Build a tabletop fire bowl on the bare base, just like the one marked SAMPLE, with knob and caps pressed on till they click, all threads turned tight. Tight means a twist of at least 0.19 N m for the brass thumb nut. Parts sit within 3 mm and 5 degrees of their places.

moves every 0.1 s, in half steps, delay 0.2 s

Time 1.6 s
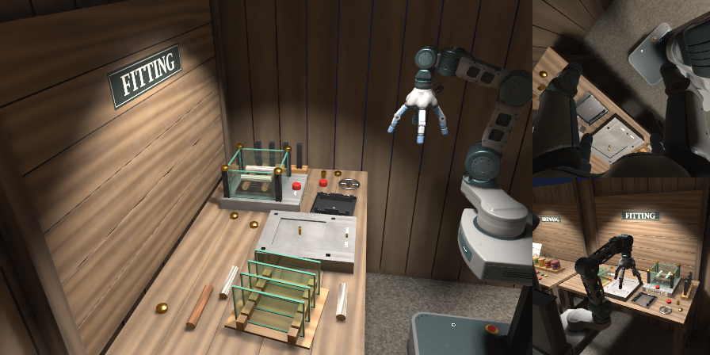C527 R633641605500600500479500402161t500407658i593500658m500593658r407500658e694595571

hold
R500494500
R500480500e500482500
R500466500e500464500
R500458500e500454500
R500460500e501456498
R500472500e500468500
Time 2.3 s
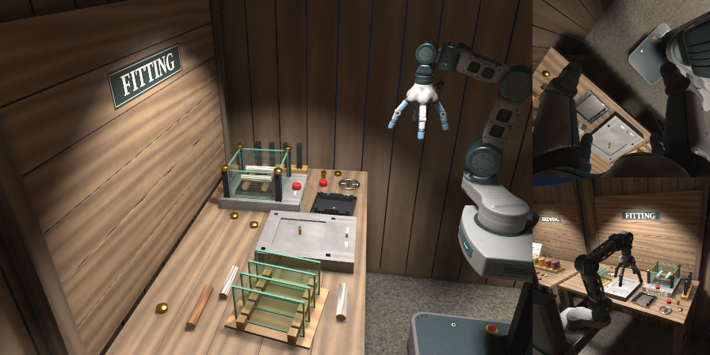C527 R633635605500600500479500402161t500407658i593500658m500593658r407500658e694590572

hold
hold
hold
hold
hold
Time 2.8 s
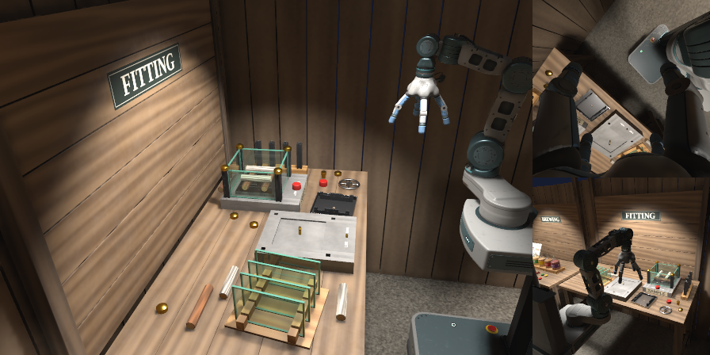C527 R633631605500600500479500402161t500407658i593500658m500593658r407500658e694586571

R483516501t500509500i491500500m500491500r509500500
R462534504500502500500t500512500i488500500m500488500r512500500
R440556508t500509500i491500500m500491500r509500500
R424570511500502500500t500506501i489500502m500490502r510500502
R414580513500504500500t500502500i498500500m500498500r502500500
R409584513t500508501i488500502m500488502r512500502
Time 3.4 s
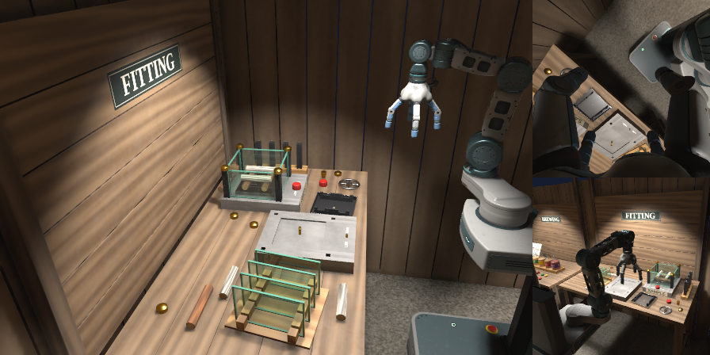C527 R626638606500600500478500402146t500418658i583500658m500583658r417500658e690585573

R409586513502504501500t500500499i502500498m500501498r499500498
R409584513t500507501i489500501m500490501r510500501
R409584513502504504500t500496499i506500498m500506498r494500498
R406586513502504504500
R407586514502504501500
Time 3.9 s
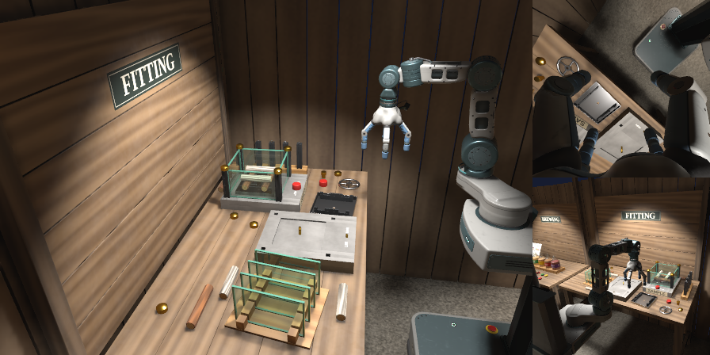C527 R601661609501600499475500403130t500425659i573500659m500573659r427500659e664586582

R407586514502504501500
R406586513i501500500m500501500r499500500
R409584513502504504500
R412580513
R420574512
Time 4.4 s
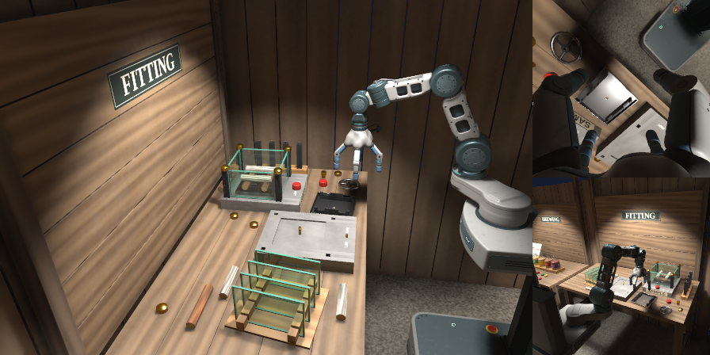C527 R578684612501600499472500404142t500420658i580500657m500580657r419500657e637595588

R435558510502502501500e440550514
R457542507
R478520504
hold
hold
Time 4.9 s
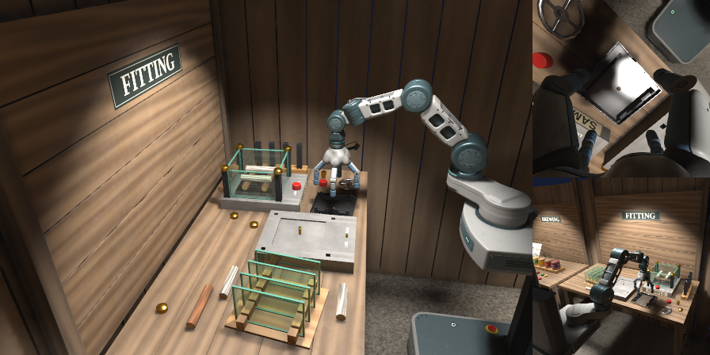C527 R561699614501600500470500405142t500420658i580500658m500581657r419500657e622606591

R500500500
hold
R500514500
R502538501
R500562503500502500500
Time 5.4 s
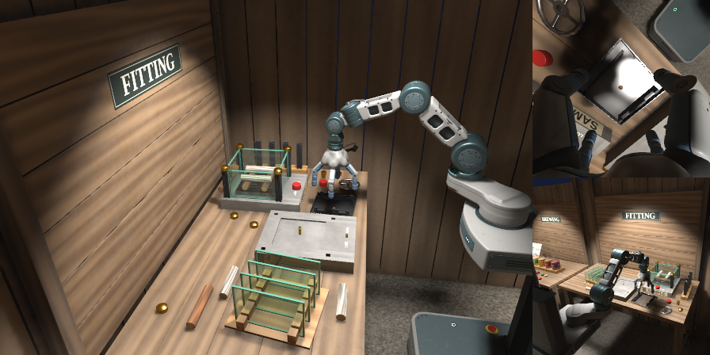C527 R561700615500600500470500405142t500420658i580500658m500581657r419500657e622606591

R500572503
R502568501
R500554500500500503500
R500534500
R500514500
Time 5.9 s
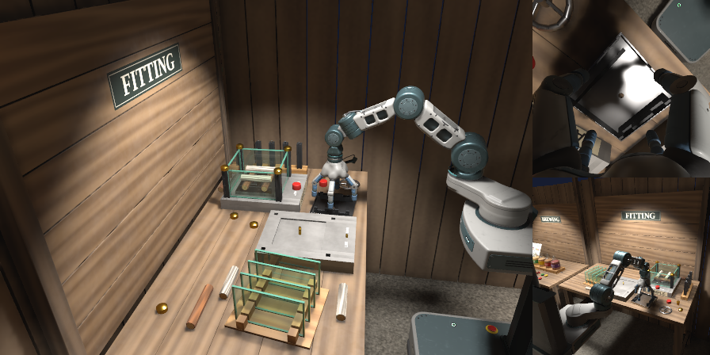C527 R561715615501600500469500405142t500420658i580500658m500581657r419500657e618613593

hold
hold
hold
Rt500506500i494500500m500494500r506500500
Rt500512500i488500500m500488500r512500500
Rt500512500i488500500m500488500r512500500
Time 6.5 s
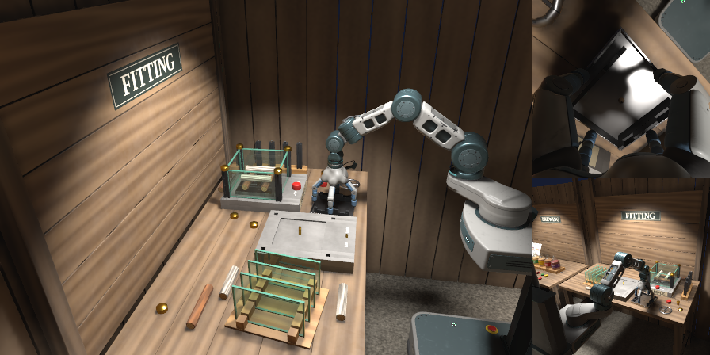C527 R561718615499600500469500405139t500421658i579500658m500579658r421500658e617613593

Rt500501500i495500500m500495500r505500500
Rt500503501i496500501m500494501r504500501
Rt500510501i488500501m500484501r512500501
Rt500518500i478500500m500474500r522500500
Rt500517500m500475500
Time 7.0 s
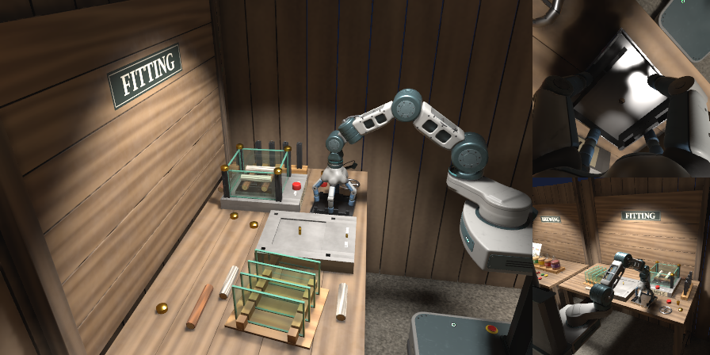C527 R561718615499600500469500405126t500427658i568500658m500573657r432500658e617613593

R500496500t500522499i482500497m500469498r518500497
R500476497t500520499i492500498m500471498r508500498
R495450493t500515500i503500500m500478500r497500500
R484422478500498500500t500511500i512500501m500482500r488500501
R473406461t500508500i514500501m500485500r486500501
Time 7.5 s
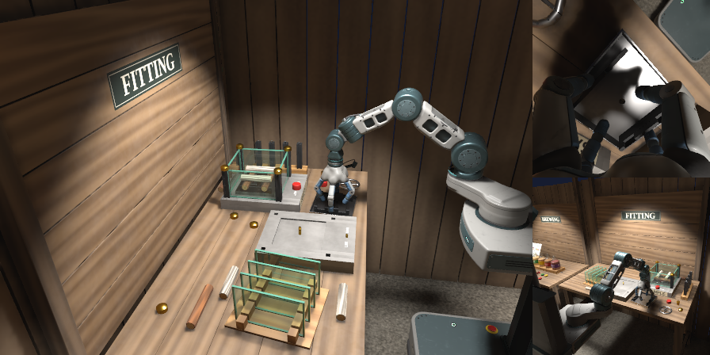C527 R561714614499600500469500405124t500430657i545500657m500573657r455500657e619611592

R458412436500498500500t500507501i512500501m500488501r488500501
R447430418500496500500t500506500i509500500m500490500r491500500
R434454405t500508500i503500500m500486500r497500500
R431472400500496500500t500513500i493500499m500479500r507500499
R431484397500496500500t500519500i483500499m500470499r517500499
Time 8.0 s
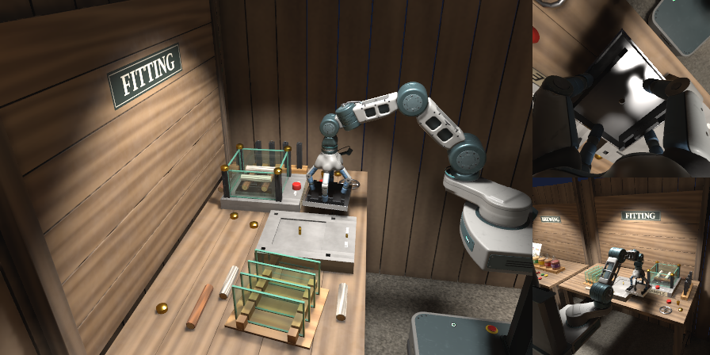C527 R551696600499600500472500404125t500429657i561500658m500573657r439500658e618605584

R430492398500496500500t500521499i482500498m500468498r518500498
R428498397500496500500t500518500i492500499m500472499r508500499e444534445
R430500395500494500500t500513501i504500501m500478501r496500501
R436504401t500510501i512500502m500483501r488500502
R442508412499496502500t500508501i513500501m500486501r487500501
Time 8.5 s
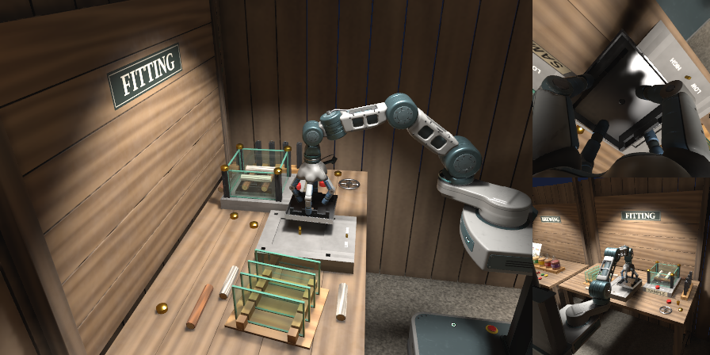C527 R531693571500600500475500403124t500430657i546500657m500573657r454500657e602612567

R458516436t500507500i512500500m500488500r489500500
R475520465t500506500i509500500m500490501r491500500
R491514486t500509500i501500500m500484501r499500500
R497506497t500514500i490500499m500476500r509500499
Rt500520500i481500498m500467499r519500498
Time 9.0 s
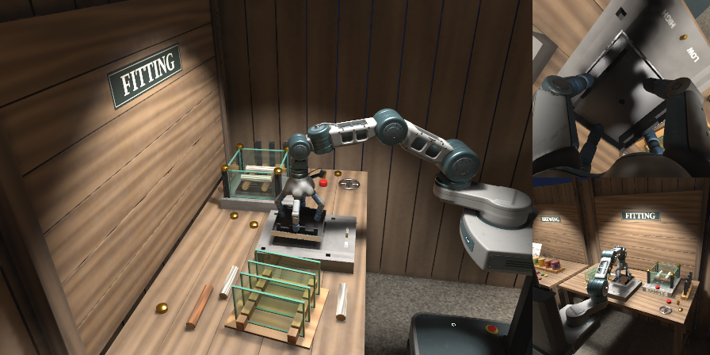C527 R522698556500600500477500403125t500429657i561500658m500574657r439500658e593619558

Ri483500498r517500498
Rt500516500i495500500m500474500r505500500
R502498501501498498500t500511500i509500501m500482500r491500501
R502500501500498497500t500509501i515500502m500485501r485500502
R502504501500500497500t500507501i514500501m500488501r486500501
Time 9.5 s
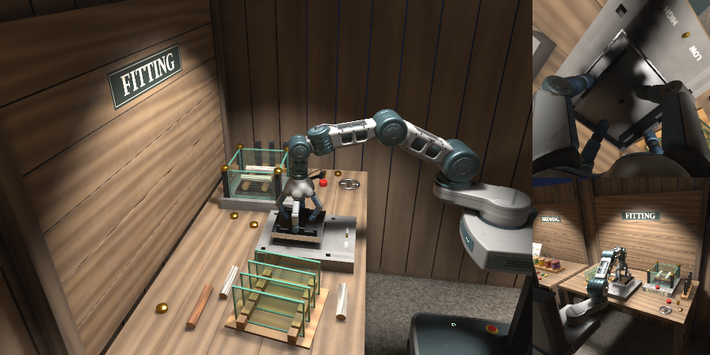C527 R522698557499600500477500403124t500430657i545500657m500573657r455500657e593619558

R500508503500500497500t500506500i510500500m500490500r490500500
R502510501t500507501i504500500m500487501r496500500
R500510500t500512501i494500500m500480501r506500500
R500508500t500518500i484500499m500471499r516500499
R500508500t500521499i482500498m500468498r519500498
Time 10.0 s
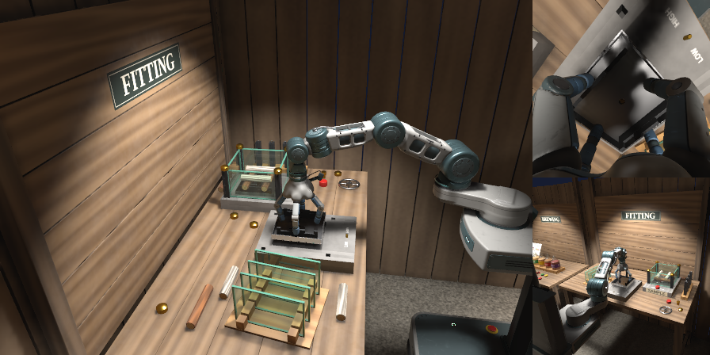C527 R522701557502600500478500402125t500429657i560500658m500573657r440500658e591621558

R500510500r513500498
R502510501t500515500i501500500m500475500r499500500
R502510501t500511500i510500501m500481500r489500501
R500508500t500509501i514500502m500485501r486500502
R500508500t500507501i513500501m500487501r487500501
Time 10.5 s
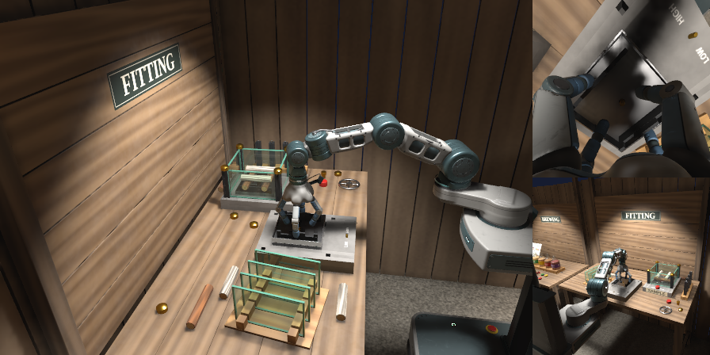C527 R522703557502600500478500402124t500430657i546500657m500573657r455500657e591622558

R500508500t500506500i510500500m500489500r490500500
R503510500t500508500i505500500m500487501r495500500
R501510498t500513500i495500499m500480500r505500499
R500506500t500519500i484500499m500471499r516500499
R500502500t500521499i481500498m500467498r518500498
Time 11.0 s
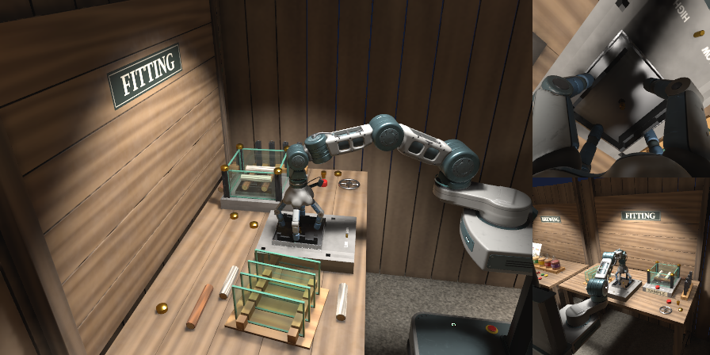C527 R522706557502600500478500402125t500429657i561500658m500573657r439500658e591623558

Rt500519500i489500499m500470499r511500499
Rt500514500i503500500m500477500r498500500
Rt500510500i511500501m500482500r489500501
R500500500t500507501i509500501m500488501r491500501
Rt500503500i498500500m500496500r501500500
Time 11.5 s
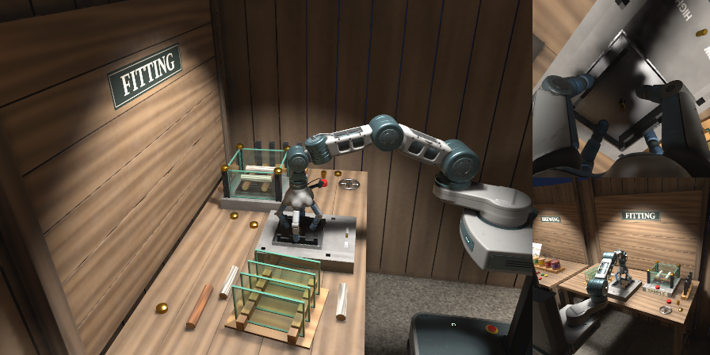C527 R522707557502600500478500402125t500430657i549500657m500573657r451500657e591623558

Rt500499500i493500499m500501500r507500499
Rt500497500i495500499m500503500r504500499
Rt500496500i501500499m500504500r499500499
Rt500485500i526500501m500516500r474500501
Rt500489500i531500501m500512500r470500501
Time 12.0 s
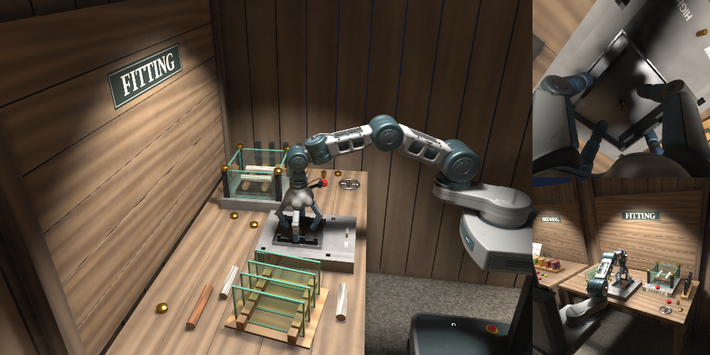C527 R522707557502600500478500402130t500427657i547500657m500576657r452500656e590623558

Rt500497500m500504500
Rt500505500m500494500
Rm500492500
R502498501m500494500r498500500
R502486501
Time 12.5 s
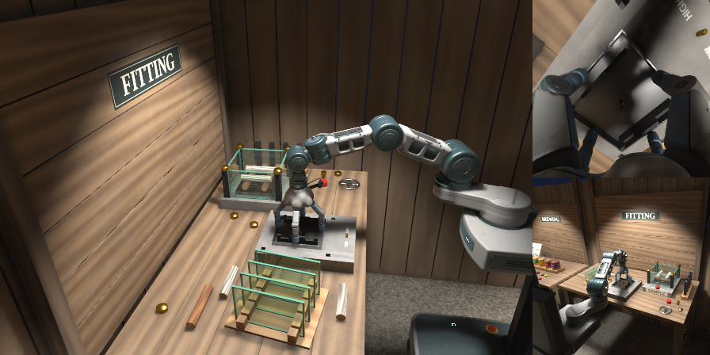C527 R522707557502600500478500402145t500420657i578500658m500583657r423500658e590623558

R500474500
R500470500
R500474500
R500484500
hold
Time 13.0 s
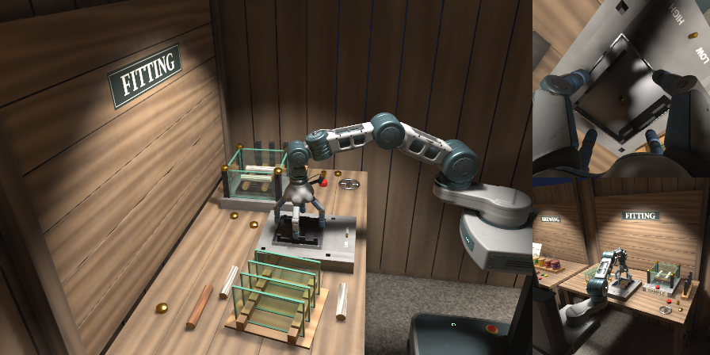C527 R522702557502600500478500402139t500421657i578500658m500579657r421500658e591621558

hold
hold
R510490519500504500500t500507500i494500500m500493500r506500500
R522482541500508500500t500513500i488500500m500487500r512500500
R540482575500516500500t500513500i488500500m500487500r512500500
R553492597500522500500t500513500i488500500m500487500r512500500e546472562
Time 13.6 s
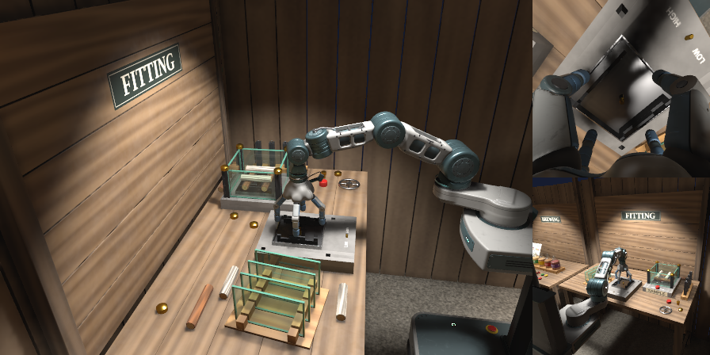C527 R523700559502600500476500403132t500425657i575500658m500576657r424500658e593619560

R561500612500524500500t500513500i488500500m500487500r512500500
R566502619500524500500t500512500i488500500m500487500r512500500
R566504619500526500500t500512500i488500500m500488500r512500500
R564506618500526500500t500512500i488500500m500488500r512500500
R564508618500526500500t500512500i488500500m500488500r512500500
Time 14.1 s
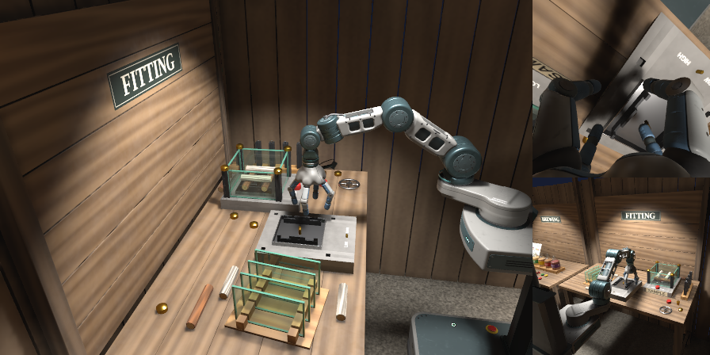C527 R537699586501600500458500409090t500446657i557500658m500555657r443500658e606611577

R566510619501526498500t500512500i488500500m500488500r512500500
R564510618501526498500t500512500i488500500m500488500r512500500
R564510618500524500500t500512500i487500500m500488500r513500500
R564512618502524501500t500510500i487500500m500488500r513500500
R563512619502526501500t500505500i489500500m500493500r511500500
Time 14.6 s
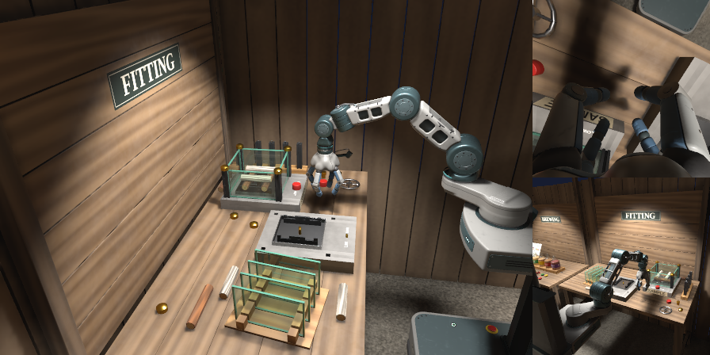C527 R554701616501600500438500422053t500466657i539500658m500538657r461500658e616610592

R564510618500526500500t500503500i494500500m500495500r506500500e537520561
R564510618500526500500i497500499m500497499r503500499
R563512614502524501500t500507497i491500496m500490496r509500496
R556510606502522501500t500502499i495500498m500496499r505500498
R544508584501518498500t500499501i501500501m500501501r499500501
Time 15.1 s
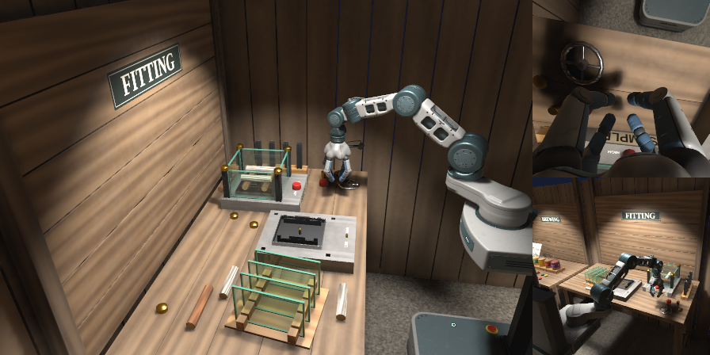C527 R569704644500600500423500436035t500474657i527500658m500528657r473500658e623613605

R532506560501514498500
R516504527t500498501
R506500508502502501500m500501501
hold
hold
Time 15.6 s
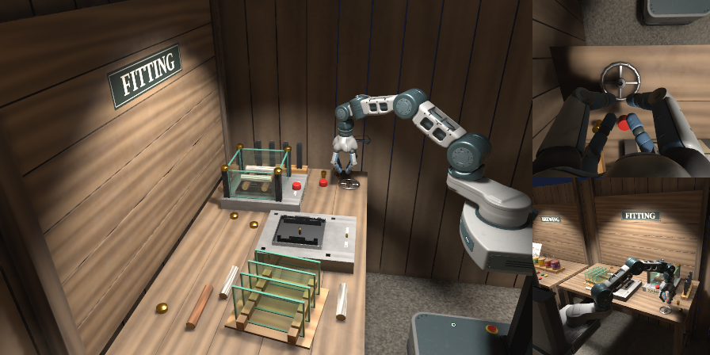C527 R579706663500600500415500448033t500474657i525500657m500526657r474500657e628619614

hold
R511520496
R524542494
R529562494500502500500
R524568494
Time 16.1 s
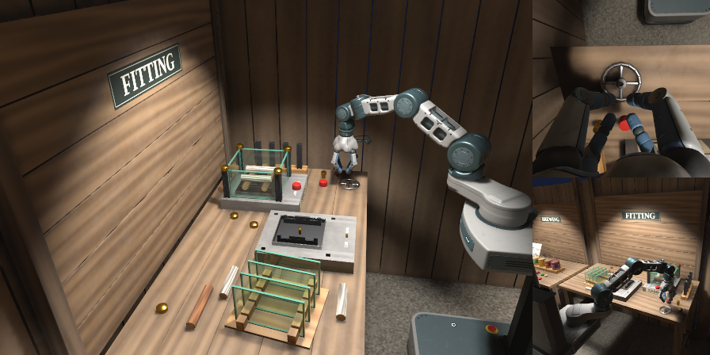C527 R581708663500600500415500448033t500474657i525500657m500526658r474500657e629618615

R515560495
R505544497
R501524498
hold
R500500500
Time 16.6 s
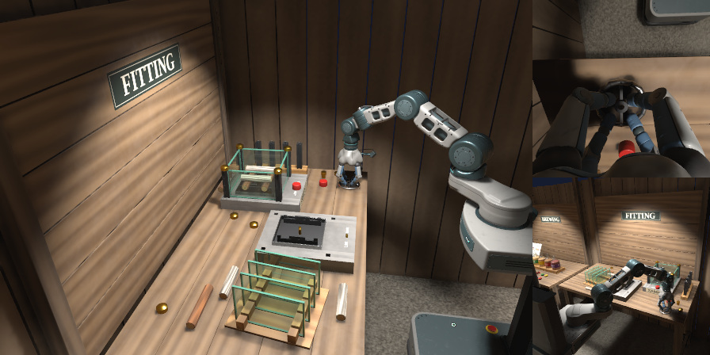C527 R585723662500600500414500448033t500474657i526500657m500526658r474500657e629622617

hold
hold
Rt500512500i488500500m500488500r512500500
hold
Rt500509500i491500500r509500500
Rt500501497i496500496m500495496r503500496
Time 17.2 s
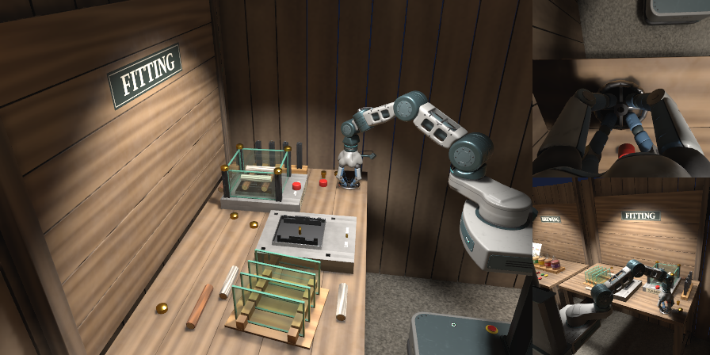C527 R585723662500600500414500448022t500480658i521500658m500521658r479500658e629622617

Rt500506494i488500491m500487491r511500492
Rt500511492i480500487m500480487r519500488
R498488496i482500489m500482489r518500490
R492466488
R478454465t500510495r517500491
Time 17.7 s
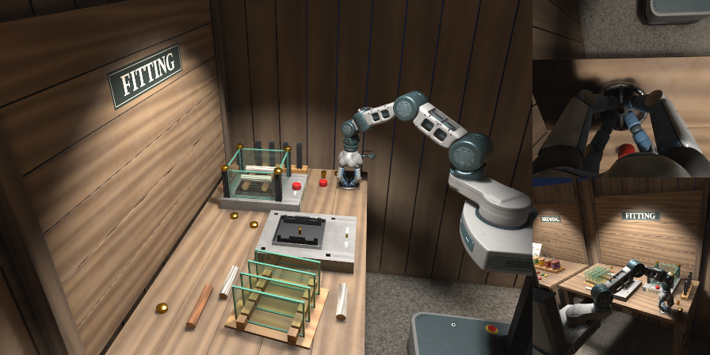C527 R585723662500600500414500448019t500481656i519500656m500519657r481500656e629622617

R459452432i483500491
R444458406e481466449
R437464396
R437470394
R435474389
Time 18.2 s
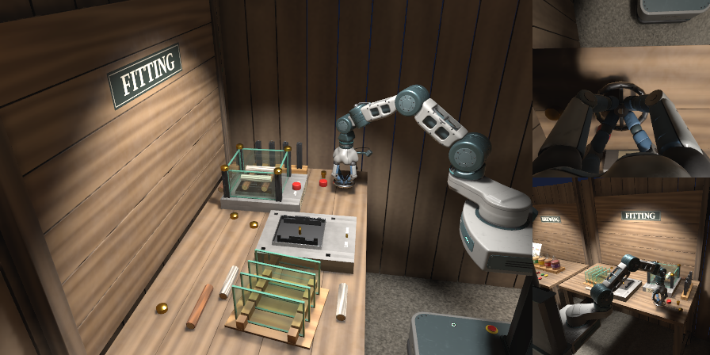C527 R576713647500600501414500448019t500482656i519500656m500519656r481500656e627614609

R433476388498498499500
R432476390
R434476391
R435474389
R435476389500498500500
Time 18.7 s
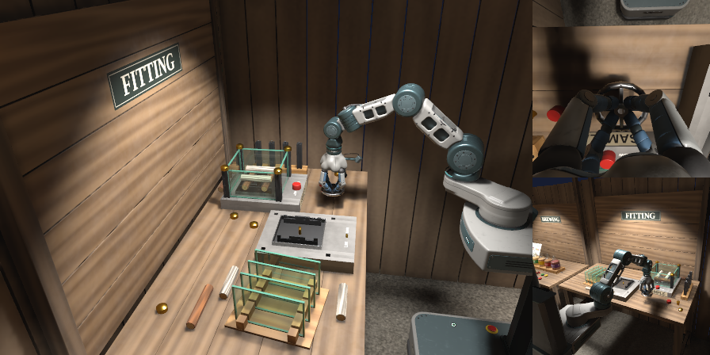C527 R557705615500600500415501448019t500482656i519500656m500519656r481500656e616608590

R435478389
R432480390
R435480389
R433484388e460520443
R433488388499498502500
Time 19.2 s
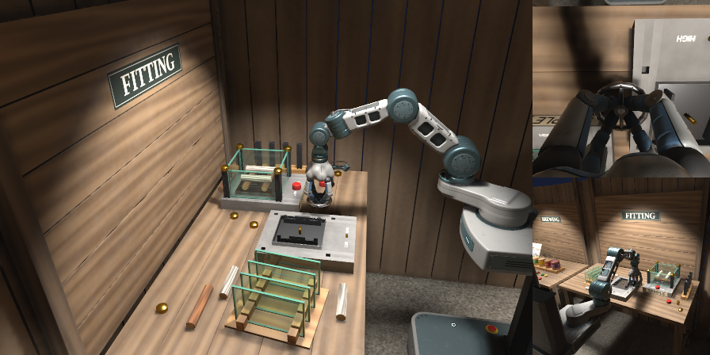C527 R542700589500600501415501447019t500482656i519500656m500519656r481500656e608608577

R435496392
R437502396
R449512415
R467524447
R484524475
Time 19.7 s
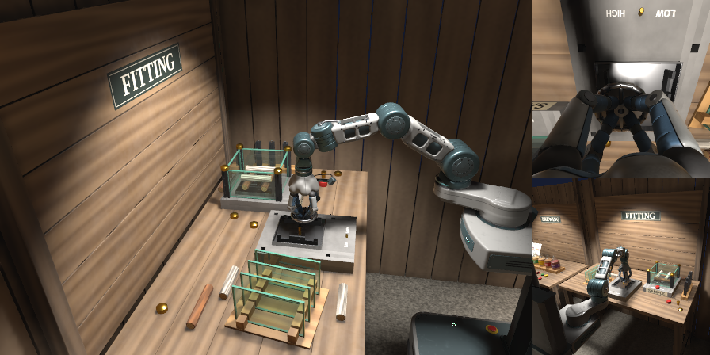C527 R524699559501600500416501446019t500482656i519500656m500519656r481500656e594617559

R494512492
R498502499
hold
hold
hold
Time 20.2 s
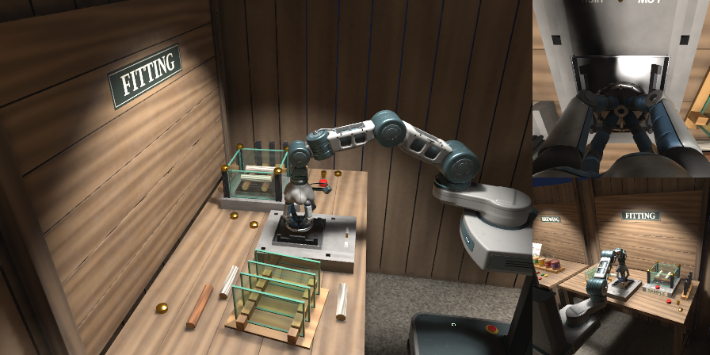C527 R522703556500600500416500447019t500482656i519500656m500519656r481500656e592619557

hold
R502502501500502503500
R502504501499502504500
R502506501500502503500
R502510501
R498512499t500509495r517499490
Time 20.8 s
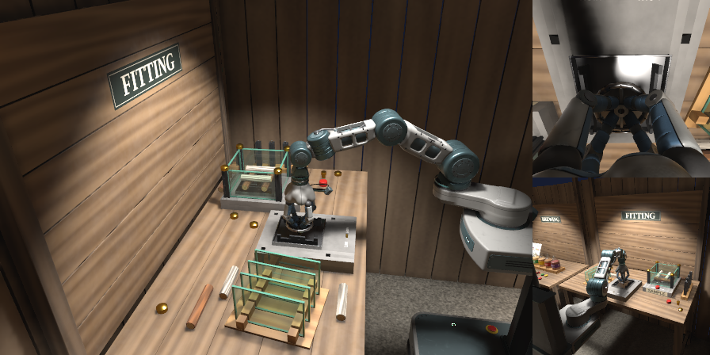C527 R522703557498600500415498447019t500482656i519500656m500519656r481500656e592618557

R500512500
R500510500
R500510500
R500510500
R500510500
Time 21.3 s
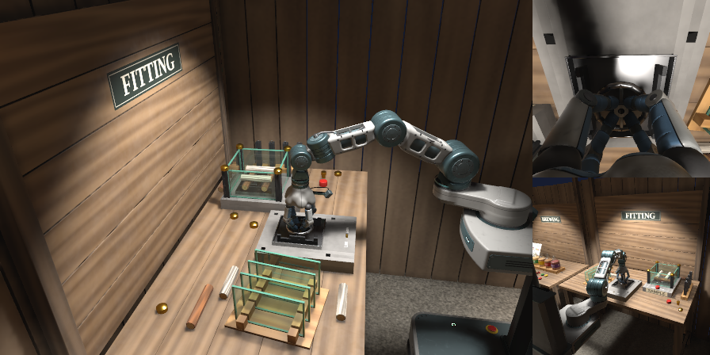C527 R522707556498600500415499448019t500481656i519500656m500519656r481500656e592620557

R502512501
R500512500
R500498500
hold
R500500500
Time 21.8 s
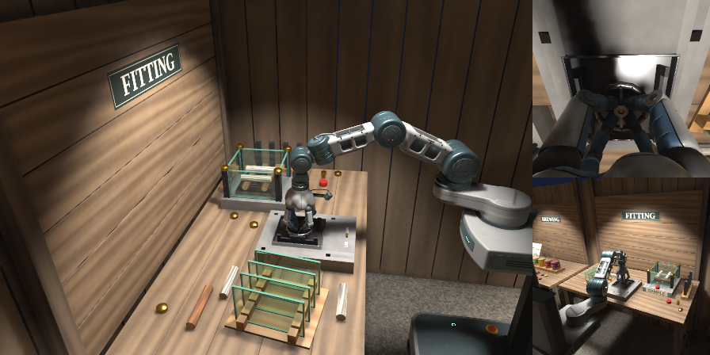C527 R522708557498600500415498448019t500481655i519500656m500519656r481500656e592620557

hold
hold
hold
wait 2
R497502500
R498502499
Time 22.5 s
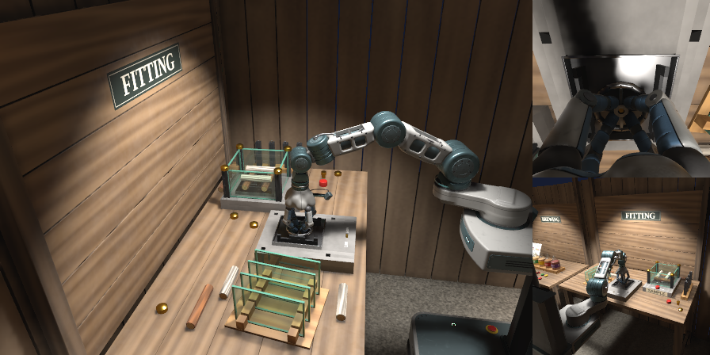C527 R522708557498600500415499448019t500481655i519500656m500519656r481500656e592620557

R500502497
R503502497
R504502498
R504500501
R502498504t500509496i483499491m501482490r517499491
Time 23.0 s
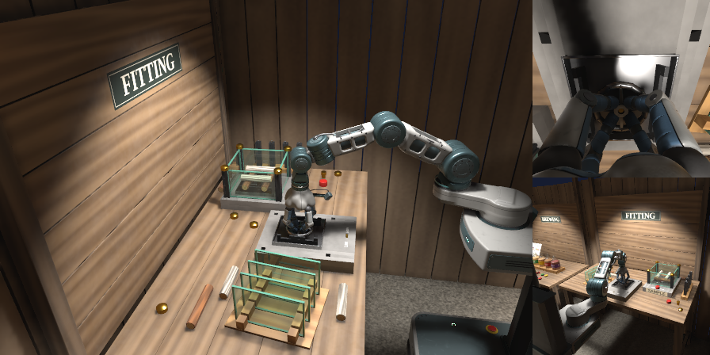C527 R522708556498600500415499448019t500481655i519500656m500519656r481500656e592620557

R499498504i483499491r517499491
Ri483499490m501482490r517499490
R499500502i483499491m501482490r517499491
R498500499i483499491m501482490r517499491
R498504499i483499491m501482490r517499491
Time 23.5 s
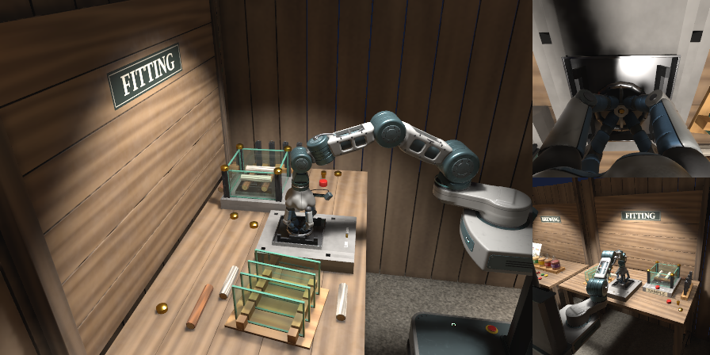C527 R522708557498600500415499447019t500481656i519500656m500519656r481500656e592620557

R500508500i483499491m501482490r517499491
R500510500i483498491m501482490r517498491
R500510500i483498491m501482490r517498491
R500510500i483498490m501482490r517498491
R500510500i483498490m501482490r517498491
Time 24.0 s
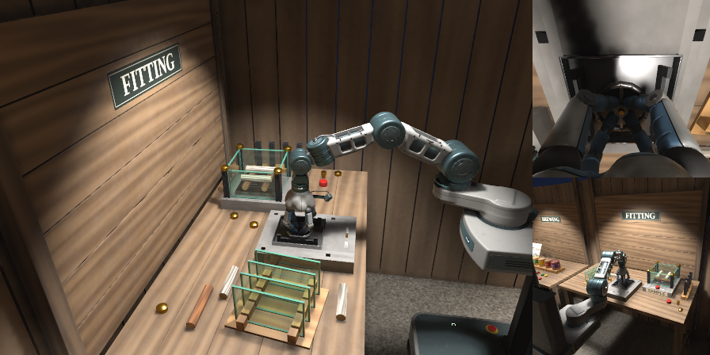C527 R522710557498600500415499448019t500481656i519500656m500519656r481500656e591621557

Ri483498490m501482490r517498491
Ri483498491m501482490r517498491
Ri483498491m501482490r517498491
Ri483498491m501482490r517498491
Rt500508497i483498492m501483491r516498492
Rt500504498i492499496m501492496r508499496
Rt500499500i501500500m500501500r499500500
Rt500498500i502500500m500502500r498500500
Rt500496500i503500500m500503500r497500500
hold
Rt500499500
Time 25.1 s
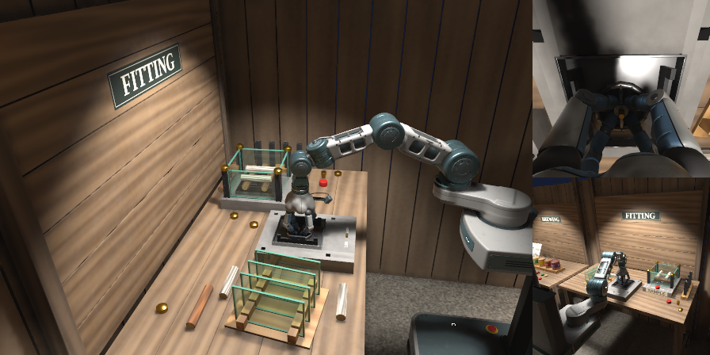C527 R522712557498600500415499448025t500478656i522500656m500522656r478500656e591622557

Rt500499500i502500500m500502500r498500500
Rm500502500
R501488498
R503466500
R521450497t500499501i502500501m500502501r499500501
R550448491t500498501i502500501r498500501
R581464483t500498501i503500501m500502501r498500501
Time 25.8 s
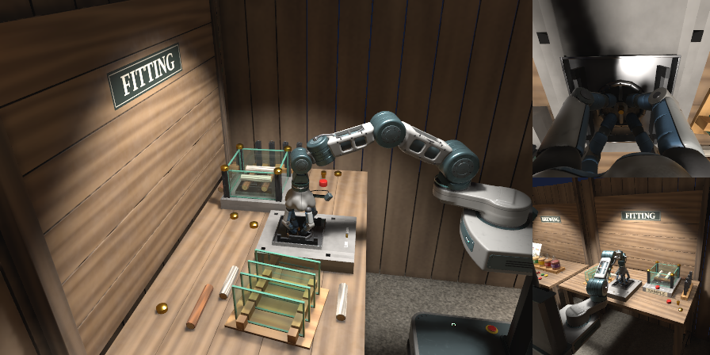C527 R523706556498600500415498448030t500476656i524500656m500524657r476500656e593618557

R604486479498498499500t500498501r498500501
R616502477
R619504477500498497500m500501500
R620504475500498497500r499500500
R620504475500498497500
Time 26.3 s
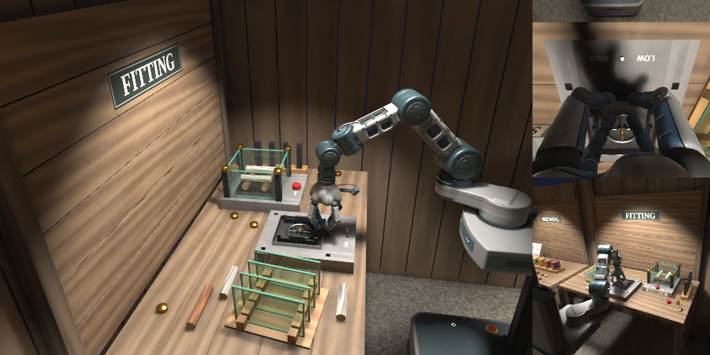C527 R549702551498600500415498447034t500473658i526500657m500526657r474500658e612600559

R615504479
R608504480498498496500e569474510
R588504482e554482508
R566504489e537488506
R538502491e520492502
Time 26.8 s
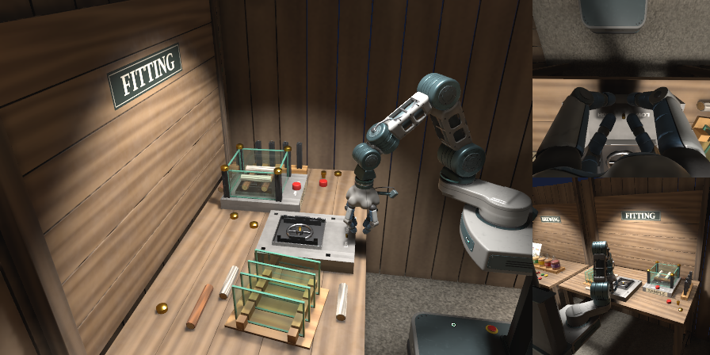C527 R578704546499600500416499445034t500473658i527500657m500527657r473500658e631591560

Re506498500
hold
R499500502501500498500
hold
R500500500
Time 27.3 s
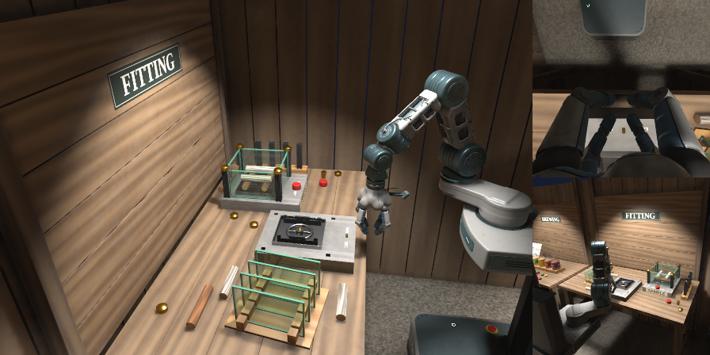C527 R582704545500600500416500445034t500473658i527500657m500527657r473500658e634590560

B501500499
B504500493
B510500482
B517500470
B524499459
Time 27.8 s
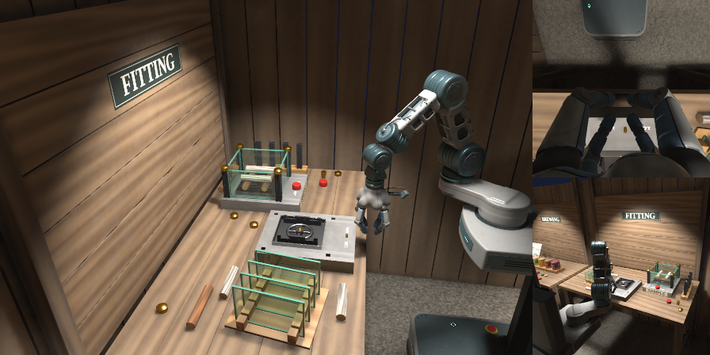C527 R581704548500600500415500447034t500473658i527500657m500527657r473500658e633590562

R500500503 B530499448
B536498440
B540498433
B543497428
R500500503 B545497424
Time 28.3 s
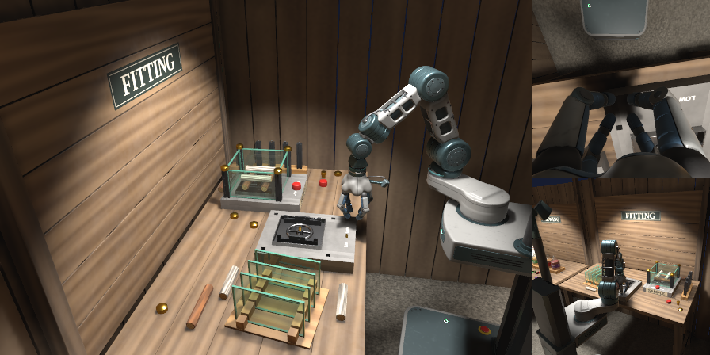C527 R570704577500600500406500465034t500473658i527500657m500527657r473500658e624590580

R500500503 B546497423
B546496423
B545496424
B543497430
B540497437
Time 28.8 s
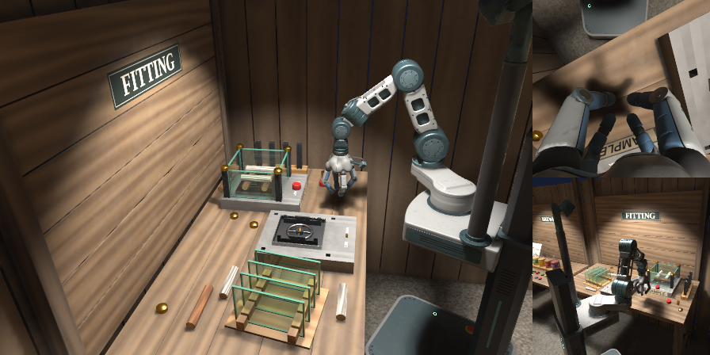C527 R565704622500600500400500494034t500473658i527500657m500527657r473500658e618590609

B535498442
B530498450
R500498497 B524499461
B518499471
B511499483
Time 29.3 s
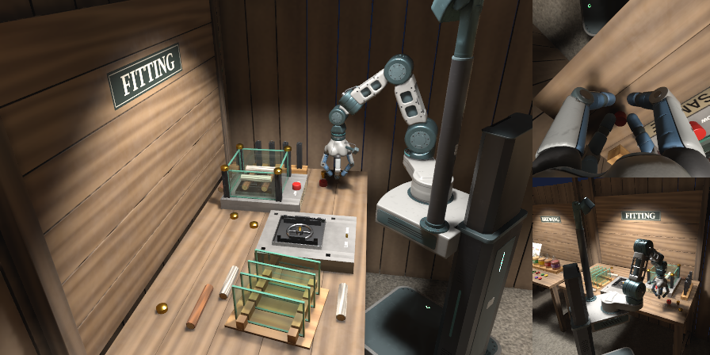C527 R570704653500600500401500515035t500473658i527500657m500527657r473500658e618590630

B506499492
R500500497 B510499494
B523499489
B538499483
B549499480
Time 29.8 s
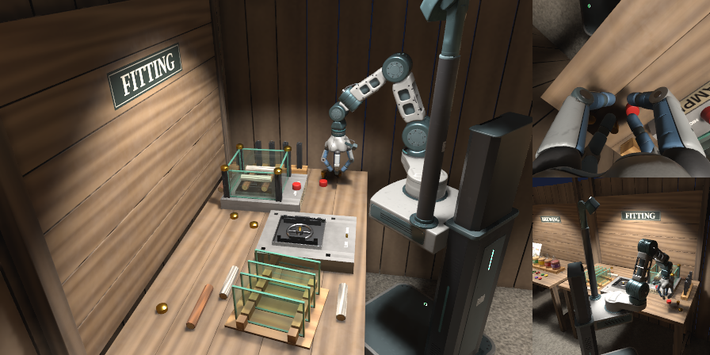C527 R570703662500600501402500520035t500473658i527500657m500527657r473500658e617590638

B555498477
B554498476
B549499480
B538499486
B524500491
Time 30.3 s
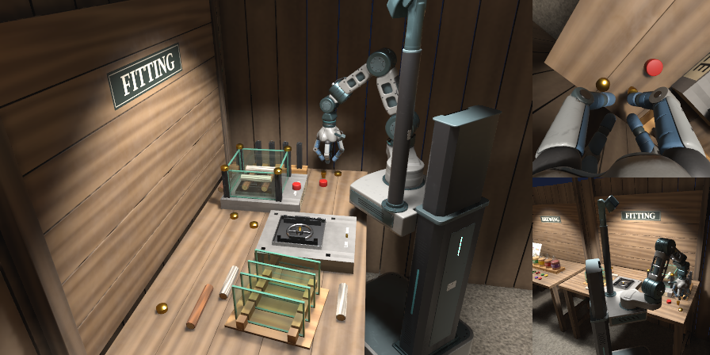C527 R564704693500600500404500528034t500473658i527500657m500527657r473500658e609590664

hold
hold
hold
hold
hold
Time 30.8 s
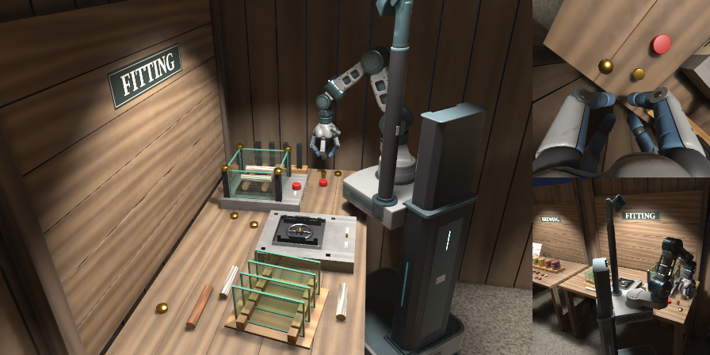C527 R562704699500600500404500529035t500473658i527500657m500527657r473500658e607590669

hold
hold
hold
hold
R490482484500496500500t500498500i502500500m500502500r498500500
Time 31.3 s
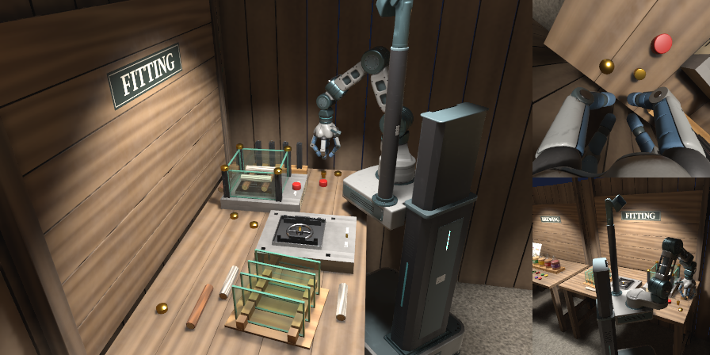C527 R562704699500600500405500530035t500473658i527500657m500527657r473500658e607590669

R479464466500492500500
R469464451500488500500r499500500
R467480450500486500500
R477510466
R492534485
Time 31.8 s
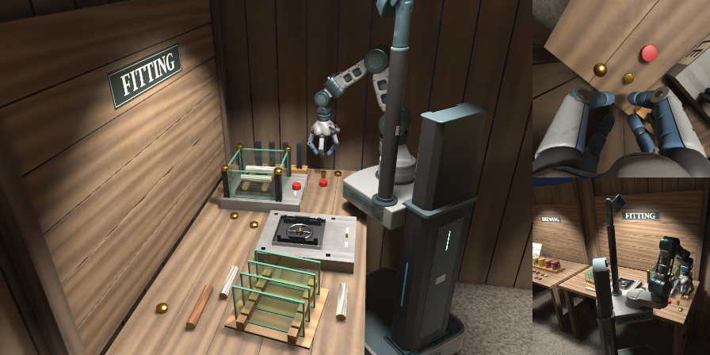C527 R557698691500600501403500523038t500472658i528500657m500529657r472500658e608588665

R500532497
R500514500
hold
hold
hold
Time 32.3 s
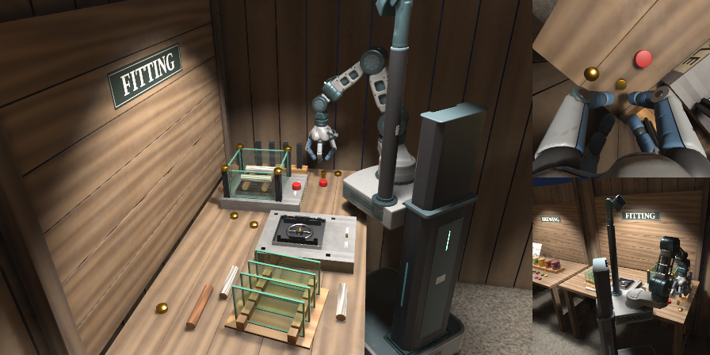C527 R556703689500600500402500521038t500471658i528500657m500529657r472500658e604589665

R505514491
R512532484
R514548478
R514554478
R510552485
R505542494
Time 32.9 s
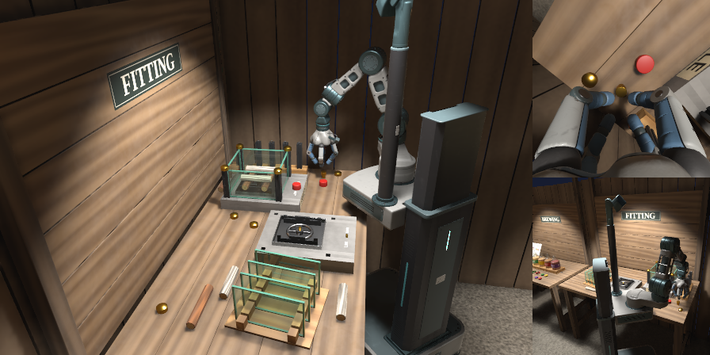C527 R558709686500600500402500521038t500471658i528500657m500529657r472500658e602590666

R501534498
R500528500
R500518500
hold
hold
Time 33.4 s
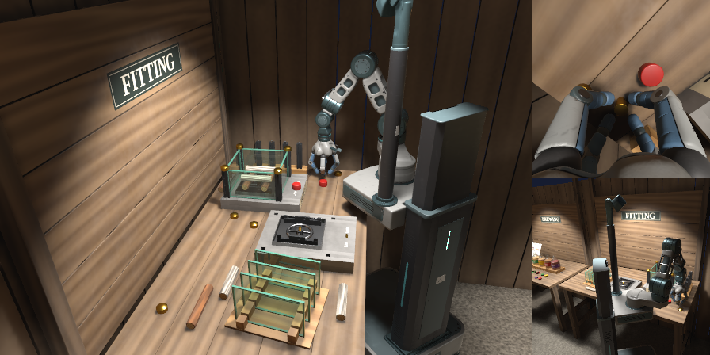C527 R559720684500600500402500521038t500471658i528500657m500529657r472500658e595594669

hold
R500500500498498499500t500512500i489500500m500488500r512500500
hold
R500500500500500500500t500513500i488500500m500488500r513500500
Rt500500499i498500500m500499499r501500499
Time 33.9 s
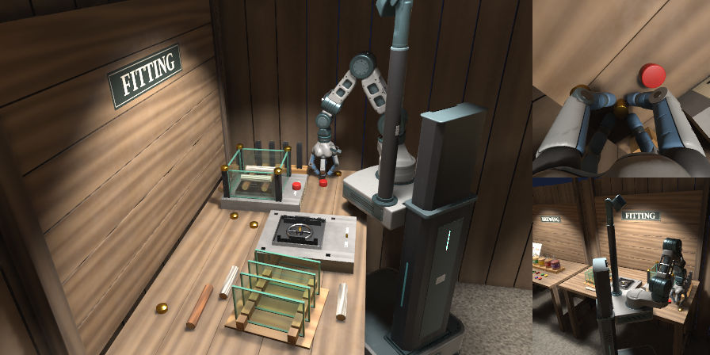C527 R559720684500600500402500521027t500478658i524500657m500523658r477500658e595594669

Rt500506497i494500497m500492496r507500496
Rt500510494i487500493m500485492r515500492
Rt500514493i482500490m500480490r520500490
Rm500481490r519500490
R498488496500498500500
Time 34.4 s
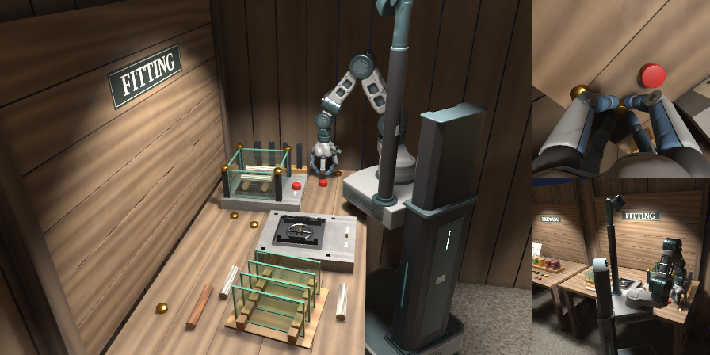C527 R559720684500600500402500521019t500482658i519500657m500520658r481500658e594594669

R496468489500494500500t500512494
R489452464500482500500
R480448429500464500500
R471450403500448500500
R467456389498440499500
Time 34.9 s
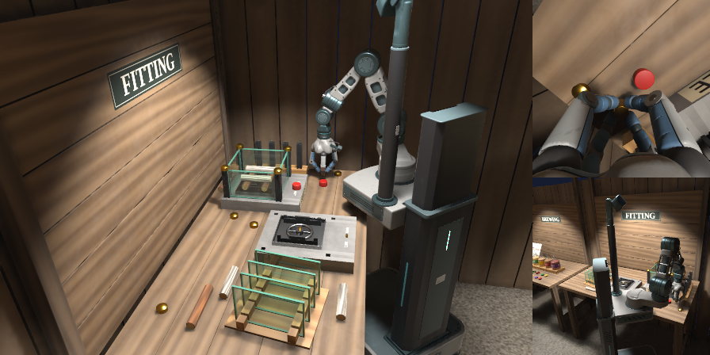C527 R557712677500600500400500508019t500482657i519500657m500520658r481500658e599590663

R466462385498438499500
R466466382498438499500
R464466380500438500500
R464468380500438500500
R464472380498436499500
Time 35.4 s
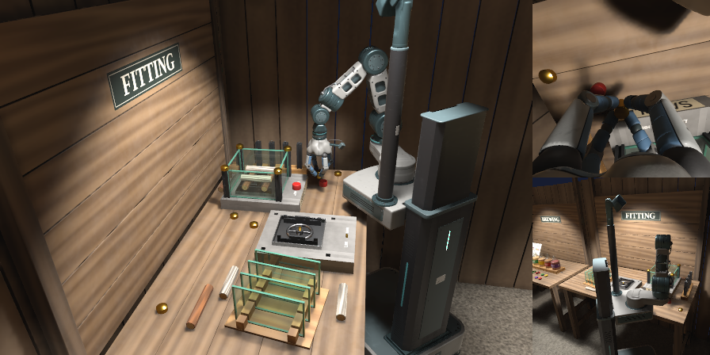C527 R548702647500600500411500454019t500482657i519500657m500520658r481500658e600587653

R465476379498436499500
R465478379498436499500
R464482378499436502500
R464486378499436502500
R464490378500436500500
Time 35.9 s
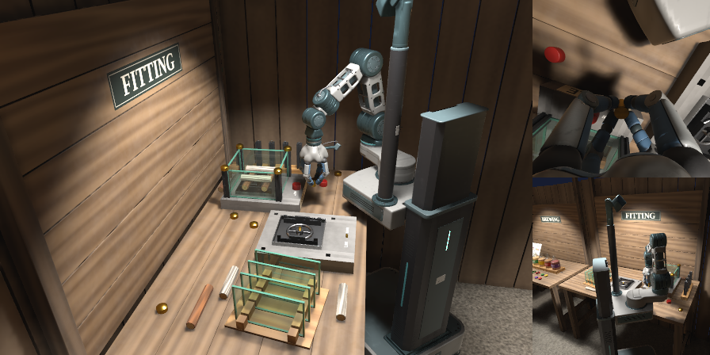C527 R539696615500600500451500413019t500482657i519500657m500520658r481500658e589587643

R464494378500436500500
R464498378497436500500
R464500378497436500500e446528428
R464500378499436502500
R466502382499436502500
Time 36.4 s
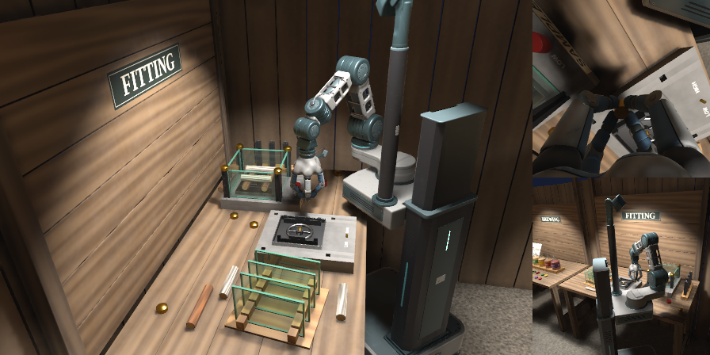C527 R531694586501600500501500400019t500482657i519500657m500520658r481500658e577590630

R467506386499440502500
R473514407499452502500
R483522440499468502500
R491522471499484502500
hold
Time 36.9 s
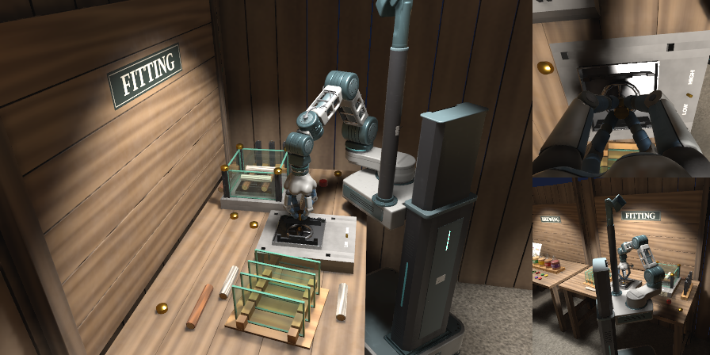C527 R523697559501600501550500413019t500482657i519500657m500520658r481500658e564598610

hold
hold
hold
R500500500
R500502500
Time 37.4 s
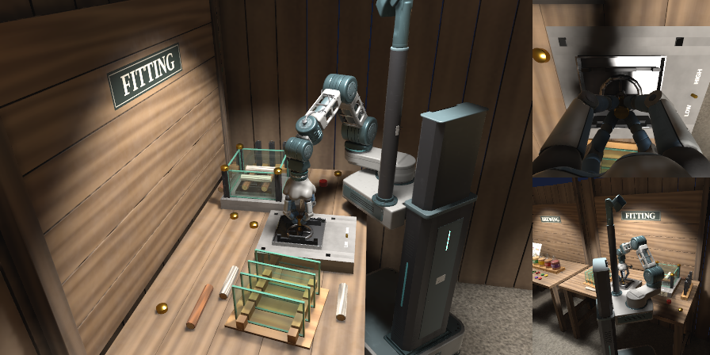C527 R522699556500600500553500415019t500482657i519500657m500520658r481500658e562600606

R499504502
R499508502
R500508500
R500508500
R500508500
R502510501
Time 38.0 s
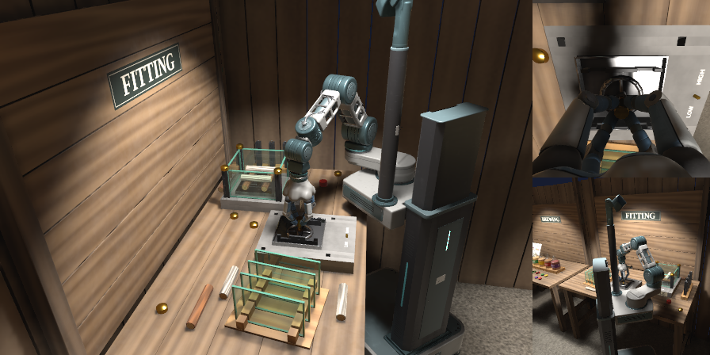C527 R522700556500600500553500415019t500482657i519500657m500520658r481500658e561601606

R502510501
R502510501
R500508500
hold
hold
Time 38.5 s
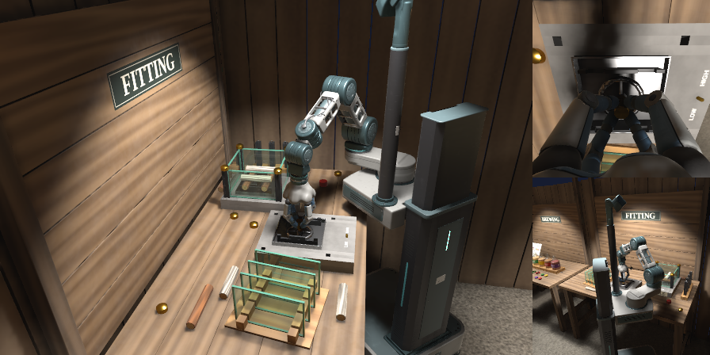C527 R522703557500600500553500415019t500482657i519500657m500520658r481500658e561601605

hold
R500500500500546500500t500516492i476500486m500475485r524500486
R500500500500592500500t500517491i475500485m500473484r526500485
R500500500500614500500i475500484r526500484
R500500500500616500500
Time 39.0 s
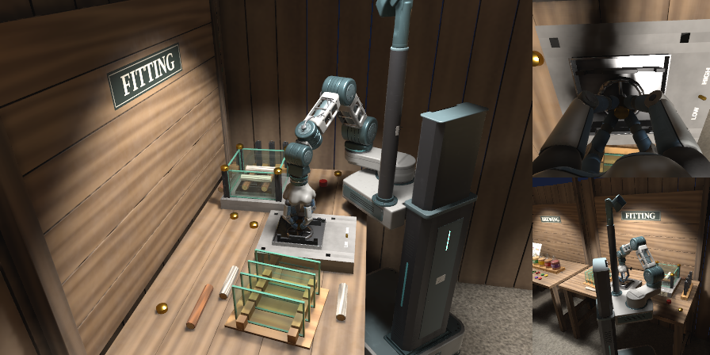C527 R522704556500600500534500406019t500482657i519500657m500519657r481500657e561601605

R500500500500616500500
R500498500500616500500
R500498500500616500500
R500500500500616500500e502504504
R500500500500614500500
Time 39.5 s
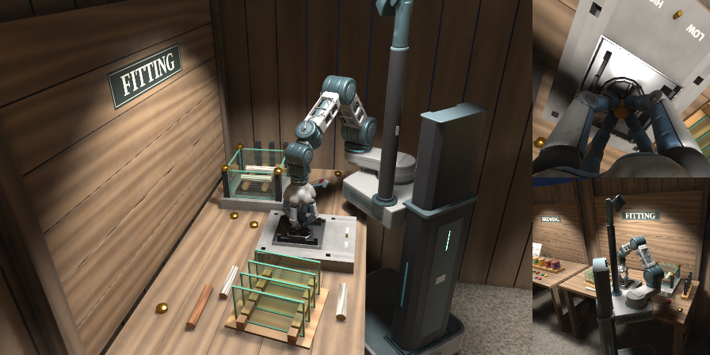C527 R522704557500600500437500423018t500482657i519500657m500519657r482500657e561601605

R500498500499614502500
R500498500499616502500
R500498500500616500500
R500500500498616499500
R500500500500616500500
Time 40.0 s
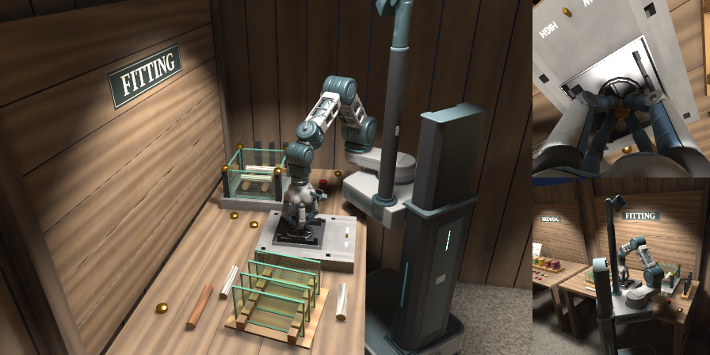C527 R522704556499600500401499515018t500482657i519500657m500519657r482500657e561601605

R500498500499616502500
R500498500500616500500
R500498500500616500500
R500500500500616500500e500504503
R500500500499616502500
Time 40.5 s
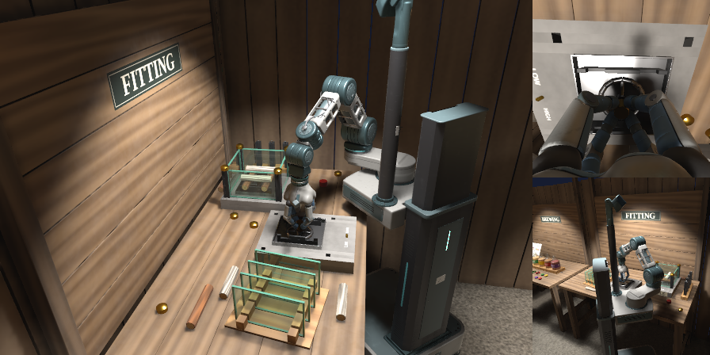C527 R522704556500600500463500593018t500482657i519500657m500519657r482500657e560601604

R500498500499608502500
R500498500500568500500
R500498500500526500500
hold
hold
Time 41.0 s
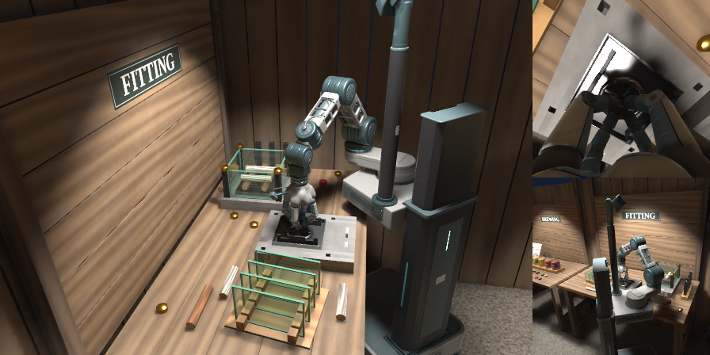C527 R522704556500600500541500591018t500482657i519500657m500519657r482500657e561601605

R500500500500500500500t500513494i481500490m500479489r520500489
Rt500504498i493500497m500493497r507500497
Rt500499500i501500500m500501500r499500500
Rt500497500i503500500m500503500r497500500
R500500500t500495500i505500500m500505500r495500500
Rt500493500i507500500m500506500r494500500
Rt500495500i504500500m500504500
Rt500498500i501500500m500501500r498500500
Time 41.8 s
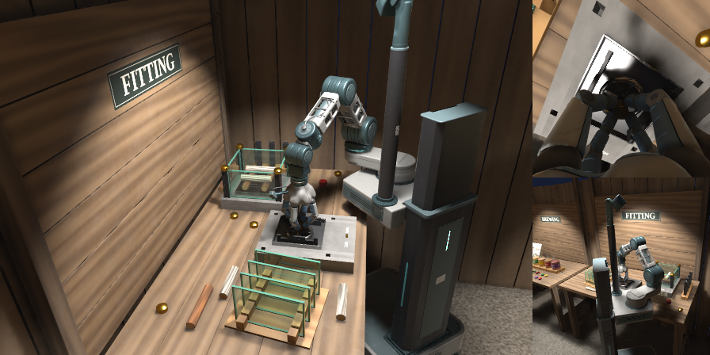C527 R522704556500600500543500590026t500478658i522500657m500523658r478500658e560601605

R500500500500492500500
R500500500500452500500
R500500500500406500500
R502500501500382500500
R502498501500376500500
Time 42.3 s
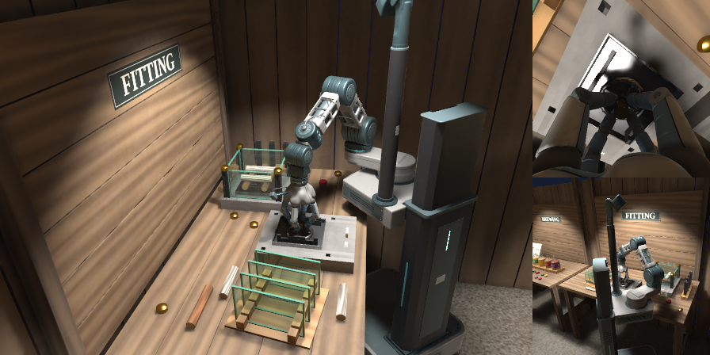C527 R522704556500600500522500598033t500474658i526500657m500526658r474500658e560601604

R500498500500376500500
R500500500500376500500
R500502500500376500500
R500500500500376500500e500506503
R500500500500376500500
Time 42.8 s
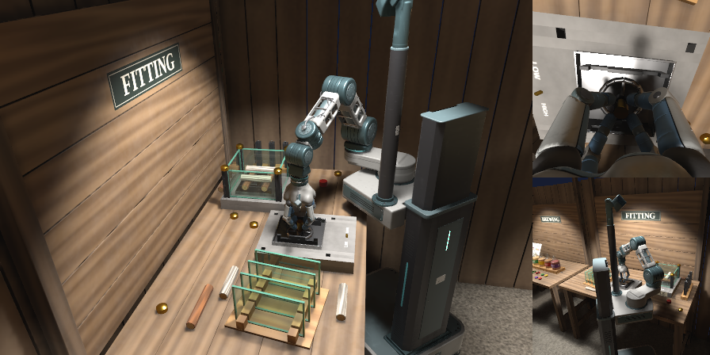C527 R522704556500600500430500571033t500474658i526500657m500526658r474500658e561601604

R500500500500376500500
R500500500500376500500
R500500500500376500500
R502498501500376500500
R500498500500376500500
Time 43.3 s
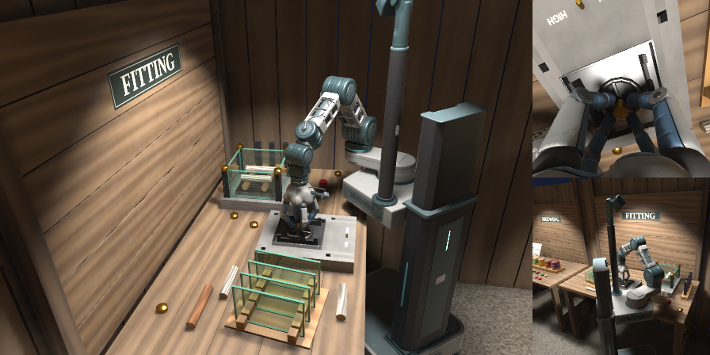C527 R522704556500600500409500458033t500474658i526500657m500526658r474500658e561601605

R500500500500376500500
R500500500502376501500
R500500500502376501500
R500500500500376500500
R500500500500376500500e500506503
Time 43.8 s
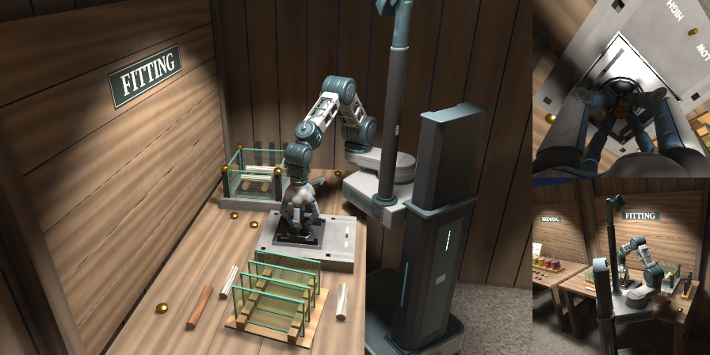C527 R522704556500600500497500400033t500474658i526500657m500526658r474500658e561601605

R500500500500376500500
R502500501502376501500
R500500500502376501500
R500500500500376500500
R502498501500376500500
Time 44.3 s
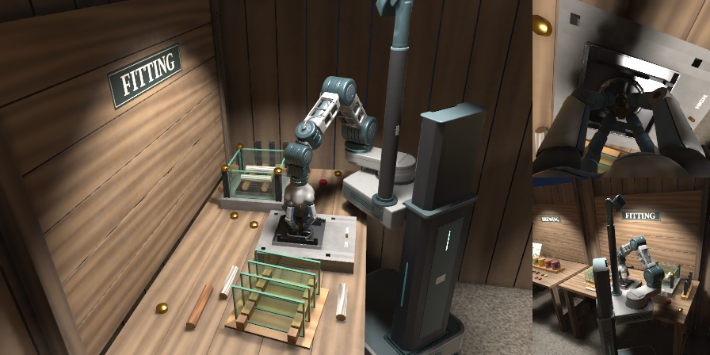C527 R522704556500600500583500444033t500474658i526500657m500526658r474500658e561602605

R502500501500376500500
R501500498500384500500
R500500500500426500500
hold
hold
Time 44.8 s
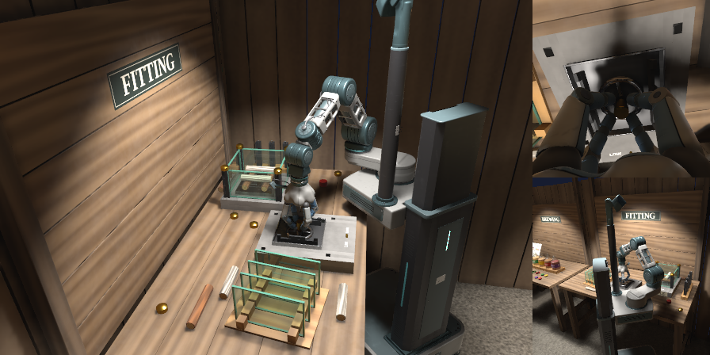C527 R522704556500600500584500554033t500474658i526500657m500526658r474500658e560601604

hold
R500500500500500500500t500506500i495500501m500493500r507500500
Rt500512500i489500501m500487500r513500500
Rt500512500i488500500r512500500
Rt500502498i496500497m500496497r504500497
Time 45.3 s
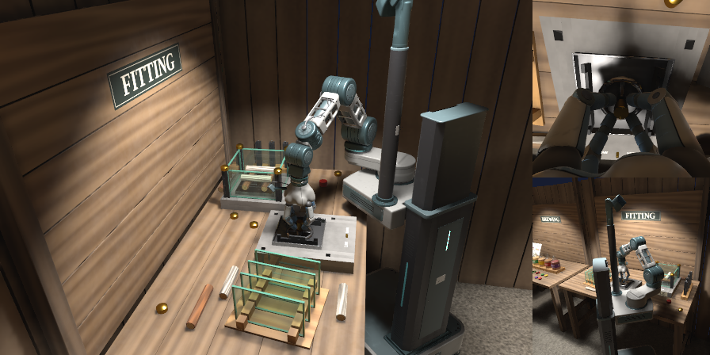C527 R522704556500600500581500559022t500479658i521500658m500521658r479500658e560601604

Rt500507494i487500492m500486491r514500491
R500502500t500514490i478500485m500476484r523500484
R500498500500508500500t500516491i475500485m500474484r526500484
R500496500499550502500r525500485
R500496500499594502500i477500486
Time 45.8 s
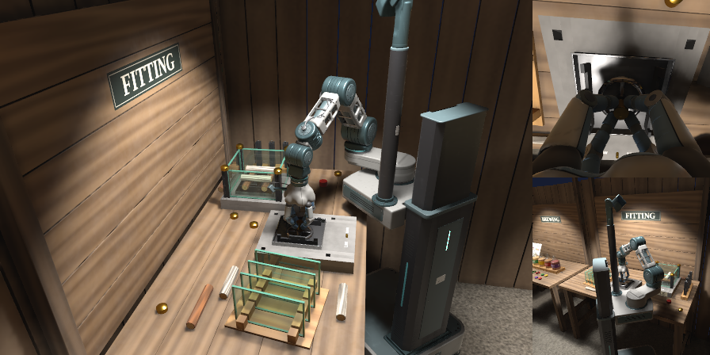C527 R522704556500600500582499557019t500481656i519500657m500519657r481500657e560601604

R500496500500618500500t500513493i479500488m500477487r522500487e500504503
R498496499500624500500t500515492i477500486m500475485r525500485
R500496500500624500500
R500496500500624500500
R500496500500624500500
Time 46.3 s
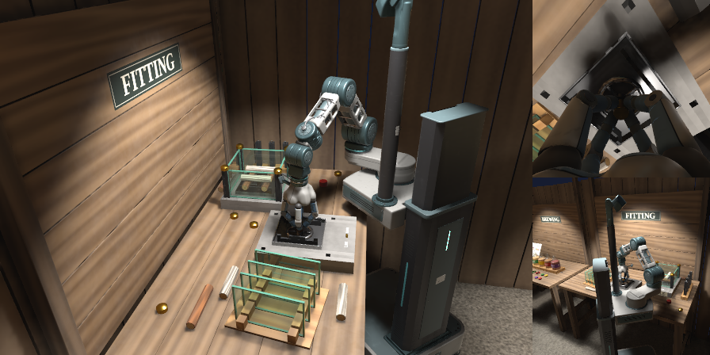C527 R522704556500600500593500464019t500481656i519500657m500519657r481500657e561602605

R500496500500626500500
R500496500500624500500
R500496500500624500500
R500496500500624500500e500504503
R500496500500624500500
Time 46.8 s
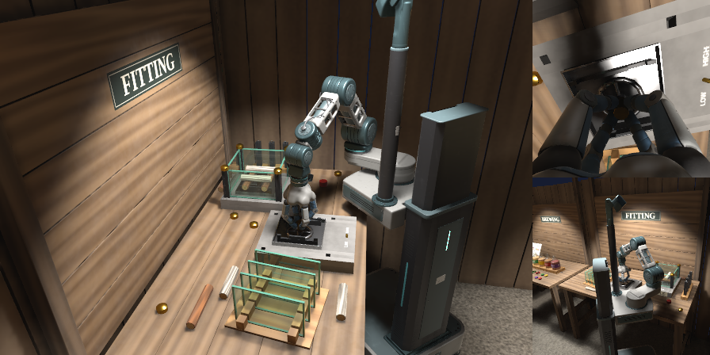C527 R522704556500600500508500400019t500481656i519500657m500519657r481500657e560601605

R500496500500624500500
R500496500500624500500
R500496500500624500500
R500496500500624500500
R500496500500624500500
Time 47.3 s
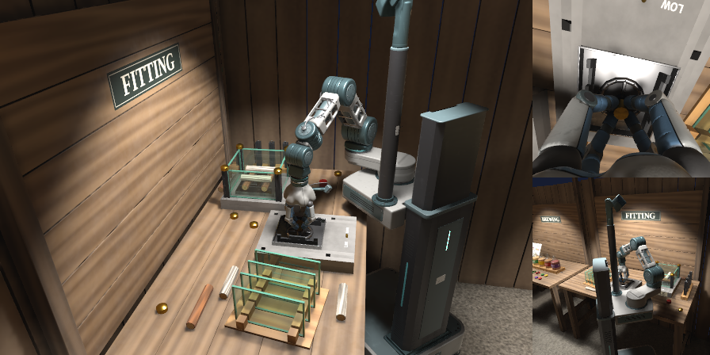C527 R522704556500600500414500448019t500481656i519500657m500519657r481500657e561601605

R500496500500624500500
R500496500500624500500
R500496500500624500500e502502504
R500496500499624502500
R500496500499624502500
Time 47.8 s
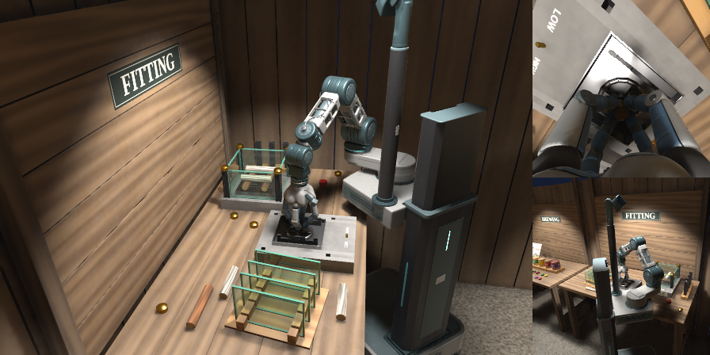C527 R522704556500600500410500544019t500481656i519500657m500519657r481500657e560601604

R500496500500624500500
R500496500500624500500
R500496500499624502500
R500496500499616502500
R500496500500576500500
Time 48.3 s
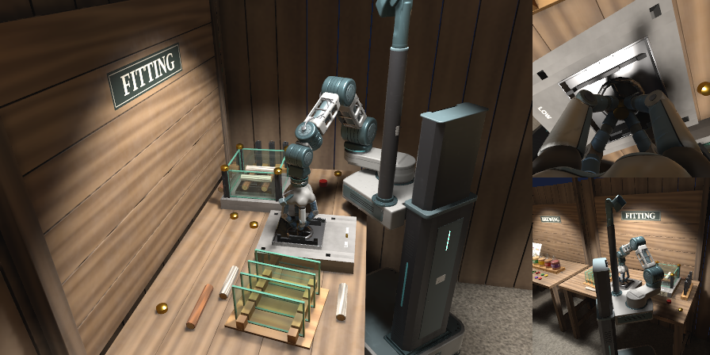C527 R522705556500600500511500599019t500481656i519500657m500519657r481500657e560601604

R500496500500530500500
hold
hold
R500496500500500500500t500511494i482500490m499480489r519500489
Rt500504498i494500497m500493497r507500497
Rt500499500i501500500m500501500r499500500
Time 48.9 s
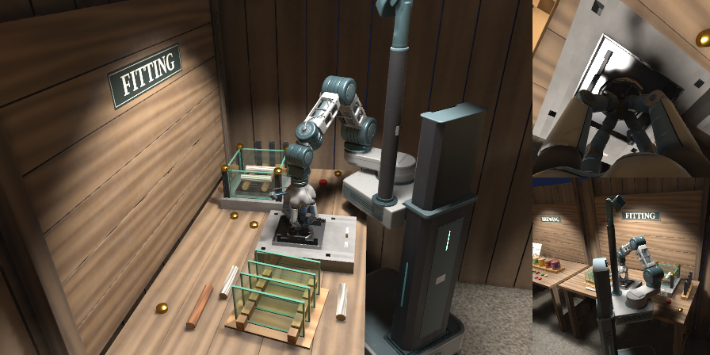C527 R522705556500600500543500590019t500481656i519500657m500519657r481500657e560601604

Rt500497500i503500500m500503500r497500500
Rt500496500i504500500m500504500r496500500
hold
Rt500499500m500503500
Rt500499500i502500500r498500500
R500500500500492500500t500498501
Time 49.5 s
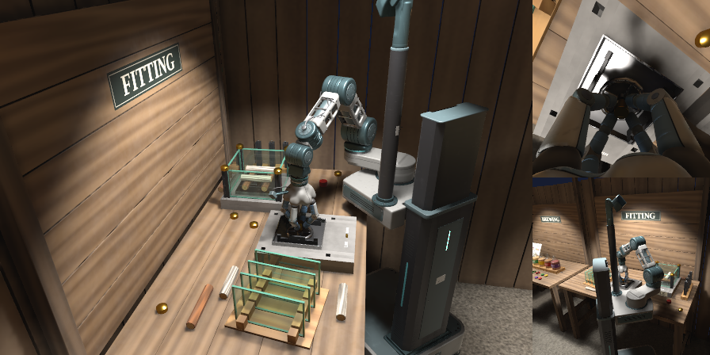C527 R522704556500600500543500590029t500476657i524500657m500524658r476500657e560601604

R500500500500450500500
R500500500500406500500i501500500r499500500
R502500501500382500500e500506503
R500500500500376500500
R502500501500376500500
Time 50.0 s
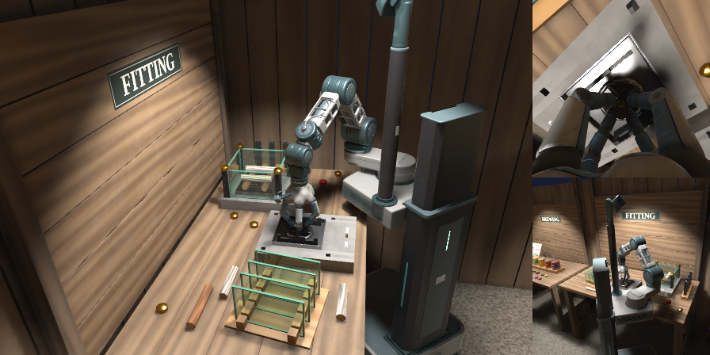C527 R522704556500600500489500599032t500475657i525500657m500525658r474500657e561601604

R500500500500376500500
R500498500500376500500
R500498500500376500500
R500498500500376500500
R500500500500376500500
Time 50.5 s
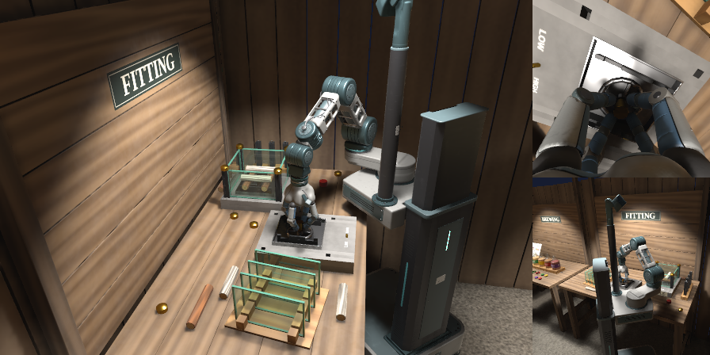C527 R522704556500600500406500534032t500475657i526500657m500525658r474500657e561601605

R500500500500376500500
R500500500500376500500
R500500500500376500500
R500500500502376501500e502506501
R500500500502376501500
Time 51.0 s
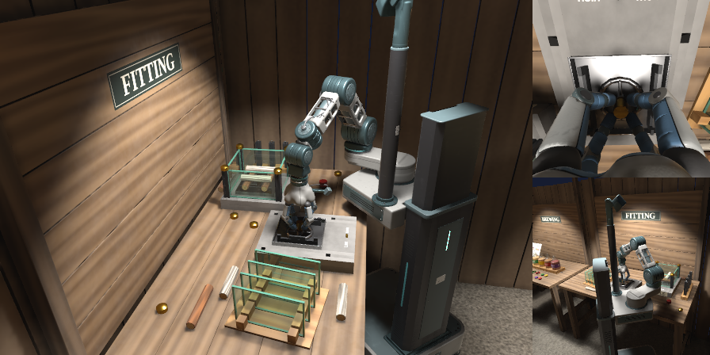C527 R522704556500600499421500439032t500475657i526500657m500525658r474500657e560601605

R502498501500376500500
R500498500501376498500
R500500500502376501500
R501500498502376501500
R503500500500376500500
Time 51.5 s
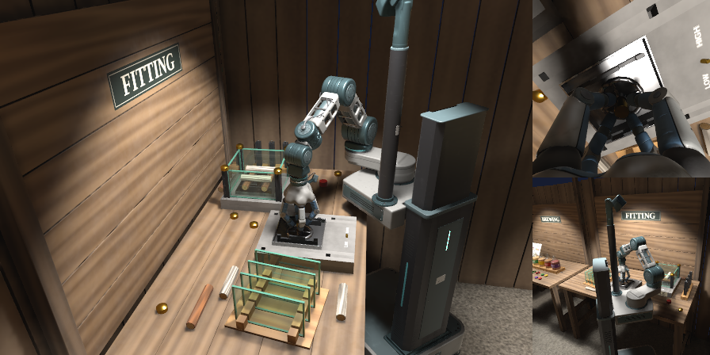C527 R522704556500600500530500405032t500475657i526500657m500525658r474500657e560601605

R500498500500376500500
R500500500500376500500
R500500500500376500500
R500500500500378500500
R500498500500378500500e503504505
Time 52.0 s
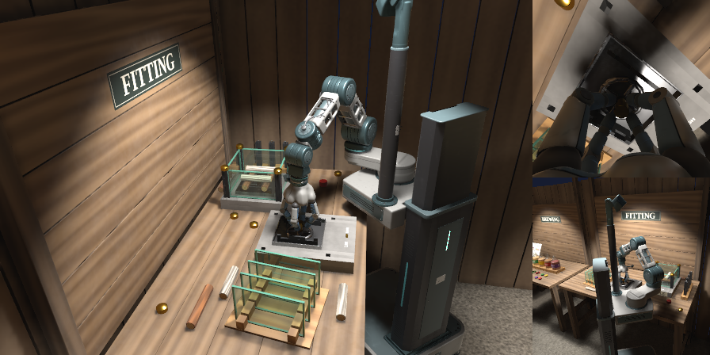C527 R522704556500600500599500485032t500475657i526500657m500525658r474500657e560601604

R502498501499384502500
R502500501499424502500
R500500500500470500500
hold
hold
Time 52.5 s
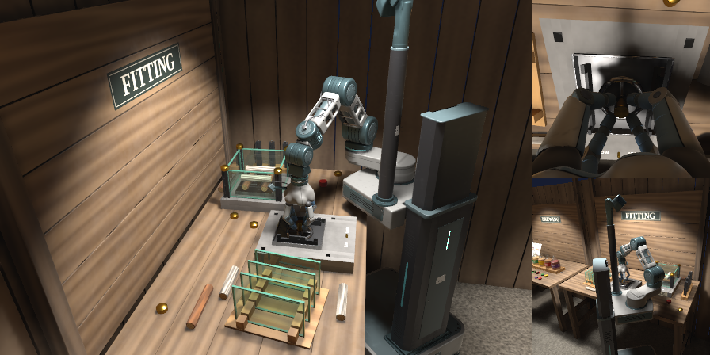C527 R522704556500600500581500559032t500475657i526500657m500525658r474500657e561602605

hold
Rt500512500i489500500m500488500r512500500
hold
Rt500508500i489500500m500492500r511500500
Rt500503497i495500496m500492495r505500496
Rt500510492i485500489m500482488r515500489
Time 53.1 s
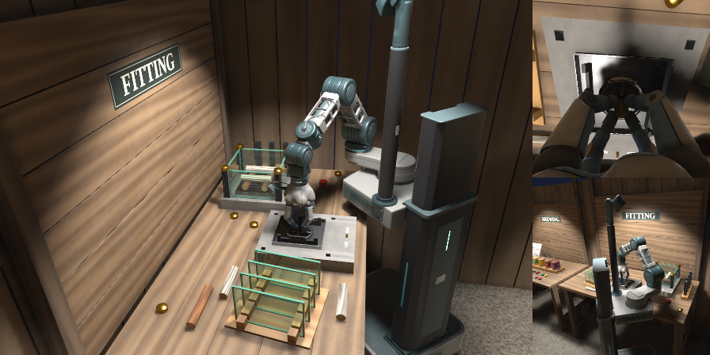C527 R522703556500600500581500559021t500481659i520500659m500521660r480500659e561602605

Rt500516489i476500483m500473482r525500483
R500500500500526500500m500474484r524500485
R500498500500574500500i477500487m500475485r523500486
R500498500500610500500
R500498500500622500500
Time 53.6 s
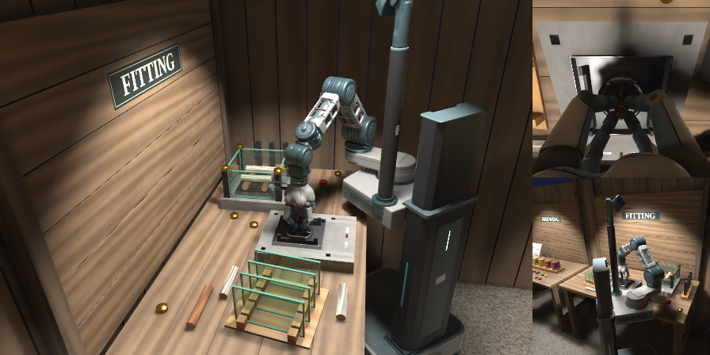C527 R522704556500600500588500547019t500482656i519500656m500519657r482500657e561602605

R500498500502624501500
R500498500502624501500
R500498500500624500500
R500498500500624500500
R500498500500624500500e502502504
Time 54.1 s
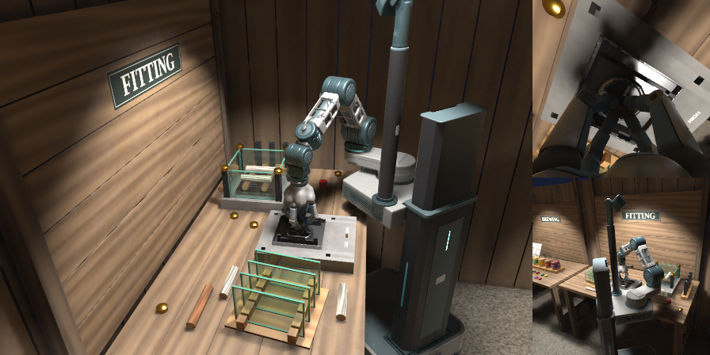C527 R522704556500600500583500444019t500482656i519500656m500519657r482500657e560601604

R500498500500624500500
R500496500500624500500
R500498500500624500500
R500498500500626500500
R500496500500626500500
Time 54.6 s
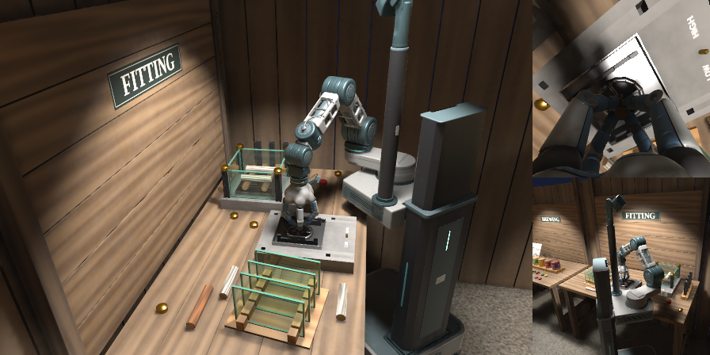C527 R522704556500600500476500403019t500482656i519500656m500519657r482500657e560601605

R500498500500624500500
R500498500500624500500e500506503
R500498500500624500500
R500496500500624500500
R500498500500624500500
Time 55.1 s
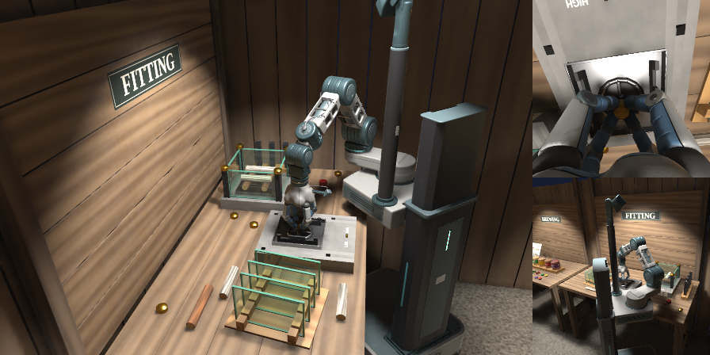C527 R522704556500600500402500480019t500482656i519500656m500519657r482500657e561602605

R500498500500624500500
R500496500500624500500
R500498500500624500500
R500498500499624502500
R500496500499624502500
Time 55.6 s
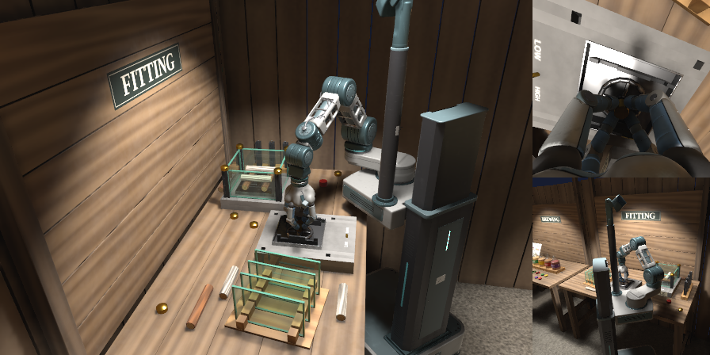C527 R522704556500600501438500579019t500482656i519500656m500519657r481500657e560601604

R500498500500624500500
R500498500500624500500
R500496500500598500500e502504504
R500496500499550502500
R500496500499514502500
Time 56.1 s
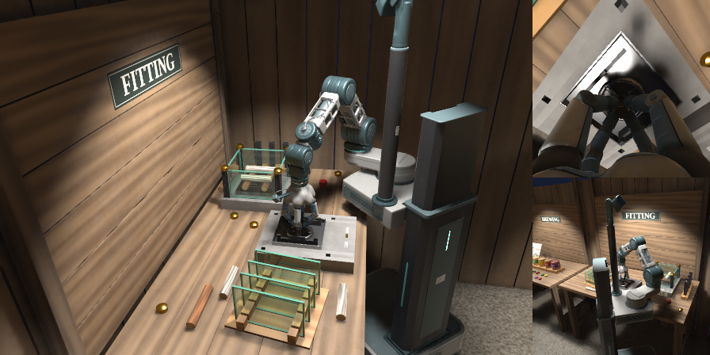C527 R522705556500600501537499593019t500482656i519500656m500519657r481500657e560601604

hold
hold
Rt500514492m501474484
hold
R500494500
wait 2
Rt500507497i488500494m500486493r512500494
Rt500500501i499500500m500499500r499500500
Rt500498500i502500500m500502500r498500500
R500494500t500496500i504500500m500504500r496500500
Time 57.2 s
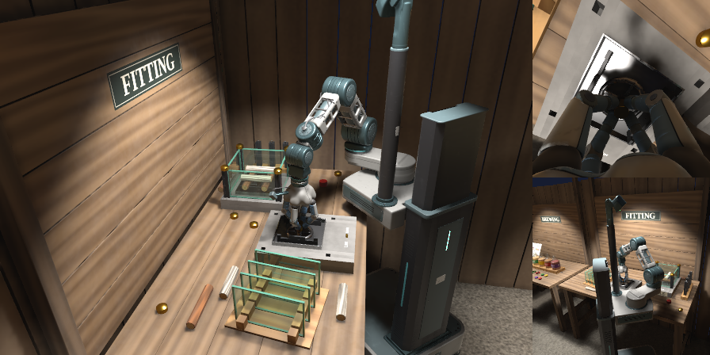C527 R522704556500600500543500590021t500481657i520500657m500520658r480500657e561602605

Rt500497499
hold
Rt500499500m500502500r498500500
Rt500498501i502500500m500502500r498500500
R502500501501474498500t500498501
R500500500500426500500t500498501i502500501
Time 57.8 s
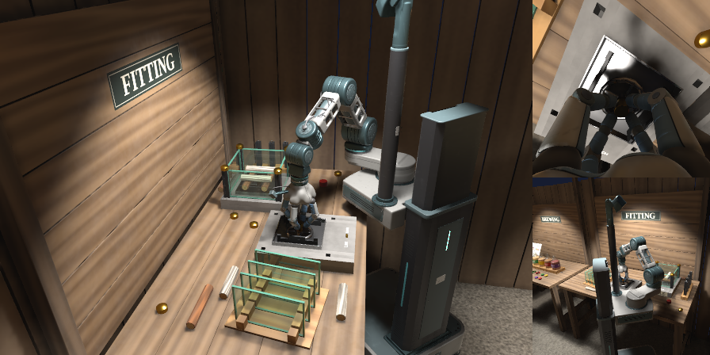C527 R522704556499600500543500590028t500477656i524500657m500524658r476500657e561601605

R500500500500390500500
R502500501500378500500
R500500500500376500500r499500501
R500500500500376500500
R500500500500376500500
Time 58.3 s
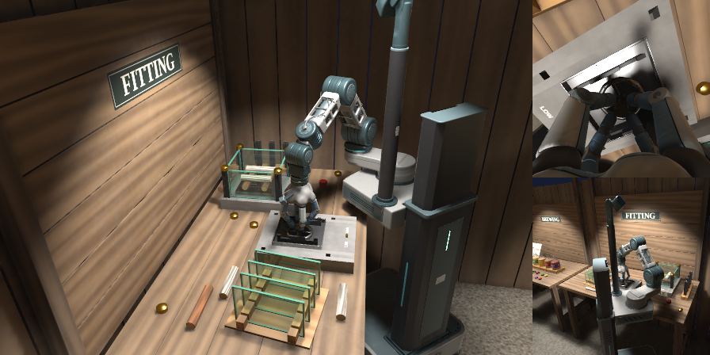C527 R522704556500600500478500598032t500475658i526500658m500526658r475500657e561601605

R500500500500376500500
R500500500500376500500
R500500500500376500500
R500500500500376500500
R500500500502376501500
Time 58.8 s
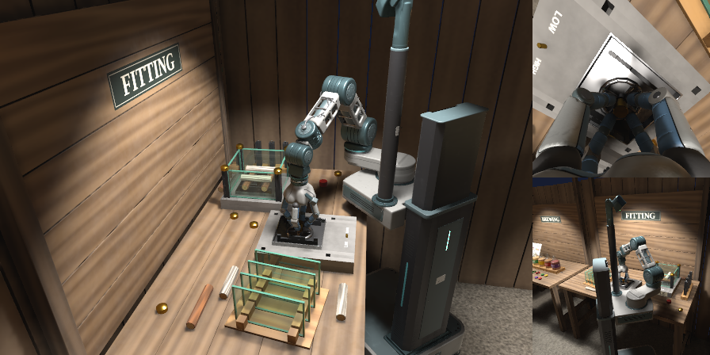C527 R522704556500600500403500523032t500475658i526500658m500526658r474500658e561601605

R500500500502376501500
R502500501500376500500
R500500500500376500500e500506503
R500500500500376500500
R501500498502376501500
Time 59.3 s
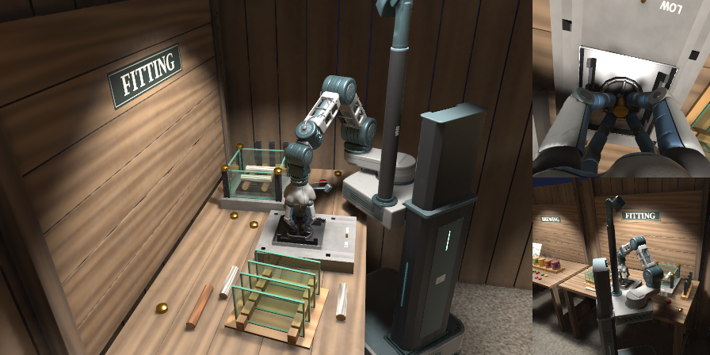C527 R522704556500600500436500423032t500475658i526500658m500526658r474500658e560601605

R500500500502378501500
R500500500500378500500
R502500501500376500500
R500500500500376500500
R500500500502376501500
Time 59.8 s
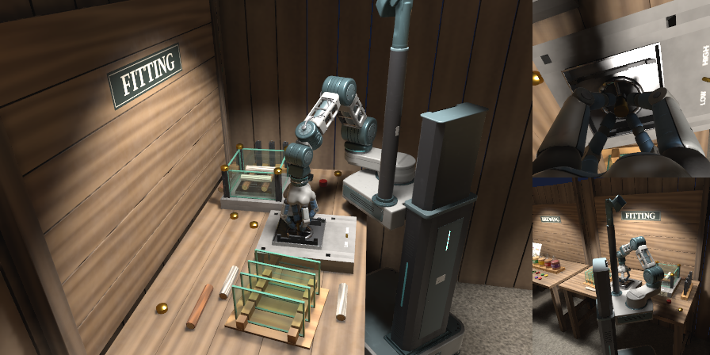C527 R522704556500600500550500413032t500475658i526500658m500526658r474500658e560601605

R500500500502376501500
R502500501500376500500
R502500501500376500500
R500500500500376500500
R500500500500402500500
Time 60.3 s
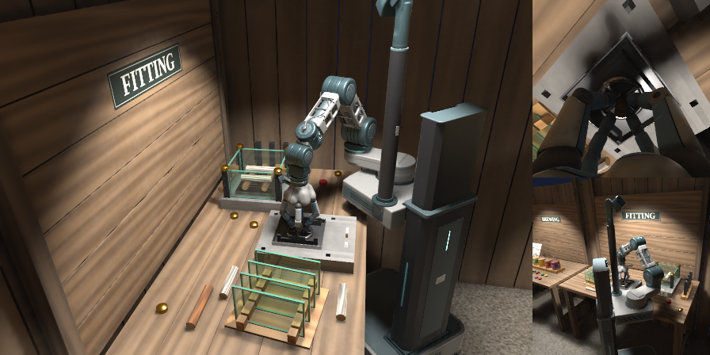C527 R522704556500600500600500496032t500475658i526500658m500526658r474500658e560601604

R500500500500450500500
Re502506504
hold
hold
hold
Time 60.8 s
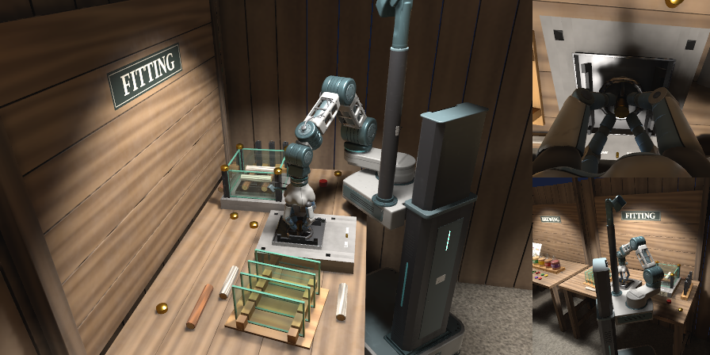C527 R522704556500600500581500559032t500475658i526500658m500526658r474500658e561602605

hold
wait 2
R500502500
hold
R502502501
hold
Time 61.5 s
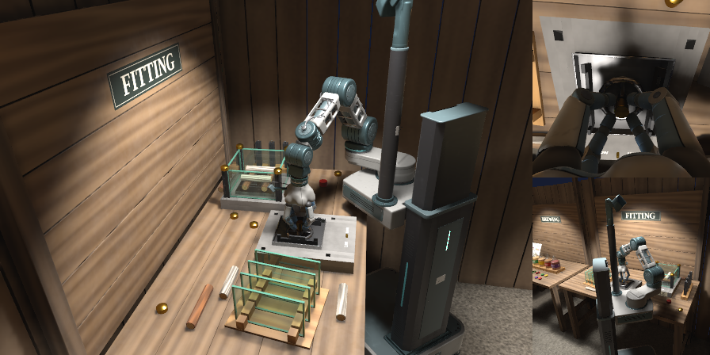C527 R522704556500600500581500558032t500475658i526500658m500526658r474500658e561602605

hold
Rt500506500i494500500m500494500r507500500
Rt500512500i488500500m500488500r513500500
Rt500512500i488500500m500488500
Rt500503498i494500497m500494497r506500497
Rt500509493i485500490m500484490r516500490
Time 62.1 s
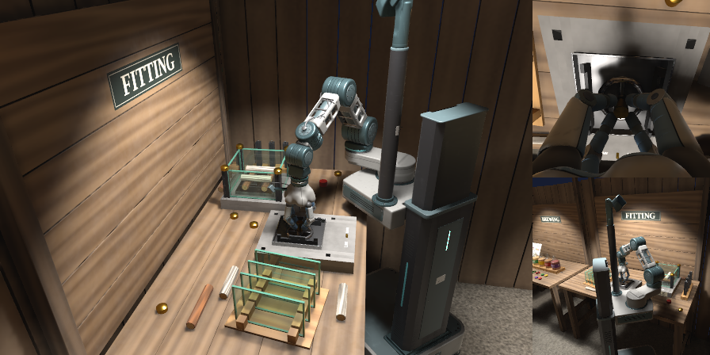C527 R522704556500600500581500558021t500481659i520500659m500520659r480500659e561602605

Rt500516489i476500484m500475483r525500483
R500498500500508500500t500516490i476500485r525500484
R500498500500548500500
R500498500500594500500r524500485
R500496500499618502500
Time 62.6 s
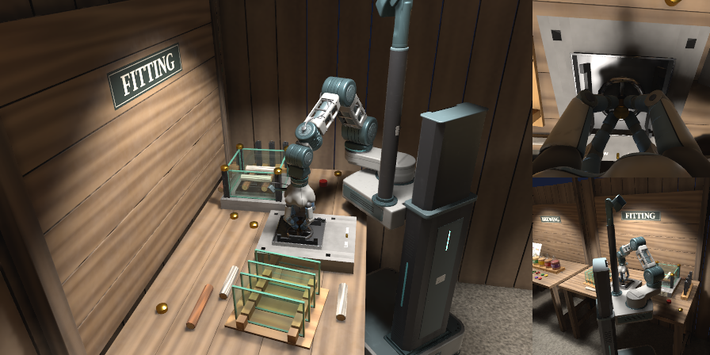C527 R522705556500600500582500557019t500481657i519500657m500519657r481500657e561602605

R500496500500624500500
R500496500500624500500
R500496500500624500500
R500496500500624500500
R500496500500624500500
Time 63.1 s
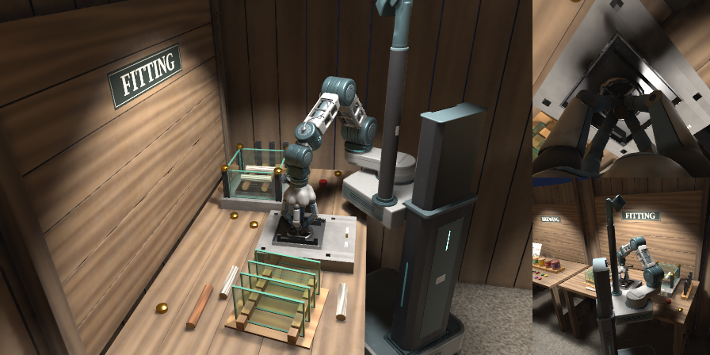C527 R522705556500600500589500454019t500481656i519500657m500519657r481500657e560601604

R500496500500624500500
R500496500502624501500e503504503
R500496500500624500500
R500496500500624500500
R500496500500624500500
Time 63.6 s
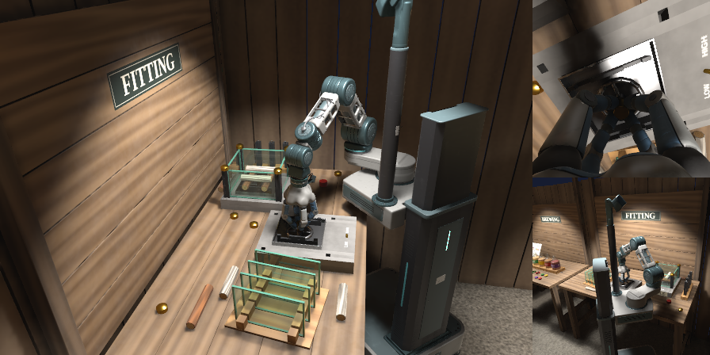C527 R522705556500600500498500400019t500481656i519500657m500519657r481500657e561602605

R500496500500624500500
R500496500500624500500
R500496500500624500500
R500496500500624500500
R500496500500624500500
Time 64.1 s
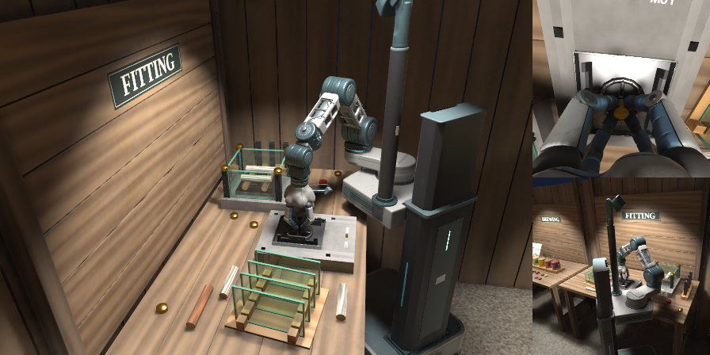C527 R522705556500600500415500448019t500481656i519500657m500519657r481500657e560602604

R500496500500624500500e502502504
R500496500500626500500
R500496500499626502500
R500496500499624502500
R500496500500624500500
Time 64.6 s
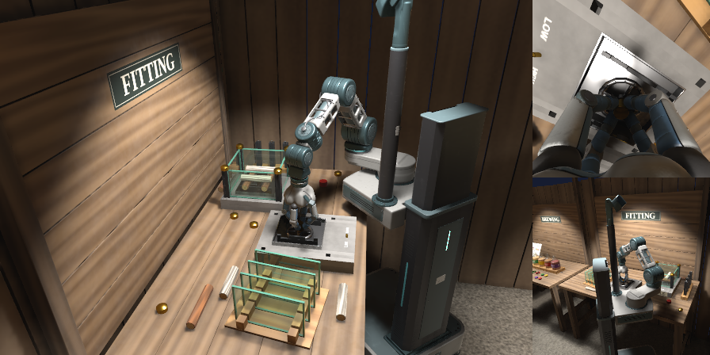C527 R522705556500600500422500563019t500481656i519500657m500519657r481500657e560602604

R500496500500624500500
R500496500500624500500
R500496500499616502500
R500496500500574500500e502504504
R500496500500530500500t500514492i476499485m500476485r524499485
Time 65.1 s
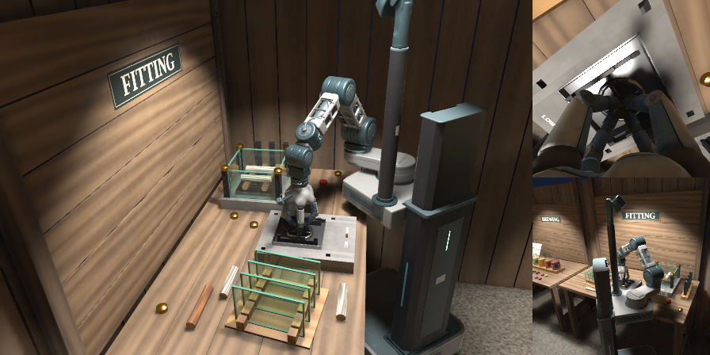C527 R522705556500600500522500598019t500481656i519500657m500519657r481500657e560601604

hold
Ri476499485r524499485
Rt500514493i477499486r524499485
Rt500507497i488499494m500487494r513499494
Rt500501500i500500501m500500501r500500501
Rt500498500i502500500m500502500r498500500
Rt500496499i504500499m500504499r496500499
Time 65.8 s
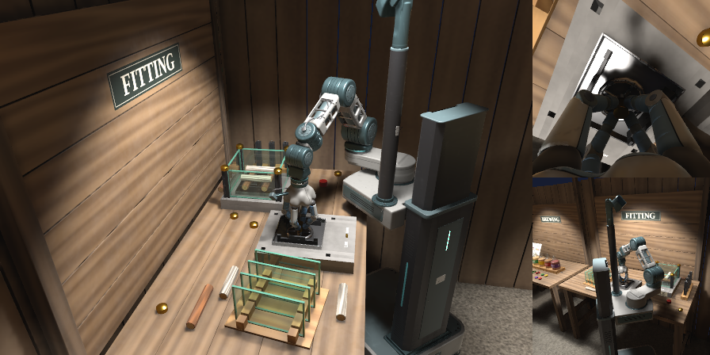C527 R522705556500600500543500590020t500481656i519500657m500519657r481500657e560602604

Rt500497499i503500499
Rt500499500
Rt500499500i502500500m500502500r498500500
Rt500498501i502500501m500502501r498500501
R502500501500472500500m500502501r498500501
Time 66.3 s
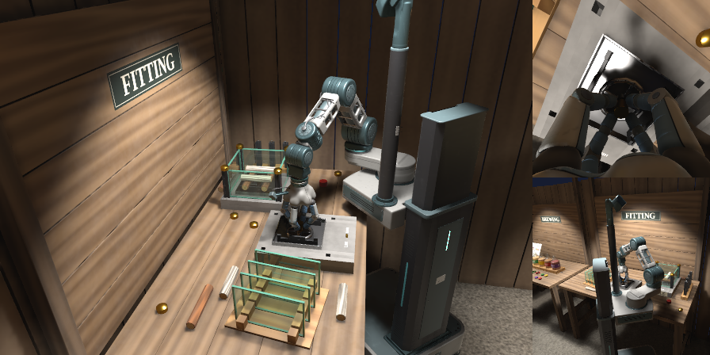C527 R522705556500600500543500590028t500477656i524500657m500524657r476500657e561602604

R500500500500426500500
R500500500500390500500t500499501i501500500
R500500500500378500500r499500500
R500500500500376500500
R500500500500376500500
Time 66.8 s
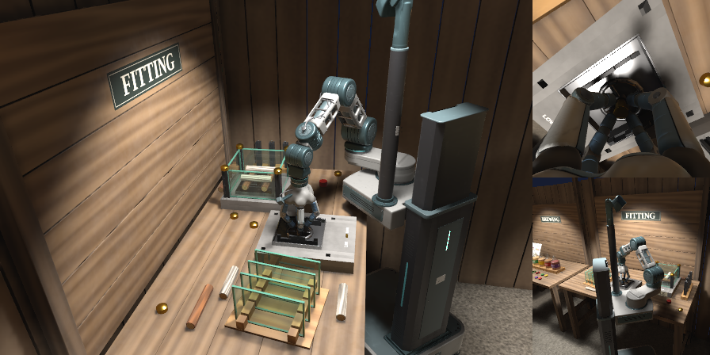C527 R522705556500600500489500599032t500475657i526500657m500525657r475500657e560602604

R500500500500376500500
R502500501500376500500
R502500501500376500500
R500500500501376498500
R500500500501376498500
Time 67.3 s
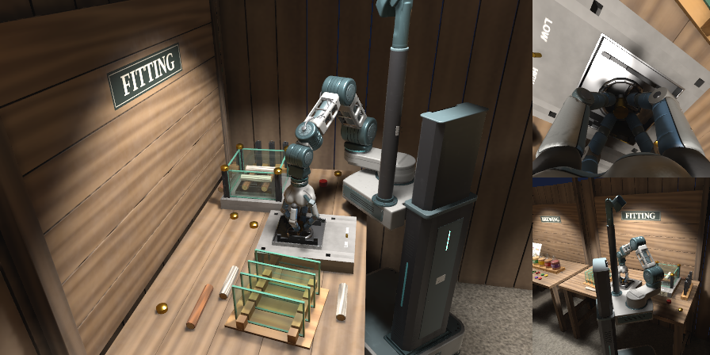C527 R522705556500600500406500534032t500474658i526500657m500525657r474500657e560601604

R500500500500376500500
R500500500500376500500e502506504
R500498500500376500500
R500500500500376500500
R500500500500376500500
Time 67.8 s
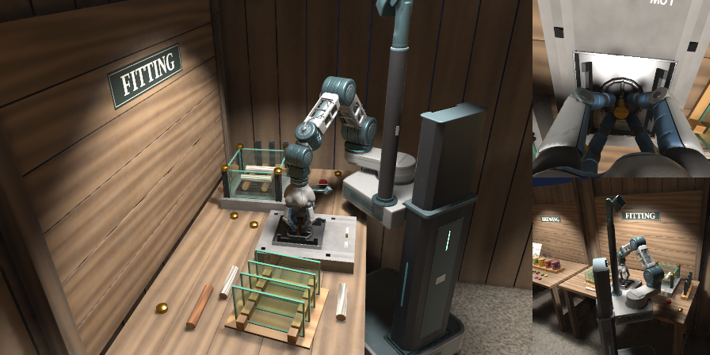C527 R522705556500600500436500423032t500474658i526500657m500525657r474500657e560602605

R500500500500376500500
R502500501500376500500
R503500500502376501500
R501498498502378501500
R501498498500378500500
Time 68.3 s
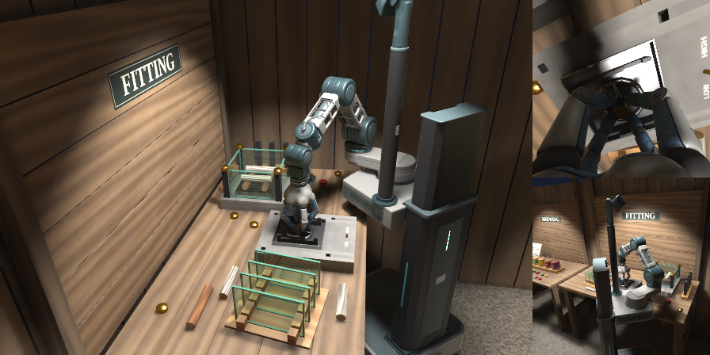C527 R522705557500600500541500409032t500474658i526500657m500525657r474500657e560602604

R499500502500376500500
R499500502500376500500
R500500500500376500500
R501500498500376500500
R500500500499376502500e502506504
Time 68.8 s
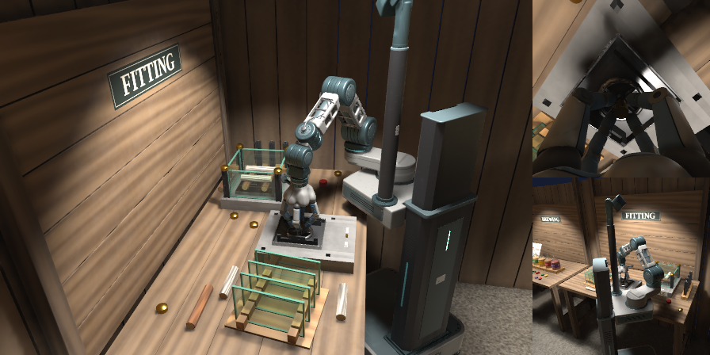C527 R522705556500600500600500496032t500474658i526500657m500525657r474500657e560601604

R500498500499402502500
R502498501500450500500
hold
hold
hold
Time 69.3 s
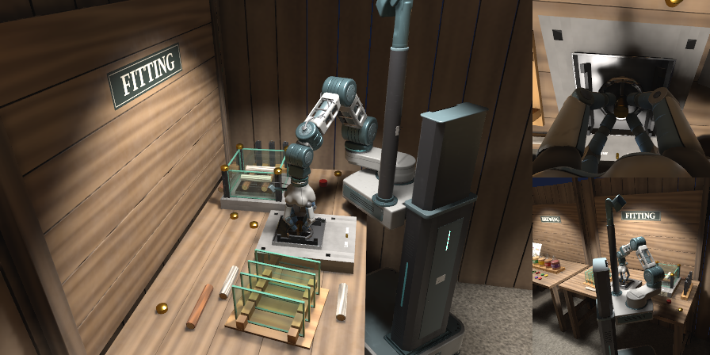C527 R522705556500600500581500559032t500474658i526500657m500525657r474500657e561602605

Rt500506500i494500500m500494500r506500500
Rt500512500i488500500m500488500r512500500
Rt500512500i488500500m500488500r512500500
Rt500503498i496500498m500495498r504500498
Rt500509493i486500491m500485490r513500491
Rt500516489i476500484m500476483r523500484
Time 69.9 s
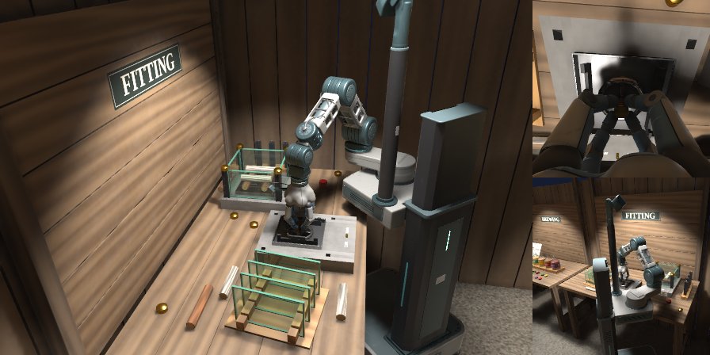C527 R522704556500600500581500559021t500481660i520500659m500520660r480500659e561602605

R500500500500508500500t500517490i475500485m500475484r524500485
R500498500500546500500t500516491r523500486
R500498500500590500500i477500486
R500498500500614500500
R500498500500620500500
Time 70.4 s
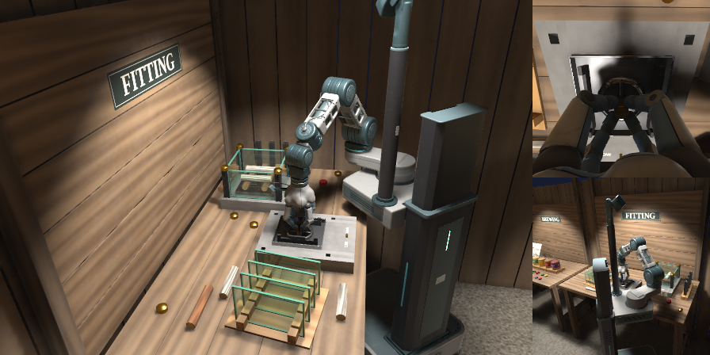C527 R522705556500600500592500540019t500481657i519500657m500519657r482500656e560602604

R500498500500620500500
R500498500500620500500
R500498500500620500500
R500498500500620500500
R500498500500620500500e502504504
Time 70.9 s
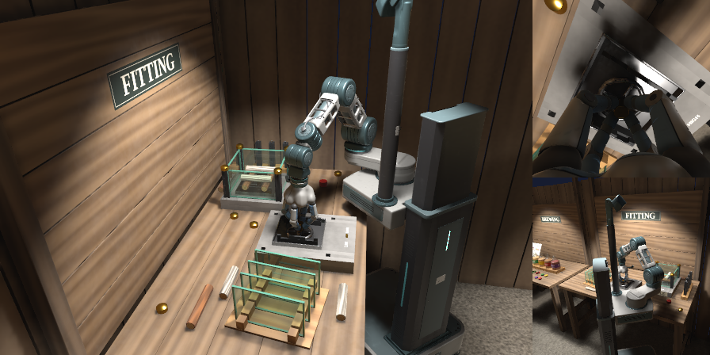C527 R522705556500600500585500448019t500481657i519500657m500519657r482500656e560602604

R500498500500620500500
R500498500500620500500
R500498500500620500500
R500498500500620500500
R500498500500620500500
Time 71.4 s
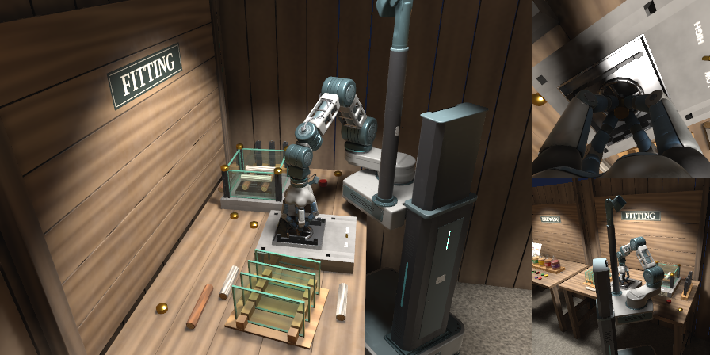C527 R522705556500600500494500400019t500481657i519500657m500519657r482500656e560602604

R500498500500618500500
R500498500500618500500
R500498500500620500500
R500498500500620500500e502504504
R500498500500620500500
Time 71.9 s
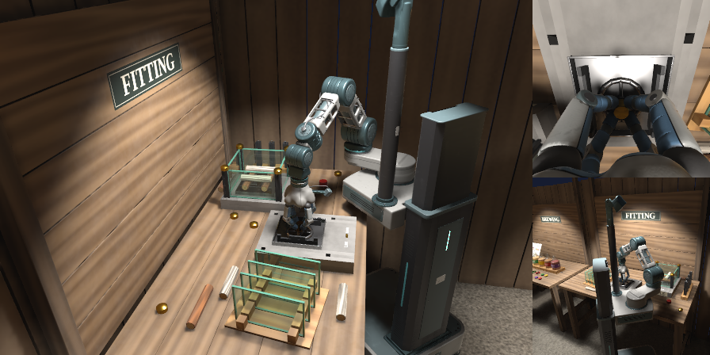C527 R522705556500600500406500467019t500481657i519500657m500519657r482500656e560601604

R500498500500614500500
R500498500500588500500
R500498500500560500500
R500498500499546502500
R500498500500542500500
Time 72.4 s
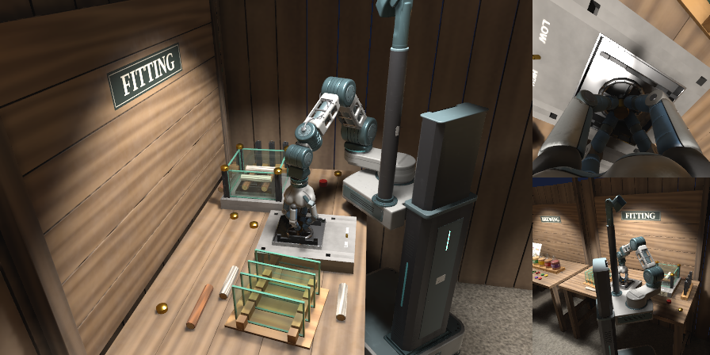C527 R522705556500600500417500556019t500481657i519500657m500519657r482500656e560602604

R500498500500540500500
R500498500500540500500
R500498500500542500500
R500498500500542500500
R500498500500542500500
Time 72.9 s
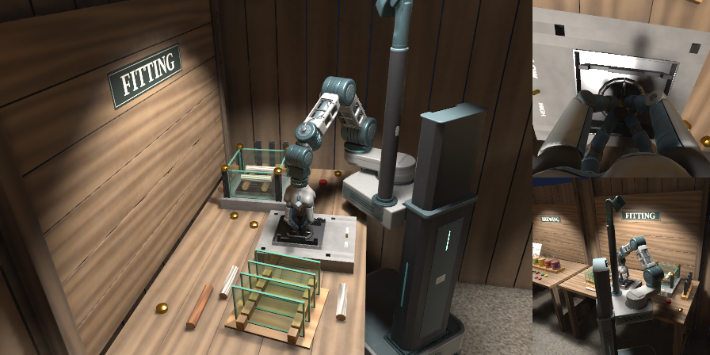C527 R522705556500600500443500582019t500481657i519500657m500519657r481500656e560602604

R500498500499540502500
R500498500500532500500
R500498500500522500500
R500500500500498500500
hold
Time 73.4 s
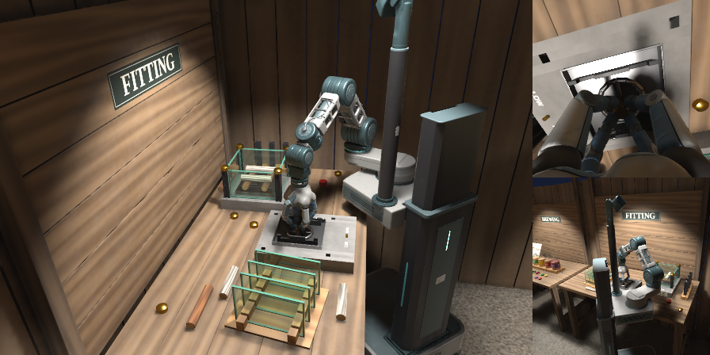C527 R522705556500600500472500596019t500481656i519500656m500519657r481500656e560601604

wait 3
Rt500512494i481500489m501480489r518500490
Rt500505498i492500496m500492496r507500497
Rt500499500i501500500m500501500r499500500
Rt500497500i503500500m500503500r497500500
Rt500495500i505500500m500504500r496500500
Rt500486500i514500500m500514500r486500500
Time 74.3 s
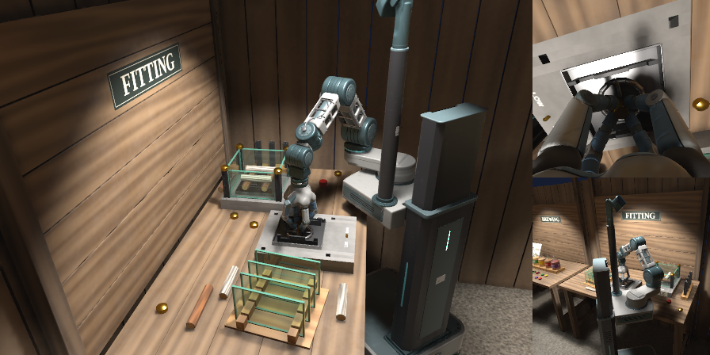C527 R522705556500600500469500595023t500479657i521500657m500521657r479500657e560601604

Ri512500500
Rm500509500
Ri503500500
hold
R500496500t500500501i501500501
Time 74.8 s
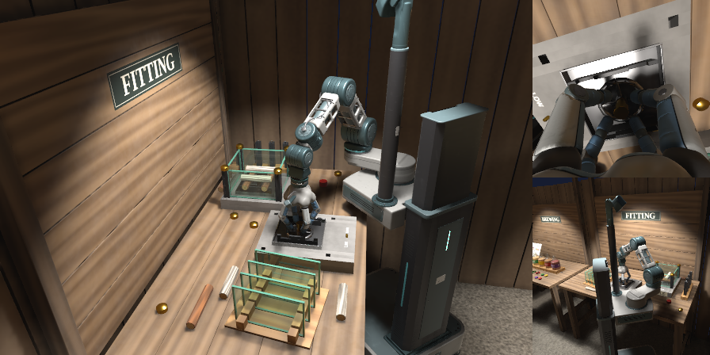C527 R522705556500600500469500595050t500465657i534500657m500534657r465500657e560601604

R502478501
R502456504
R510446531500498500500
R520452565
R530474599500498500500
R537496615500496500500
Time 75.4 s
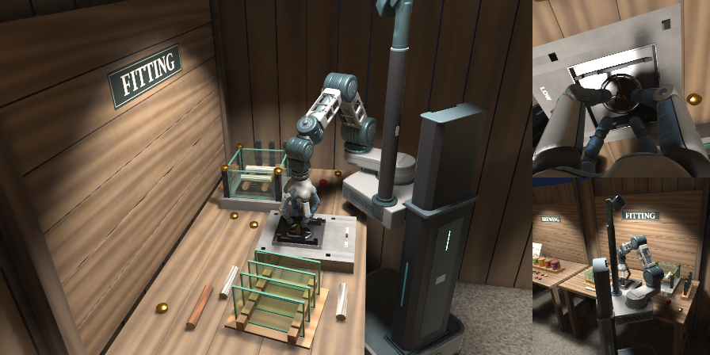C527 R523697560500600500468500595050t500465658i535500658m500534657r465500657e565596612

R540510621
R540512624501496498500
R540514624501496498500
R539514625501496498500
R540512624501496498500
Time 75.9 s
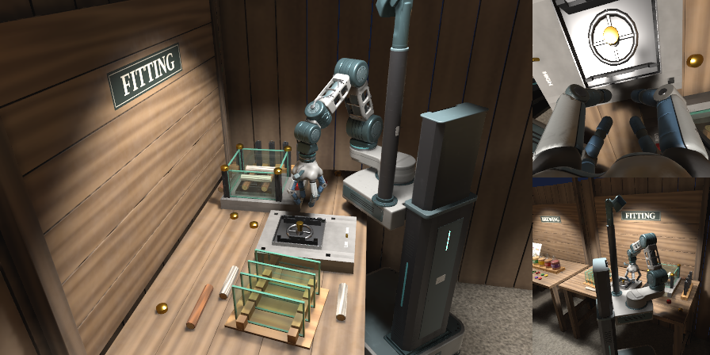C527 R533697591499600500466500594050t500465658i535500658m500534657r465500657e579590632

R540512624501496498500
R540512624
R540512624501498498500
R539512622500496500500
R539512622500496500500
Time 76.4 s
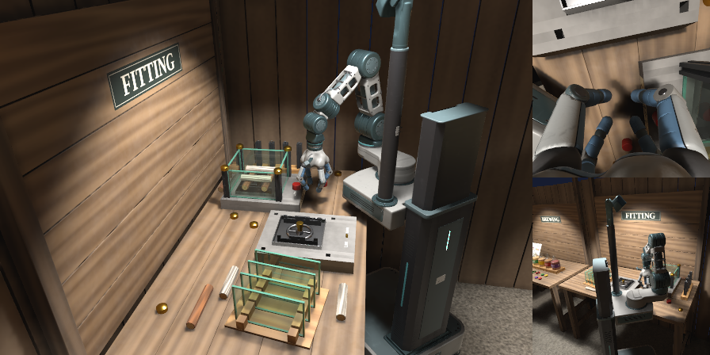C527 R543700623500600499462500593050t500465658i535500658m500534657r465500657e594587647

R539514625501496498500
R540514624
R537512618501496498500
R537510610e529508528
R528508589502498501500
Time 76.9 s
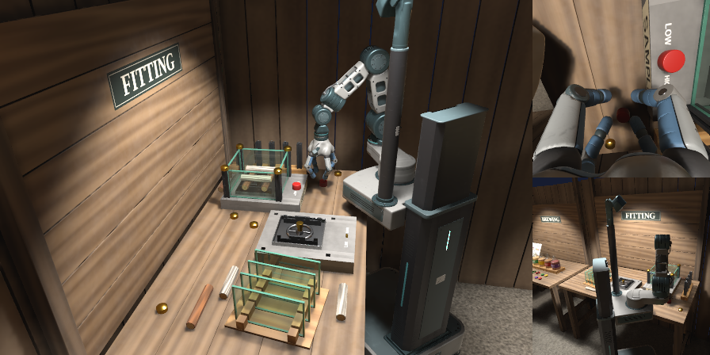C527 R553704655500600499459501591050t500465658i535500658m500534657r465500657e604587656

R521506564502498501500
R509504532
R501502511
hold
hold
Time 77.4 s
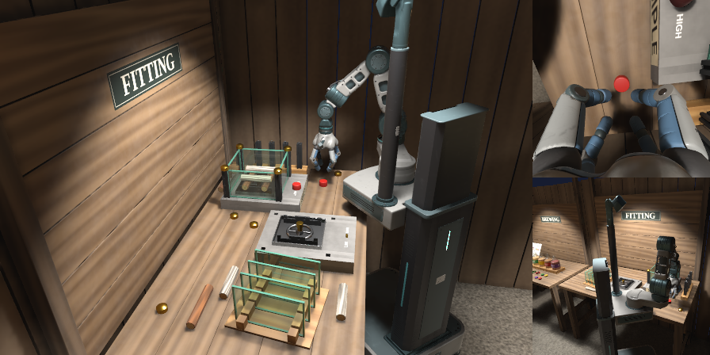C527 R559705672500600499457501590050t500465658i535500658m500534657r465500657e607588660

hold
hold
R496514489
R493530478
R491548471
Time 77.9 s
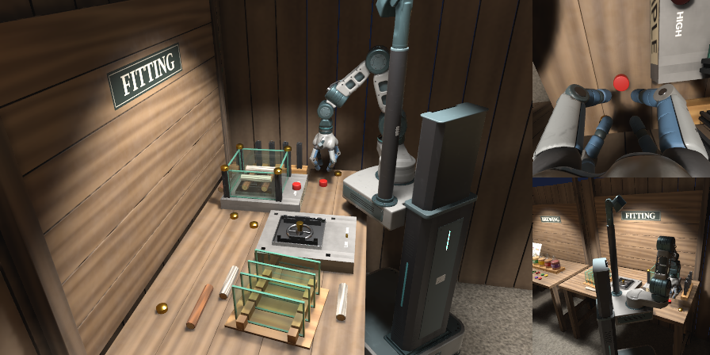C527 R559706672500600500457500591050t500465658i535500658m500534657r465500657e607588660

R490556472
R495552482e453522502
R497542492e470524503
R501534498
R500530500
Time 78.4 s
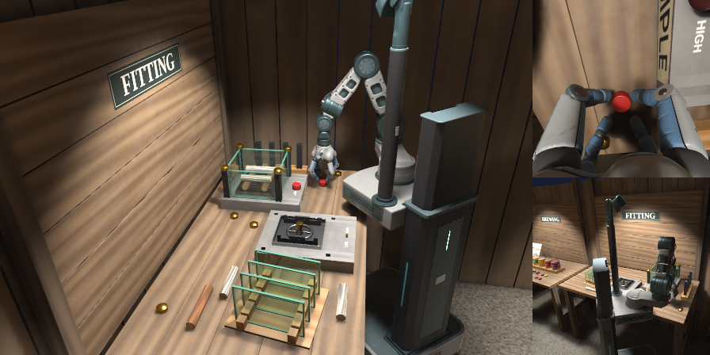C527 R556719666500600500457500590050t500465658i535500658m500534657r465500657e595593660

R500518500
R500506500
hold
hold
hold
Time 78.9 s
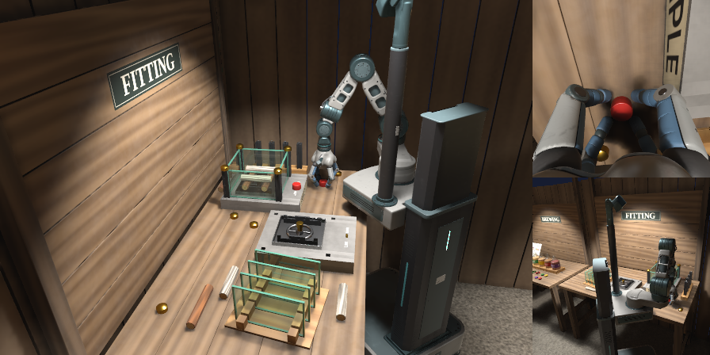C527 R557723666500600500457500590050t500465658i535500658m500534657r465500657e592595661

Rt500513500i488500500m500489501r511500501
Ri487500500
Rt500513499i487500499m500488500r512500500
Rt500501499i499500499m500499499r506500499
Rt500508496i490500495m500488494r509500495
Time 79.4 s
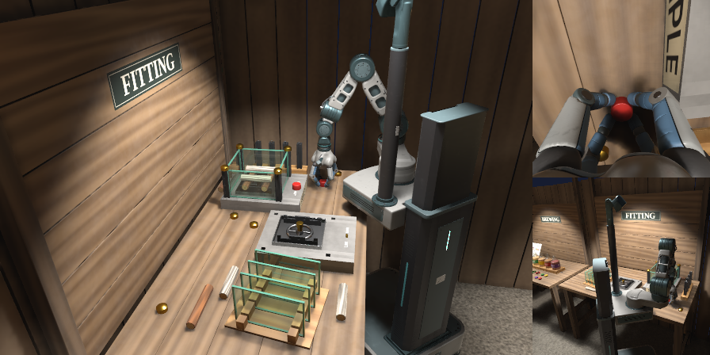C527 R557723666500600500457500590034t500475659i527500659m500528659r473500659e592595661

Rt500514493i480500490m500479490r518500491
hold
hold
R500486497
R498464493
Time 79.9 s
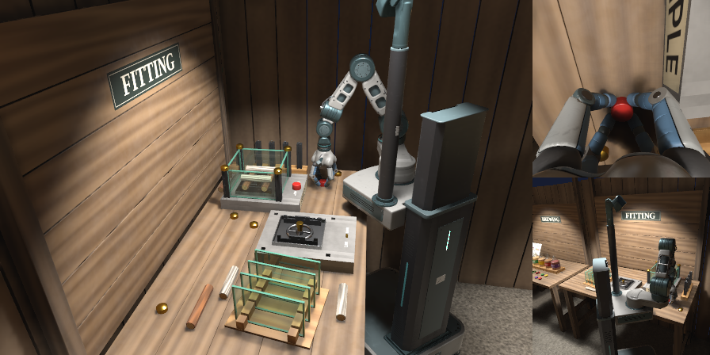C527 R557723666500600500457500590032t500476657i526500658m500527658r475500657e592595661

R492452466500498500500
R481458425500494500500i480500491m500478490r518500491
R469468393501490498500t500515494i478500490m500476489r521500490
R460476382501490498500t500517492i475500488m500474487r523500488
R458480378500490500500i474500487m500473486r524500488
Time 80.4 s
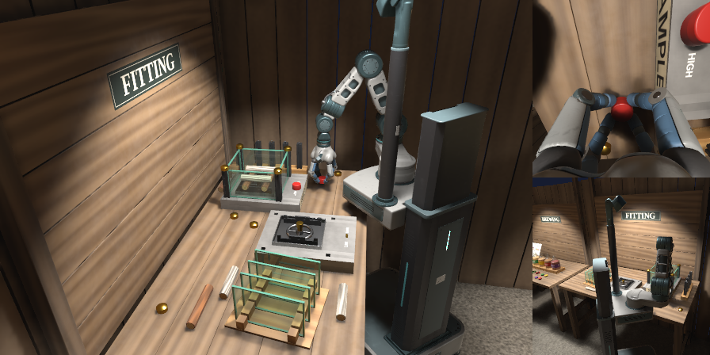C527 R553713652500600500454500589032t500476657i526500658m500527658r475500657e596590654

R461482375498490499500
R469480372498490499500
R480480371500490500500
R493482371499490502500
R505482371497490500500
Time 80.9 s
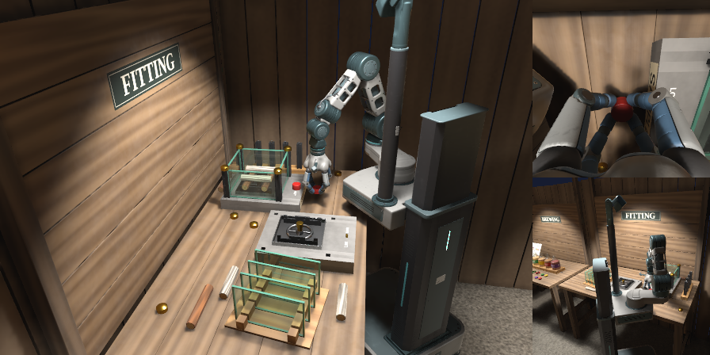C527 R544708620500600501447500584032t500476657i526500657m500527658r475500657e588590642

R516482370497490500500
R526480371500490500500
R537480376500490500500
R546480378498490499500
R553484382497490500500
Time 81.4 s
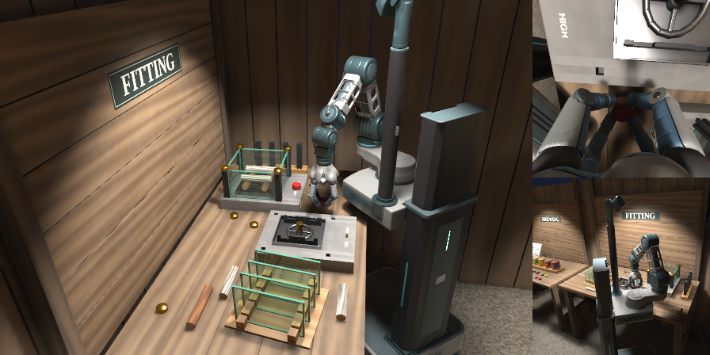C527 R549703587500600501439500580032t500476657i526500657m500527658r475500657e584591629

R559488384499490502500
R551492385500490500500
R531498383498490499500
R514510403t500514494i478501490m501476489r520501490
R505526437498496499500t500513495i480501491m501479490r518501492
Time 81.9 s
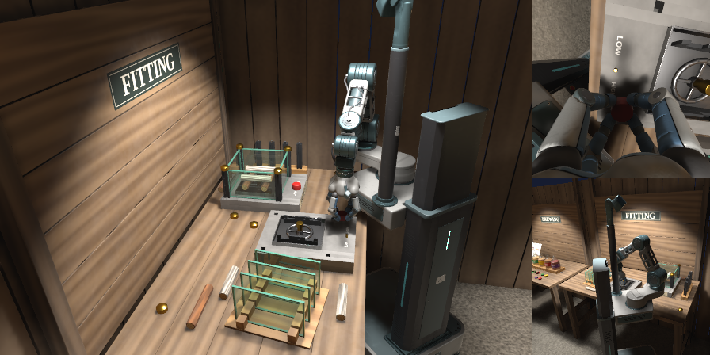C527 R562701556500600500433500574032t500476657i526500657m500527658r475500657e581594612

R501526472t500514493i478501489m501476488r520501490
R499516492t500516493i475501488m501474487r523501489
R498504499499500502500t500515493i478501489m501476488r520501490
Rt500512495i481501491m501479490r517501492
Ri481501491m501479490r517501492
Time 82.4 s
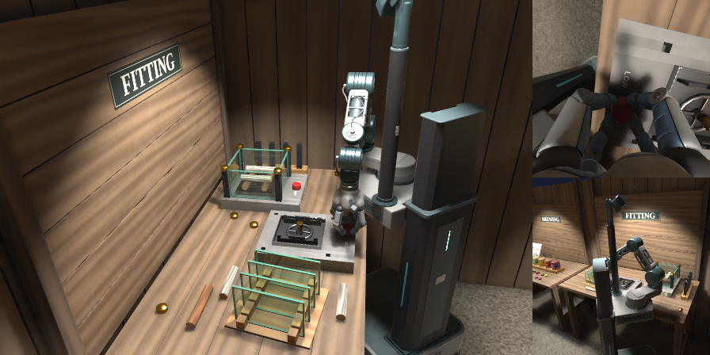C527 R562705547500600500431500573032t500476657i526500658m500527658r475500657e579598604

Ri481501491m501479490r517501492
R503502500i481501491m501479490r517501492
R501506498499500502500i481501491m501479490r517501492
R501508498i481501491m501479490r517501492
R500508500i481501491m502479490r517501492
R502510501i481501491m502479490r517501492
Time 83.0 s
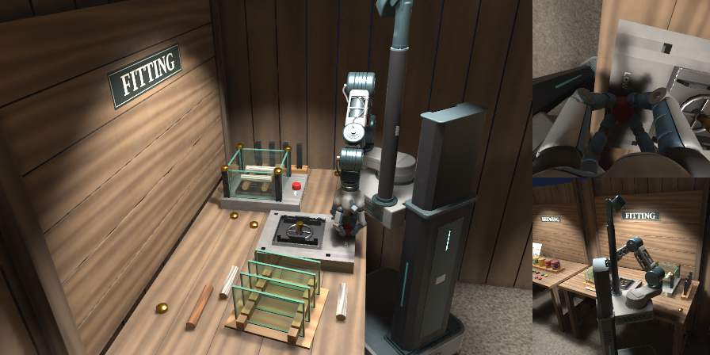C527 R562706547499600499431500573032t500476657i526500658m500527658r475500657e579598603

R500510500i481501491m502479490r517501492
R500510500i481501491m502479490r517501492
R500510500i481501491m502479490r517501492
R502510501i481501491m502479490r517501492
R500510500i481501491m502479490r517501492
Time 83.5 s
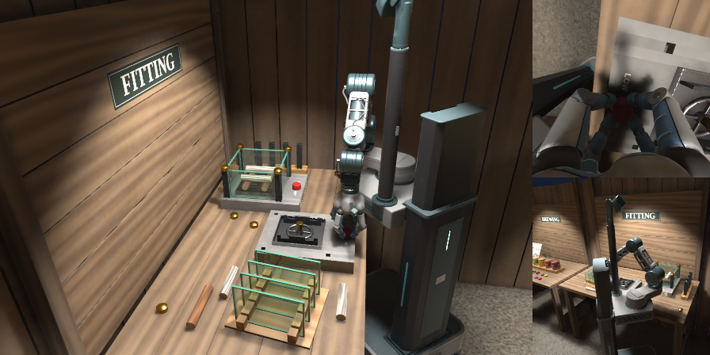C527 R563709547499600499431500573032t500476657i526500658m500527658r475500657e579599602

R500506500i481501491m502479490r517501492
Ri481501491m502479490r517501492
Ri481501491m502479490r517501492
Ri481501491m502479490r517501492
Ri481501491m502479490r517501492
R500502500i481501491m502479490r517501492
R500504500i481502491m502479490r517502492
R500508500i481502491m502479490r517502492
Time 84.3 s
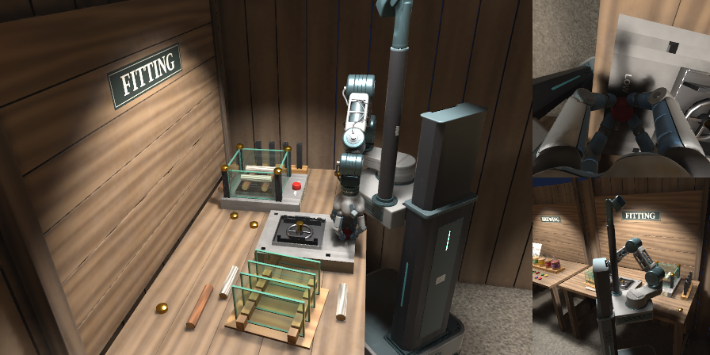C527 R563710547499600499431500573032t500476658i526500658m500527658r475500657e579600602

R500510500i480502491m502478490r518502492
R500512500t500514494i478502489m502476488r521502490
R500516500t500516493i476502488m502474487r523502489
R500518500i475502487m502473486r524502488
R500520500t500517492m500474487
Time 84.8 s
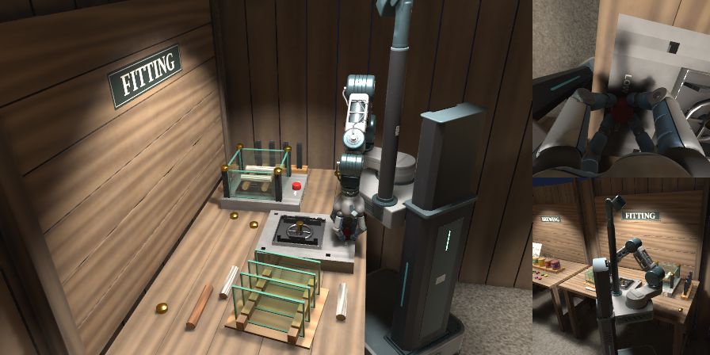C527 R563711547499600499431500573032t500476657i526500657m500527658r475500657e578600601

R500518500
R500514500
R500508500
R500506500
hold
hold
R500500500
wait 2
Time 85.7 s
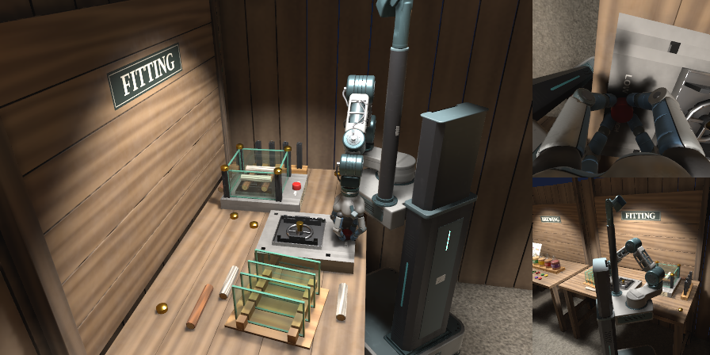C527 R563711547499600499431500573032t500476657i525500657m500527658r475500657e578600601

hold
R500500500
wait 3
Rt500515493i477500489m500476488r522500489
Rt500507497i489500496m500489496r510500496
Rt500499500i501500500m500501500r499500500
Rt500497500i502500500m500503500r497500500
Rt500496500i504500500m500504500r496500500
Rt500493500i506500500m500505500r494500500
Rm500503500r496500500
Rt500497500i502500500m500501500r498500500
hold
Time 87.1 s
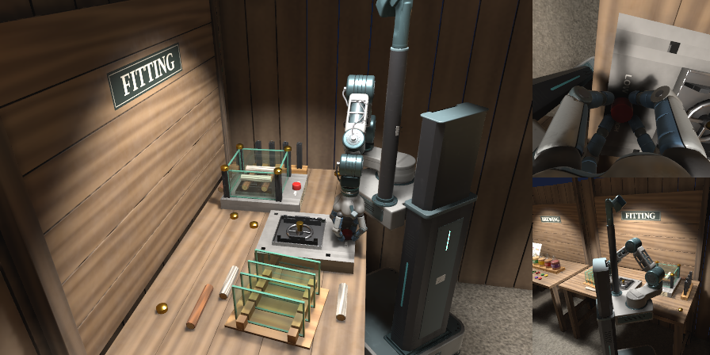C527 R563711547499600499431500573044t500469658i531500658m500532658r469500658e578600601

R500486500
R500466503
R494444524500496500500
R488430556500492500500
R479438588500490500500
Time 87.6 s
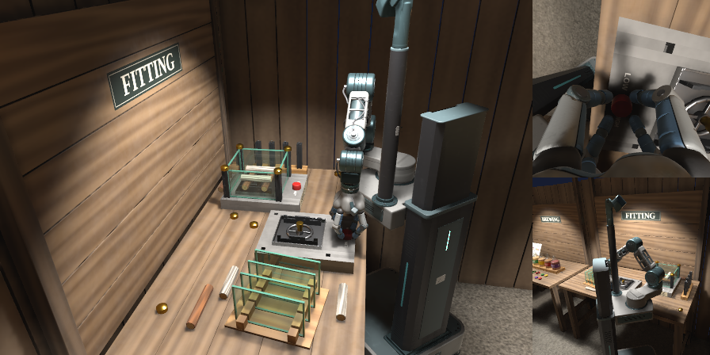C527 R562706548499600499431500573046t500468658i532500658m500533658r468500658e579599603

R470456610501488498500
R459468619501488498500
R452472621501486498500
R452472621503486500500
R455472620503486500500
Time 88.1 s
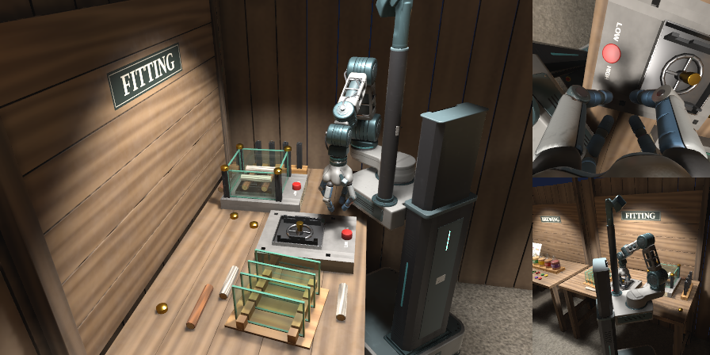C527 R554693576500600498423501564046t500468658i532500658m500533658r468500658e585589629

R462472621503486500500
R471472624503486500500
R480472626503486500500
R488472628502488501500
R491472628500488500500
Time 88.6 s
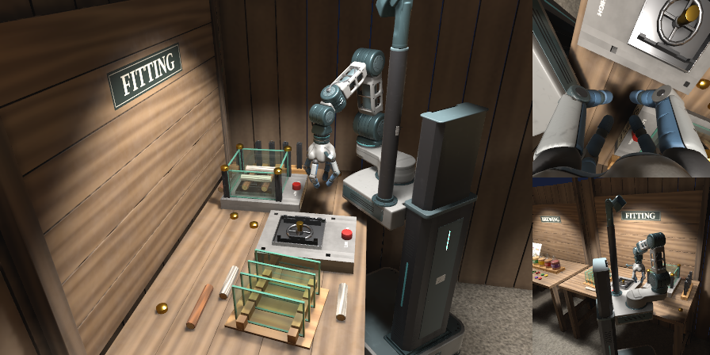C527 R545686604500600499416500555046t500468658i532500658m500533658r468500658e593586643

R490472627501486498500
R485472626503486500500
R480472626503486500500
R477470626503486500500
R473472625503486500500
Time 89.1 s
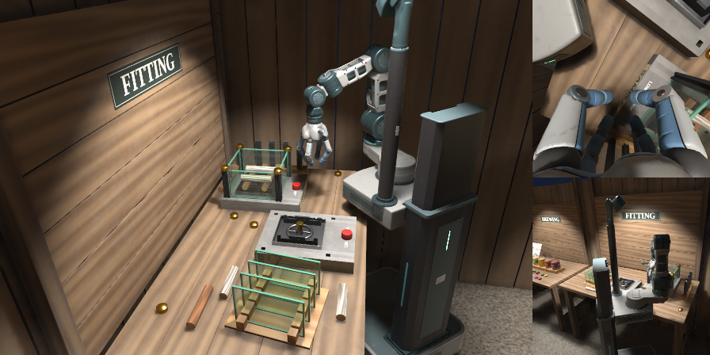C527 R542678640500600499410500543046t500468658i532500658m500533658r468500658e607585654

R470476625503488500500
R470480625503488500500
R470490628503486500500
R470500628503486500500
R470504625502488501500
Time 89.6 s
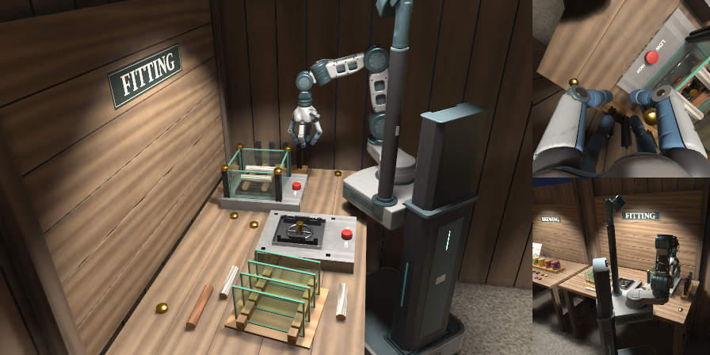C527 R535672673500600499405501531046t500468658i532500658m500533658r468500658e602586658

R471506618502488501500
R476504596503490500500
R480504571503492500500e471522533
R487502539
R494502516502498501500
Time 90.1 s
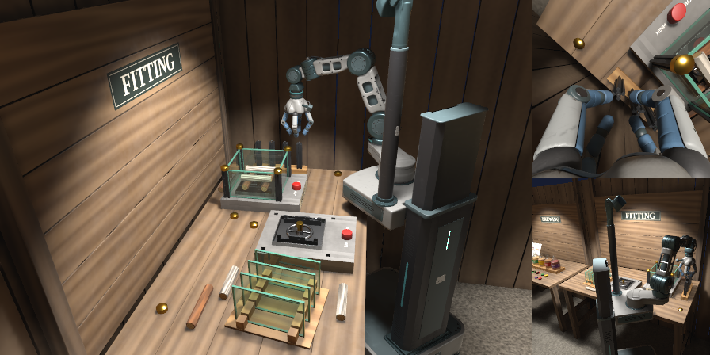C527 R529673700501600499402501521046t500468658i532500658m500533658r468500658e591592668

hold
hold
hold
hold
hold
R498500499
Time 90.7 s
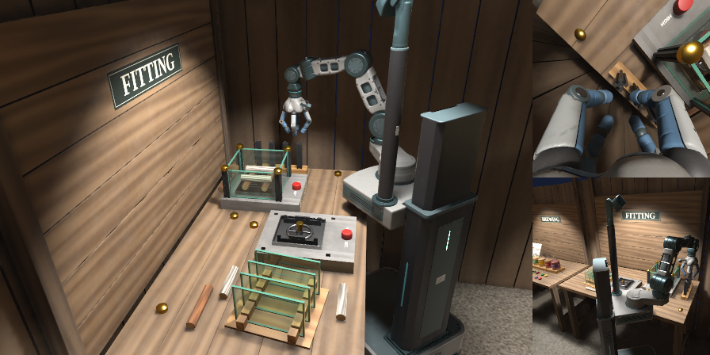C527 R528673702501600500402501520046t500468658i532500658m500533658r468500658e590592669

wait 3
R510514485t500505500i494500500m500494500r505500500
R521530473500498500500
R522542472t500505500i494500500m500494500r505500500
R516546482t500503499i496500498m500495498r504500499
R508546491t500508497i489500495m500488495r511500496
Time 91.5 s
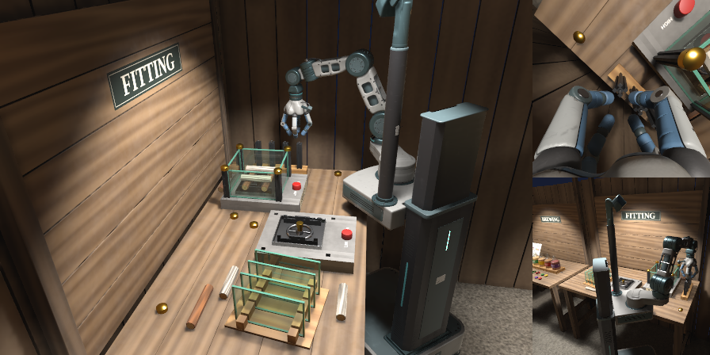C527 R530677698501600500402500520037t500472658i528500658m500528658r472500658e592592668

R503542497t500501500i499500500m500499500r501500500
R501538498i502500501
R500534500i505500502m500505502
R500520500
R500508500
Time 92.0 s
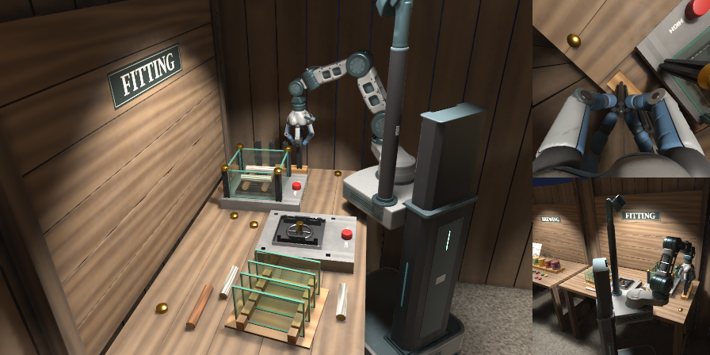C527 R532688697501600500402501520029t500475657i524500657m500524657r476500657e590593669

hold
hold
hold
Rt500505500i496500500m500495500r504500500
hold
Rt500505500m500495500r505500500
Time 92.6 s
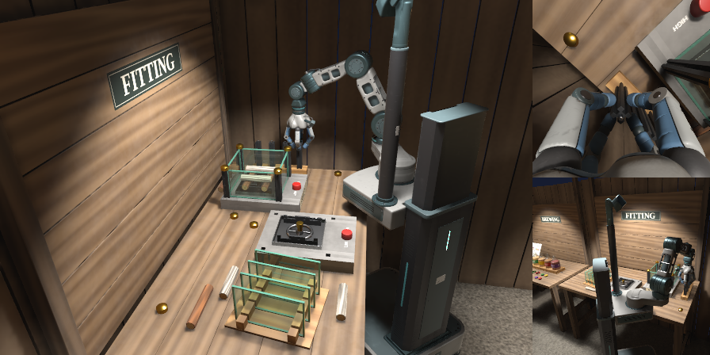C527 R532690697501600500402501519030t500476657i525500657m500524657r475500657e590593669

Rt500505500i496500500m500495500r505500500
Rt500505500i496500500m500495500r504500500
Rt500499500m500499500r499500500
Rt500502499i499500500m500497499r502500499
Rt500508496i492500496m500489494r511500495
Rt500514493i484500491m500481490r519500490
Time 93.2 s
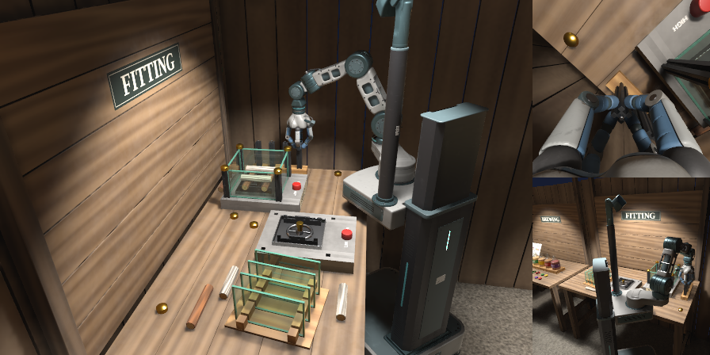C527 R532690697501600500402500519021t500480658i520500657m500520658r479500658e590593669

Rt500516492i479500488m500476487r523500488
R500486500
R500462500
R499444489
R501440469r521500488
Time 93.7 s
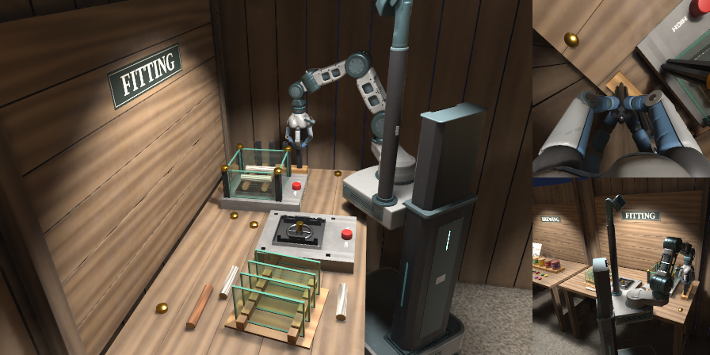C527 R532689697501600500402501519017t500482657i518500656m500518657r482500657e590593669

R503448436
R508462400500500500500
R508474376
R507482368
R508486366
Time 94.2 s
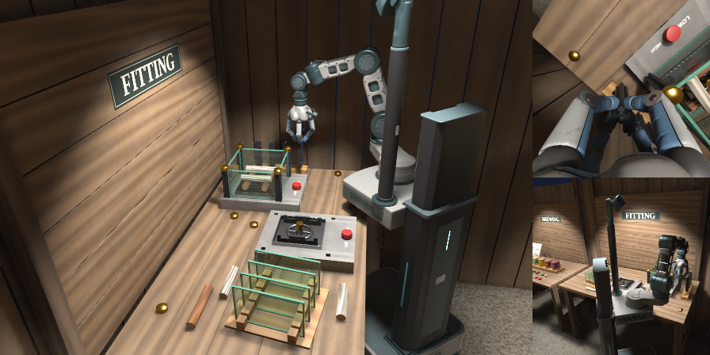C527 R533675678500600501402500519017t500482657i518500656m500518657r482500657e599587660

R508488366498502499500
R508490366
R508490366
R508490366
R507490365
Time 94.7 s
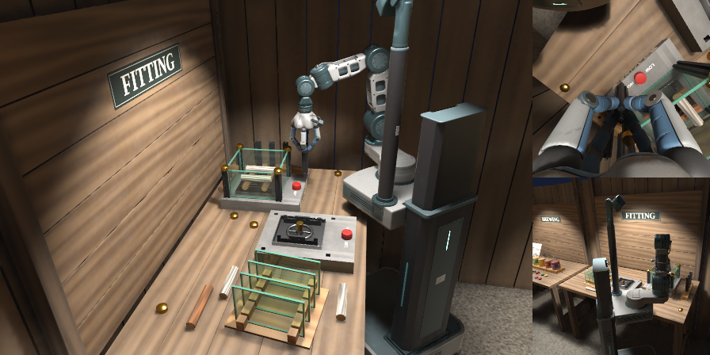C527 R535673647500600501402500520017t500482657i518500656m500518657r482500657e603585654

R507490365
R507490365
R507490365
R507490365
R507490365
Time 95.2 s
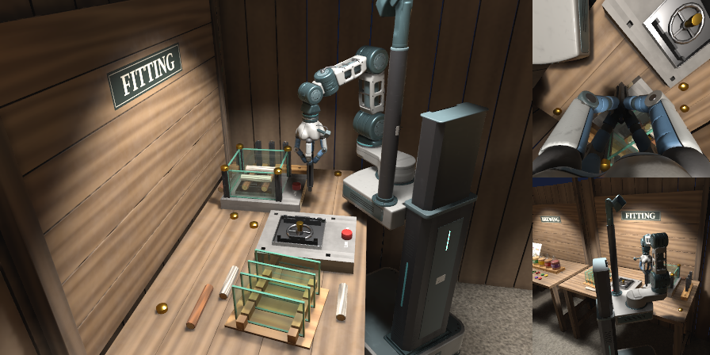C527 R537670608500600501402500520017t500482657i518500656m500518657r482500657e595585646

R508490366497502500500
R508490366e452514431
R508492366e454518425
R510498368
R507506365
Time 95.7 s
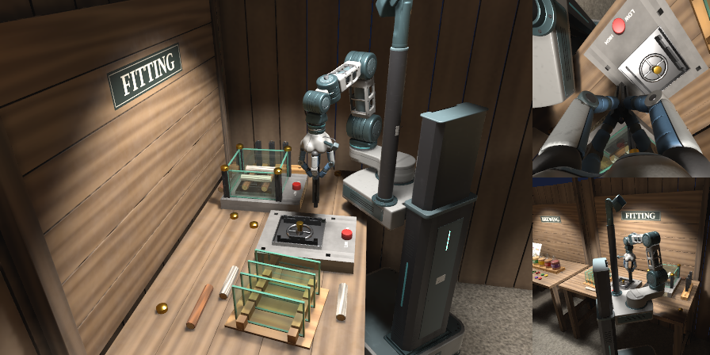C527 R539668577500600501402500522017t500482657i518500656m500518657r482500657e584587634

R506514366
R507516368
R509518372
R508520376
R506526399
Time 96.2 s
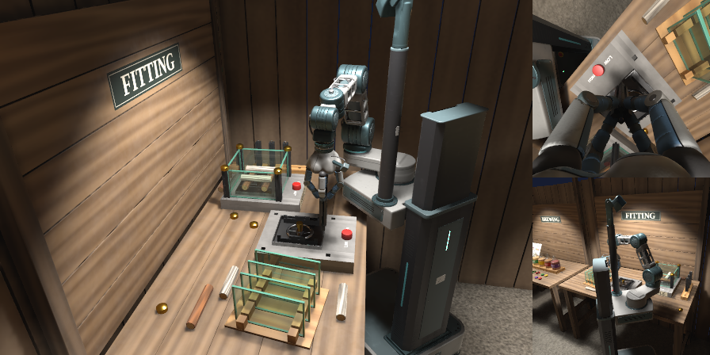C527 R542671539501600501402501521017t500482657i518500656m500518657r482500657e571594604

R503532433
R501526469499502502500
R499512492
R498502499
hold
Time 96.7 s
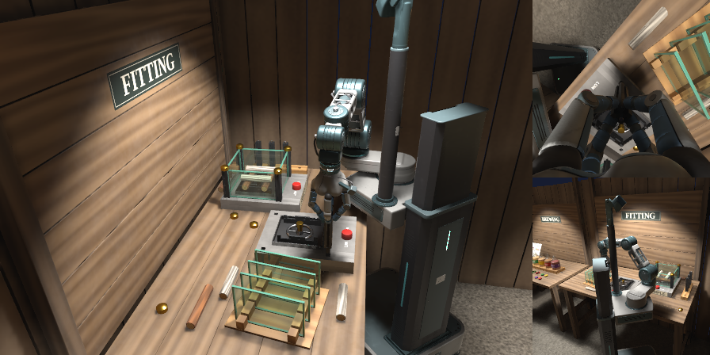C527 R543677523500600501402500522017t500482657i518500656m500518657r482500657e568599590

hold
R500500503
R502502504501500498500
R502506501
R500510500
R500510500
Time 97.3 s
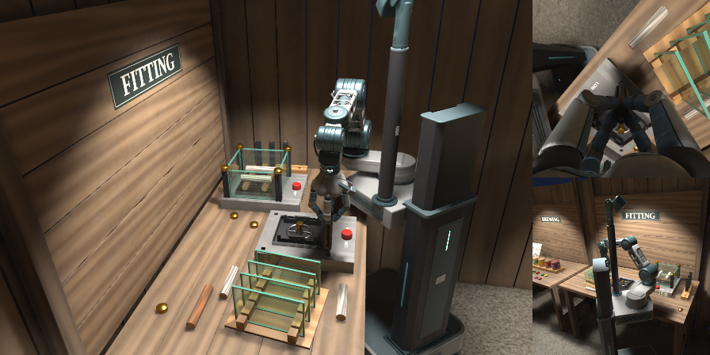C527 R543678524501600501403501522017t500482657i518500656m500518657r482500657e567600590

R502510501
R500510500
R500510500
R500510500
R502510501
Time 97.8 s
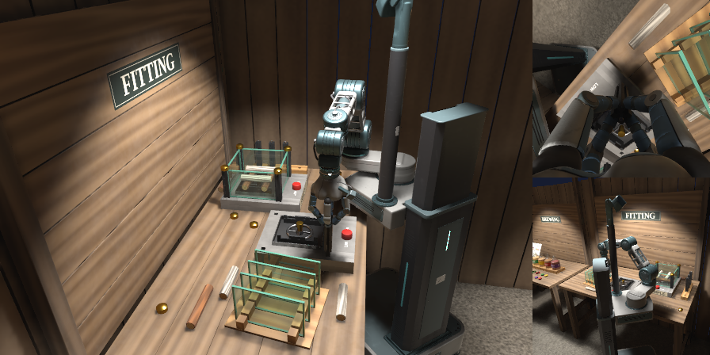C527 R542681524501600501403501522017t500482657i518500656m500518657r482500657e567601589

R502510501
R500510500i480499489r521499488
R500510500i480499489r521499488
R500510500i480499489r521499488
R502510501i480499489r521499488
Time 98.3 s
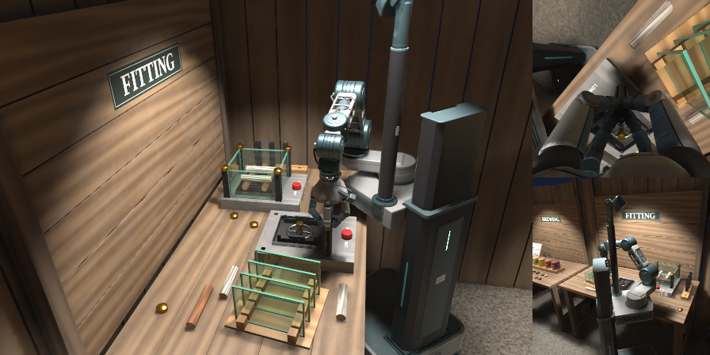C527 R542684524501600501403501522017t500482657i518500656m500518657r482500657e567601589

R500510500i480499489r521499488
R500506500i480499489r521499488
R500502500i480499489r521499488
Ri480499489r521499488
Ri480498489r521499488
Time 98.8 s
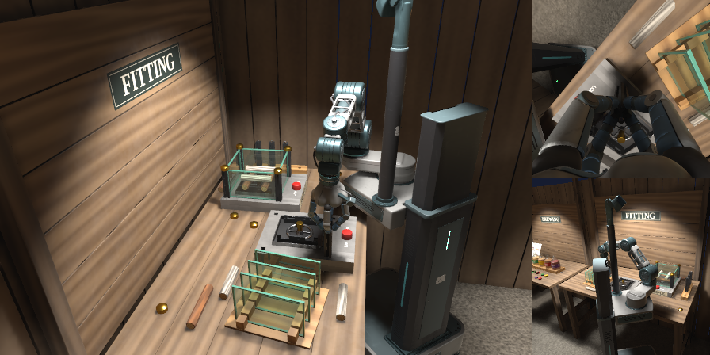C527 R543686524501600501403501522017t500482657i518500656m500518657r482500657e567602588

Ri480498489r521498488
R500500500502500501500t500511495i485499492m500483491r516499491
Rt500504498i495500497m500494497r506500497
Rt500499500i501500500m500501500r499500500
Rt500497500i503500500m500503500r497500500
Rt500495500i505500500m500505500r495500500
Rt500494500i507500501m500506500r494500500
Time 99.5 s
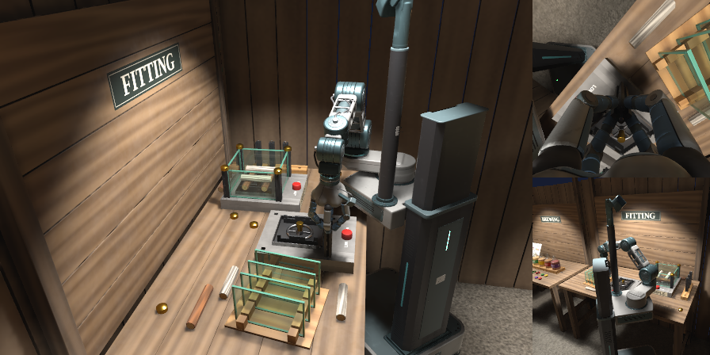C527 R543686524500600501403500522021t500480657i520500657m500520658r480500657e567602588

Ri504500501r496500500
Rt500498500m500502500
R500496500
R500476503
R499454507
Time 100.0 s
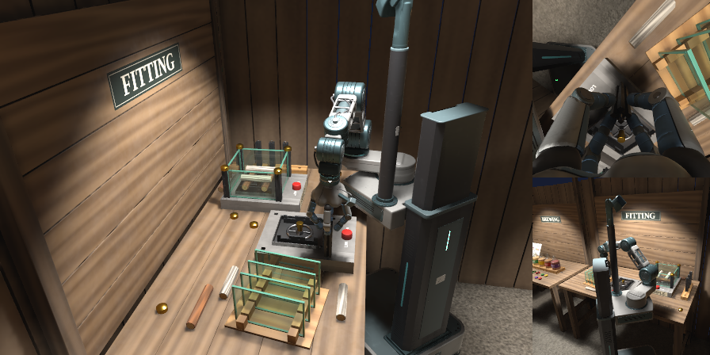C527 R543686524500600502403500522032t500475657i525500657m500526658r475500657e567602588

R495434530
R491430559
R486446594
R480470616
R480486626
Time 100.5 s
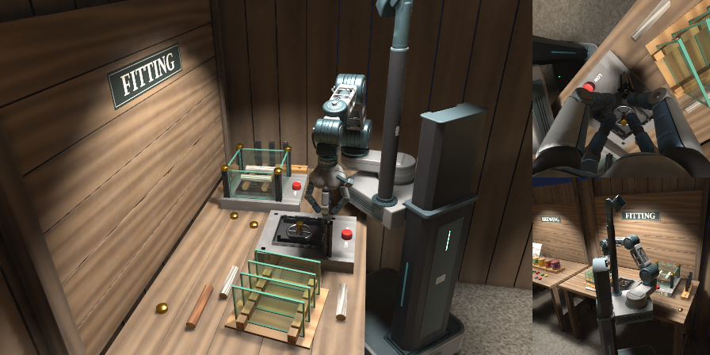C527 R541672532500600501402500522032t500475657i525500657m500526658r475500657e569597595

R480494626
R480496626
R480498626
R480500626
R480500626500500500500
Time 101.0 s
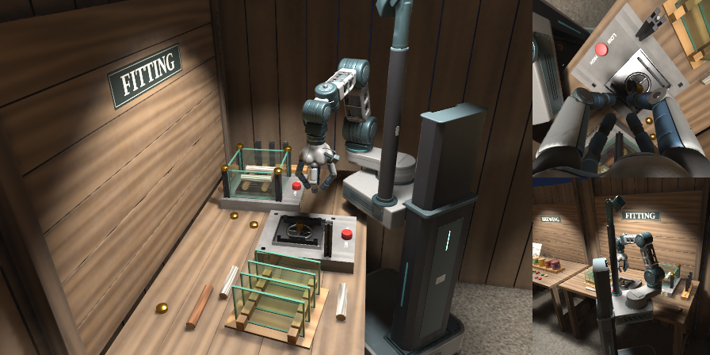C527 R535669567500600501402500522032t500475657i525500657m500526658r475500657e577589624

R480500626
R478500628
R478500628
R480500626
R480498626
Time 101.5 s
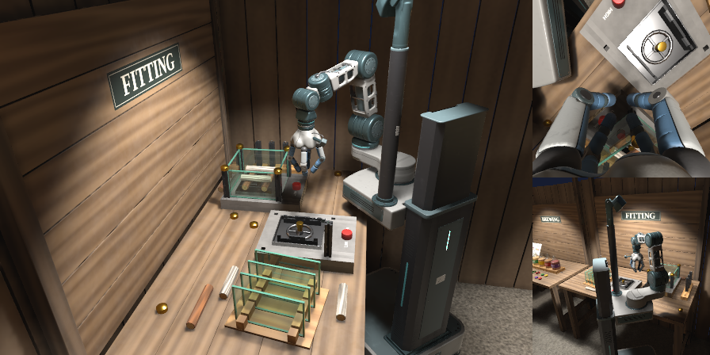C527 R530670600500600500402500522032t500475657i525500657m500526658r475500657e587586641

R480498626
R480500626501498498500
R480500626
R478500625502500501500
R478500625
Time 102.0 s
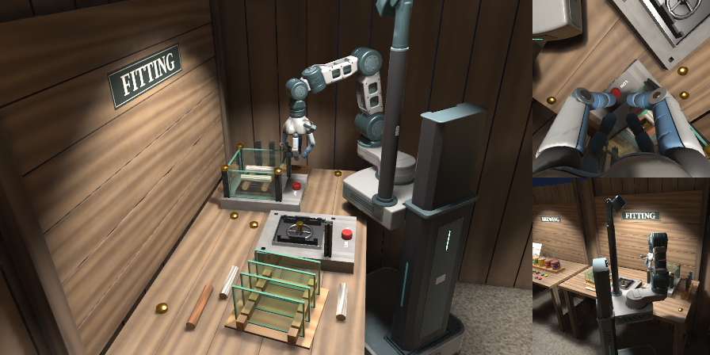C527 R524669633501600500402501521032t500475657i525500657m500526658r475500657e592586649

R478500625
R478500625e482516532
R480502626
R480504626
R478506625
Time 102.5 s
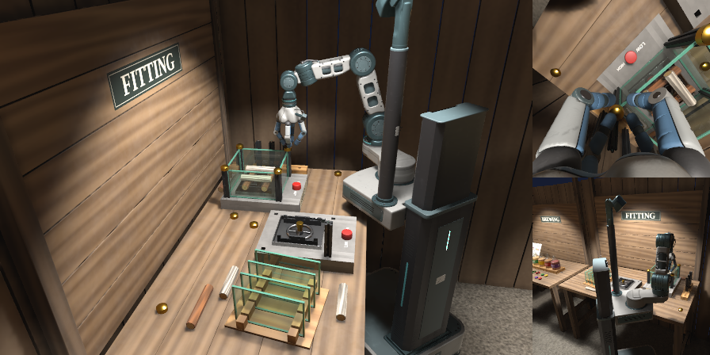C527 R519670666500600500402500521032t500475657i525500657m500526658r475500657e589589657

R477508623
R479508620502500501500
R480510610
R484508585
R488506559
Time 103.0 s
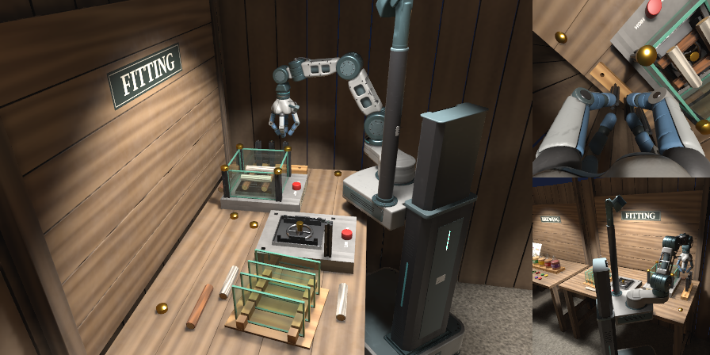C527 R514671697500600500402500521032t500475657i525500657m500526658r475500657e579596669

R493502529
R496502507
hold
hold
hold
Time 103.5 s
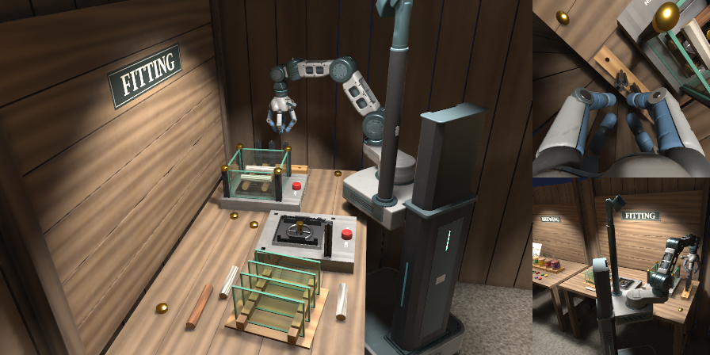C527 R512672705500600500402500521032t500475657i525500657m500526658r475500657e576598672

R508514485500498500500
R517532472
R519544472500498500500
R514550481
R505548491
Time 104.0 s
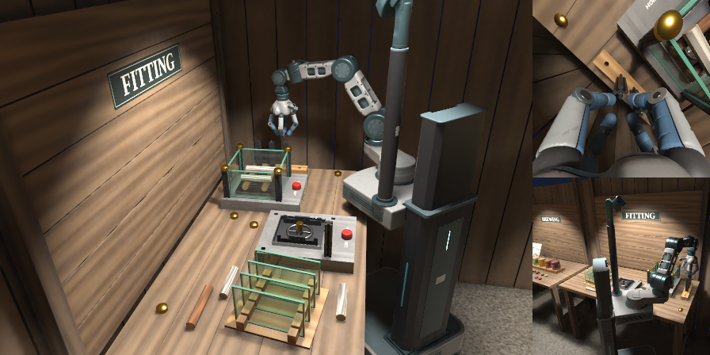C527 R515678701500600501402500520032t500475657i525500657m500526658r475500657e578597671

R503542497
R500538500
R500534500
R500520500
hold
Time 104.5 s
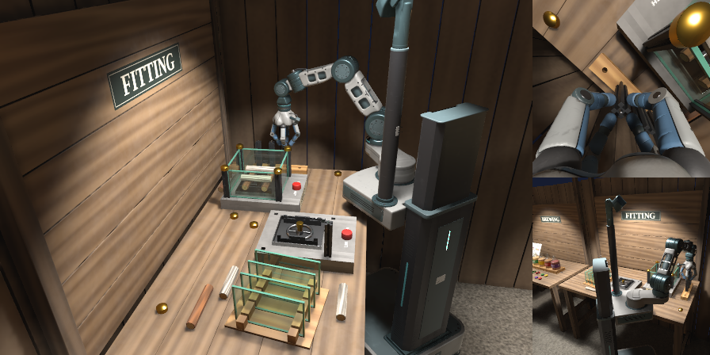C527 R515689700500600500402500520032t500475657i525500657m500526658r475500657e577599671

R500500500
hold
hold
Rt500505500i495500500m500495500r504500500
hold
Rt500505500i495500500m500495500r504500500
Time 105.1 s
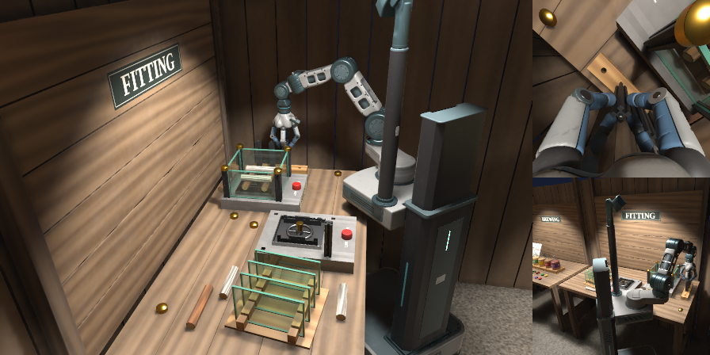C527 R515690700500600500402500520032t500475657i525500657m500525658r475500657e577599672

Rt500505500i495500500m500494500r504500500
Rt500505500i495500500m500494500r504500500
Rt500499500i499500500m500499499r504500500
Rt500504498i494500497m500493497r505500498
Rt500510495i486500492m500485492r513500493
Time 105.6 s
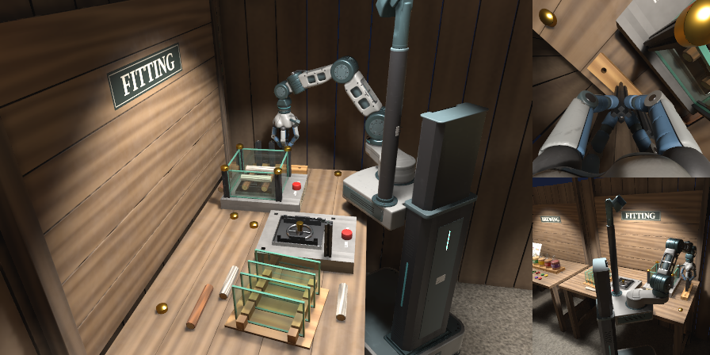C527 R515690700500600500402500520021t500480658i520500658m500520658r480500658e577599672

Rt500515492i478500487m500477487r520500488
Rt500515492i478500488m500477487r521500488
R500486500
R500464500
R504444495
R508430488
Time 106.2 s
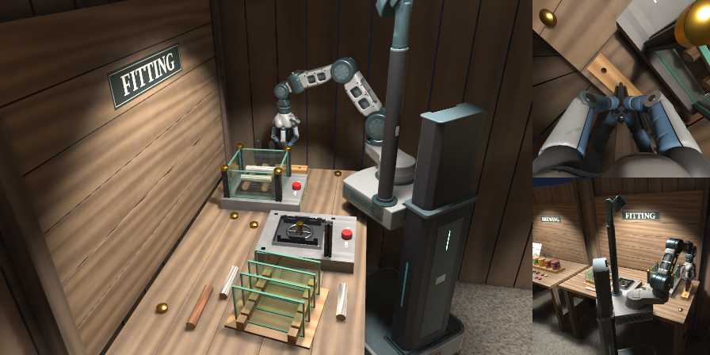C527 R515688700500600500402500520017t500482657i518500657m500518657r482500657e577598671

R522430466
R541442432e560470468
R552456402
R551466388
R536474380
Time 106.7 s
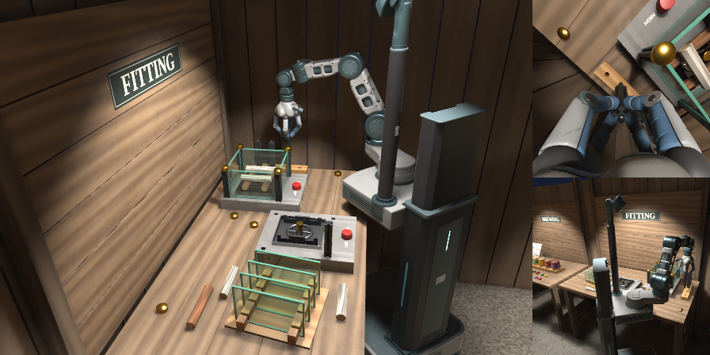C527 R521673690500600501402499520017t500482657i518500657m500518657r482500657e590591664

R523480374
R512484372
R499488371
R486492371498502499500
R479496370
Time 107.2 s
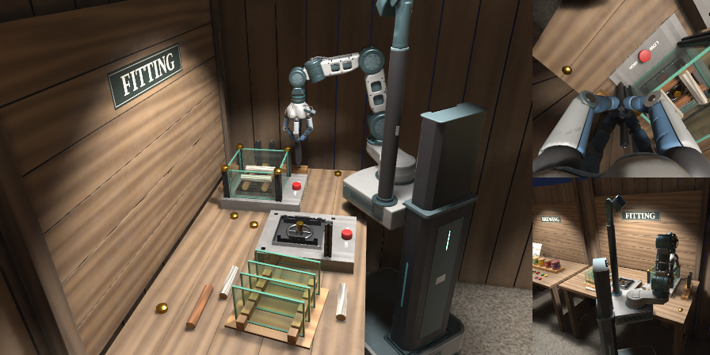C527 R528667659499600501402499520017t500482657i518500657m500518657r482500657e599586654

R475498371
R473498373
R471498373
R468500373
R465500376
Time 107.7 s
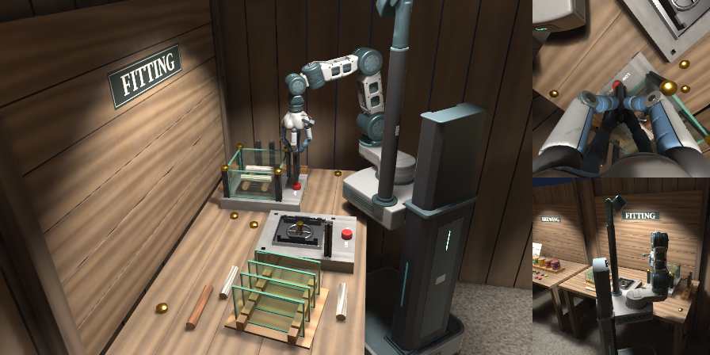C527 R523666629500600501402500521017t500482657i518500657m500518657r482500657e591586648

R462500376
R461500378
R458502378
R455504378
R451504380
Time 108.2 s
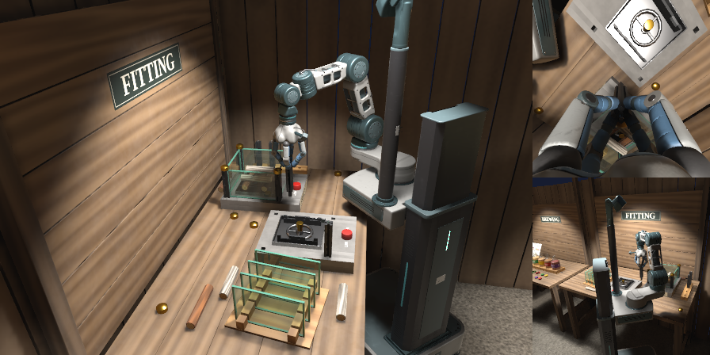C527 R514666596500600501402500521017t500482657i518500657m500518657r482500657e575589633

R450504381499502502500e434536415
R449504383e435546413
R449506383e436546406
R447506382
R450512384
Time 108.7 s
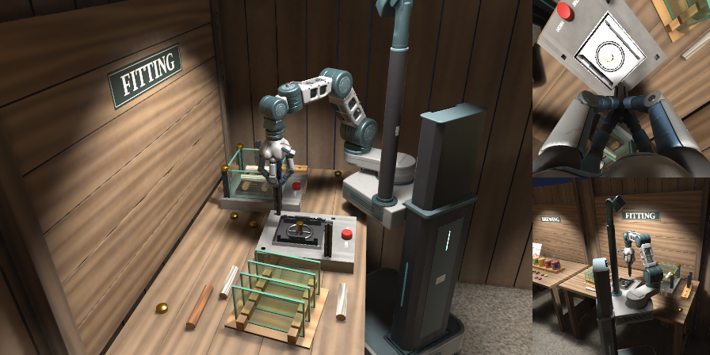C527 R500667562501600501402500522017t500482657i518500657m500518657r482500657e553600606

R453522392
R465534421
R480542456
R492536485
hold
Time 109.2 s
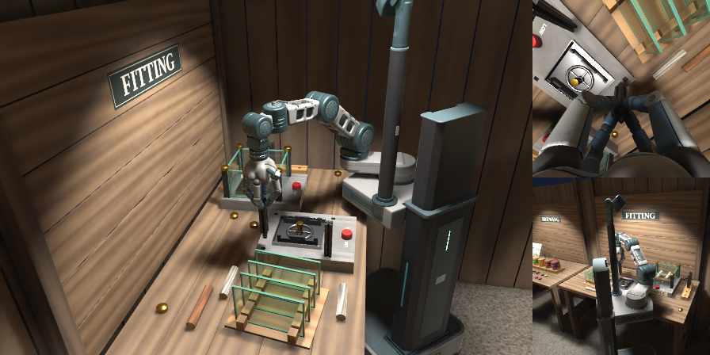C527 R489673536501600501402500522017t500482657i518500657m500518657r482500657e542612585

hold
hold
hold
hold
hold
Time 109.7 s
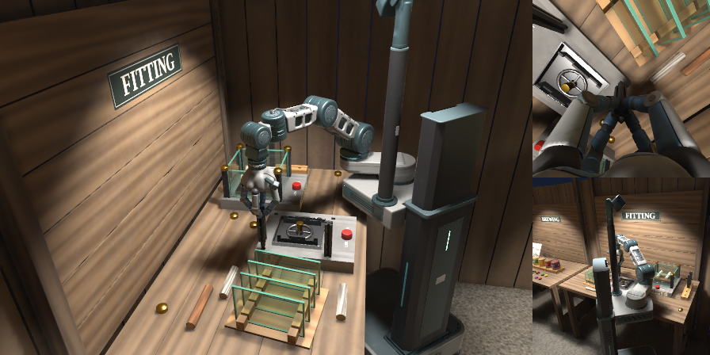C527 R489677535500600500402500522017t500482657i518500657m500518657r482500657e542612585

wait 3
R502500501
R503504503
R502506501500500503500
R502508501
R503510500
R500510500
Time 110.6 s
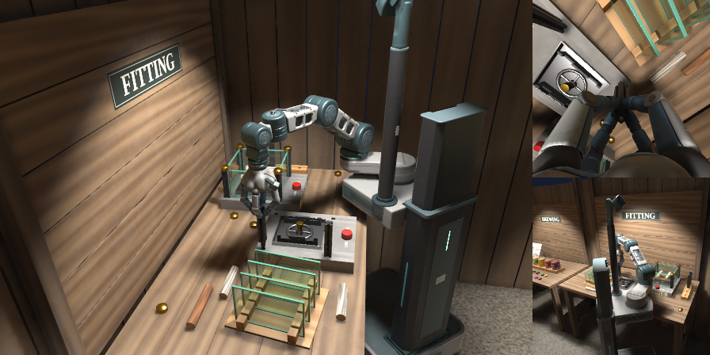C527 R489678536499600500402499522017t500482657i518500657m500518657r482500657e542612585

R500510500
R501510498
R503510500
R502510501
R500510500
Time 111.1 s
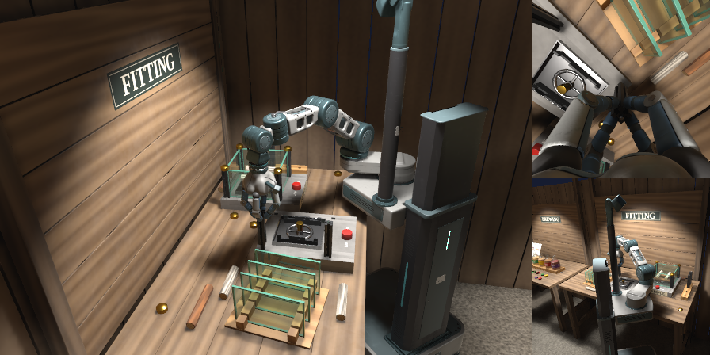C527 R489681536499600500402499522017t500482657i518500657m500518657r482500657e542613585

R500510500
R500510500
R502510501m501477487
R500510503i479499488m501477487
R500510500i479499488m501477487
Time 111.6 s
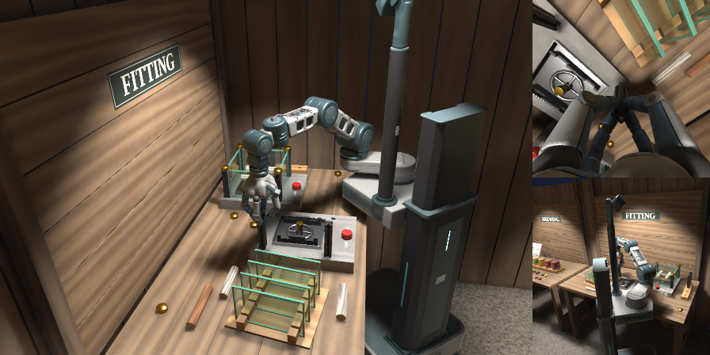C527 R489683535499600501402499522017t500482657i518500657m500518657r482500657e542614585

R500506500t500513493i479499488m501478487
R500502500i479499488m501478487
Ri479499488m501478487
Ri479499488m501478487r521499488
Ri479499488m501478487r521499488
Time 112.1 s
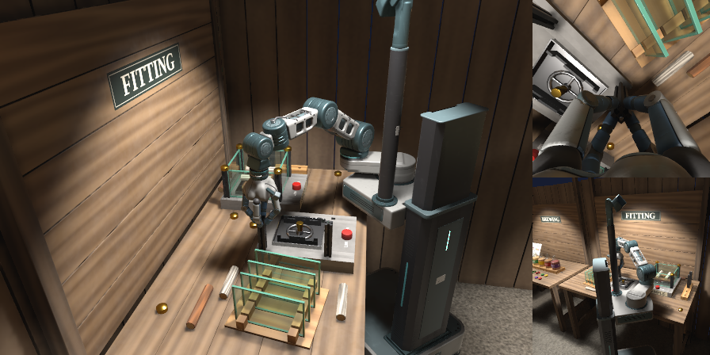C527 R489686536499600500402499522017t500482657i518500657m500518657r482500657e542614585

Rt500510495i484499491m501483491r516499491
Rt500504498i494500497m500494497r505500497
Rt500499500i501500500m500501500r499500500
Rt500497500i503500500m500503500r497500500
Rt500495500i505500500m500505500r495500500
Rt500494500i506500500m500506500r494500500
Rt500496500r496500500
Ri502500500m500502500
R500496500
R502476501r500500501
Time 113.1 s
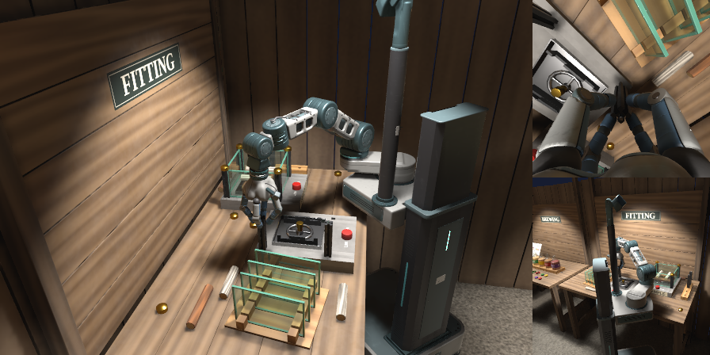C527 R489686536499600500402499522032t500475657i525500657m500525658r475500657e542614585

R502454507
R502434534
R503430564
R503448599
R505472619
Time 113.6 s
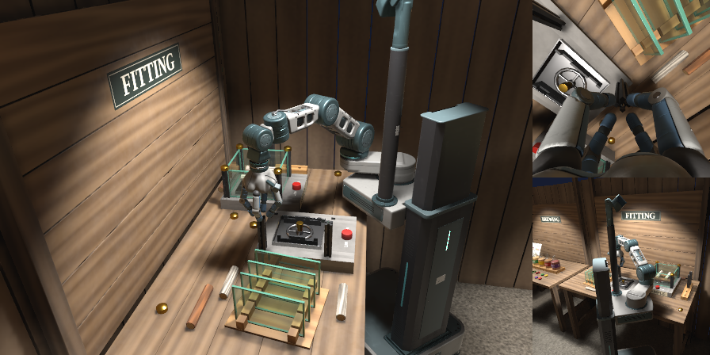C527 R489675540498600500402498522032t500475657i525500657m500525658r475500658e544608590

R507488629500500497500
R507492629
R507496629
R505498630e531484583
R505500630
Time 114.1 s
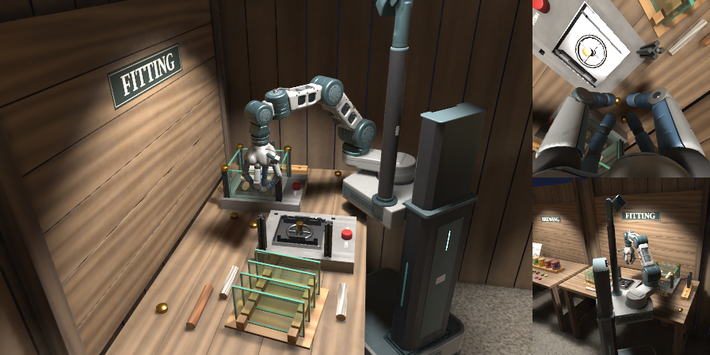C527 R491670571499600500402499522032t500475657i525500657m500525658r475500658e552599614

R505500630
R507500629
R507500629
R505500630
R505502630
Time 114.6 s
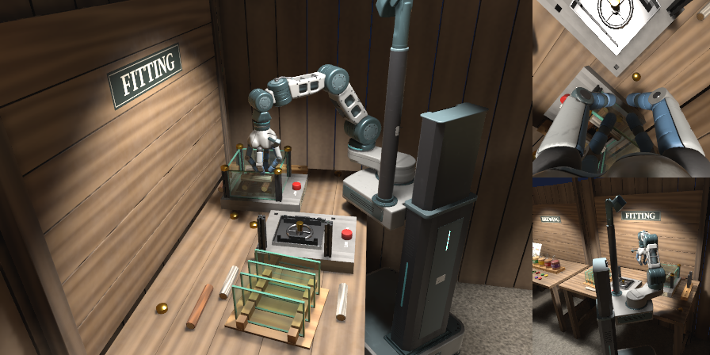C527 R492670601499600500402499522032t500475657i525500657m500525658r475500658e558596629

R505502630
R505502630
R505502630
R507502629
R505504627501498498500
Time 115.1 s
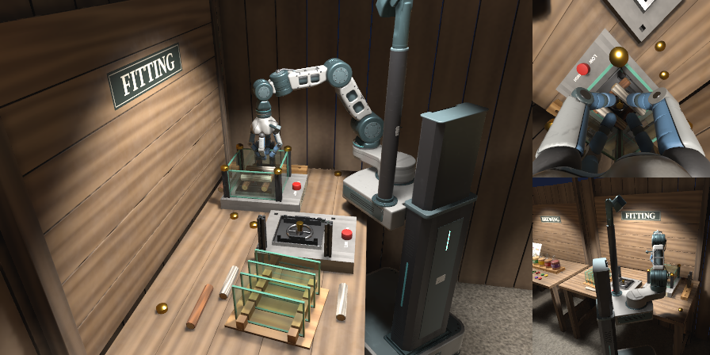C527 R493670638499600500402499522032t500475657i525500657m500525658r475500658e565595647

R504504629
R504504629
R507504629e496522553
R507504629
R507504629
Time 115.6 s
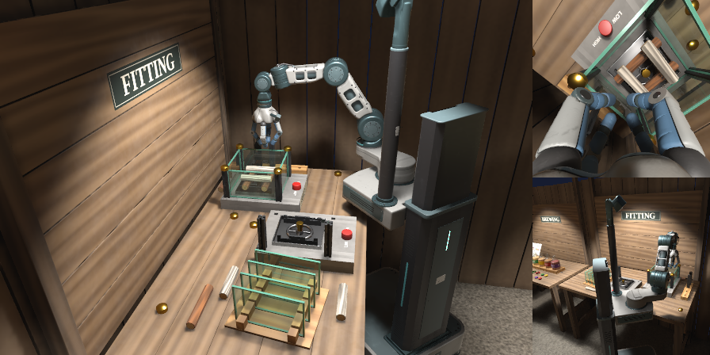C527 R495671672500600500402500521032t500475657i525500657m500525658r475500658e565598660

R504504623
R504504613
R504504589
R502504561
R500502530
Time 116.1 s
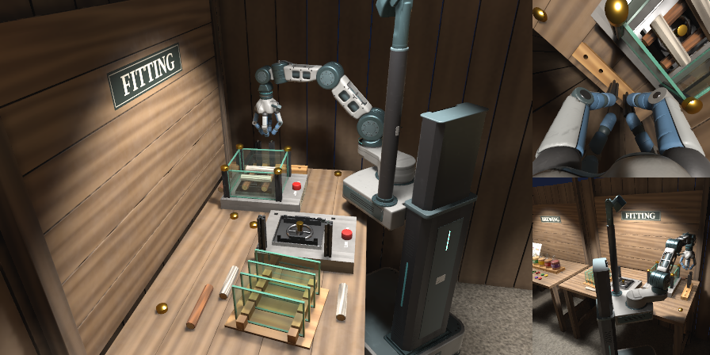C527 R496672703500600500402500521032t500475657i525500657m500525658r475500658e561606673

hold
hold
hold
hold
R509514487
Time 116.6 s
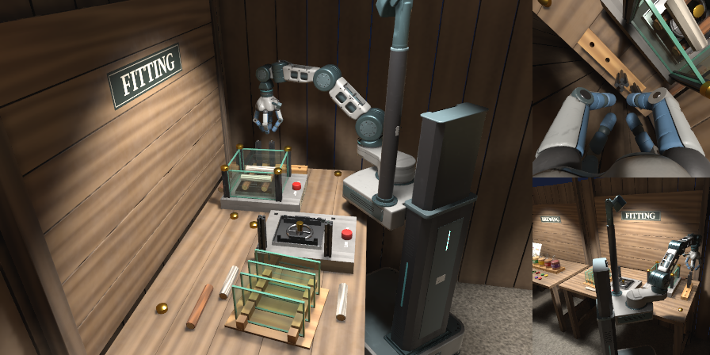C527 R496672709500600500402500521032t500475657i525500657m500525658r475500658e560607675

R517530472500498500500
R518544471
R513550479
R506548490
R503542497
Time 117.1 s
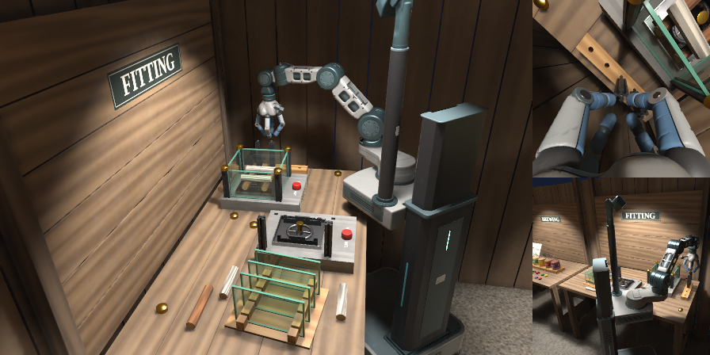C527 R499679704500600500402500520032t500475657i525500657m500525658r475500658e564605673

R500538500
R500534500
R500520500
hold
hold
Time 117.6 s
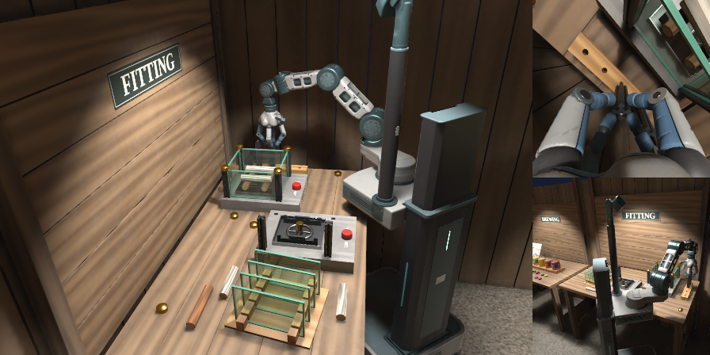C527 R499689704500600500402500520032t500475657i525500657m500525658r475500658e563606674

Rt500504501i496500501m500495500r506500500
Ri496500501
Rt500505500i495500500m500495500r506500500
Rt500506500i494500500m500495500r506500500
Rt500506500i494500500m500495500r506500500
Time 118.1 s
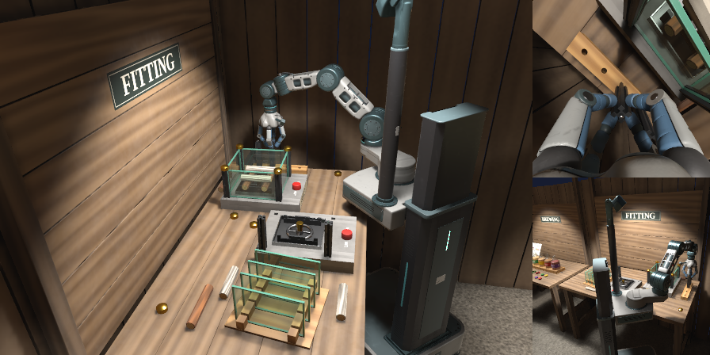C527 R500690704500600500402500520023t500479658i521500658m500521658r480500658e563607674

Rt500501499i497500499m500498499r503500499
R500502500t500506496i489500494m500489494r511500494
Rt500511493i481500489m500481489r520500488
R500496500t500515492i477500486m500477487r524500485
R500476500t500514493i478500487r523500486
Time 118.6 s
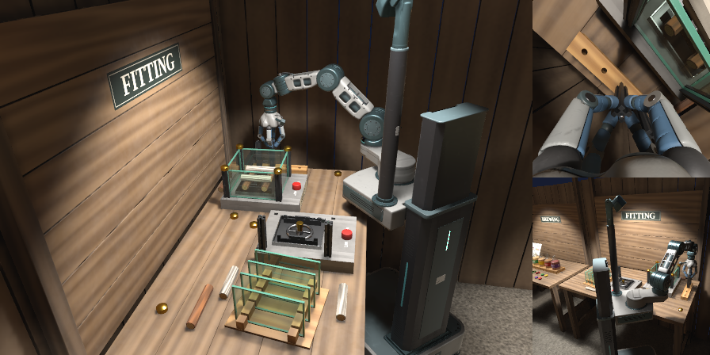C527 R499690704500600500402500520018t500482657i519500658m500518657r482500658e563607674

R501452498t500513493
R508434494m500479488e518486495
R520428486
R552438466
R583456439
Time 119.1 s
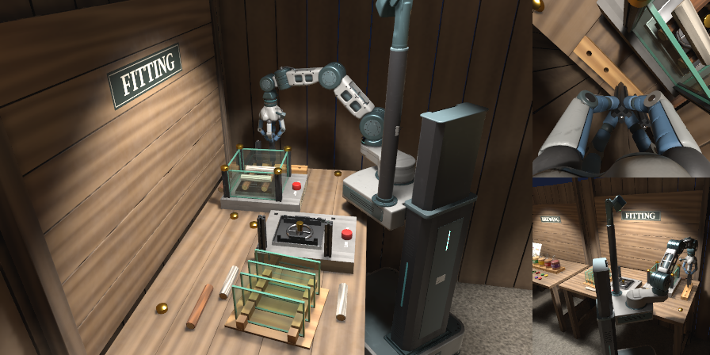C527 R501678702500600500402500520017t500482656i518500657m500518657r483500657e567603672

R598468421
R597472414
R582478404
R568480392
R549484381
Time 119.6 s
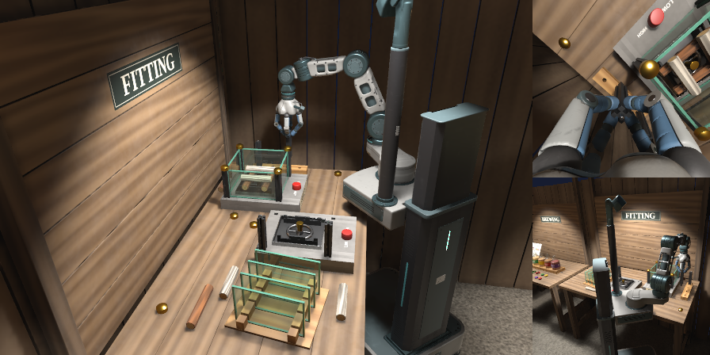C527 R523669683499600501402499520017t500482656i518500657m500518657r483500657e592590662

R530488375497502497500
R507492371
R487496369
R476498370498500499500
R470500370
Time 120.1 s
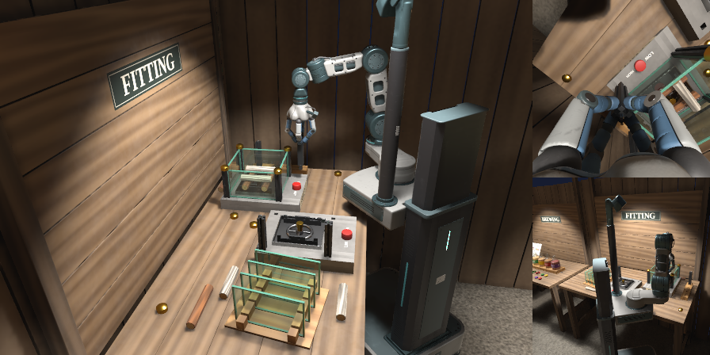C527 R529667651500600500402500521017t500482656i518500657m500518657r483500657e600586654

R469500372
R466500372
R462500373
R458502375500502500500
R447504382
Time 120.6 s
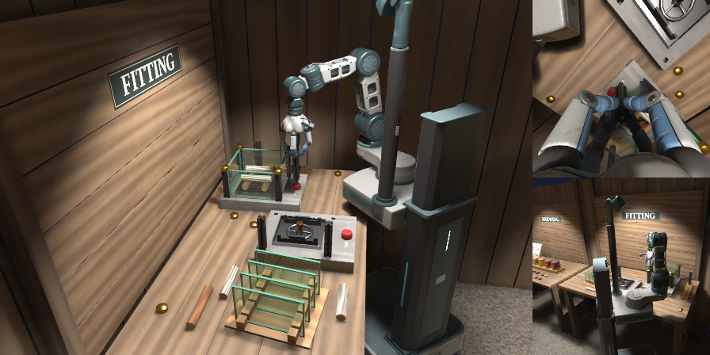C527 R521667618500600500402500521017t500482656i518500657m500518657r483500657e586587644

R436506391
R426518408e418534439
R426532430
R446542461
R472544483497500503500
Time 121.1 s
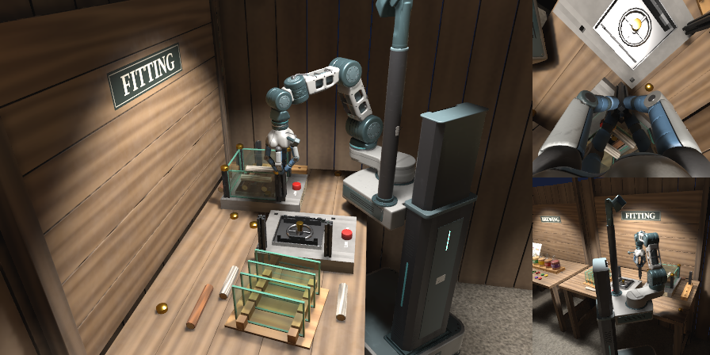C527 R505671592501600501402501522017t500482656i518500657m500518657r483500657e565594628

R494528498
R500510503
hold
hold
hold
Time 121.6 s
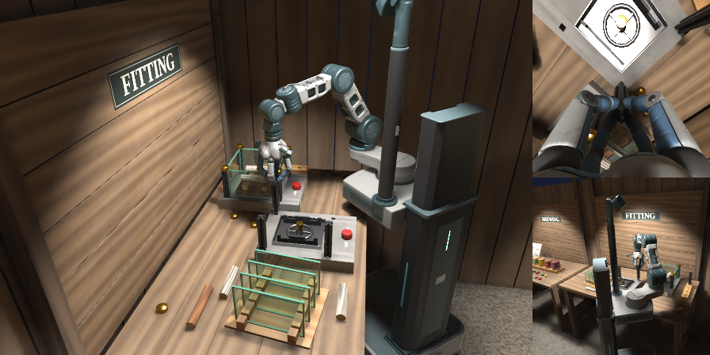C527 R501677589500600500402500522017t500482656i518500657m500518657r483500657e562596626

hold
R500502500
R500506500
R502510501502500501500
R502510501
R500510500
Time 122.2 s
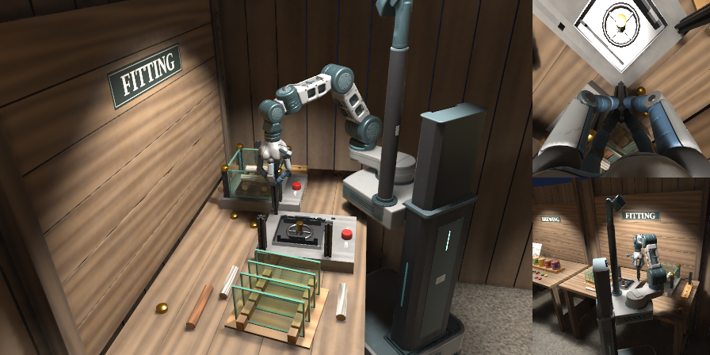C527 R501678589500600500402500522017t500482656i518500657m500518657r483500657e562596626

R500510500t500512494m499478487
R500510500
R503508500m499479487
R500508500m499479488
R500510500
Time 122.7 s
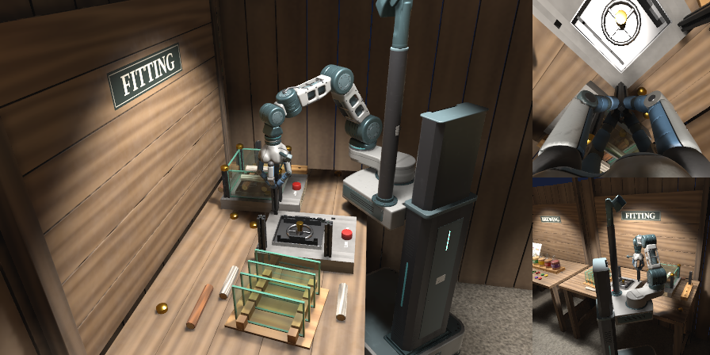C527 R501681589499600501402499522017t500482656i518500657m500518657r483500657e561597625

R500510500
R500510500
R500510500
R502510501
R502510501
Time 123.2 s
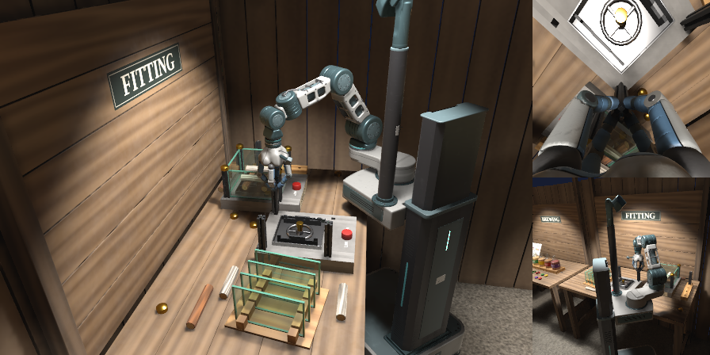C527 R501683589499600501402499522017t500482656i518500657m500518657r483500657e561597625

R500508500
hold
Ri478500487m499479488r523500486
Rm499479488
Rm499479488
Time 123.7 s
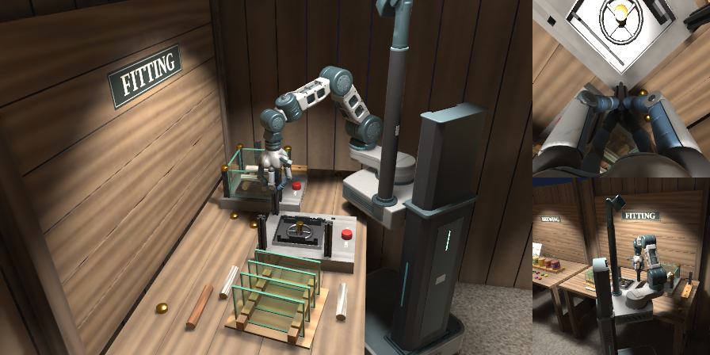C527 R501685589499600501402499522019t500481657i519500657m500519657r481500658e560598625

Rt500509496i483500491m499484491r518500490
Rt500503498i494500497m500494497r506500497
Rt500499500i501500500m500501500r499500500
Rt500497500i503500500m500503500r497500500
Rt500495500i505500500m500505500r495500500
Rt500492500i508500500m500508500r491500499
Rt500494501m500506500r493500500
Ri504500500r496500500
R502496501i501500500
R502474501
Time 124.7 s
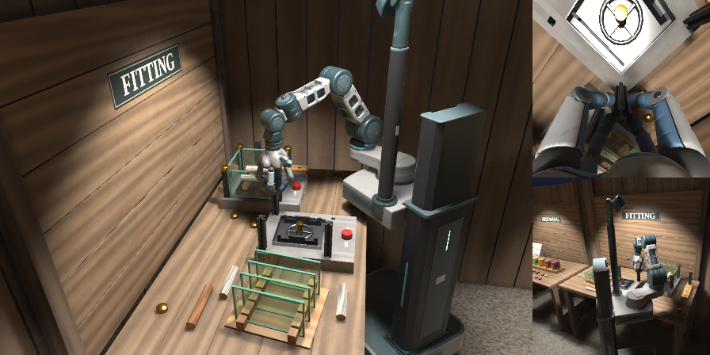C527 R501685589499600501402499522035t500473657i527500658m500527657r473500657e560598625

R499450507
R494430532
R490426563
R485446599
R479474620502500501500
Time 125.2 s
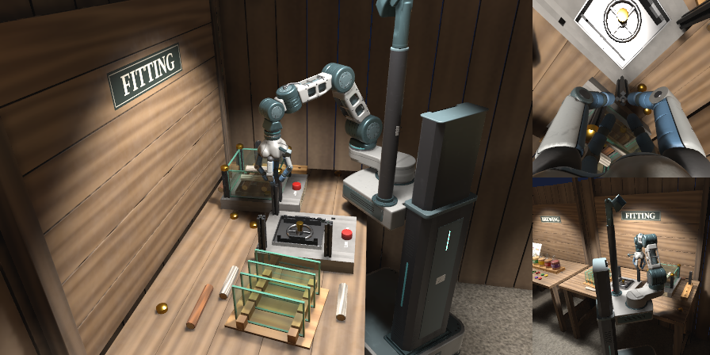C527 R500673596499600500402499522036t500472658i528500658m500527657r473500657e564594629

R477494632
R477502635502500501500
R479504633502500501500
R477504632503500503500
R477504632
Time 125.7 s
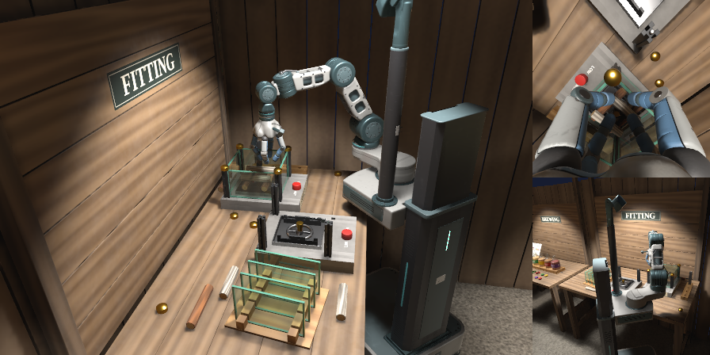C527 R494670629498600501402498522036t500472658i528500658m500527657r473500657e566594642

R477504632
R479504633502500501500
R477504632503500503500
R477504632e478530550
R477504632503500503500
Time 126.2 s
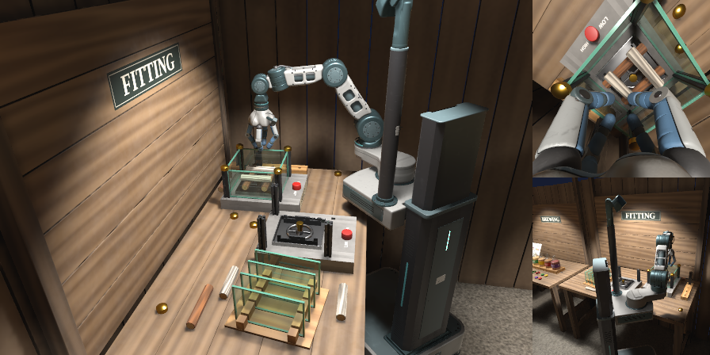C527 R488671663497600502402497521036t500472658i528500658m500527657r473500657e562598654

R479506633
R479506630502500504500
R478504625
R479504618503500503500
R482504593
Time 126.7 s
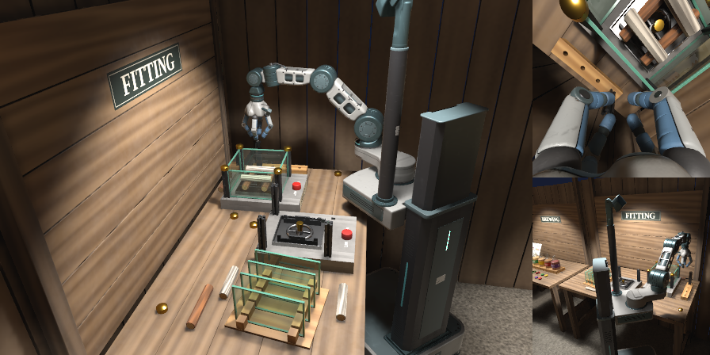C527 R483672697495600502402495521036t500472658i528500658m500527657r473500657e553608668

R486504562
R494500532
R496500510
R498500499502500501500
hold
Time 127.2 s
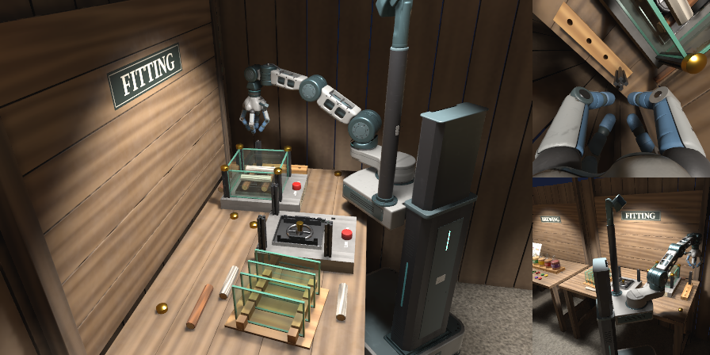C527 R480672712495600503402494521036t500472658i528500658m500527657r473500657e545617674

hold
hold
hold
R509516487
R518532473e537482500
R521544473
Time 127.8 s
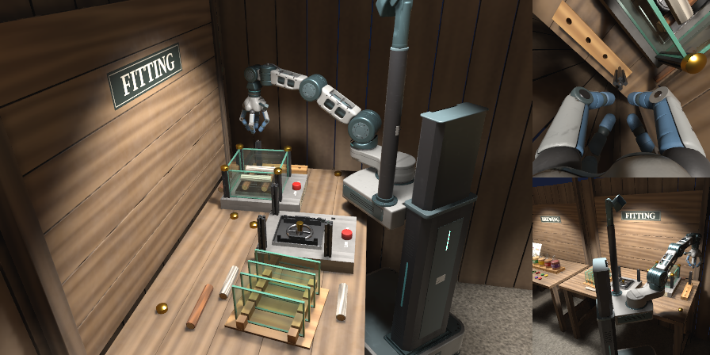C527 R480672712494600504402494521036t500472658i528500658m500527657r473500657e547615673

R514548481
R506548490
R503544497
R502538501
R500534500500498500500
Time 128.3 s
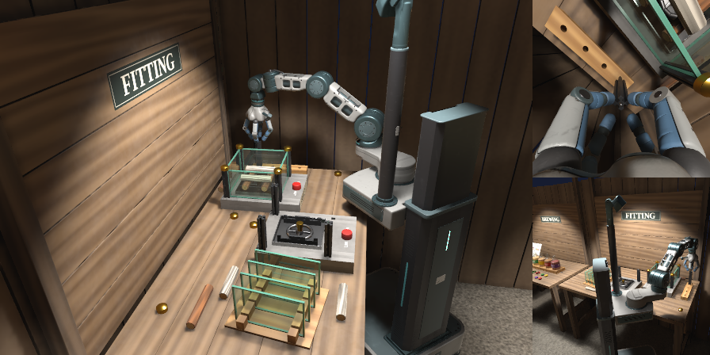C527 R484684707494600504402494521036t500472658i528500658m500527657r473500657e552614674

R498520499
hold
hold
Rt500505500i495500500m500496500r505500500
hold
Rt500505500i495500500m500496500r505500500
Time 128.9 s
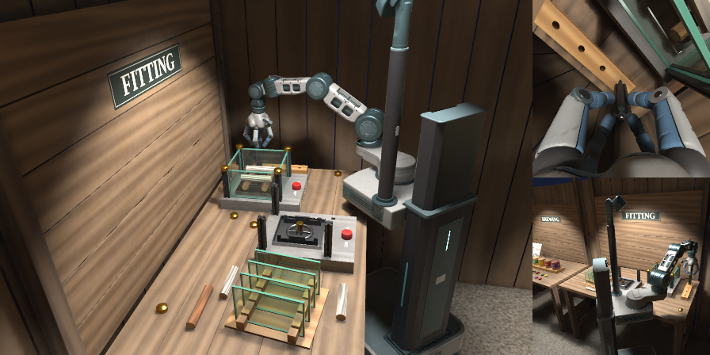C527 R483690707494600504402494520036t500473658i527500658m500527657r473500657e552615674

Rt500506500i495500500m500496500r505500500
Rt500505500i495500500m500496500r505500500
Rt500506500i495500500m500496501r505500500
Rt500501500i499500500m500496501r501500500
Rt500504498i494500497m500495498r506500497
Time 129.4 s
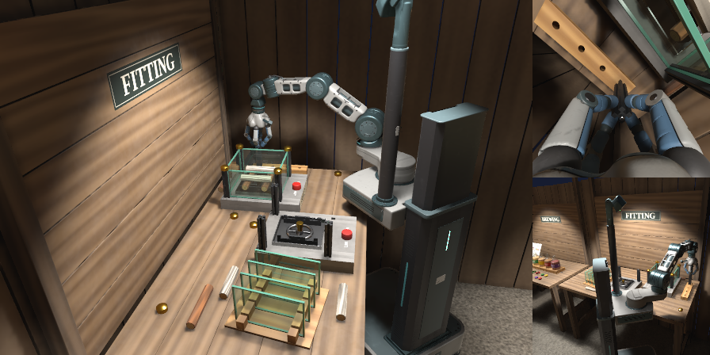C527 R483690707494600504402494520021t500481658i520500658m500521657r480500658e552615674

Rt500510494i485500492m500487492r515500492
Rt500515492i478500488m500480488r522500488
R500496500t500515492i478500488m500479488r522500488
R500476500
R503454500
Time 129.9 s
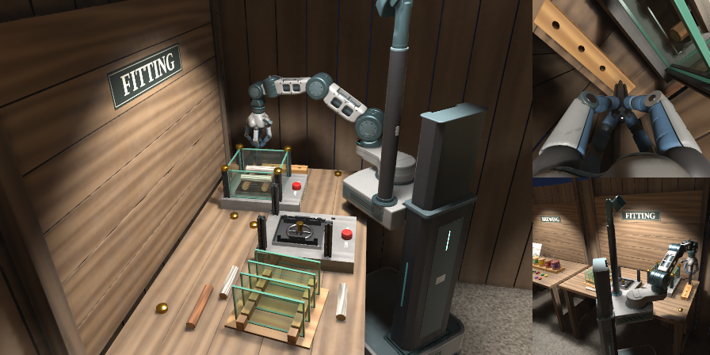C527 R483690707495600504402494520017t500483657i518500657m500519657r482500657e552615674

R508436497
R521430489
R555442474
R591460457
R613472447
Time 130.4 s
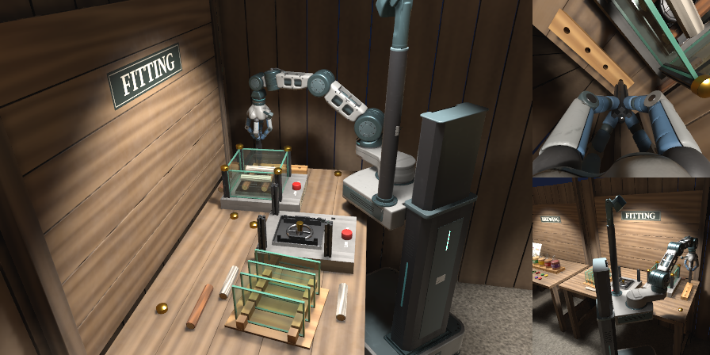C527 R486677705494600504402493520017t500483657i518500657m500519657r482500657e558607671

R614480443
R612484439
R611484435
R604484424
R595486413
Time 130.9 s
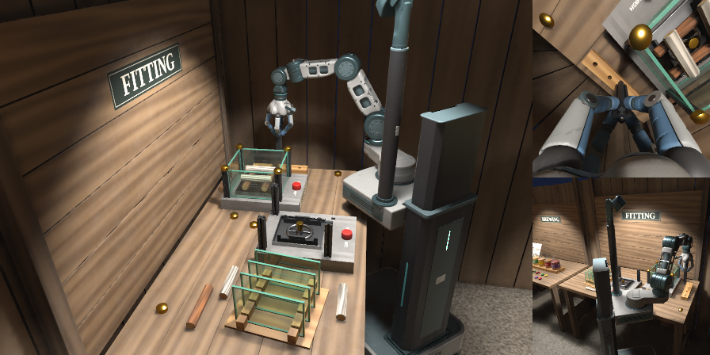C527 R514671691494600505402493520017t500483657i518500657m500519657r482500657e588591663

R582490401497502497500
R570492394
R556496384
R545496380498500499500
R535498376
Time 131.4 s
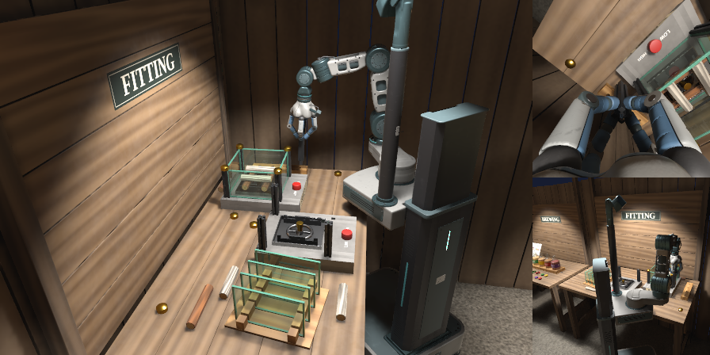C527 R534668670494600505403493521017t500483657i518500657m500519657r482500657e608586656

R527500372
R523502371
R521500370e480500496
R523500371
R526500371
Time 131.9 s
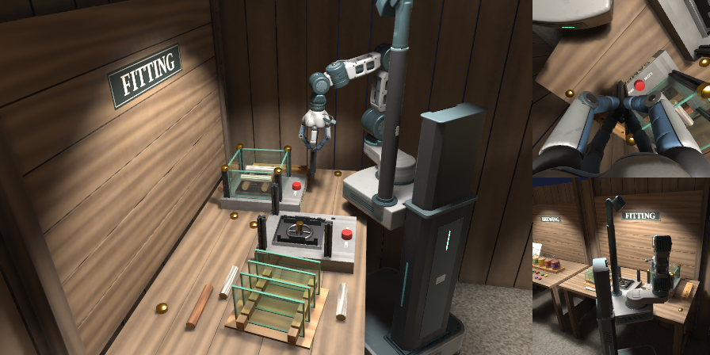C527 R544668635494600505403493521017t500483657i518500657m500519657r482500657e613585655

R521500370
R520500371
R523500371
R523502371
R521514380
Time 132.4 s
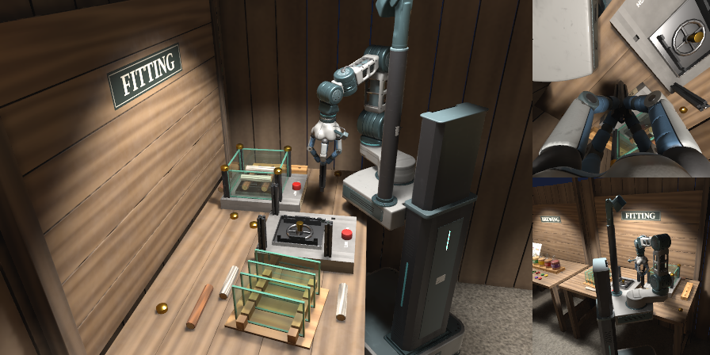C527 R550668603494600505403493521017t500483657i518500657m500519657r482500657e601585648

R519524394
R514536430
R506540466
R502528491497502500500
R500510497
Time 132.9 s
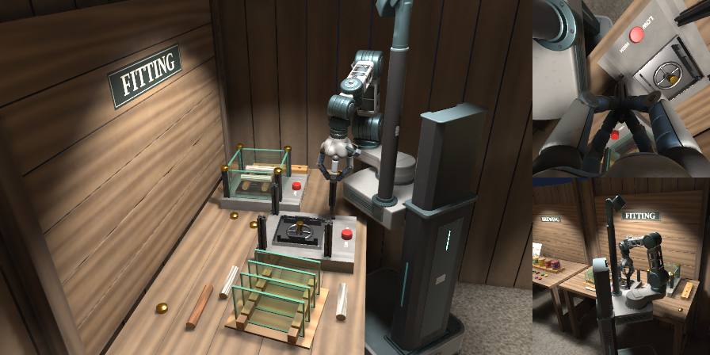C527 R555673579494600505402493521017t500483657i518500657m500519657r482500657e592587636

hold
hold
hold
R502502501i479499488r521499488
R503504500501500498500i479499488r521499488
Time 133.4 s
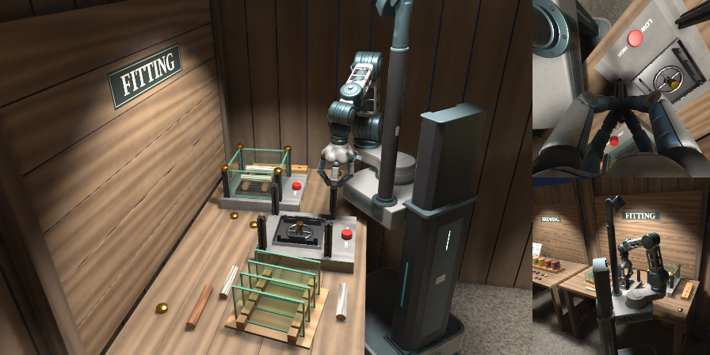C527 R555677577494600504403494522017t500483657i518500657m500519657r482500657e591587634

R503506500i479499488r521499488
R500508500i479499488r521499488
R500510500i479499488r521499488
R500510500i479499488r521499488
R500510500i479498488r521498488
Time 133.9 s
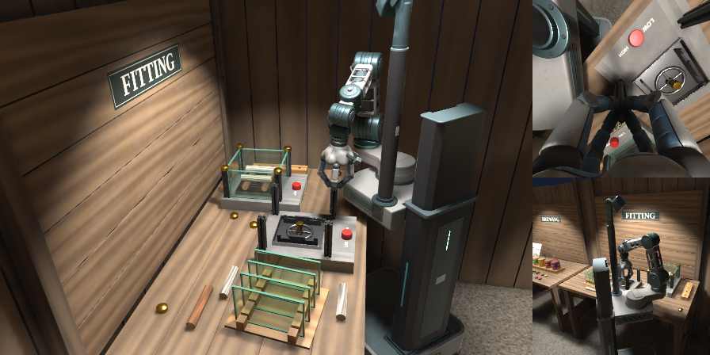C527 R555679577495600504403494522017t500483657i518500657m500519657r482500657e591587633

R500510500i479498488m500480488r521498488
R500510500i479498488r521498488
R500510500i479498488r521498488
R500510500i479498488r521498488
R500510500i479498488r521498488
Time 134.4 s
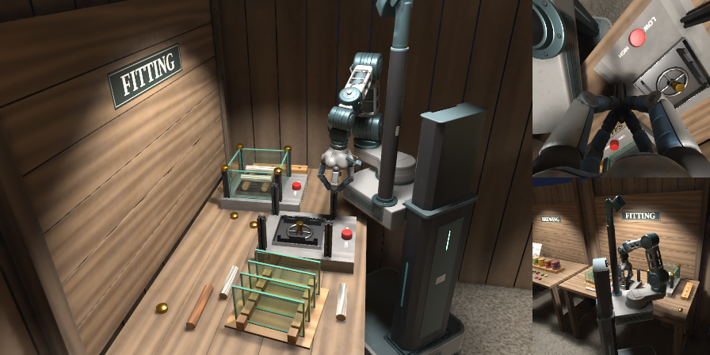C527 R555681577495600504403494522017t500483657i518500657m500519656r482500657e590588632

R500512500i479498488r521498488
R502512501i479498488r521498488
R502510501i479498488r521498488
R500508500i479498488r521498488
R500508500i479498488r521498488
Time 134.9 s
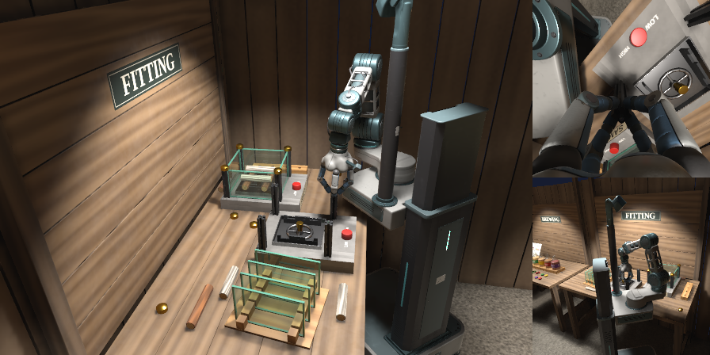C527 R555685577495600504403494522017t500483657i518500657m500519656r482500657e590588631

Ri479498488r521498488
Ri479498488r521498488
Ri479498488r521498488
Ri479498488r521498488
Rt500511495i484498492m500485492r516498492
Rt500504499i494499498m500495498r506499498
Rt500499500i501500500m500501500r499500500
Rt500497500i503500500m500503500r497500500
Rt500495499i505500499m500505499r495500499
Rt500493500i506500500m500506500r494500500
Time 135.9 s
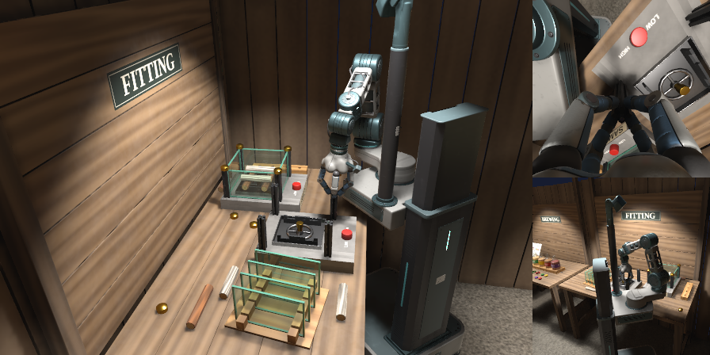C527 R555685577495600504403494522020t500481658i520500658m500520657r480500658e590588631

Rt500495500i504500500m500504501r496500500
Rm500501501
R500496500
R499476502
R498452506500498500500
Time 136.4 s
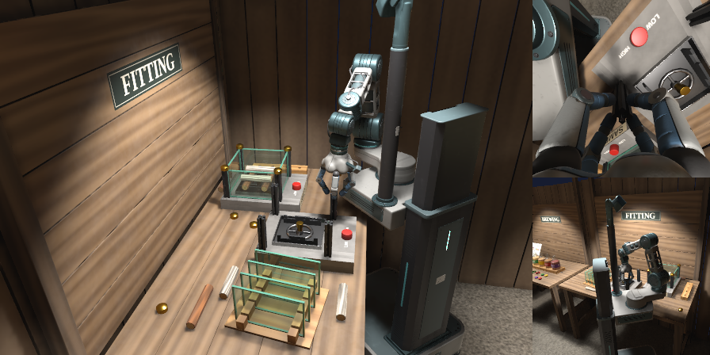C527 R555686577495600504403494522032t500474657i525500657m500526657r475500657e590588631

R489430525500496500500
R478424550502492501500
R466442582502488501500
R456468605503484503500
R452488618503482503500
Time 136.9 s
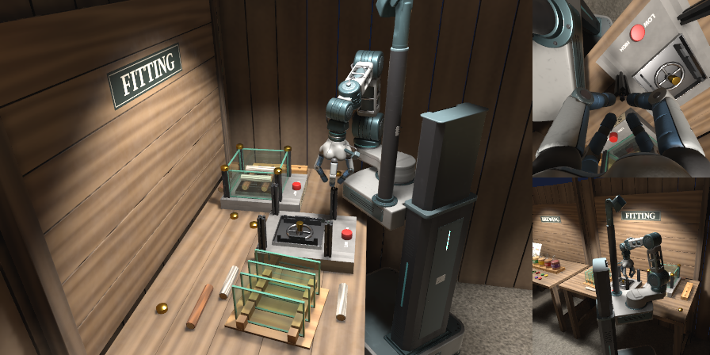C527 R552671584494600504402493518032t500474657i525500657m500525657r475500657e595586641

R451496619503482503500
R451498619506482502500
R451498619506480502500
R449498618505480504500
R448498620505482504500
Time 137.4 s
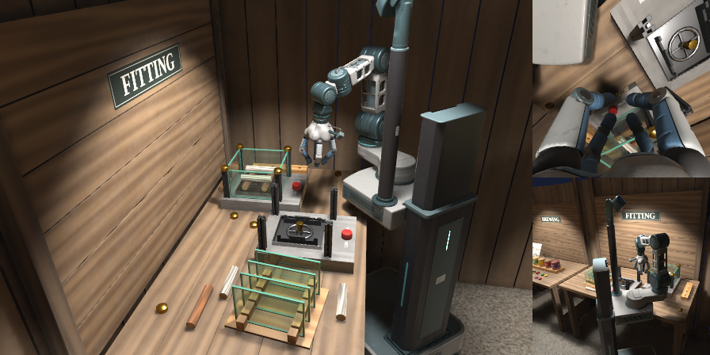C527 R540668614492600505400492502032t500474657i525500657m500525657r475500657e603585651

R445498620505480504500
R444500618503480505500
R441502616503480505500
R439502614505478507500
R435504613503476508500
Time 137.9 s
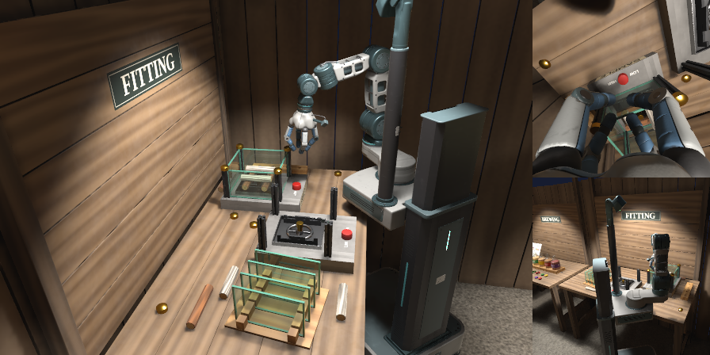C527 R526668645488599505402489484032t500474657i525500657m500525657r475500657e602586653

R433504612503476508500
R431506612505476510500
R426508608504476511500
R422514604502474513500
R418522599502474513500
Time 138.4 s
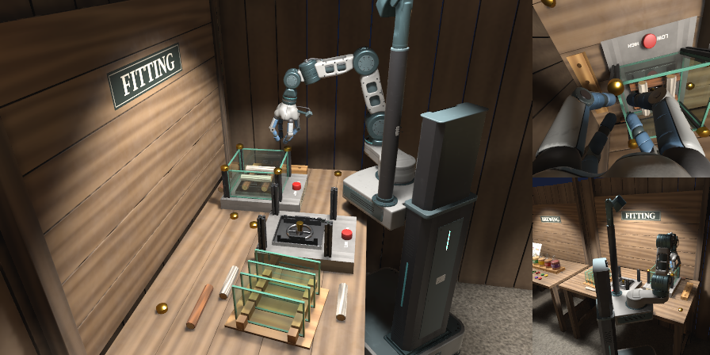C527 R509669673481598504409484463032t500474657i525500657m500525657r475500657e589590659

R414534589502472513500
R409546580502470515500
R406562564500470516500
R405574550498472517500
R406586532498474517500
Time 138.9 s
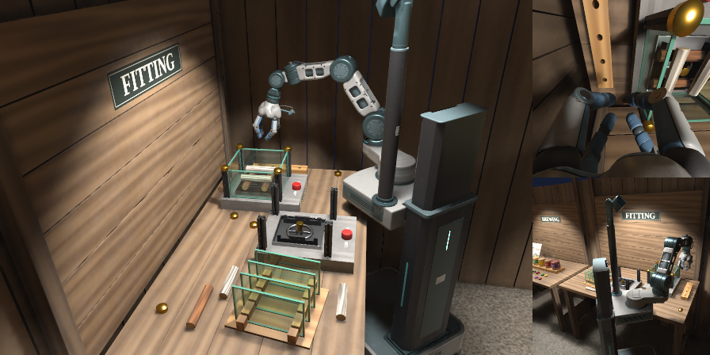C527 R487676697471596499423476442032t500474657i525500657m500525657r475500657e569602673

R408592517498476517500
R414592507497476516500
R422588501497480516500
R440572498497484513500
R457550497496488510500
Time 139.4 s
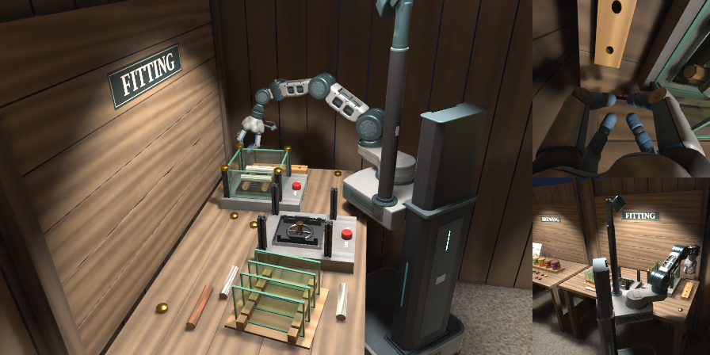C527 R464698703461592488441466427032t500474657i525500657m500525657r475500657e551624683

R477526499
R490510499
hold
hold
hold
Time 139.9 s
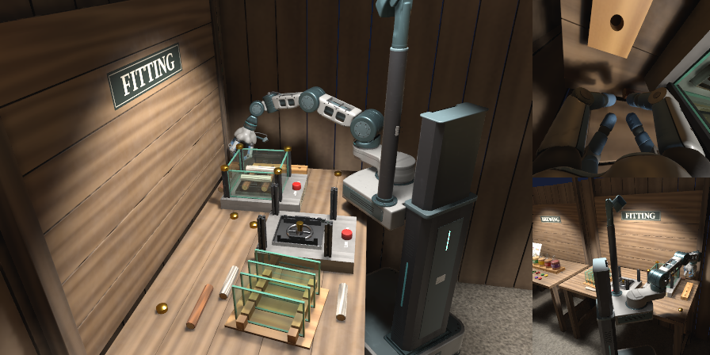C527 R457707703458589484448462423032t500474657i525500657m500525657r475500657e546632684

hold
R491510492t500501500
R479524484t500504499i494500498m500494498r506500498
R475536480t500503500i497500500m500497500r503500500
R478542483t500504498i493500497m500492497r507500497
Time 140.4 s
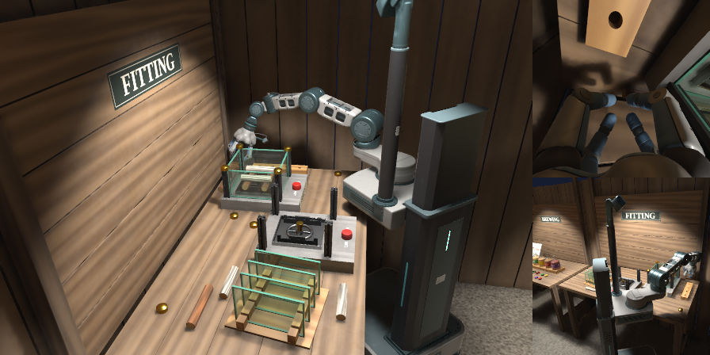C527 R456708702457589484448461424031t500475657i525500657m500525657r475500657e545633684

R487540491502500501500t500499501i502500501m500501501r498500501
R493532496t500504499i494500498m500494498r506500498
R500518500t500509496i487500494m500488494r512500494
R502506501t500501500i499500500m500498500r501500500
Rt500495502i507500503m500507503r493500503
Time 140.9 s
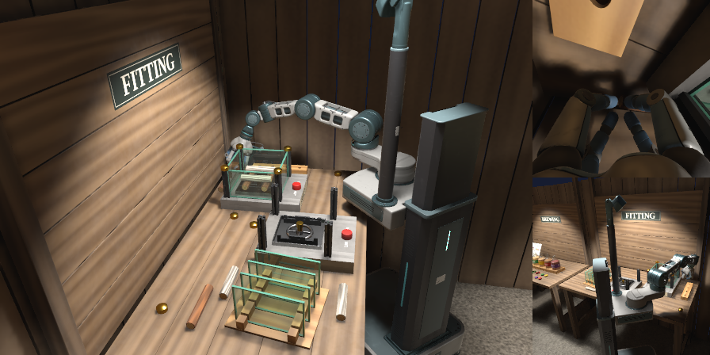C527 R451718699457589484449461423014t500482655i516500654m500515654r484500654e541640682

hold
hold
R497500497i502500501r498500501
R495502493
R494504492
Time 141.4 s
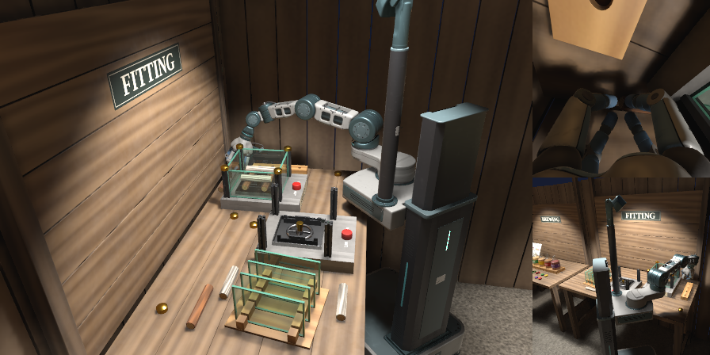C527 R452718699457589484449462423025t500477657i522500657m500522657r478500657e541640682

R495504493
R498504496
R500504497
R500504500
R500504500
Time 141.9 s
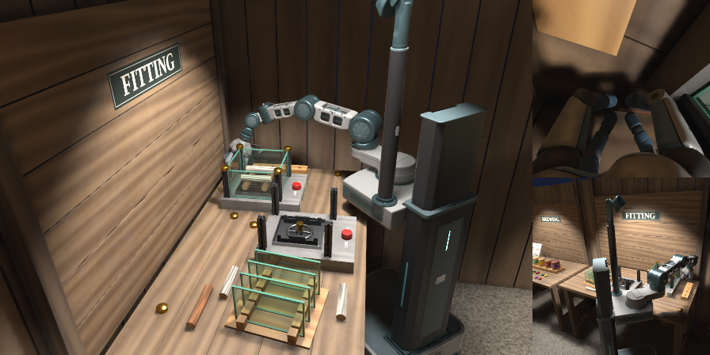C527 R450719697457589484449462423026t500477657i523500657m500522657r477500657e540640681

R500506500
R500500500
hold
hold
hold
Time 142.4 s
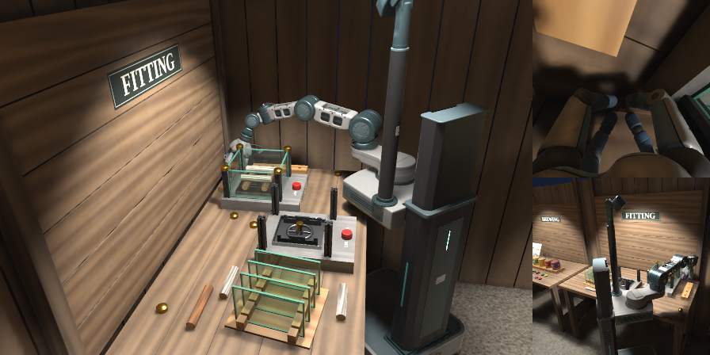C527 R450719697457589484449461423026t500477657i523500657m500522657r477500657e540641681

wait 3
R500502500
R500504500
R506506508501502498500
R516506522503506497500
R523504531504508495500m500499500
R525504535502508494500
R522504535504506493500m500495499
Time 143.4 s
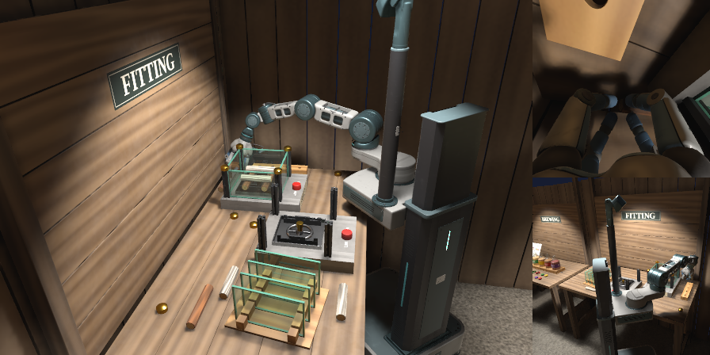C527 R452719699457589486447463424030t500477657i523500657m500526658r477500657e541640681

R521504537505506494500m500494499
R519506538505508494500
R518500537504508495500m500498499
R515498534504508495500
R515500534505506497500m500501500
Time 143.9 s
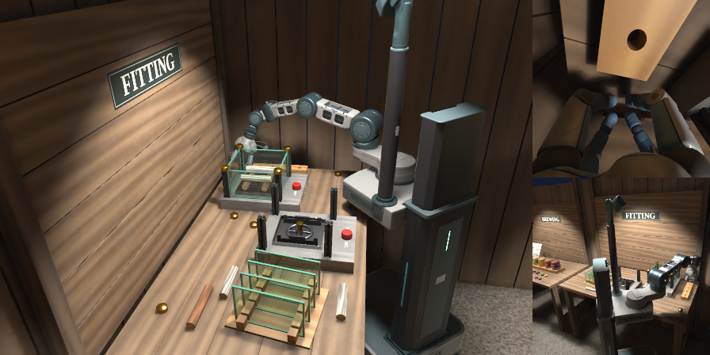C527 R458720710461592492440468427025t500477657i523500657m500521658r477500657e544639684

R516504533507506495500
R518504534505508494500m500501500
R518504534504508495500
R518504534504508495500
R519502533505506497500
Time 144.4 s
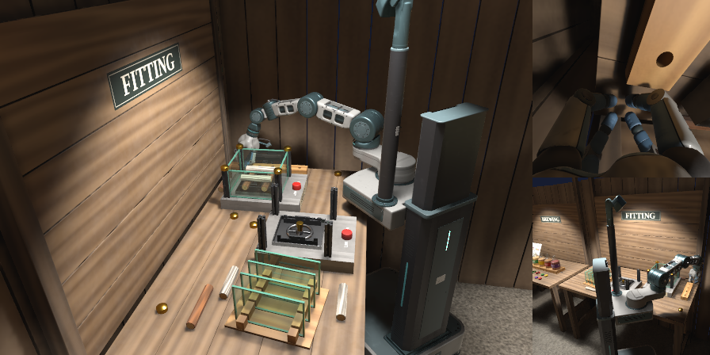C527 R462721719464593498434473429026t500477657i523500657m500522657r477500657e545639686

R516502530504506498500
R513502522503504497500
hold
hold
hold
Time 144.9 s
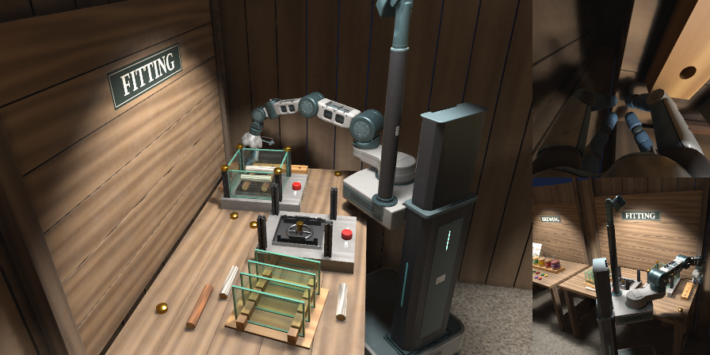C527 R466721725466594502431477432026t500477657i522500657m500522657r477500657e546639687

Rt500493500i504500500m500504499r498500500
hold
Rt500492500
R500502500t500493500i505500500m500504499
Ri506500501m500505500
Ri507500502m500506500
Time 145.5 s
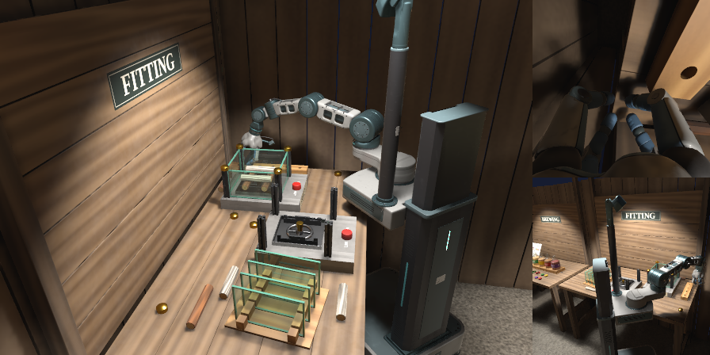C527 R466721725467594502431477432037t500470657i522500656m500526656r476500657e545639687

Ri505500502m500506501
Ri502500502m500507501
Ri500500501m500507501
Ri498500501m500507501
Ri498500501m500506500
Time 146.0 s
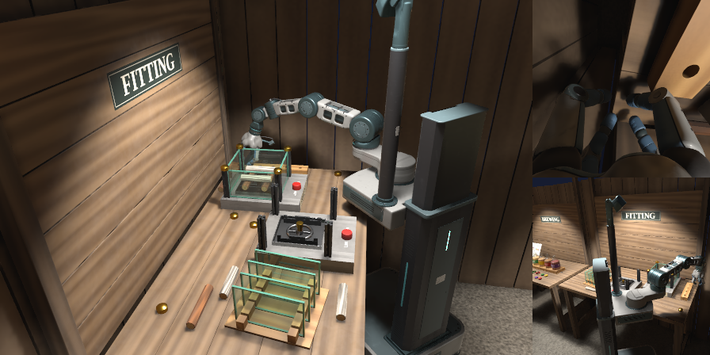C527 R466721725467594502431477432051t500465657i524500657m500535657r476500657e545640687

Rm500506500
Rm500506500
R500490497i501500499m500506500
R498472496500498503500i503500499
R493458481499488507500i502500499
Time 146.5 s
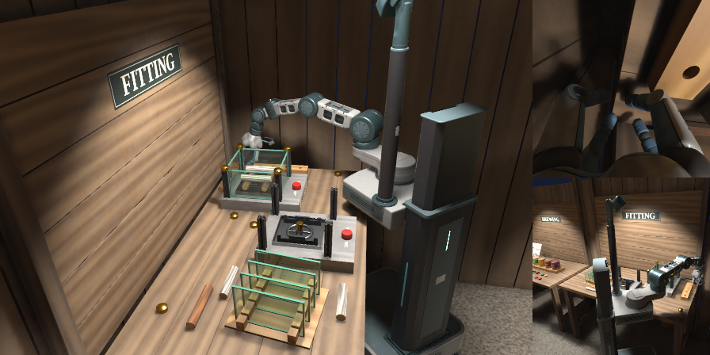C527 R466721725467594502431477432060t500465657i522500658m500544657r476500657e546639687

R486456458495476512500i501500500
R475464438494464516500i500500501
R467472426494454519500
R460484422494452519500
R454494425497452516500
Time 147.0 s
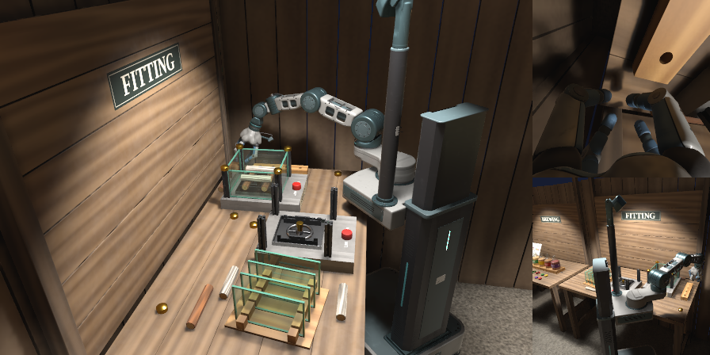C527 R462712715459591492448469420063t500465657i524500657m500547657r475500657e548634687

R459502435499460513500
R469504451501470511500
R483500471501482508500
R494500489499492504500
hold
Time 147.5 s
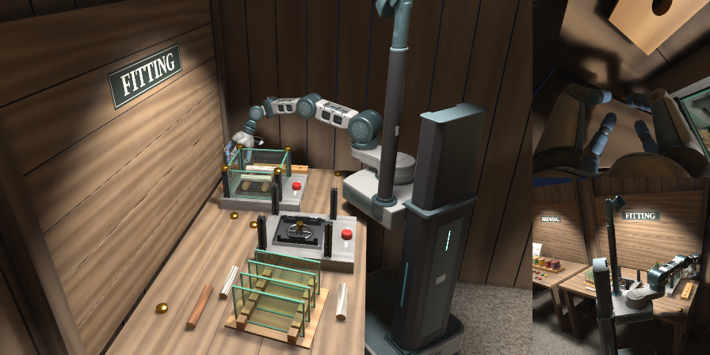C527 R452711698454585476482465408063t500465657i524500658m500547657r475500657e542641685

hold
hold
R494520489
R487540478
R489548479
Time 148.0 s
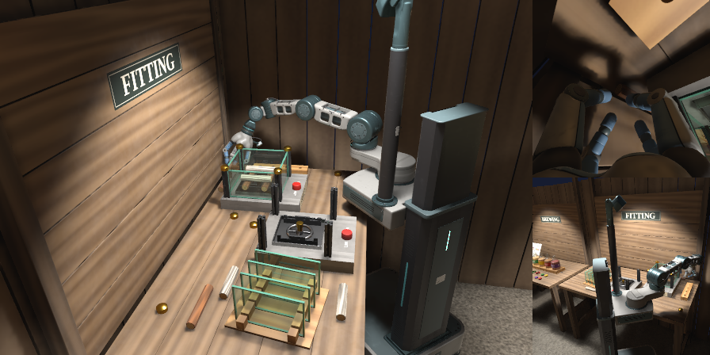C527 R451711698453585475484464408063t500465657i524500658m500547657r475500657e542642685

R494540489
R500524497
hold
R500500500
hold
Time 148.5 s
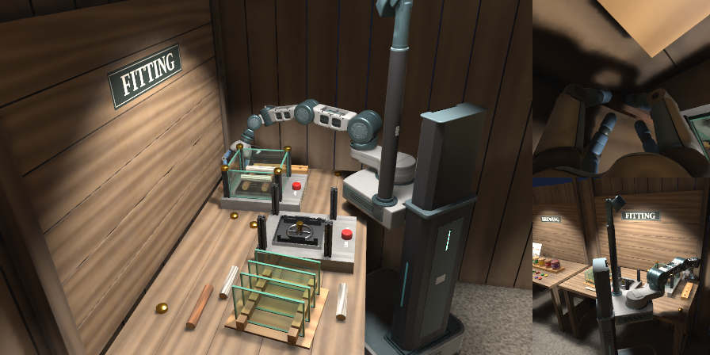C527 R450720694453585475484464408063t500465657i524500658m500547657r475500657e540646683

hold
Ri496500500r504500500
hold
Ri496500500
Ri496500500r504500500
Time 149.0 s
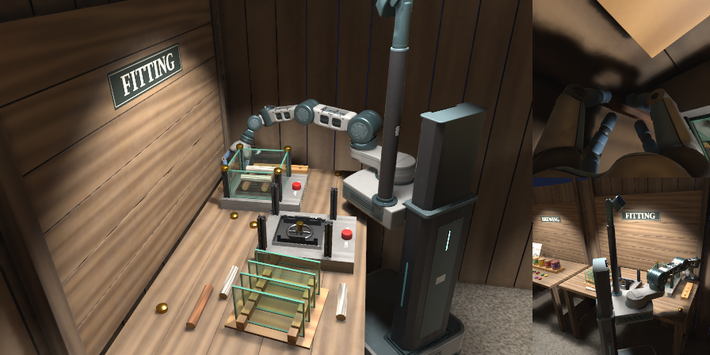C527 R450720694453585475484464408063t500465657i522500658m500547657r477500657e540646683

Ri496500500r504500500
Ri496500500r504500500
Ri496500500r504500500
hold
Ri496500500r504500500
hold
Ri496500500r504500500
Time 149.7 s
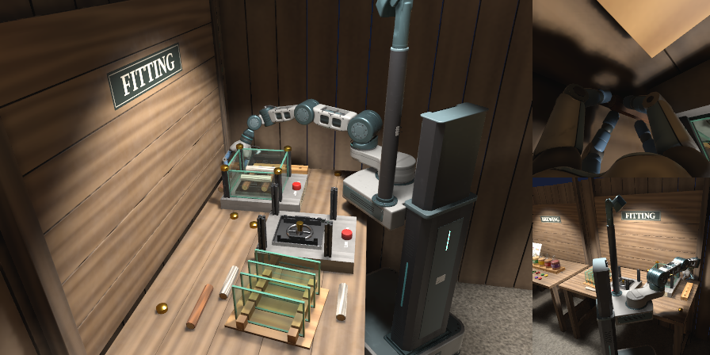C527 R450720694453585475484464408063t500465657i518500660m500547657r482500659e541646683

R500502500i495500499r504500500
hold
R502500507
R508496521500502500500
R513492533
R517490541501504498500
R517492541
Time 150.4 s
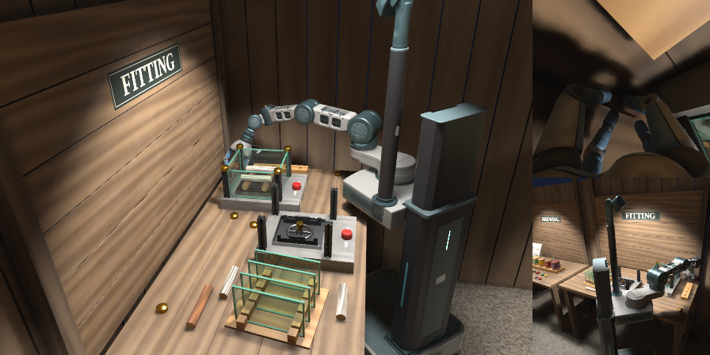C527 R451719696453585475483464408063t500465657i517500660m500547657r482500661e542646685

R517498539501504498500r502500499
R518498540
R515498532502504501500
hold
R503500505500500500500
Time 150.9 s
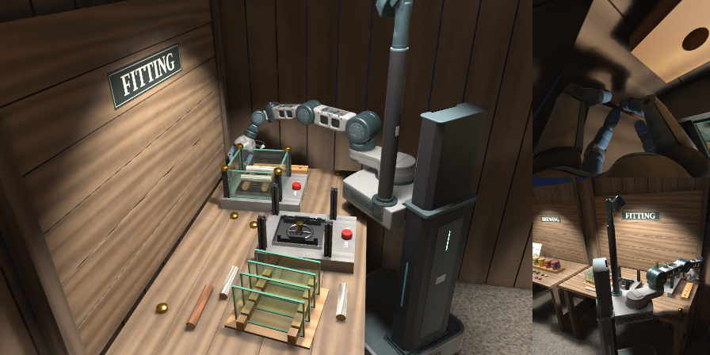C527 R455718707453585478480465408063t500465657i513500659m500547657r486500659e544648689

R500500500
hold
hold
Rt500502500i504500500m500506500r496500500
Rt500504500m500510501
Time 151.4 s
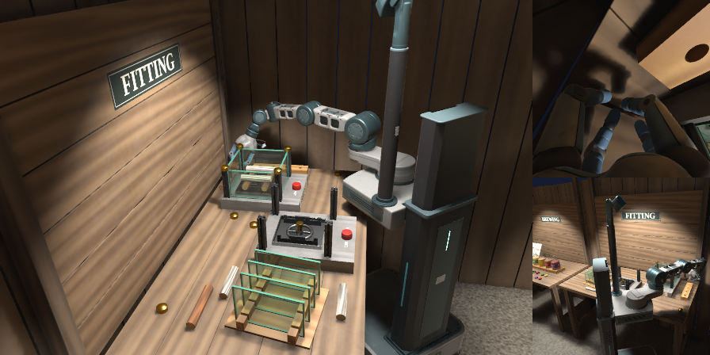C527 R456718708453585478480465409063t500465657i513500659m500547657r486500659e544649689

Ri504500500m500510501r496500500
Ri504500500m500510500r496500500
Ri504500500m500510500r496500500
Ri504500500m500510500r496500500
Ri504500500m500510500r496500500
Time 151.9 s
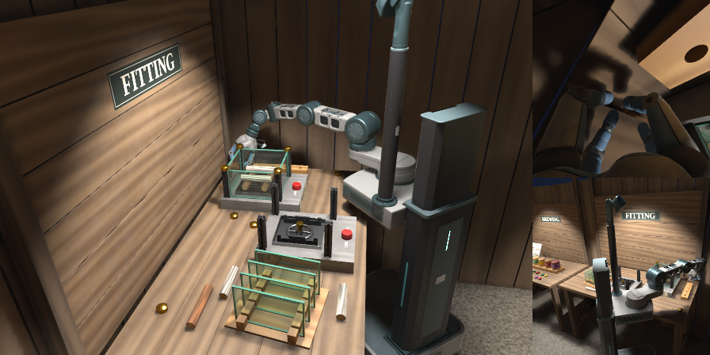C527 R456718708453585478480465409070t500469657i518500659m500558658r481500659e544649689

Ri504500499m500509499r496500499
Ri504500499m500508499
Ri504500499m500506499r499500499
Rm500505500
hold
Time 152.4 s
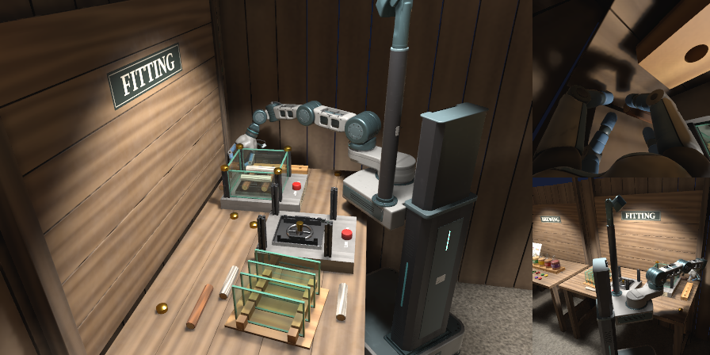C527 R456718708453585478480465409085t500469657i524500658m500573657r475500658e544649689

Rm500503500
R495502493503498500500m500503500
R490504481511496499500m500503500
R487506475517494499500m500503500
R487504478521492500500
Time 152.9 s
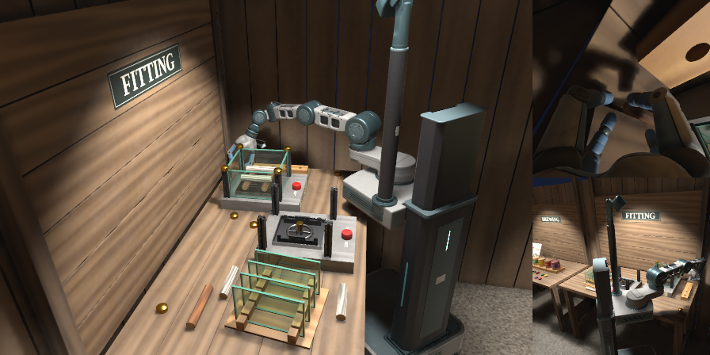C527 R455718707453586479480466408090t500469657i526500658m500578657r476500658e544649688

R483506477518492500500
R483506471511496499500
R488506474506498500500
R493504478503500500500
R496502483
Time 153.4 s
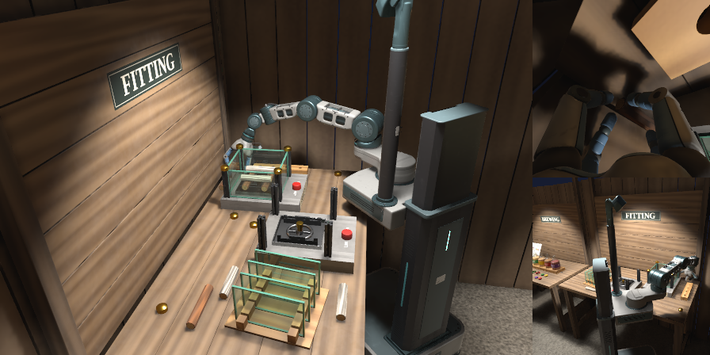C527 R451720700454588488486480403093t500469657i526500658m500580657r476500658e543641682

R497500492
hold
hold
hold
Ri496500500r504500500
hold
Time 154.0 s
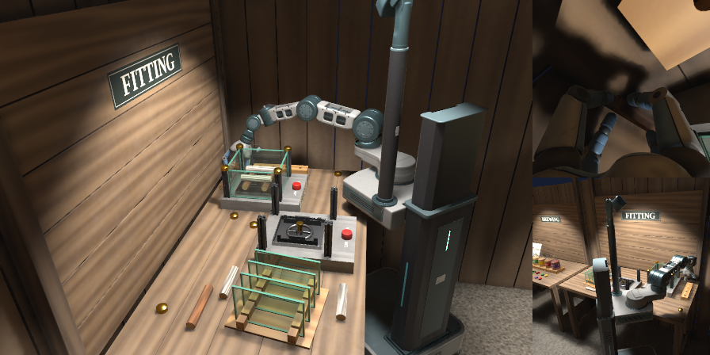C527 R450721698454588489486480403093t500469657i526500658m500580657r476500658e543641681

hold
Ri496500500r504500500
Ri496500500r504500500
Ri496500500r504500500
Ri496500500r504500500
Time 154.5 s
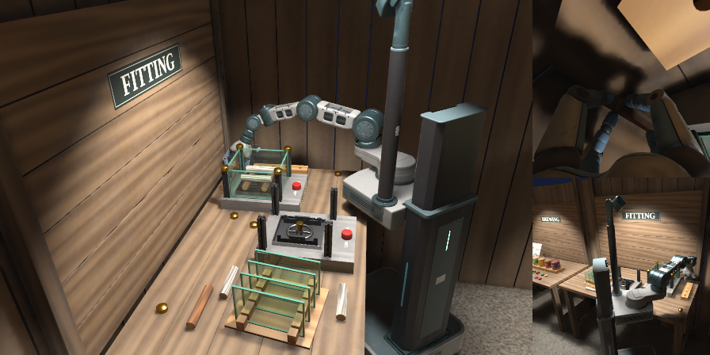C527 R450721698454588489486480403093t500469657i521500658m500580657r481500658e543641681

Ri496500500
Ri496500500r504500500
Ri496500500
Ri496500500r505500499
Ri495500499
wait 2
Re494492498
hold
R502504501e493484496
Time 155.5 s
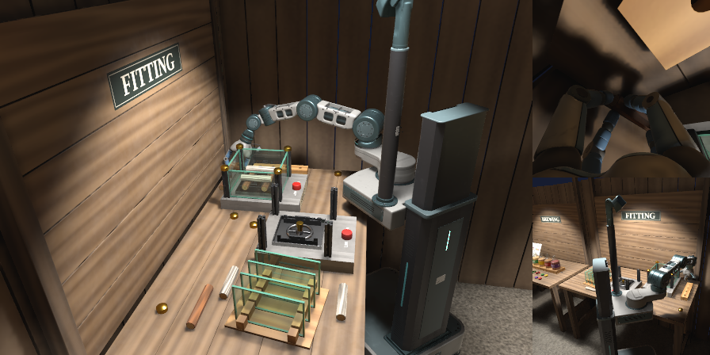C527 R450720698454588489486480403093t500469657i519500660m500580657r482500660e543640681

R505504507500502500500e494488500
R509504514500504497500e504492501
R515502519500506497500
R517504526500506494500
R517502529498506490500
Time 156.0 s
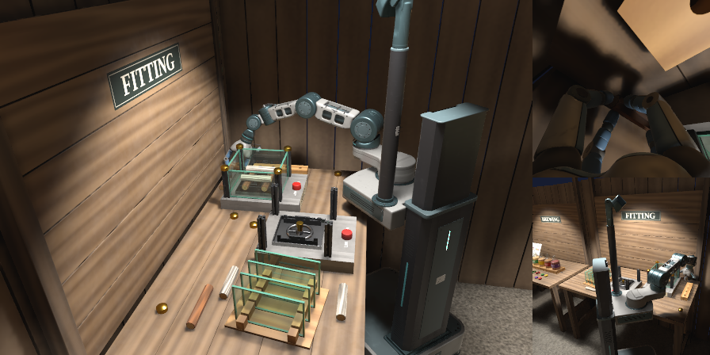C527 R451720699454588489484480403093t500469657i519500660m500580657r481500660e542637681

R515502529496506489500
R515502529495506488500i495500499
R515502529496506489500
R513504530498506490500
R515504532498504493500
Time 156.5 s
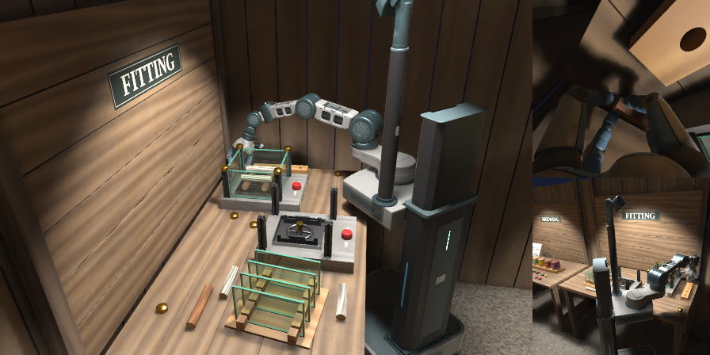C527 R455720706461591489478479405093t500469657i519500660m500580657r481500660e541641683

R516504530498504496500
R516504530
R513504530500504500500
R512504532
R512504529e495524496
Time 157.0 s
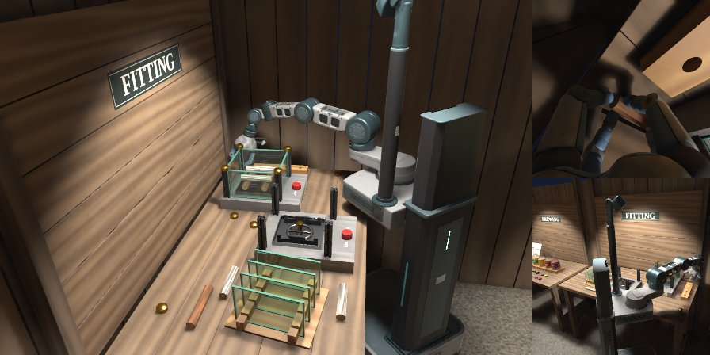C527 R458720713464592489475479406093t500469657i519500661m500580657r481500660e541646686

R513504528502502501500e491516492
R512506526502502504500
R510506528502502507500
R512506526503502508500
R508504515503500505500
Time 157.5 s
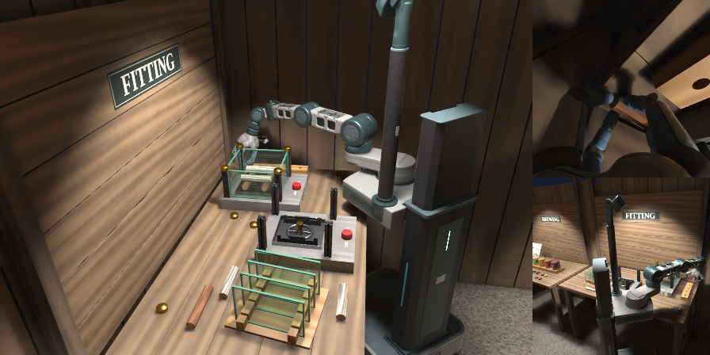C527 R461720720461592490474479406093t500469657i519500661m500580657r481500660e541649686

R505504507
hold
R502504504500502500500
hold
hold
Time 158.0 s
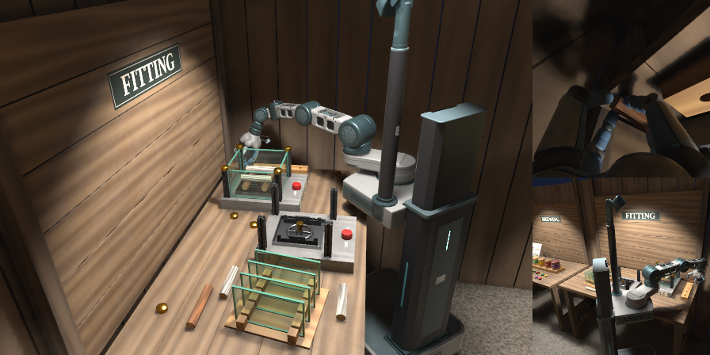C527 R462720722457590492475480405093t500469657i519500661m500580657r481500660e542648684

Ri504500500r496500500
hold
Rr496500500
Ri505500500r496500500
Ri505500500
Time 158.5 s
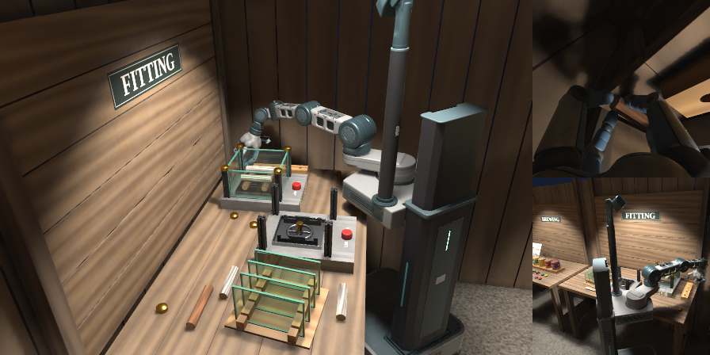C527 R462721722457590492475479405093t500469657i521500661m500580657r478500660e542648684

Ri506500501r499500500
Ri508500502r501500500
Ri507500502
Ri505500502
Ri502500501r501500500
Ri500500501
Ri499500501
Ri498500501
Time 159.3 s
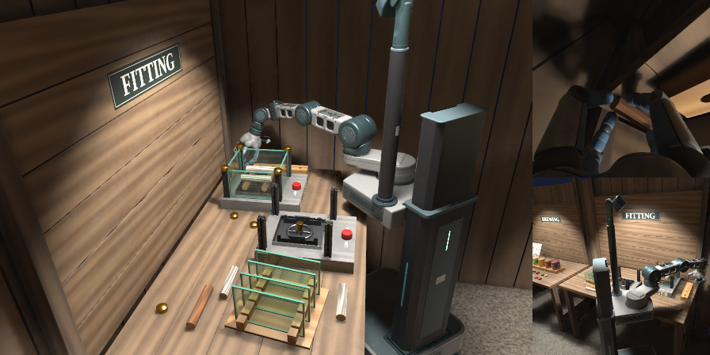C527 R462720722458590492474480405093t500469657i524500661m500580657r477500660e542648684

R504494501i500500501
R510478504i502500501
R516466503i503500500r499500500
R517464502i504500499r497500499
R513474501i504500499r496500499
Ri504500499e503500497
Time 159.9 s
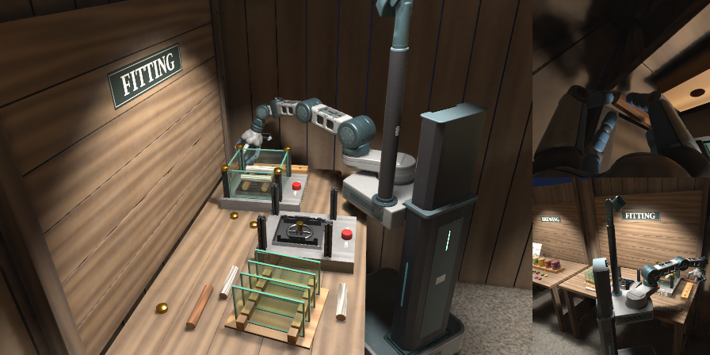C527 R464716723457590492474480406093t500469657i525500661m500580657r476500660e542644683

Ri504500499r498500499
Ri504500499
Ri502500499r501500498
R500498500501498498500t500495500i505500498m500494500r492500499
R497494495507490498500m500488500
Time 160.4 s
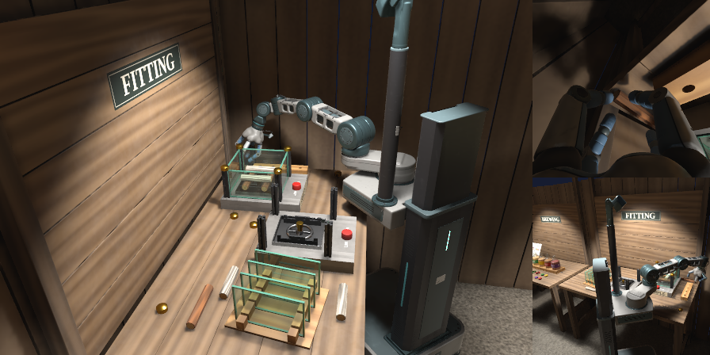C527 R465714723457590492475480405093t500469657i531500660m500580657r473500658e543643683

R493488486515482495500m500488500
R491482476522470490500i502500499m500488500
R487478470529460485500m500488500
R482480469531452482500m500488500
R477482466533448481500m500488500
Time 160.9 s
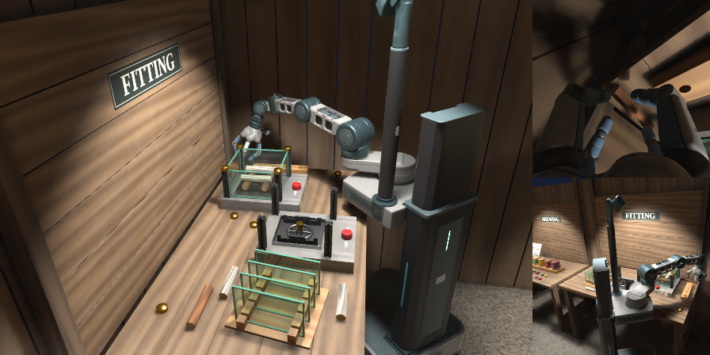C527 R464710719464593497494495400081t500464657i535500658m500564658r465500658e539641675

R472490468531450480500m500488500
R473494471527456481500m500488500
R476498476520464483500m500488500e466522462
R482498484513476488500m500488500e474504478
R492500493508488494500t500501500i498500499m500498499r502500499
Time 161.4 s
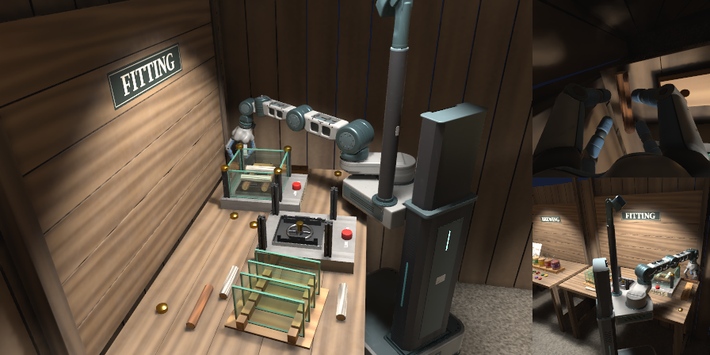C527 R458708712478597509535516408063t500464657i536500657m500546658r465500658e530647663

Rt500506498i491500497m500494498r509500497
Rt500501500i498500500m500497500r501500500
Rt500504499i494500498m500490498r506500498
Rt500497501i505500502m500497501r495500501
hold
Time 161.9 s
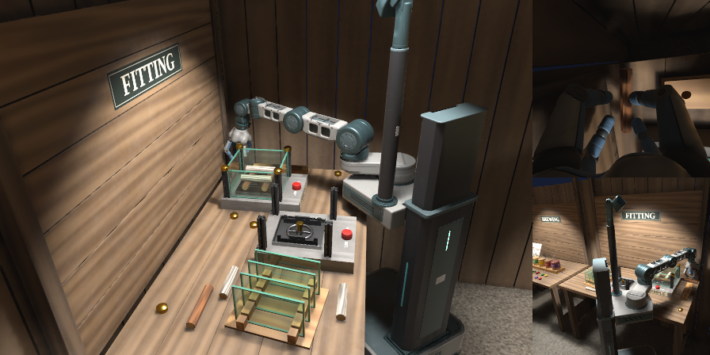C527 R457708711480597511541518410051t500467656i531500656m500537657r469500656e528646661

R498502499t500494501i508500501m500504501r492500501
R497516497498498499500
R495534496497496497500i503500500
R494550495494496498500
R495556496496496499500
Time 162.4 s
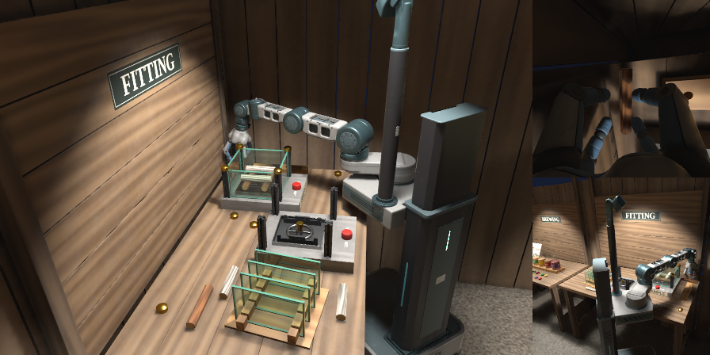C527 R456711711481598510542517411057t500462657i538500657m500538657r462500657e528648663

R498550496
R500536497
R498520499
hold
hold
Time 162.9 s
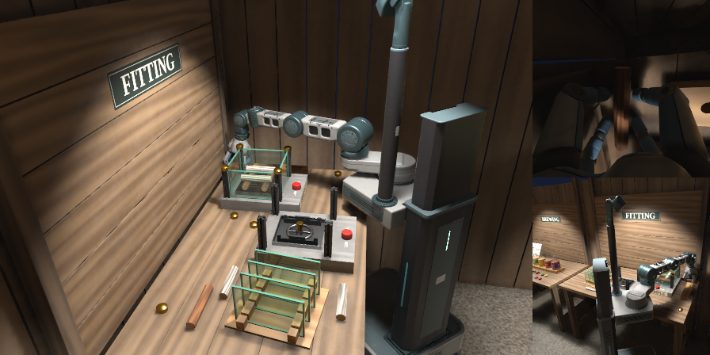C527 R456722710482598508544515411058t500462657i538500657m500538657r462500657e528653665

hold
R497500492
R493500483
R493500483m500500501
hold
Rm500501501
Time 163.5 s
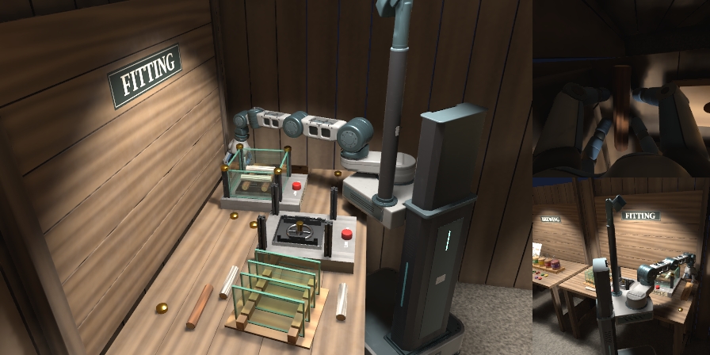C527 R455722708481598507544515411057t500462657i538500657m500538657r462500657e527652664

R502500501
hold
hold
Rt500512500i489500500m500488500r511500500
hold
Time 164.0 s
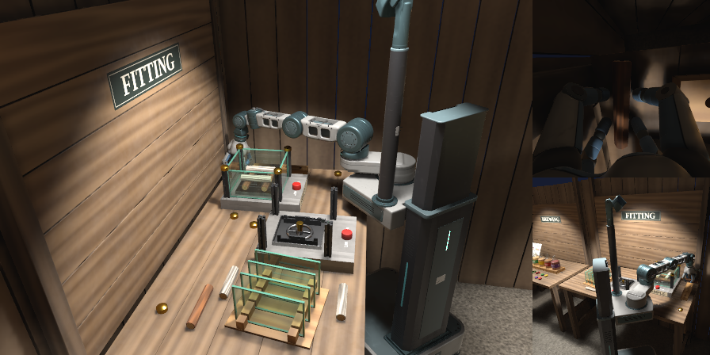C527 R455722707481598507544515411057t500462657i538500657m500538658r462500657e527652663

Rt500512500i488500500m500487499r511500500
Rt500502499i498500499m500496498r502500499
Rt500506497i491500496m500489495r508500496
Rt500510494i484500492m500482491r515500492
Rt500512494i482500492m500480491r517500492
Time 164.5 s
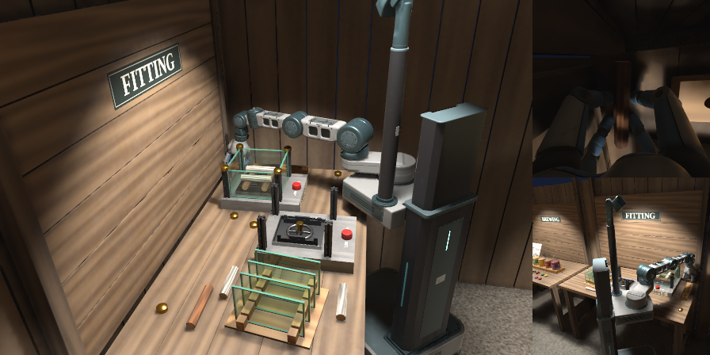C527 R455722707481598508544515411041t500470658i531500658m500531658r469500658e527652663

Rm500482492r516500493e499478507
Rt500511496e501462511
R500498500m500482492e503452518
Re503442521
Re506436529
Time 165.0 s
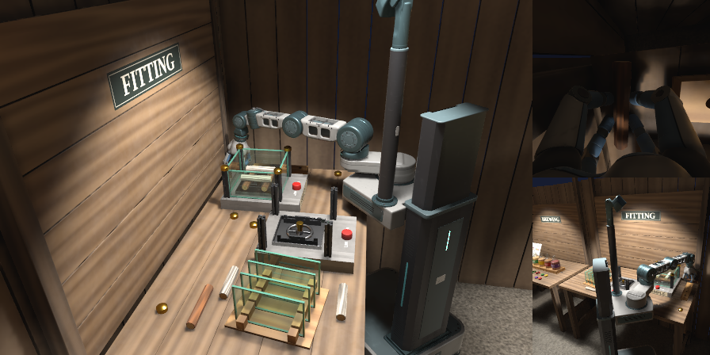C527 R455722707481598508544515411039t500472656i529500657m500529657r471500656e527652663

Re509464526
Re510496522
R498482499
R503460503e512482513
R510426504e518450510
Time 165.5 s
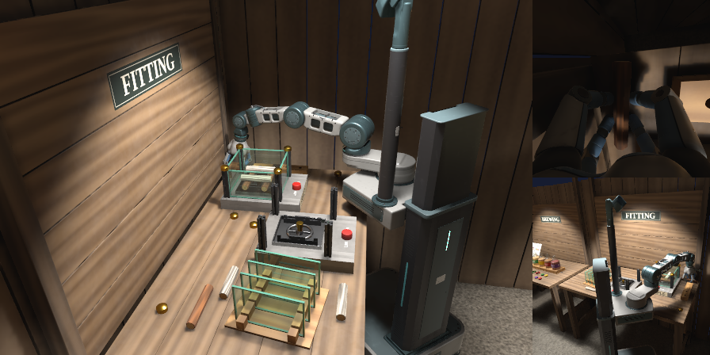C527 R455722707482598508544515411039t500471657i529500657m500529657r471500656e529643668

R523400507
R535382509
R540376509
R545374510498498499500
R546374508
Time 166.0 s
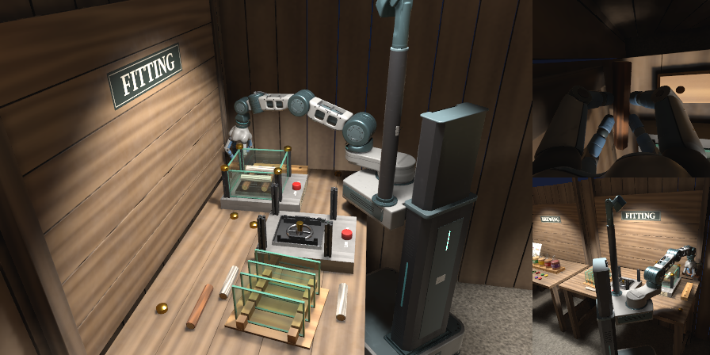C527 R460699709481598508543516411039t500471657i529500657m500529657r471500656e536624670

R548382491
R551392463
R551418427498498499500
R547450398
R540480378498498499500
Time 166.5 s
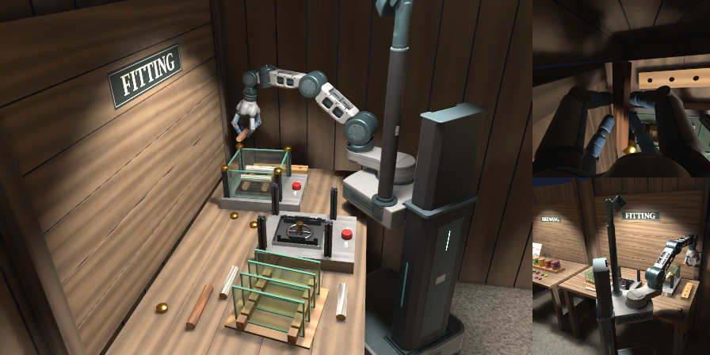C527 R472669706481598508544516412039t500471657i529500657m500529657r471500656e550605665

R536494372500498497500
R536500372500496497500
R534502370
R534502370498498499500
R533502372498498499500
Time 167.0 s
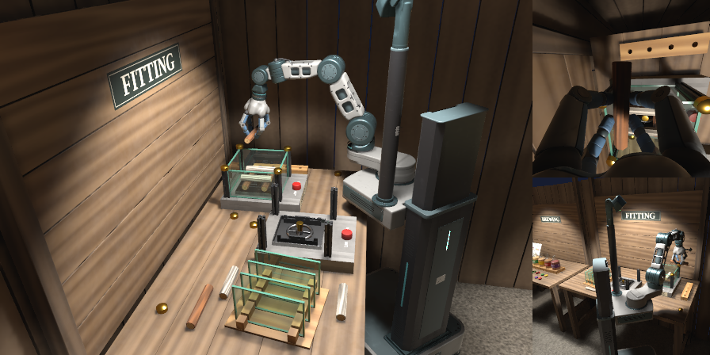C527 R482665674481598507546516413039t500471657i529500657m500529657r471500656e564591648

R533502372
R533502372498498499500
R533500372498496499500
R534500373
R534502373500498497500e517494456
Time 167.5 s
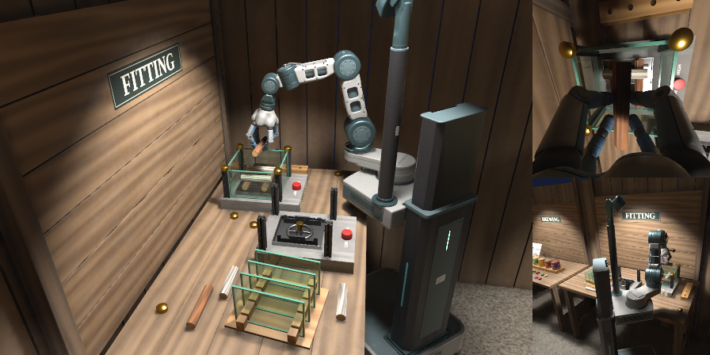C527 R491666641480598507547515413039t500471657i529500657m500529657r471500656e574586636

R533502372500498497500
R533502372
R534502373498496499500
R534504373
R533510372
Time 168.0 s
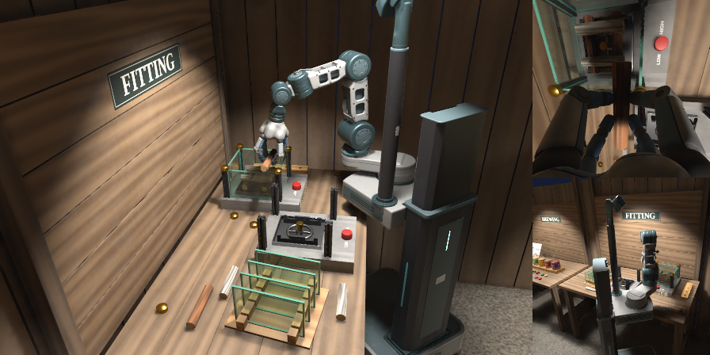C527 R499667608481598506549515414039t500471657i529500657m500529657r471500656e577585626

R532524376500498500500
R531542383
R527562393500498500500
R524582404
R521594422498498499500
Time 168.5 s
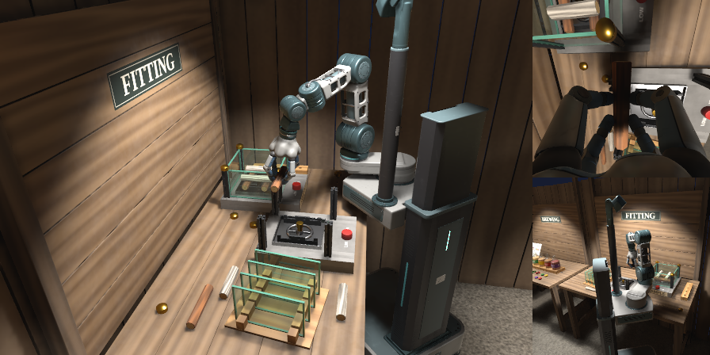C527 R508673576481598506551515415039t500471657i529500657m500529657r471500656e572586612

R517600438
R512590460497498500500
R506572478
R501542496t500510496i482499492r515499494
R499516502
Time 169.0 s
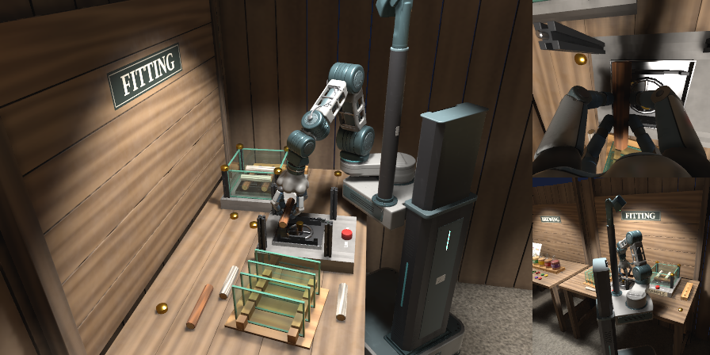C527 R512697559481598506552515416039t500471657i529500657m500529657r471500656e563590596

hold
hold
R502500501
R502502501
R502506501500498500500
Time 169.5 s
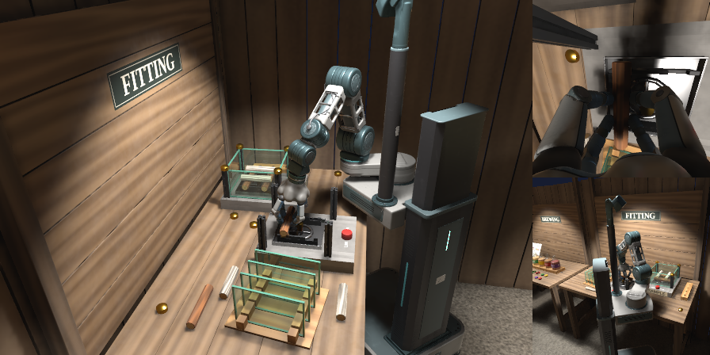C527 R512701559481598505552514416039t500471657i529500657m500529657r471500656e563591595

R500508503
R500508503
R500508500
R501508498
R500508500
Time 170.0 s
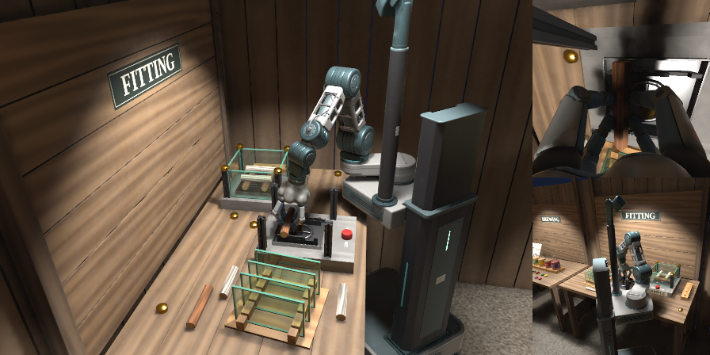C527 R512702559481598505553514416039t500471657i529500657m500529657r471500656e562591595

R500508500
R500508500
R500508500
hold
hold
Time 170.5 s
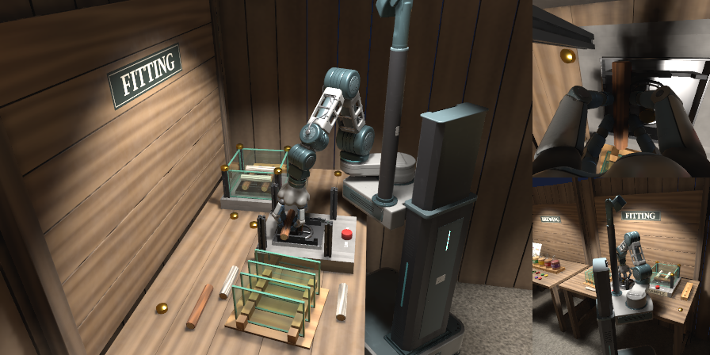C527 R512705559481598505553514416039t500471657i529500657m500529657r471500656e561592594

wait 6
Rt500507498i488499495m500488495r510499496
Rt500502499i497500499m500497499r502500499
Rt500498500i502500500m500502500r499500500
Rt500496500i503500500m500503500r497500500
Rt500496500i504500500m500504500r496500500
Rt500497500
hold
Rt500499500i502500500m500502500
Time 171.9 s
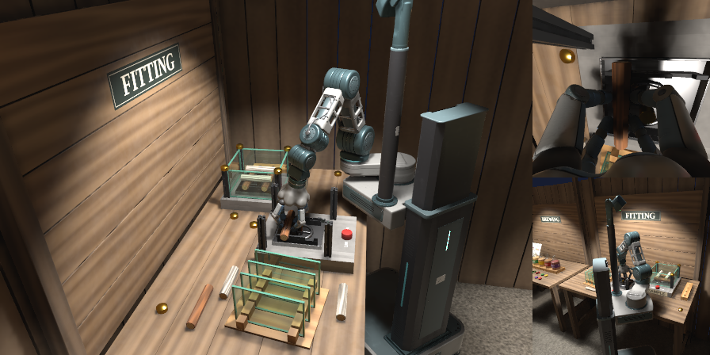C527 R512705559481598505553514416048t500466657i534500657m500534657r466500657e561592594

R500492500t500498500m500502500r499500500
R500470500r498500501
R500442500i501500500
R500414500t500499501m500501500
R500404500
R501416498
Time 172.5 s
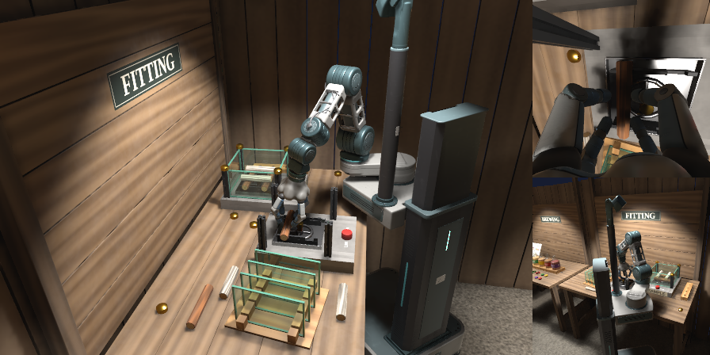C527 R512694559481598505553514416053t500464657i536500657m500536658r464500657e565589599

R503442500
R500472500
hold
R500500500
hold
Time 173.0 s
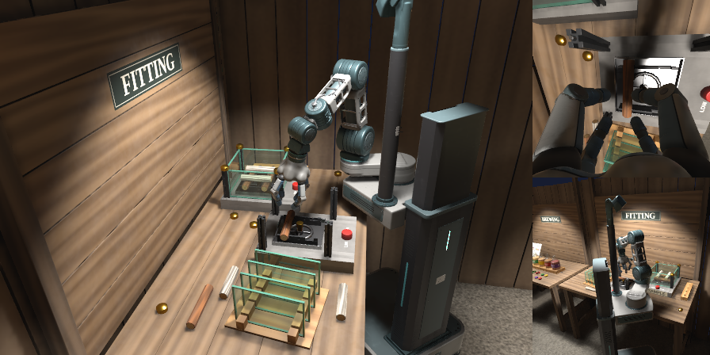C527 R512681559481598505553514416054t500463658i536500657m500537658r464500658e569587603

hold
B496500496
B488500486
B478500475
R500498500 B468501465
B458501456
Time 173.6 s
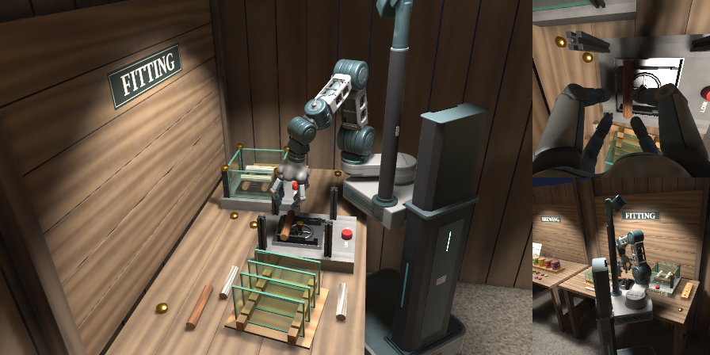C527 R512682560481598505551514415054t500463658i536500657m500537658r464500658e570587602

B450502446
R501500498 B444503437
B439504429
R500500503 B436504427
B434504425
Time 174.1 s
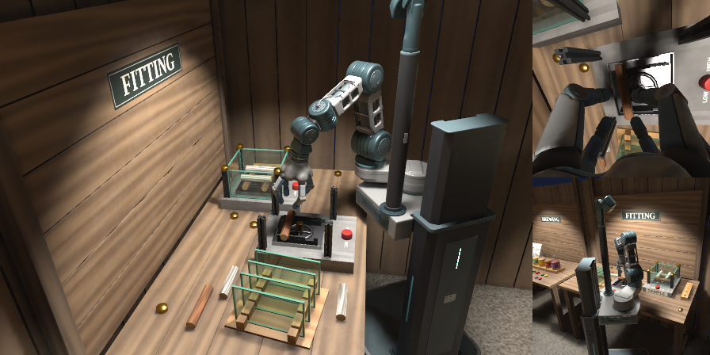C527 R515681561483598509534514407054t500463658i536500657m500537658r464500658e581587591

B434504424
B437504426
B442504431
B447503438
B454503447
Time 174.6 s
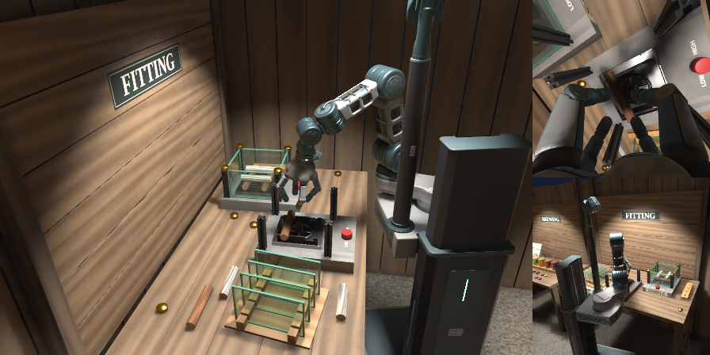C527 R521681561486598514504514401054t500463658i536500657m500537658r464500658e593587568

R498500499 B462502457
B472501469
R500500500 B483501482
hold
R500500500 B499501501
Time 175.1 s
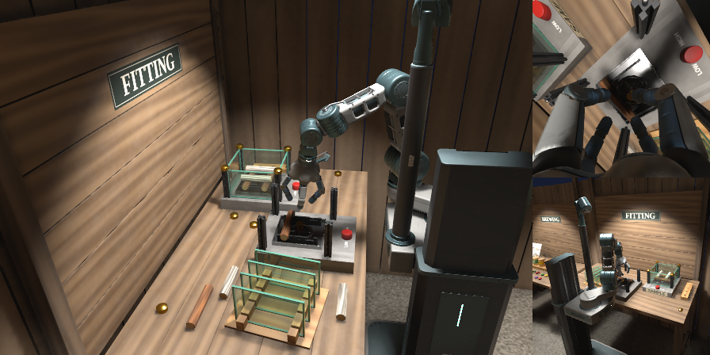C527 R523681560489598516487515402054t500463658i536500657m500537658r464500658e595587557

R500500500 B501501507
B502501514
B502501522
R500500500 B502501529
B503501536
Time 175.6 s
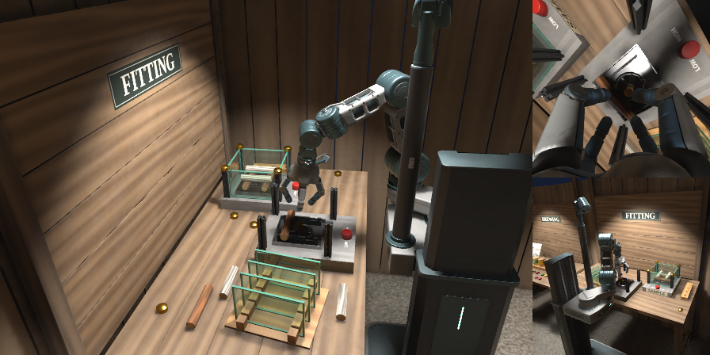C527 R522681556488598516489514402054t500463658i536500657m500537658r464500658e594587555

B503501542
B503501547
R501500498 B504501553
B504501559
B504501563
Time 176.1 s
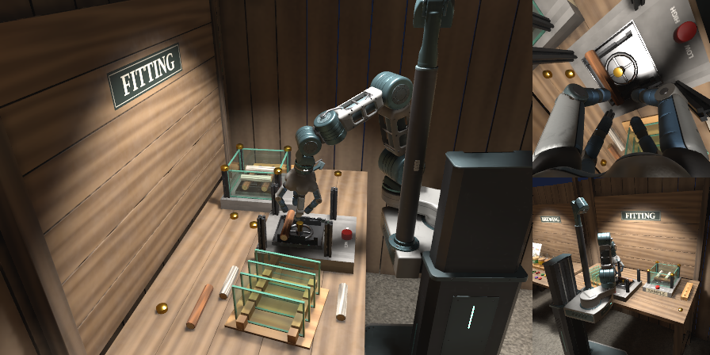C527 R518681541486598514503514401054t500463658i536500657m500537658r464500658e589587550

B505501567
B505501572
R500500500 B505501575
B505501578
B505501580
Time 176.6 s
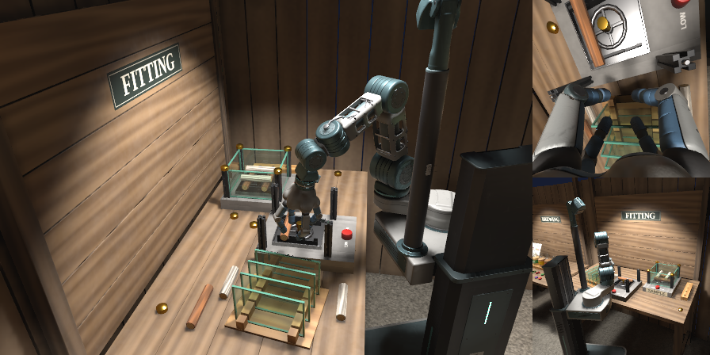C527 R516682510483598510530514406054t500463658i536500657m500537658r464500658e582587537

B505501581
R501498498 B505501583
B505501584
B505501584
B505502584
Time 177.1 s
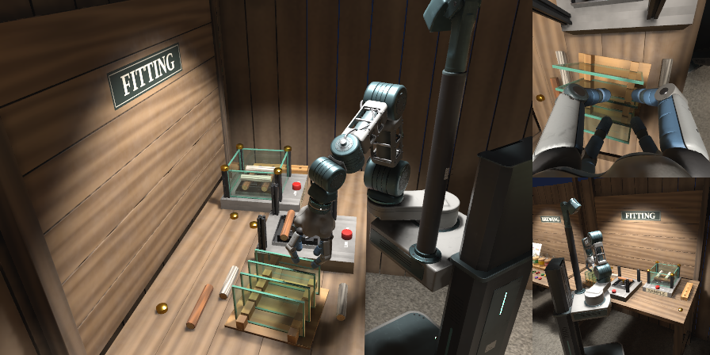C527 R523681479481598505555514418054t500463658i536500657m500537658r464500658e579587525

B505502583
B505502580
B504502577
B504502575
B504502574
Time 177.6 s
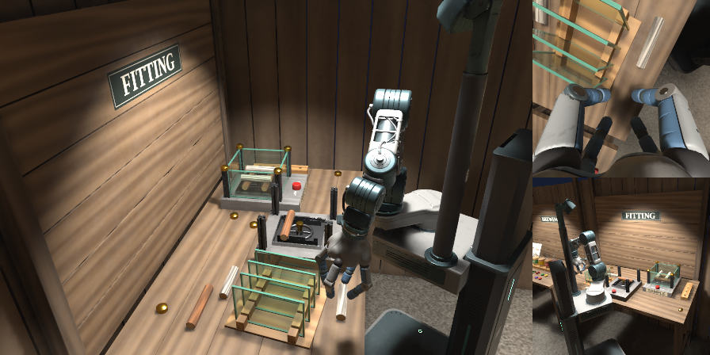C527 R541681448481598498578515439054t500463658i536500657m500537658r464500658e580587509

B504502570
R499500502 B504502565
B503502560
B502502554
B502502550
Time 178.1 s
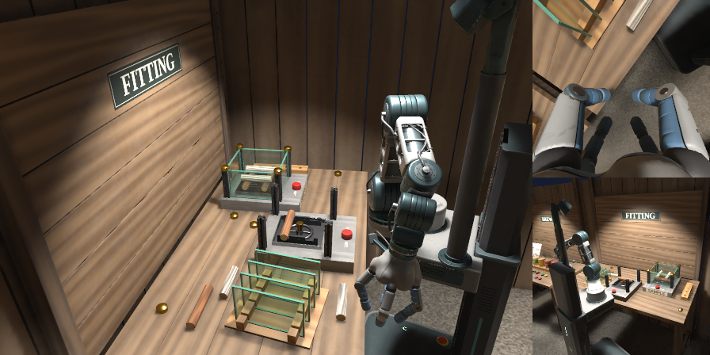C527 R566681426482598493592515465054t500463658i536500657m500537658r464500658e585587494

B502502546
B502502539
R499500502 B501502532
B500502526
B500502520
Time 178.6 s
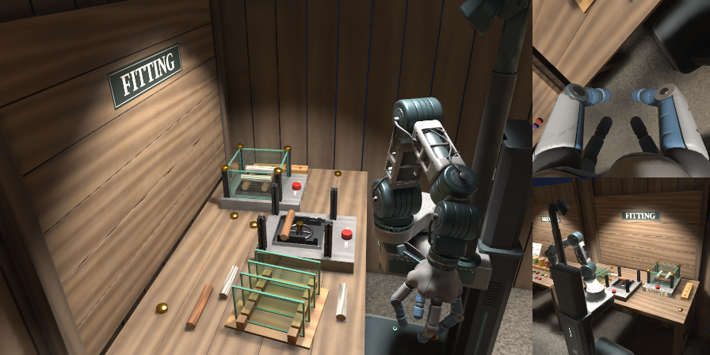C527 R582681417483598490597515481054t500463658i536500657m500537658r464500658e590587488

B500502513
B500502506
R499500502
hold
hold
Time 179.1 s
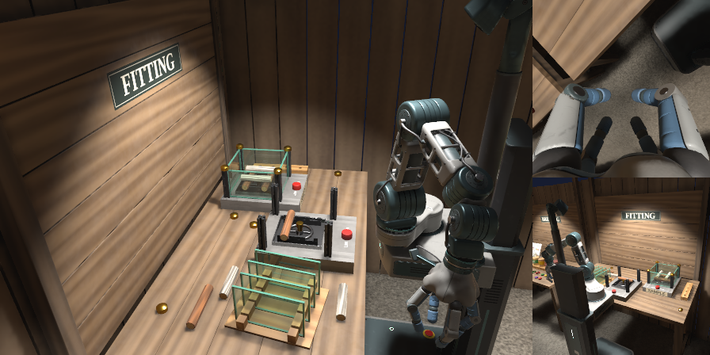C527 R587681414484598489598515486054t500463658i536500657m500537658r464500658e591587486

R478500510500504500500t500501500m500499500r501500500 B500500500
R452500521501508498500t500504499i495500499m500494499r506500499
R421500535501514498500t500501500i501500500m500499500r501500500
R402500544501516498500i500500501
R390500550501518498500
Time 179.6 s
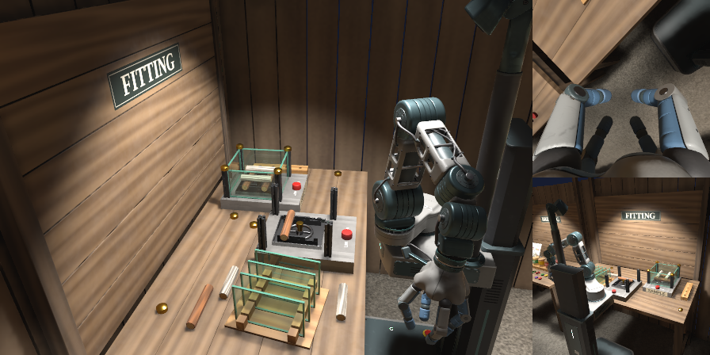C527 R579682418484598490597514480049t500466657i534500657m500534657r467500657e588587489

R386498551503520497500
R383500551503520497500
R383500551501520498500
R383500554500520497500
R383498554500520497500
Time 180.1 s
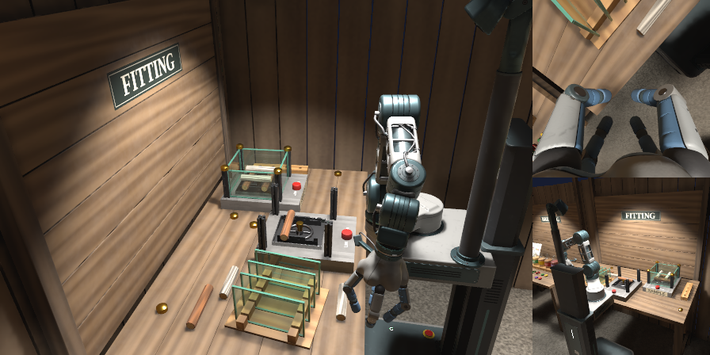C527 R552682430485599494593512466051t500465658i535500658m500535657r465500657e580587496

R384498553500520497500
R383500551501520498500
R383500551500520500500
R383500551498520499500
R384500553498520499500
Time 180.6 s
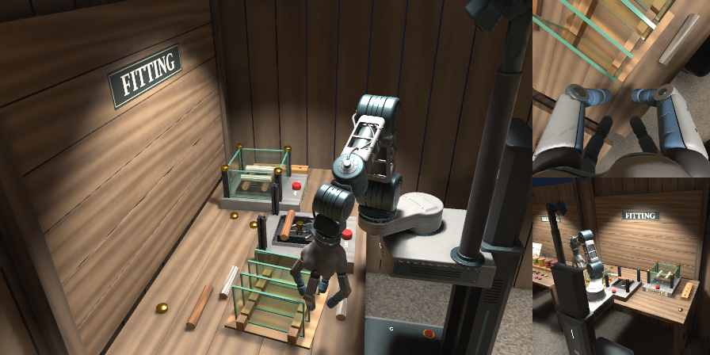C527 R519682445487599497585510448051t500465658i535500658m500535657r465500657e566589501

R384500553498520499500
R384500553498520499500
R382500553498520499500
R382500553498520499500
R383502551497520500500
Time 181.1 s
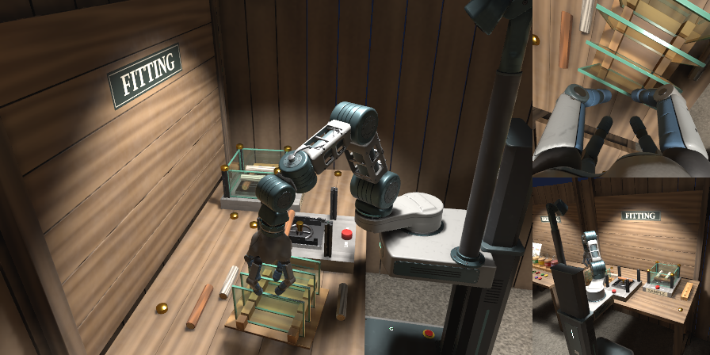C527 R488682459489599499575507434051t500465658i535500658m500535657r465500657e550595501

R386508551497520500500
R388520551497520500500
R399550545497518500500
R410574538497514500500
R421584535497514500500
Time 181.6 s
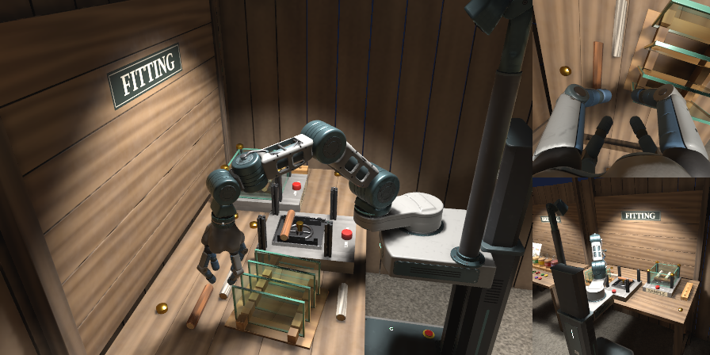C527 R462684471491600499563505423051t500465658i535500658m500535657r465500657e534605502

R428580530497512500500
R443564522499510502500
R460544515499506502500
R479522506
hold
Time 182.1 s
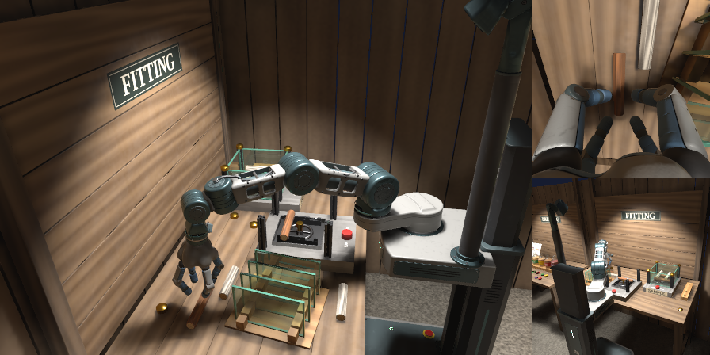C527 R443704479492600498555502416051t500465658i535500658m500535657r465500657e516631503

hold
R500498497
hold
hold
R502518504499502502500
R502536510
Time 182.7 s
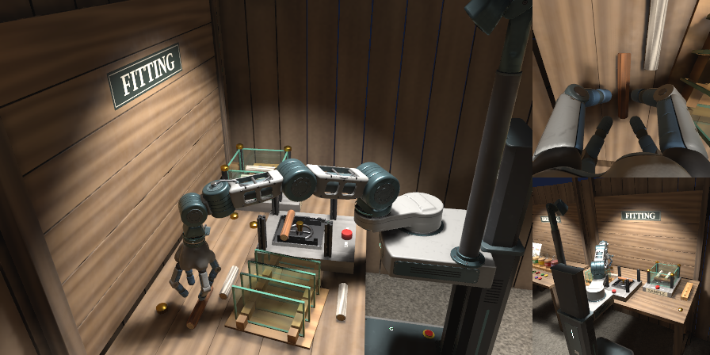C527 R442705479492600498554503416051t500465658i535500658m500535657r465500657e516633503

R502548513499502502500
R501552508
R500546503
R502538501
R502532501
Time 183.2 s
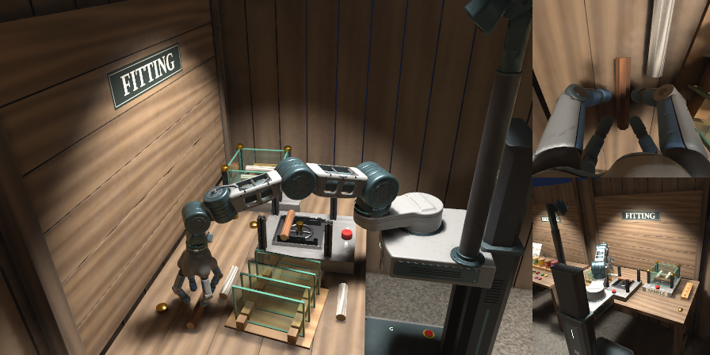C527 R442714481491600497553502415051t500465658i535500658m500535657r465500657e515633505

R500528500
R498518499
hold
hold
hold
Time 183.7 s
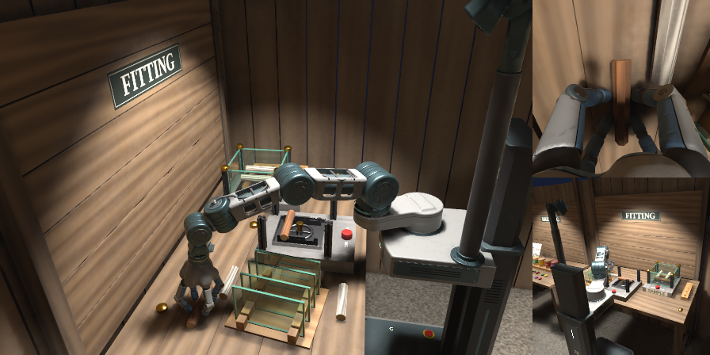C527 R442722481491600497553502415051t500465658i535500658m500535657r465500657e514637505

hold
Rt500512500i488500500m500488500r512500500
Rt500504499i494500498m500495499r505500499
Rt500504500i495500500m500496500r504500500
Rt500505498i493500497m500494497r506500497
Rt500510497i486500495m500487495r513500495
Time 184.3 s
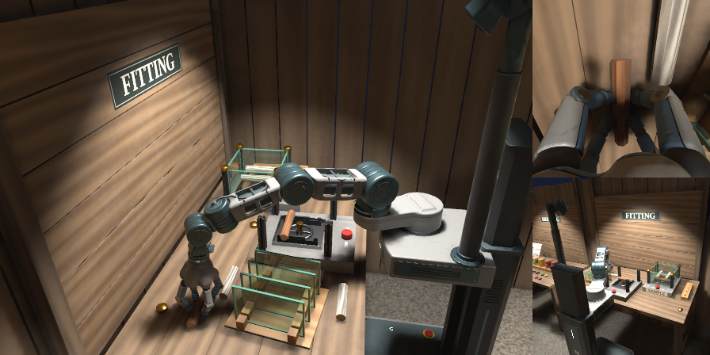C527 R442722481491600497553502415043t500470658i531500658m500531658r469500658e514637505

Rt500513494i479500491m500480491r519500492
R503486503
R506462505m500481492
R520436517
R542418534t500511496
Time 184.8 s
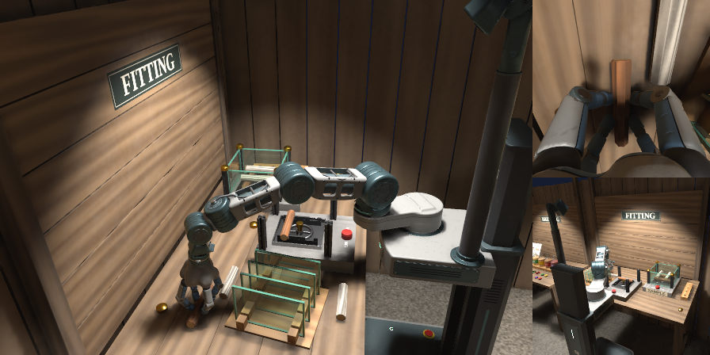C527 R443719482490599497553503415038t500472657i529500658m500529657r472500657e515634505

R561408551
R573406559500500500500
R579410562
R581410563
R579410564
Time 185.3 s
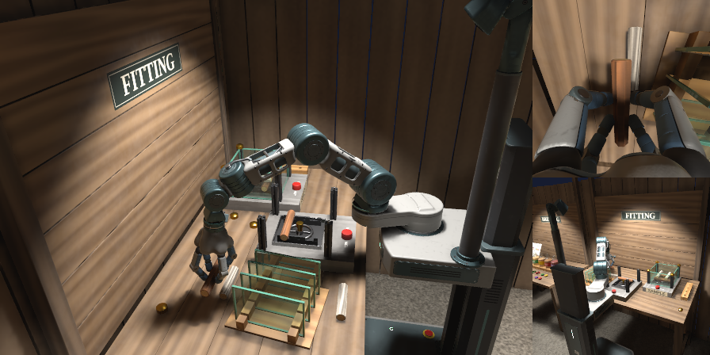C527 R458697494489599497553503415038t500472657i529500658m500529657r472500657e529606516

R579412564e586436541
R582418564
R585424567
R591446575
R597474580
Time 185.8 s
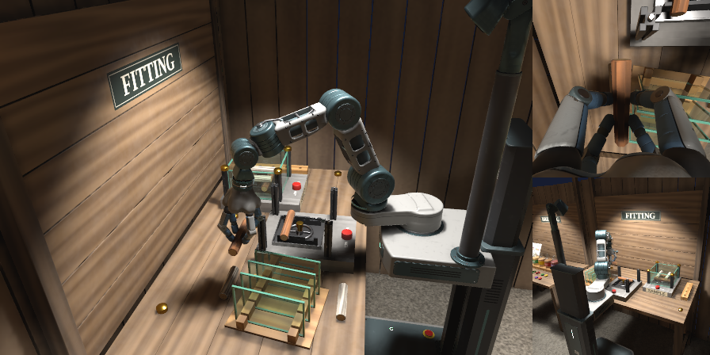C527 R478675510489599497553503415038t500472657i529500658m500529657r472500657e553589528

R600504580
R600528580
R597544577
R596552576
R579546562
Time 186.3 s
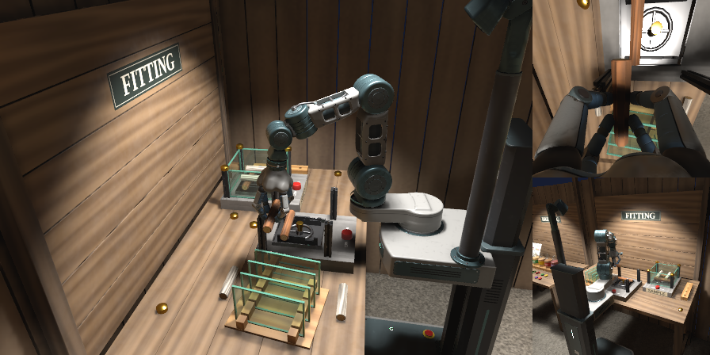C527 R504677531489599497553503415038t500472657i529500658m500529657r472500657e577585539

R552530541
R530518524
R521514518
R521514518
R524514518
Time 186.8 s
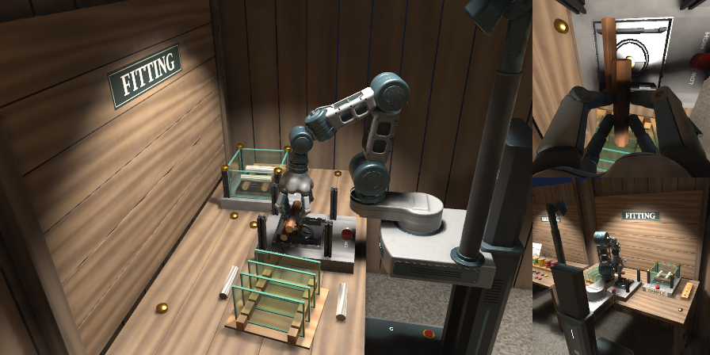C527 R517685542490599497553503415038t500472657i529500658m500529657r472500657e587586544

R522512517501500498500
R521512518e509498538
R526518522e509496577
R538528533e510494594
R546536538e511496584
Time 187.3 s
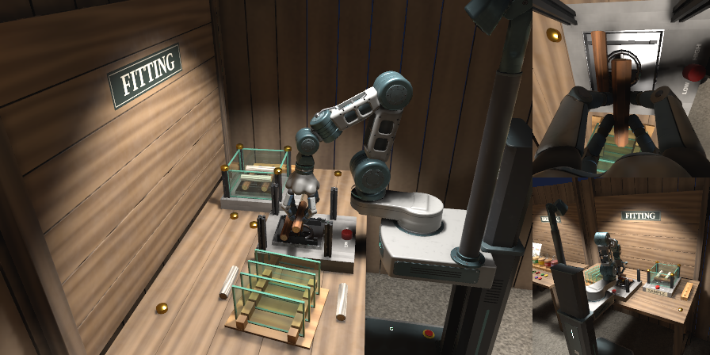C527 R523689546490600498553503416038t500472657i529500658m500529657r472500657e590586552

R546542532e508496563
R535546523e494498537
R521540513e484500518
R507524504
R502506501
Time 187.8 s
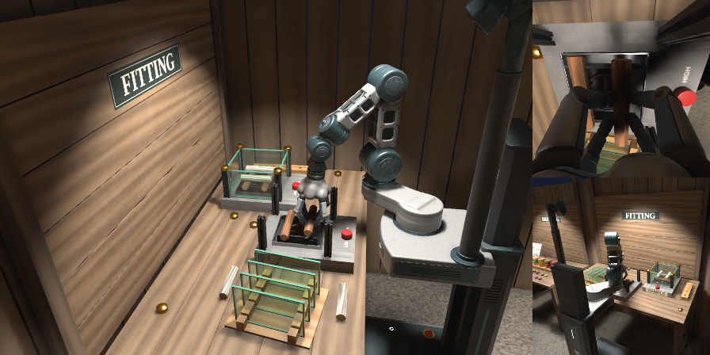C527 R532699554491600498553503415038t500472657i529500658m500529657r472500657e591585565

hold
hold
R500500500
R500502500
R500504500497500500500
R498506499
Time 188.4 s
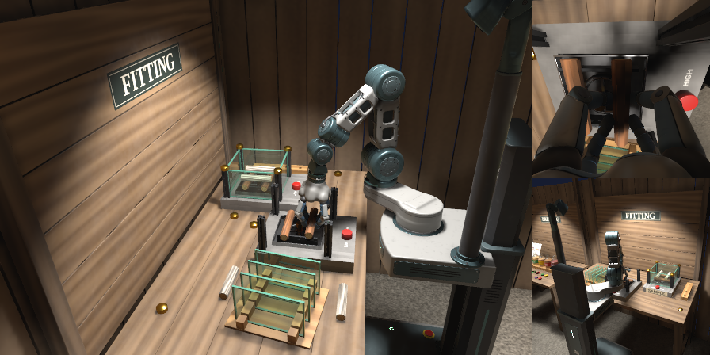C527 R532701554490600497553503415038t500472657i529500658m500529657r472500657e589585566

R498508499
R498508499
R500508500e492502506
R502508501e493504508
R502510501e493504505
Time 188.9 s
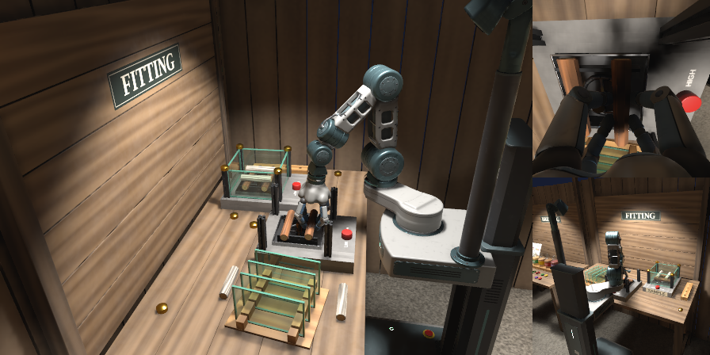C527 R532703554490599496553502415038t500472657i529500658m500529657r472500657e587585566

R498508499e493504502
R500508500e493502502
R502506501e496502502
hold
R500500500
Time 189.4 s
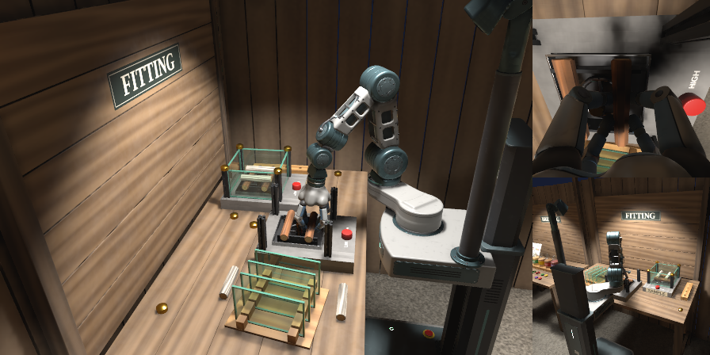C527 R532705554490599496553502415038t500472657i529500658m500529657r472500657e585586567

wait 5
Rt500509497i483501493m501484494r515501494
Rt500504499i493500498m500493498r506500498
Rt500499500i501500500m500501500r499500500
Rt500497500i503500500m500503500r497500500
Rt500496500i504500500m500504500r496500500
Rt500490500i509500500m500509500r491500500
Rt500490500i509500500m500509500r490500500
Rt500494500i505500500m500505500r494500500
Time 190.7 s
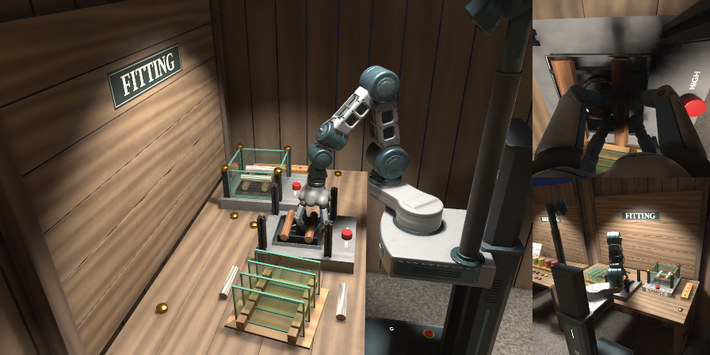C527 R532705554490599496553502415047t500468657i533500658m500533657r468500657e585586567

R500498500t500499500
R500482500
R498458499
R484434488
R464418474501498498500
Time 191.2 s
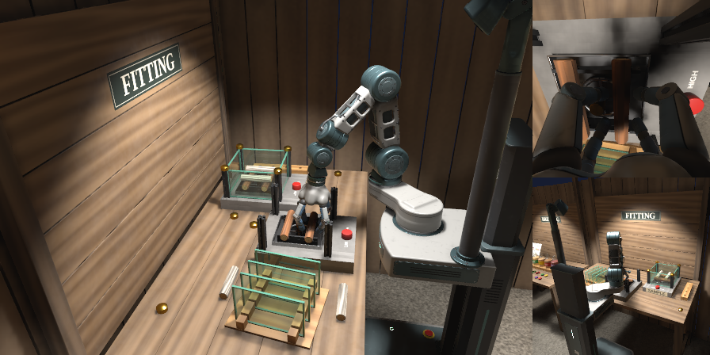C527 R532701554490599496553502415061t500460657i540500658m500540657r460500657e589586568

R440418456
R425426442501500496500
R415436436501500496500e433506473
R411440432501500496500e423510467
R409446431501500496500
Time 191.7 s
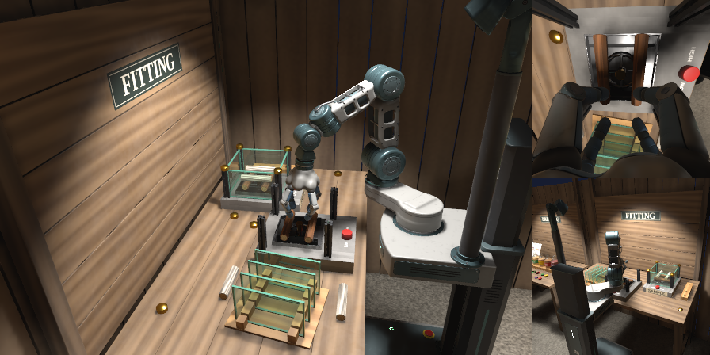C527 R517682543492600497554502416061t500460657i540500658m500540657r460500657e585586564

R405450430
R402462427503500497500
R400472426503500497500
R399494424503500497500
R400516426501500498500
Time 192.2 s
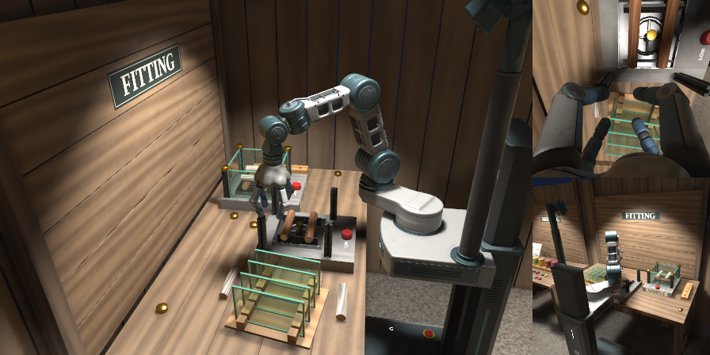C527 R496671527496600498554501416061t500460657i540500658m500540657r460500657e567589555

R408544429501500498500
R415566436501500498500
R423584443501500498500
R430596449
R443602458500500500500
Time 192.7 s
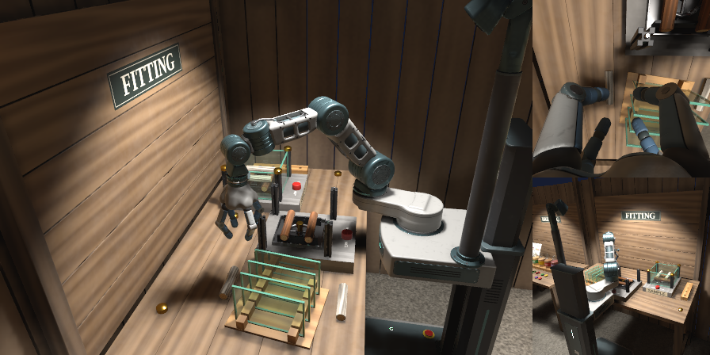C527 R471681508500600500554500416061t500460657i540500658m500540657r460500657e537603534

R454600465
R470584476
R484564488
R494538498
hold
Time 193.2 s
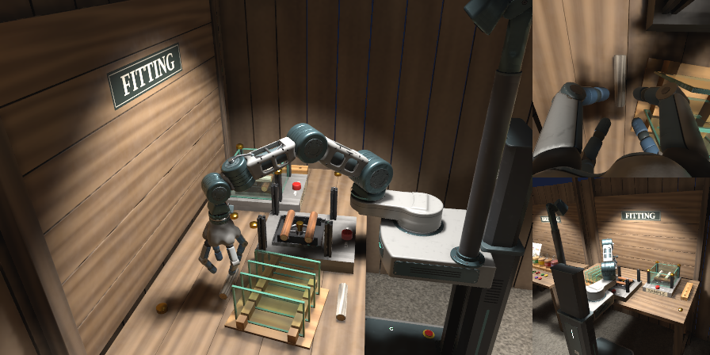C527 R461704500500600500555500416061t500460657i540500658m500540657r460500657e525617526

hold
hold
R502516513
R504532525
R506548529e496520520
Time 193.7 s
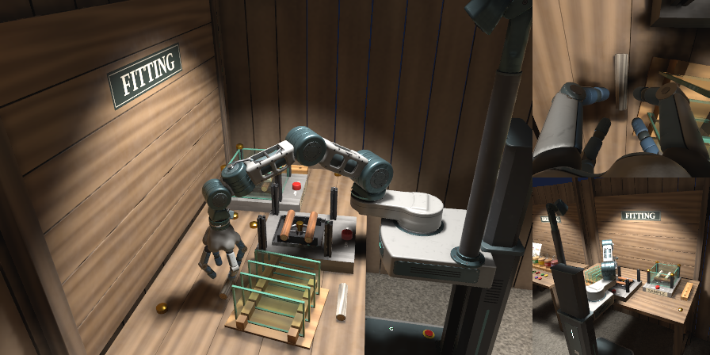C527 R461706500500600500554500416061t500460657i540500658m500540657r460500657e524618525

R506554524
R504550514
R500542506
R500534500
R500530500
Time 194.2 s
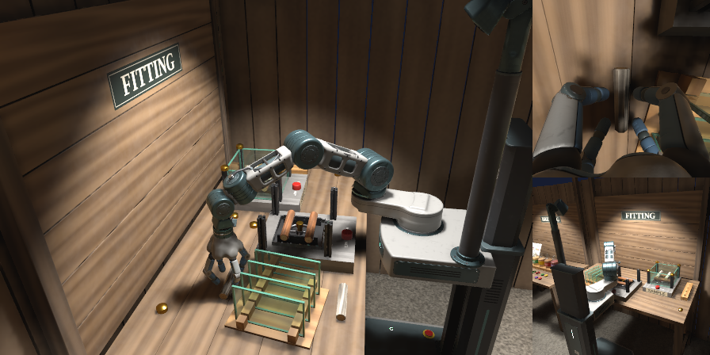C527 R462718506500600500554500416061t500460657i540500658m500540657r460500657e523622529

R500518500
hold
hold
hold
Rt500511500i487500500m500488500r511500500
hold
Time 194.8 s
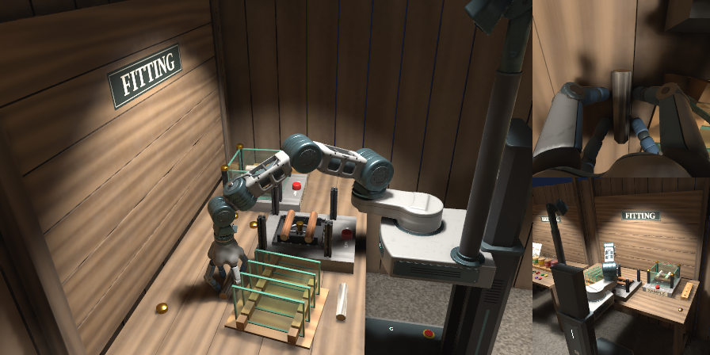C527 R462723506500600500554500416061t500460657i540500658m500540657r460500657e522625528

Rt500512500i487500499m500488500r512500500
Rt500499500i497500499m500495500
Rt500502499i494500497m500495498r504500498
Rt500507496i486500494m500488494r510500495
Rt500513495i480500492m500482492r517500492
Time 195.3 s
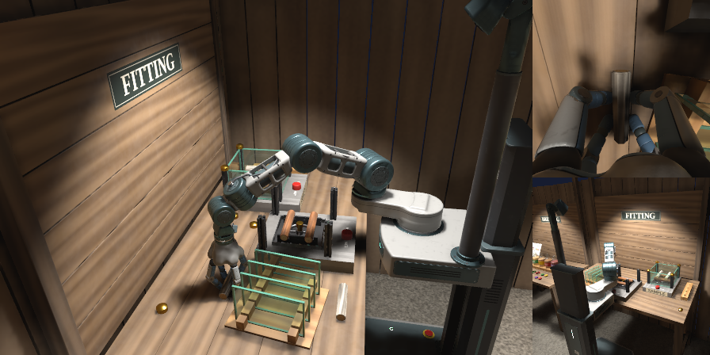C527 R462723506500600500554500416042t500469658i530500658m500530658r470500658e522625528

Ri481500492m500482492r517500492
R500486500
R502460501
R505428504500502500500r516500493
R508396507500506500500
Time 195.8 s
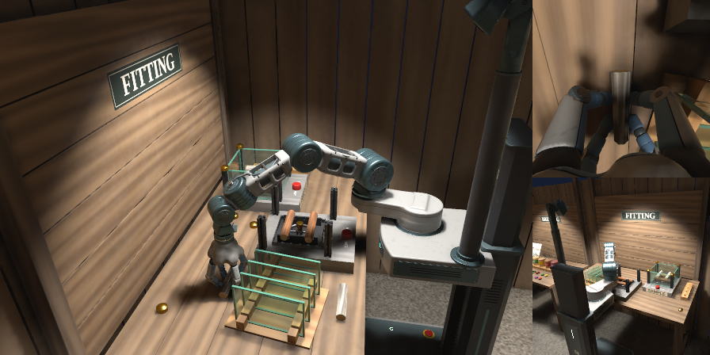C527 R462721506500600500554500416039t500471657i528500657m500528657r471500657e522624528

R512378511500508500500
R512368513501510498500
R520368520500514497500
R529372528500522497500
R547392547500534500500
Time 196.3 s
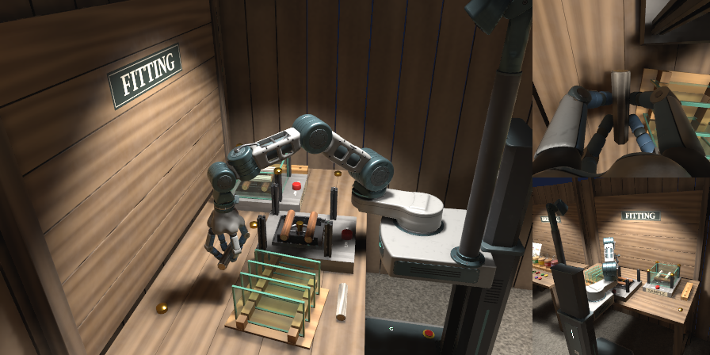C527 R465689508499600500548500412039t500471657i528500657m500528657r471500657e531608533

R568422568501550498500
R585454585500562497500
R594480593500568497500
R598496594498570499500
R600502596501570498500
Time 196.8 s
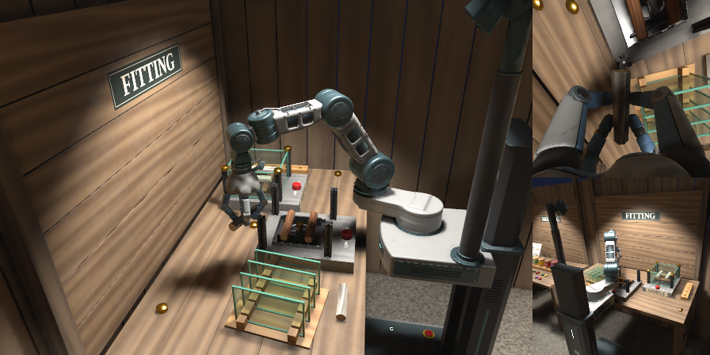C527 R482672526499600500505500400039t500471657i528500657m500528657r471500657e551593546

R597512596500570497500e591476564
R595524595500570497500
R594542590500566497500
R589556584500562500500
R581568577500558500500
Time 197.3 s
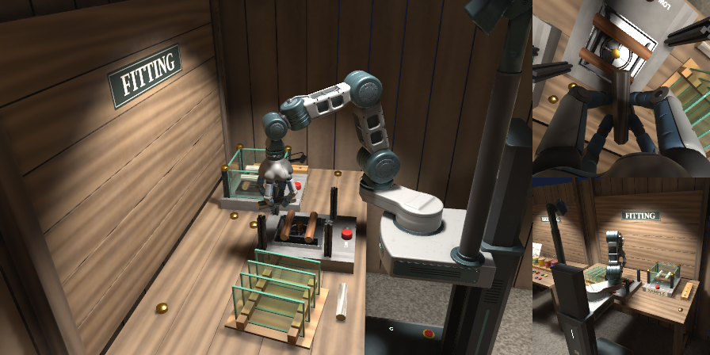C527 R507677550499600500446500416039t500471657i528500657m500528657r471500657e574587562

R574572573500554497500
R557568556500542497500
R536558535500526500500
R518540516500512500500
hold
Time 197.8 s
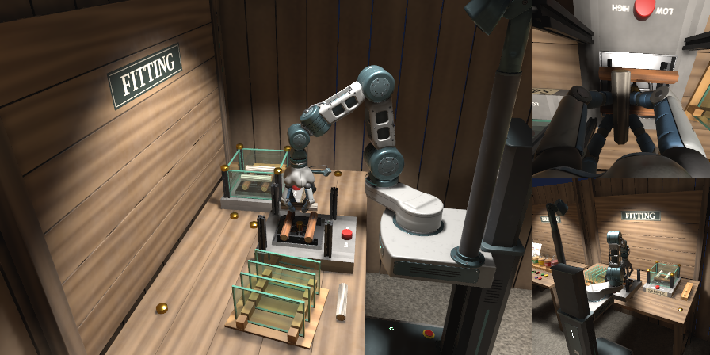C527 R524694566500600500416500445039t500471657i528500657m500528657r471500657e582586567

R502502501
hold
Ri482499492r516499493
Ri482499492r516499493
R498502499i482499492r516499493
R498506499501502498500i482499492r516499493
R498510499i482499492r516499493
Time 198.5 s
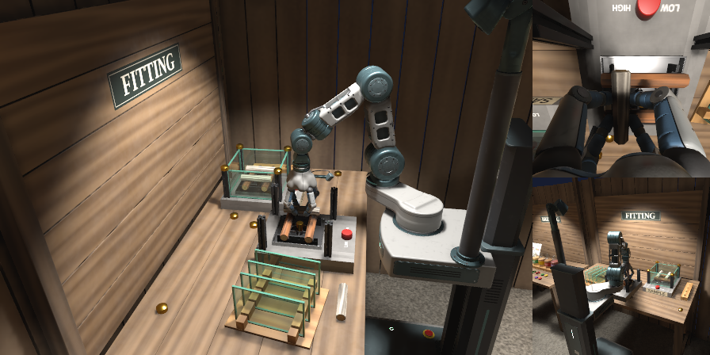C527 R524696567500600500416500446039t500471657i528500657m500528657r471500657e581586568

R498510499i482499492r516499493
R500510500i482498492r516498493
R500510500i482498492r516498493
Ri482498492r516498493
Ri482498492r516498493
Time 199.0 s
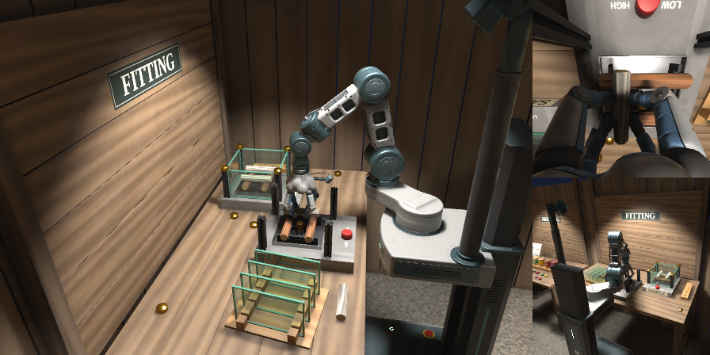C527 R524699567501600501415501447039t500471657i528500657m500528657r471500657e579587567

Ri482498492r516498493
Ri482498493r516498493
Ri482498493r516498493
Ri482498493r516498493
Ri482498492r516498493
Ri482498492r516498493
Rt500508497i487499495m500488495r511499496
Rt500502499i496500499m500496499r503500499
Rt500499500i501500500m500501500r499500500
Rt500497500i503500500m500503500r497500500
Rt500495500i506500500m500506500r495500500
Rt500490500i511500499m500510499r490500500
Rm500509500r491500500
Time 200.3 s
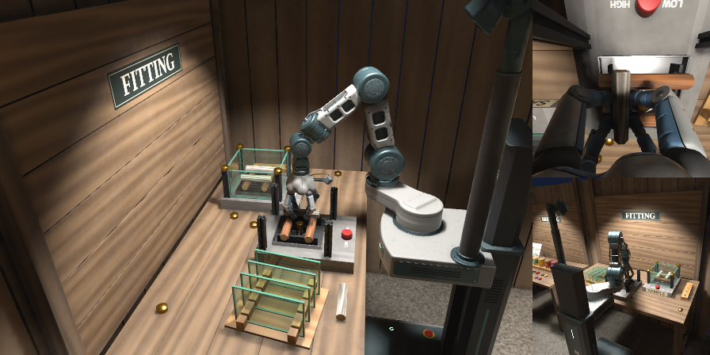C527 R524699567501600501415501447044t500468657i531500658m500531657r468500657e579587567

Rt500496500i505500500m500505500r496500500
R500494500
R500474500
R501450493500496500500
R508428470500484500500
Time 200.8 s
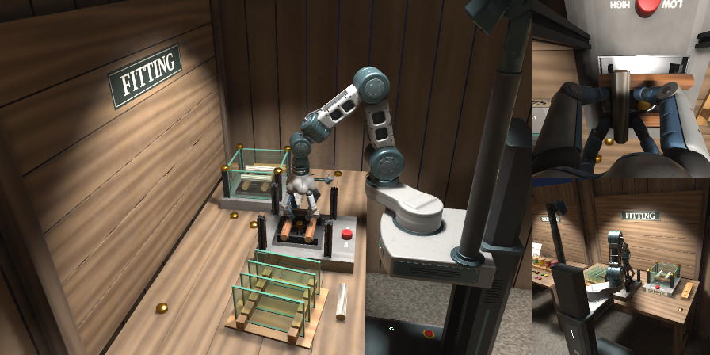C527 R524698567501600501415501447061t500460657i540500657m500540657r460500657e579587567

R513418442498472499500
R517422414498460499500
R522434397498452499500t500501501
R525446386500446500500
R526454382500442500500
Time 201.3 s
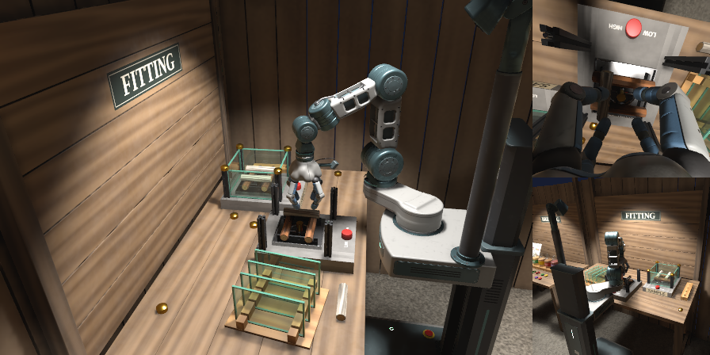C527 R528678551500600500432500427061t500460657i540500658m500540657r460500657e592585566

R528462378498442499500
R527472375500442497500
R527484375500440497500
R526496374498440499500
R529514376498440499500
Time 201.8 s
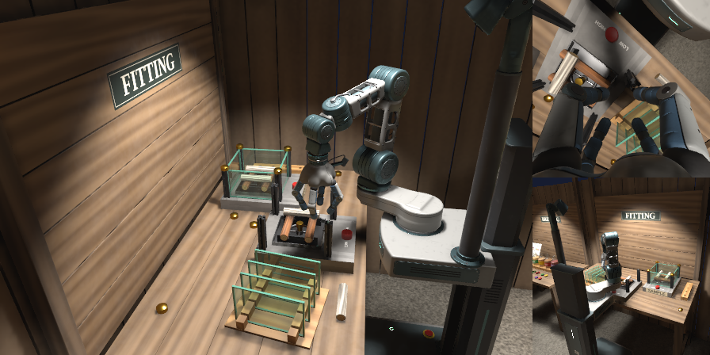C527 R535670519500600501477501403060t500461658i540500658m500540657r460500657e589585563

R529530379498442499500
R525550386497446500500
R523566395497450500500
R522582405497454500500
R520592414497460500500
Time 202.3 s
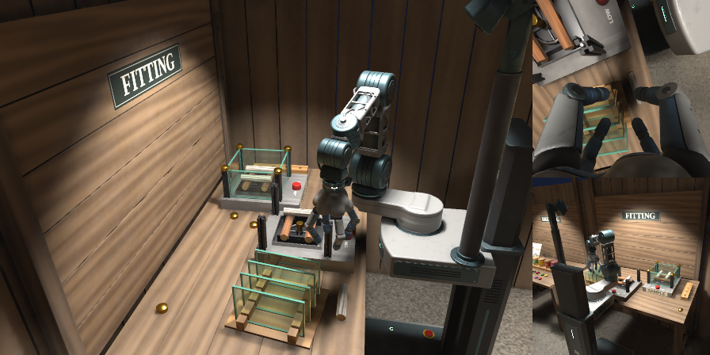C527 R542679489500600501527501404060t500461658i540500658m500540657r460500657e576585546

R515596428499466502500
R512592444499474502500
R508576467497484500500
R502556486497492500500
R498530499
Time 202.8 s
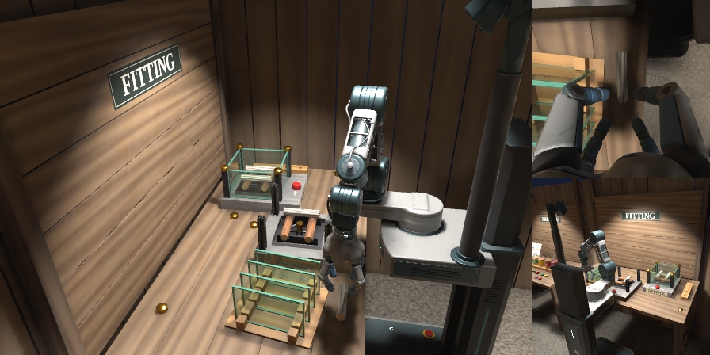C527 R546702472500600501553501415060t500461658i540500658m500540657r460500657e567589522

hold
hold
R500500503
R504512517
R508526534
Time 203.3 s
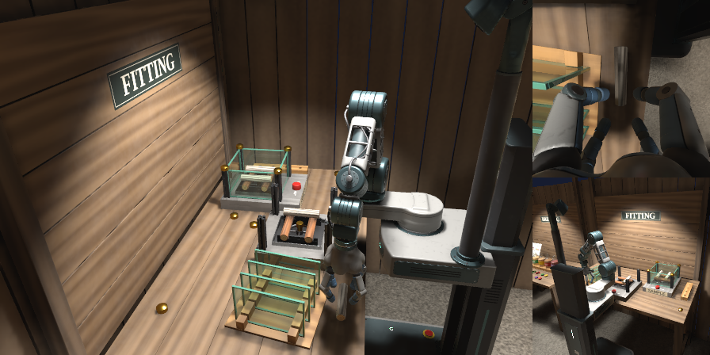C527 R546706472500600500554500416060t500461658i540500658m500540657r460500657e566590520

R509542545e498510509
R507552541
R504550525
R502544510
R500538503
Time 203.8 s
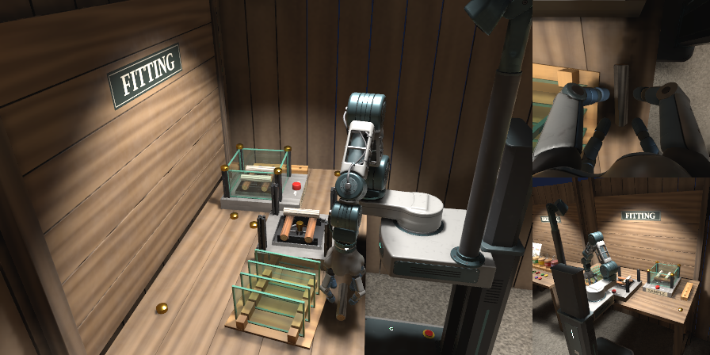C527 R548716480500600500554500416060t500461658i540500658m500540657r460500657e565593519

R499532502
R500518500
hold
hold
R500500500
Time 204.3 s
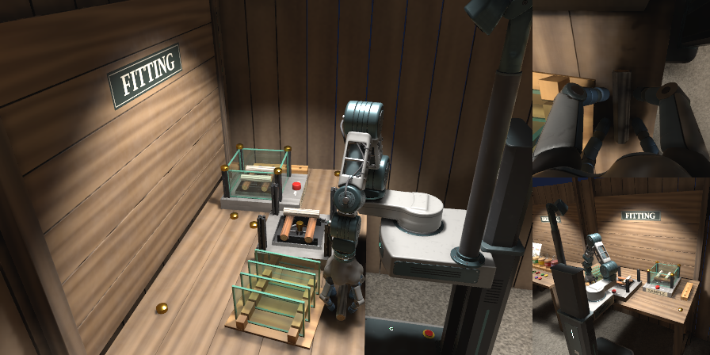C527 R548723481500600500554500416060t500461658i540500658m500540657r460500657e563596515

hold
Rt500513500i488500500m500489501r511500501
hold
Rt500513499i487500500m500488500r512500500
Rt500502499i498500499m500498499r502500499
Rt500505497i492500496m500492496r506500497
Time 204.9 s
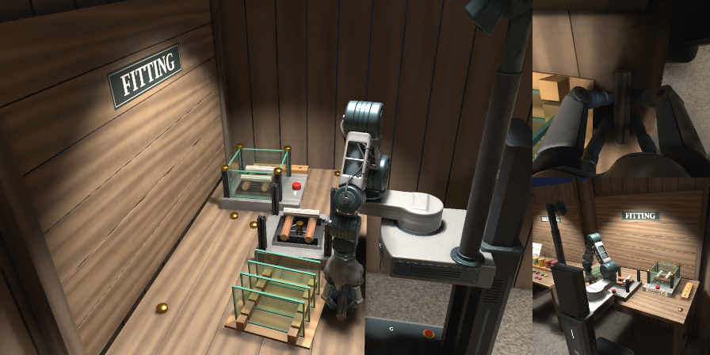C527 R548723481500600500554500416042t500471658i532500658m500532658r469500658e563596515

Rt500510495i485500493m500485493r513500494
Rt500512495i482500492m500482492r516500493
Rm500484493
R500486500t500511495
R500462500
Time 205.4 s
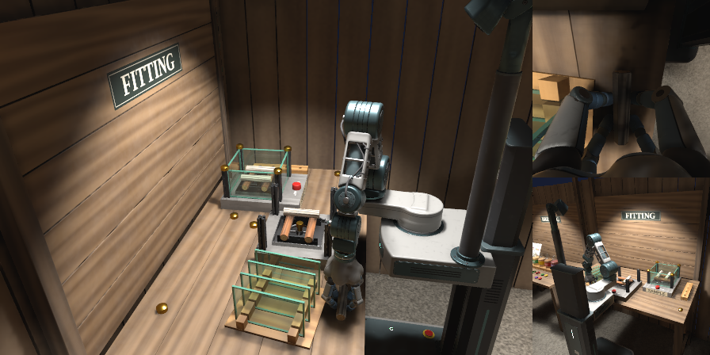C527 R548723480500600500554500416038t500472657i530500657m500529657r472500657e563596515

R499432504500504500500
R496404510500508500500
R491386522500514500500
R487380533501520498500
R480382547501530498500
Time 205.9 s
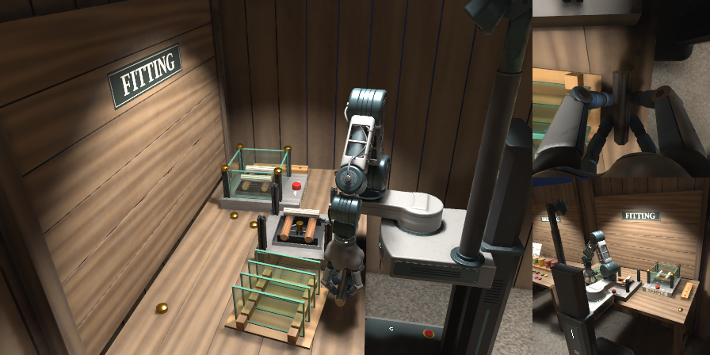C527 R547707482500600499550500414038t500473657i530500657m500529657r472500657e567590525

R474388557501540498500
R468402573501552498500
R462416589503560500500
R457438603503570500500
R453462611501576498500
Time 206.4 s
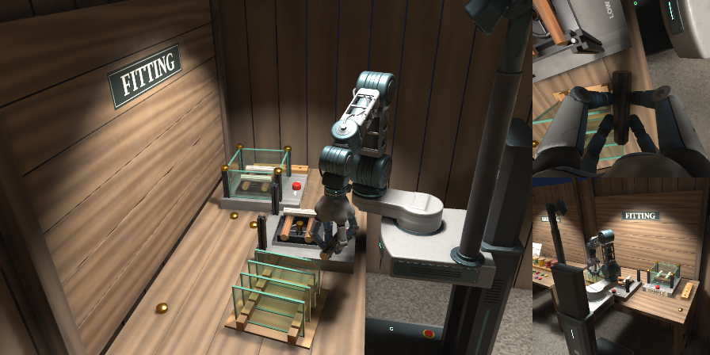C527 R540677499500600499513499401038t500473657i530500657m500529657r472500657e580585553

R452488615501580498500
R451508617502580501500
R453532611502576501500
R456554605500572500500
R461572593500564500500
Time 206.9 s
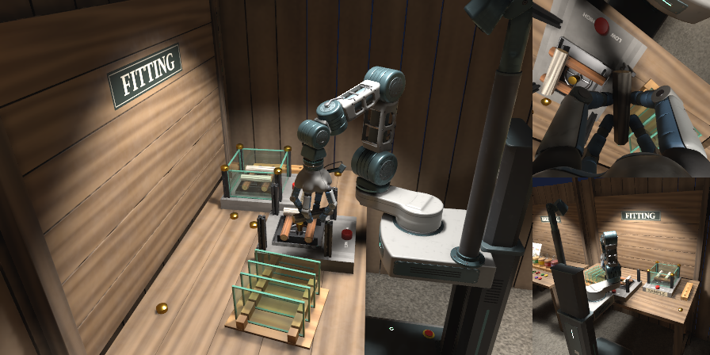C527 R528675528500600500446500416038t500473657i530500657m500529657r472500657e587585561

R467584580502554501500
R477580557502538501500
R487566533502522501500
R495542514502510501500i483499493m501484494r514499494
R497518503i483499492m501484493r514499494
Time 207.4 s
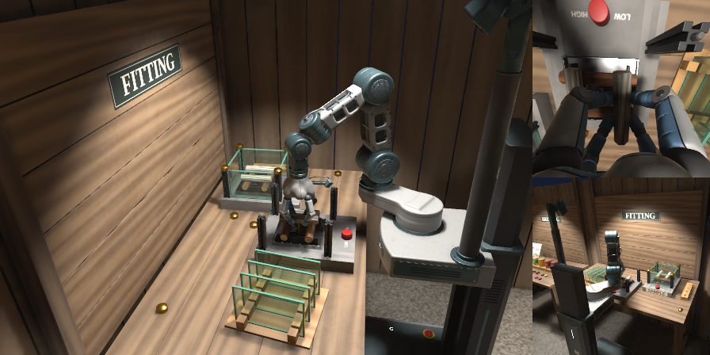C527 R520692545500600500417500444038t500473657i530500657m500529657r472500657e579586560

Ri483499492m501484493r514499494
Ri483499492m501484493r514499494
Ri483499493m501484493r514499494
Ri483499493m501485493r514499494
R502502501i483499493m501485493r514499494
R502506501i483498493m502485494r514498494
R500508500i483498493m502485494r514498494
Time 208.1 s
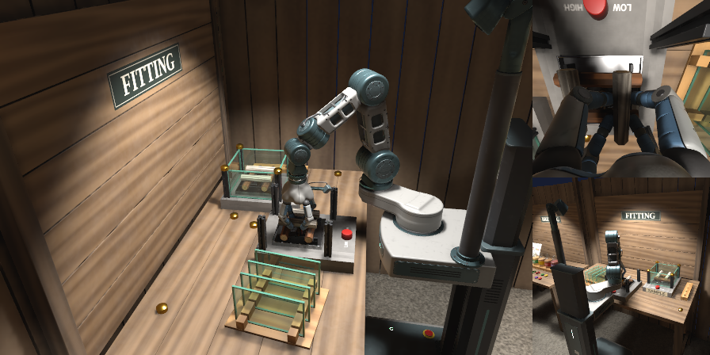C527 R520696546500600500416500446038t500473657i530500656m500529657r472500656e575586559

R500508500i483498493m502485494r514498494
R500508500i483498493m502485494r514498494
R500508500i483498493m502485494r514498494
R500508500i483498493m502485494r514498494
R500508500i483498493m502485494r514498494
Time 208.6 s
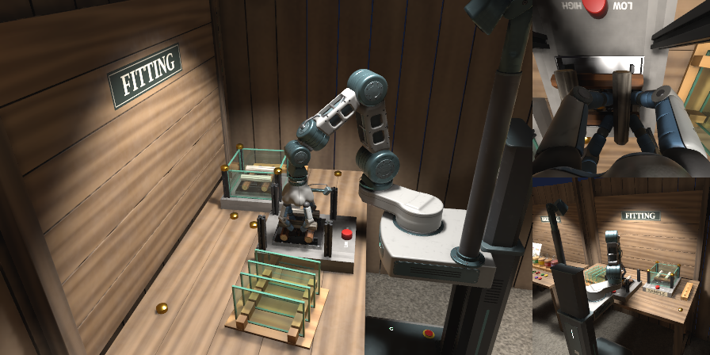C527 R520698546500600500416500446038t500473657i530500656m500529656r472500656e573587559

Ri483498493m502485494r514498494
Ri483498493m502485494r514498494
R500500500i483498493m502485494r514498494
Ri483498493m502485494r514498494
Ri483498493m502485494r514498494
Ri483498493m502485494r514498494
Ri483498493m502485494r514498494
Ri483498493m502485494r514498494
Rt500506498i490499496m501491497r508499497
Rt500501500i499500500m500499500r501500500
Rt500498500i502500500m500502500r498500500
Rt500496500i504500500m500504500r496500500
Rt500496500i504500500m500504500r496500500
Rt500497500
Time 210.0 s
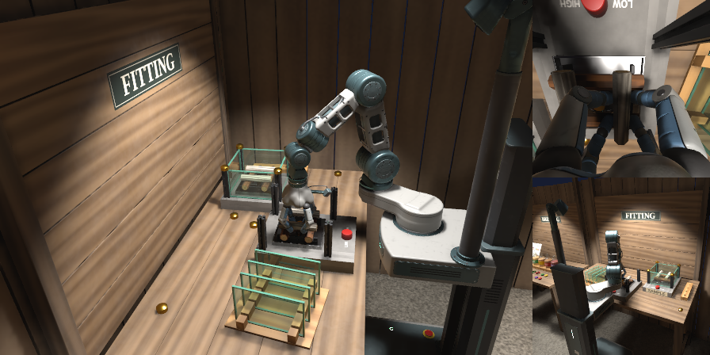C527 R520699546500600500416500446043t500470657i532500657m500532657r469500657e573587559

Rt500497500m500501500r498500500
Rt500497500m500501500r498500500
R500490500i501500500m500501500r498500500
R500466500t500498500m500502500
R498442490500510500500r498500500
R494428473500532500500
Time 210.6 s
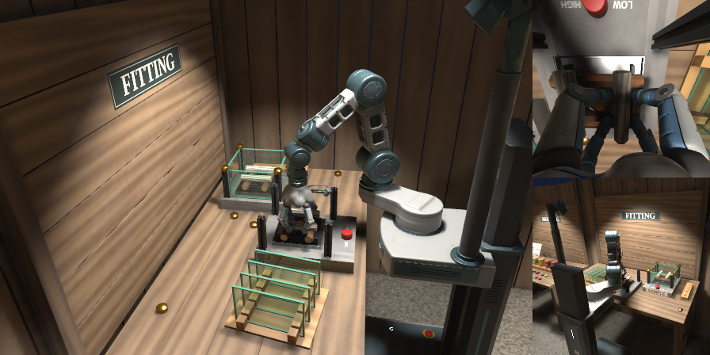C527 R520698546500600500416500446052t500465657i535500657m500535657r465500657e573587559

R490432457501554498500
R487452446501570498500
R485472439500576500500
R486484437498578499500
R486490437498580499500
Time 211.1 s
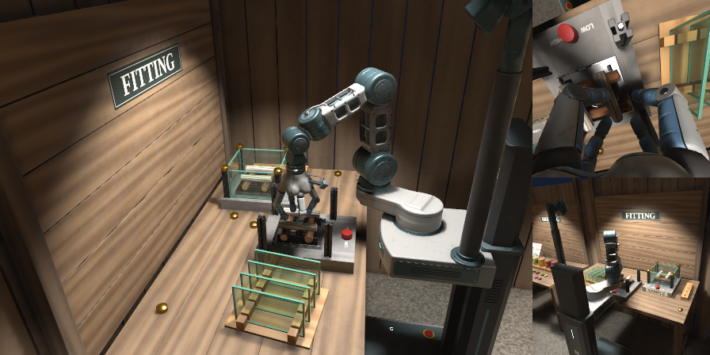C527 R518683537500600501401500484054t500464657i536500657m500536657r463500657e579585558

R486494437500580500500
R486496437500578500500
R486498437499578502500
R488500438499578502500
R488500441500574500500
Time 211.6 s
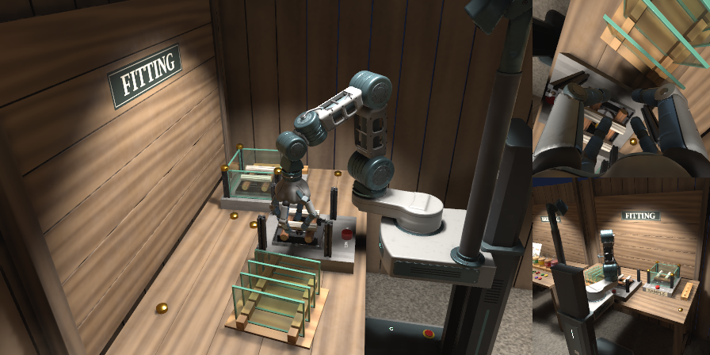C527 R514681519500600500419500558054t500464657i536500657m500536657r463500657e573585547

R490500448500564500500
R492500464499548502500
R496500478499530502500
R498500490500514500500
R500500497500504500500
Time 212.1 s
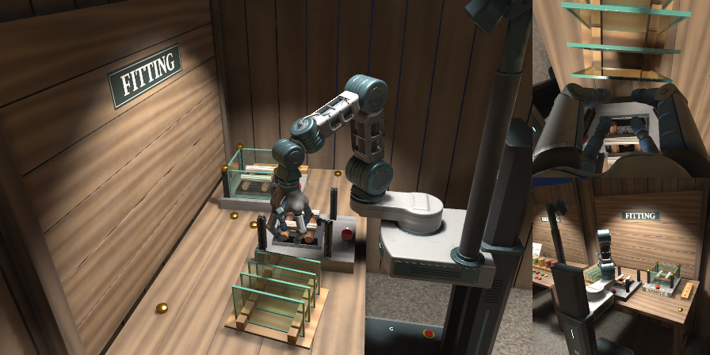C527 R512681508500600500457500590054t500464657i536500657m500536657r463500657e569586540

hold
hold
R492510482t500510500i490500500m500490500r510500500
R486522464t500511500i489500500m500489500r511500500
R483538456500498500500t500504500i497500500m500496500r504500500
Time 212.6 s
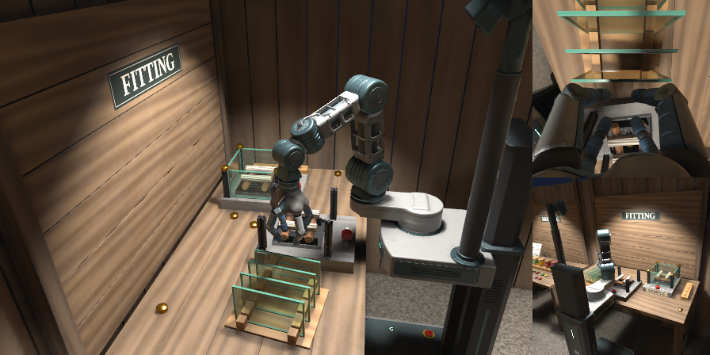C527 R511681506500600500459500591050t500466657i534500657m500535657r465500657e568586538

R486548464t500503499i494500498m500494498r506500498
R492548479t500502500i497500500m500497500r503500500
R497542492t500504499i495500498m500495498r505500498
R501538498t500507497i490500496m500490496r510500496
R502538501t500500501i500500501m500500501r500500501
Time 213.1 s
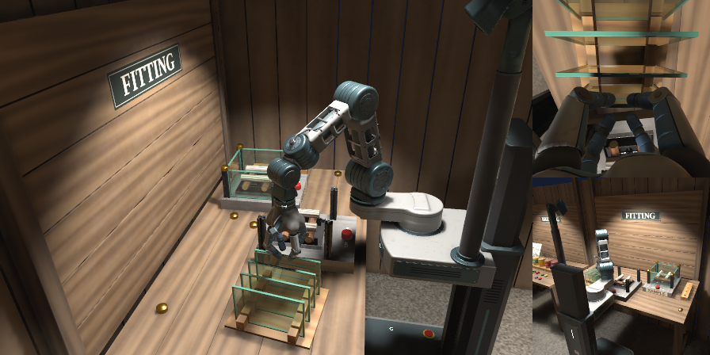C527 R508692499501600500458500591033t500474657i525500656m500525656r474500656e560588531

R500536500t500501500i498500500m500498500r501500500e481510497
R500532500t500504499i493500498m500493498r507500498
R502520501t500499501i504500502m500503502r497500502
Rt500497502
R500500500i507500503
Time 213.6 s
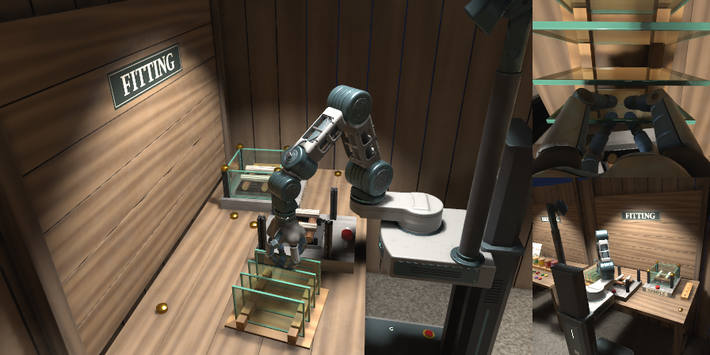C527 R508701499500600500458500591020t500479655i518500654m500518654r481500654e555590529

hold
hold
hold
hold
hold
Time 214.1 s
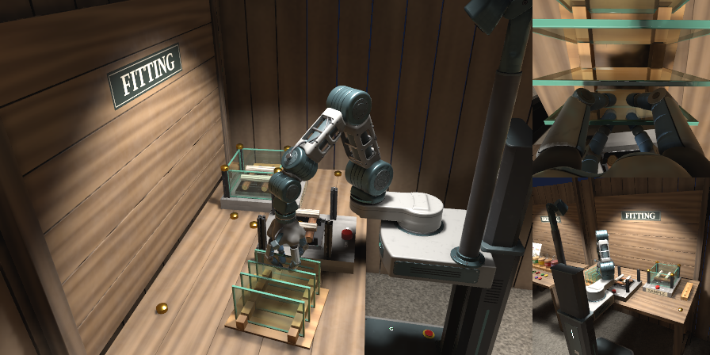C527 R508701499500600500458500591030t500475658i525500658m500524658r475500657e555590529

hold
Rt500505500i495500500m500495500r505500500
hold
Rt500506500i495500500m500495500r505500500
Rt500506500i495500500m500495500r505500500
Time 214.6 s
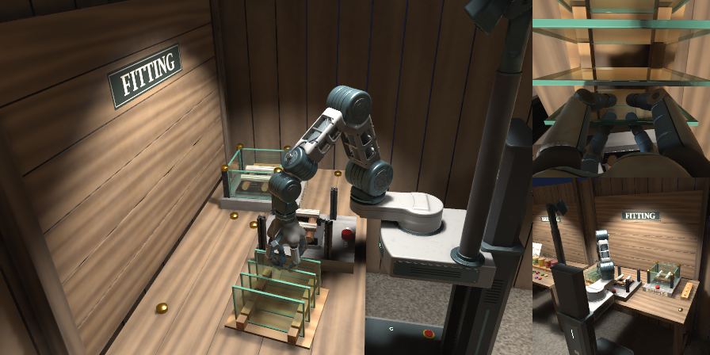C527 R508701499500600500458500591024t500479658i522500658m500521658r478500658e555590529

Rt500505500i495500500m500495500r505500500
Rt500506500i495500500m500495500r505500500
Rt500501500i495500500m500494500r505500500
Ri494500499m500500499r500500499
Rt500506497i494500497m500493496r507500497
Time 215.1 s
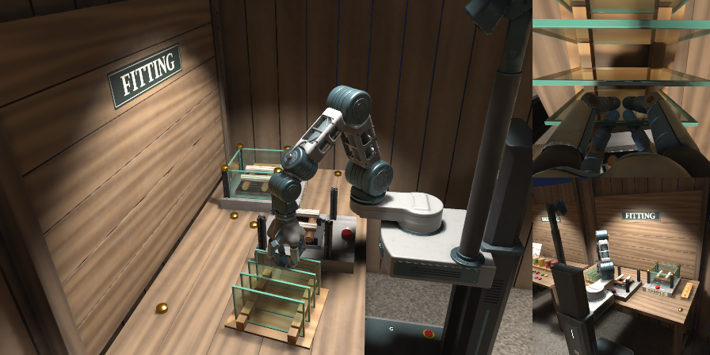C527 R508701499500600500458500591013t500485658i516500658m500517658r483500658e555590529

R500500500t500515492i483500489m500481489r519500489
Rt500521488i472500481m500470481r530500481
Rt500522486i470500479m500468478r532500478
R500496500t500521487i471500480
R500478500r530500479
R500456500
R500438503
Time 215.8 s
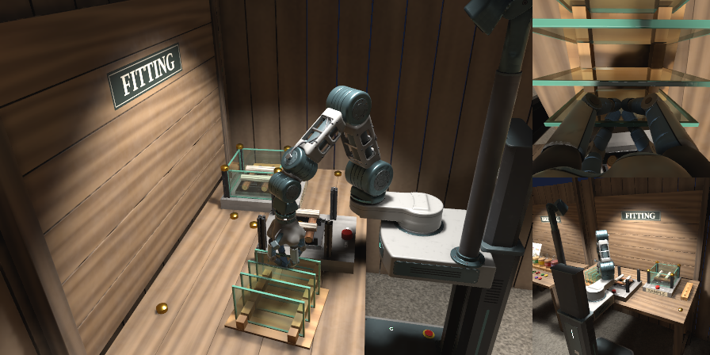C527 R508701499500600500458500591007t500488657i513500657m500514657r486500657e556590529

R502426507
R506412524500498500500
R510400543
R515394559502498501500
R517394566
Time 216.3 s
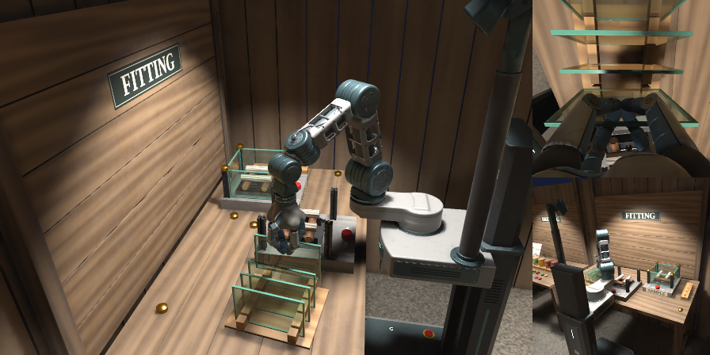C527 R509683502500600500457500590007t500488657i513500657m500514657r486500657e567586538

R517398571500496500500
R518406580501496498500
R522422594501496498500
R525440605503496500500
R529462616502494501500
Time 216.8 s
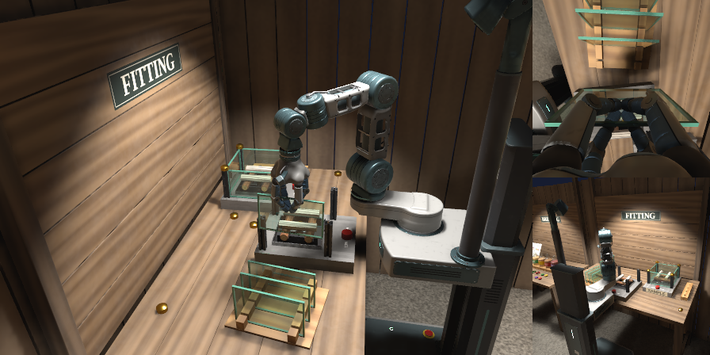C527 R513657520499600500455500589007t500488657i513500657m500514657r486500657e582585550

R530480620e551502545
R531494623502496501500
R529498624502494501500
R531498623502494501500
R529498621503494500500
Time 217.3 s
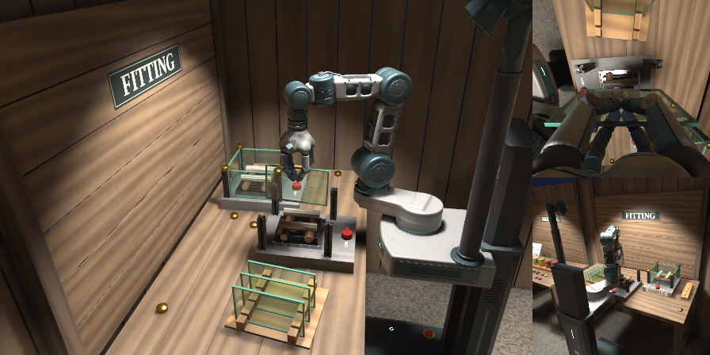C527 R521651550497600500451499587007t500488657i513500657m500514657r486500657e595586560

R529502616502496501500
R525506605502496501500
R520516577
R511524545
R503518518
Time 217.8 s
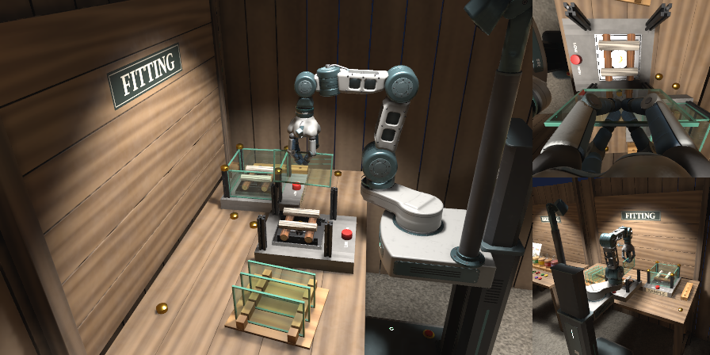C527 R527652577496600500447498585007t500488657i513500657m500514657r486500657e600586563

hold
R500498500
hold
hold
R501498498500498500500
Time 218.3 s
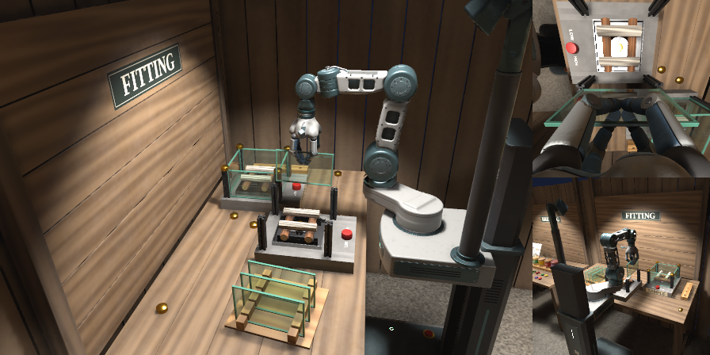C527 R529655583496600501447497585007t500488657i513500657m500514657r486500657e601586564

hold
R500502500
R498506499503500500500
R501508498
R501508498t500520489m499469479
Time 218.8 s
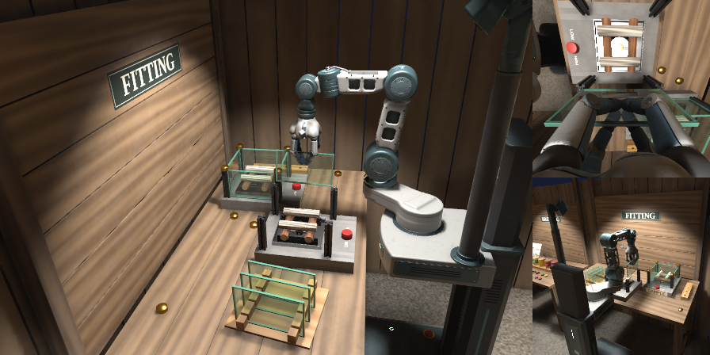C527 R529656583496600501446497584007t500488657i513500657m500514657r486500657e601586564

R500510500
R503508500
R507504498
R510502498t500520488m499469479
R504504498m499469479
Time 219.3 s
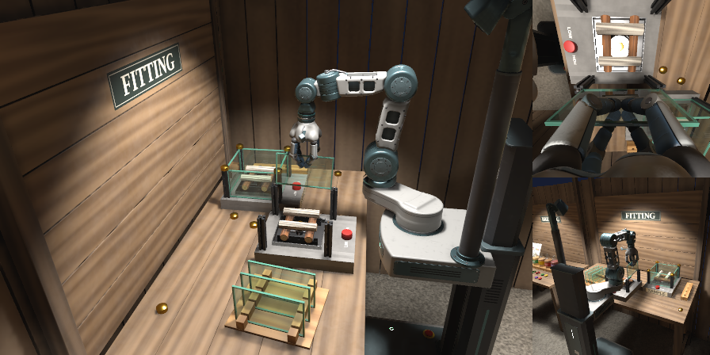C527 R529659583496600502446497584007t500488657i513500657m500514657r486500657e601586564

R500508500m499469479
R497510500500500497500m499469479
R496508502498500496500m499469479
R493508502498500496500m499469479
R494506500m499469479
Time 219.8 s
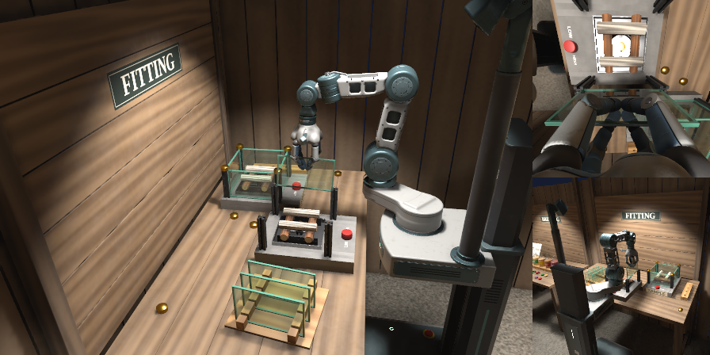C527 R529661583497600502446497584007t500488657i513500657m500514657r486500657e600586564

Rm499469479
Rm498469479
Rm498469479
Rm498469479
R500502500m498469479
R499520502500500497500m498469479r531500478
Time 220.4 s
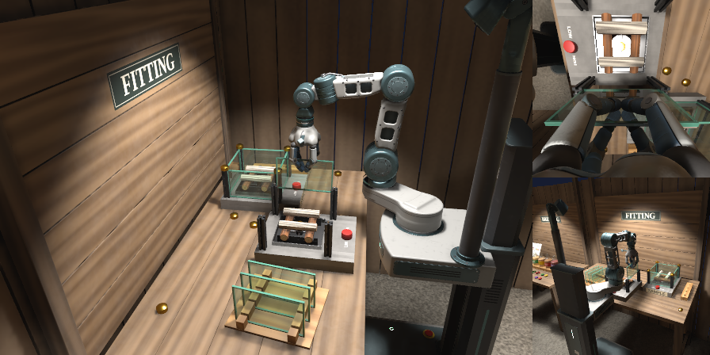C527 R528662583499600501446498584007t500488657i513500657m500514657r486500657e598585564

R499542502498500496500m498469479
R497560500m498469479
R500568500m498469479
R501574498m498469479
R501572498m498469479
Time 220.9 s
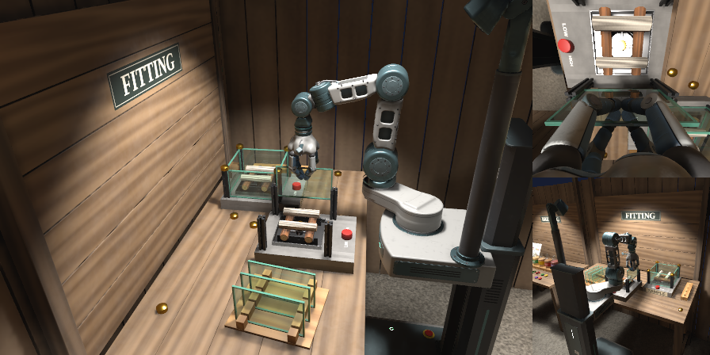C527 R528672583501600500446500584007t500488657i513500657m500514657r486500657e595585565

R500562500m498469479
R500548500m498469479e477502514
R500532500m498469479
R503518500m498469479
R501506498t499520488m498469479
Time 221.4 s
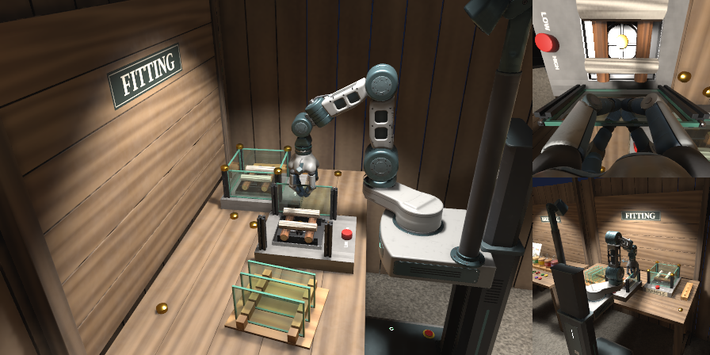C527 R528690583501600500446500584007t500488657i513500657m500514657r486500657e586585568

Rt499520488m498469479
Rt499520488m498469479
Rt499520488m498469479
Rt499519488i473500481m498471480r530500479
R500500500t500509495i486500492m499485492r515500492
Rt500499500i501500500m500501500r499500500
Rt500498500i502500500m500502500r498500500
Rt500496500i504500500m500504500r496500500
Rt500489500i511500500m500510500r490500500
Rt500488500i512500500m500511500r488500500
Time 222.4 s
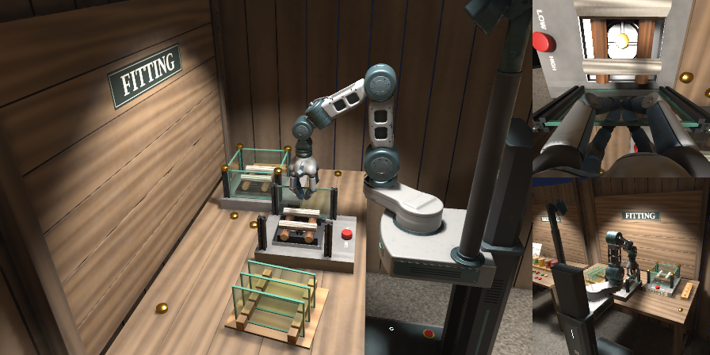C527 R528691583501600500446500584013t500485657i515500657m500517657r483500657e586585568

Rt500492500i508500500m500507500r493500500
Rt500498500i502500500m500502500r498500500
R500484500t500501500m500499500r501500500
R500460500
R496434489500502500500
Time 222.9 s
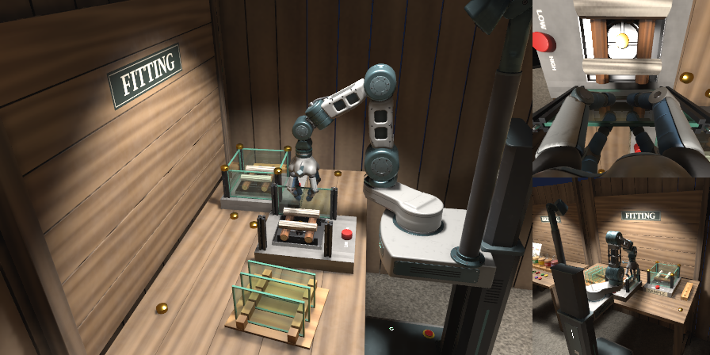C527 R528691583501600500446500584033t500474657i526500657m500526657r474500657e586585568

R493418472
R483436437498502499500
R475474398498504499500
R469502374501506498500
R467510367500506500500
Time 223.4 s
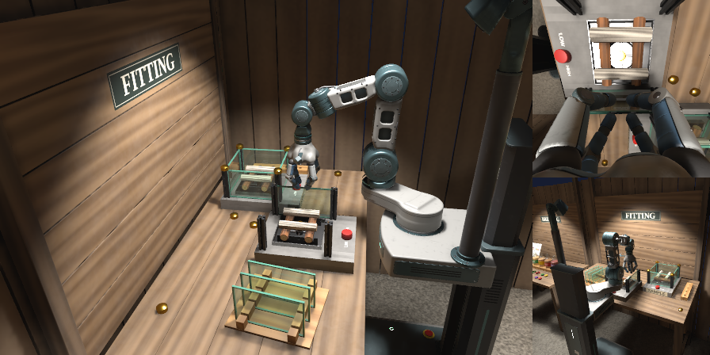C527 R525675571500600500448500585031t500475657i525500657m500525657r475500657e592585563

R469508369500506500500
R469510372498506499500
R468510370497504500500
R468510370499504502500e445500457
R468508370499506502500e442502451
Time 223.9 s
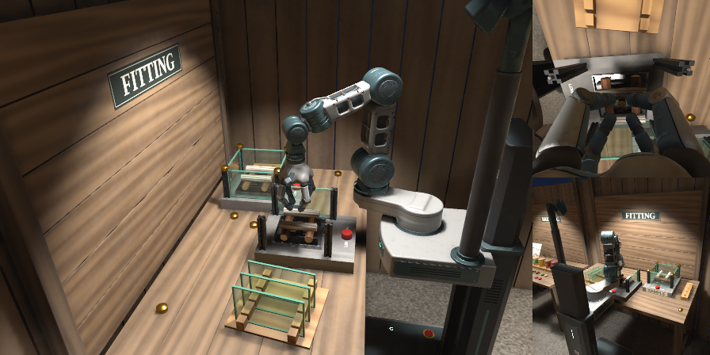C527 R517678537501600501453500588031t500475657i525500657m500525657r475500657e581585553

R468508370499506502500
R468510373499504502500
R471510379499504502500
R477508399499504502500
R483504426499504502500
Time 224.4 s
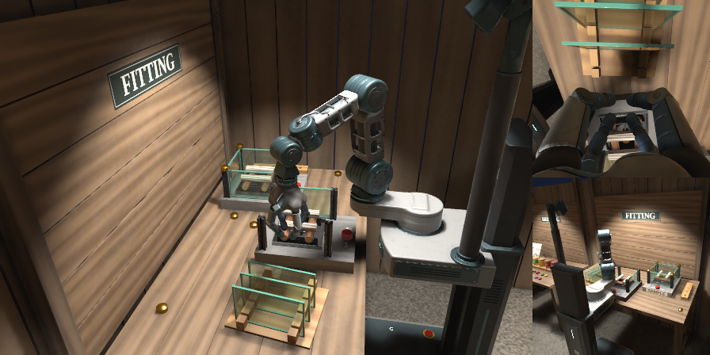C527 R509680504501600501457499590031t500475657i525500657m500525657r475500657e566586537

R489502458
R495500482
hold
hold
hold
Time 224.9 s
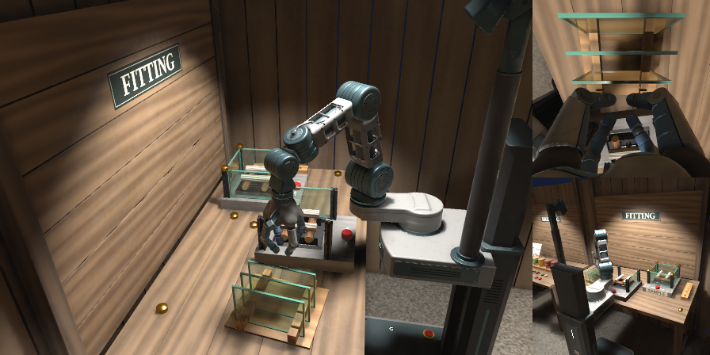C527 R506681493500600501459499591031t500475657i525500657m500525657r475500657e562587530

R493512483
R488524468
R485540460
R487548467
R492546482
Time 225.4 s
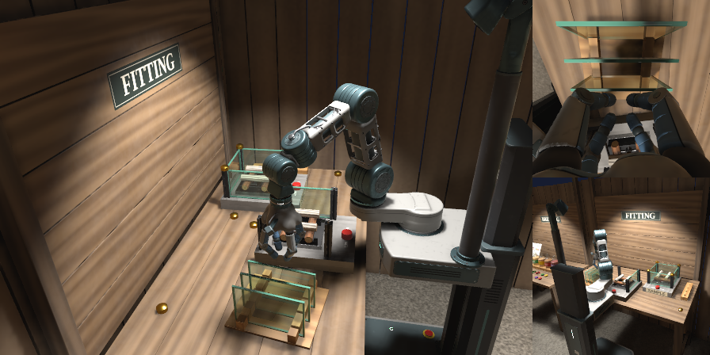C527 R505684489500600500459500591031t500475657i525500657m500525657r475500657e559588527

R498540493
R500538500
R502538501
R500536500
R500532500
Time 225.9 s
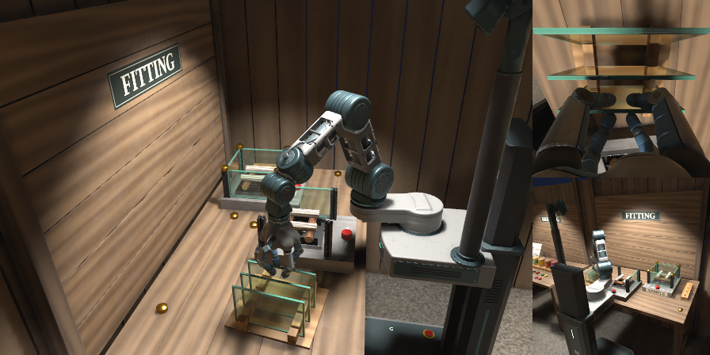C527 R503697486500600501459500591031t500475657i525500657m500525657r475500657e552591520

R502520501
hold
hold
hold
hold
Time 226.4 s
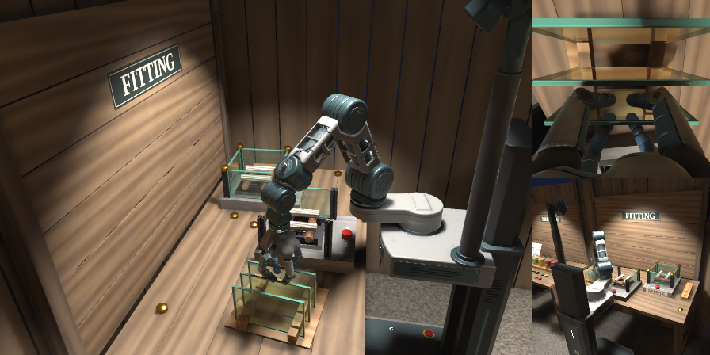C527 R503701486500600500459500591031t500475657i525500657m500525657r475500657e550593519

Rt500505500i496500500m500495500r505500500
hold
Rt500505500i496500500m500495500r505500500
Rt500505500i496500500m500495500r505500500
Rt500505500i496500500m500495500r505500500
Rt500505500i496500500m500495500r505500500
Rt500505500i496500500m500495500r505500500
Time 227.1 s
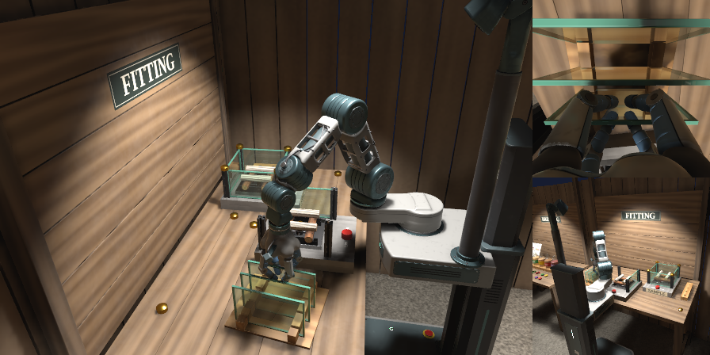C527 R503701486500600500459500591019t500481657i520500657m500519657r480500657e551593519

Rt500500499i496500501m500499500r502500500
Rt500499499i496500500r500500499
Rt500506497i495500497m500492496r507500496
Rt500515493i484500490m500480489r520500489
Rt500521489i473500482m500470481r530500482
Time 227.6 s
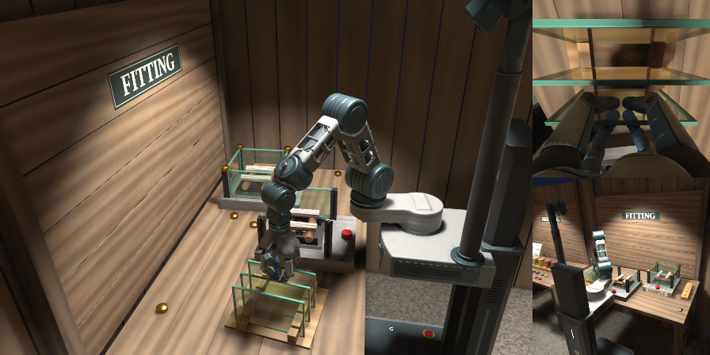C527 R503701486500600500459500591012t500484657i515500658m500516658r484500657e551592519

R500486500t500521488i471500480m500468478r531500479
R500464500
R502442501498498499500
R505428507498494499500i473500481
R511418521500484500500
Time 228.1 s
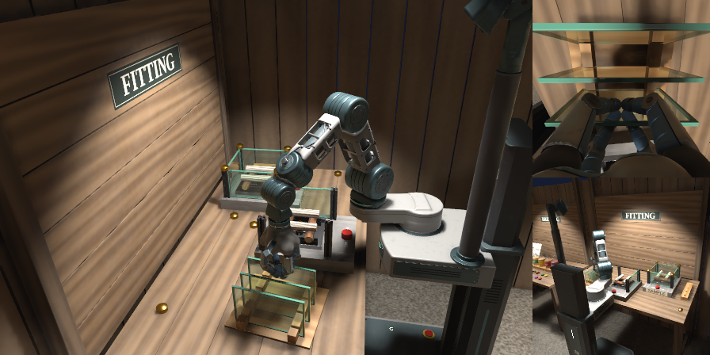C527 R504695486500600500458500591007t500487656i513500656m500513657r487500657e553591521

R527406539500472500500
R539400556501460498500
R544400565501452498500
R547404571503446497500
R553410576501442496500e564494575
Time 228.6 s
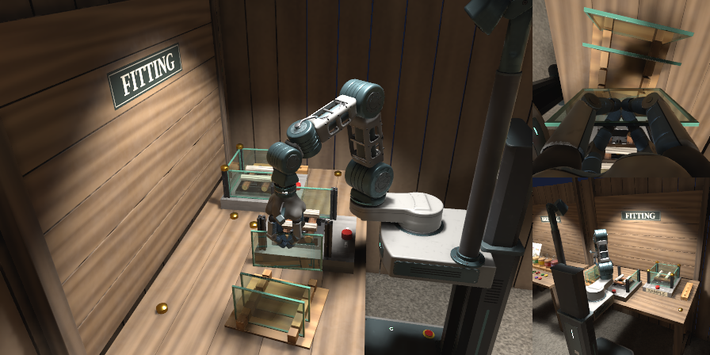C527 R510672496500600500435500576007t500487656i513500656m500513657r487500657e568586535

R559420584501436496500
R563432592501430496500
R566448598501426496500
R570466602501424496500
R572480606500422494500
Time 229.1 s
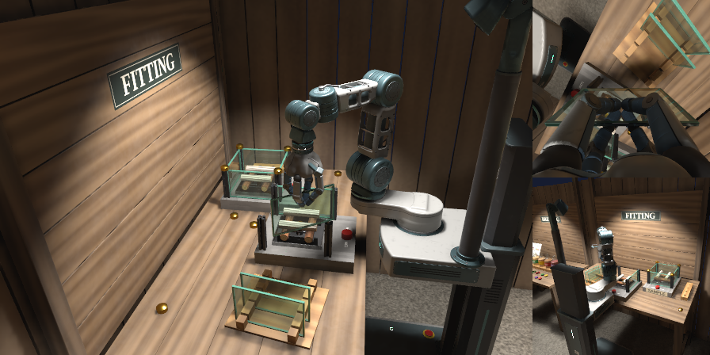C527 R524654515501600501406501534007t500487656i513500656m500513657r487500657e583585551

R572490606501420493500
R569496600500422494500
R567500596500426494500e569504564
R553508576501442496500e553504552
R531524543503468497500e530506524
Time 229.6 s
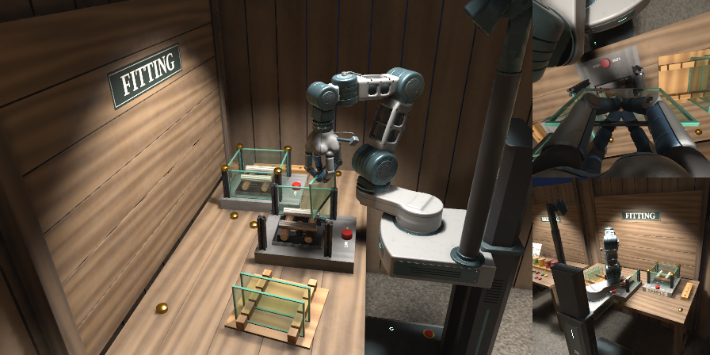C527 R542650542503600502406504466007t500487656i513500656m500513657r487500657e604588568

R509530514501488498500e513502503
R500520500501496498500
hold
hold
hold
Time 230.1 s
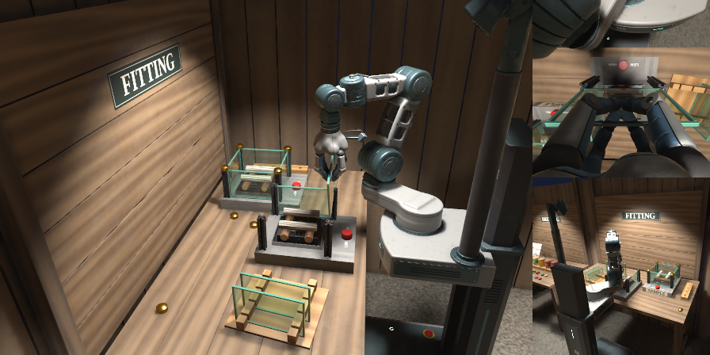C527 R548655551505600503416505446007t500487656i513500656m500513657r487500657e612589574

hold
hold
R500502500
R503508500500500503500i472500481m499469479
R504510501502500504500m499469479
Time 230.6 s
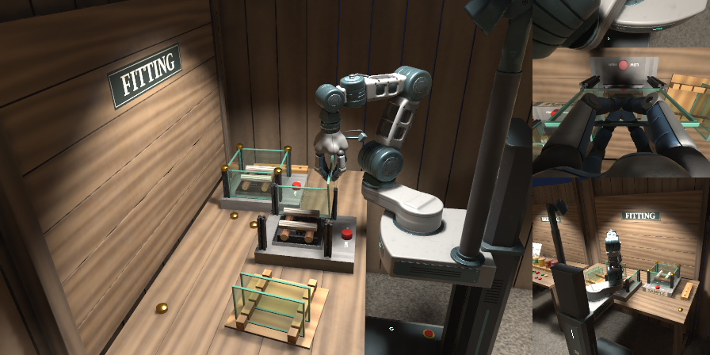C527 R547655550505600503416506447007t500487656i513500656m500513657r487500657e612589574

R502508501m499469479
R500508500m499469478
R498506496t500519489m499469478
R499504492m499469478
R498504493m498469478
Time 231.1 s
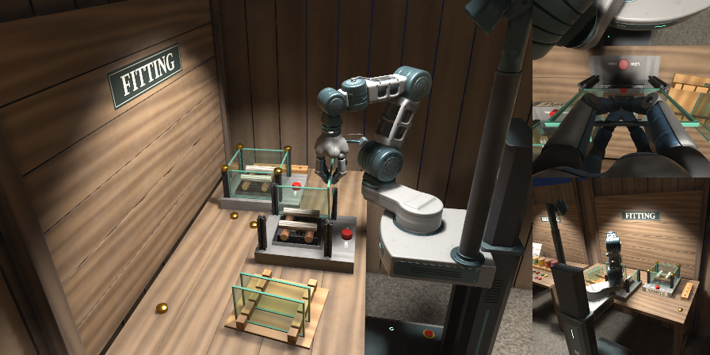C527 R548658550503600504416505447007t500487656i513500656m500513657r487500657e612590575

R500506497m498469478
R502508501499500502500m498469478
R503510503m498469478
R503508505496502502500m498469478
R503506505496500502500i472500480m498469478
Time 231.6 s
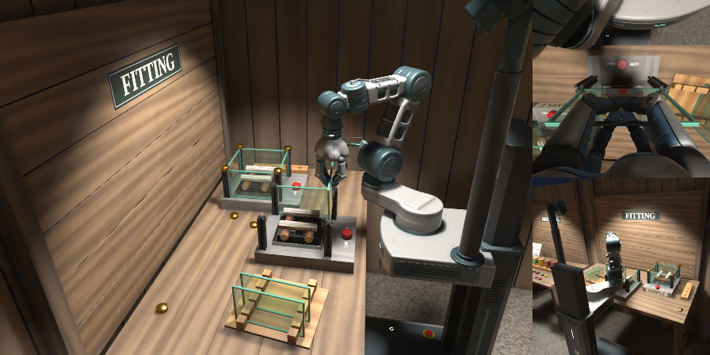C527 R548661550502600504416504447007t500487656i513500656m500513657r487500657e612590575

R503504505497500503500m498469478
R502500501499500502500m498469478
R500498500m498469478
Rm498469478
Rm498469478
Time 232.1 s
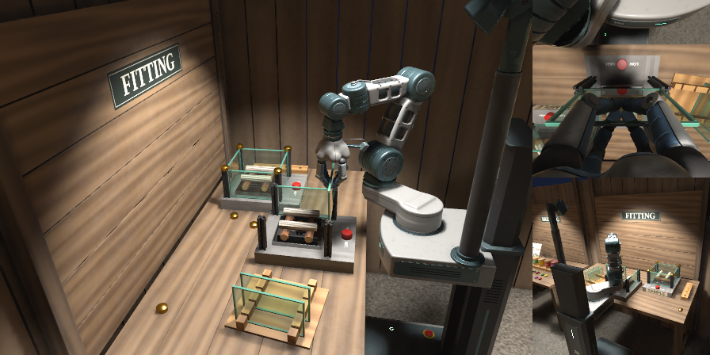C527 R548662550501600501415502447007t500487656i513500656m500513657r487500657e615590575

R502504501t499519489m498469478
R504522501499500504500t499519489m498469478
R506542502499500507500t499519489m498469478
R506560502t499519489m498469478e499496510
R503570500t499519489m498469478e482484503
R500576500t499519489m498469478e471478496
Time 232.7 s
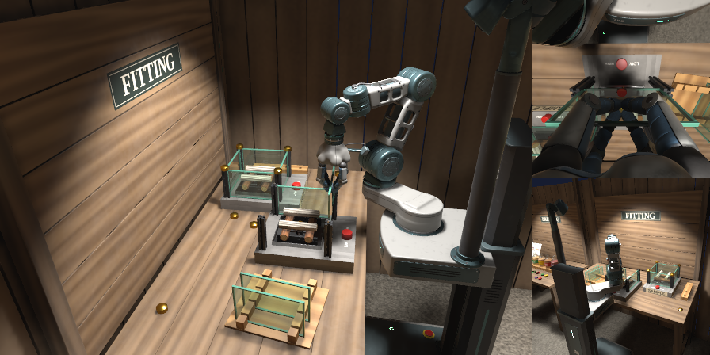C527 R549668551498600501415499447007t500487656i513500656m500513657r487500657e616590576

R500572500t499519489m498469478e465480491
R503562500t499519489m498469478e467486489
R503548500t499519489m498469478
R500532500t499519489m498469478
R500516500t499519489m498469478
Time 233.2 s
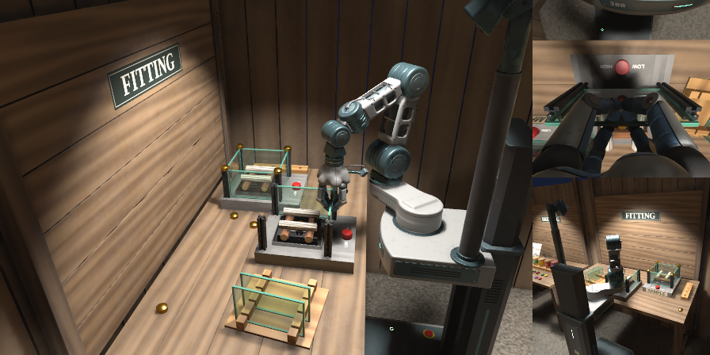C527 R549687551498600501415499447007t500487656i513500656m500513657r487500657e607586574

R500504500t499519489m498469478
Rt499519489m498469478
R500498500t499519489m498469478
Rt499519489m497469478
R500500500t499517491i474500483m498471481r528499482
Rt500508496i488500493m499486492r513500493
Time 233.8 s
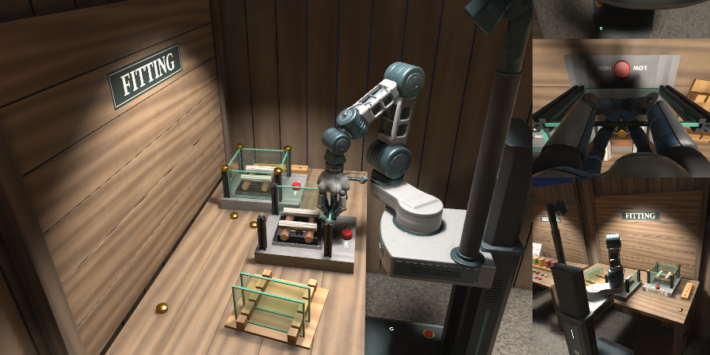C527 R549691551498600501415499447007t500487657i513500656m500513657r487500657e606586573

Rt500499500i501500500m500501500r499500500
Rt500498500i503500500m500503500r497500500
Rt500496500i504500500m500504500r496500500
Rt500490500i510500500m500510500r491500500
Rt500489500i511500501m500511500r490500500
Rt500493500i507500501m500507500r493500500
Ri502500501m500502500
R500482500t500500501r500500501
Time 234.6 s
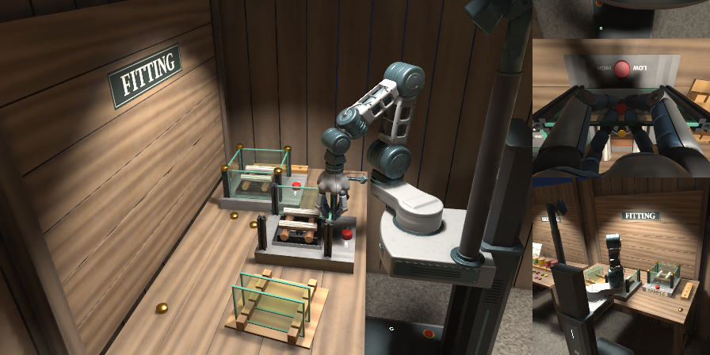C527 R549691551498600501415499447031t500475657i525500657m500525657r476500657e606586573

R500458500
R495430490500496500500t500501500r501500500e526500512
R486410477500490500500
R466416448501476498500
R447440418501460498500
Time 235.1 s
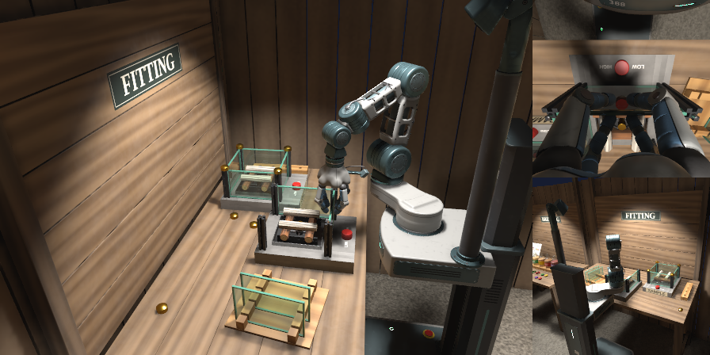C527 R549683550497600501416498446032t500474658i525500658m500525657r475500658e610586575

R434470397503450497500
R431492388501446498500
R432506387501446498500e399502433
R431514388500446500500e403510425
R432520390498448499500e407516421
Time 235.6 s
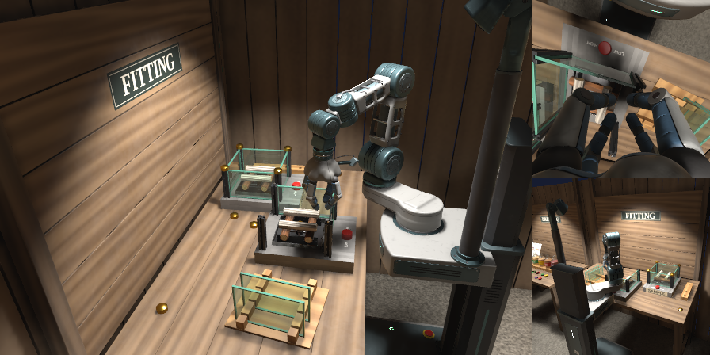C527 R534670527499600501443500418031t500475657i525500658m500525657r476500657e589585564

R431520388497448500500e411516416
R431522388499446502500e417522413
R431522388499446502500e418528409
R431522388499446502500e422536410
R431522388499448502500
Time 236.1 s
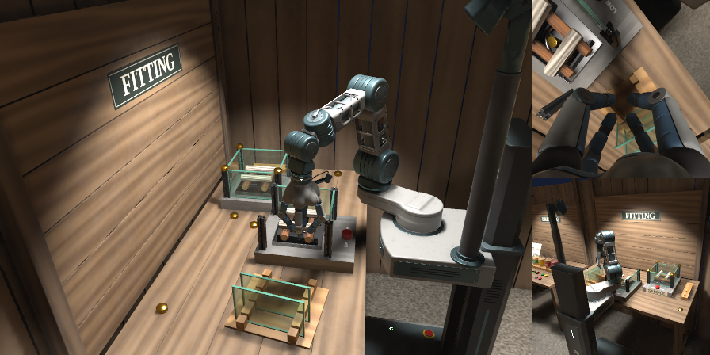C527 R518674501500600501482501402031t500475657i525500658m500525657r476500657e570588547

R434520394499450502500
R437520396499452502500
R448518417499460502500
R461512439499470502500
R478506465499482502500
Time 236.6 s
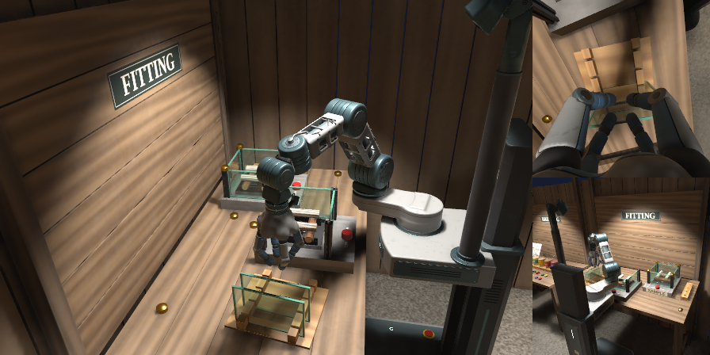C527 R500680471500600501531501405031t500475657i525500658m500525657r475500657e548601519

hold
R498500499
hold
hold
R507512517
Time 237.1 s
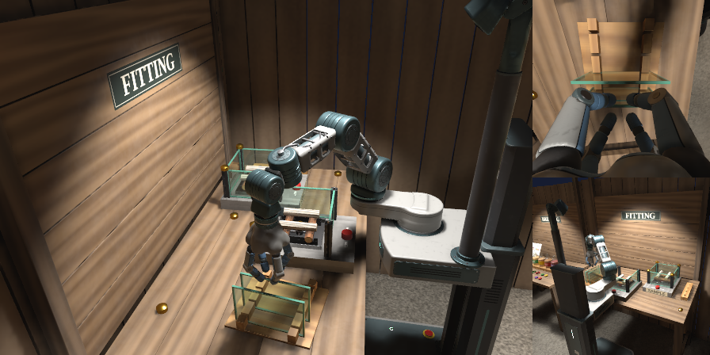C527 R496681465500600501541501409031t500475657i525500658m500525657r475500657e546603515

R512524535
R514538542
R512548535
R508548518
R503542508
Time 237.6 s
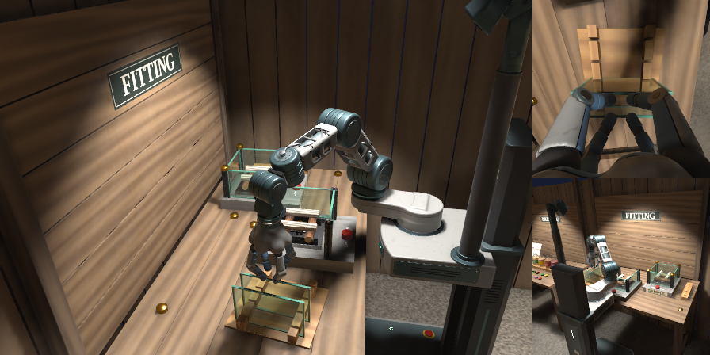C527 R497685470500600500541501409031t500475657i525500658m500525657r475500657e547602519

R500538500
R500538500
R500536500
R499532502
R499518502
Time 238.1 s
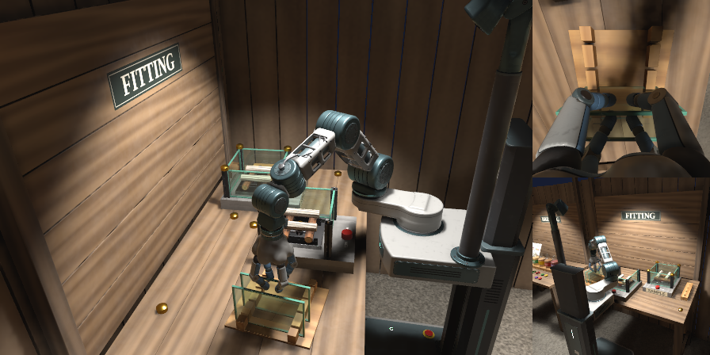C527 R498697472500600501541500409031t500475657i525500658m500525657r475500657e546604519

hold
R502500501
hold
hold
Rt500504500i495500500m500495500r505500500
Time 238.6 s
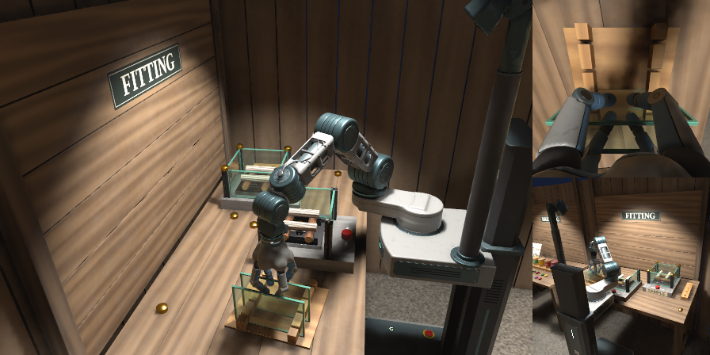C527 R498701473500600500541500409031t500475657i525500658m500525657r475500657e545606518

hold
Rt500504500i495500500m500495500r505500500
Rt500504500i494500500m500495500r505500500
Rt500504500i495500500m500495500r505500500
Rt500505500i494500500m500495500r505500500
Rt500505500i494500500m500495500r505500500
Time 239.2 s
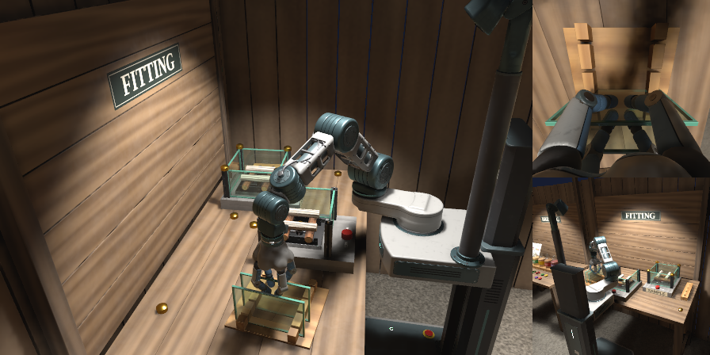C527 R498701473500600500541500409019t500481657i518500658m500519658r482500657e545606518

Rt500505500i499500499m500497500r500500499
Rt500504498i492500496m500492496r508500496
Rt500511493i480500488m500480488r521500488
Rt500518488i470500480m500470479r531500480
Rt500519488i469500479m500469479r531500479
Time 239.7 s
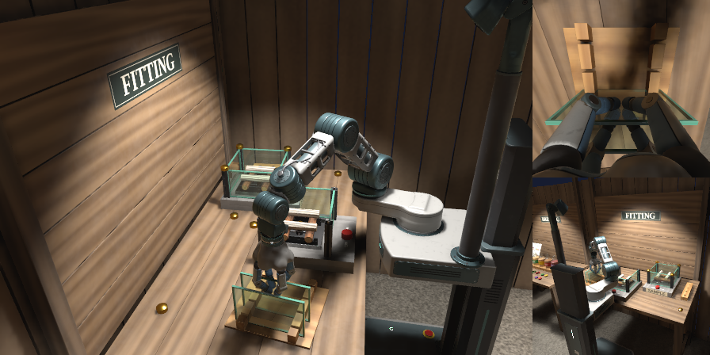C527 R498701473500600500541500409011t500485657i515500658m500515658r485500657e545606518

R500486500i470500479m500470479
R500462500t500517489
R500438503499502502500
R501422511500506500500
R499414534500516500500
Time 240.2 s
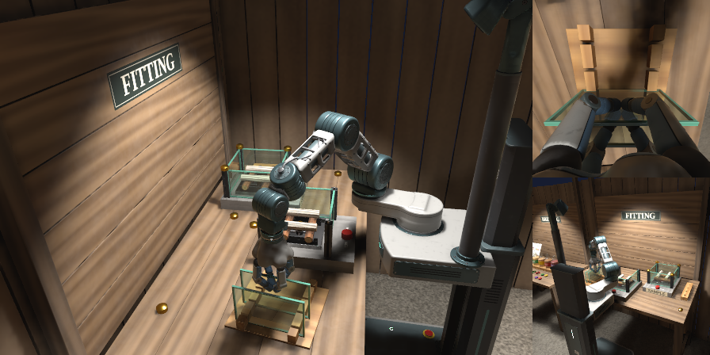C527 R498695473500600500541500409008t500487656i513500657m500513657r487500657e547603520

R497408564500528500500
R499406589499540502500e536466571
R501406602497546500500e538470578
R500410603497546500500
R498412605500548500500
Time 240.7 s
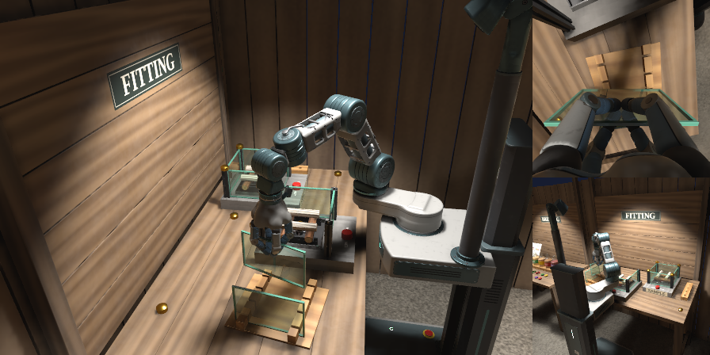C527 R498674487499600499519500402008t500487656i513500657m500513657r487500657e553596530

R500418609500550500500
R499428616498552499500
R498446626497556500500
R497462631497560500500
R498478632497562500500
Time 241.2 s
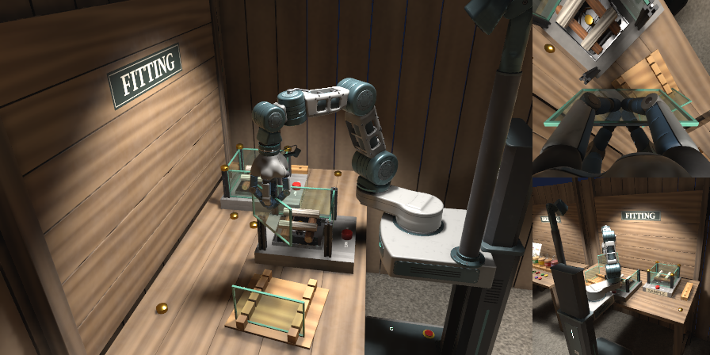C527 R497653519497600498470497405008t500487656i513500657m500513657r487500657e565589551

R499490635498562499500
R497498633498560499500
R498504629497558500500
R498512605499546502500
R500522569500530500500
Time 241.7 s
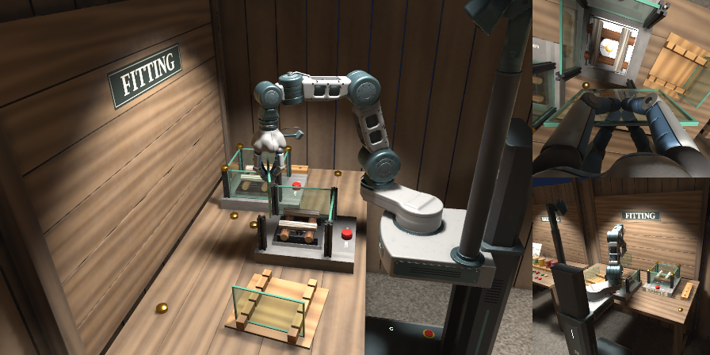C527 R497651553496600497424495435008t500487656i513500657m500513657r487500657e571588563

R501520533500516500500
R499510510
hold
hold
hold
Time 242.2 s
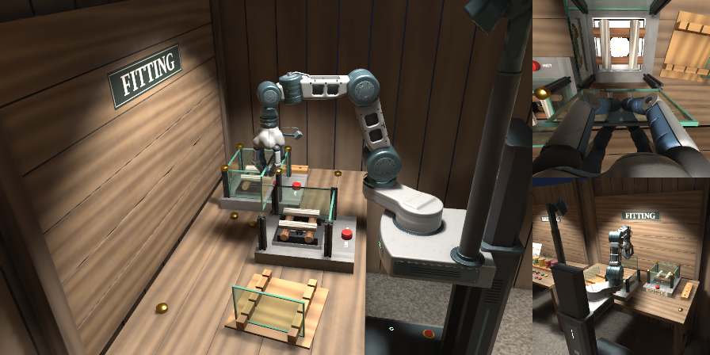C527 R497655563496600497415495447007t500487656i513500657m500513657r487500657e572588566

hold
hold
hold
R501498498
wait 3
R500500500
R500504500t500516491i471501480r530501479
R500508500500500503500
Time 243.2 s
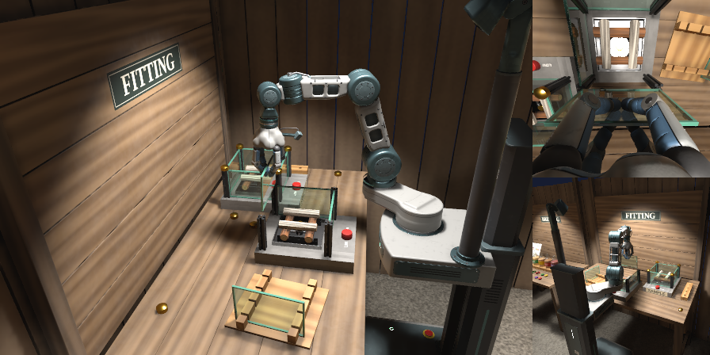C527 R497655563495600497416495447007t500487656i513500657m500513657r487500657e572588566

R499510502
R500510500
R500508500
R502504504
R503502508
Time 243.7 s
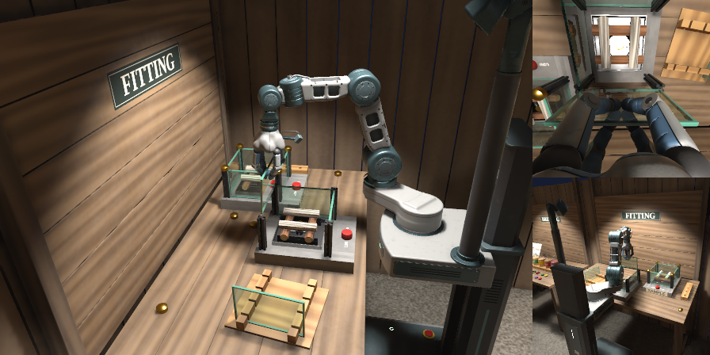C527 R496658563494600497416494447008t500487656i513500657m500513657r487500657e572588566

R502504507e502504510
R500508503
R500508500
R498508496501500498500
R497508495504500498500
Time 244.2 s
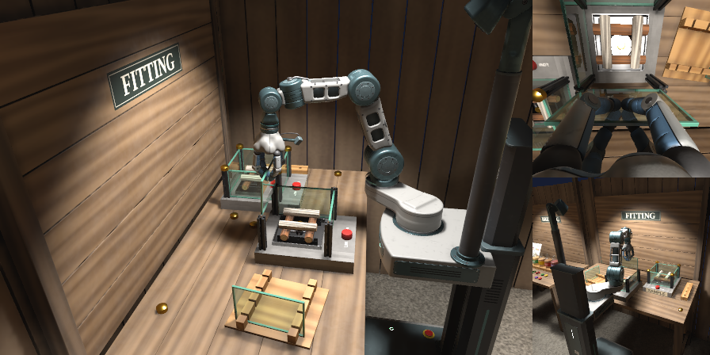C527 R497660564494600497416494447008t500487656i513500657m500513657r487500657e572589568

R498506493504500498500
R500504494
hold
Ri471501480m499470479r530501479
Ri471501480m499470479r530501479
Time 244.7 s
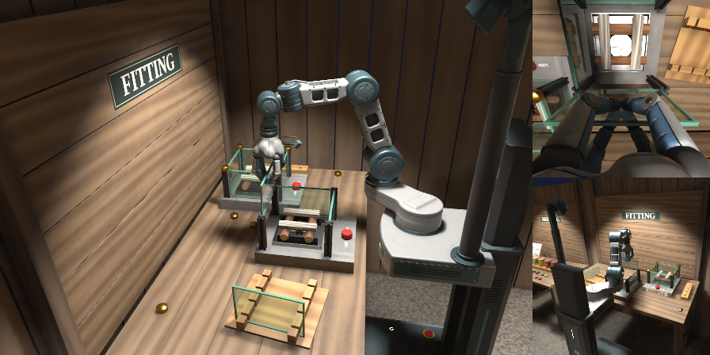C527 R496662563496600499416496446008t500487656i513500657m500513657r487500657e571589566

Ri471501480m499470479r530501479
R498506499500500497500i471501480m499470479r530501479
R496524499501500493500i471501480m499470479r530501479
R493546499501500493500i471501480m499470479r530501479
R496564499i471501480m499470479r530501479
R500574500i471501480m499470479r530501479
R502576501i471501480m499470479r530501479
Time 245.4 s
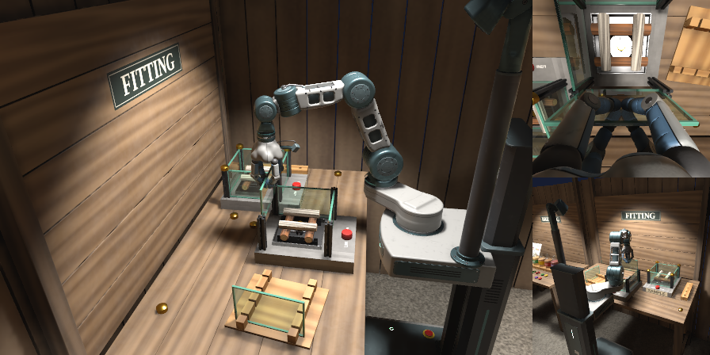C527 R495669562499600500416499446008t500487656i513500657m500513657r487500657e566591566

R502570501i471501480m499470479r530501479
R502558501i471501480m499470479r530501479
R501544498i471501480m499470479r530501479
R501528498i471501480m499470479r530501479
R500514500i471501480m499470479r530501479
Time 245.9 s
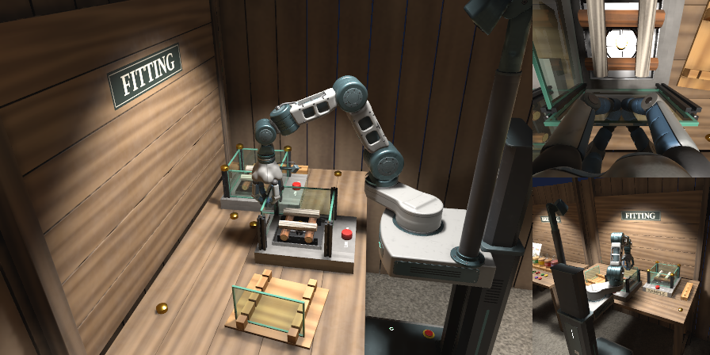C527 R495686563500600500416500446008t500487656i513500657m500513657r487500657e562593566

Ri471501480m499470479r530501479
Ri471501480m499470479r530501479
Ri471501480m499470479r530501479
Ri471501480m499470479r530501479
R500500500t500513493i476501485m499475484r525501484
Rt500505498i490501495m500490495r510501495
Rt500499500i501500500m500501500r499500500
Rt500497500i503500500m500503500r497500500
Rt500495500i504500500m500504500r496500500
Rt500490500i510500500m500510500r490500500
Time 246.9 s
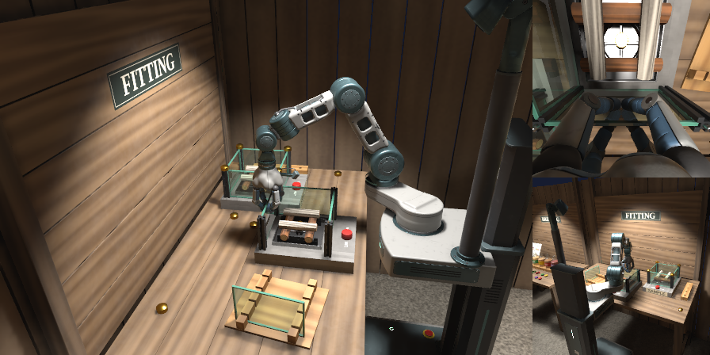C527 R495691563499600500416499446010t500486656i514500657m500515657r485500657e561594566

Rt500489501i511500500m500511500r489500500
Rt500495501i508500500m500507500r493500500
R501498498i502500500m500502500r498500500
R500480500
R500454497
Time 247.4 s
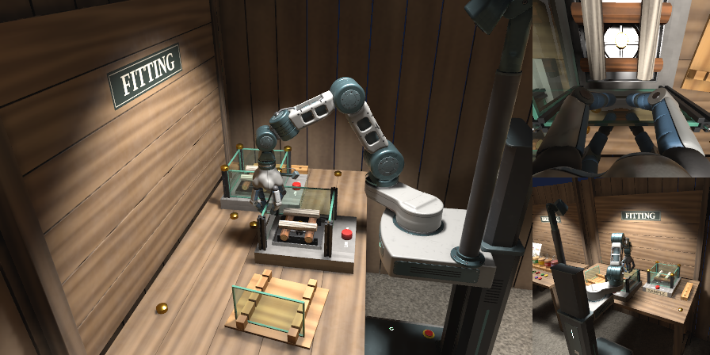C527 R495691563499600500416499446033t500474657i525500657m500526657r474500657e560594566

R499426486501494498500
R499410467501488498500
R497424434500476500500
R495446403500464500500
R494470380501456498500
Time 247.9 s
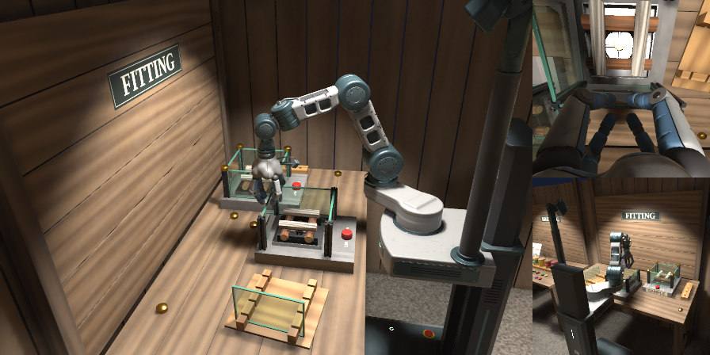C527 R495675558499600500419499442032t500475657i525500657m500525657r475500657e565590563

R493486371501454498500
R493500371500452500500
R493508374498452499500e467516450
R495514376498454499500
R495518376500454500500
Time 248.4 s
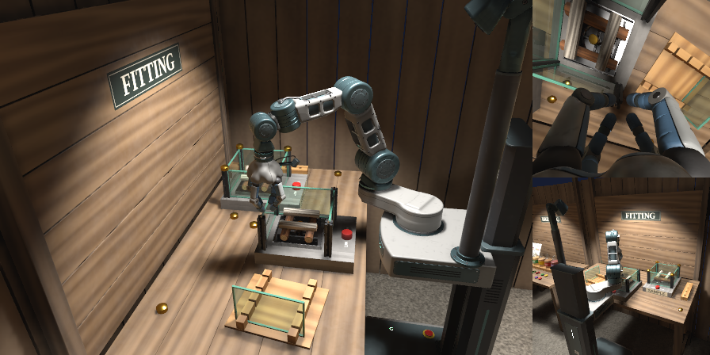C527 R494670527499600501448500415032t500475657i525500657m500525657r475500657e559591550

R495518373499454502500
R495518373500454500500
R495518376500454500500
R495520376499454502500
R495520376499454502500
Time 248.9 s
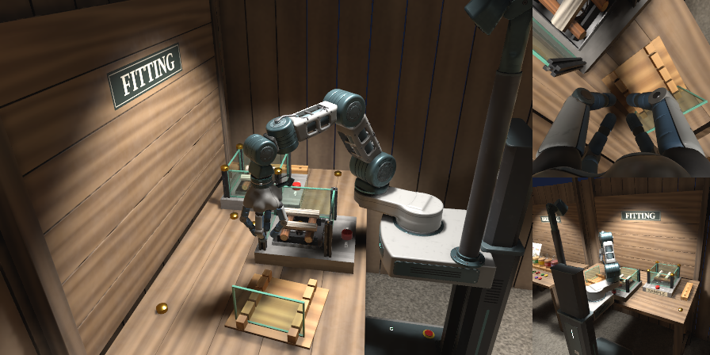C527 R493674498500600501483501401032t500475657i525500657m500525657r475500657e552595536

R495518376500454500500
R494518380500456500500
R494518388499458502500
R496512414499468502500
R498508439499478502500e489526455
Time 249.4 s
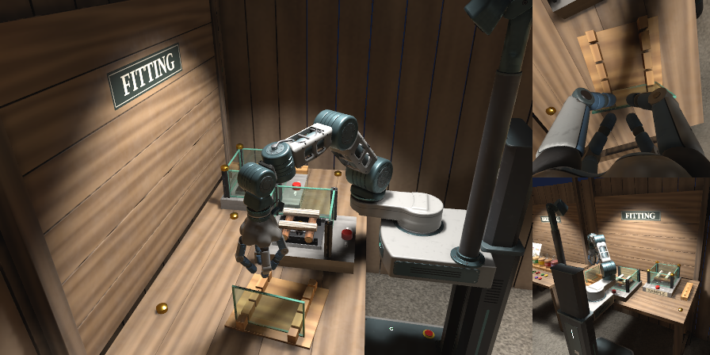C527 R491679462500600501528501404032t500475657i525500657m500525657r475500657e542605509

R499504467499488502500e494520479
Re498508493
R500500500
hold
hold
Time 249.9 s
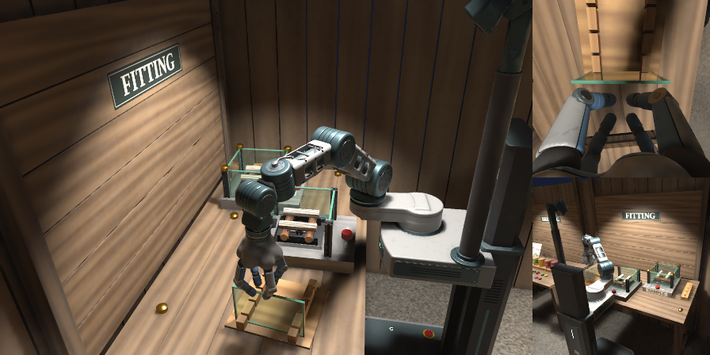C527 R491681451500600501542501409032t500475657i525500657m500525657r475500657e541609503

hold
hold
R499500502
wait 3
R507510519
R514522536
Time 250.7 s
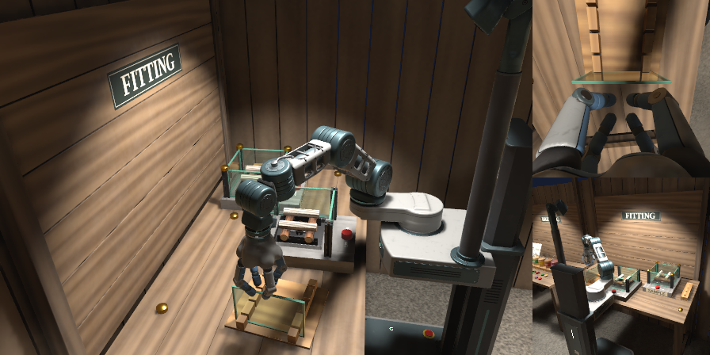C527 R490681451500600500541500409032t500475657i525500657m500525657r475500657e541609503

R515536543
R513548533
R508548518
R503542508
R500538503
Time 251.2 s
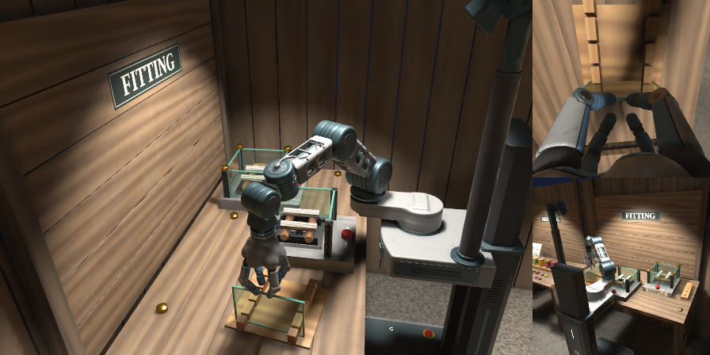C527 R493690459500600500541501409032t500475657i525500657m500525657r475500657e542608509

R500538500
R500536500
R501532498
R500520500
hold
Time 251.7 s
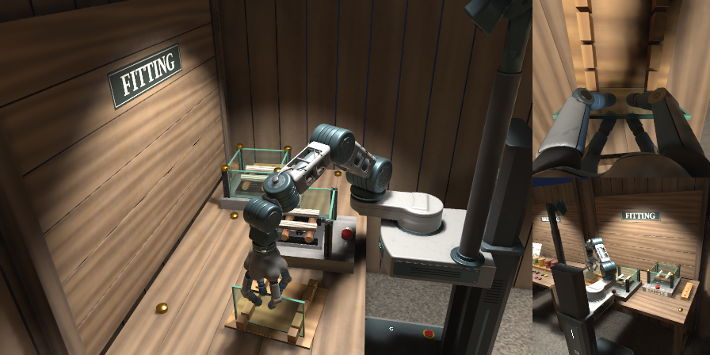C527 R493699460500600500541501409032t500475657i525500657m500525657r475500657e541611508

hold
hold
Rt500505500i496500500m500496500r504500500
hold
Rt500505500i496500500m500496500r504500500
Rt500505500i496500500m500496500r504500500
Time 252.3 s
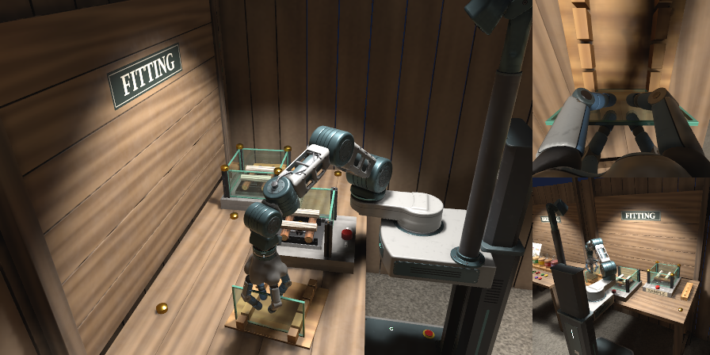C527 R493701459500600500541500409027t500478657i523500657m500524657r476500657e541611508

Rt500505500i496500500m500496500r504500500
Rt500505500i496500500m500496500r504500500
Rt500505500i495500500m500496500r504500500
Rt500501500m500496500r504500500
Ri495500500m500501500r499500500
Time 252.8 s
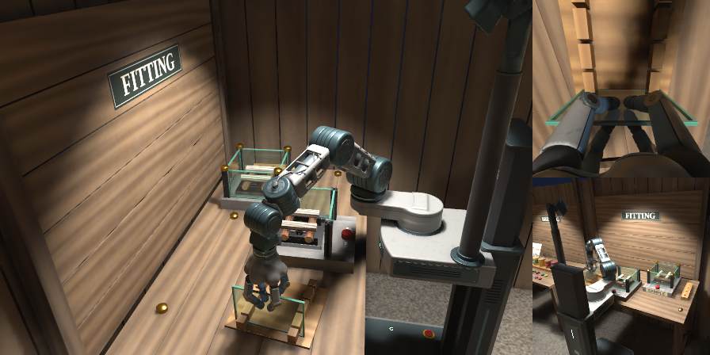C527 R493701459500600500541500409014t500485658i517500657m500518657r482500657e541611508

Rt500502499i499500500m500499500r501500500
Rt500510496i489500494m500487494r513500494
Rt500517491i478500486m500475486r525500486
Rt500522487i470500479m500468479r532500479
Rt500521487m500470479
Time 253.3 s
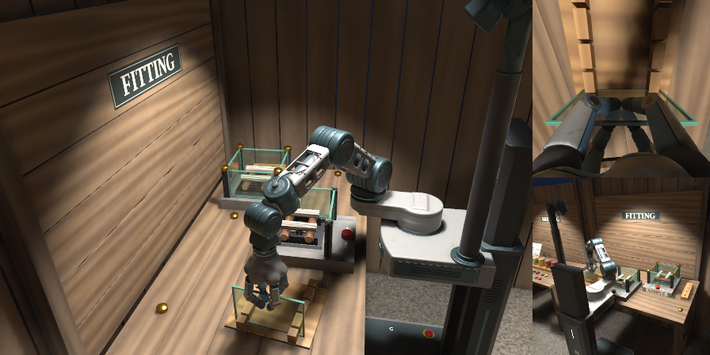C527 R493701459500600500541500409010t500487657i513500657m500516657r484500657e541611508

R502486501
R502464501i473500481m500471480r529500480
R502442504
R505428512
R511424536498498499500
R520424568498496499500
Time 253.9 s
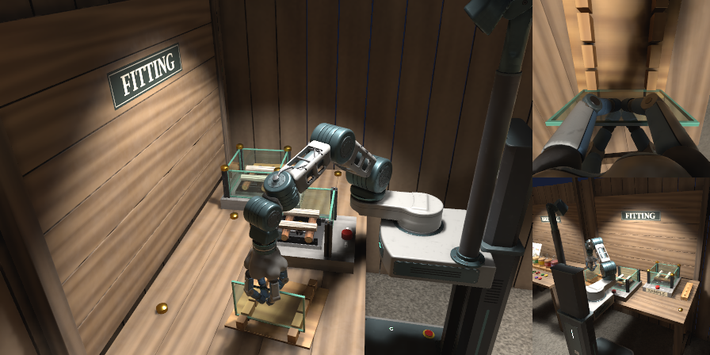C527 R494693460499600500541500409007t500488657i512500656m500514657r486500657e543607510

R529428595500494497500
R532432606500494497500
R534436610500494497500
R535436611500494497500
R536436614501494496500
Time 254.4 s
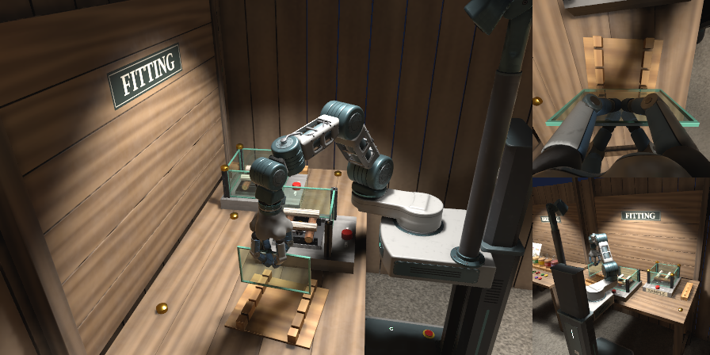C527 R499677477500600499545499410007t500488657i512500656m500514657r486500657e551597526

R534438613503494497500
R534440613501494498500
R535440611500494497500
R534442610500494497500
R532446606500494497500
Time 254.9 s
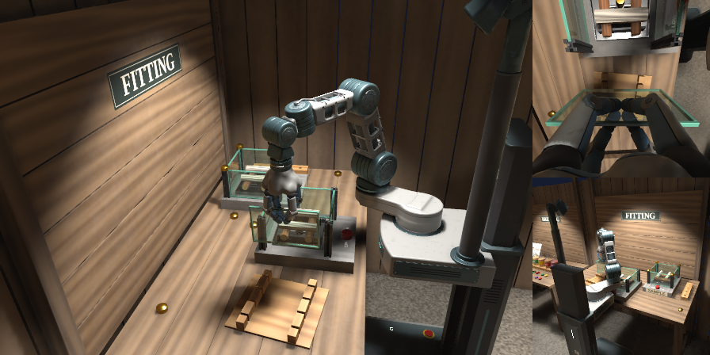C527 R509660509502600499550499413007t500488657i512500656m500514657r486500657e570588551

R527470585500494497500
R515506553
R504524522501498498500
hold
R502502501
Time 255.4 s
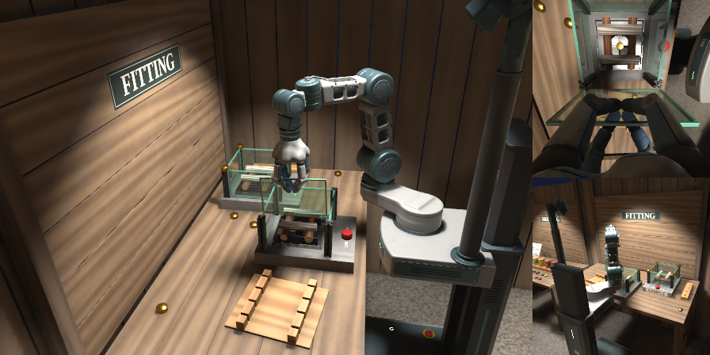C527 R515653529503600498553497415007t500488657i512500656m500514657r486500657e579586560

hold
R500498500
hold
hold
R500500500
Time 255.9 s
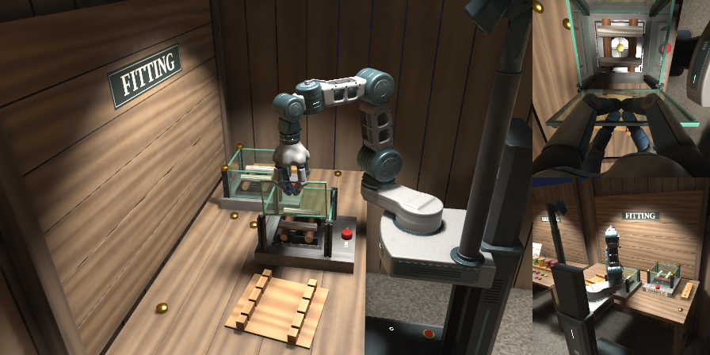C527 R515655530503600499554498416007t500488657i512500656m500514657r486500657e579586560

R500504500
R502508501500502500500
R502510501
R500510500
R497508500
R493504502
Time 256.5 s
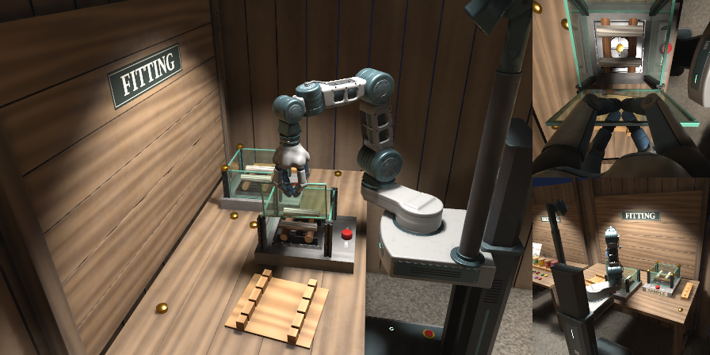C527 R515657530503600499553498415007t500488657i512500656m500514657r486500657e579586560

R493502502
R496504502t500519488m499471480r530499479
R500508500
R504510501500500503500
R506508500500500506500
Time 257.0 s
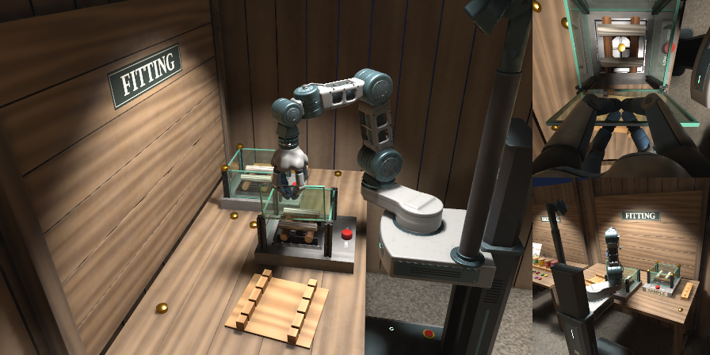C527 R514659530503600499553497415007t500488657i512500656m500514657r486500657e578586560

R508506499
R507504498500500503500
hold
hold
hold
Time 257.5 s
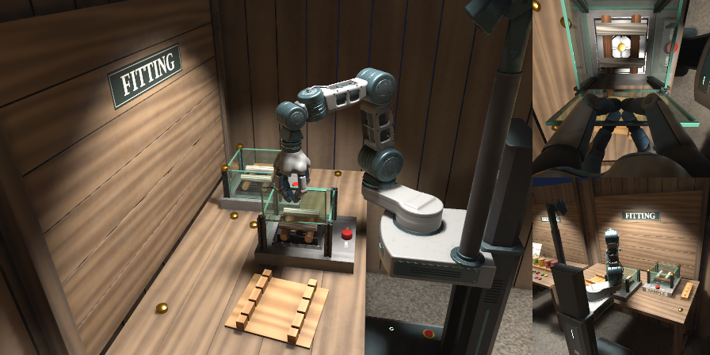C527 R515662530501600499553499415007t500488657i512500656m500514657r486500657e580586560

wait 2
R500498497
Ri473499481m499471480r530499479
Ri473499481m499471480r530499479
Ri473499481m499471480r530499479
Ri473499481m499471480r530499479
Ri473499481m499471480r530499479
R503508500i473499481m499471480r530499479
R503528500500500503500i473499481m499471480r530499479
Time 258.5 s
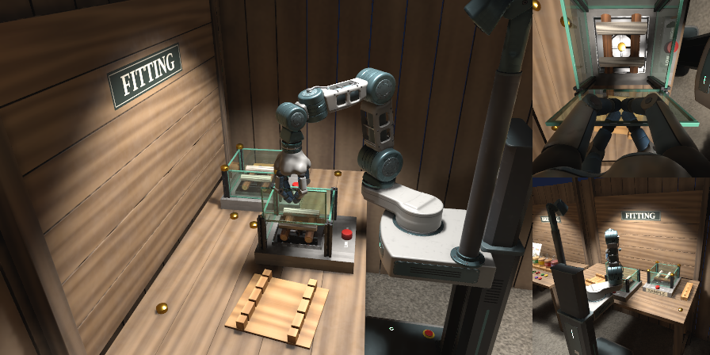C527 R515662530501600499553499415007t500488657i512500656m500514657r486500657e580586560

R503550500i473499481m499471480r530499479
R503566500i473499481m499471480r530499479
R502574501i473499481m499471480r530499479e483514498
R500574500i473499481m499471480r530499479e480514496
R502568501i473499482m498471480r530499479
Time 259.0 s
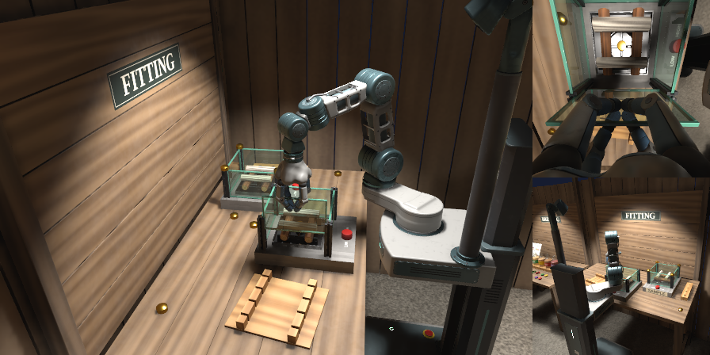C527 R516674530500600500553500415007t500488657i512500656m500514657r486500657e578587560

R501558498i473499481m498471479
R500544500i473499481m498471479r530499478
R502526501i473499481m498471479r530499478
R500512500i473499481m498471480r530499479
Ri473499481m498471480r530499479
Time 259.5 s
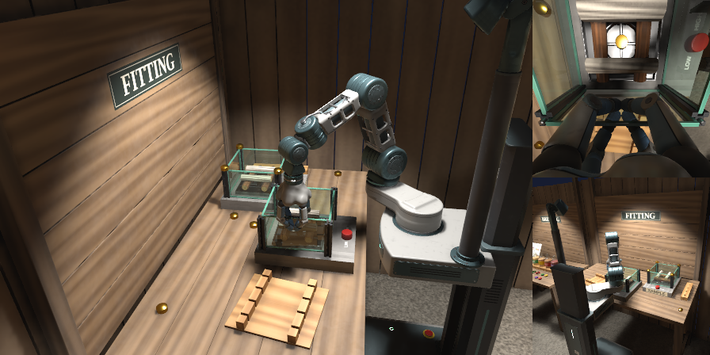C527 R516689530500600500553500415007t500488657i512500656m500514656r486500657e573589558

Ri473499481m498471480r530499479
Ri473499481m498471480r530499479
Ri473499481m498471480r530499479
R500500500t500515492i479499487m499477486r523499485
Rt500505497i493500496m499492496r508500496
Rt500499500i501500500m500501500r499500500
Rt500497500i503500500m500503500r497500500
Rt500495500i505500500m500504500r496500500
Rt500483500i518500500m500517500r483500500
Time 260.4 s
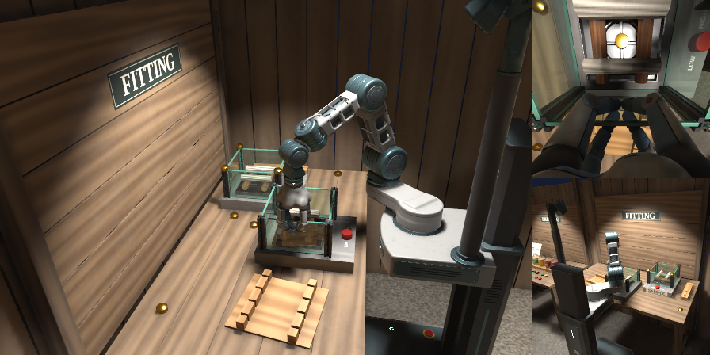C527 R516691530499600499553500415012t500486657i514500657m500517657r483500657e573590557

Rt500479499i522500500m500521499r479500499
Rt500487500i514500500m500512500r488500500
Rt500496500i504500500m500503500r497500500
Rt500501501i499500501r502500501
hold
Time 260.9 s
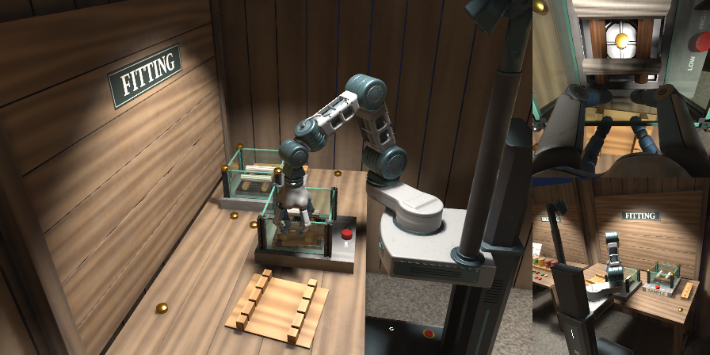C527 R516691530499600499553500415048t500467657i533500657m500533657r467500657e573590557

hold
R500496500
R500476500
R499450502500502500500
R496430510500512500500
R490424520500528500500
R481446537500550500500
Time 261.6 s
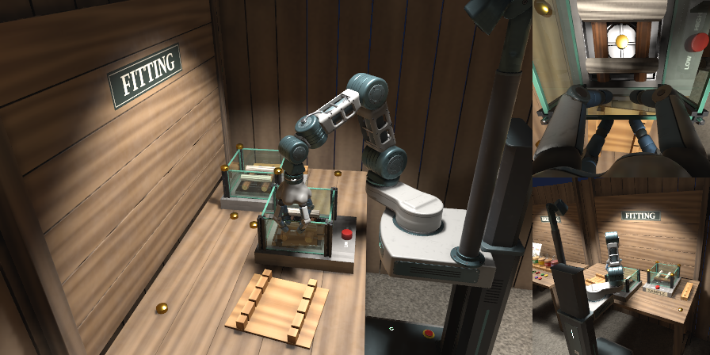C527 R516684530499600499552500414047t500467658i532500658m500533657r468500658e576588559

R473478548501568498500
R468496557500578497500
R468500557498580499500
R470500559500580500500
R470502559500580500500
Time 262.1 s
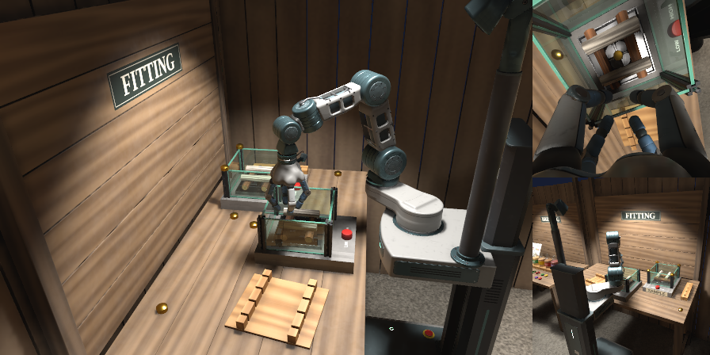C527 R509675541500600499501499400047t500467658i532500658m500533657r468500658e575588562

R468500557500580500500
R468500557500580500500
R470500556500580500500
R470500556500580500500e475514516
R468500557500578500500
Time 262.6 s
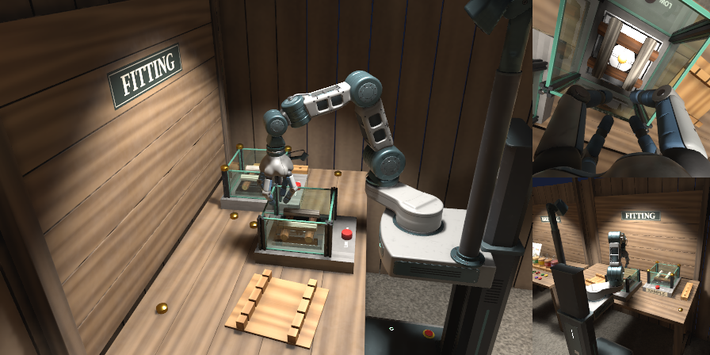C527 R502675555500600499440499420047t500467658i532500658m500533657r468500658e571589565

R470500559500578500500
R470500556500580500500
R468500554500580500500
R468500557500580500500
R468504557502580501500
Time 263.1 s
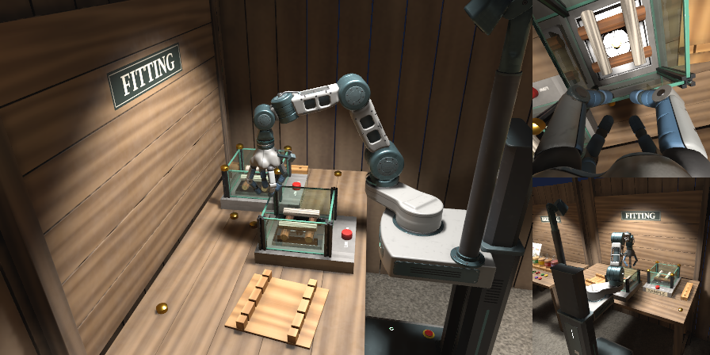C527 R493675571500600499401500487047t500467658i532500658m500533657r468500658e563593569

R468514557503580500500
R470528556500578500500
R470558556500576500500
R472586553502572501500
R477604541502558501500e459542525
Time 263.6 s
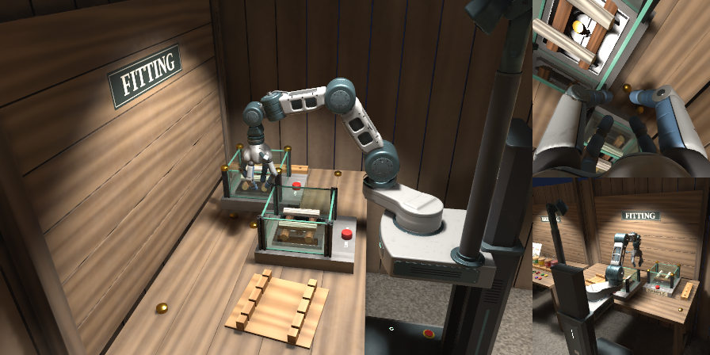C527 R485679586500600499416501555047t500467658i532500658m500533657r468500658e553598573

R485606529502540501500
R493588517502524501500
R496564507500512503500
R499534502500504503500
hold
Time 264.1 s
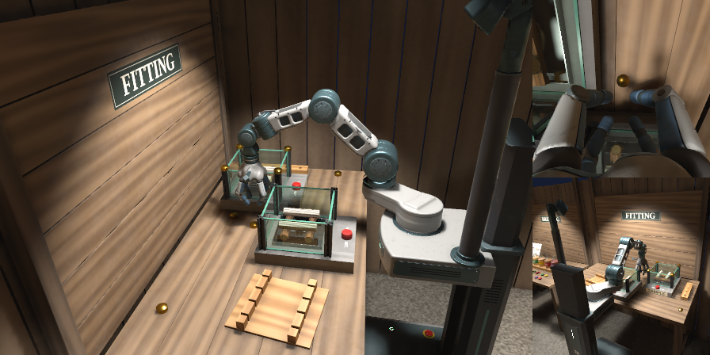C527 R481703594501600500445501583046t500467658i532500658m500533657r468500658e543607578

R500500500
hold
hold
R496522486
R493546472
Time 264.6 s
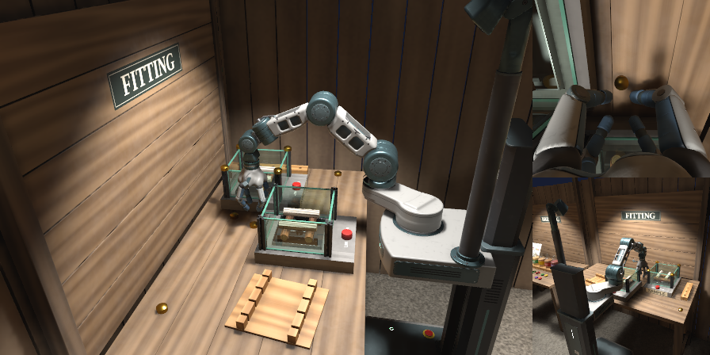C527 R481706594500600500446500584046t500467658i532500658m500533657r468500658e543608578

R492564466
R496566475
R499558489
R500544497
R500524500
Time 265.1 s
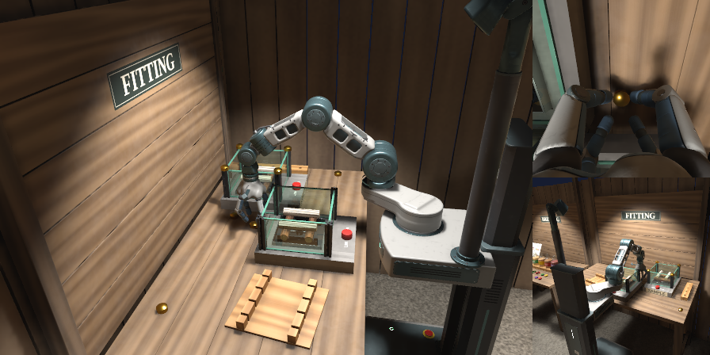C527 R479717589500600500446500584046t500467658i532500658m500533657r468500658e538612576

hold
hold
hold
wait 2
Rt500506500i494500500m500495501r506500500
Rt500512500i488500500m500489501r512500500
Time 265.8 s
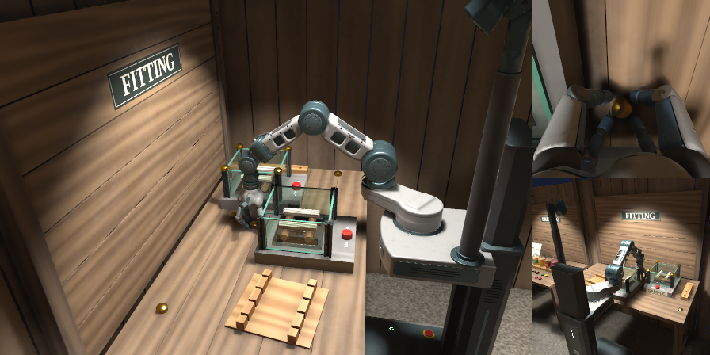C527 R479723588500600500446500584046t500467658i532500658m500533657r468500658e536615576

Rt500512500i487500500m500489500r513500500
Rt500508500i489500500m500488500r511500500
Rt500504497i492500496m500492496r508500496
Rt500510494i484500490m500484491r516500490
R500498500t500515491i477500485m500478486r523500485
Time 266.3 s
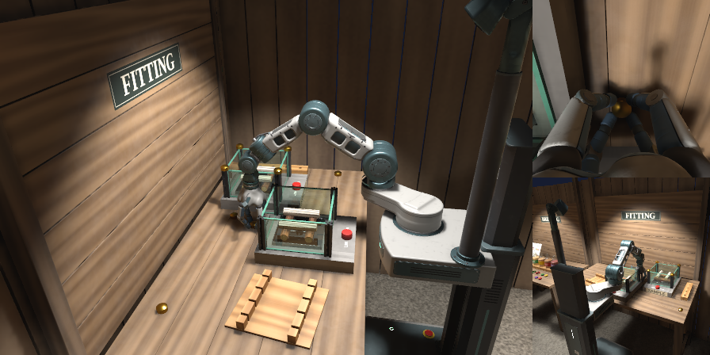C527 R479723588500600500446500584029t500476659i524500660m500525659r476500659e536615576

R500476500t500514493i478500488r522500488
R500446500m500479489
R501414498
R504388495
R508374491
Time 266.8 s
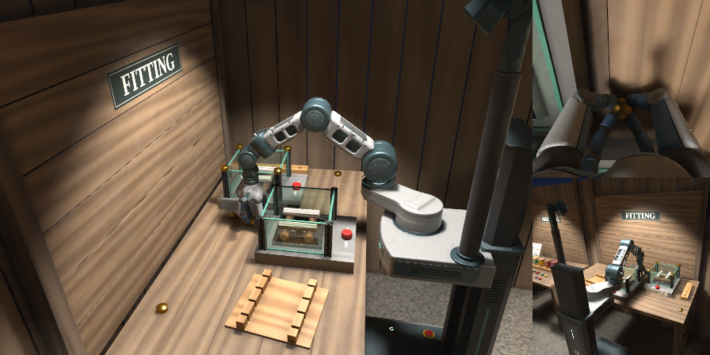C527 R479716588500600500446500584028t500478657i523500657m500524657r477500657e538612576

R513372488e547456488
R523374477e553456485
R535382464e557456481
R554406441
R573434423
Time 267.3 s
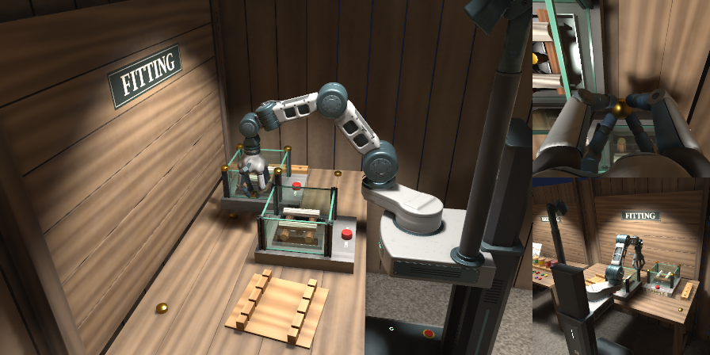C527 R484681583499600500446499584028t500478657i523500657m500524657r477500657e553597572

R588460412
R592478408500502497500
R595490405
R593496403
R593498403
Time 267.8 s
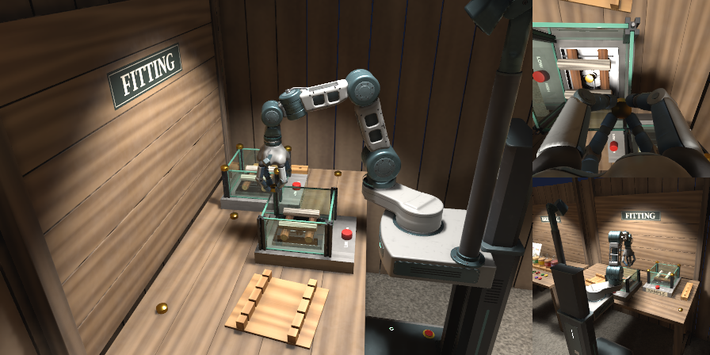C527 R503671564499600501446499584028t500478657i523500657m500524657r477500657e571588566

R593500403
R593502403
R595502405
R592506408
R582510415
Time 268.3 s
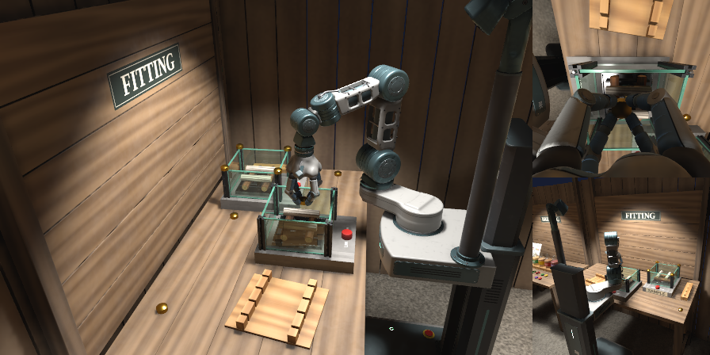C527 R529671537499600501446499584028t500478657i523500657m500524657r477500657e593585565

R560520438
R536526462
R517518483
hold
hold
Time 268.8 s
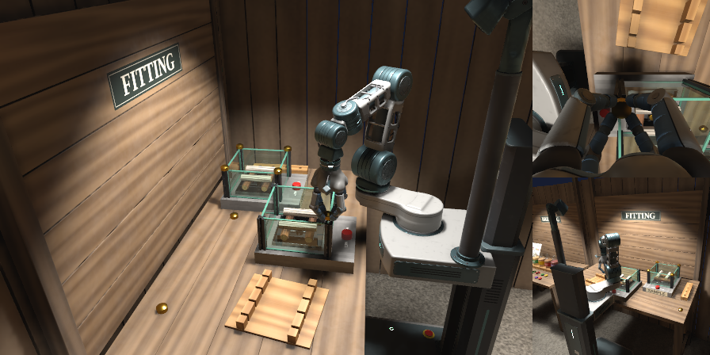C527 R543675524500600501446499584028t500478657i523500657m500524657r477500657e595587568

hold
hold
R500502500
R500504500
R501508498
R501510498499500502500
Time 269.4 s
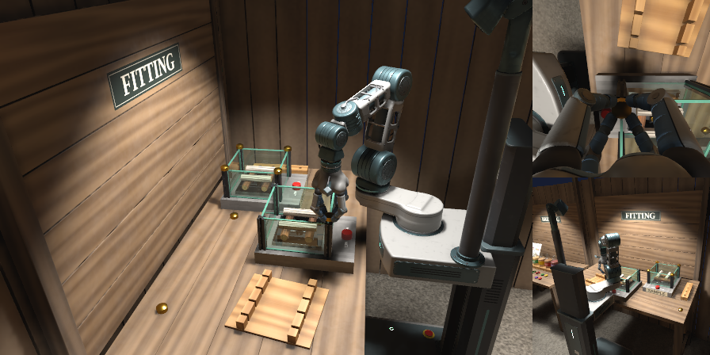C527 R543675524500600500446500584028t500478657i523500657m500524657r477500657e595587568

R500510500
R499510502
R500508500
hold
hold
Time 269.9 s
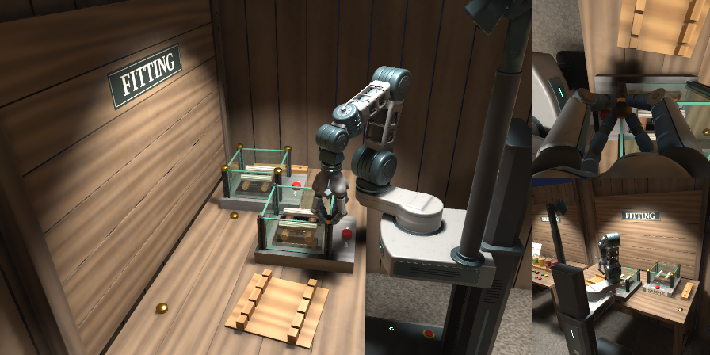C527 R543678523500600500446500584028t500478657i523500657m500524657r477500657e594587567

R500500500
hold
hold
R500504500
R500506500
R500508500
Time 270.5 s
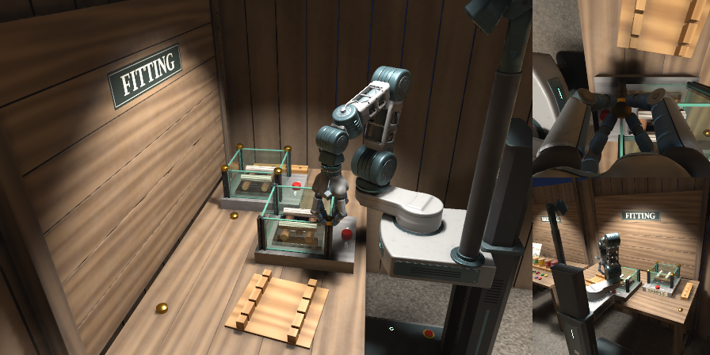C527 R543679523499600499446500584028t500478657i523500657m500524657r477500657e594587567

R500512500
R502514501e490494496
R502518501e489492498
R502520501
R502520501
R500518500
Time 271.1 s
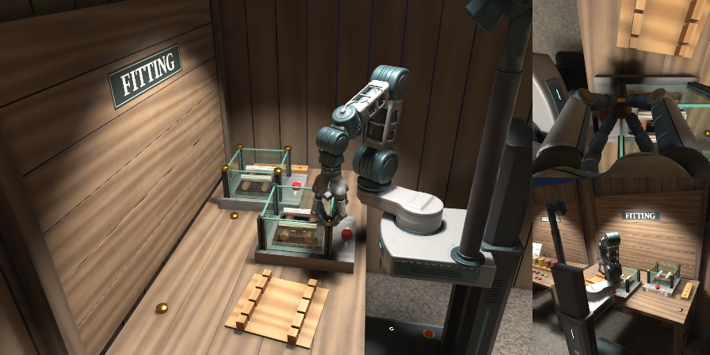C527 R543679523499600499446500584027t500478657i523500657m500524657r477500657e593586567

R502512501
R502508501
hold
hold
R500500500500500500500
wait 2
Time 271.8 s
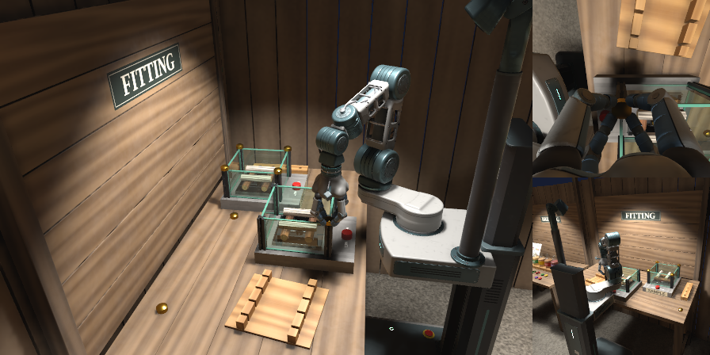C527 R543679523499600499446500584027t500478656i523500657m500524657r477500657e593586568

hold
R500500500
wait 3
Rt500512494i481500490m500481490r519500490
Rt500505497i491500496m500491496r509500496
Rt500499500i501500500m500501500r499500500
Rt500498500i502500500m500503500r497500500
Rt500496500i504500500m500504500r496500500
Rt500490500i509500500m500509500r491500500
Ri509500500
Rt500494501i506500500m500505500
hold
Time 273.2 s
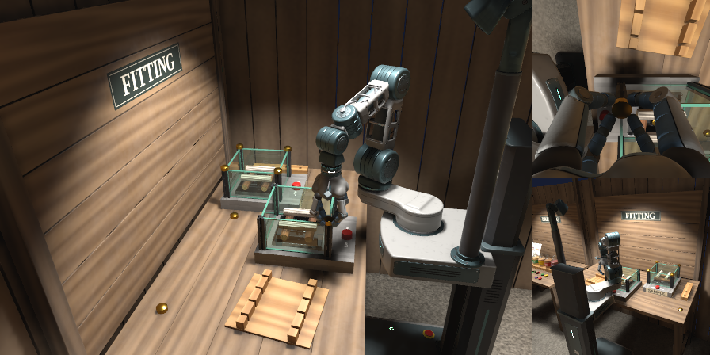C527 R543679523499600499446500584043t500469657i531500657m500531657r470500657e594586568

R500486500
R500466500501500498500
R484452515
R461448538
R438462565
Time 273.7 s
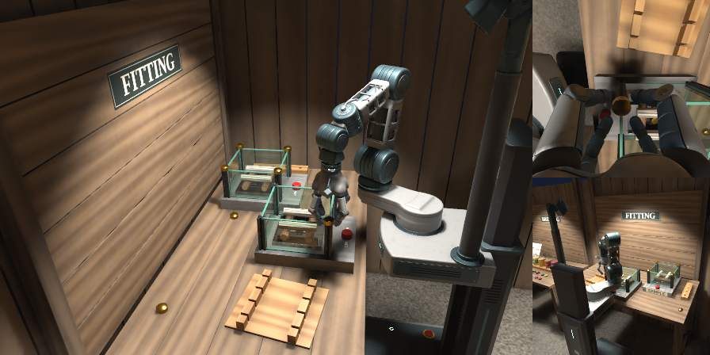C527 R543674524500600500446500584050t500465658i534500657m500534657r466500657e595586569

R419482583
R409496591
R407502594
R407502594
R405504595
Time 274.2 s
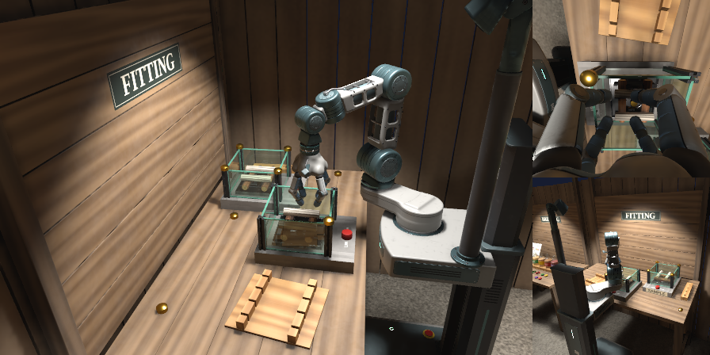C527 R524668542501600499446501584050t500465658i534500657m500534657r466500657e589585564

R405510592502500501500
R405516592
R407520594
R408524592
R407528591
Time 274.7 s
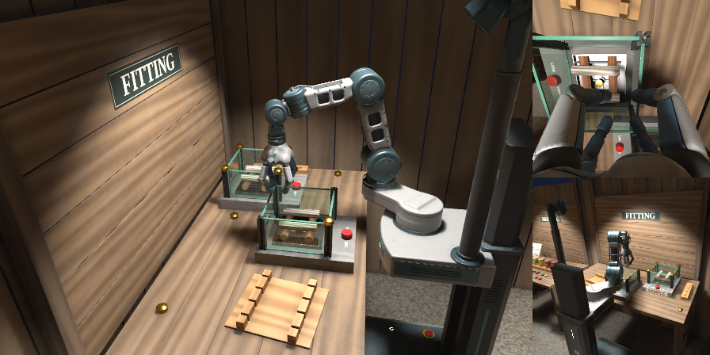C527 R500670566501600499446501584050t500465658i534500657m500534657r466500657e567589566

R405528590e407556533
R407528591e406566537
R407528591502500501500e406578534
R412540585
R420560576
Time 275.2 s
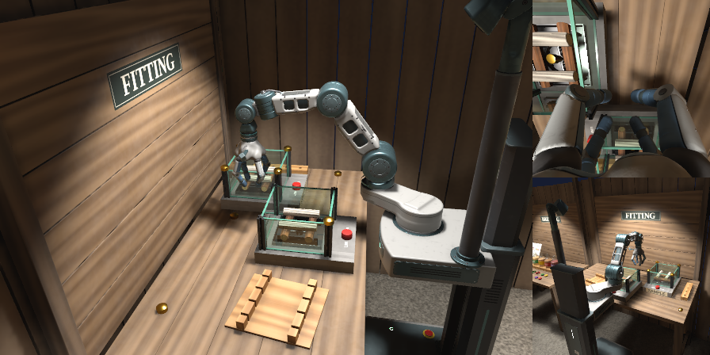C527 R477676590501600499446502584050t500465658i534500657m500534657r466500657e543605575

R442584553
R470604525
R489598504
R497574500
R497544497
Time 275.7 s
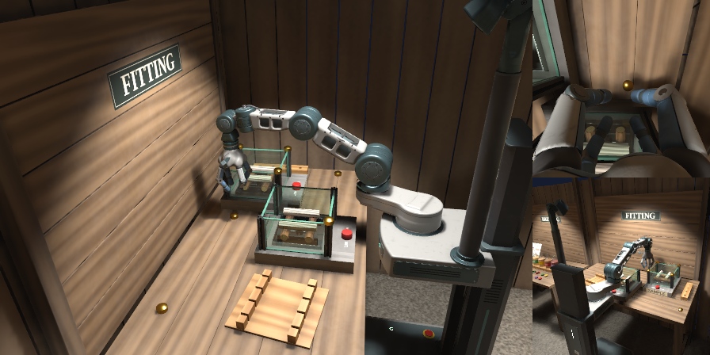C527 R463695604502600499446502584050t500465658i535500657m500534657r466500657e529623580

hold
hold
R500500500
hold
hold
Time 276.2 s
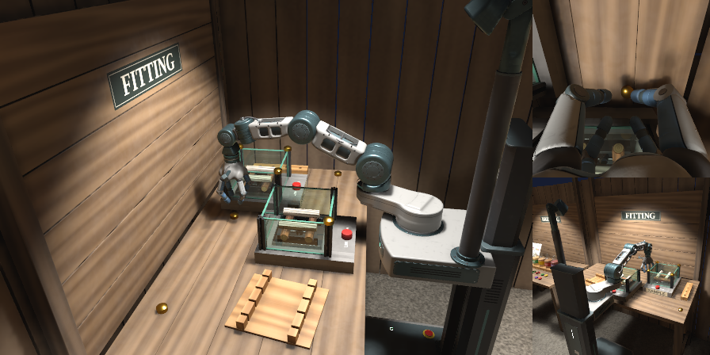C527 R462703604501600500446501584050t500465658i535500657m500534657r466500657e528624580

R486508495t500499500i501500500m500501500r499500500
R473520495502498501500
R476550494
R491574498
R500574500
R500560500500500500500
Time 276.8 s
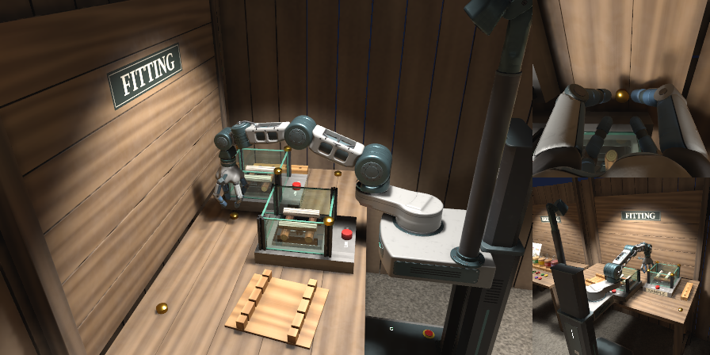C527 R458708603500600500446500584052t500465658i535500657m500535657r465500657e525629579

R500544500e495528506
R500534500
R499520502
hold
hold
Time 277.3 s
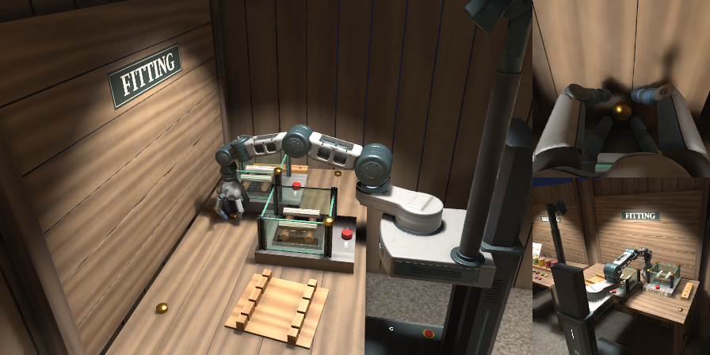C527 R458723604501600500446500584052t500465658i535500657m500535657r465500657e523637580

hold
Rt500506500i495500500m500495500r505500500
Rt500512500i489500500m500489500r512500500
Rt500512500i488500500m500489500
Rt500512500i488500500m500499500r505500500
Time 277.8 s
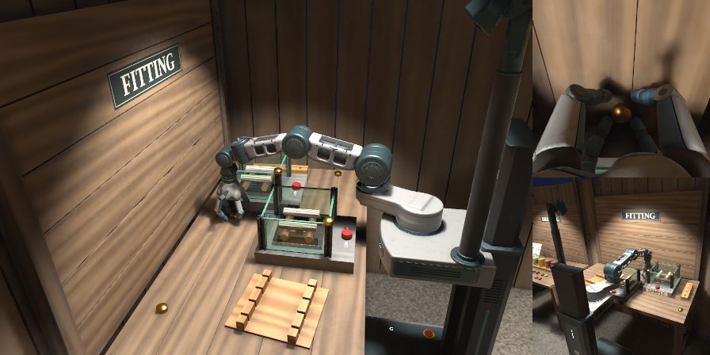C527 R458723603500600500446500584042t500470658i531500657m500531657r469500657e523637580

Rt500505500i489500500m500503499r498500499
Rt500506500i495500500m500503499
Rt500501499i499500499m500498499r503500499
Rt500506497i492500496m500488497r513500496
Rt500510494i484500491m500480493r521500492
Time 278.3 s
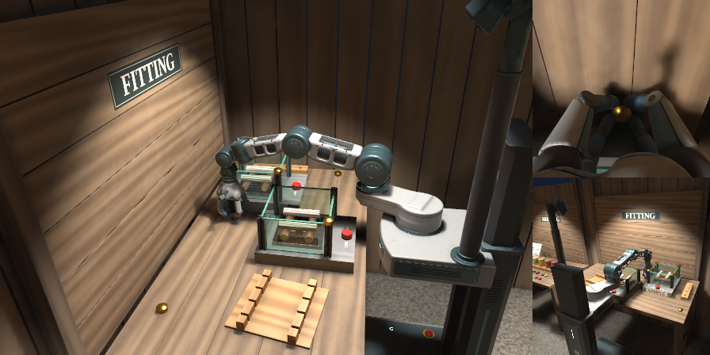C527 R458723603500600500446500584031t500482658i519500658m500532657r470500658e523637580

Rt500514493i479500488m500476490r525500489
hold
Rt500512494
Rt500511494m500476489
hold
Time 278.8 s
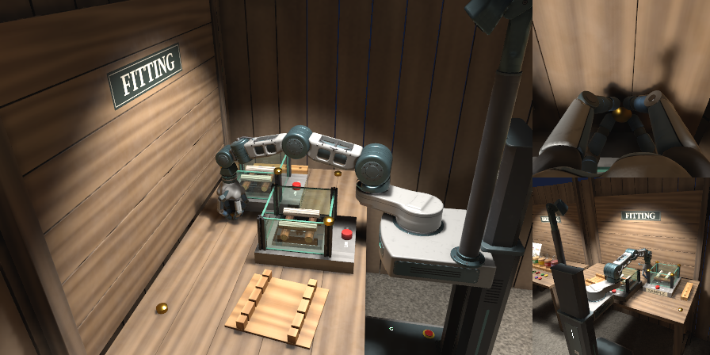C527 R458723603500600500446500584027t500484656i517500656m500529657r472500657e523637580

hold
R500478500
R500452500
R503420500
R506400500
R514386496i482500490r525500488
R525384490
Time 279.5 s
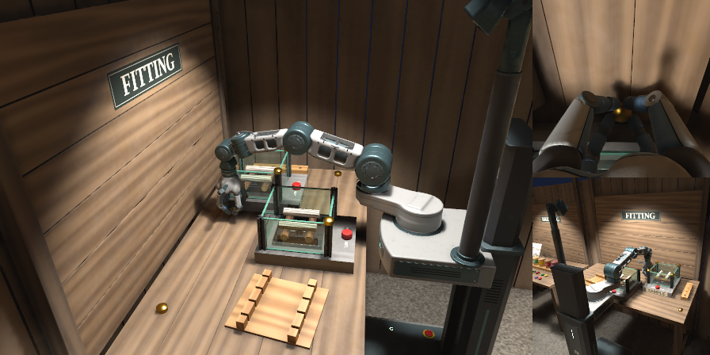C527 R458712603500600500446500584026t500484656i517500656m500529657r472500657e525629580

R543388485e548424494
R560398481e563420495
R581416475e580414493
R594434468e593414491
R605448465500502497500e603422489
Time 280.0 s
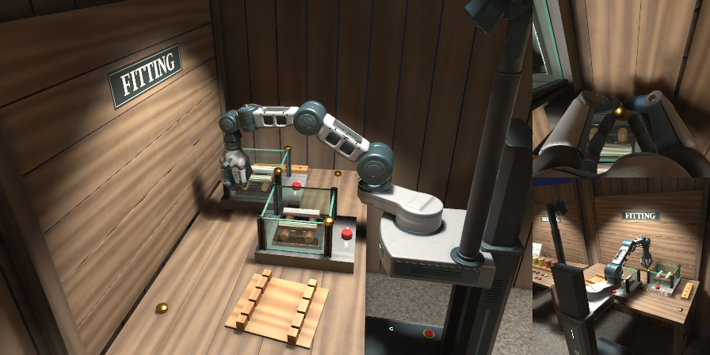C527 R467686601500600501446499584026t500484656i517500656m500529657r472500657e535613578

R610458466e606434489
R607468466t500510495m501475488e603444486
R594478468
R565502477
R531524490
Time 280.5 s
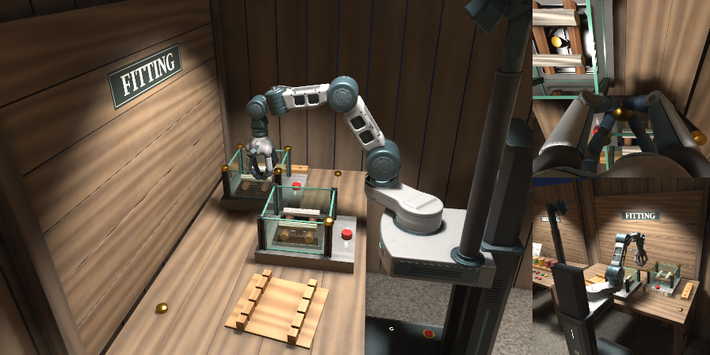C527 R495672591500600501446499584026t500484656i517500656m500529657r472500657e566592574

R508526497
hold
hold
hold
Ri483500491m501475488r526500487
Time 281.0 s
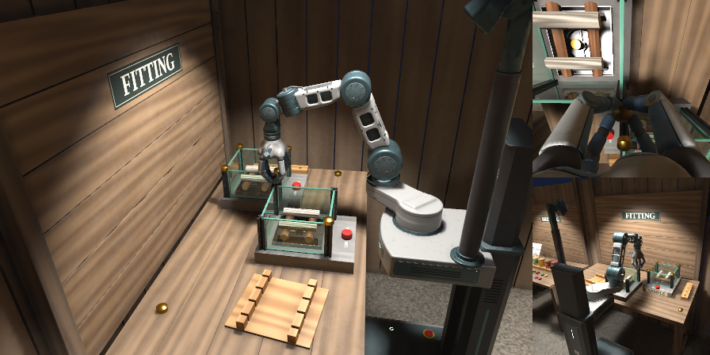C527 R501676589501600501446500584026t500484656i517500656m500529657r472500657e569591574

Rm501475488
Rm501475488
R501502496m501475488
R499504492t500509496m502475488
R499504489m502475488
R498504490m502475487
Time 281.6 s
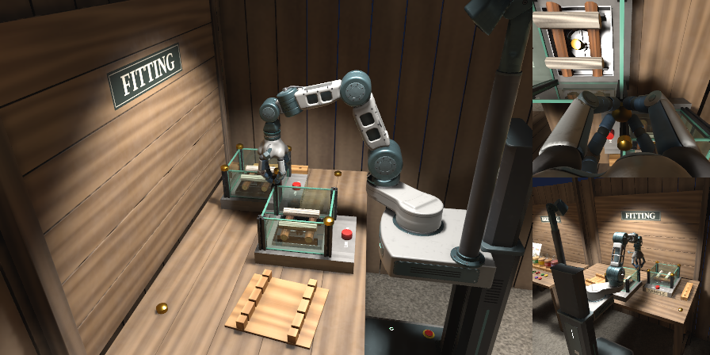C527 R501676589501600501446500584027t500484656i517500656m500529657r473500657e569591574

R500506494m502475488
R500510497m502475488
R500512500m502475488
R500510500m502475488
Rm502475488
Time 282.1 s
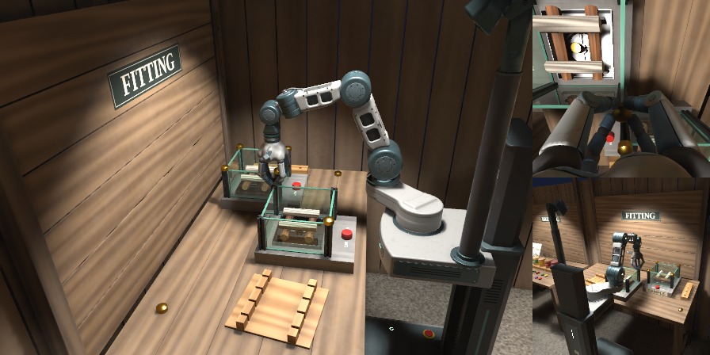C527 R501678587501600501446500584027t500484656i517500656m500529657r472500657e568591573

Ri484499492m502475488r526499487
Ri484499492m502475488r526499487
Ri484499492m502475488r526499487
Ri483499492m502475488r526499487
R500504500i483499492m502475488r526499487
R500506500i483499491m502475487r526499486
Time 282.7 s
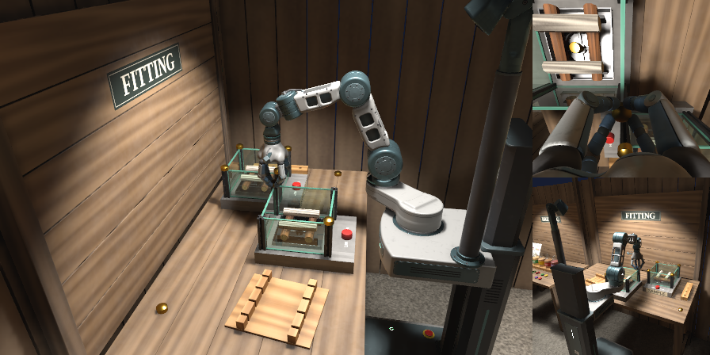C527 R501679587501600501446500584027t500484656i517500656m500529657r473500657e568591573

R500510500i483499491m502475487r526499486
R500512500i483499491m502475488r526499487
R500516500i484499491m502475488r526499487
R500518500i484499491m502475488r526499487
R500522500i484499492m503475488r526499487
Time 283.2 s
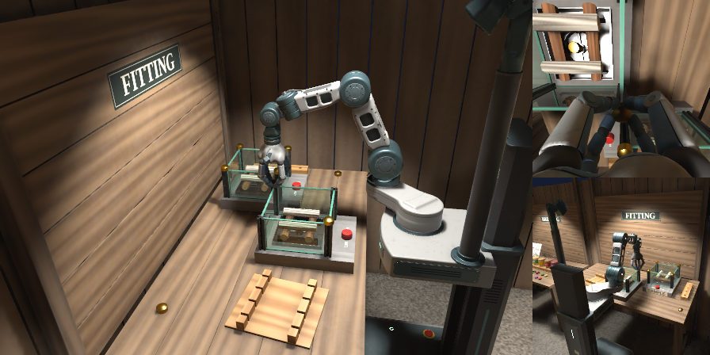C527 R501679587500600501446499584026t500484656i517500657m500529657r473500657e568591573

R501522498t500512493i481500489m500477490r524500489
R501518498
R500514500
R502510501
hold
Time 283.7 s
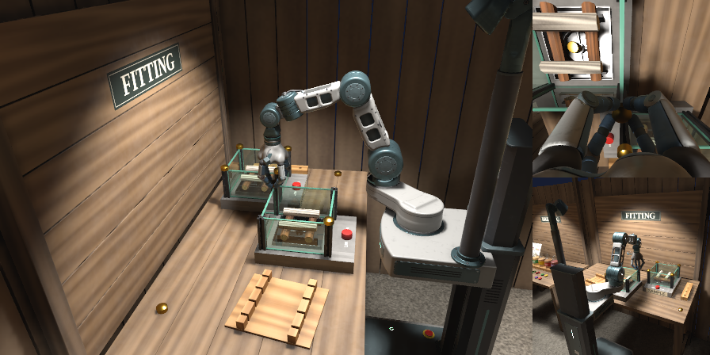C527 R501679587500600501446499584026t500484656i517500656m500529657r473500657e568591573

hold
R499500502500500500500
hold
hold
hold
hold
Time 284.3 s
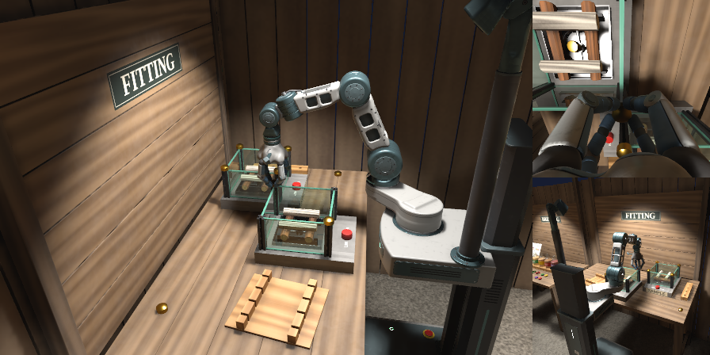C527 R501679587500600502446499584026t500484656i517500656m500529657r472500657e568591573

R500500500
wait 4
R500500500500500500500t500506497i489500495m500487495r514500495
Rt500501500i499500500m500499500r501500500
Rt500498500i502500500m500502500r498500500
Rt500496500i504500500m500504500r496500500
Rt500487500i513500500m500508500r492500500
Rt500487501i513500500m500509500r491500499
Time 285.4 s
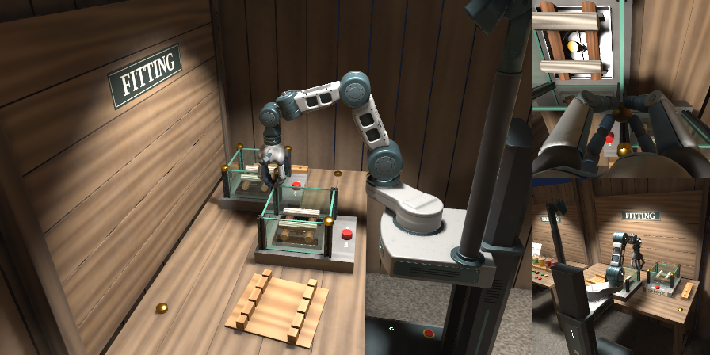C527 R501679587501600502446499584032t500481656i519500657m500532657r470500658e568591573

Rm500503500r497500500
Rt500496501i504500501m500497500r503500500
R500492500497500500500i502500501m500493500
R503474500m500495500
R515460516
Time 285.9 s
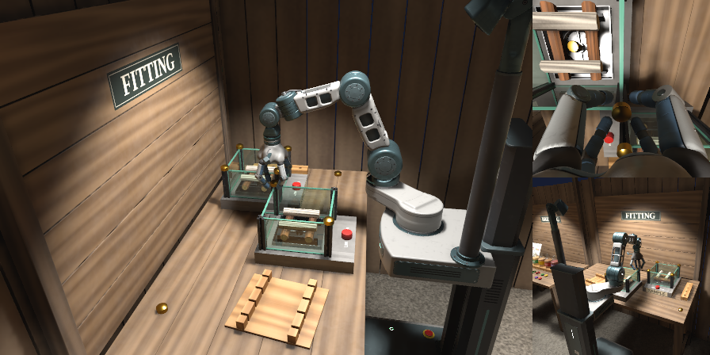C527 R501679587501600501446499584048t500468657i532500657m500535657r466500658e568591573

R536460547r501500500
R558472580
R572488600
R575502606
R575514606
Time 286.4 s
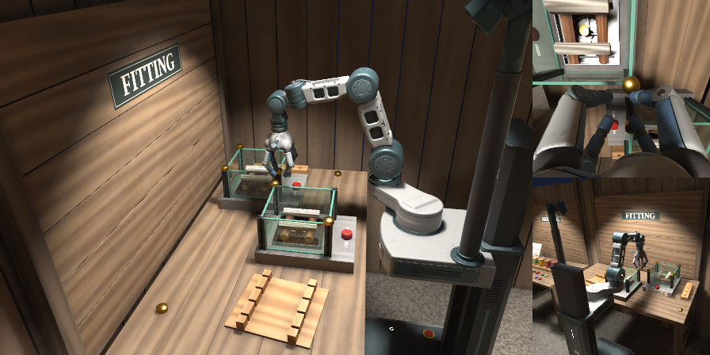C527 R511671602500600500446500584046t500468657i532500658m500533657r467500658e577589578

R575526606
R575534606
R573538602500500500500
R573540602e523516552
R573542602e522520557
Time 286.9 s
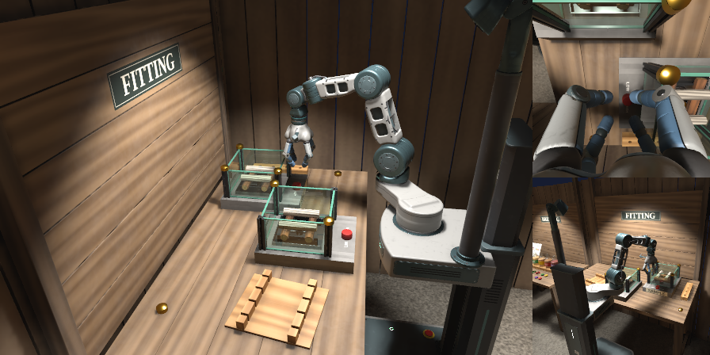C527 R531678629500600500446500584046t500468657i532500658m500533657r468500658e585590588

R573544602
R572544600
R570544599
R572544600500500500500
R572544600
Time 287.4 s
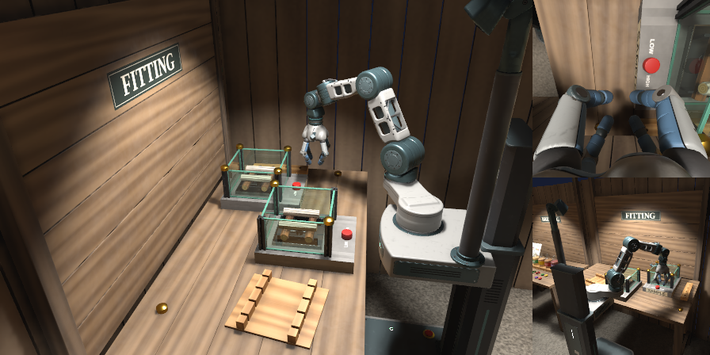C527 R549689655500600499446501584046t500468657i532500658m500533657r468500658e590596603

R570546602
R570546602
R570544599
R568542595
R558536583
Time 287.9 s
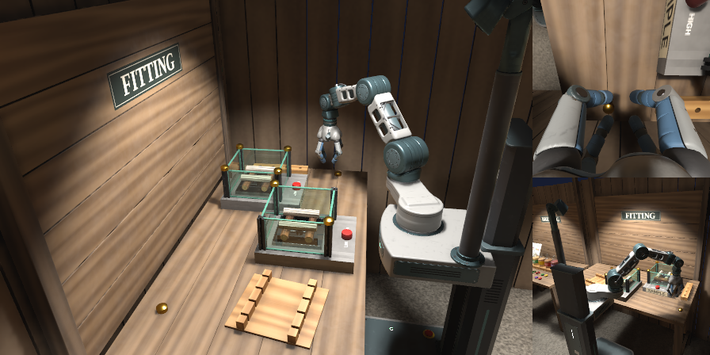C527 R568701681500600498446502584046t500468657i532500658m500533657r468500658e594609621

R544528562
R525516538
R510506516
hold
hold
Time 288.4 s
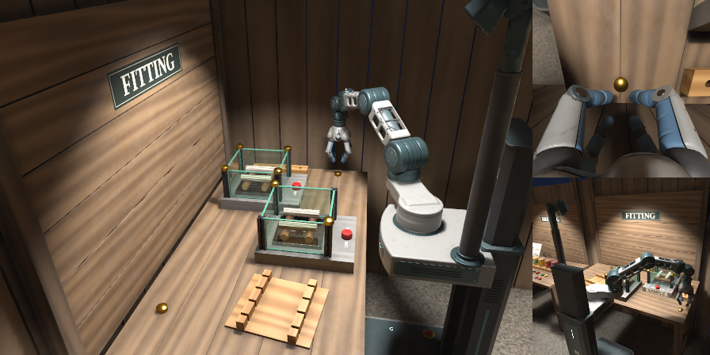C527 R578707695500600499446501584046t500468657i532500658m500533657r468500658e598620630

hold
hold
R499500502
R497500503
hold
hold
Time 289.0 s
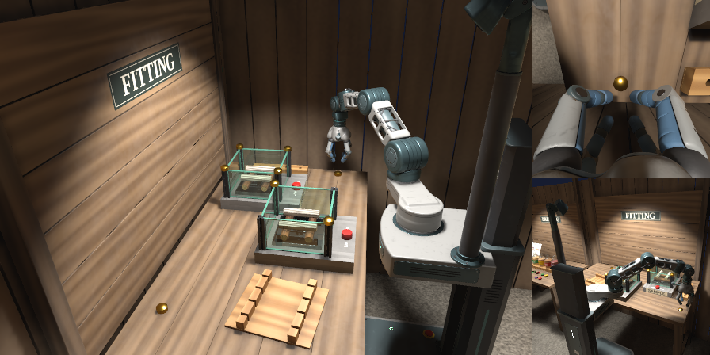C527 R578707696500600499446501584046t500468657i532500658m500533657r468500658e597620630

hold
R499520483
R495542469e508492491
R495558466
R500562476
R499556486
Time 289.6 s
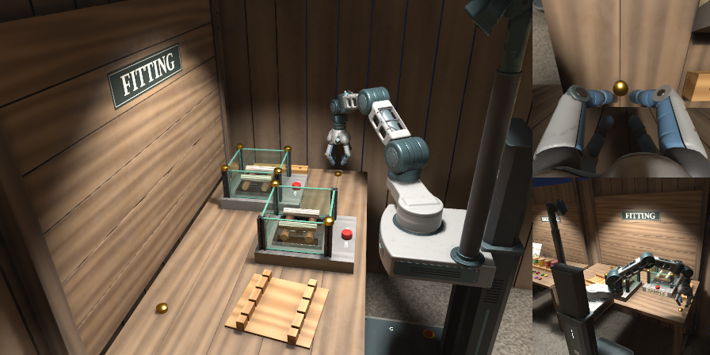C527 R577713692501600499446501584046t500468657i532500658m500533657r468500658e598620629

R498542493
R501522498
R500508500
hold
R500500500
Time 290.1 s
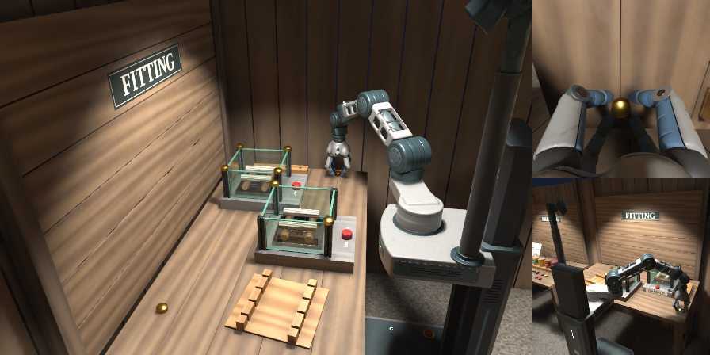C527 R577723689500600499446501584046t500468657i532500658m500533657r468500658e597622631

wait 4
R501502498
hold
hold
hold
Rt500512500i488500500m500488500r512500500
hold
Rt500512500i487500500m500488500r513500500
Rt500502498i497500498m500497498r503500498
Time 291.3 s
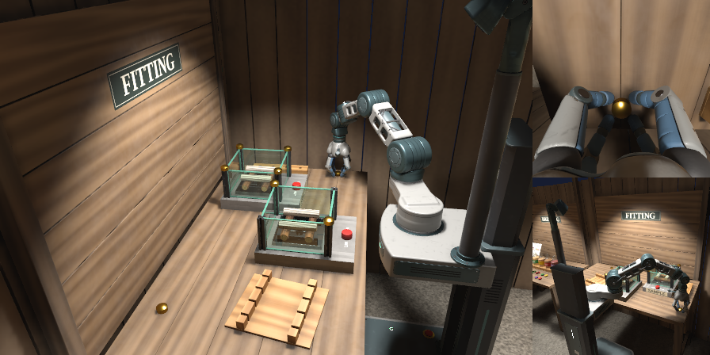C527 R577723689500600499446501584031t500476658i525500658m500526658r475500658e598622631

Rt500508495i488500493m500488493r511500493
Rt500513492i480500488m500479488r520500488
R500490497t500515493i478500488m500477488r522500488
R499468489t500514493i479500489r521500489
R494446465
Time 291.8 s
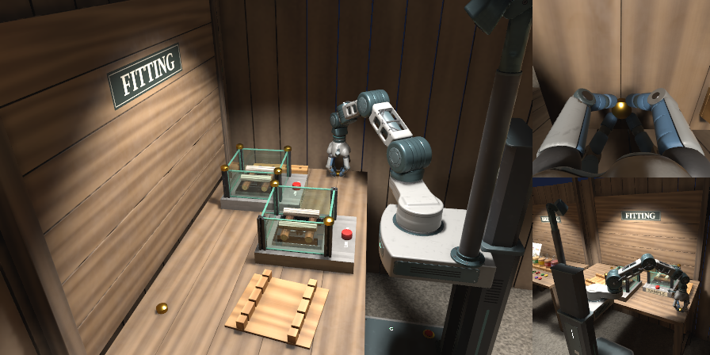C527 R577723689500600499446501584028t500478657i523500657m500524657r477500657e598622630

R484436430
R480436402t500513494
R477442389
R477446384
R475448380
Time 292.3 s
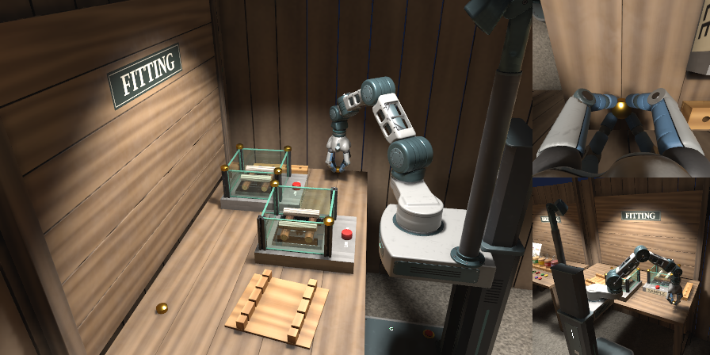C527 R574708671500600500446500584027t500478656i523500657m500524657r477500657e599604616

R474448378497500500500
R474448378e524454412
R475448380
R478450380
R474450378
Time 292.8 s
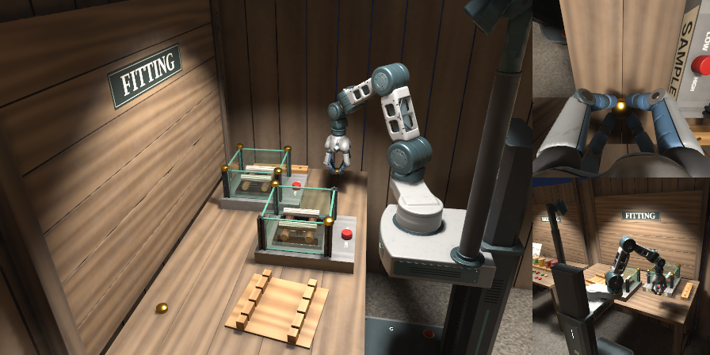C527 R567695640500600500446500584027t500478656i523500657m500524657r477500657e604589592

R472450380
R475448380
R475450380
R475450380497502500500e551504457
R475450380
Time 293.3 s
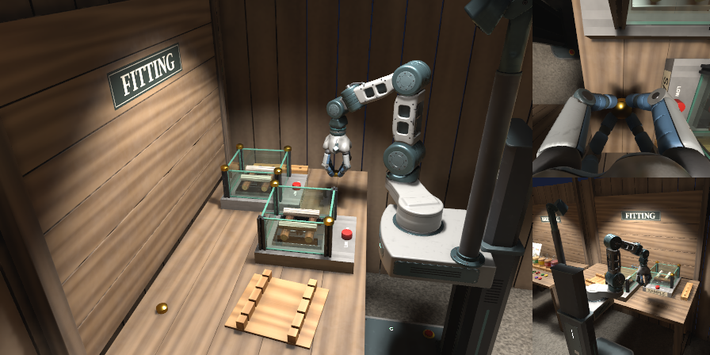C527 R562683612500600500446500584027t500478656i523500657m500524657r477500657e612585575

R477454381
R474460384
R478482406
R488512444
R496524475
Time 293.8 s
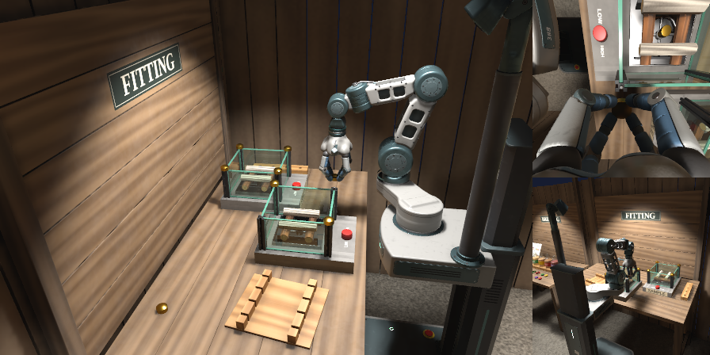C527 R556672582499600500447499585027t500478656i523500657m500524657r477500657e624588568

R497514492e491494508
hold
R500500500
hold
hold
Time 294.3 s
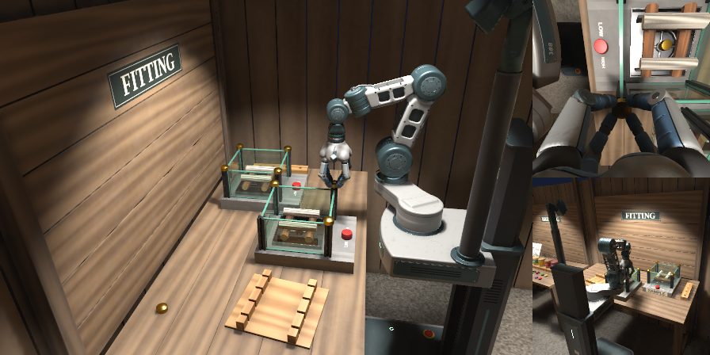C527 R555676577500600499447501585027t500478656i523500657m500524657r477500657e623588570

R500502500
R500506500
R500508500e493496508
R500510500e494494510
R500510500e493496508
R501510498e495498506
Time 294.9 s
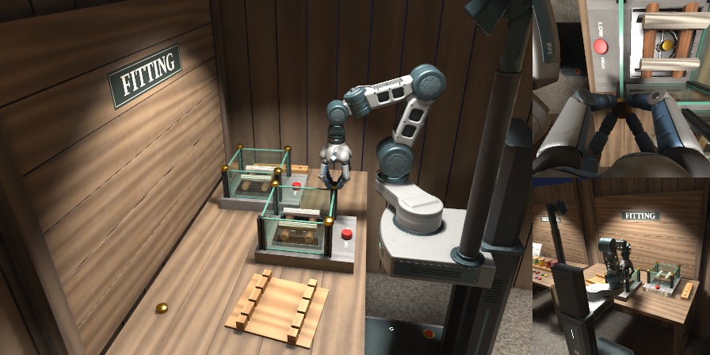C527 R555677577500600499447501585027t500478656i523500657m500524657r477500657e623588570

hold
hold
R500500500
hold
hold
hold
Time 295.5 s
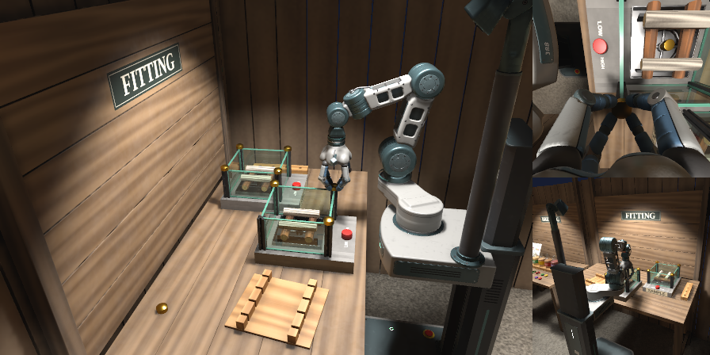C527 R555679577500600499447501585027t500478656i523500657m500524657r477500657e622587572

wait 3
R500504500
R500508500
R500510500i479501489m500477488r520501490
R500514500e489496506
R500516500e488494508
R500520500e488494508
R501520498m500478489r521500489
R501522498
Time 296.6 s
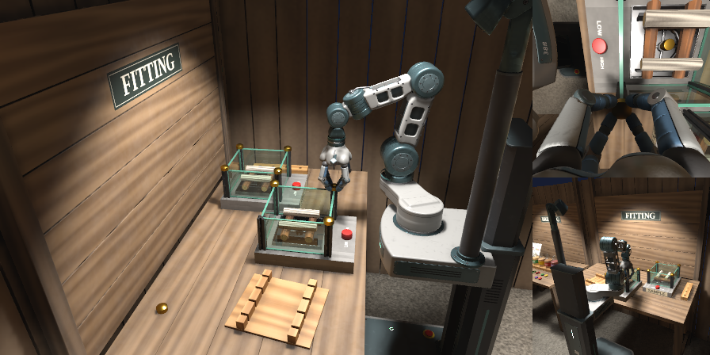C527 R555679577499600499447500585027t500478656i523500657m500524657r477500657e621586573

R500518500
R499500502
R500500500
hold
hold
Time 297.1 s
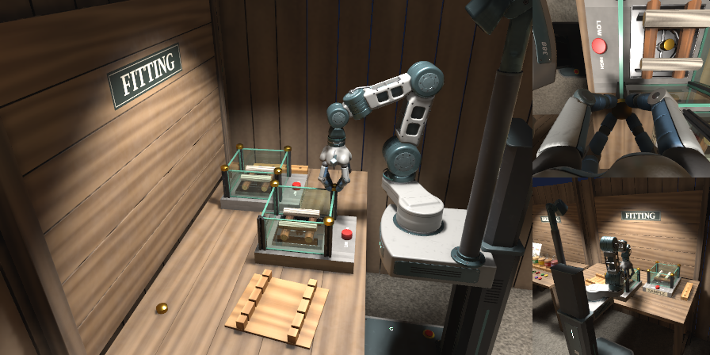C527 R555679577500600499447500585027t500478656i523500656m500524657r477500656e622586573

hold
hold
R500500500
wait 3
Rt500511494i482500491m500481491r518500491
Rt500505498i492500497m500492497r508500497
Rt500499500i501500500m500501500r499500500
Rt500497500i503500500m500503500r497500500
Rt500496500i504500500m500504500r496500500
Rt500492500i507500500m500507500r493500500
hold
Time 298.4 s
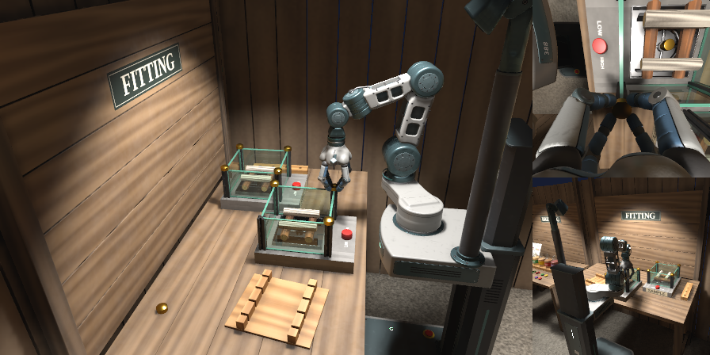C527 R555679577500600499447501585034t500475656i526500657m500528657r474500657e622586573

Rt500495501m500503501
R500498500r498500501
R502484501
R502464504
R507454528
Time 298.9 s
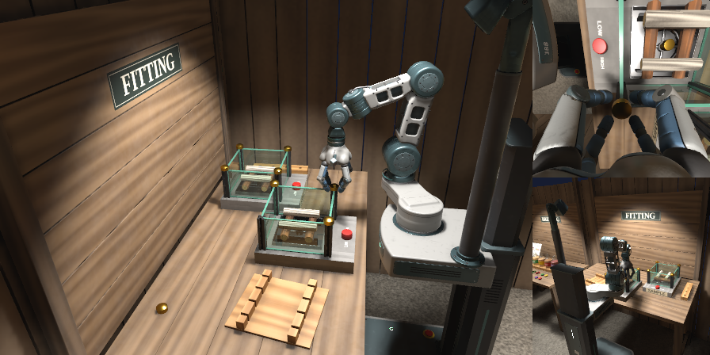C527 R555679577500600499447501585046t500467657i532500657m500533658r468500657e622586573

R511454557501500498500
R511466566
R511480555
R506492532501500498500
hold
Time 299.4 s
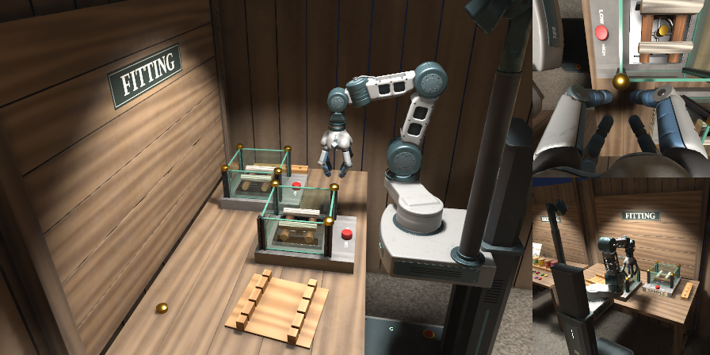C527 R557668589500600499447501585046t500467658i532500657m500533658r467500658e625586571

hold
hold
hold
B500500501
R500500500 B500500506
B500500514
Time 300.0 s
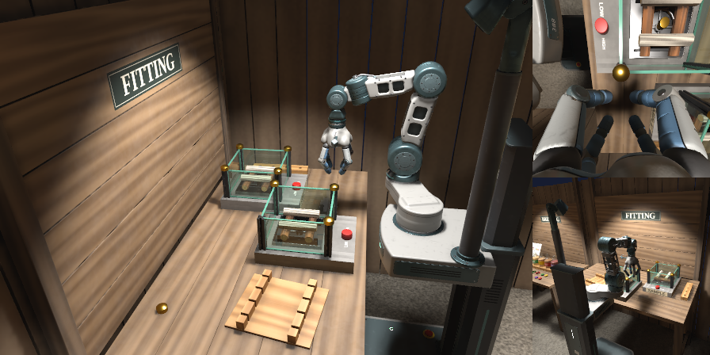C527 R558668590500600500447500585046t500467658i532500657m500533658r467500658e625586571

B500500523
B500500530
B500500537
B500500544
R498500499500498500500 B500500551
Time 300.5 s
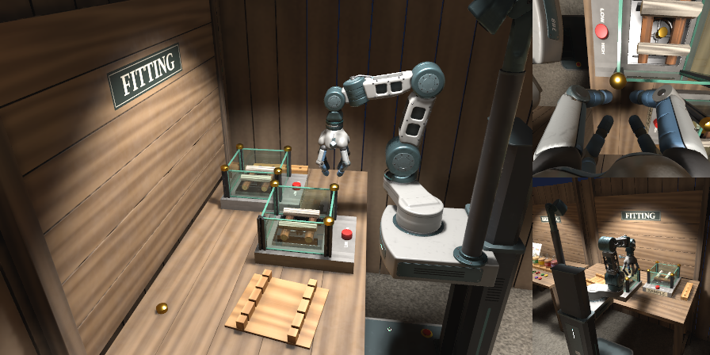C527 R553668585500600500441500580046t500467658i532500657m500533658r467500658e621586570

B500500558
B500500563
B500500568
B500500572
B500500576
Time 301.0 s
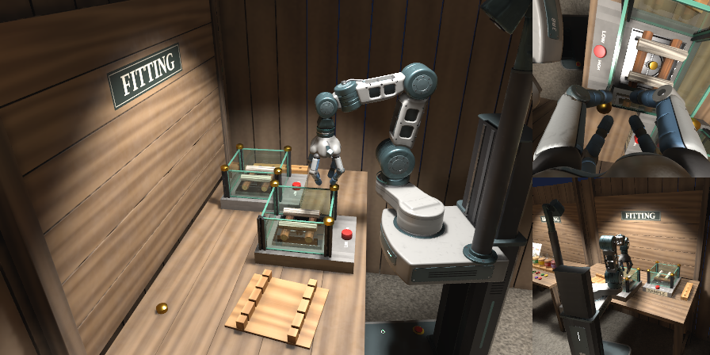C527 R544668569500600500426500567046t500467658i532500657m500533658r467500658e614586568

B500500579
B500500581
R501500498 B500500583
B500500584
B500500584
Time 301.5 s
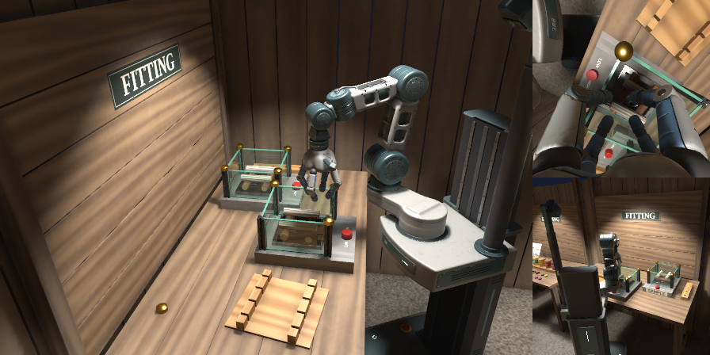C527 R536668540501600500409500541046t500467658i532500657m500533658r467500658e602586560

B500500583
B500500581
B500500578
B500500575
B500500571
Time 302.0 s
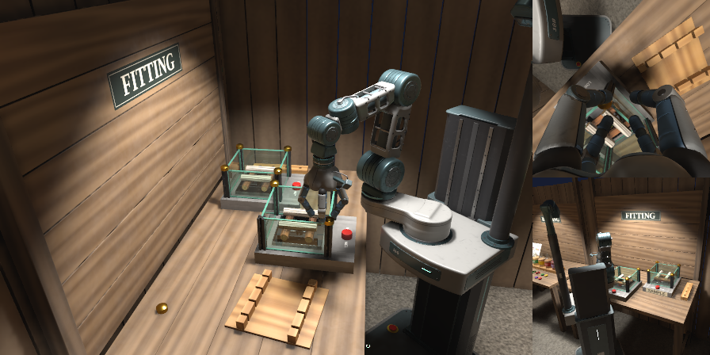C527 R537668513500600500401500514046t500467658i532500657m500533658r467500658e595586552

B500500567
B500500561
B500500555
R499500502 B500500548
B500500542
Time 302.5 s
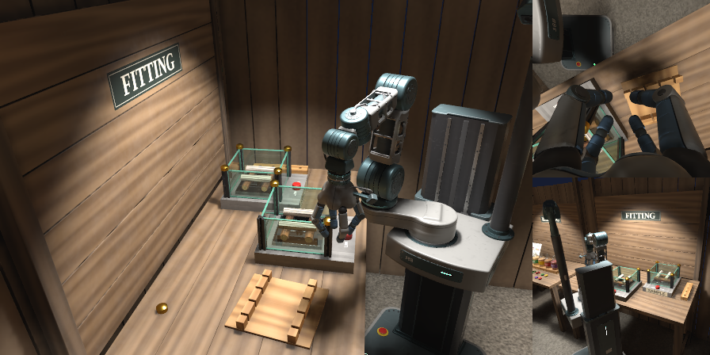C527 R545668487500600500401500485046t500467658i532500657m500533658r467500658e590586540

B500500535
B500500527
B500500519
B500500511
R499500502 B501500503
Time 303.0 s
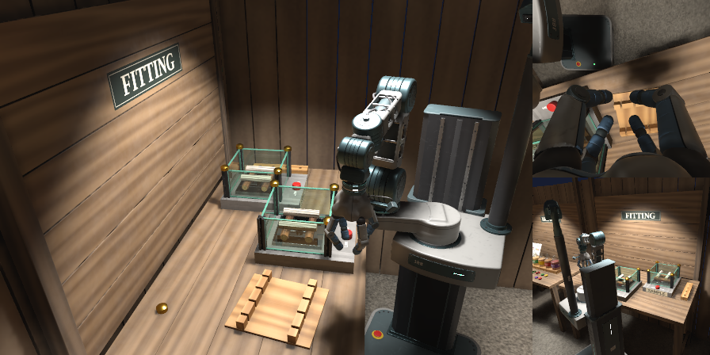C527 R552668476500600500404500472046t500467658i532500657m500533658r467500658e589586535

B507500497
B518500491
B530500485
B541499479
B549499475
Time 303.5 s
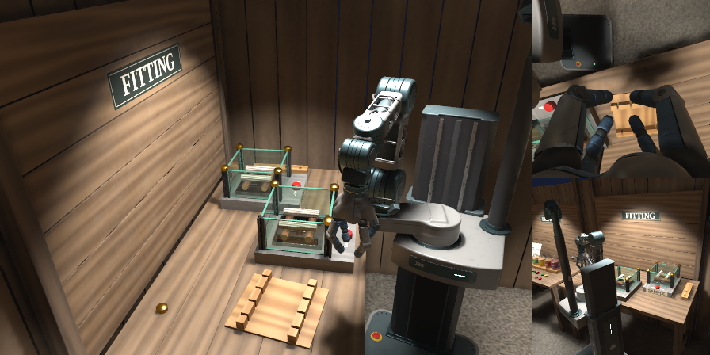C527 R549668472500600500404500472046t500467658i532500657m500533658r467500658e586586529

B556499474
R500500500500502500500 B562499472
B565498469
B565498469
B564498471
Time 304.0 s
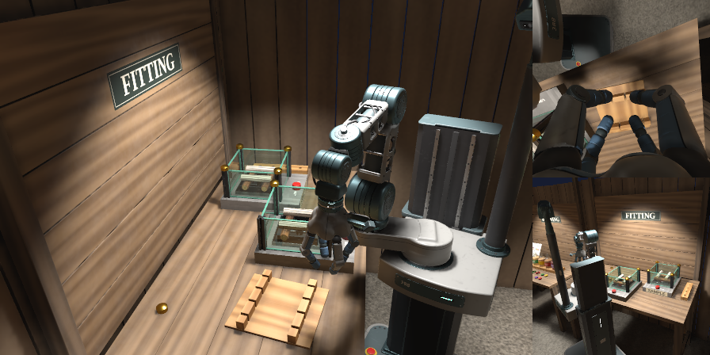C527 R531668457500600500402500481046t500467658i532500657m500533658r467500658e574586512

B561498473
B555499475
B547499480
B538499483
B527500487
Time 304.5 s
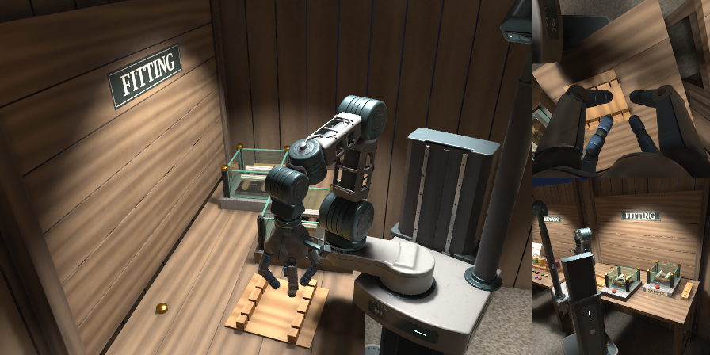C527 R504668438500600500400500493046t500467658i532500657m500533658r467500658e552586487

B516500494
R502498501
hold
hold
hold
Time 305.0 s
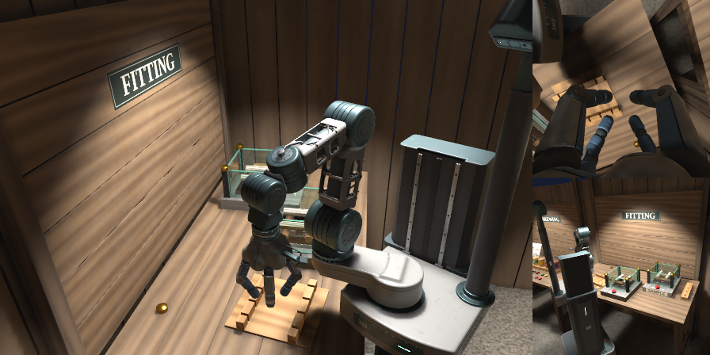C527 R496668434500600500400500496046t500467658i532500657m500533658r467500658e547586482

R478510513
R455520527
R426532544
R409540555
R398544562
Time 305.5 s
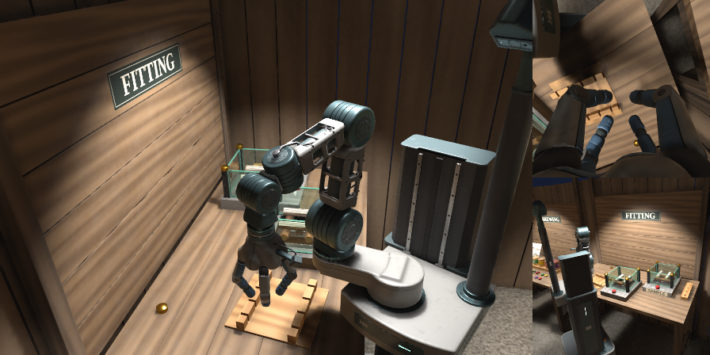C527 R490671438501600500400501496046t500467658i532500657m500533658r467500658e543585479

R392546565
R389546565
R389546565
R391548564500498503500
R391548564
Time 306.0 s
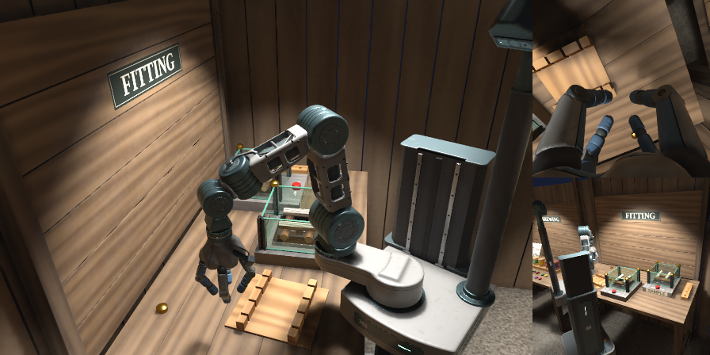C527 R463682454501600500400501496046t500467658i532500657m500533658r467500658e522588473

R389548565e407550514
R389546565
R389546565
R391546561
R393546561
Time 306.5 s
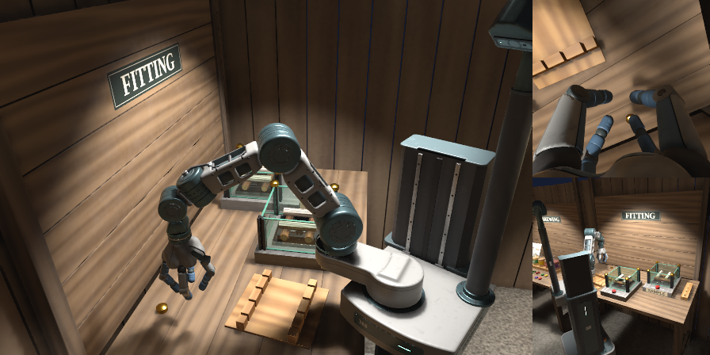C527 R438693469502600500400502495046t500467658i532500657m500533658r467500658e502598475

R402544557
R421534545
R445524529
R471510515
R489502504
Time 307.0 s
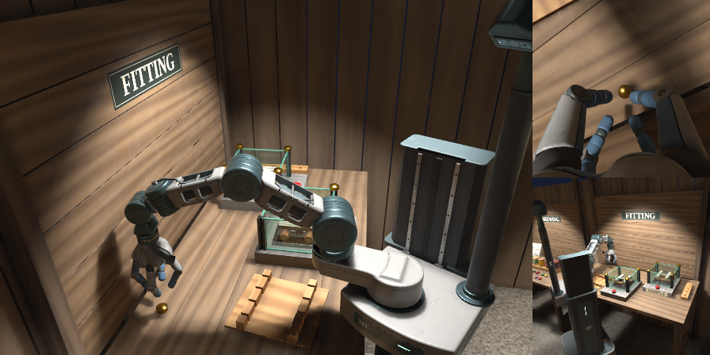C527 R411705485502600499400502495046t500467658i532500657m500533658r467500658e479622479

hold
hold
hold
R513502485
R524508473
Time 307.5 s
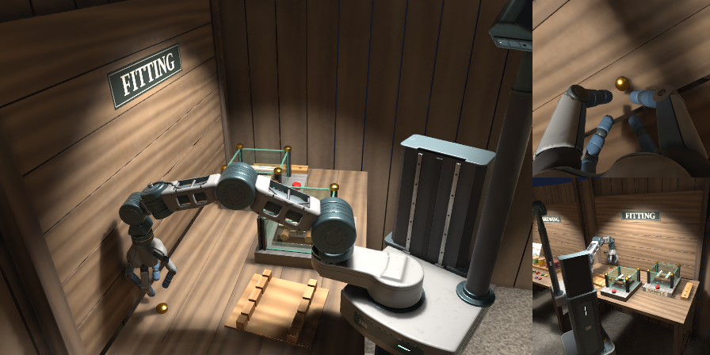C527 R409706486500600500400500495046t500467658i532500657m500533658r467500658e478623479

R521534473
R509562487
R503570497e490530505
R501558498
R503542500500500503500
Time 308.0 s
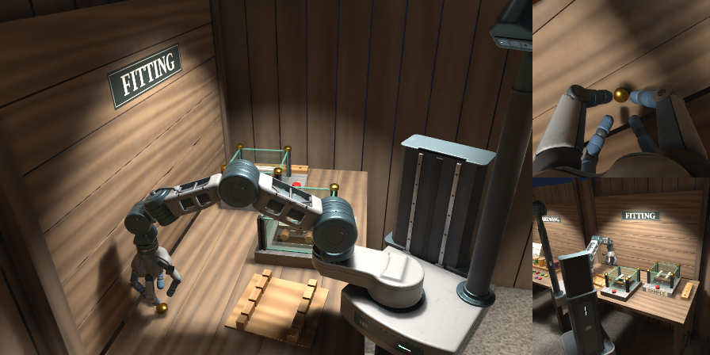C527 R412712482500600500400500495046t500467658i532500657m500533658r467500658e479621477

R498532499
R500518500
hold
hold
hold
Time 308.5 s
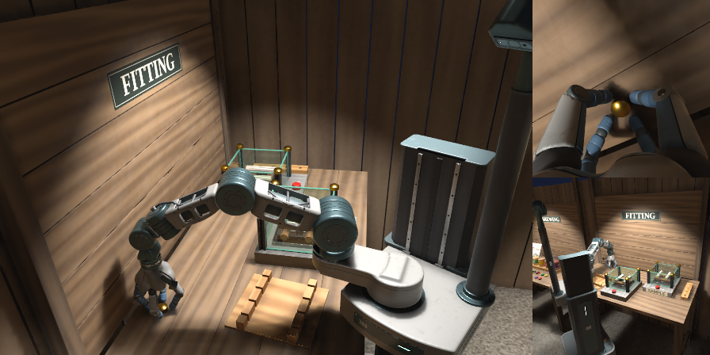C527 R412723482500600500400500495046t500467658i532500657m500533658r467500658e478626478

Rt500512500i489500501m500487500r513500500
R500500500
Rt500513499i488500500m500486499r513500499
Rt500502498i497500497m500495497r504500497
Rt500507495i488500493m500486492r512500493
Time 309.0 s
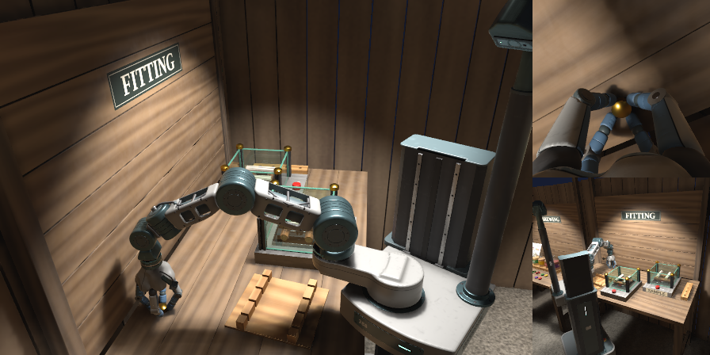C527 R413723482499600500400499495030t500476658i525500659m500525659r476500659e478626478

Rt500513492i480500488m500478487r520500488
R503488503t500514493i479500489m500477488r522500489
R509466505500498500500r521500489
R525446517500494500500t500509497i487500494m500485493r514500494
R551436536500490500500
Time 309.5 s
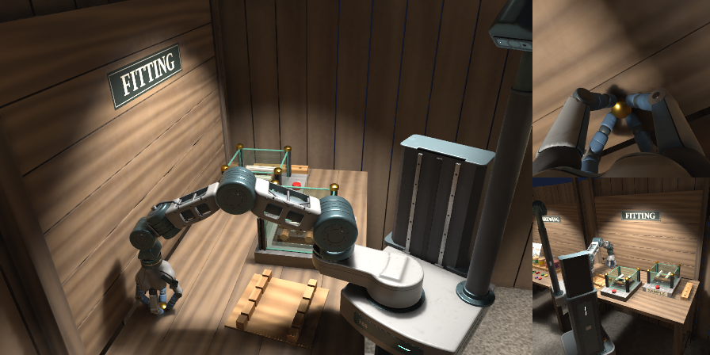C527 R413721482499600500400499495028t500477656i524500657m500523657r477500657e479624478

R573432553500486500500t500510496i485500493m500483492r515500493
R585434561498484499500t500511495i483500492m500481490r518500491
R590438561500482497500t500513494i481500491m500479489r520500490
R592440562500482497500i480500490m500478488r521500489e585442543
R593440563500482497500
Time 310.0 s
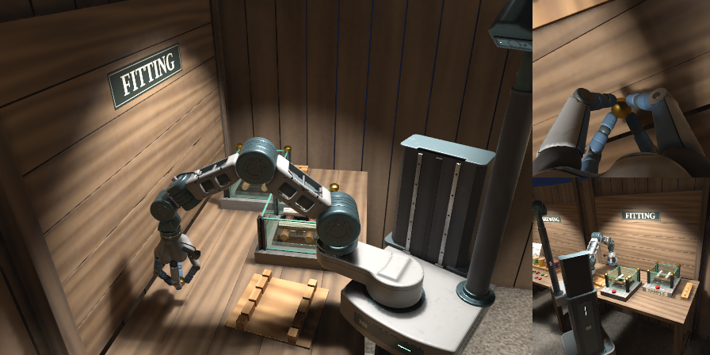C527 R431704495499600500402499483028t500477657i524500657m500523657r477500657e495605487

R594440566498482499500
R592442565498482499500
R592442565500482497500
R594442566500482497500
R593442563501482498500
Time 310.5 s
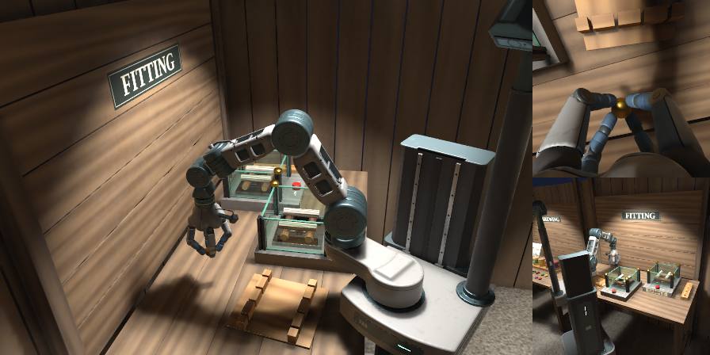C527 R455689511499600500406499467028t500477657i524500657m500523657r477500657e519593496

R593442563501482498500
R595442565500482497500e588484519
R592450565498482499500
R589460565498484499500
R570482551500486497500
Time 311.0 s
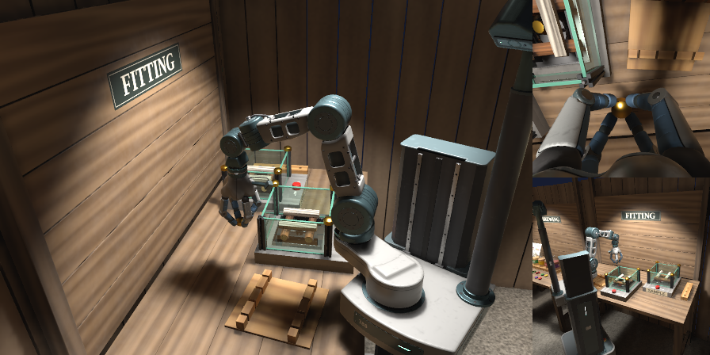C527 R479675528499600500412499452028t500477657i524500657m500523657r477500657e542587500

R543512530
R518524513501496498500
R505516504
R500504500500500500500
hold
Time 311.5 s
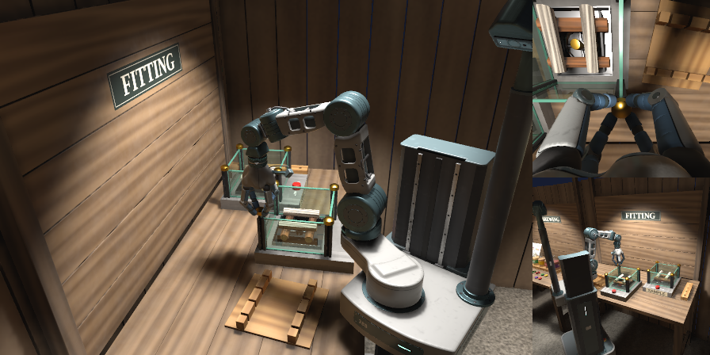C527 R489675536499600500416499446028t500477657i524500657m500523657r477500657e549586502

hold
hold
R500502500
R500506500
R502508501
R502510501
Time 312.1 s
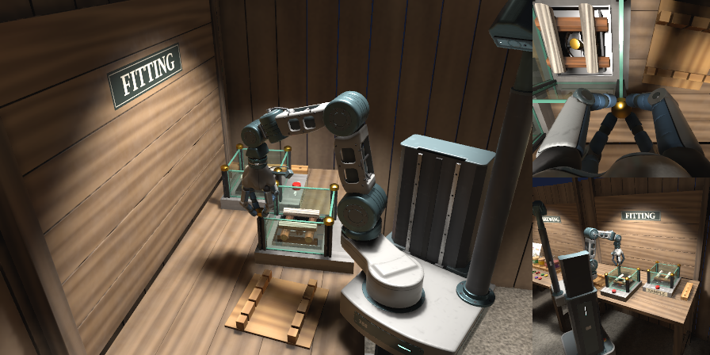C527 R489676536499600500416499446028t500477657i524500657m500523657r477500657e549587502

R500510500
R500510500
R498506499
R500502500
hold
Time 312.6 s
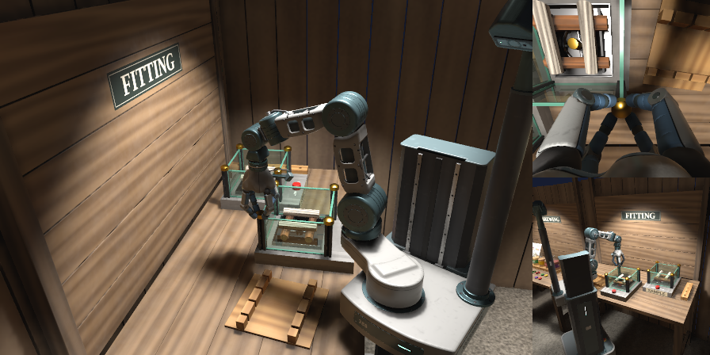C527 R489678536499600500416499447028t500477657i524500657m500523657r477500657e548587503

R500500500
hold
R500502500
R500504500
R500508500t500509496i487499494m500485493r514499494
R500510500t500510495i485499492m500483491r516499492
R500514500t500512494i482499491m500480490r518499491
R500516500t500513494i480499491m500478489r520499490
R501520498498500499500i480499491m500478489r520499490
R500522500i480499491r520499490
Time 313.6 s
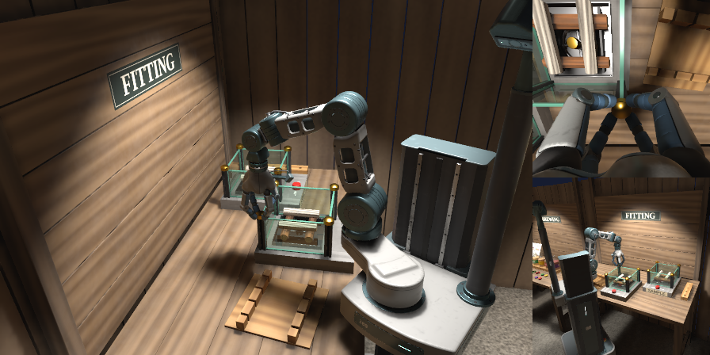C527 R489679536499600500416499447028t500477656i524500656m500523657r477500657e548587503

Ri480500490r521500489
R500514500
R500510500
R500508500
hold
hold
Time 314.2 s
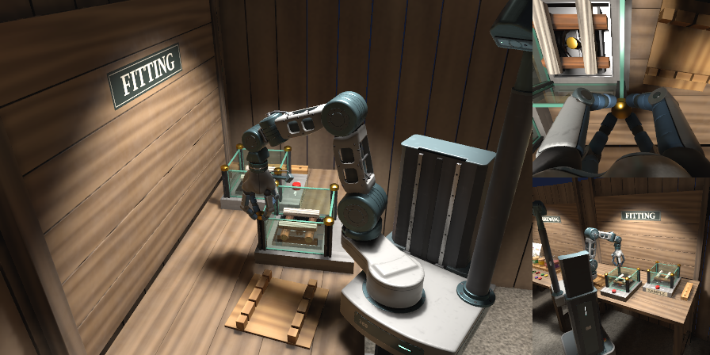C527 R489679536499600500416499447028t500477656i524500656m500523657r477500656e547587503

R500500500500500500500
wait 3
Rt500511495i483500492m500482491r517500492
Rt500504498i494500497m500493497r506500497
Rt500499500i501500500m500501500r499500500
Rt500497500i503500500m500503500r497500500
Rt500495500i505500500m500505500r496500500
Rt500491500i509500500m500510500r490500500
Rt500493501i507500501
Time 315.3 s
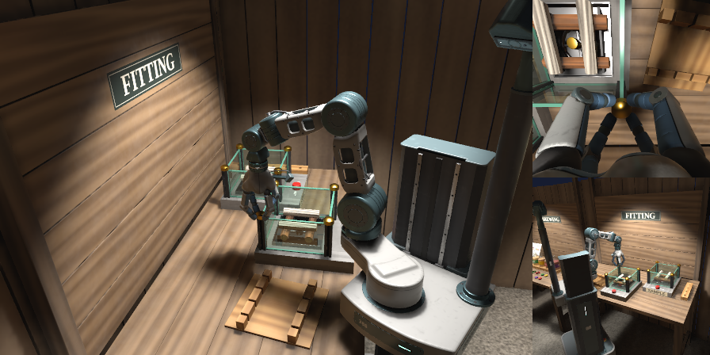C527 R489679536499600499416499447033t500474656i526500657m500526657r475500657e548587503

Rm500505500r494500501
R500498500
R498486499t500499500
R498470496
R497450479
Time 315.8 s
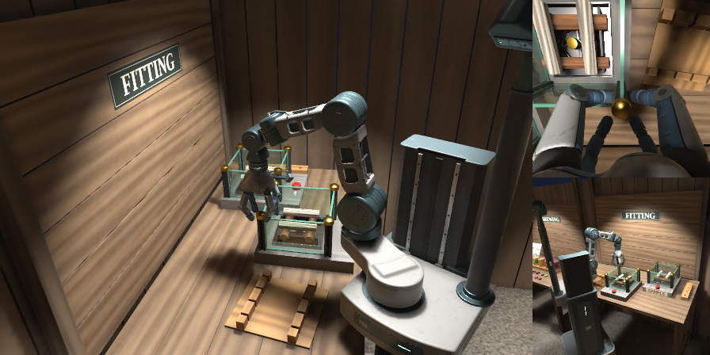C527 R489679536499600499416499447049t500466657i534500657m500534657r465500658e548587503

R493436459501500498500
R490434438
R488440428500500497500
R490452438
R491468455
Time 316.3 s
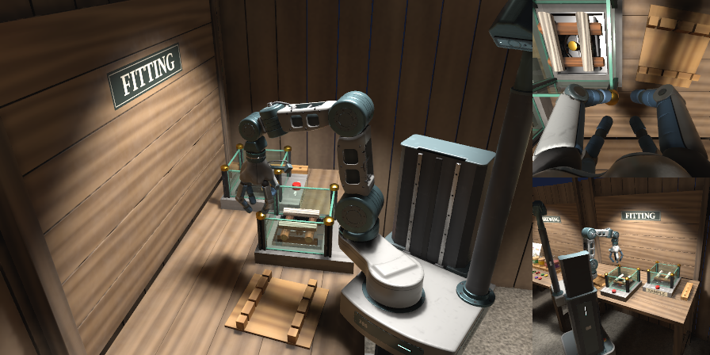C527 R488666528499600500415500447050t500465657i534500657m500534657r465500658e552585497

R496484475
hold
hold
hold
hold
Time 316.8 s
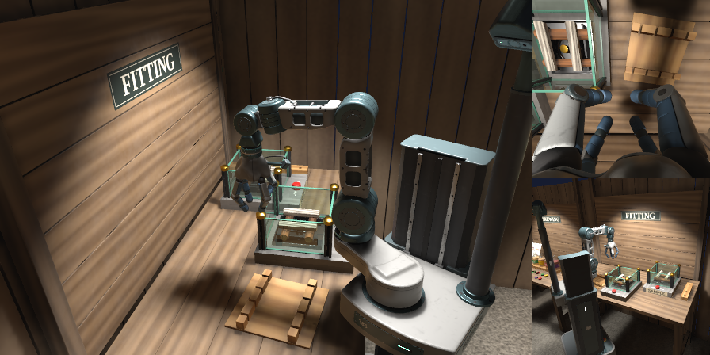C527 R486659518500600500415500447050t500465657i534500657m500534657r465500658e553585493

hold
hold
hold
hold
hold
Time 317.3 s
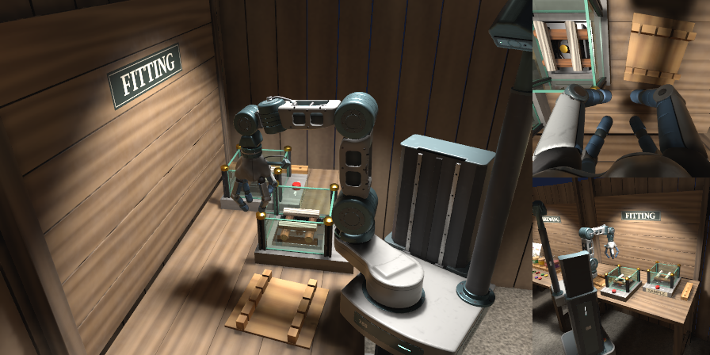C527 R486659518500600500415500447050t500465657i534500657m500534657r465500658e553585494

hold
hold
hold
hold
hold
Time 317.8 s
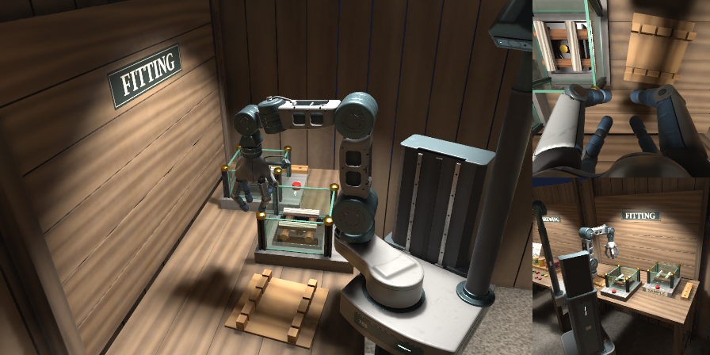C527 R486659518500600500415500447050t500465657i534500657m500534657r465500658e553585494

done
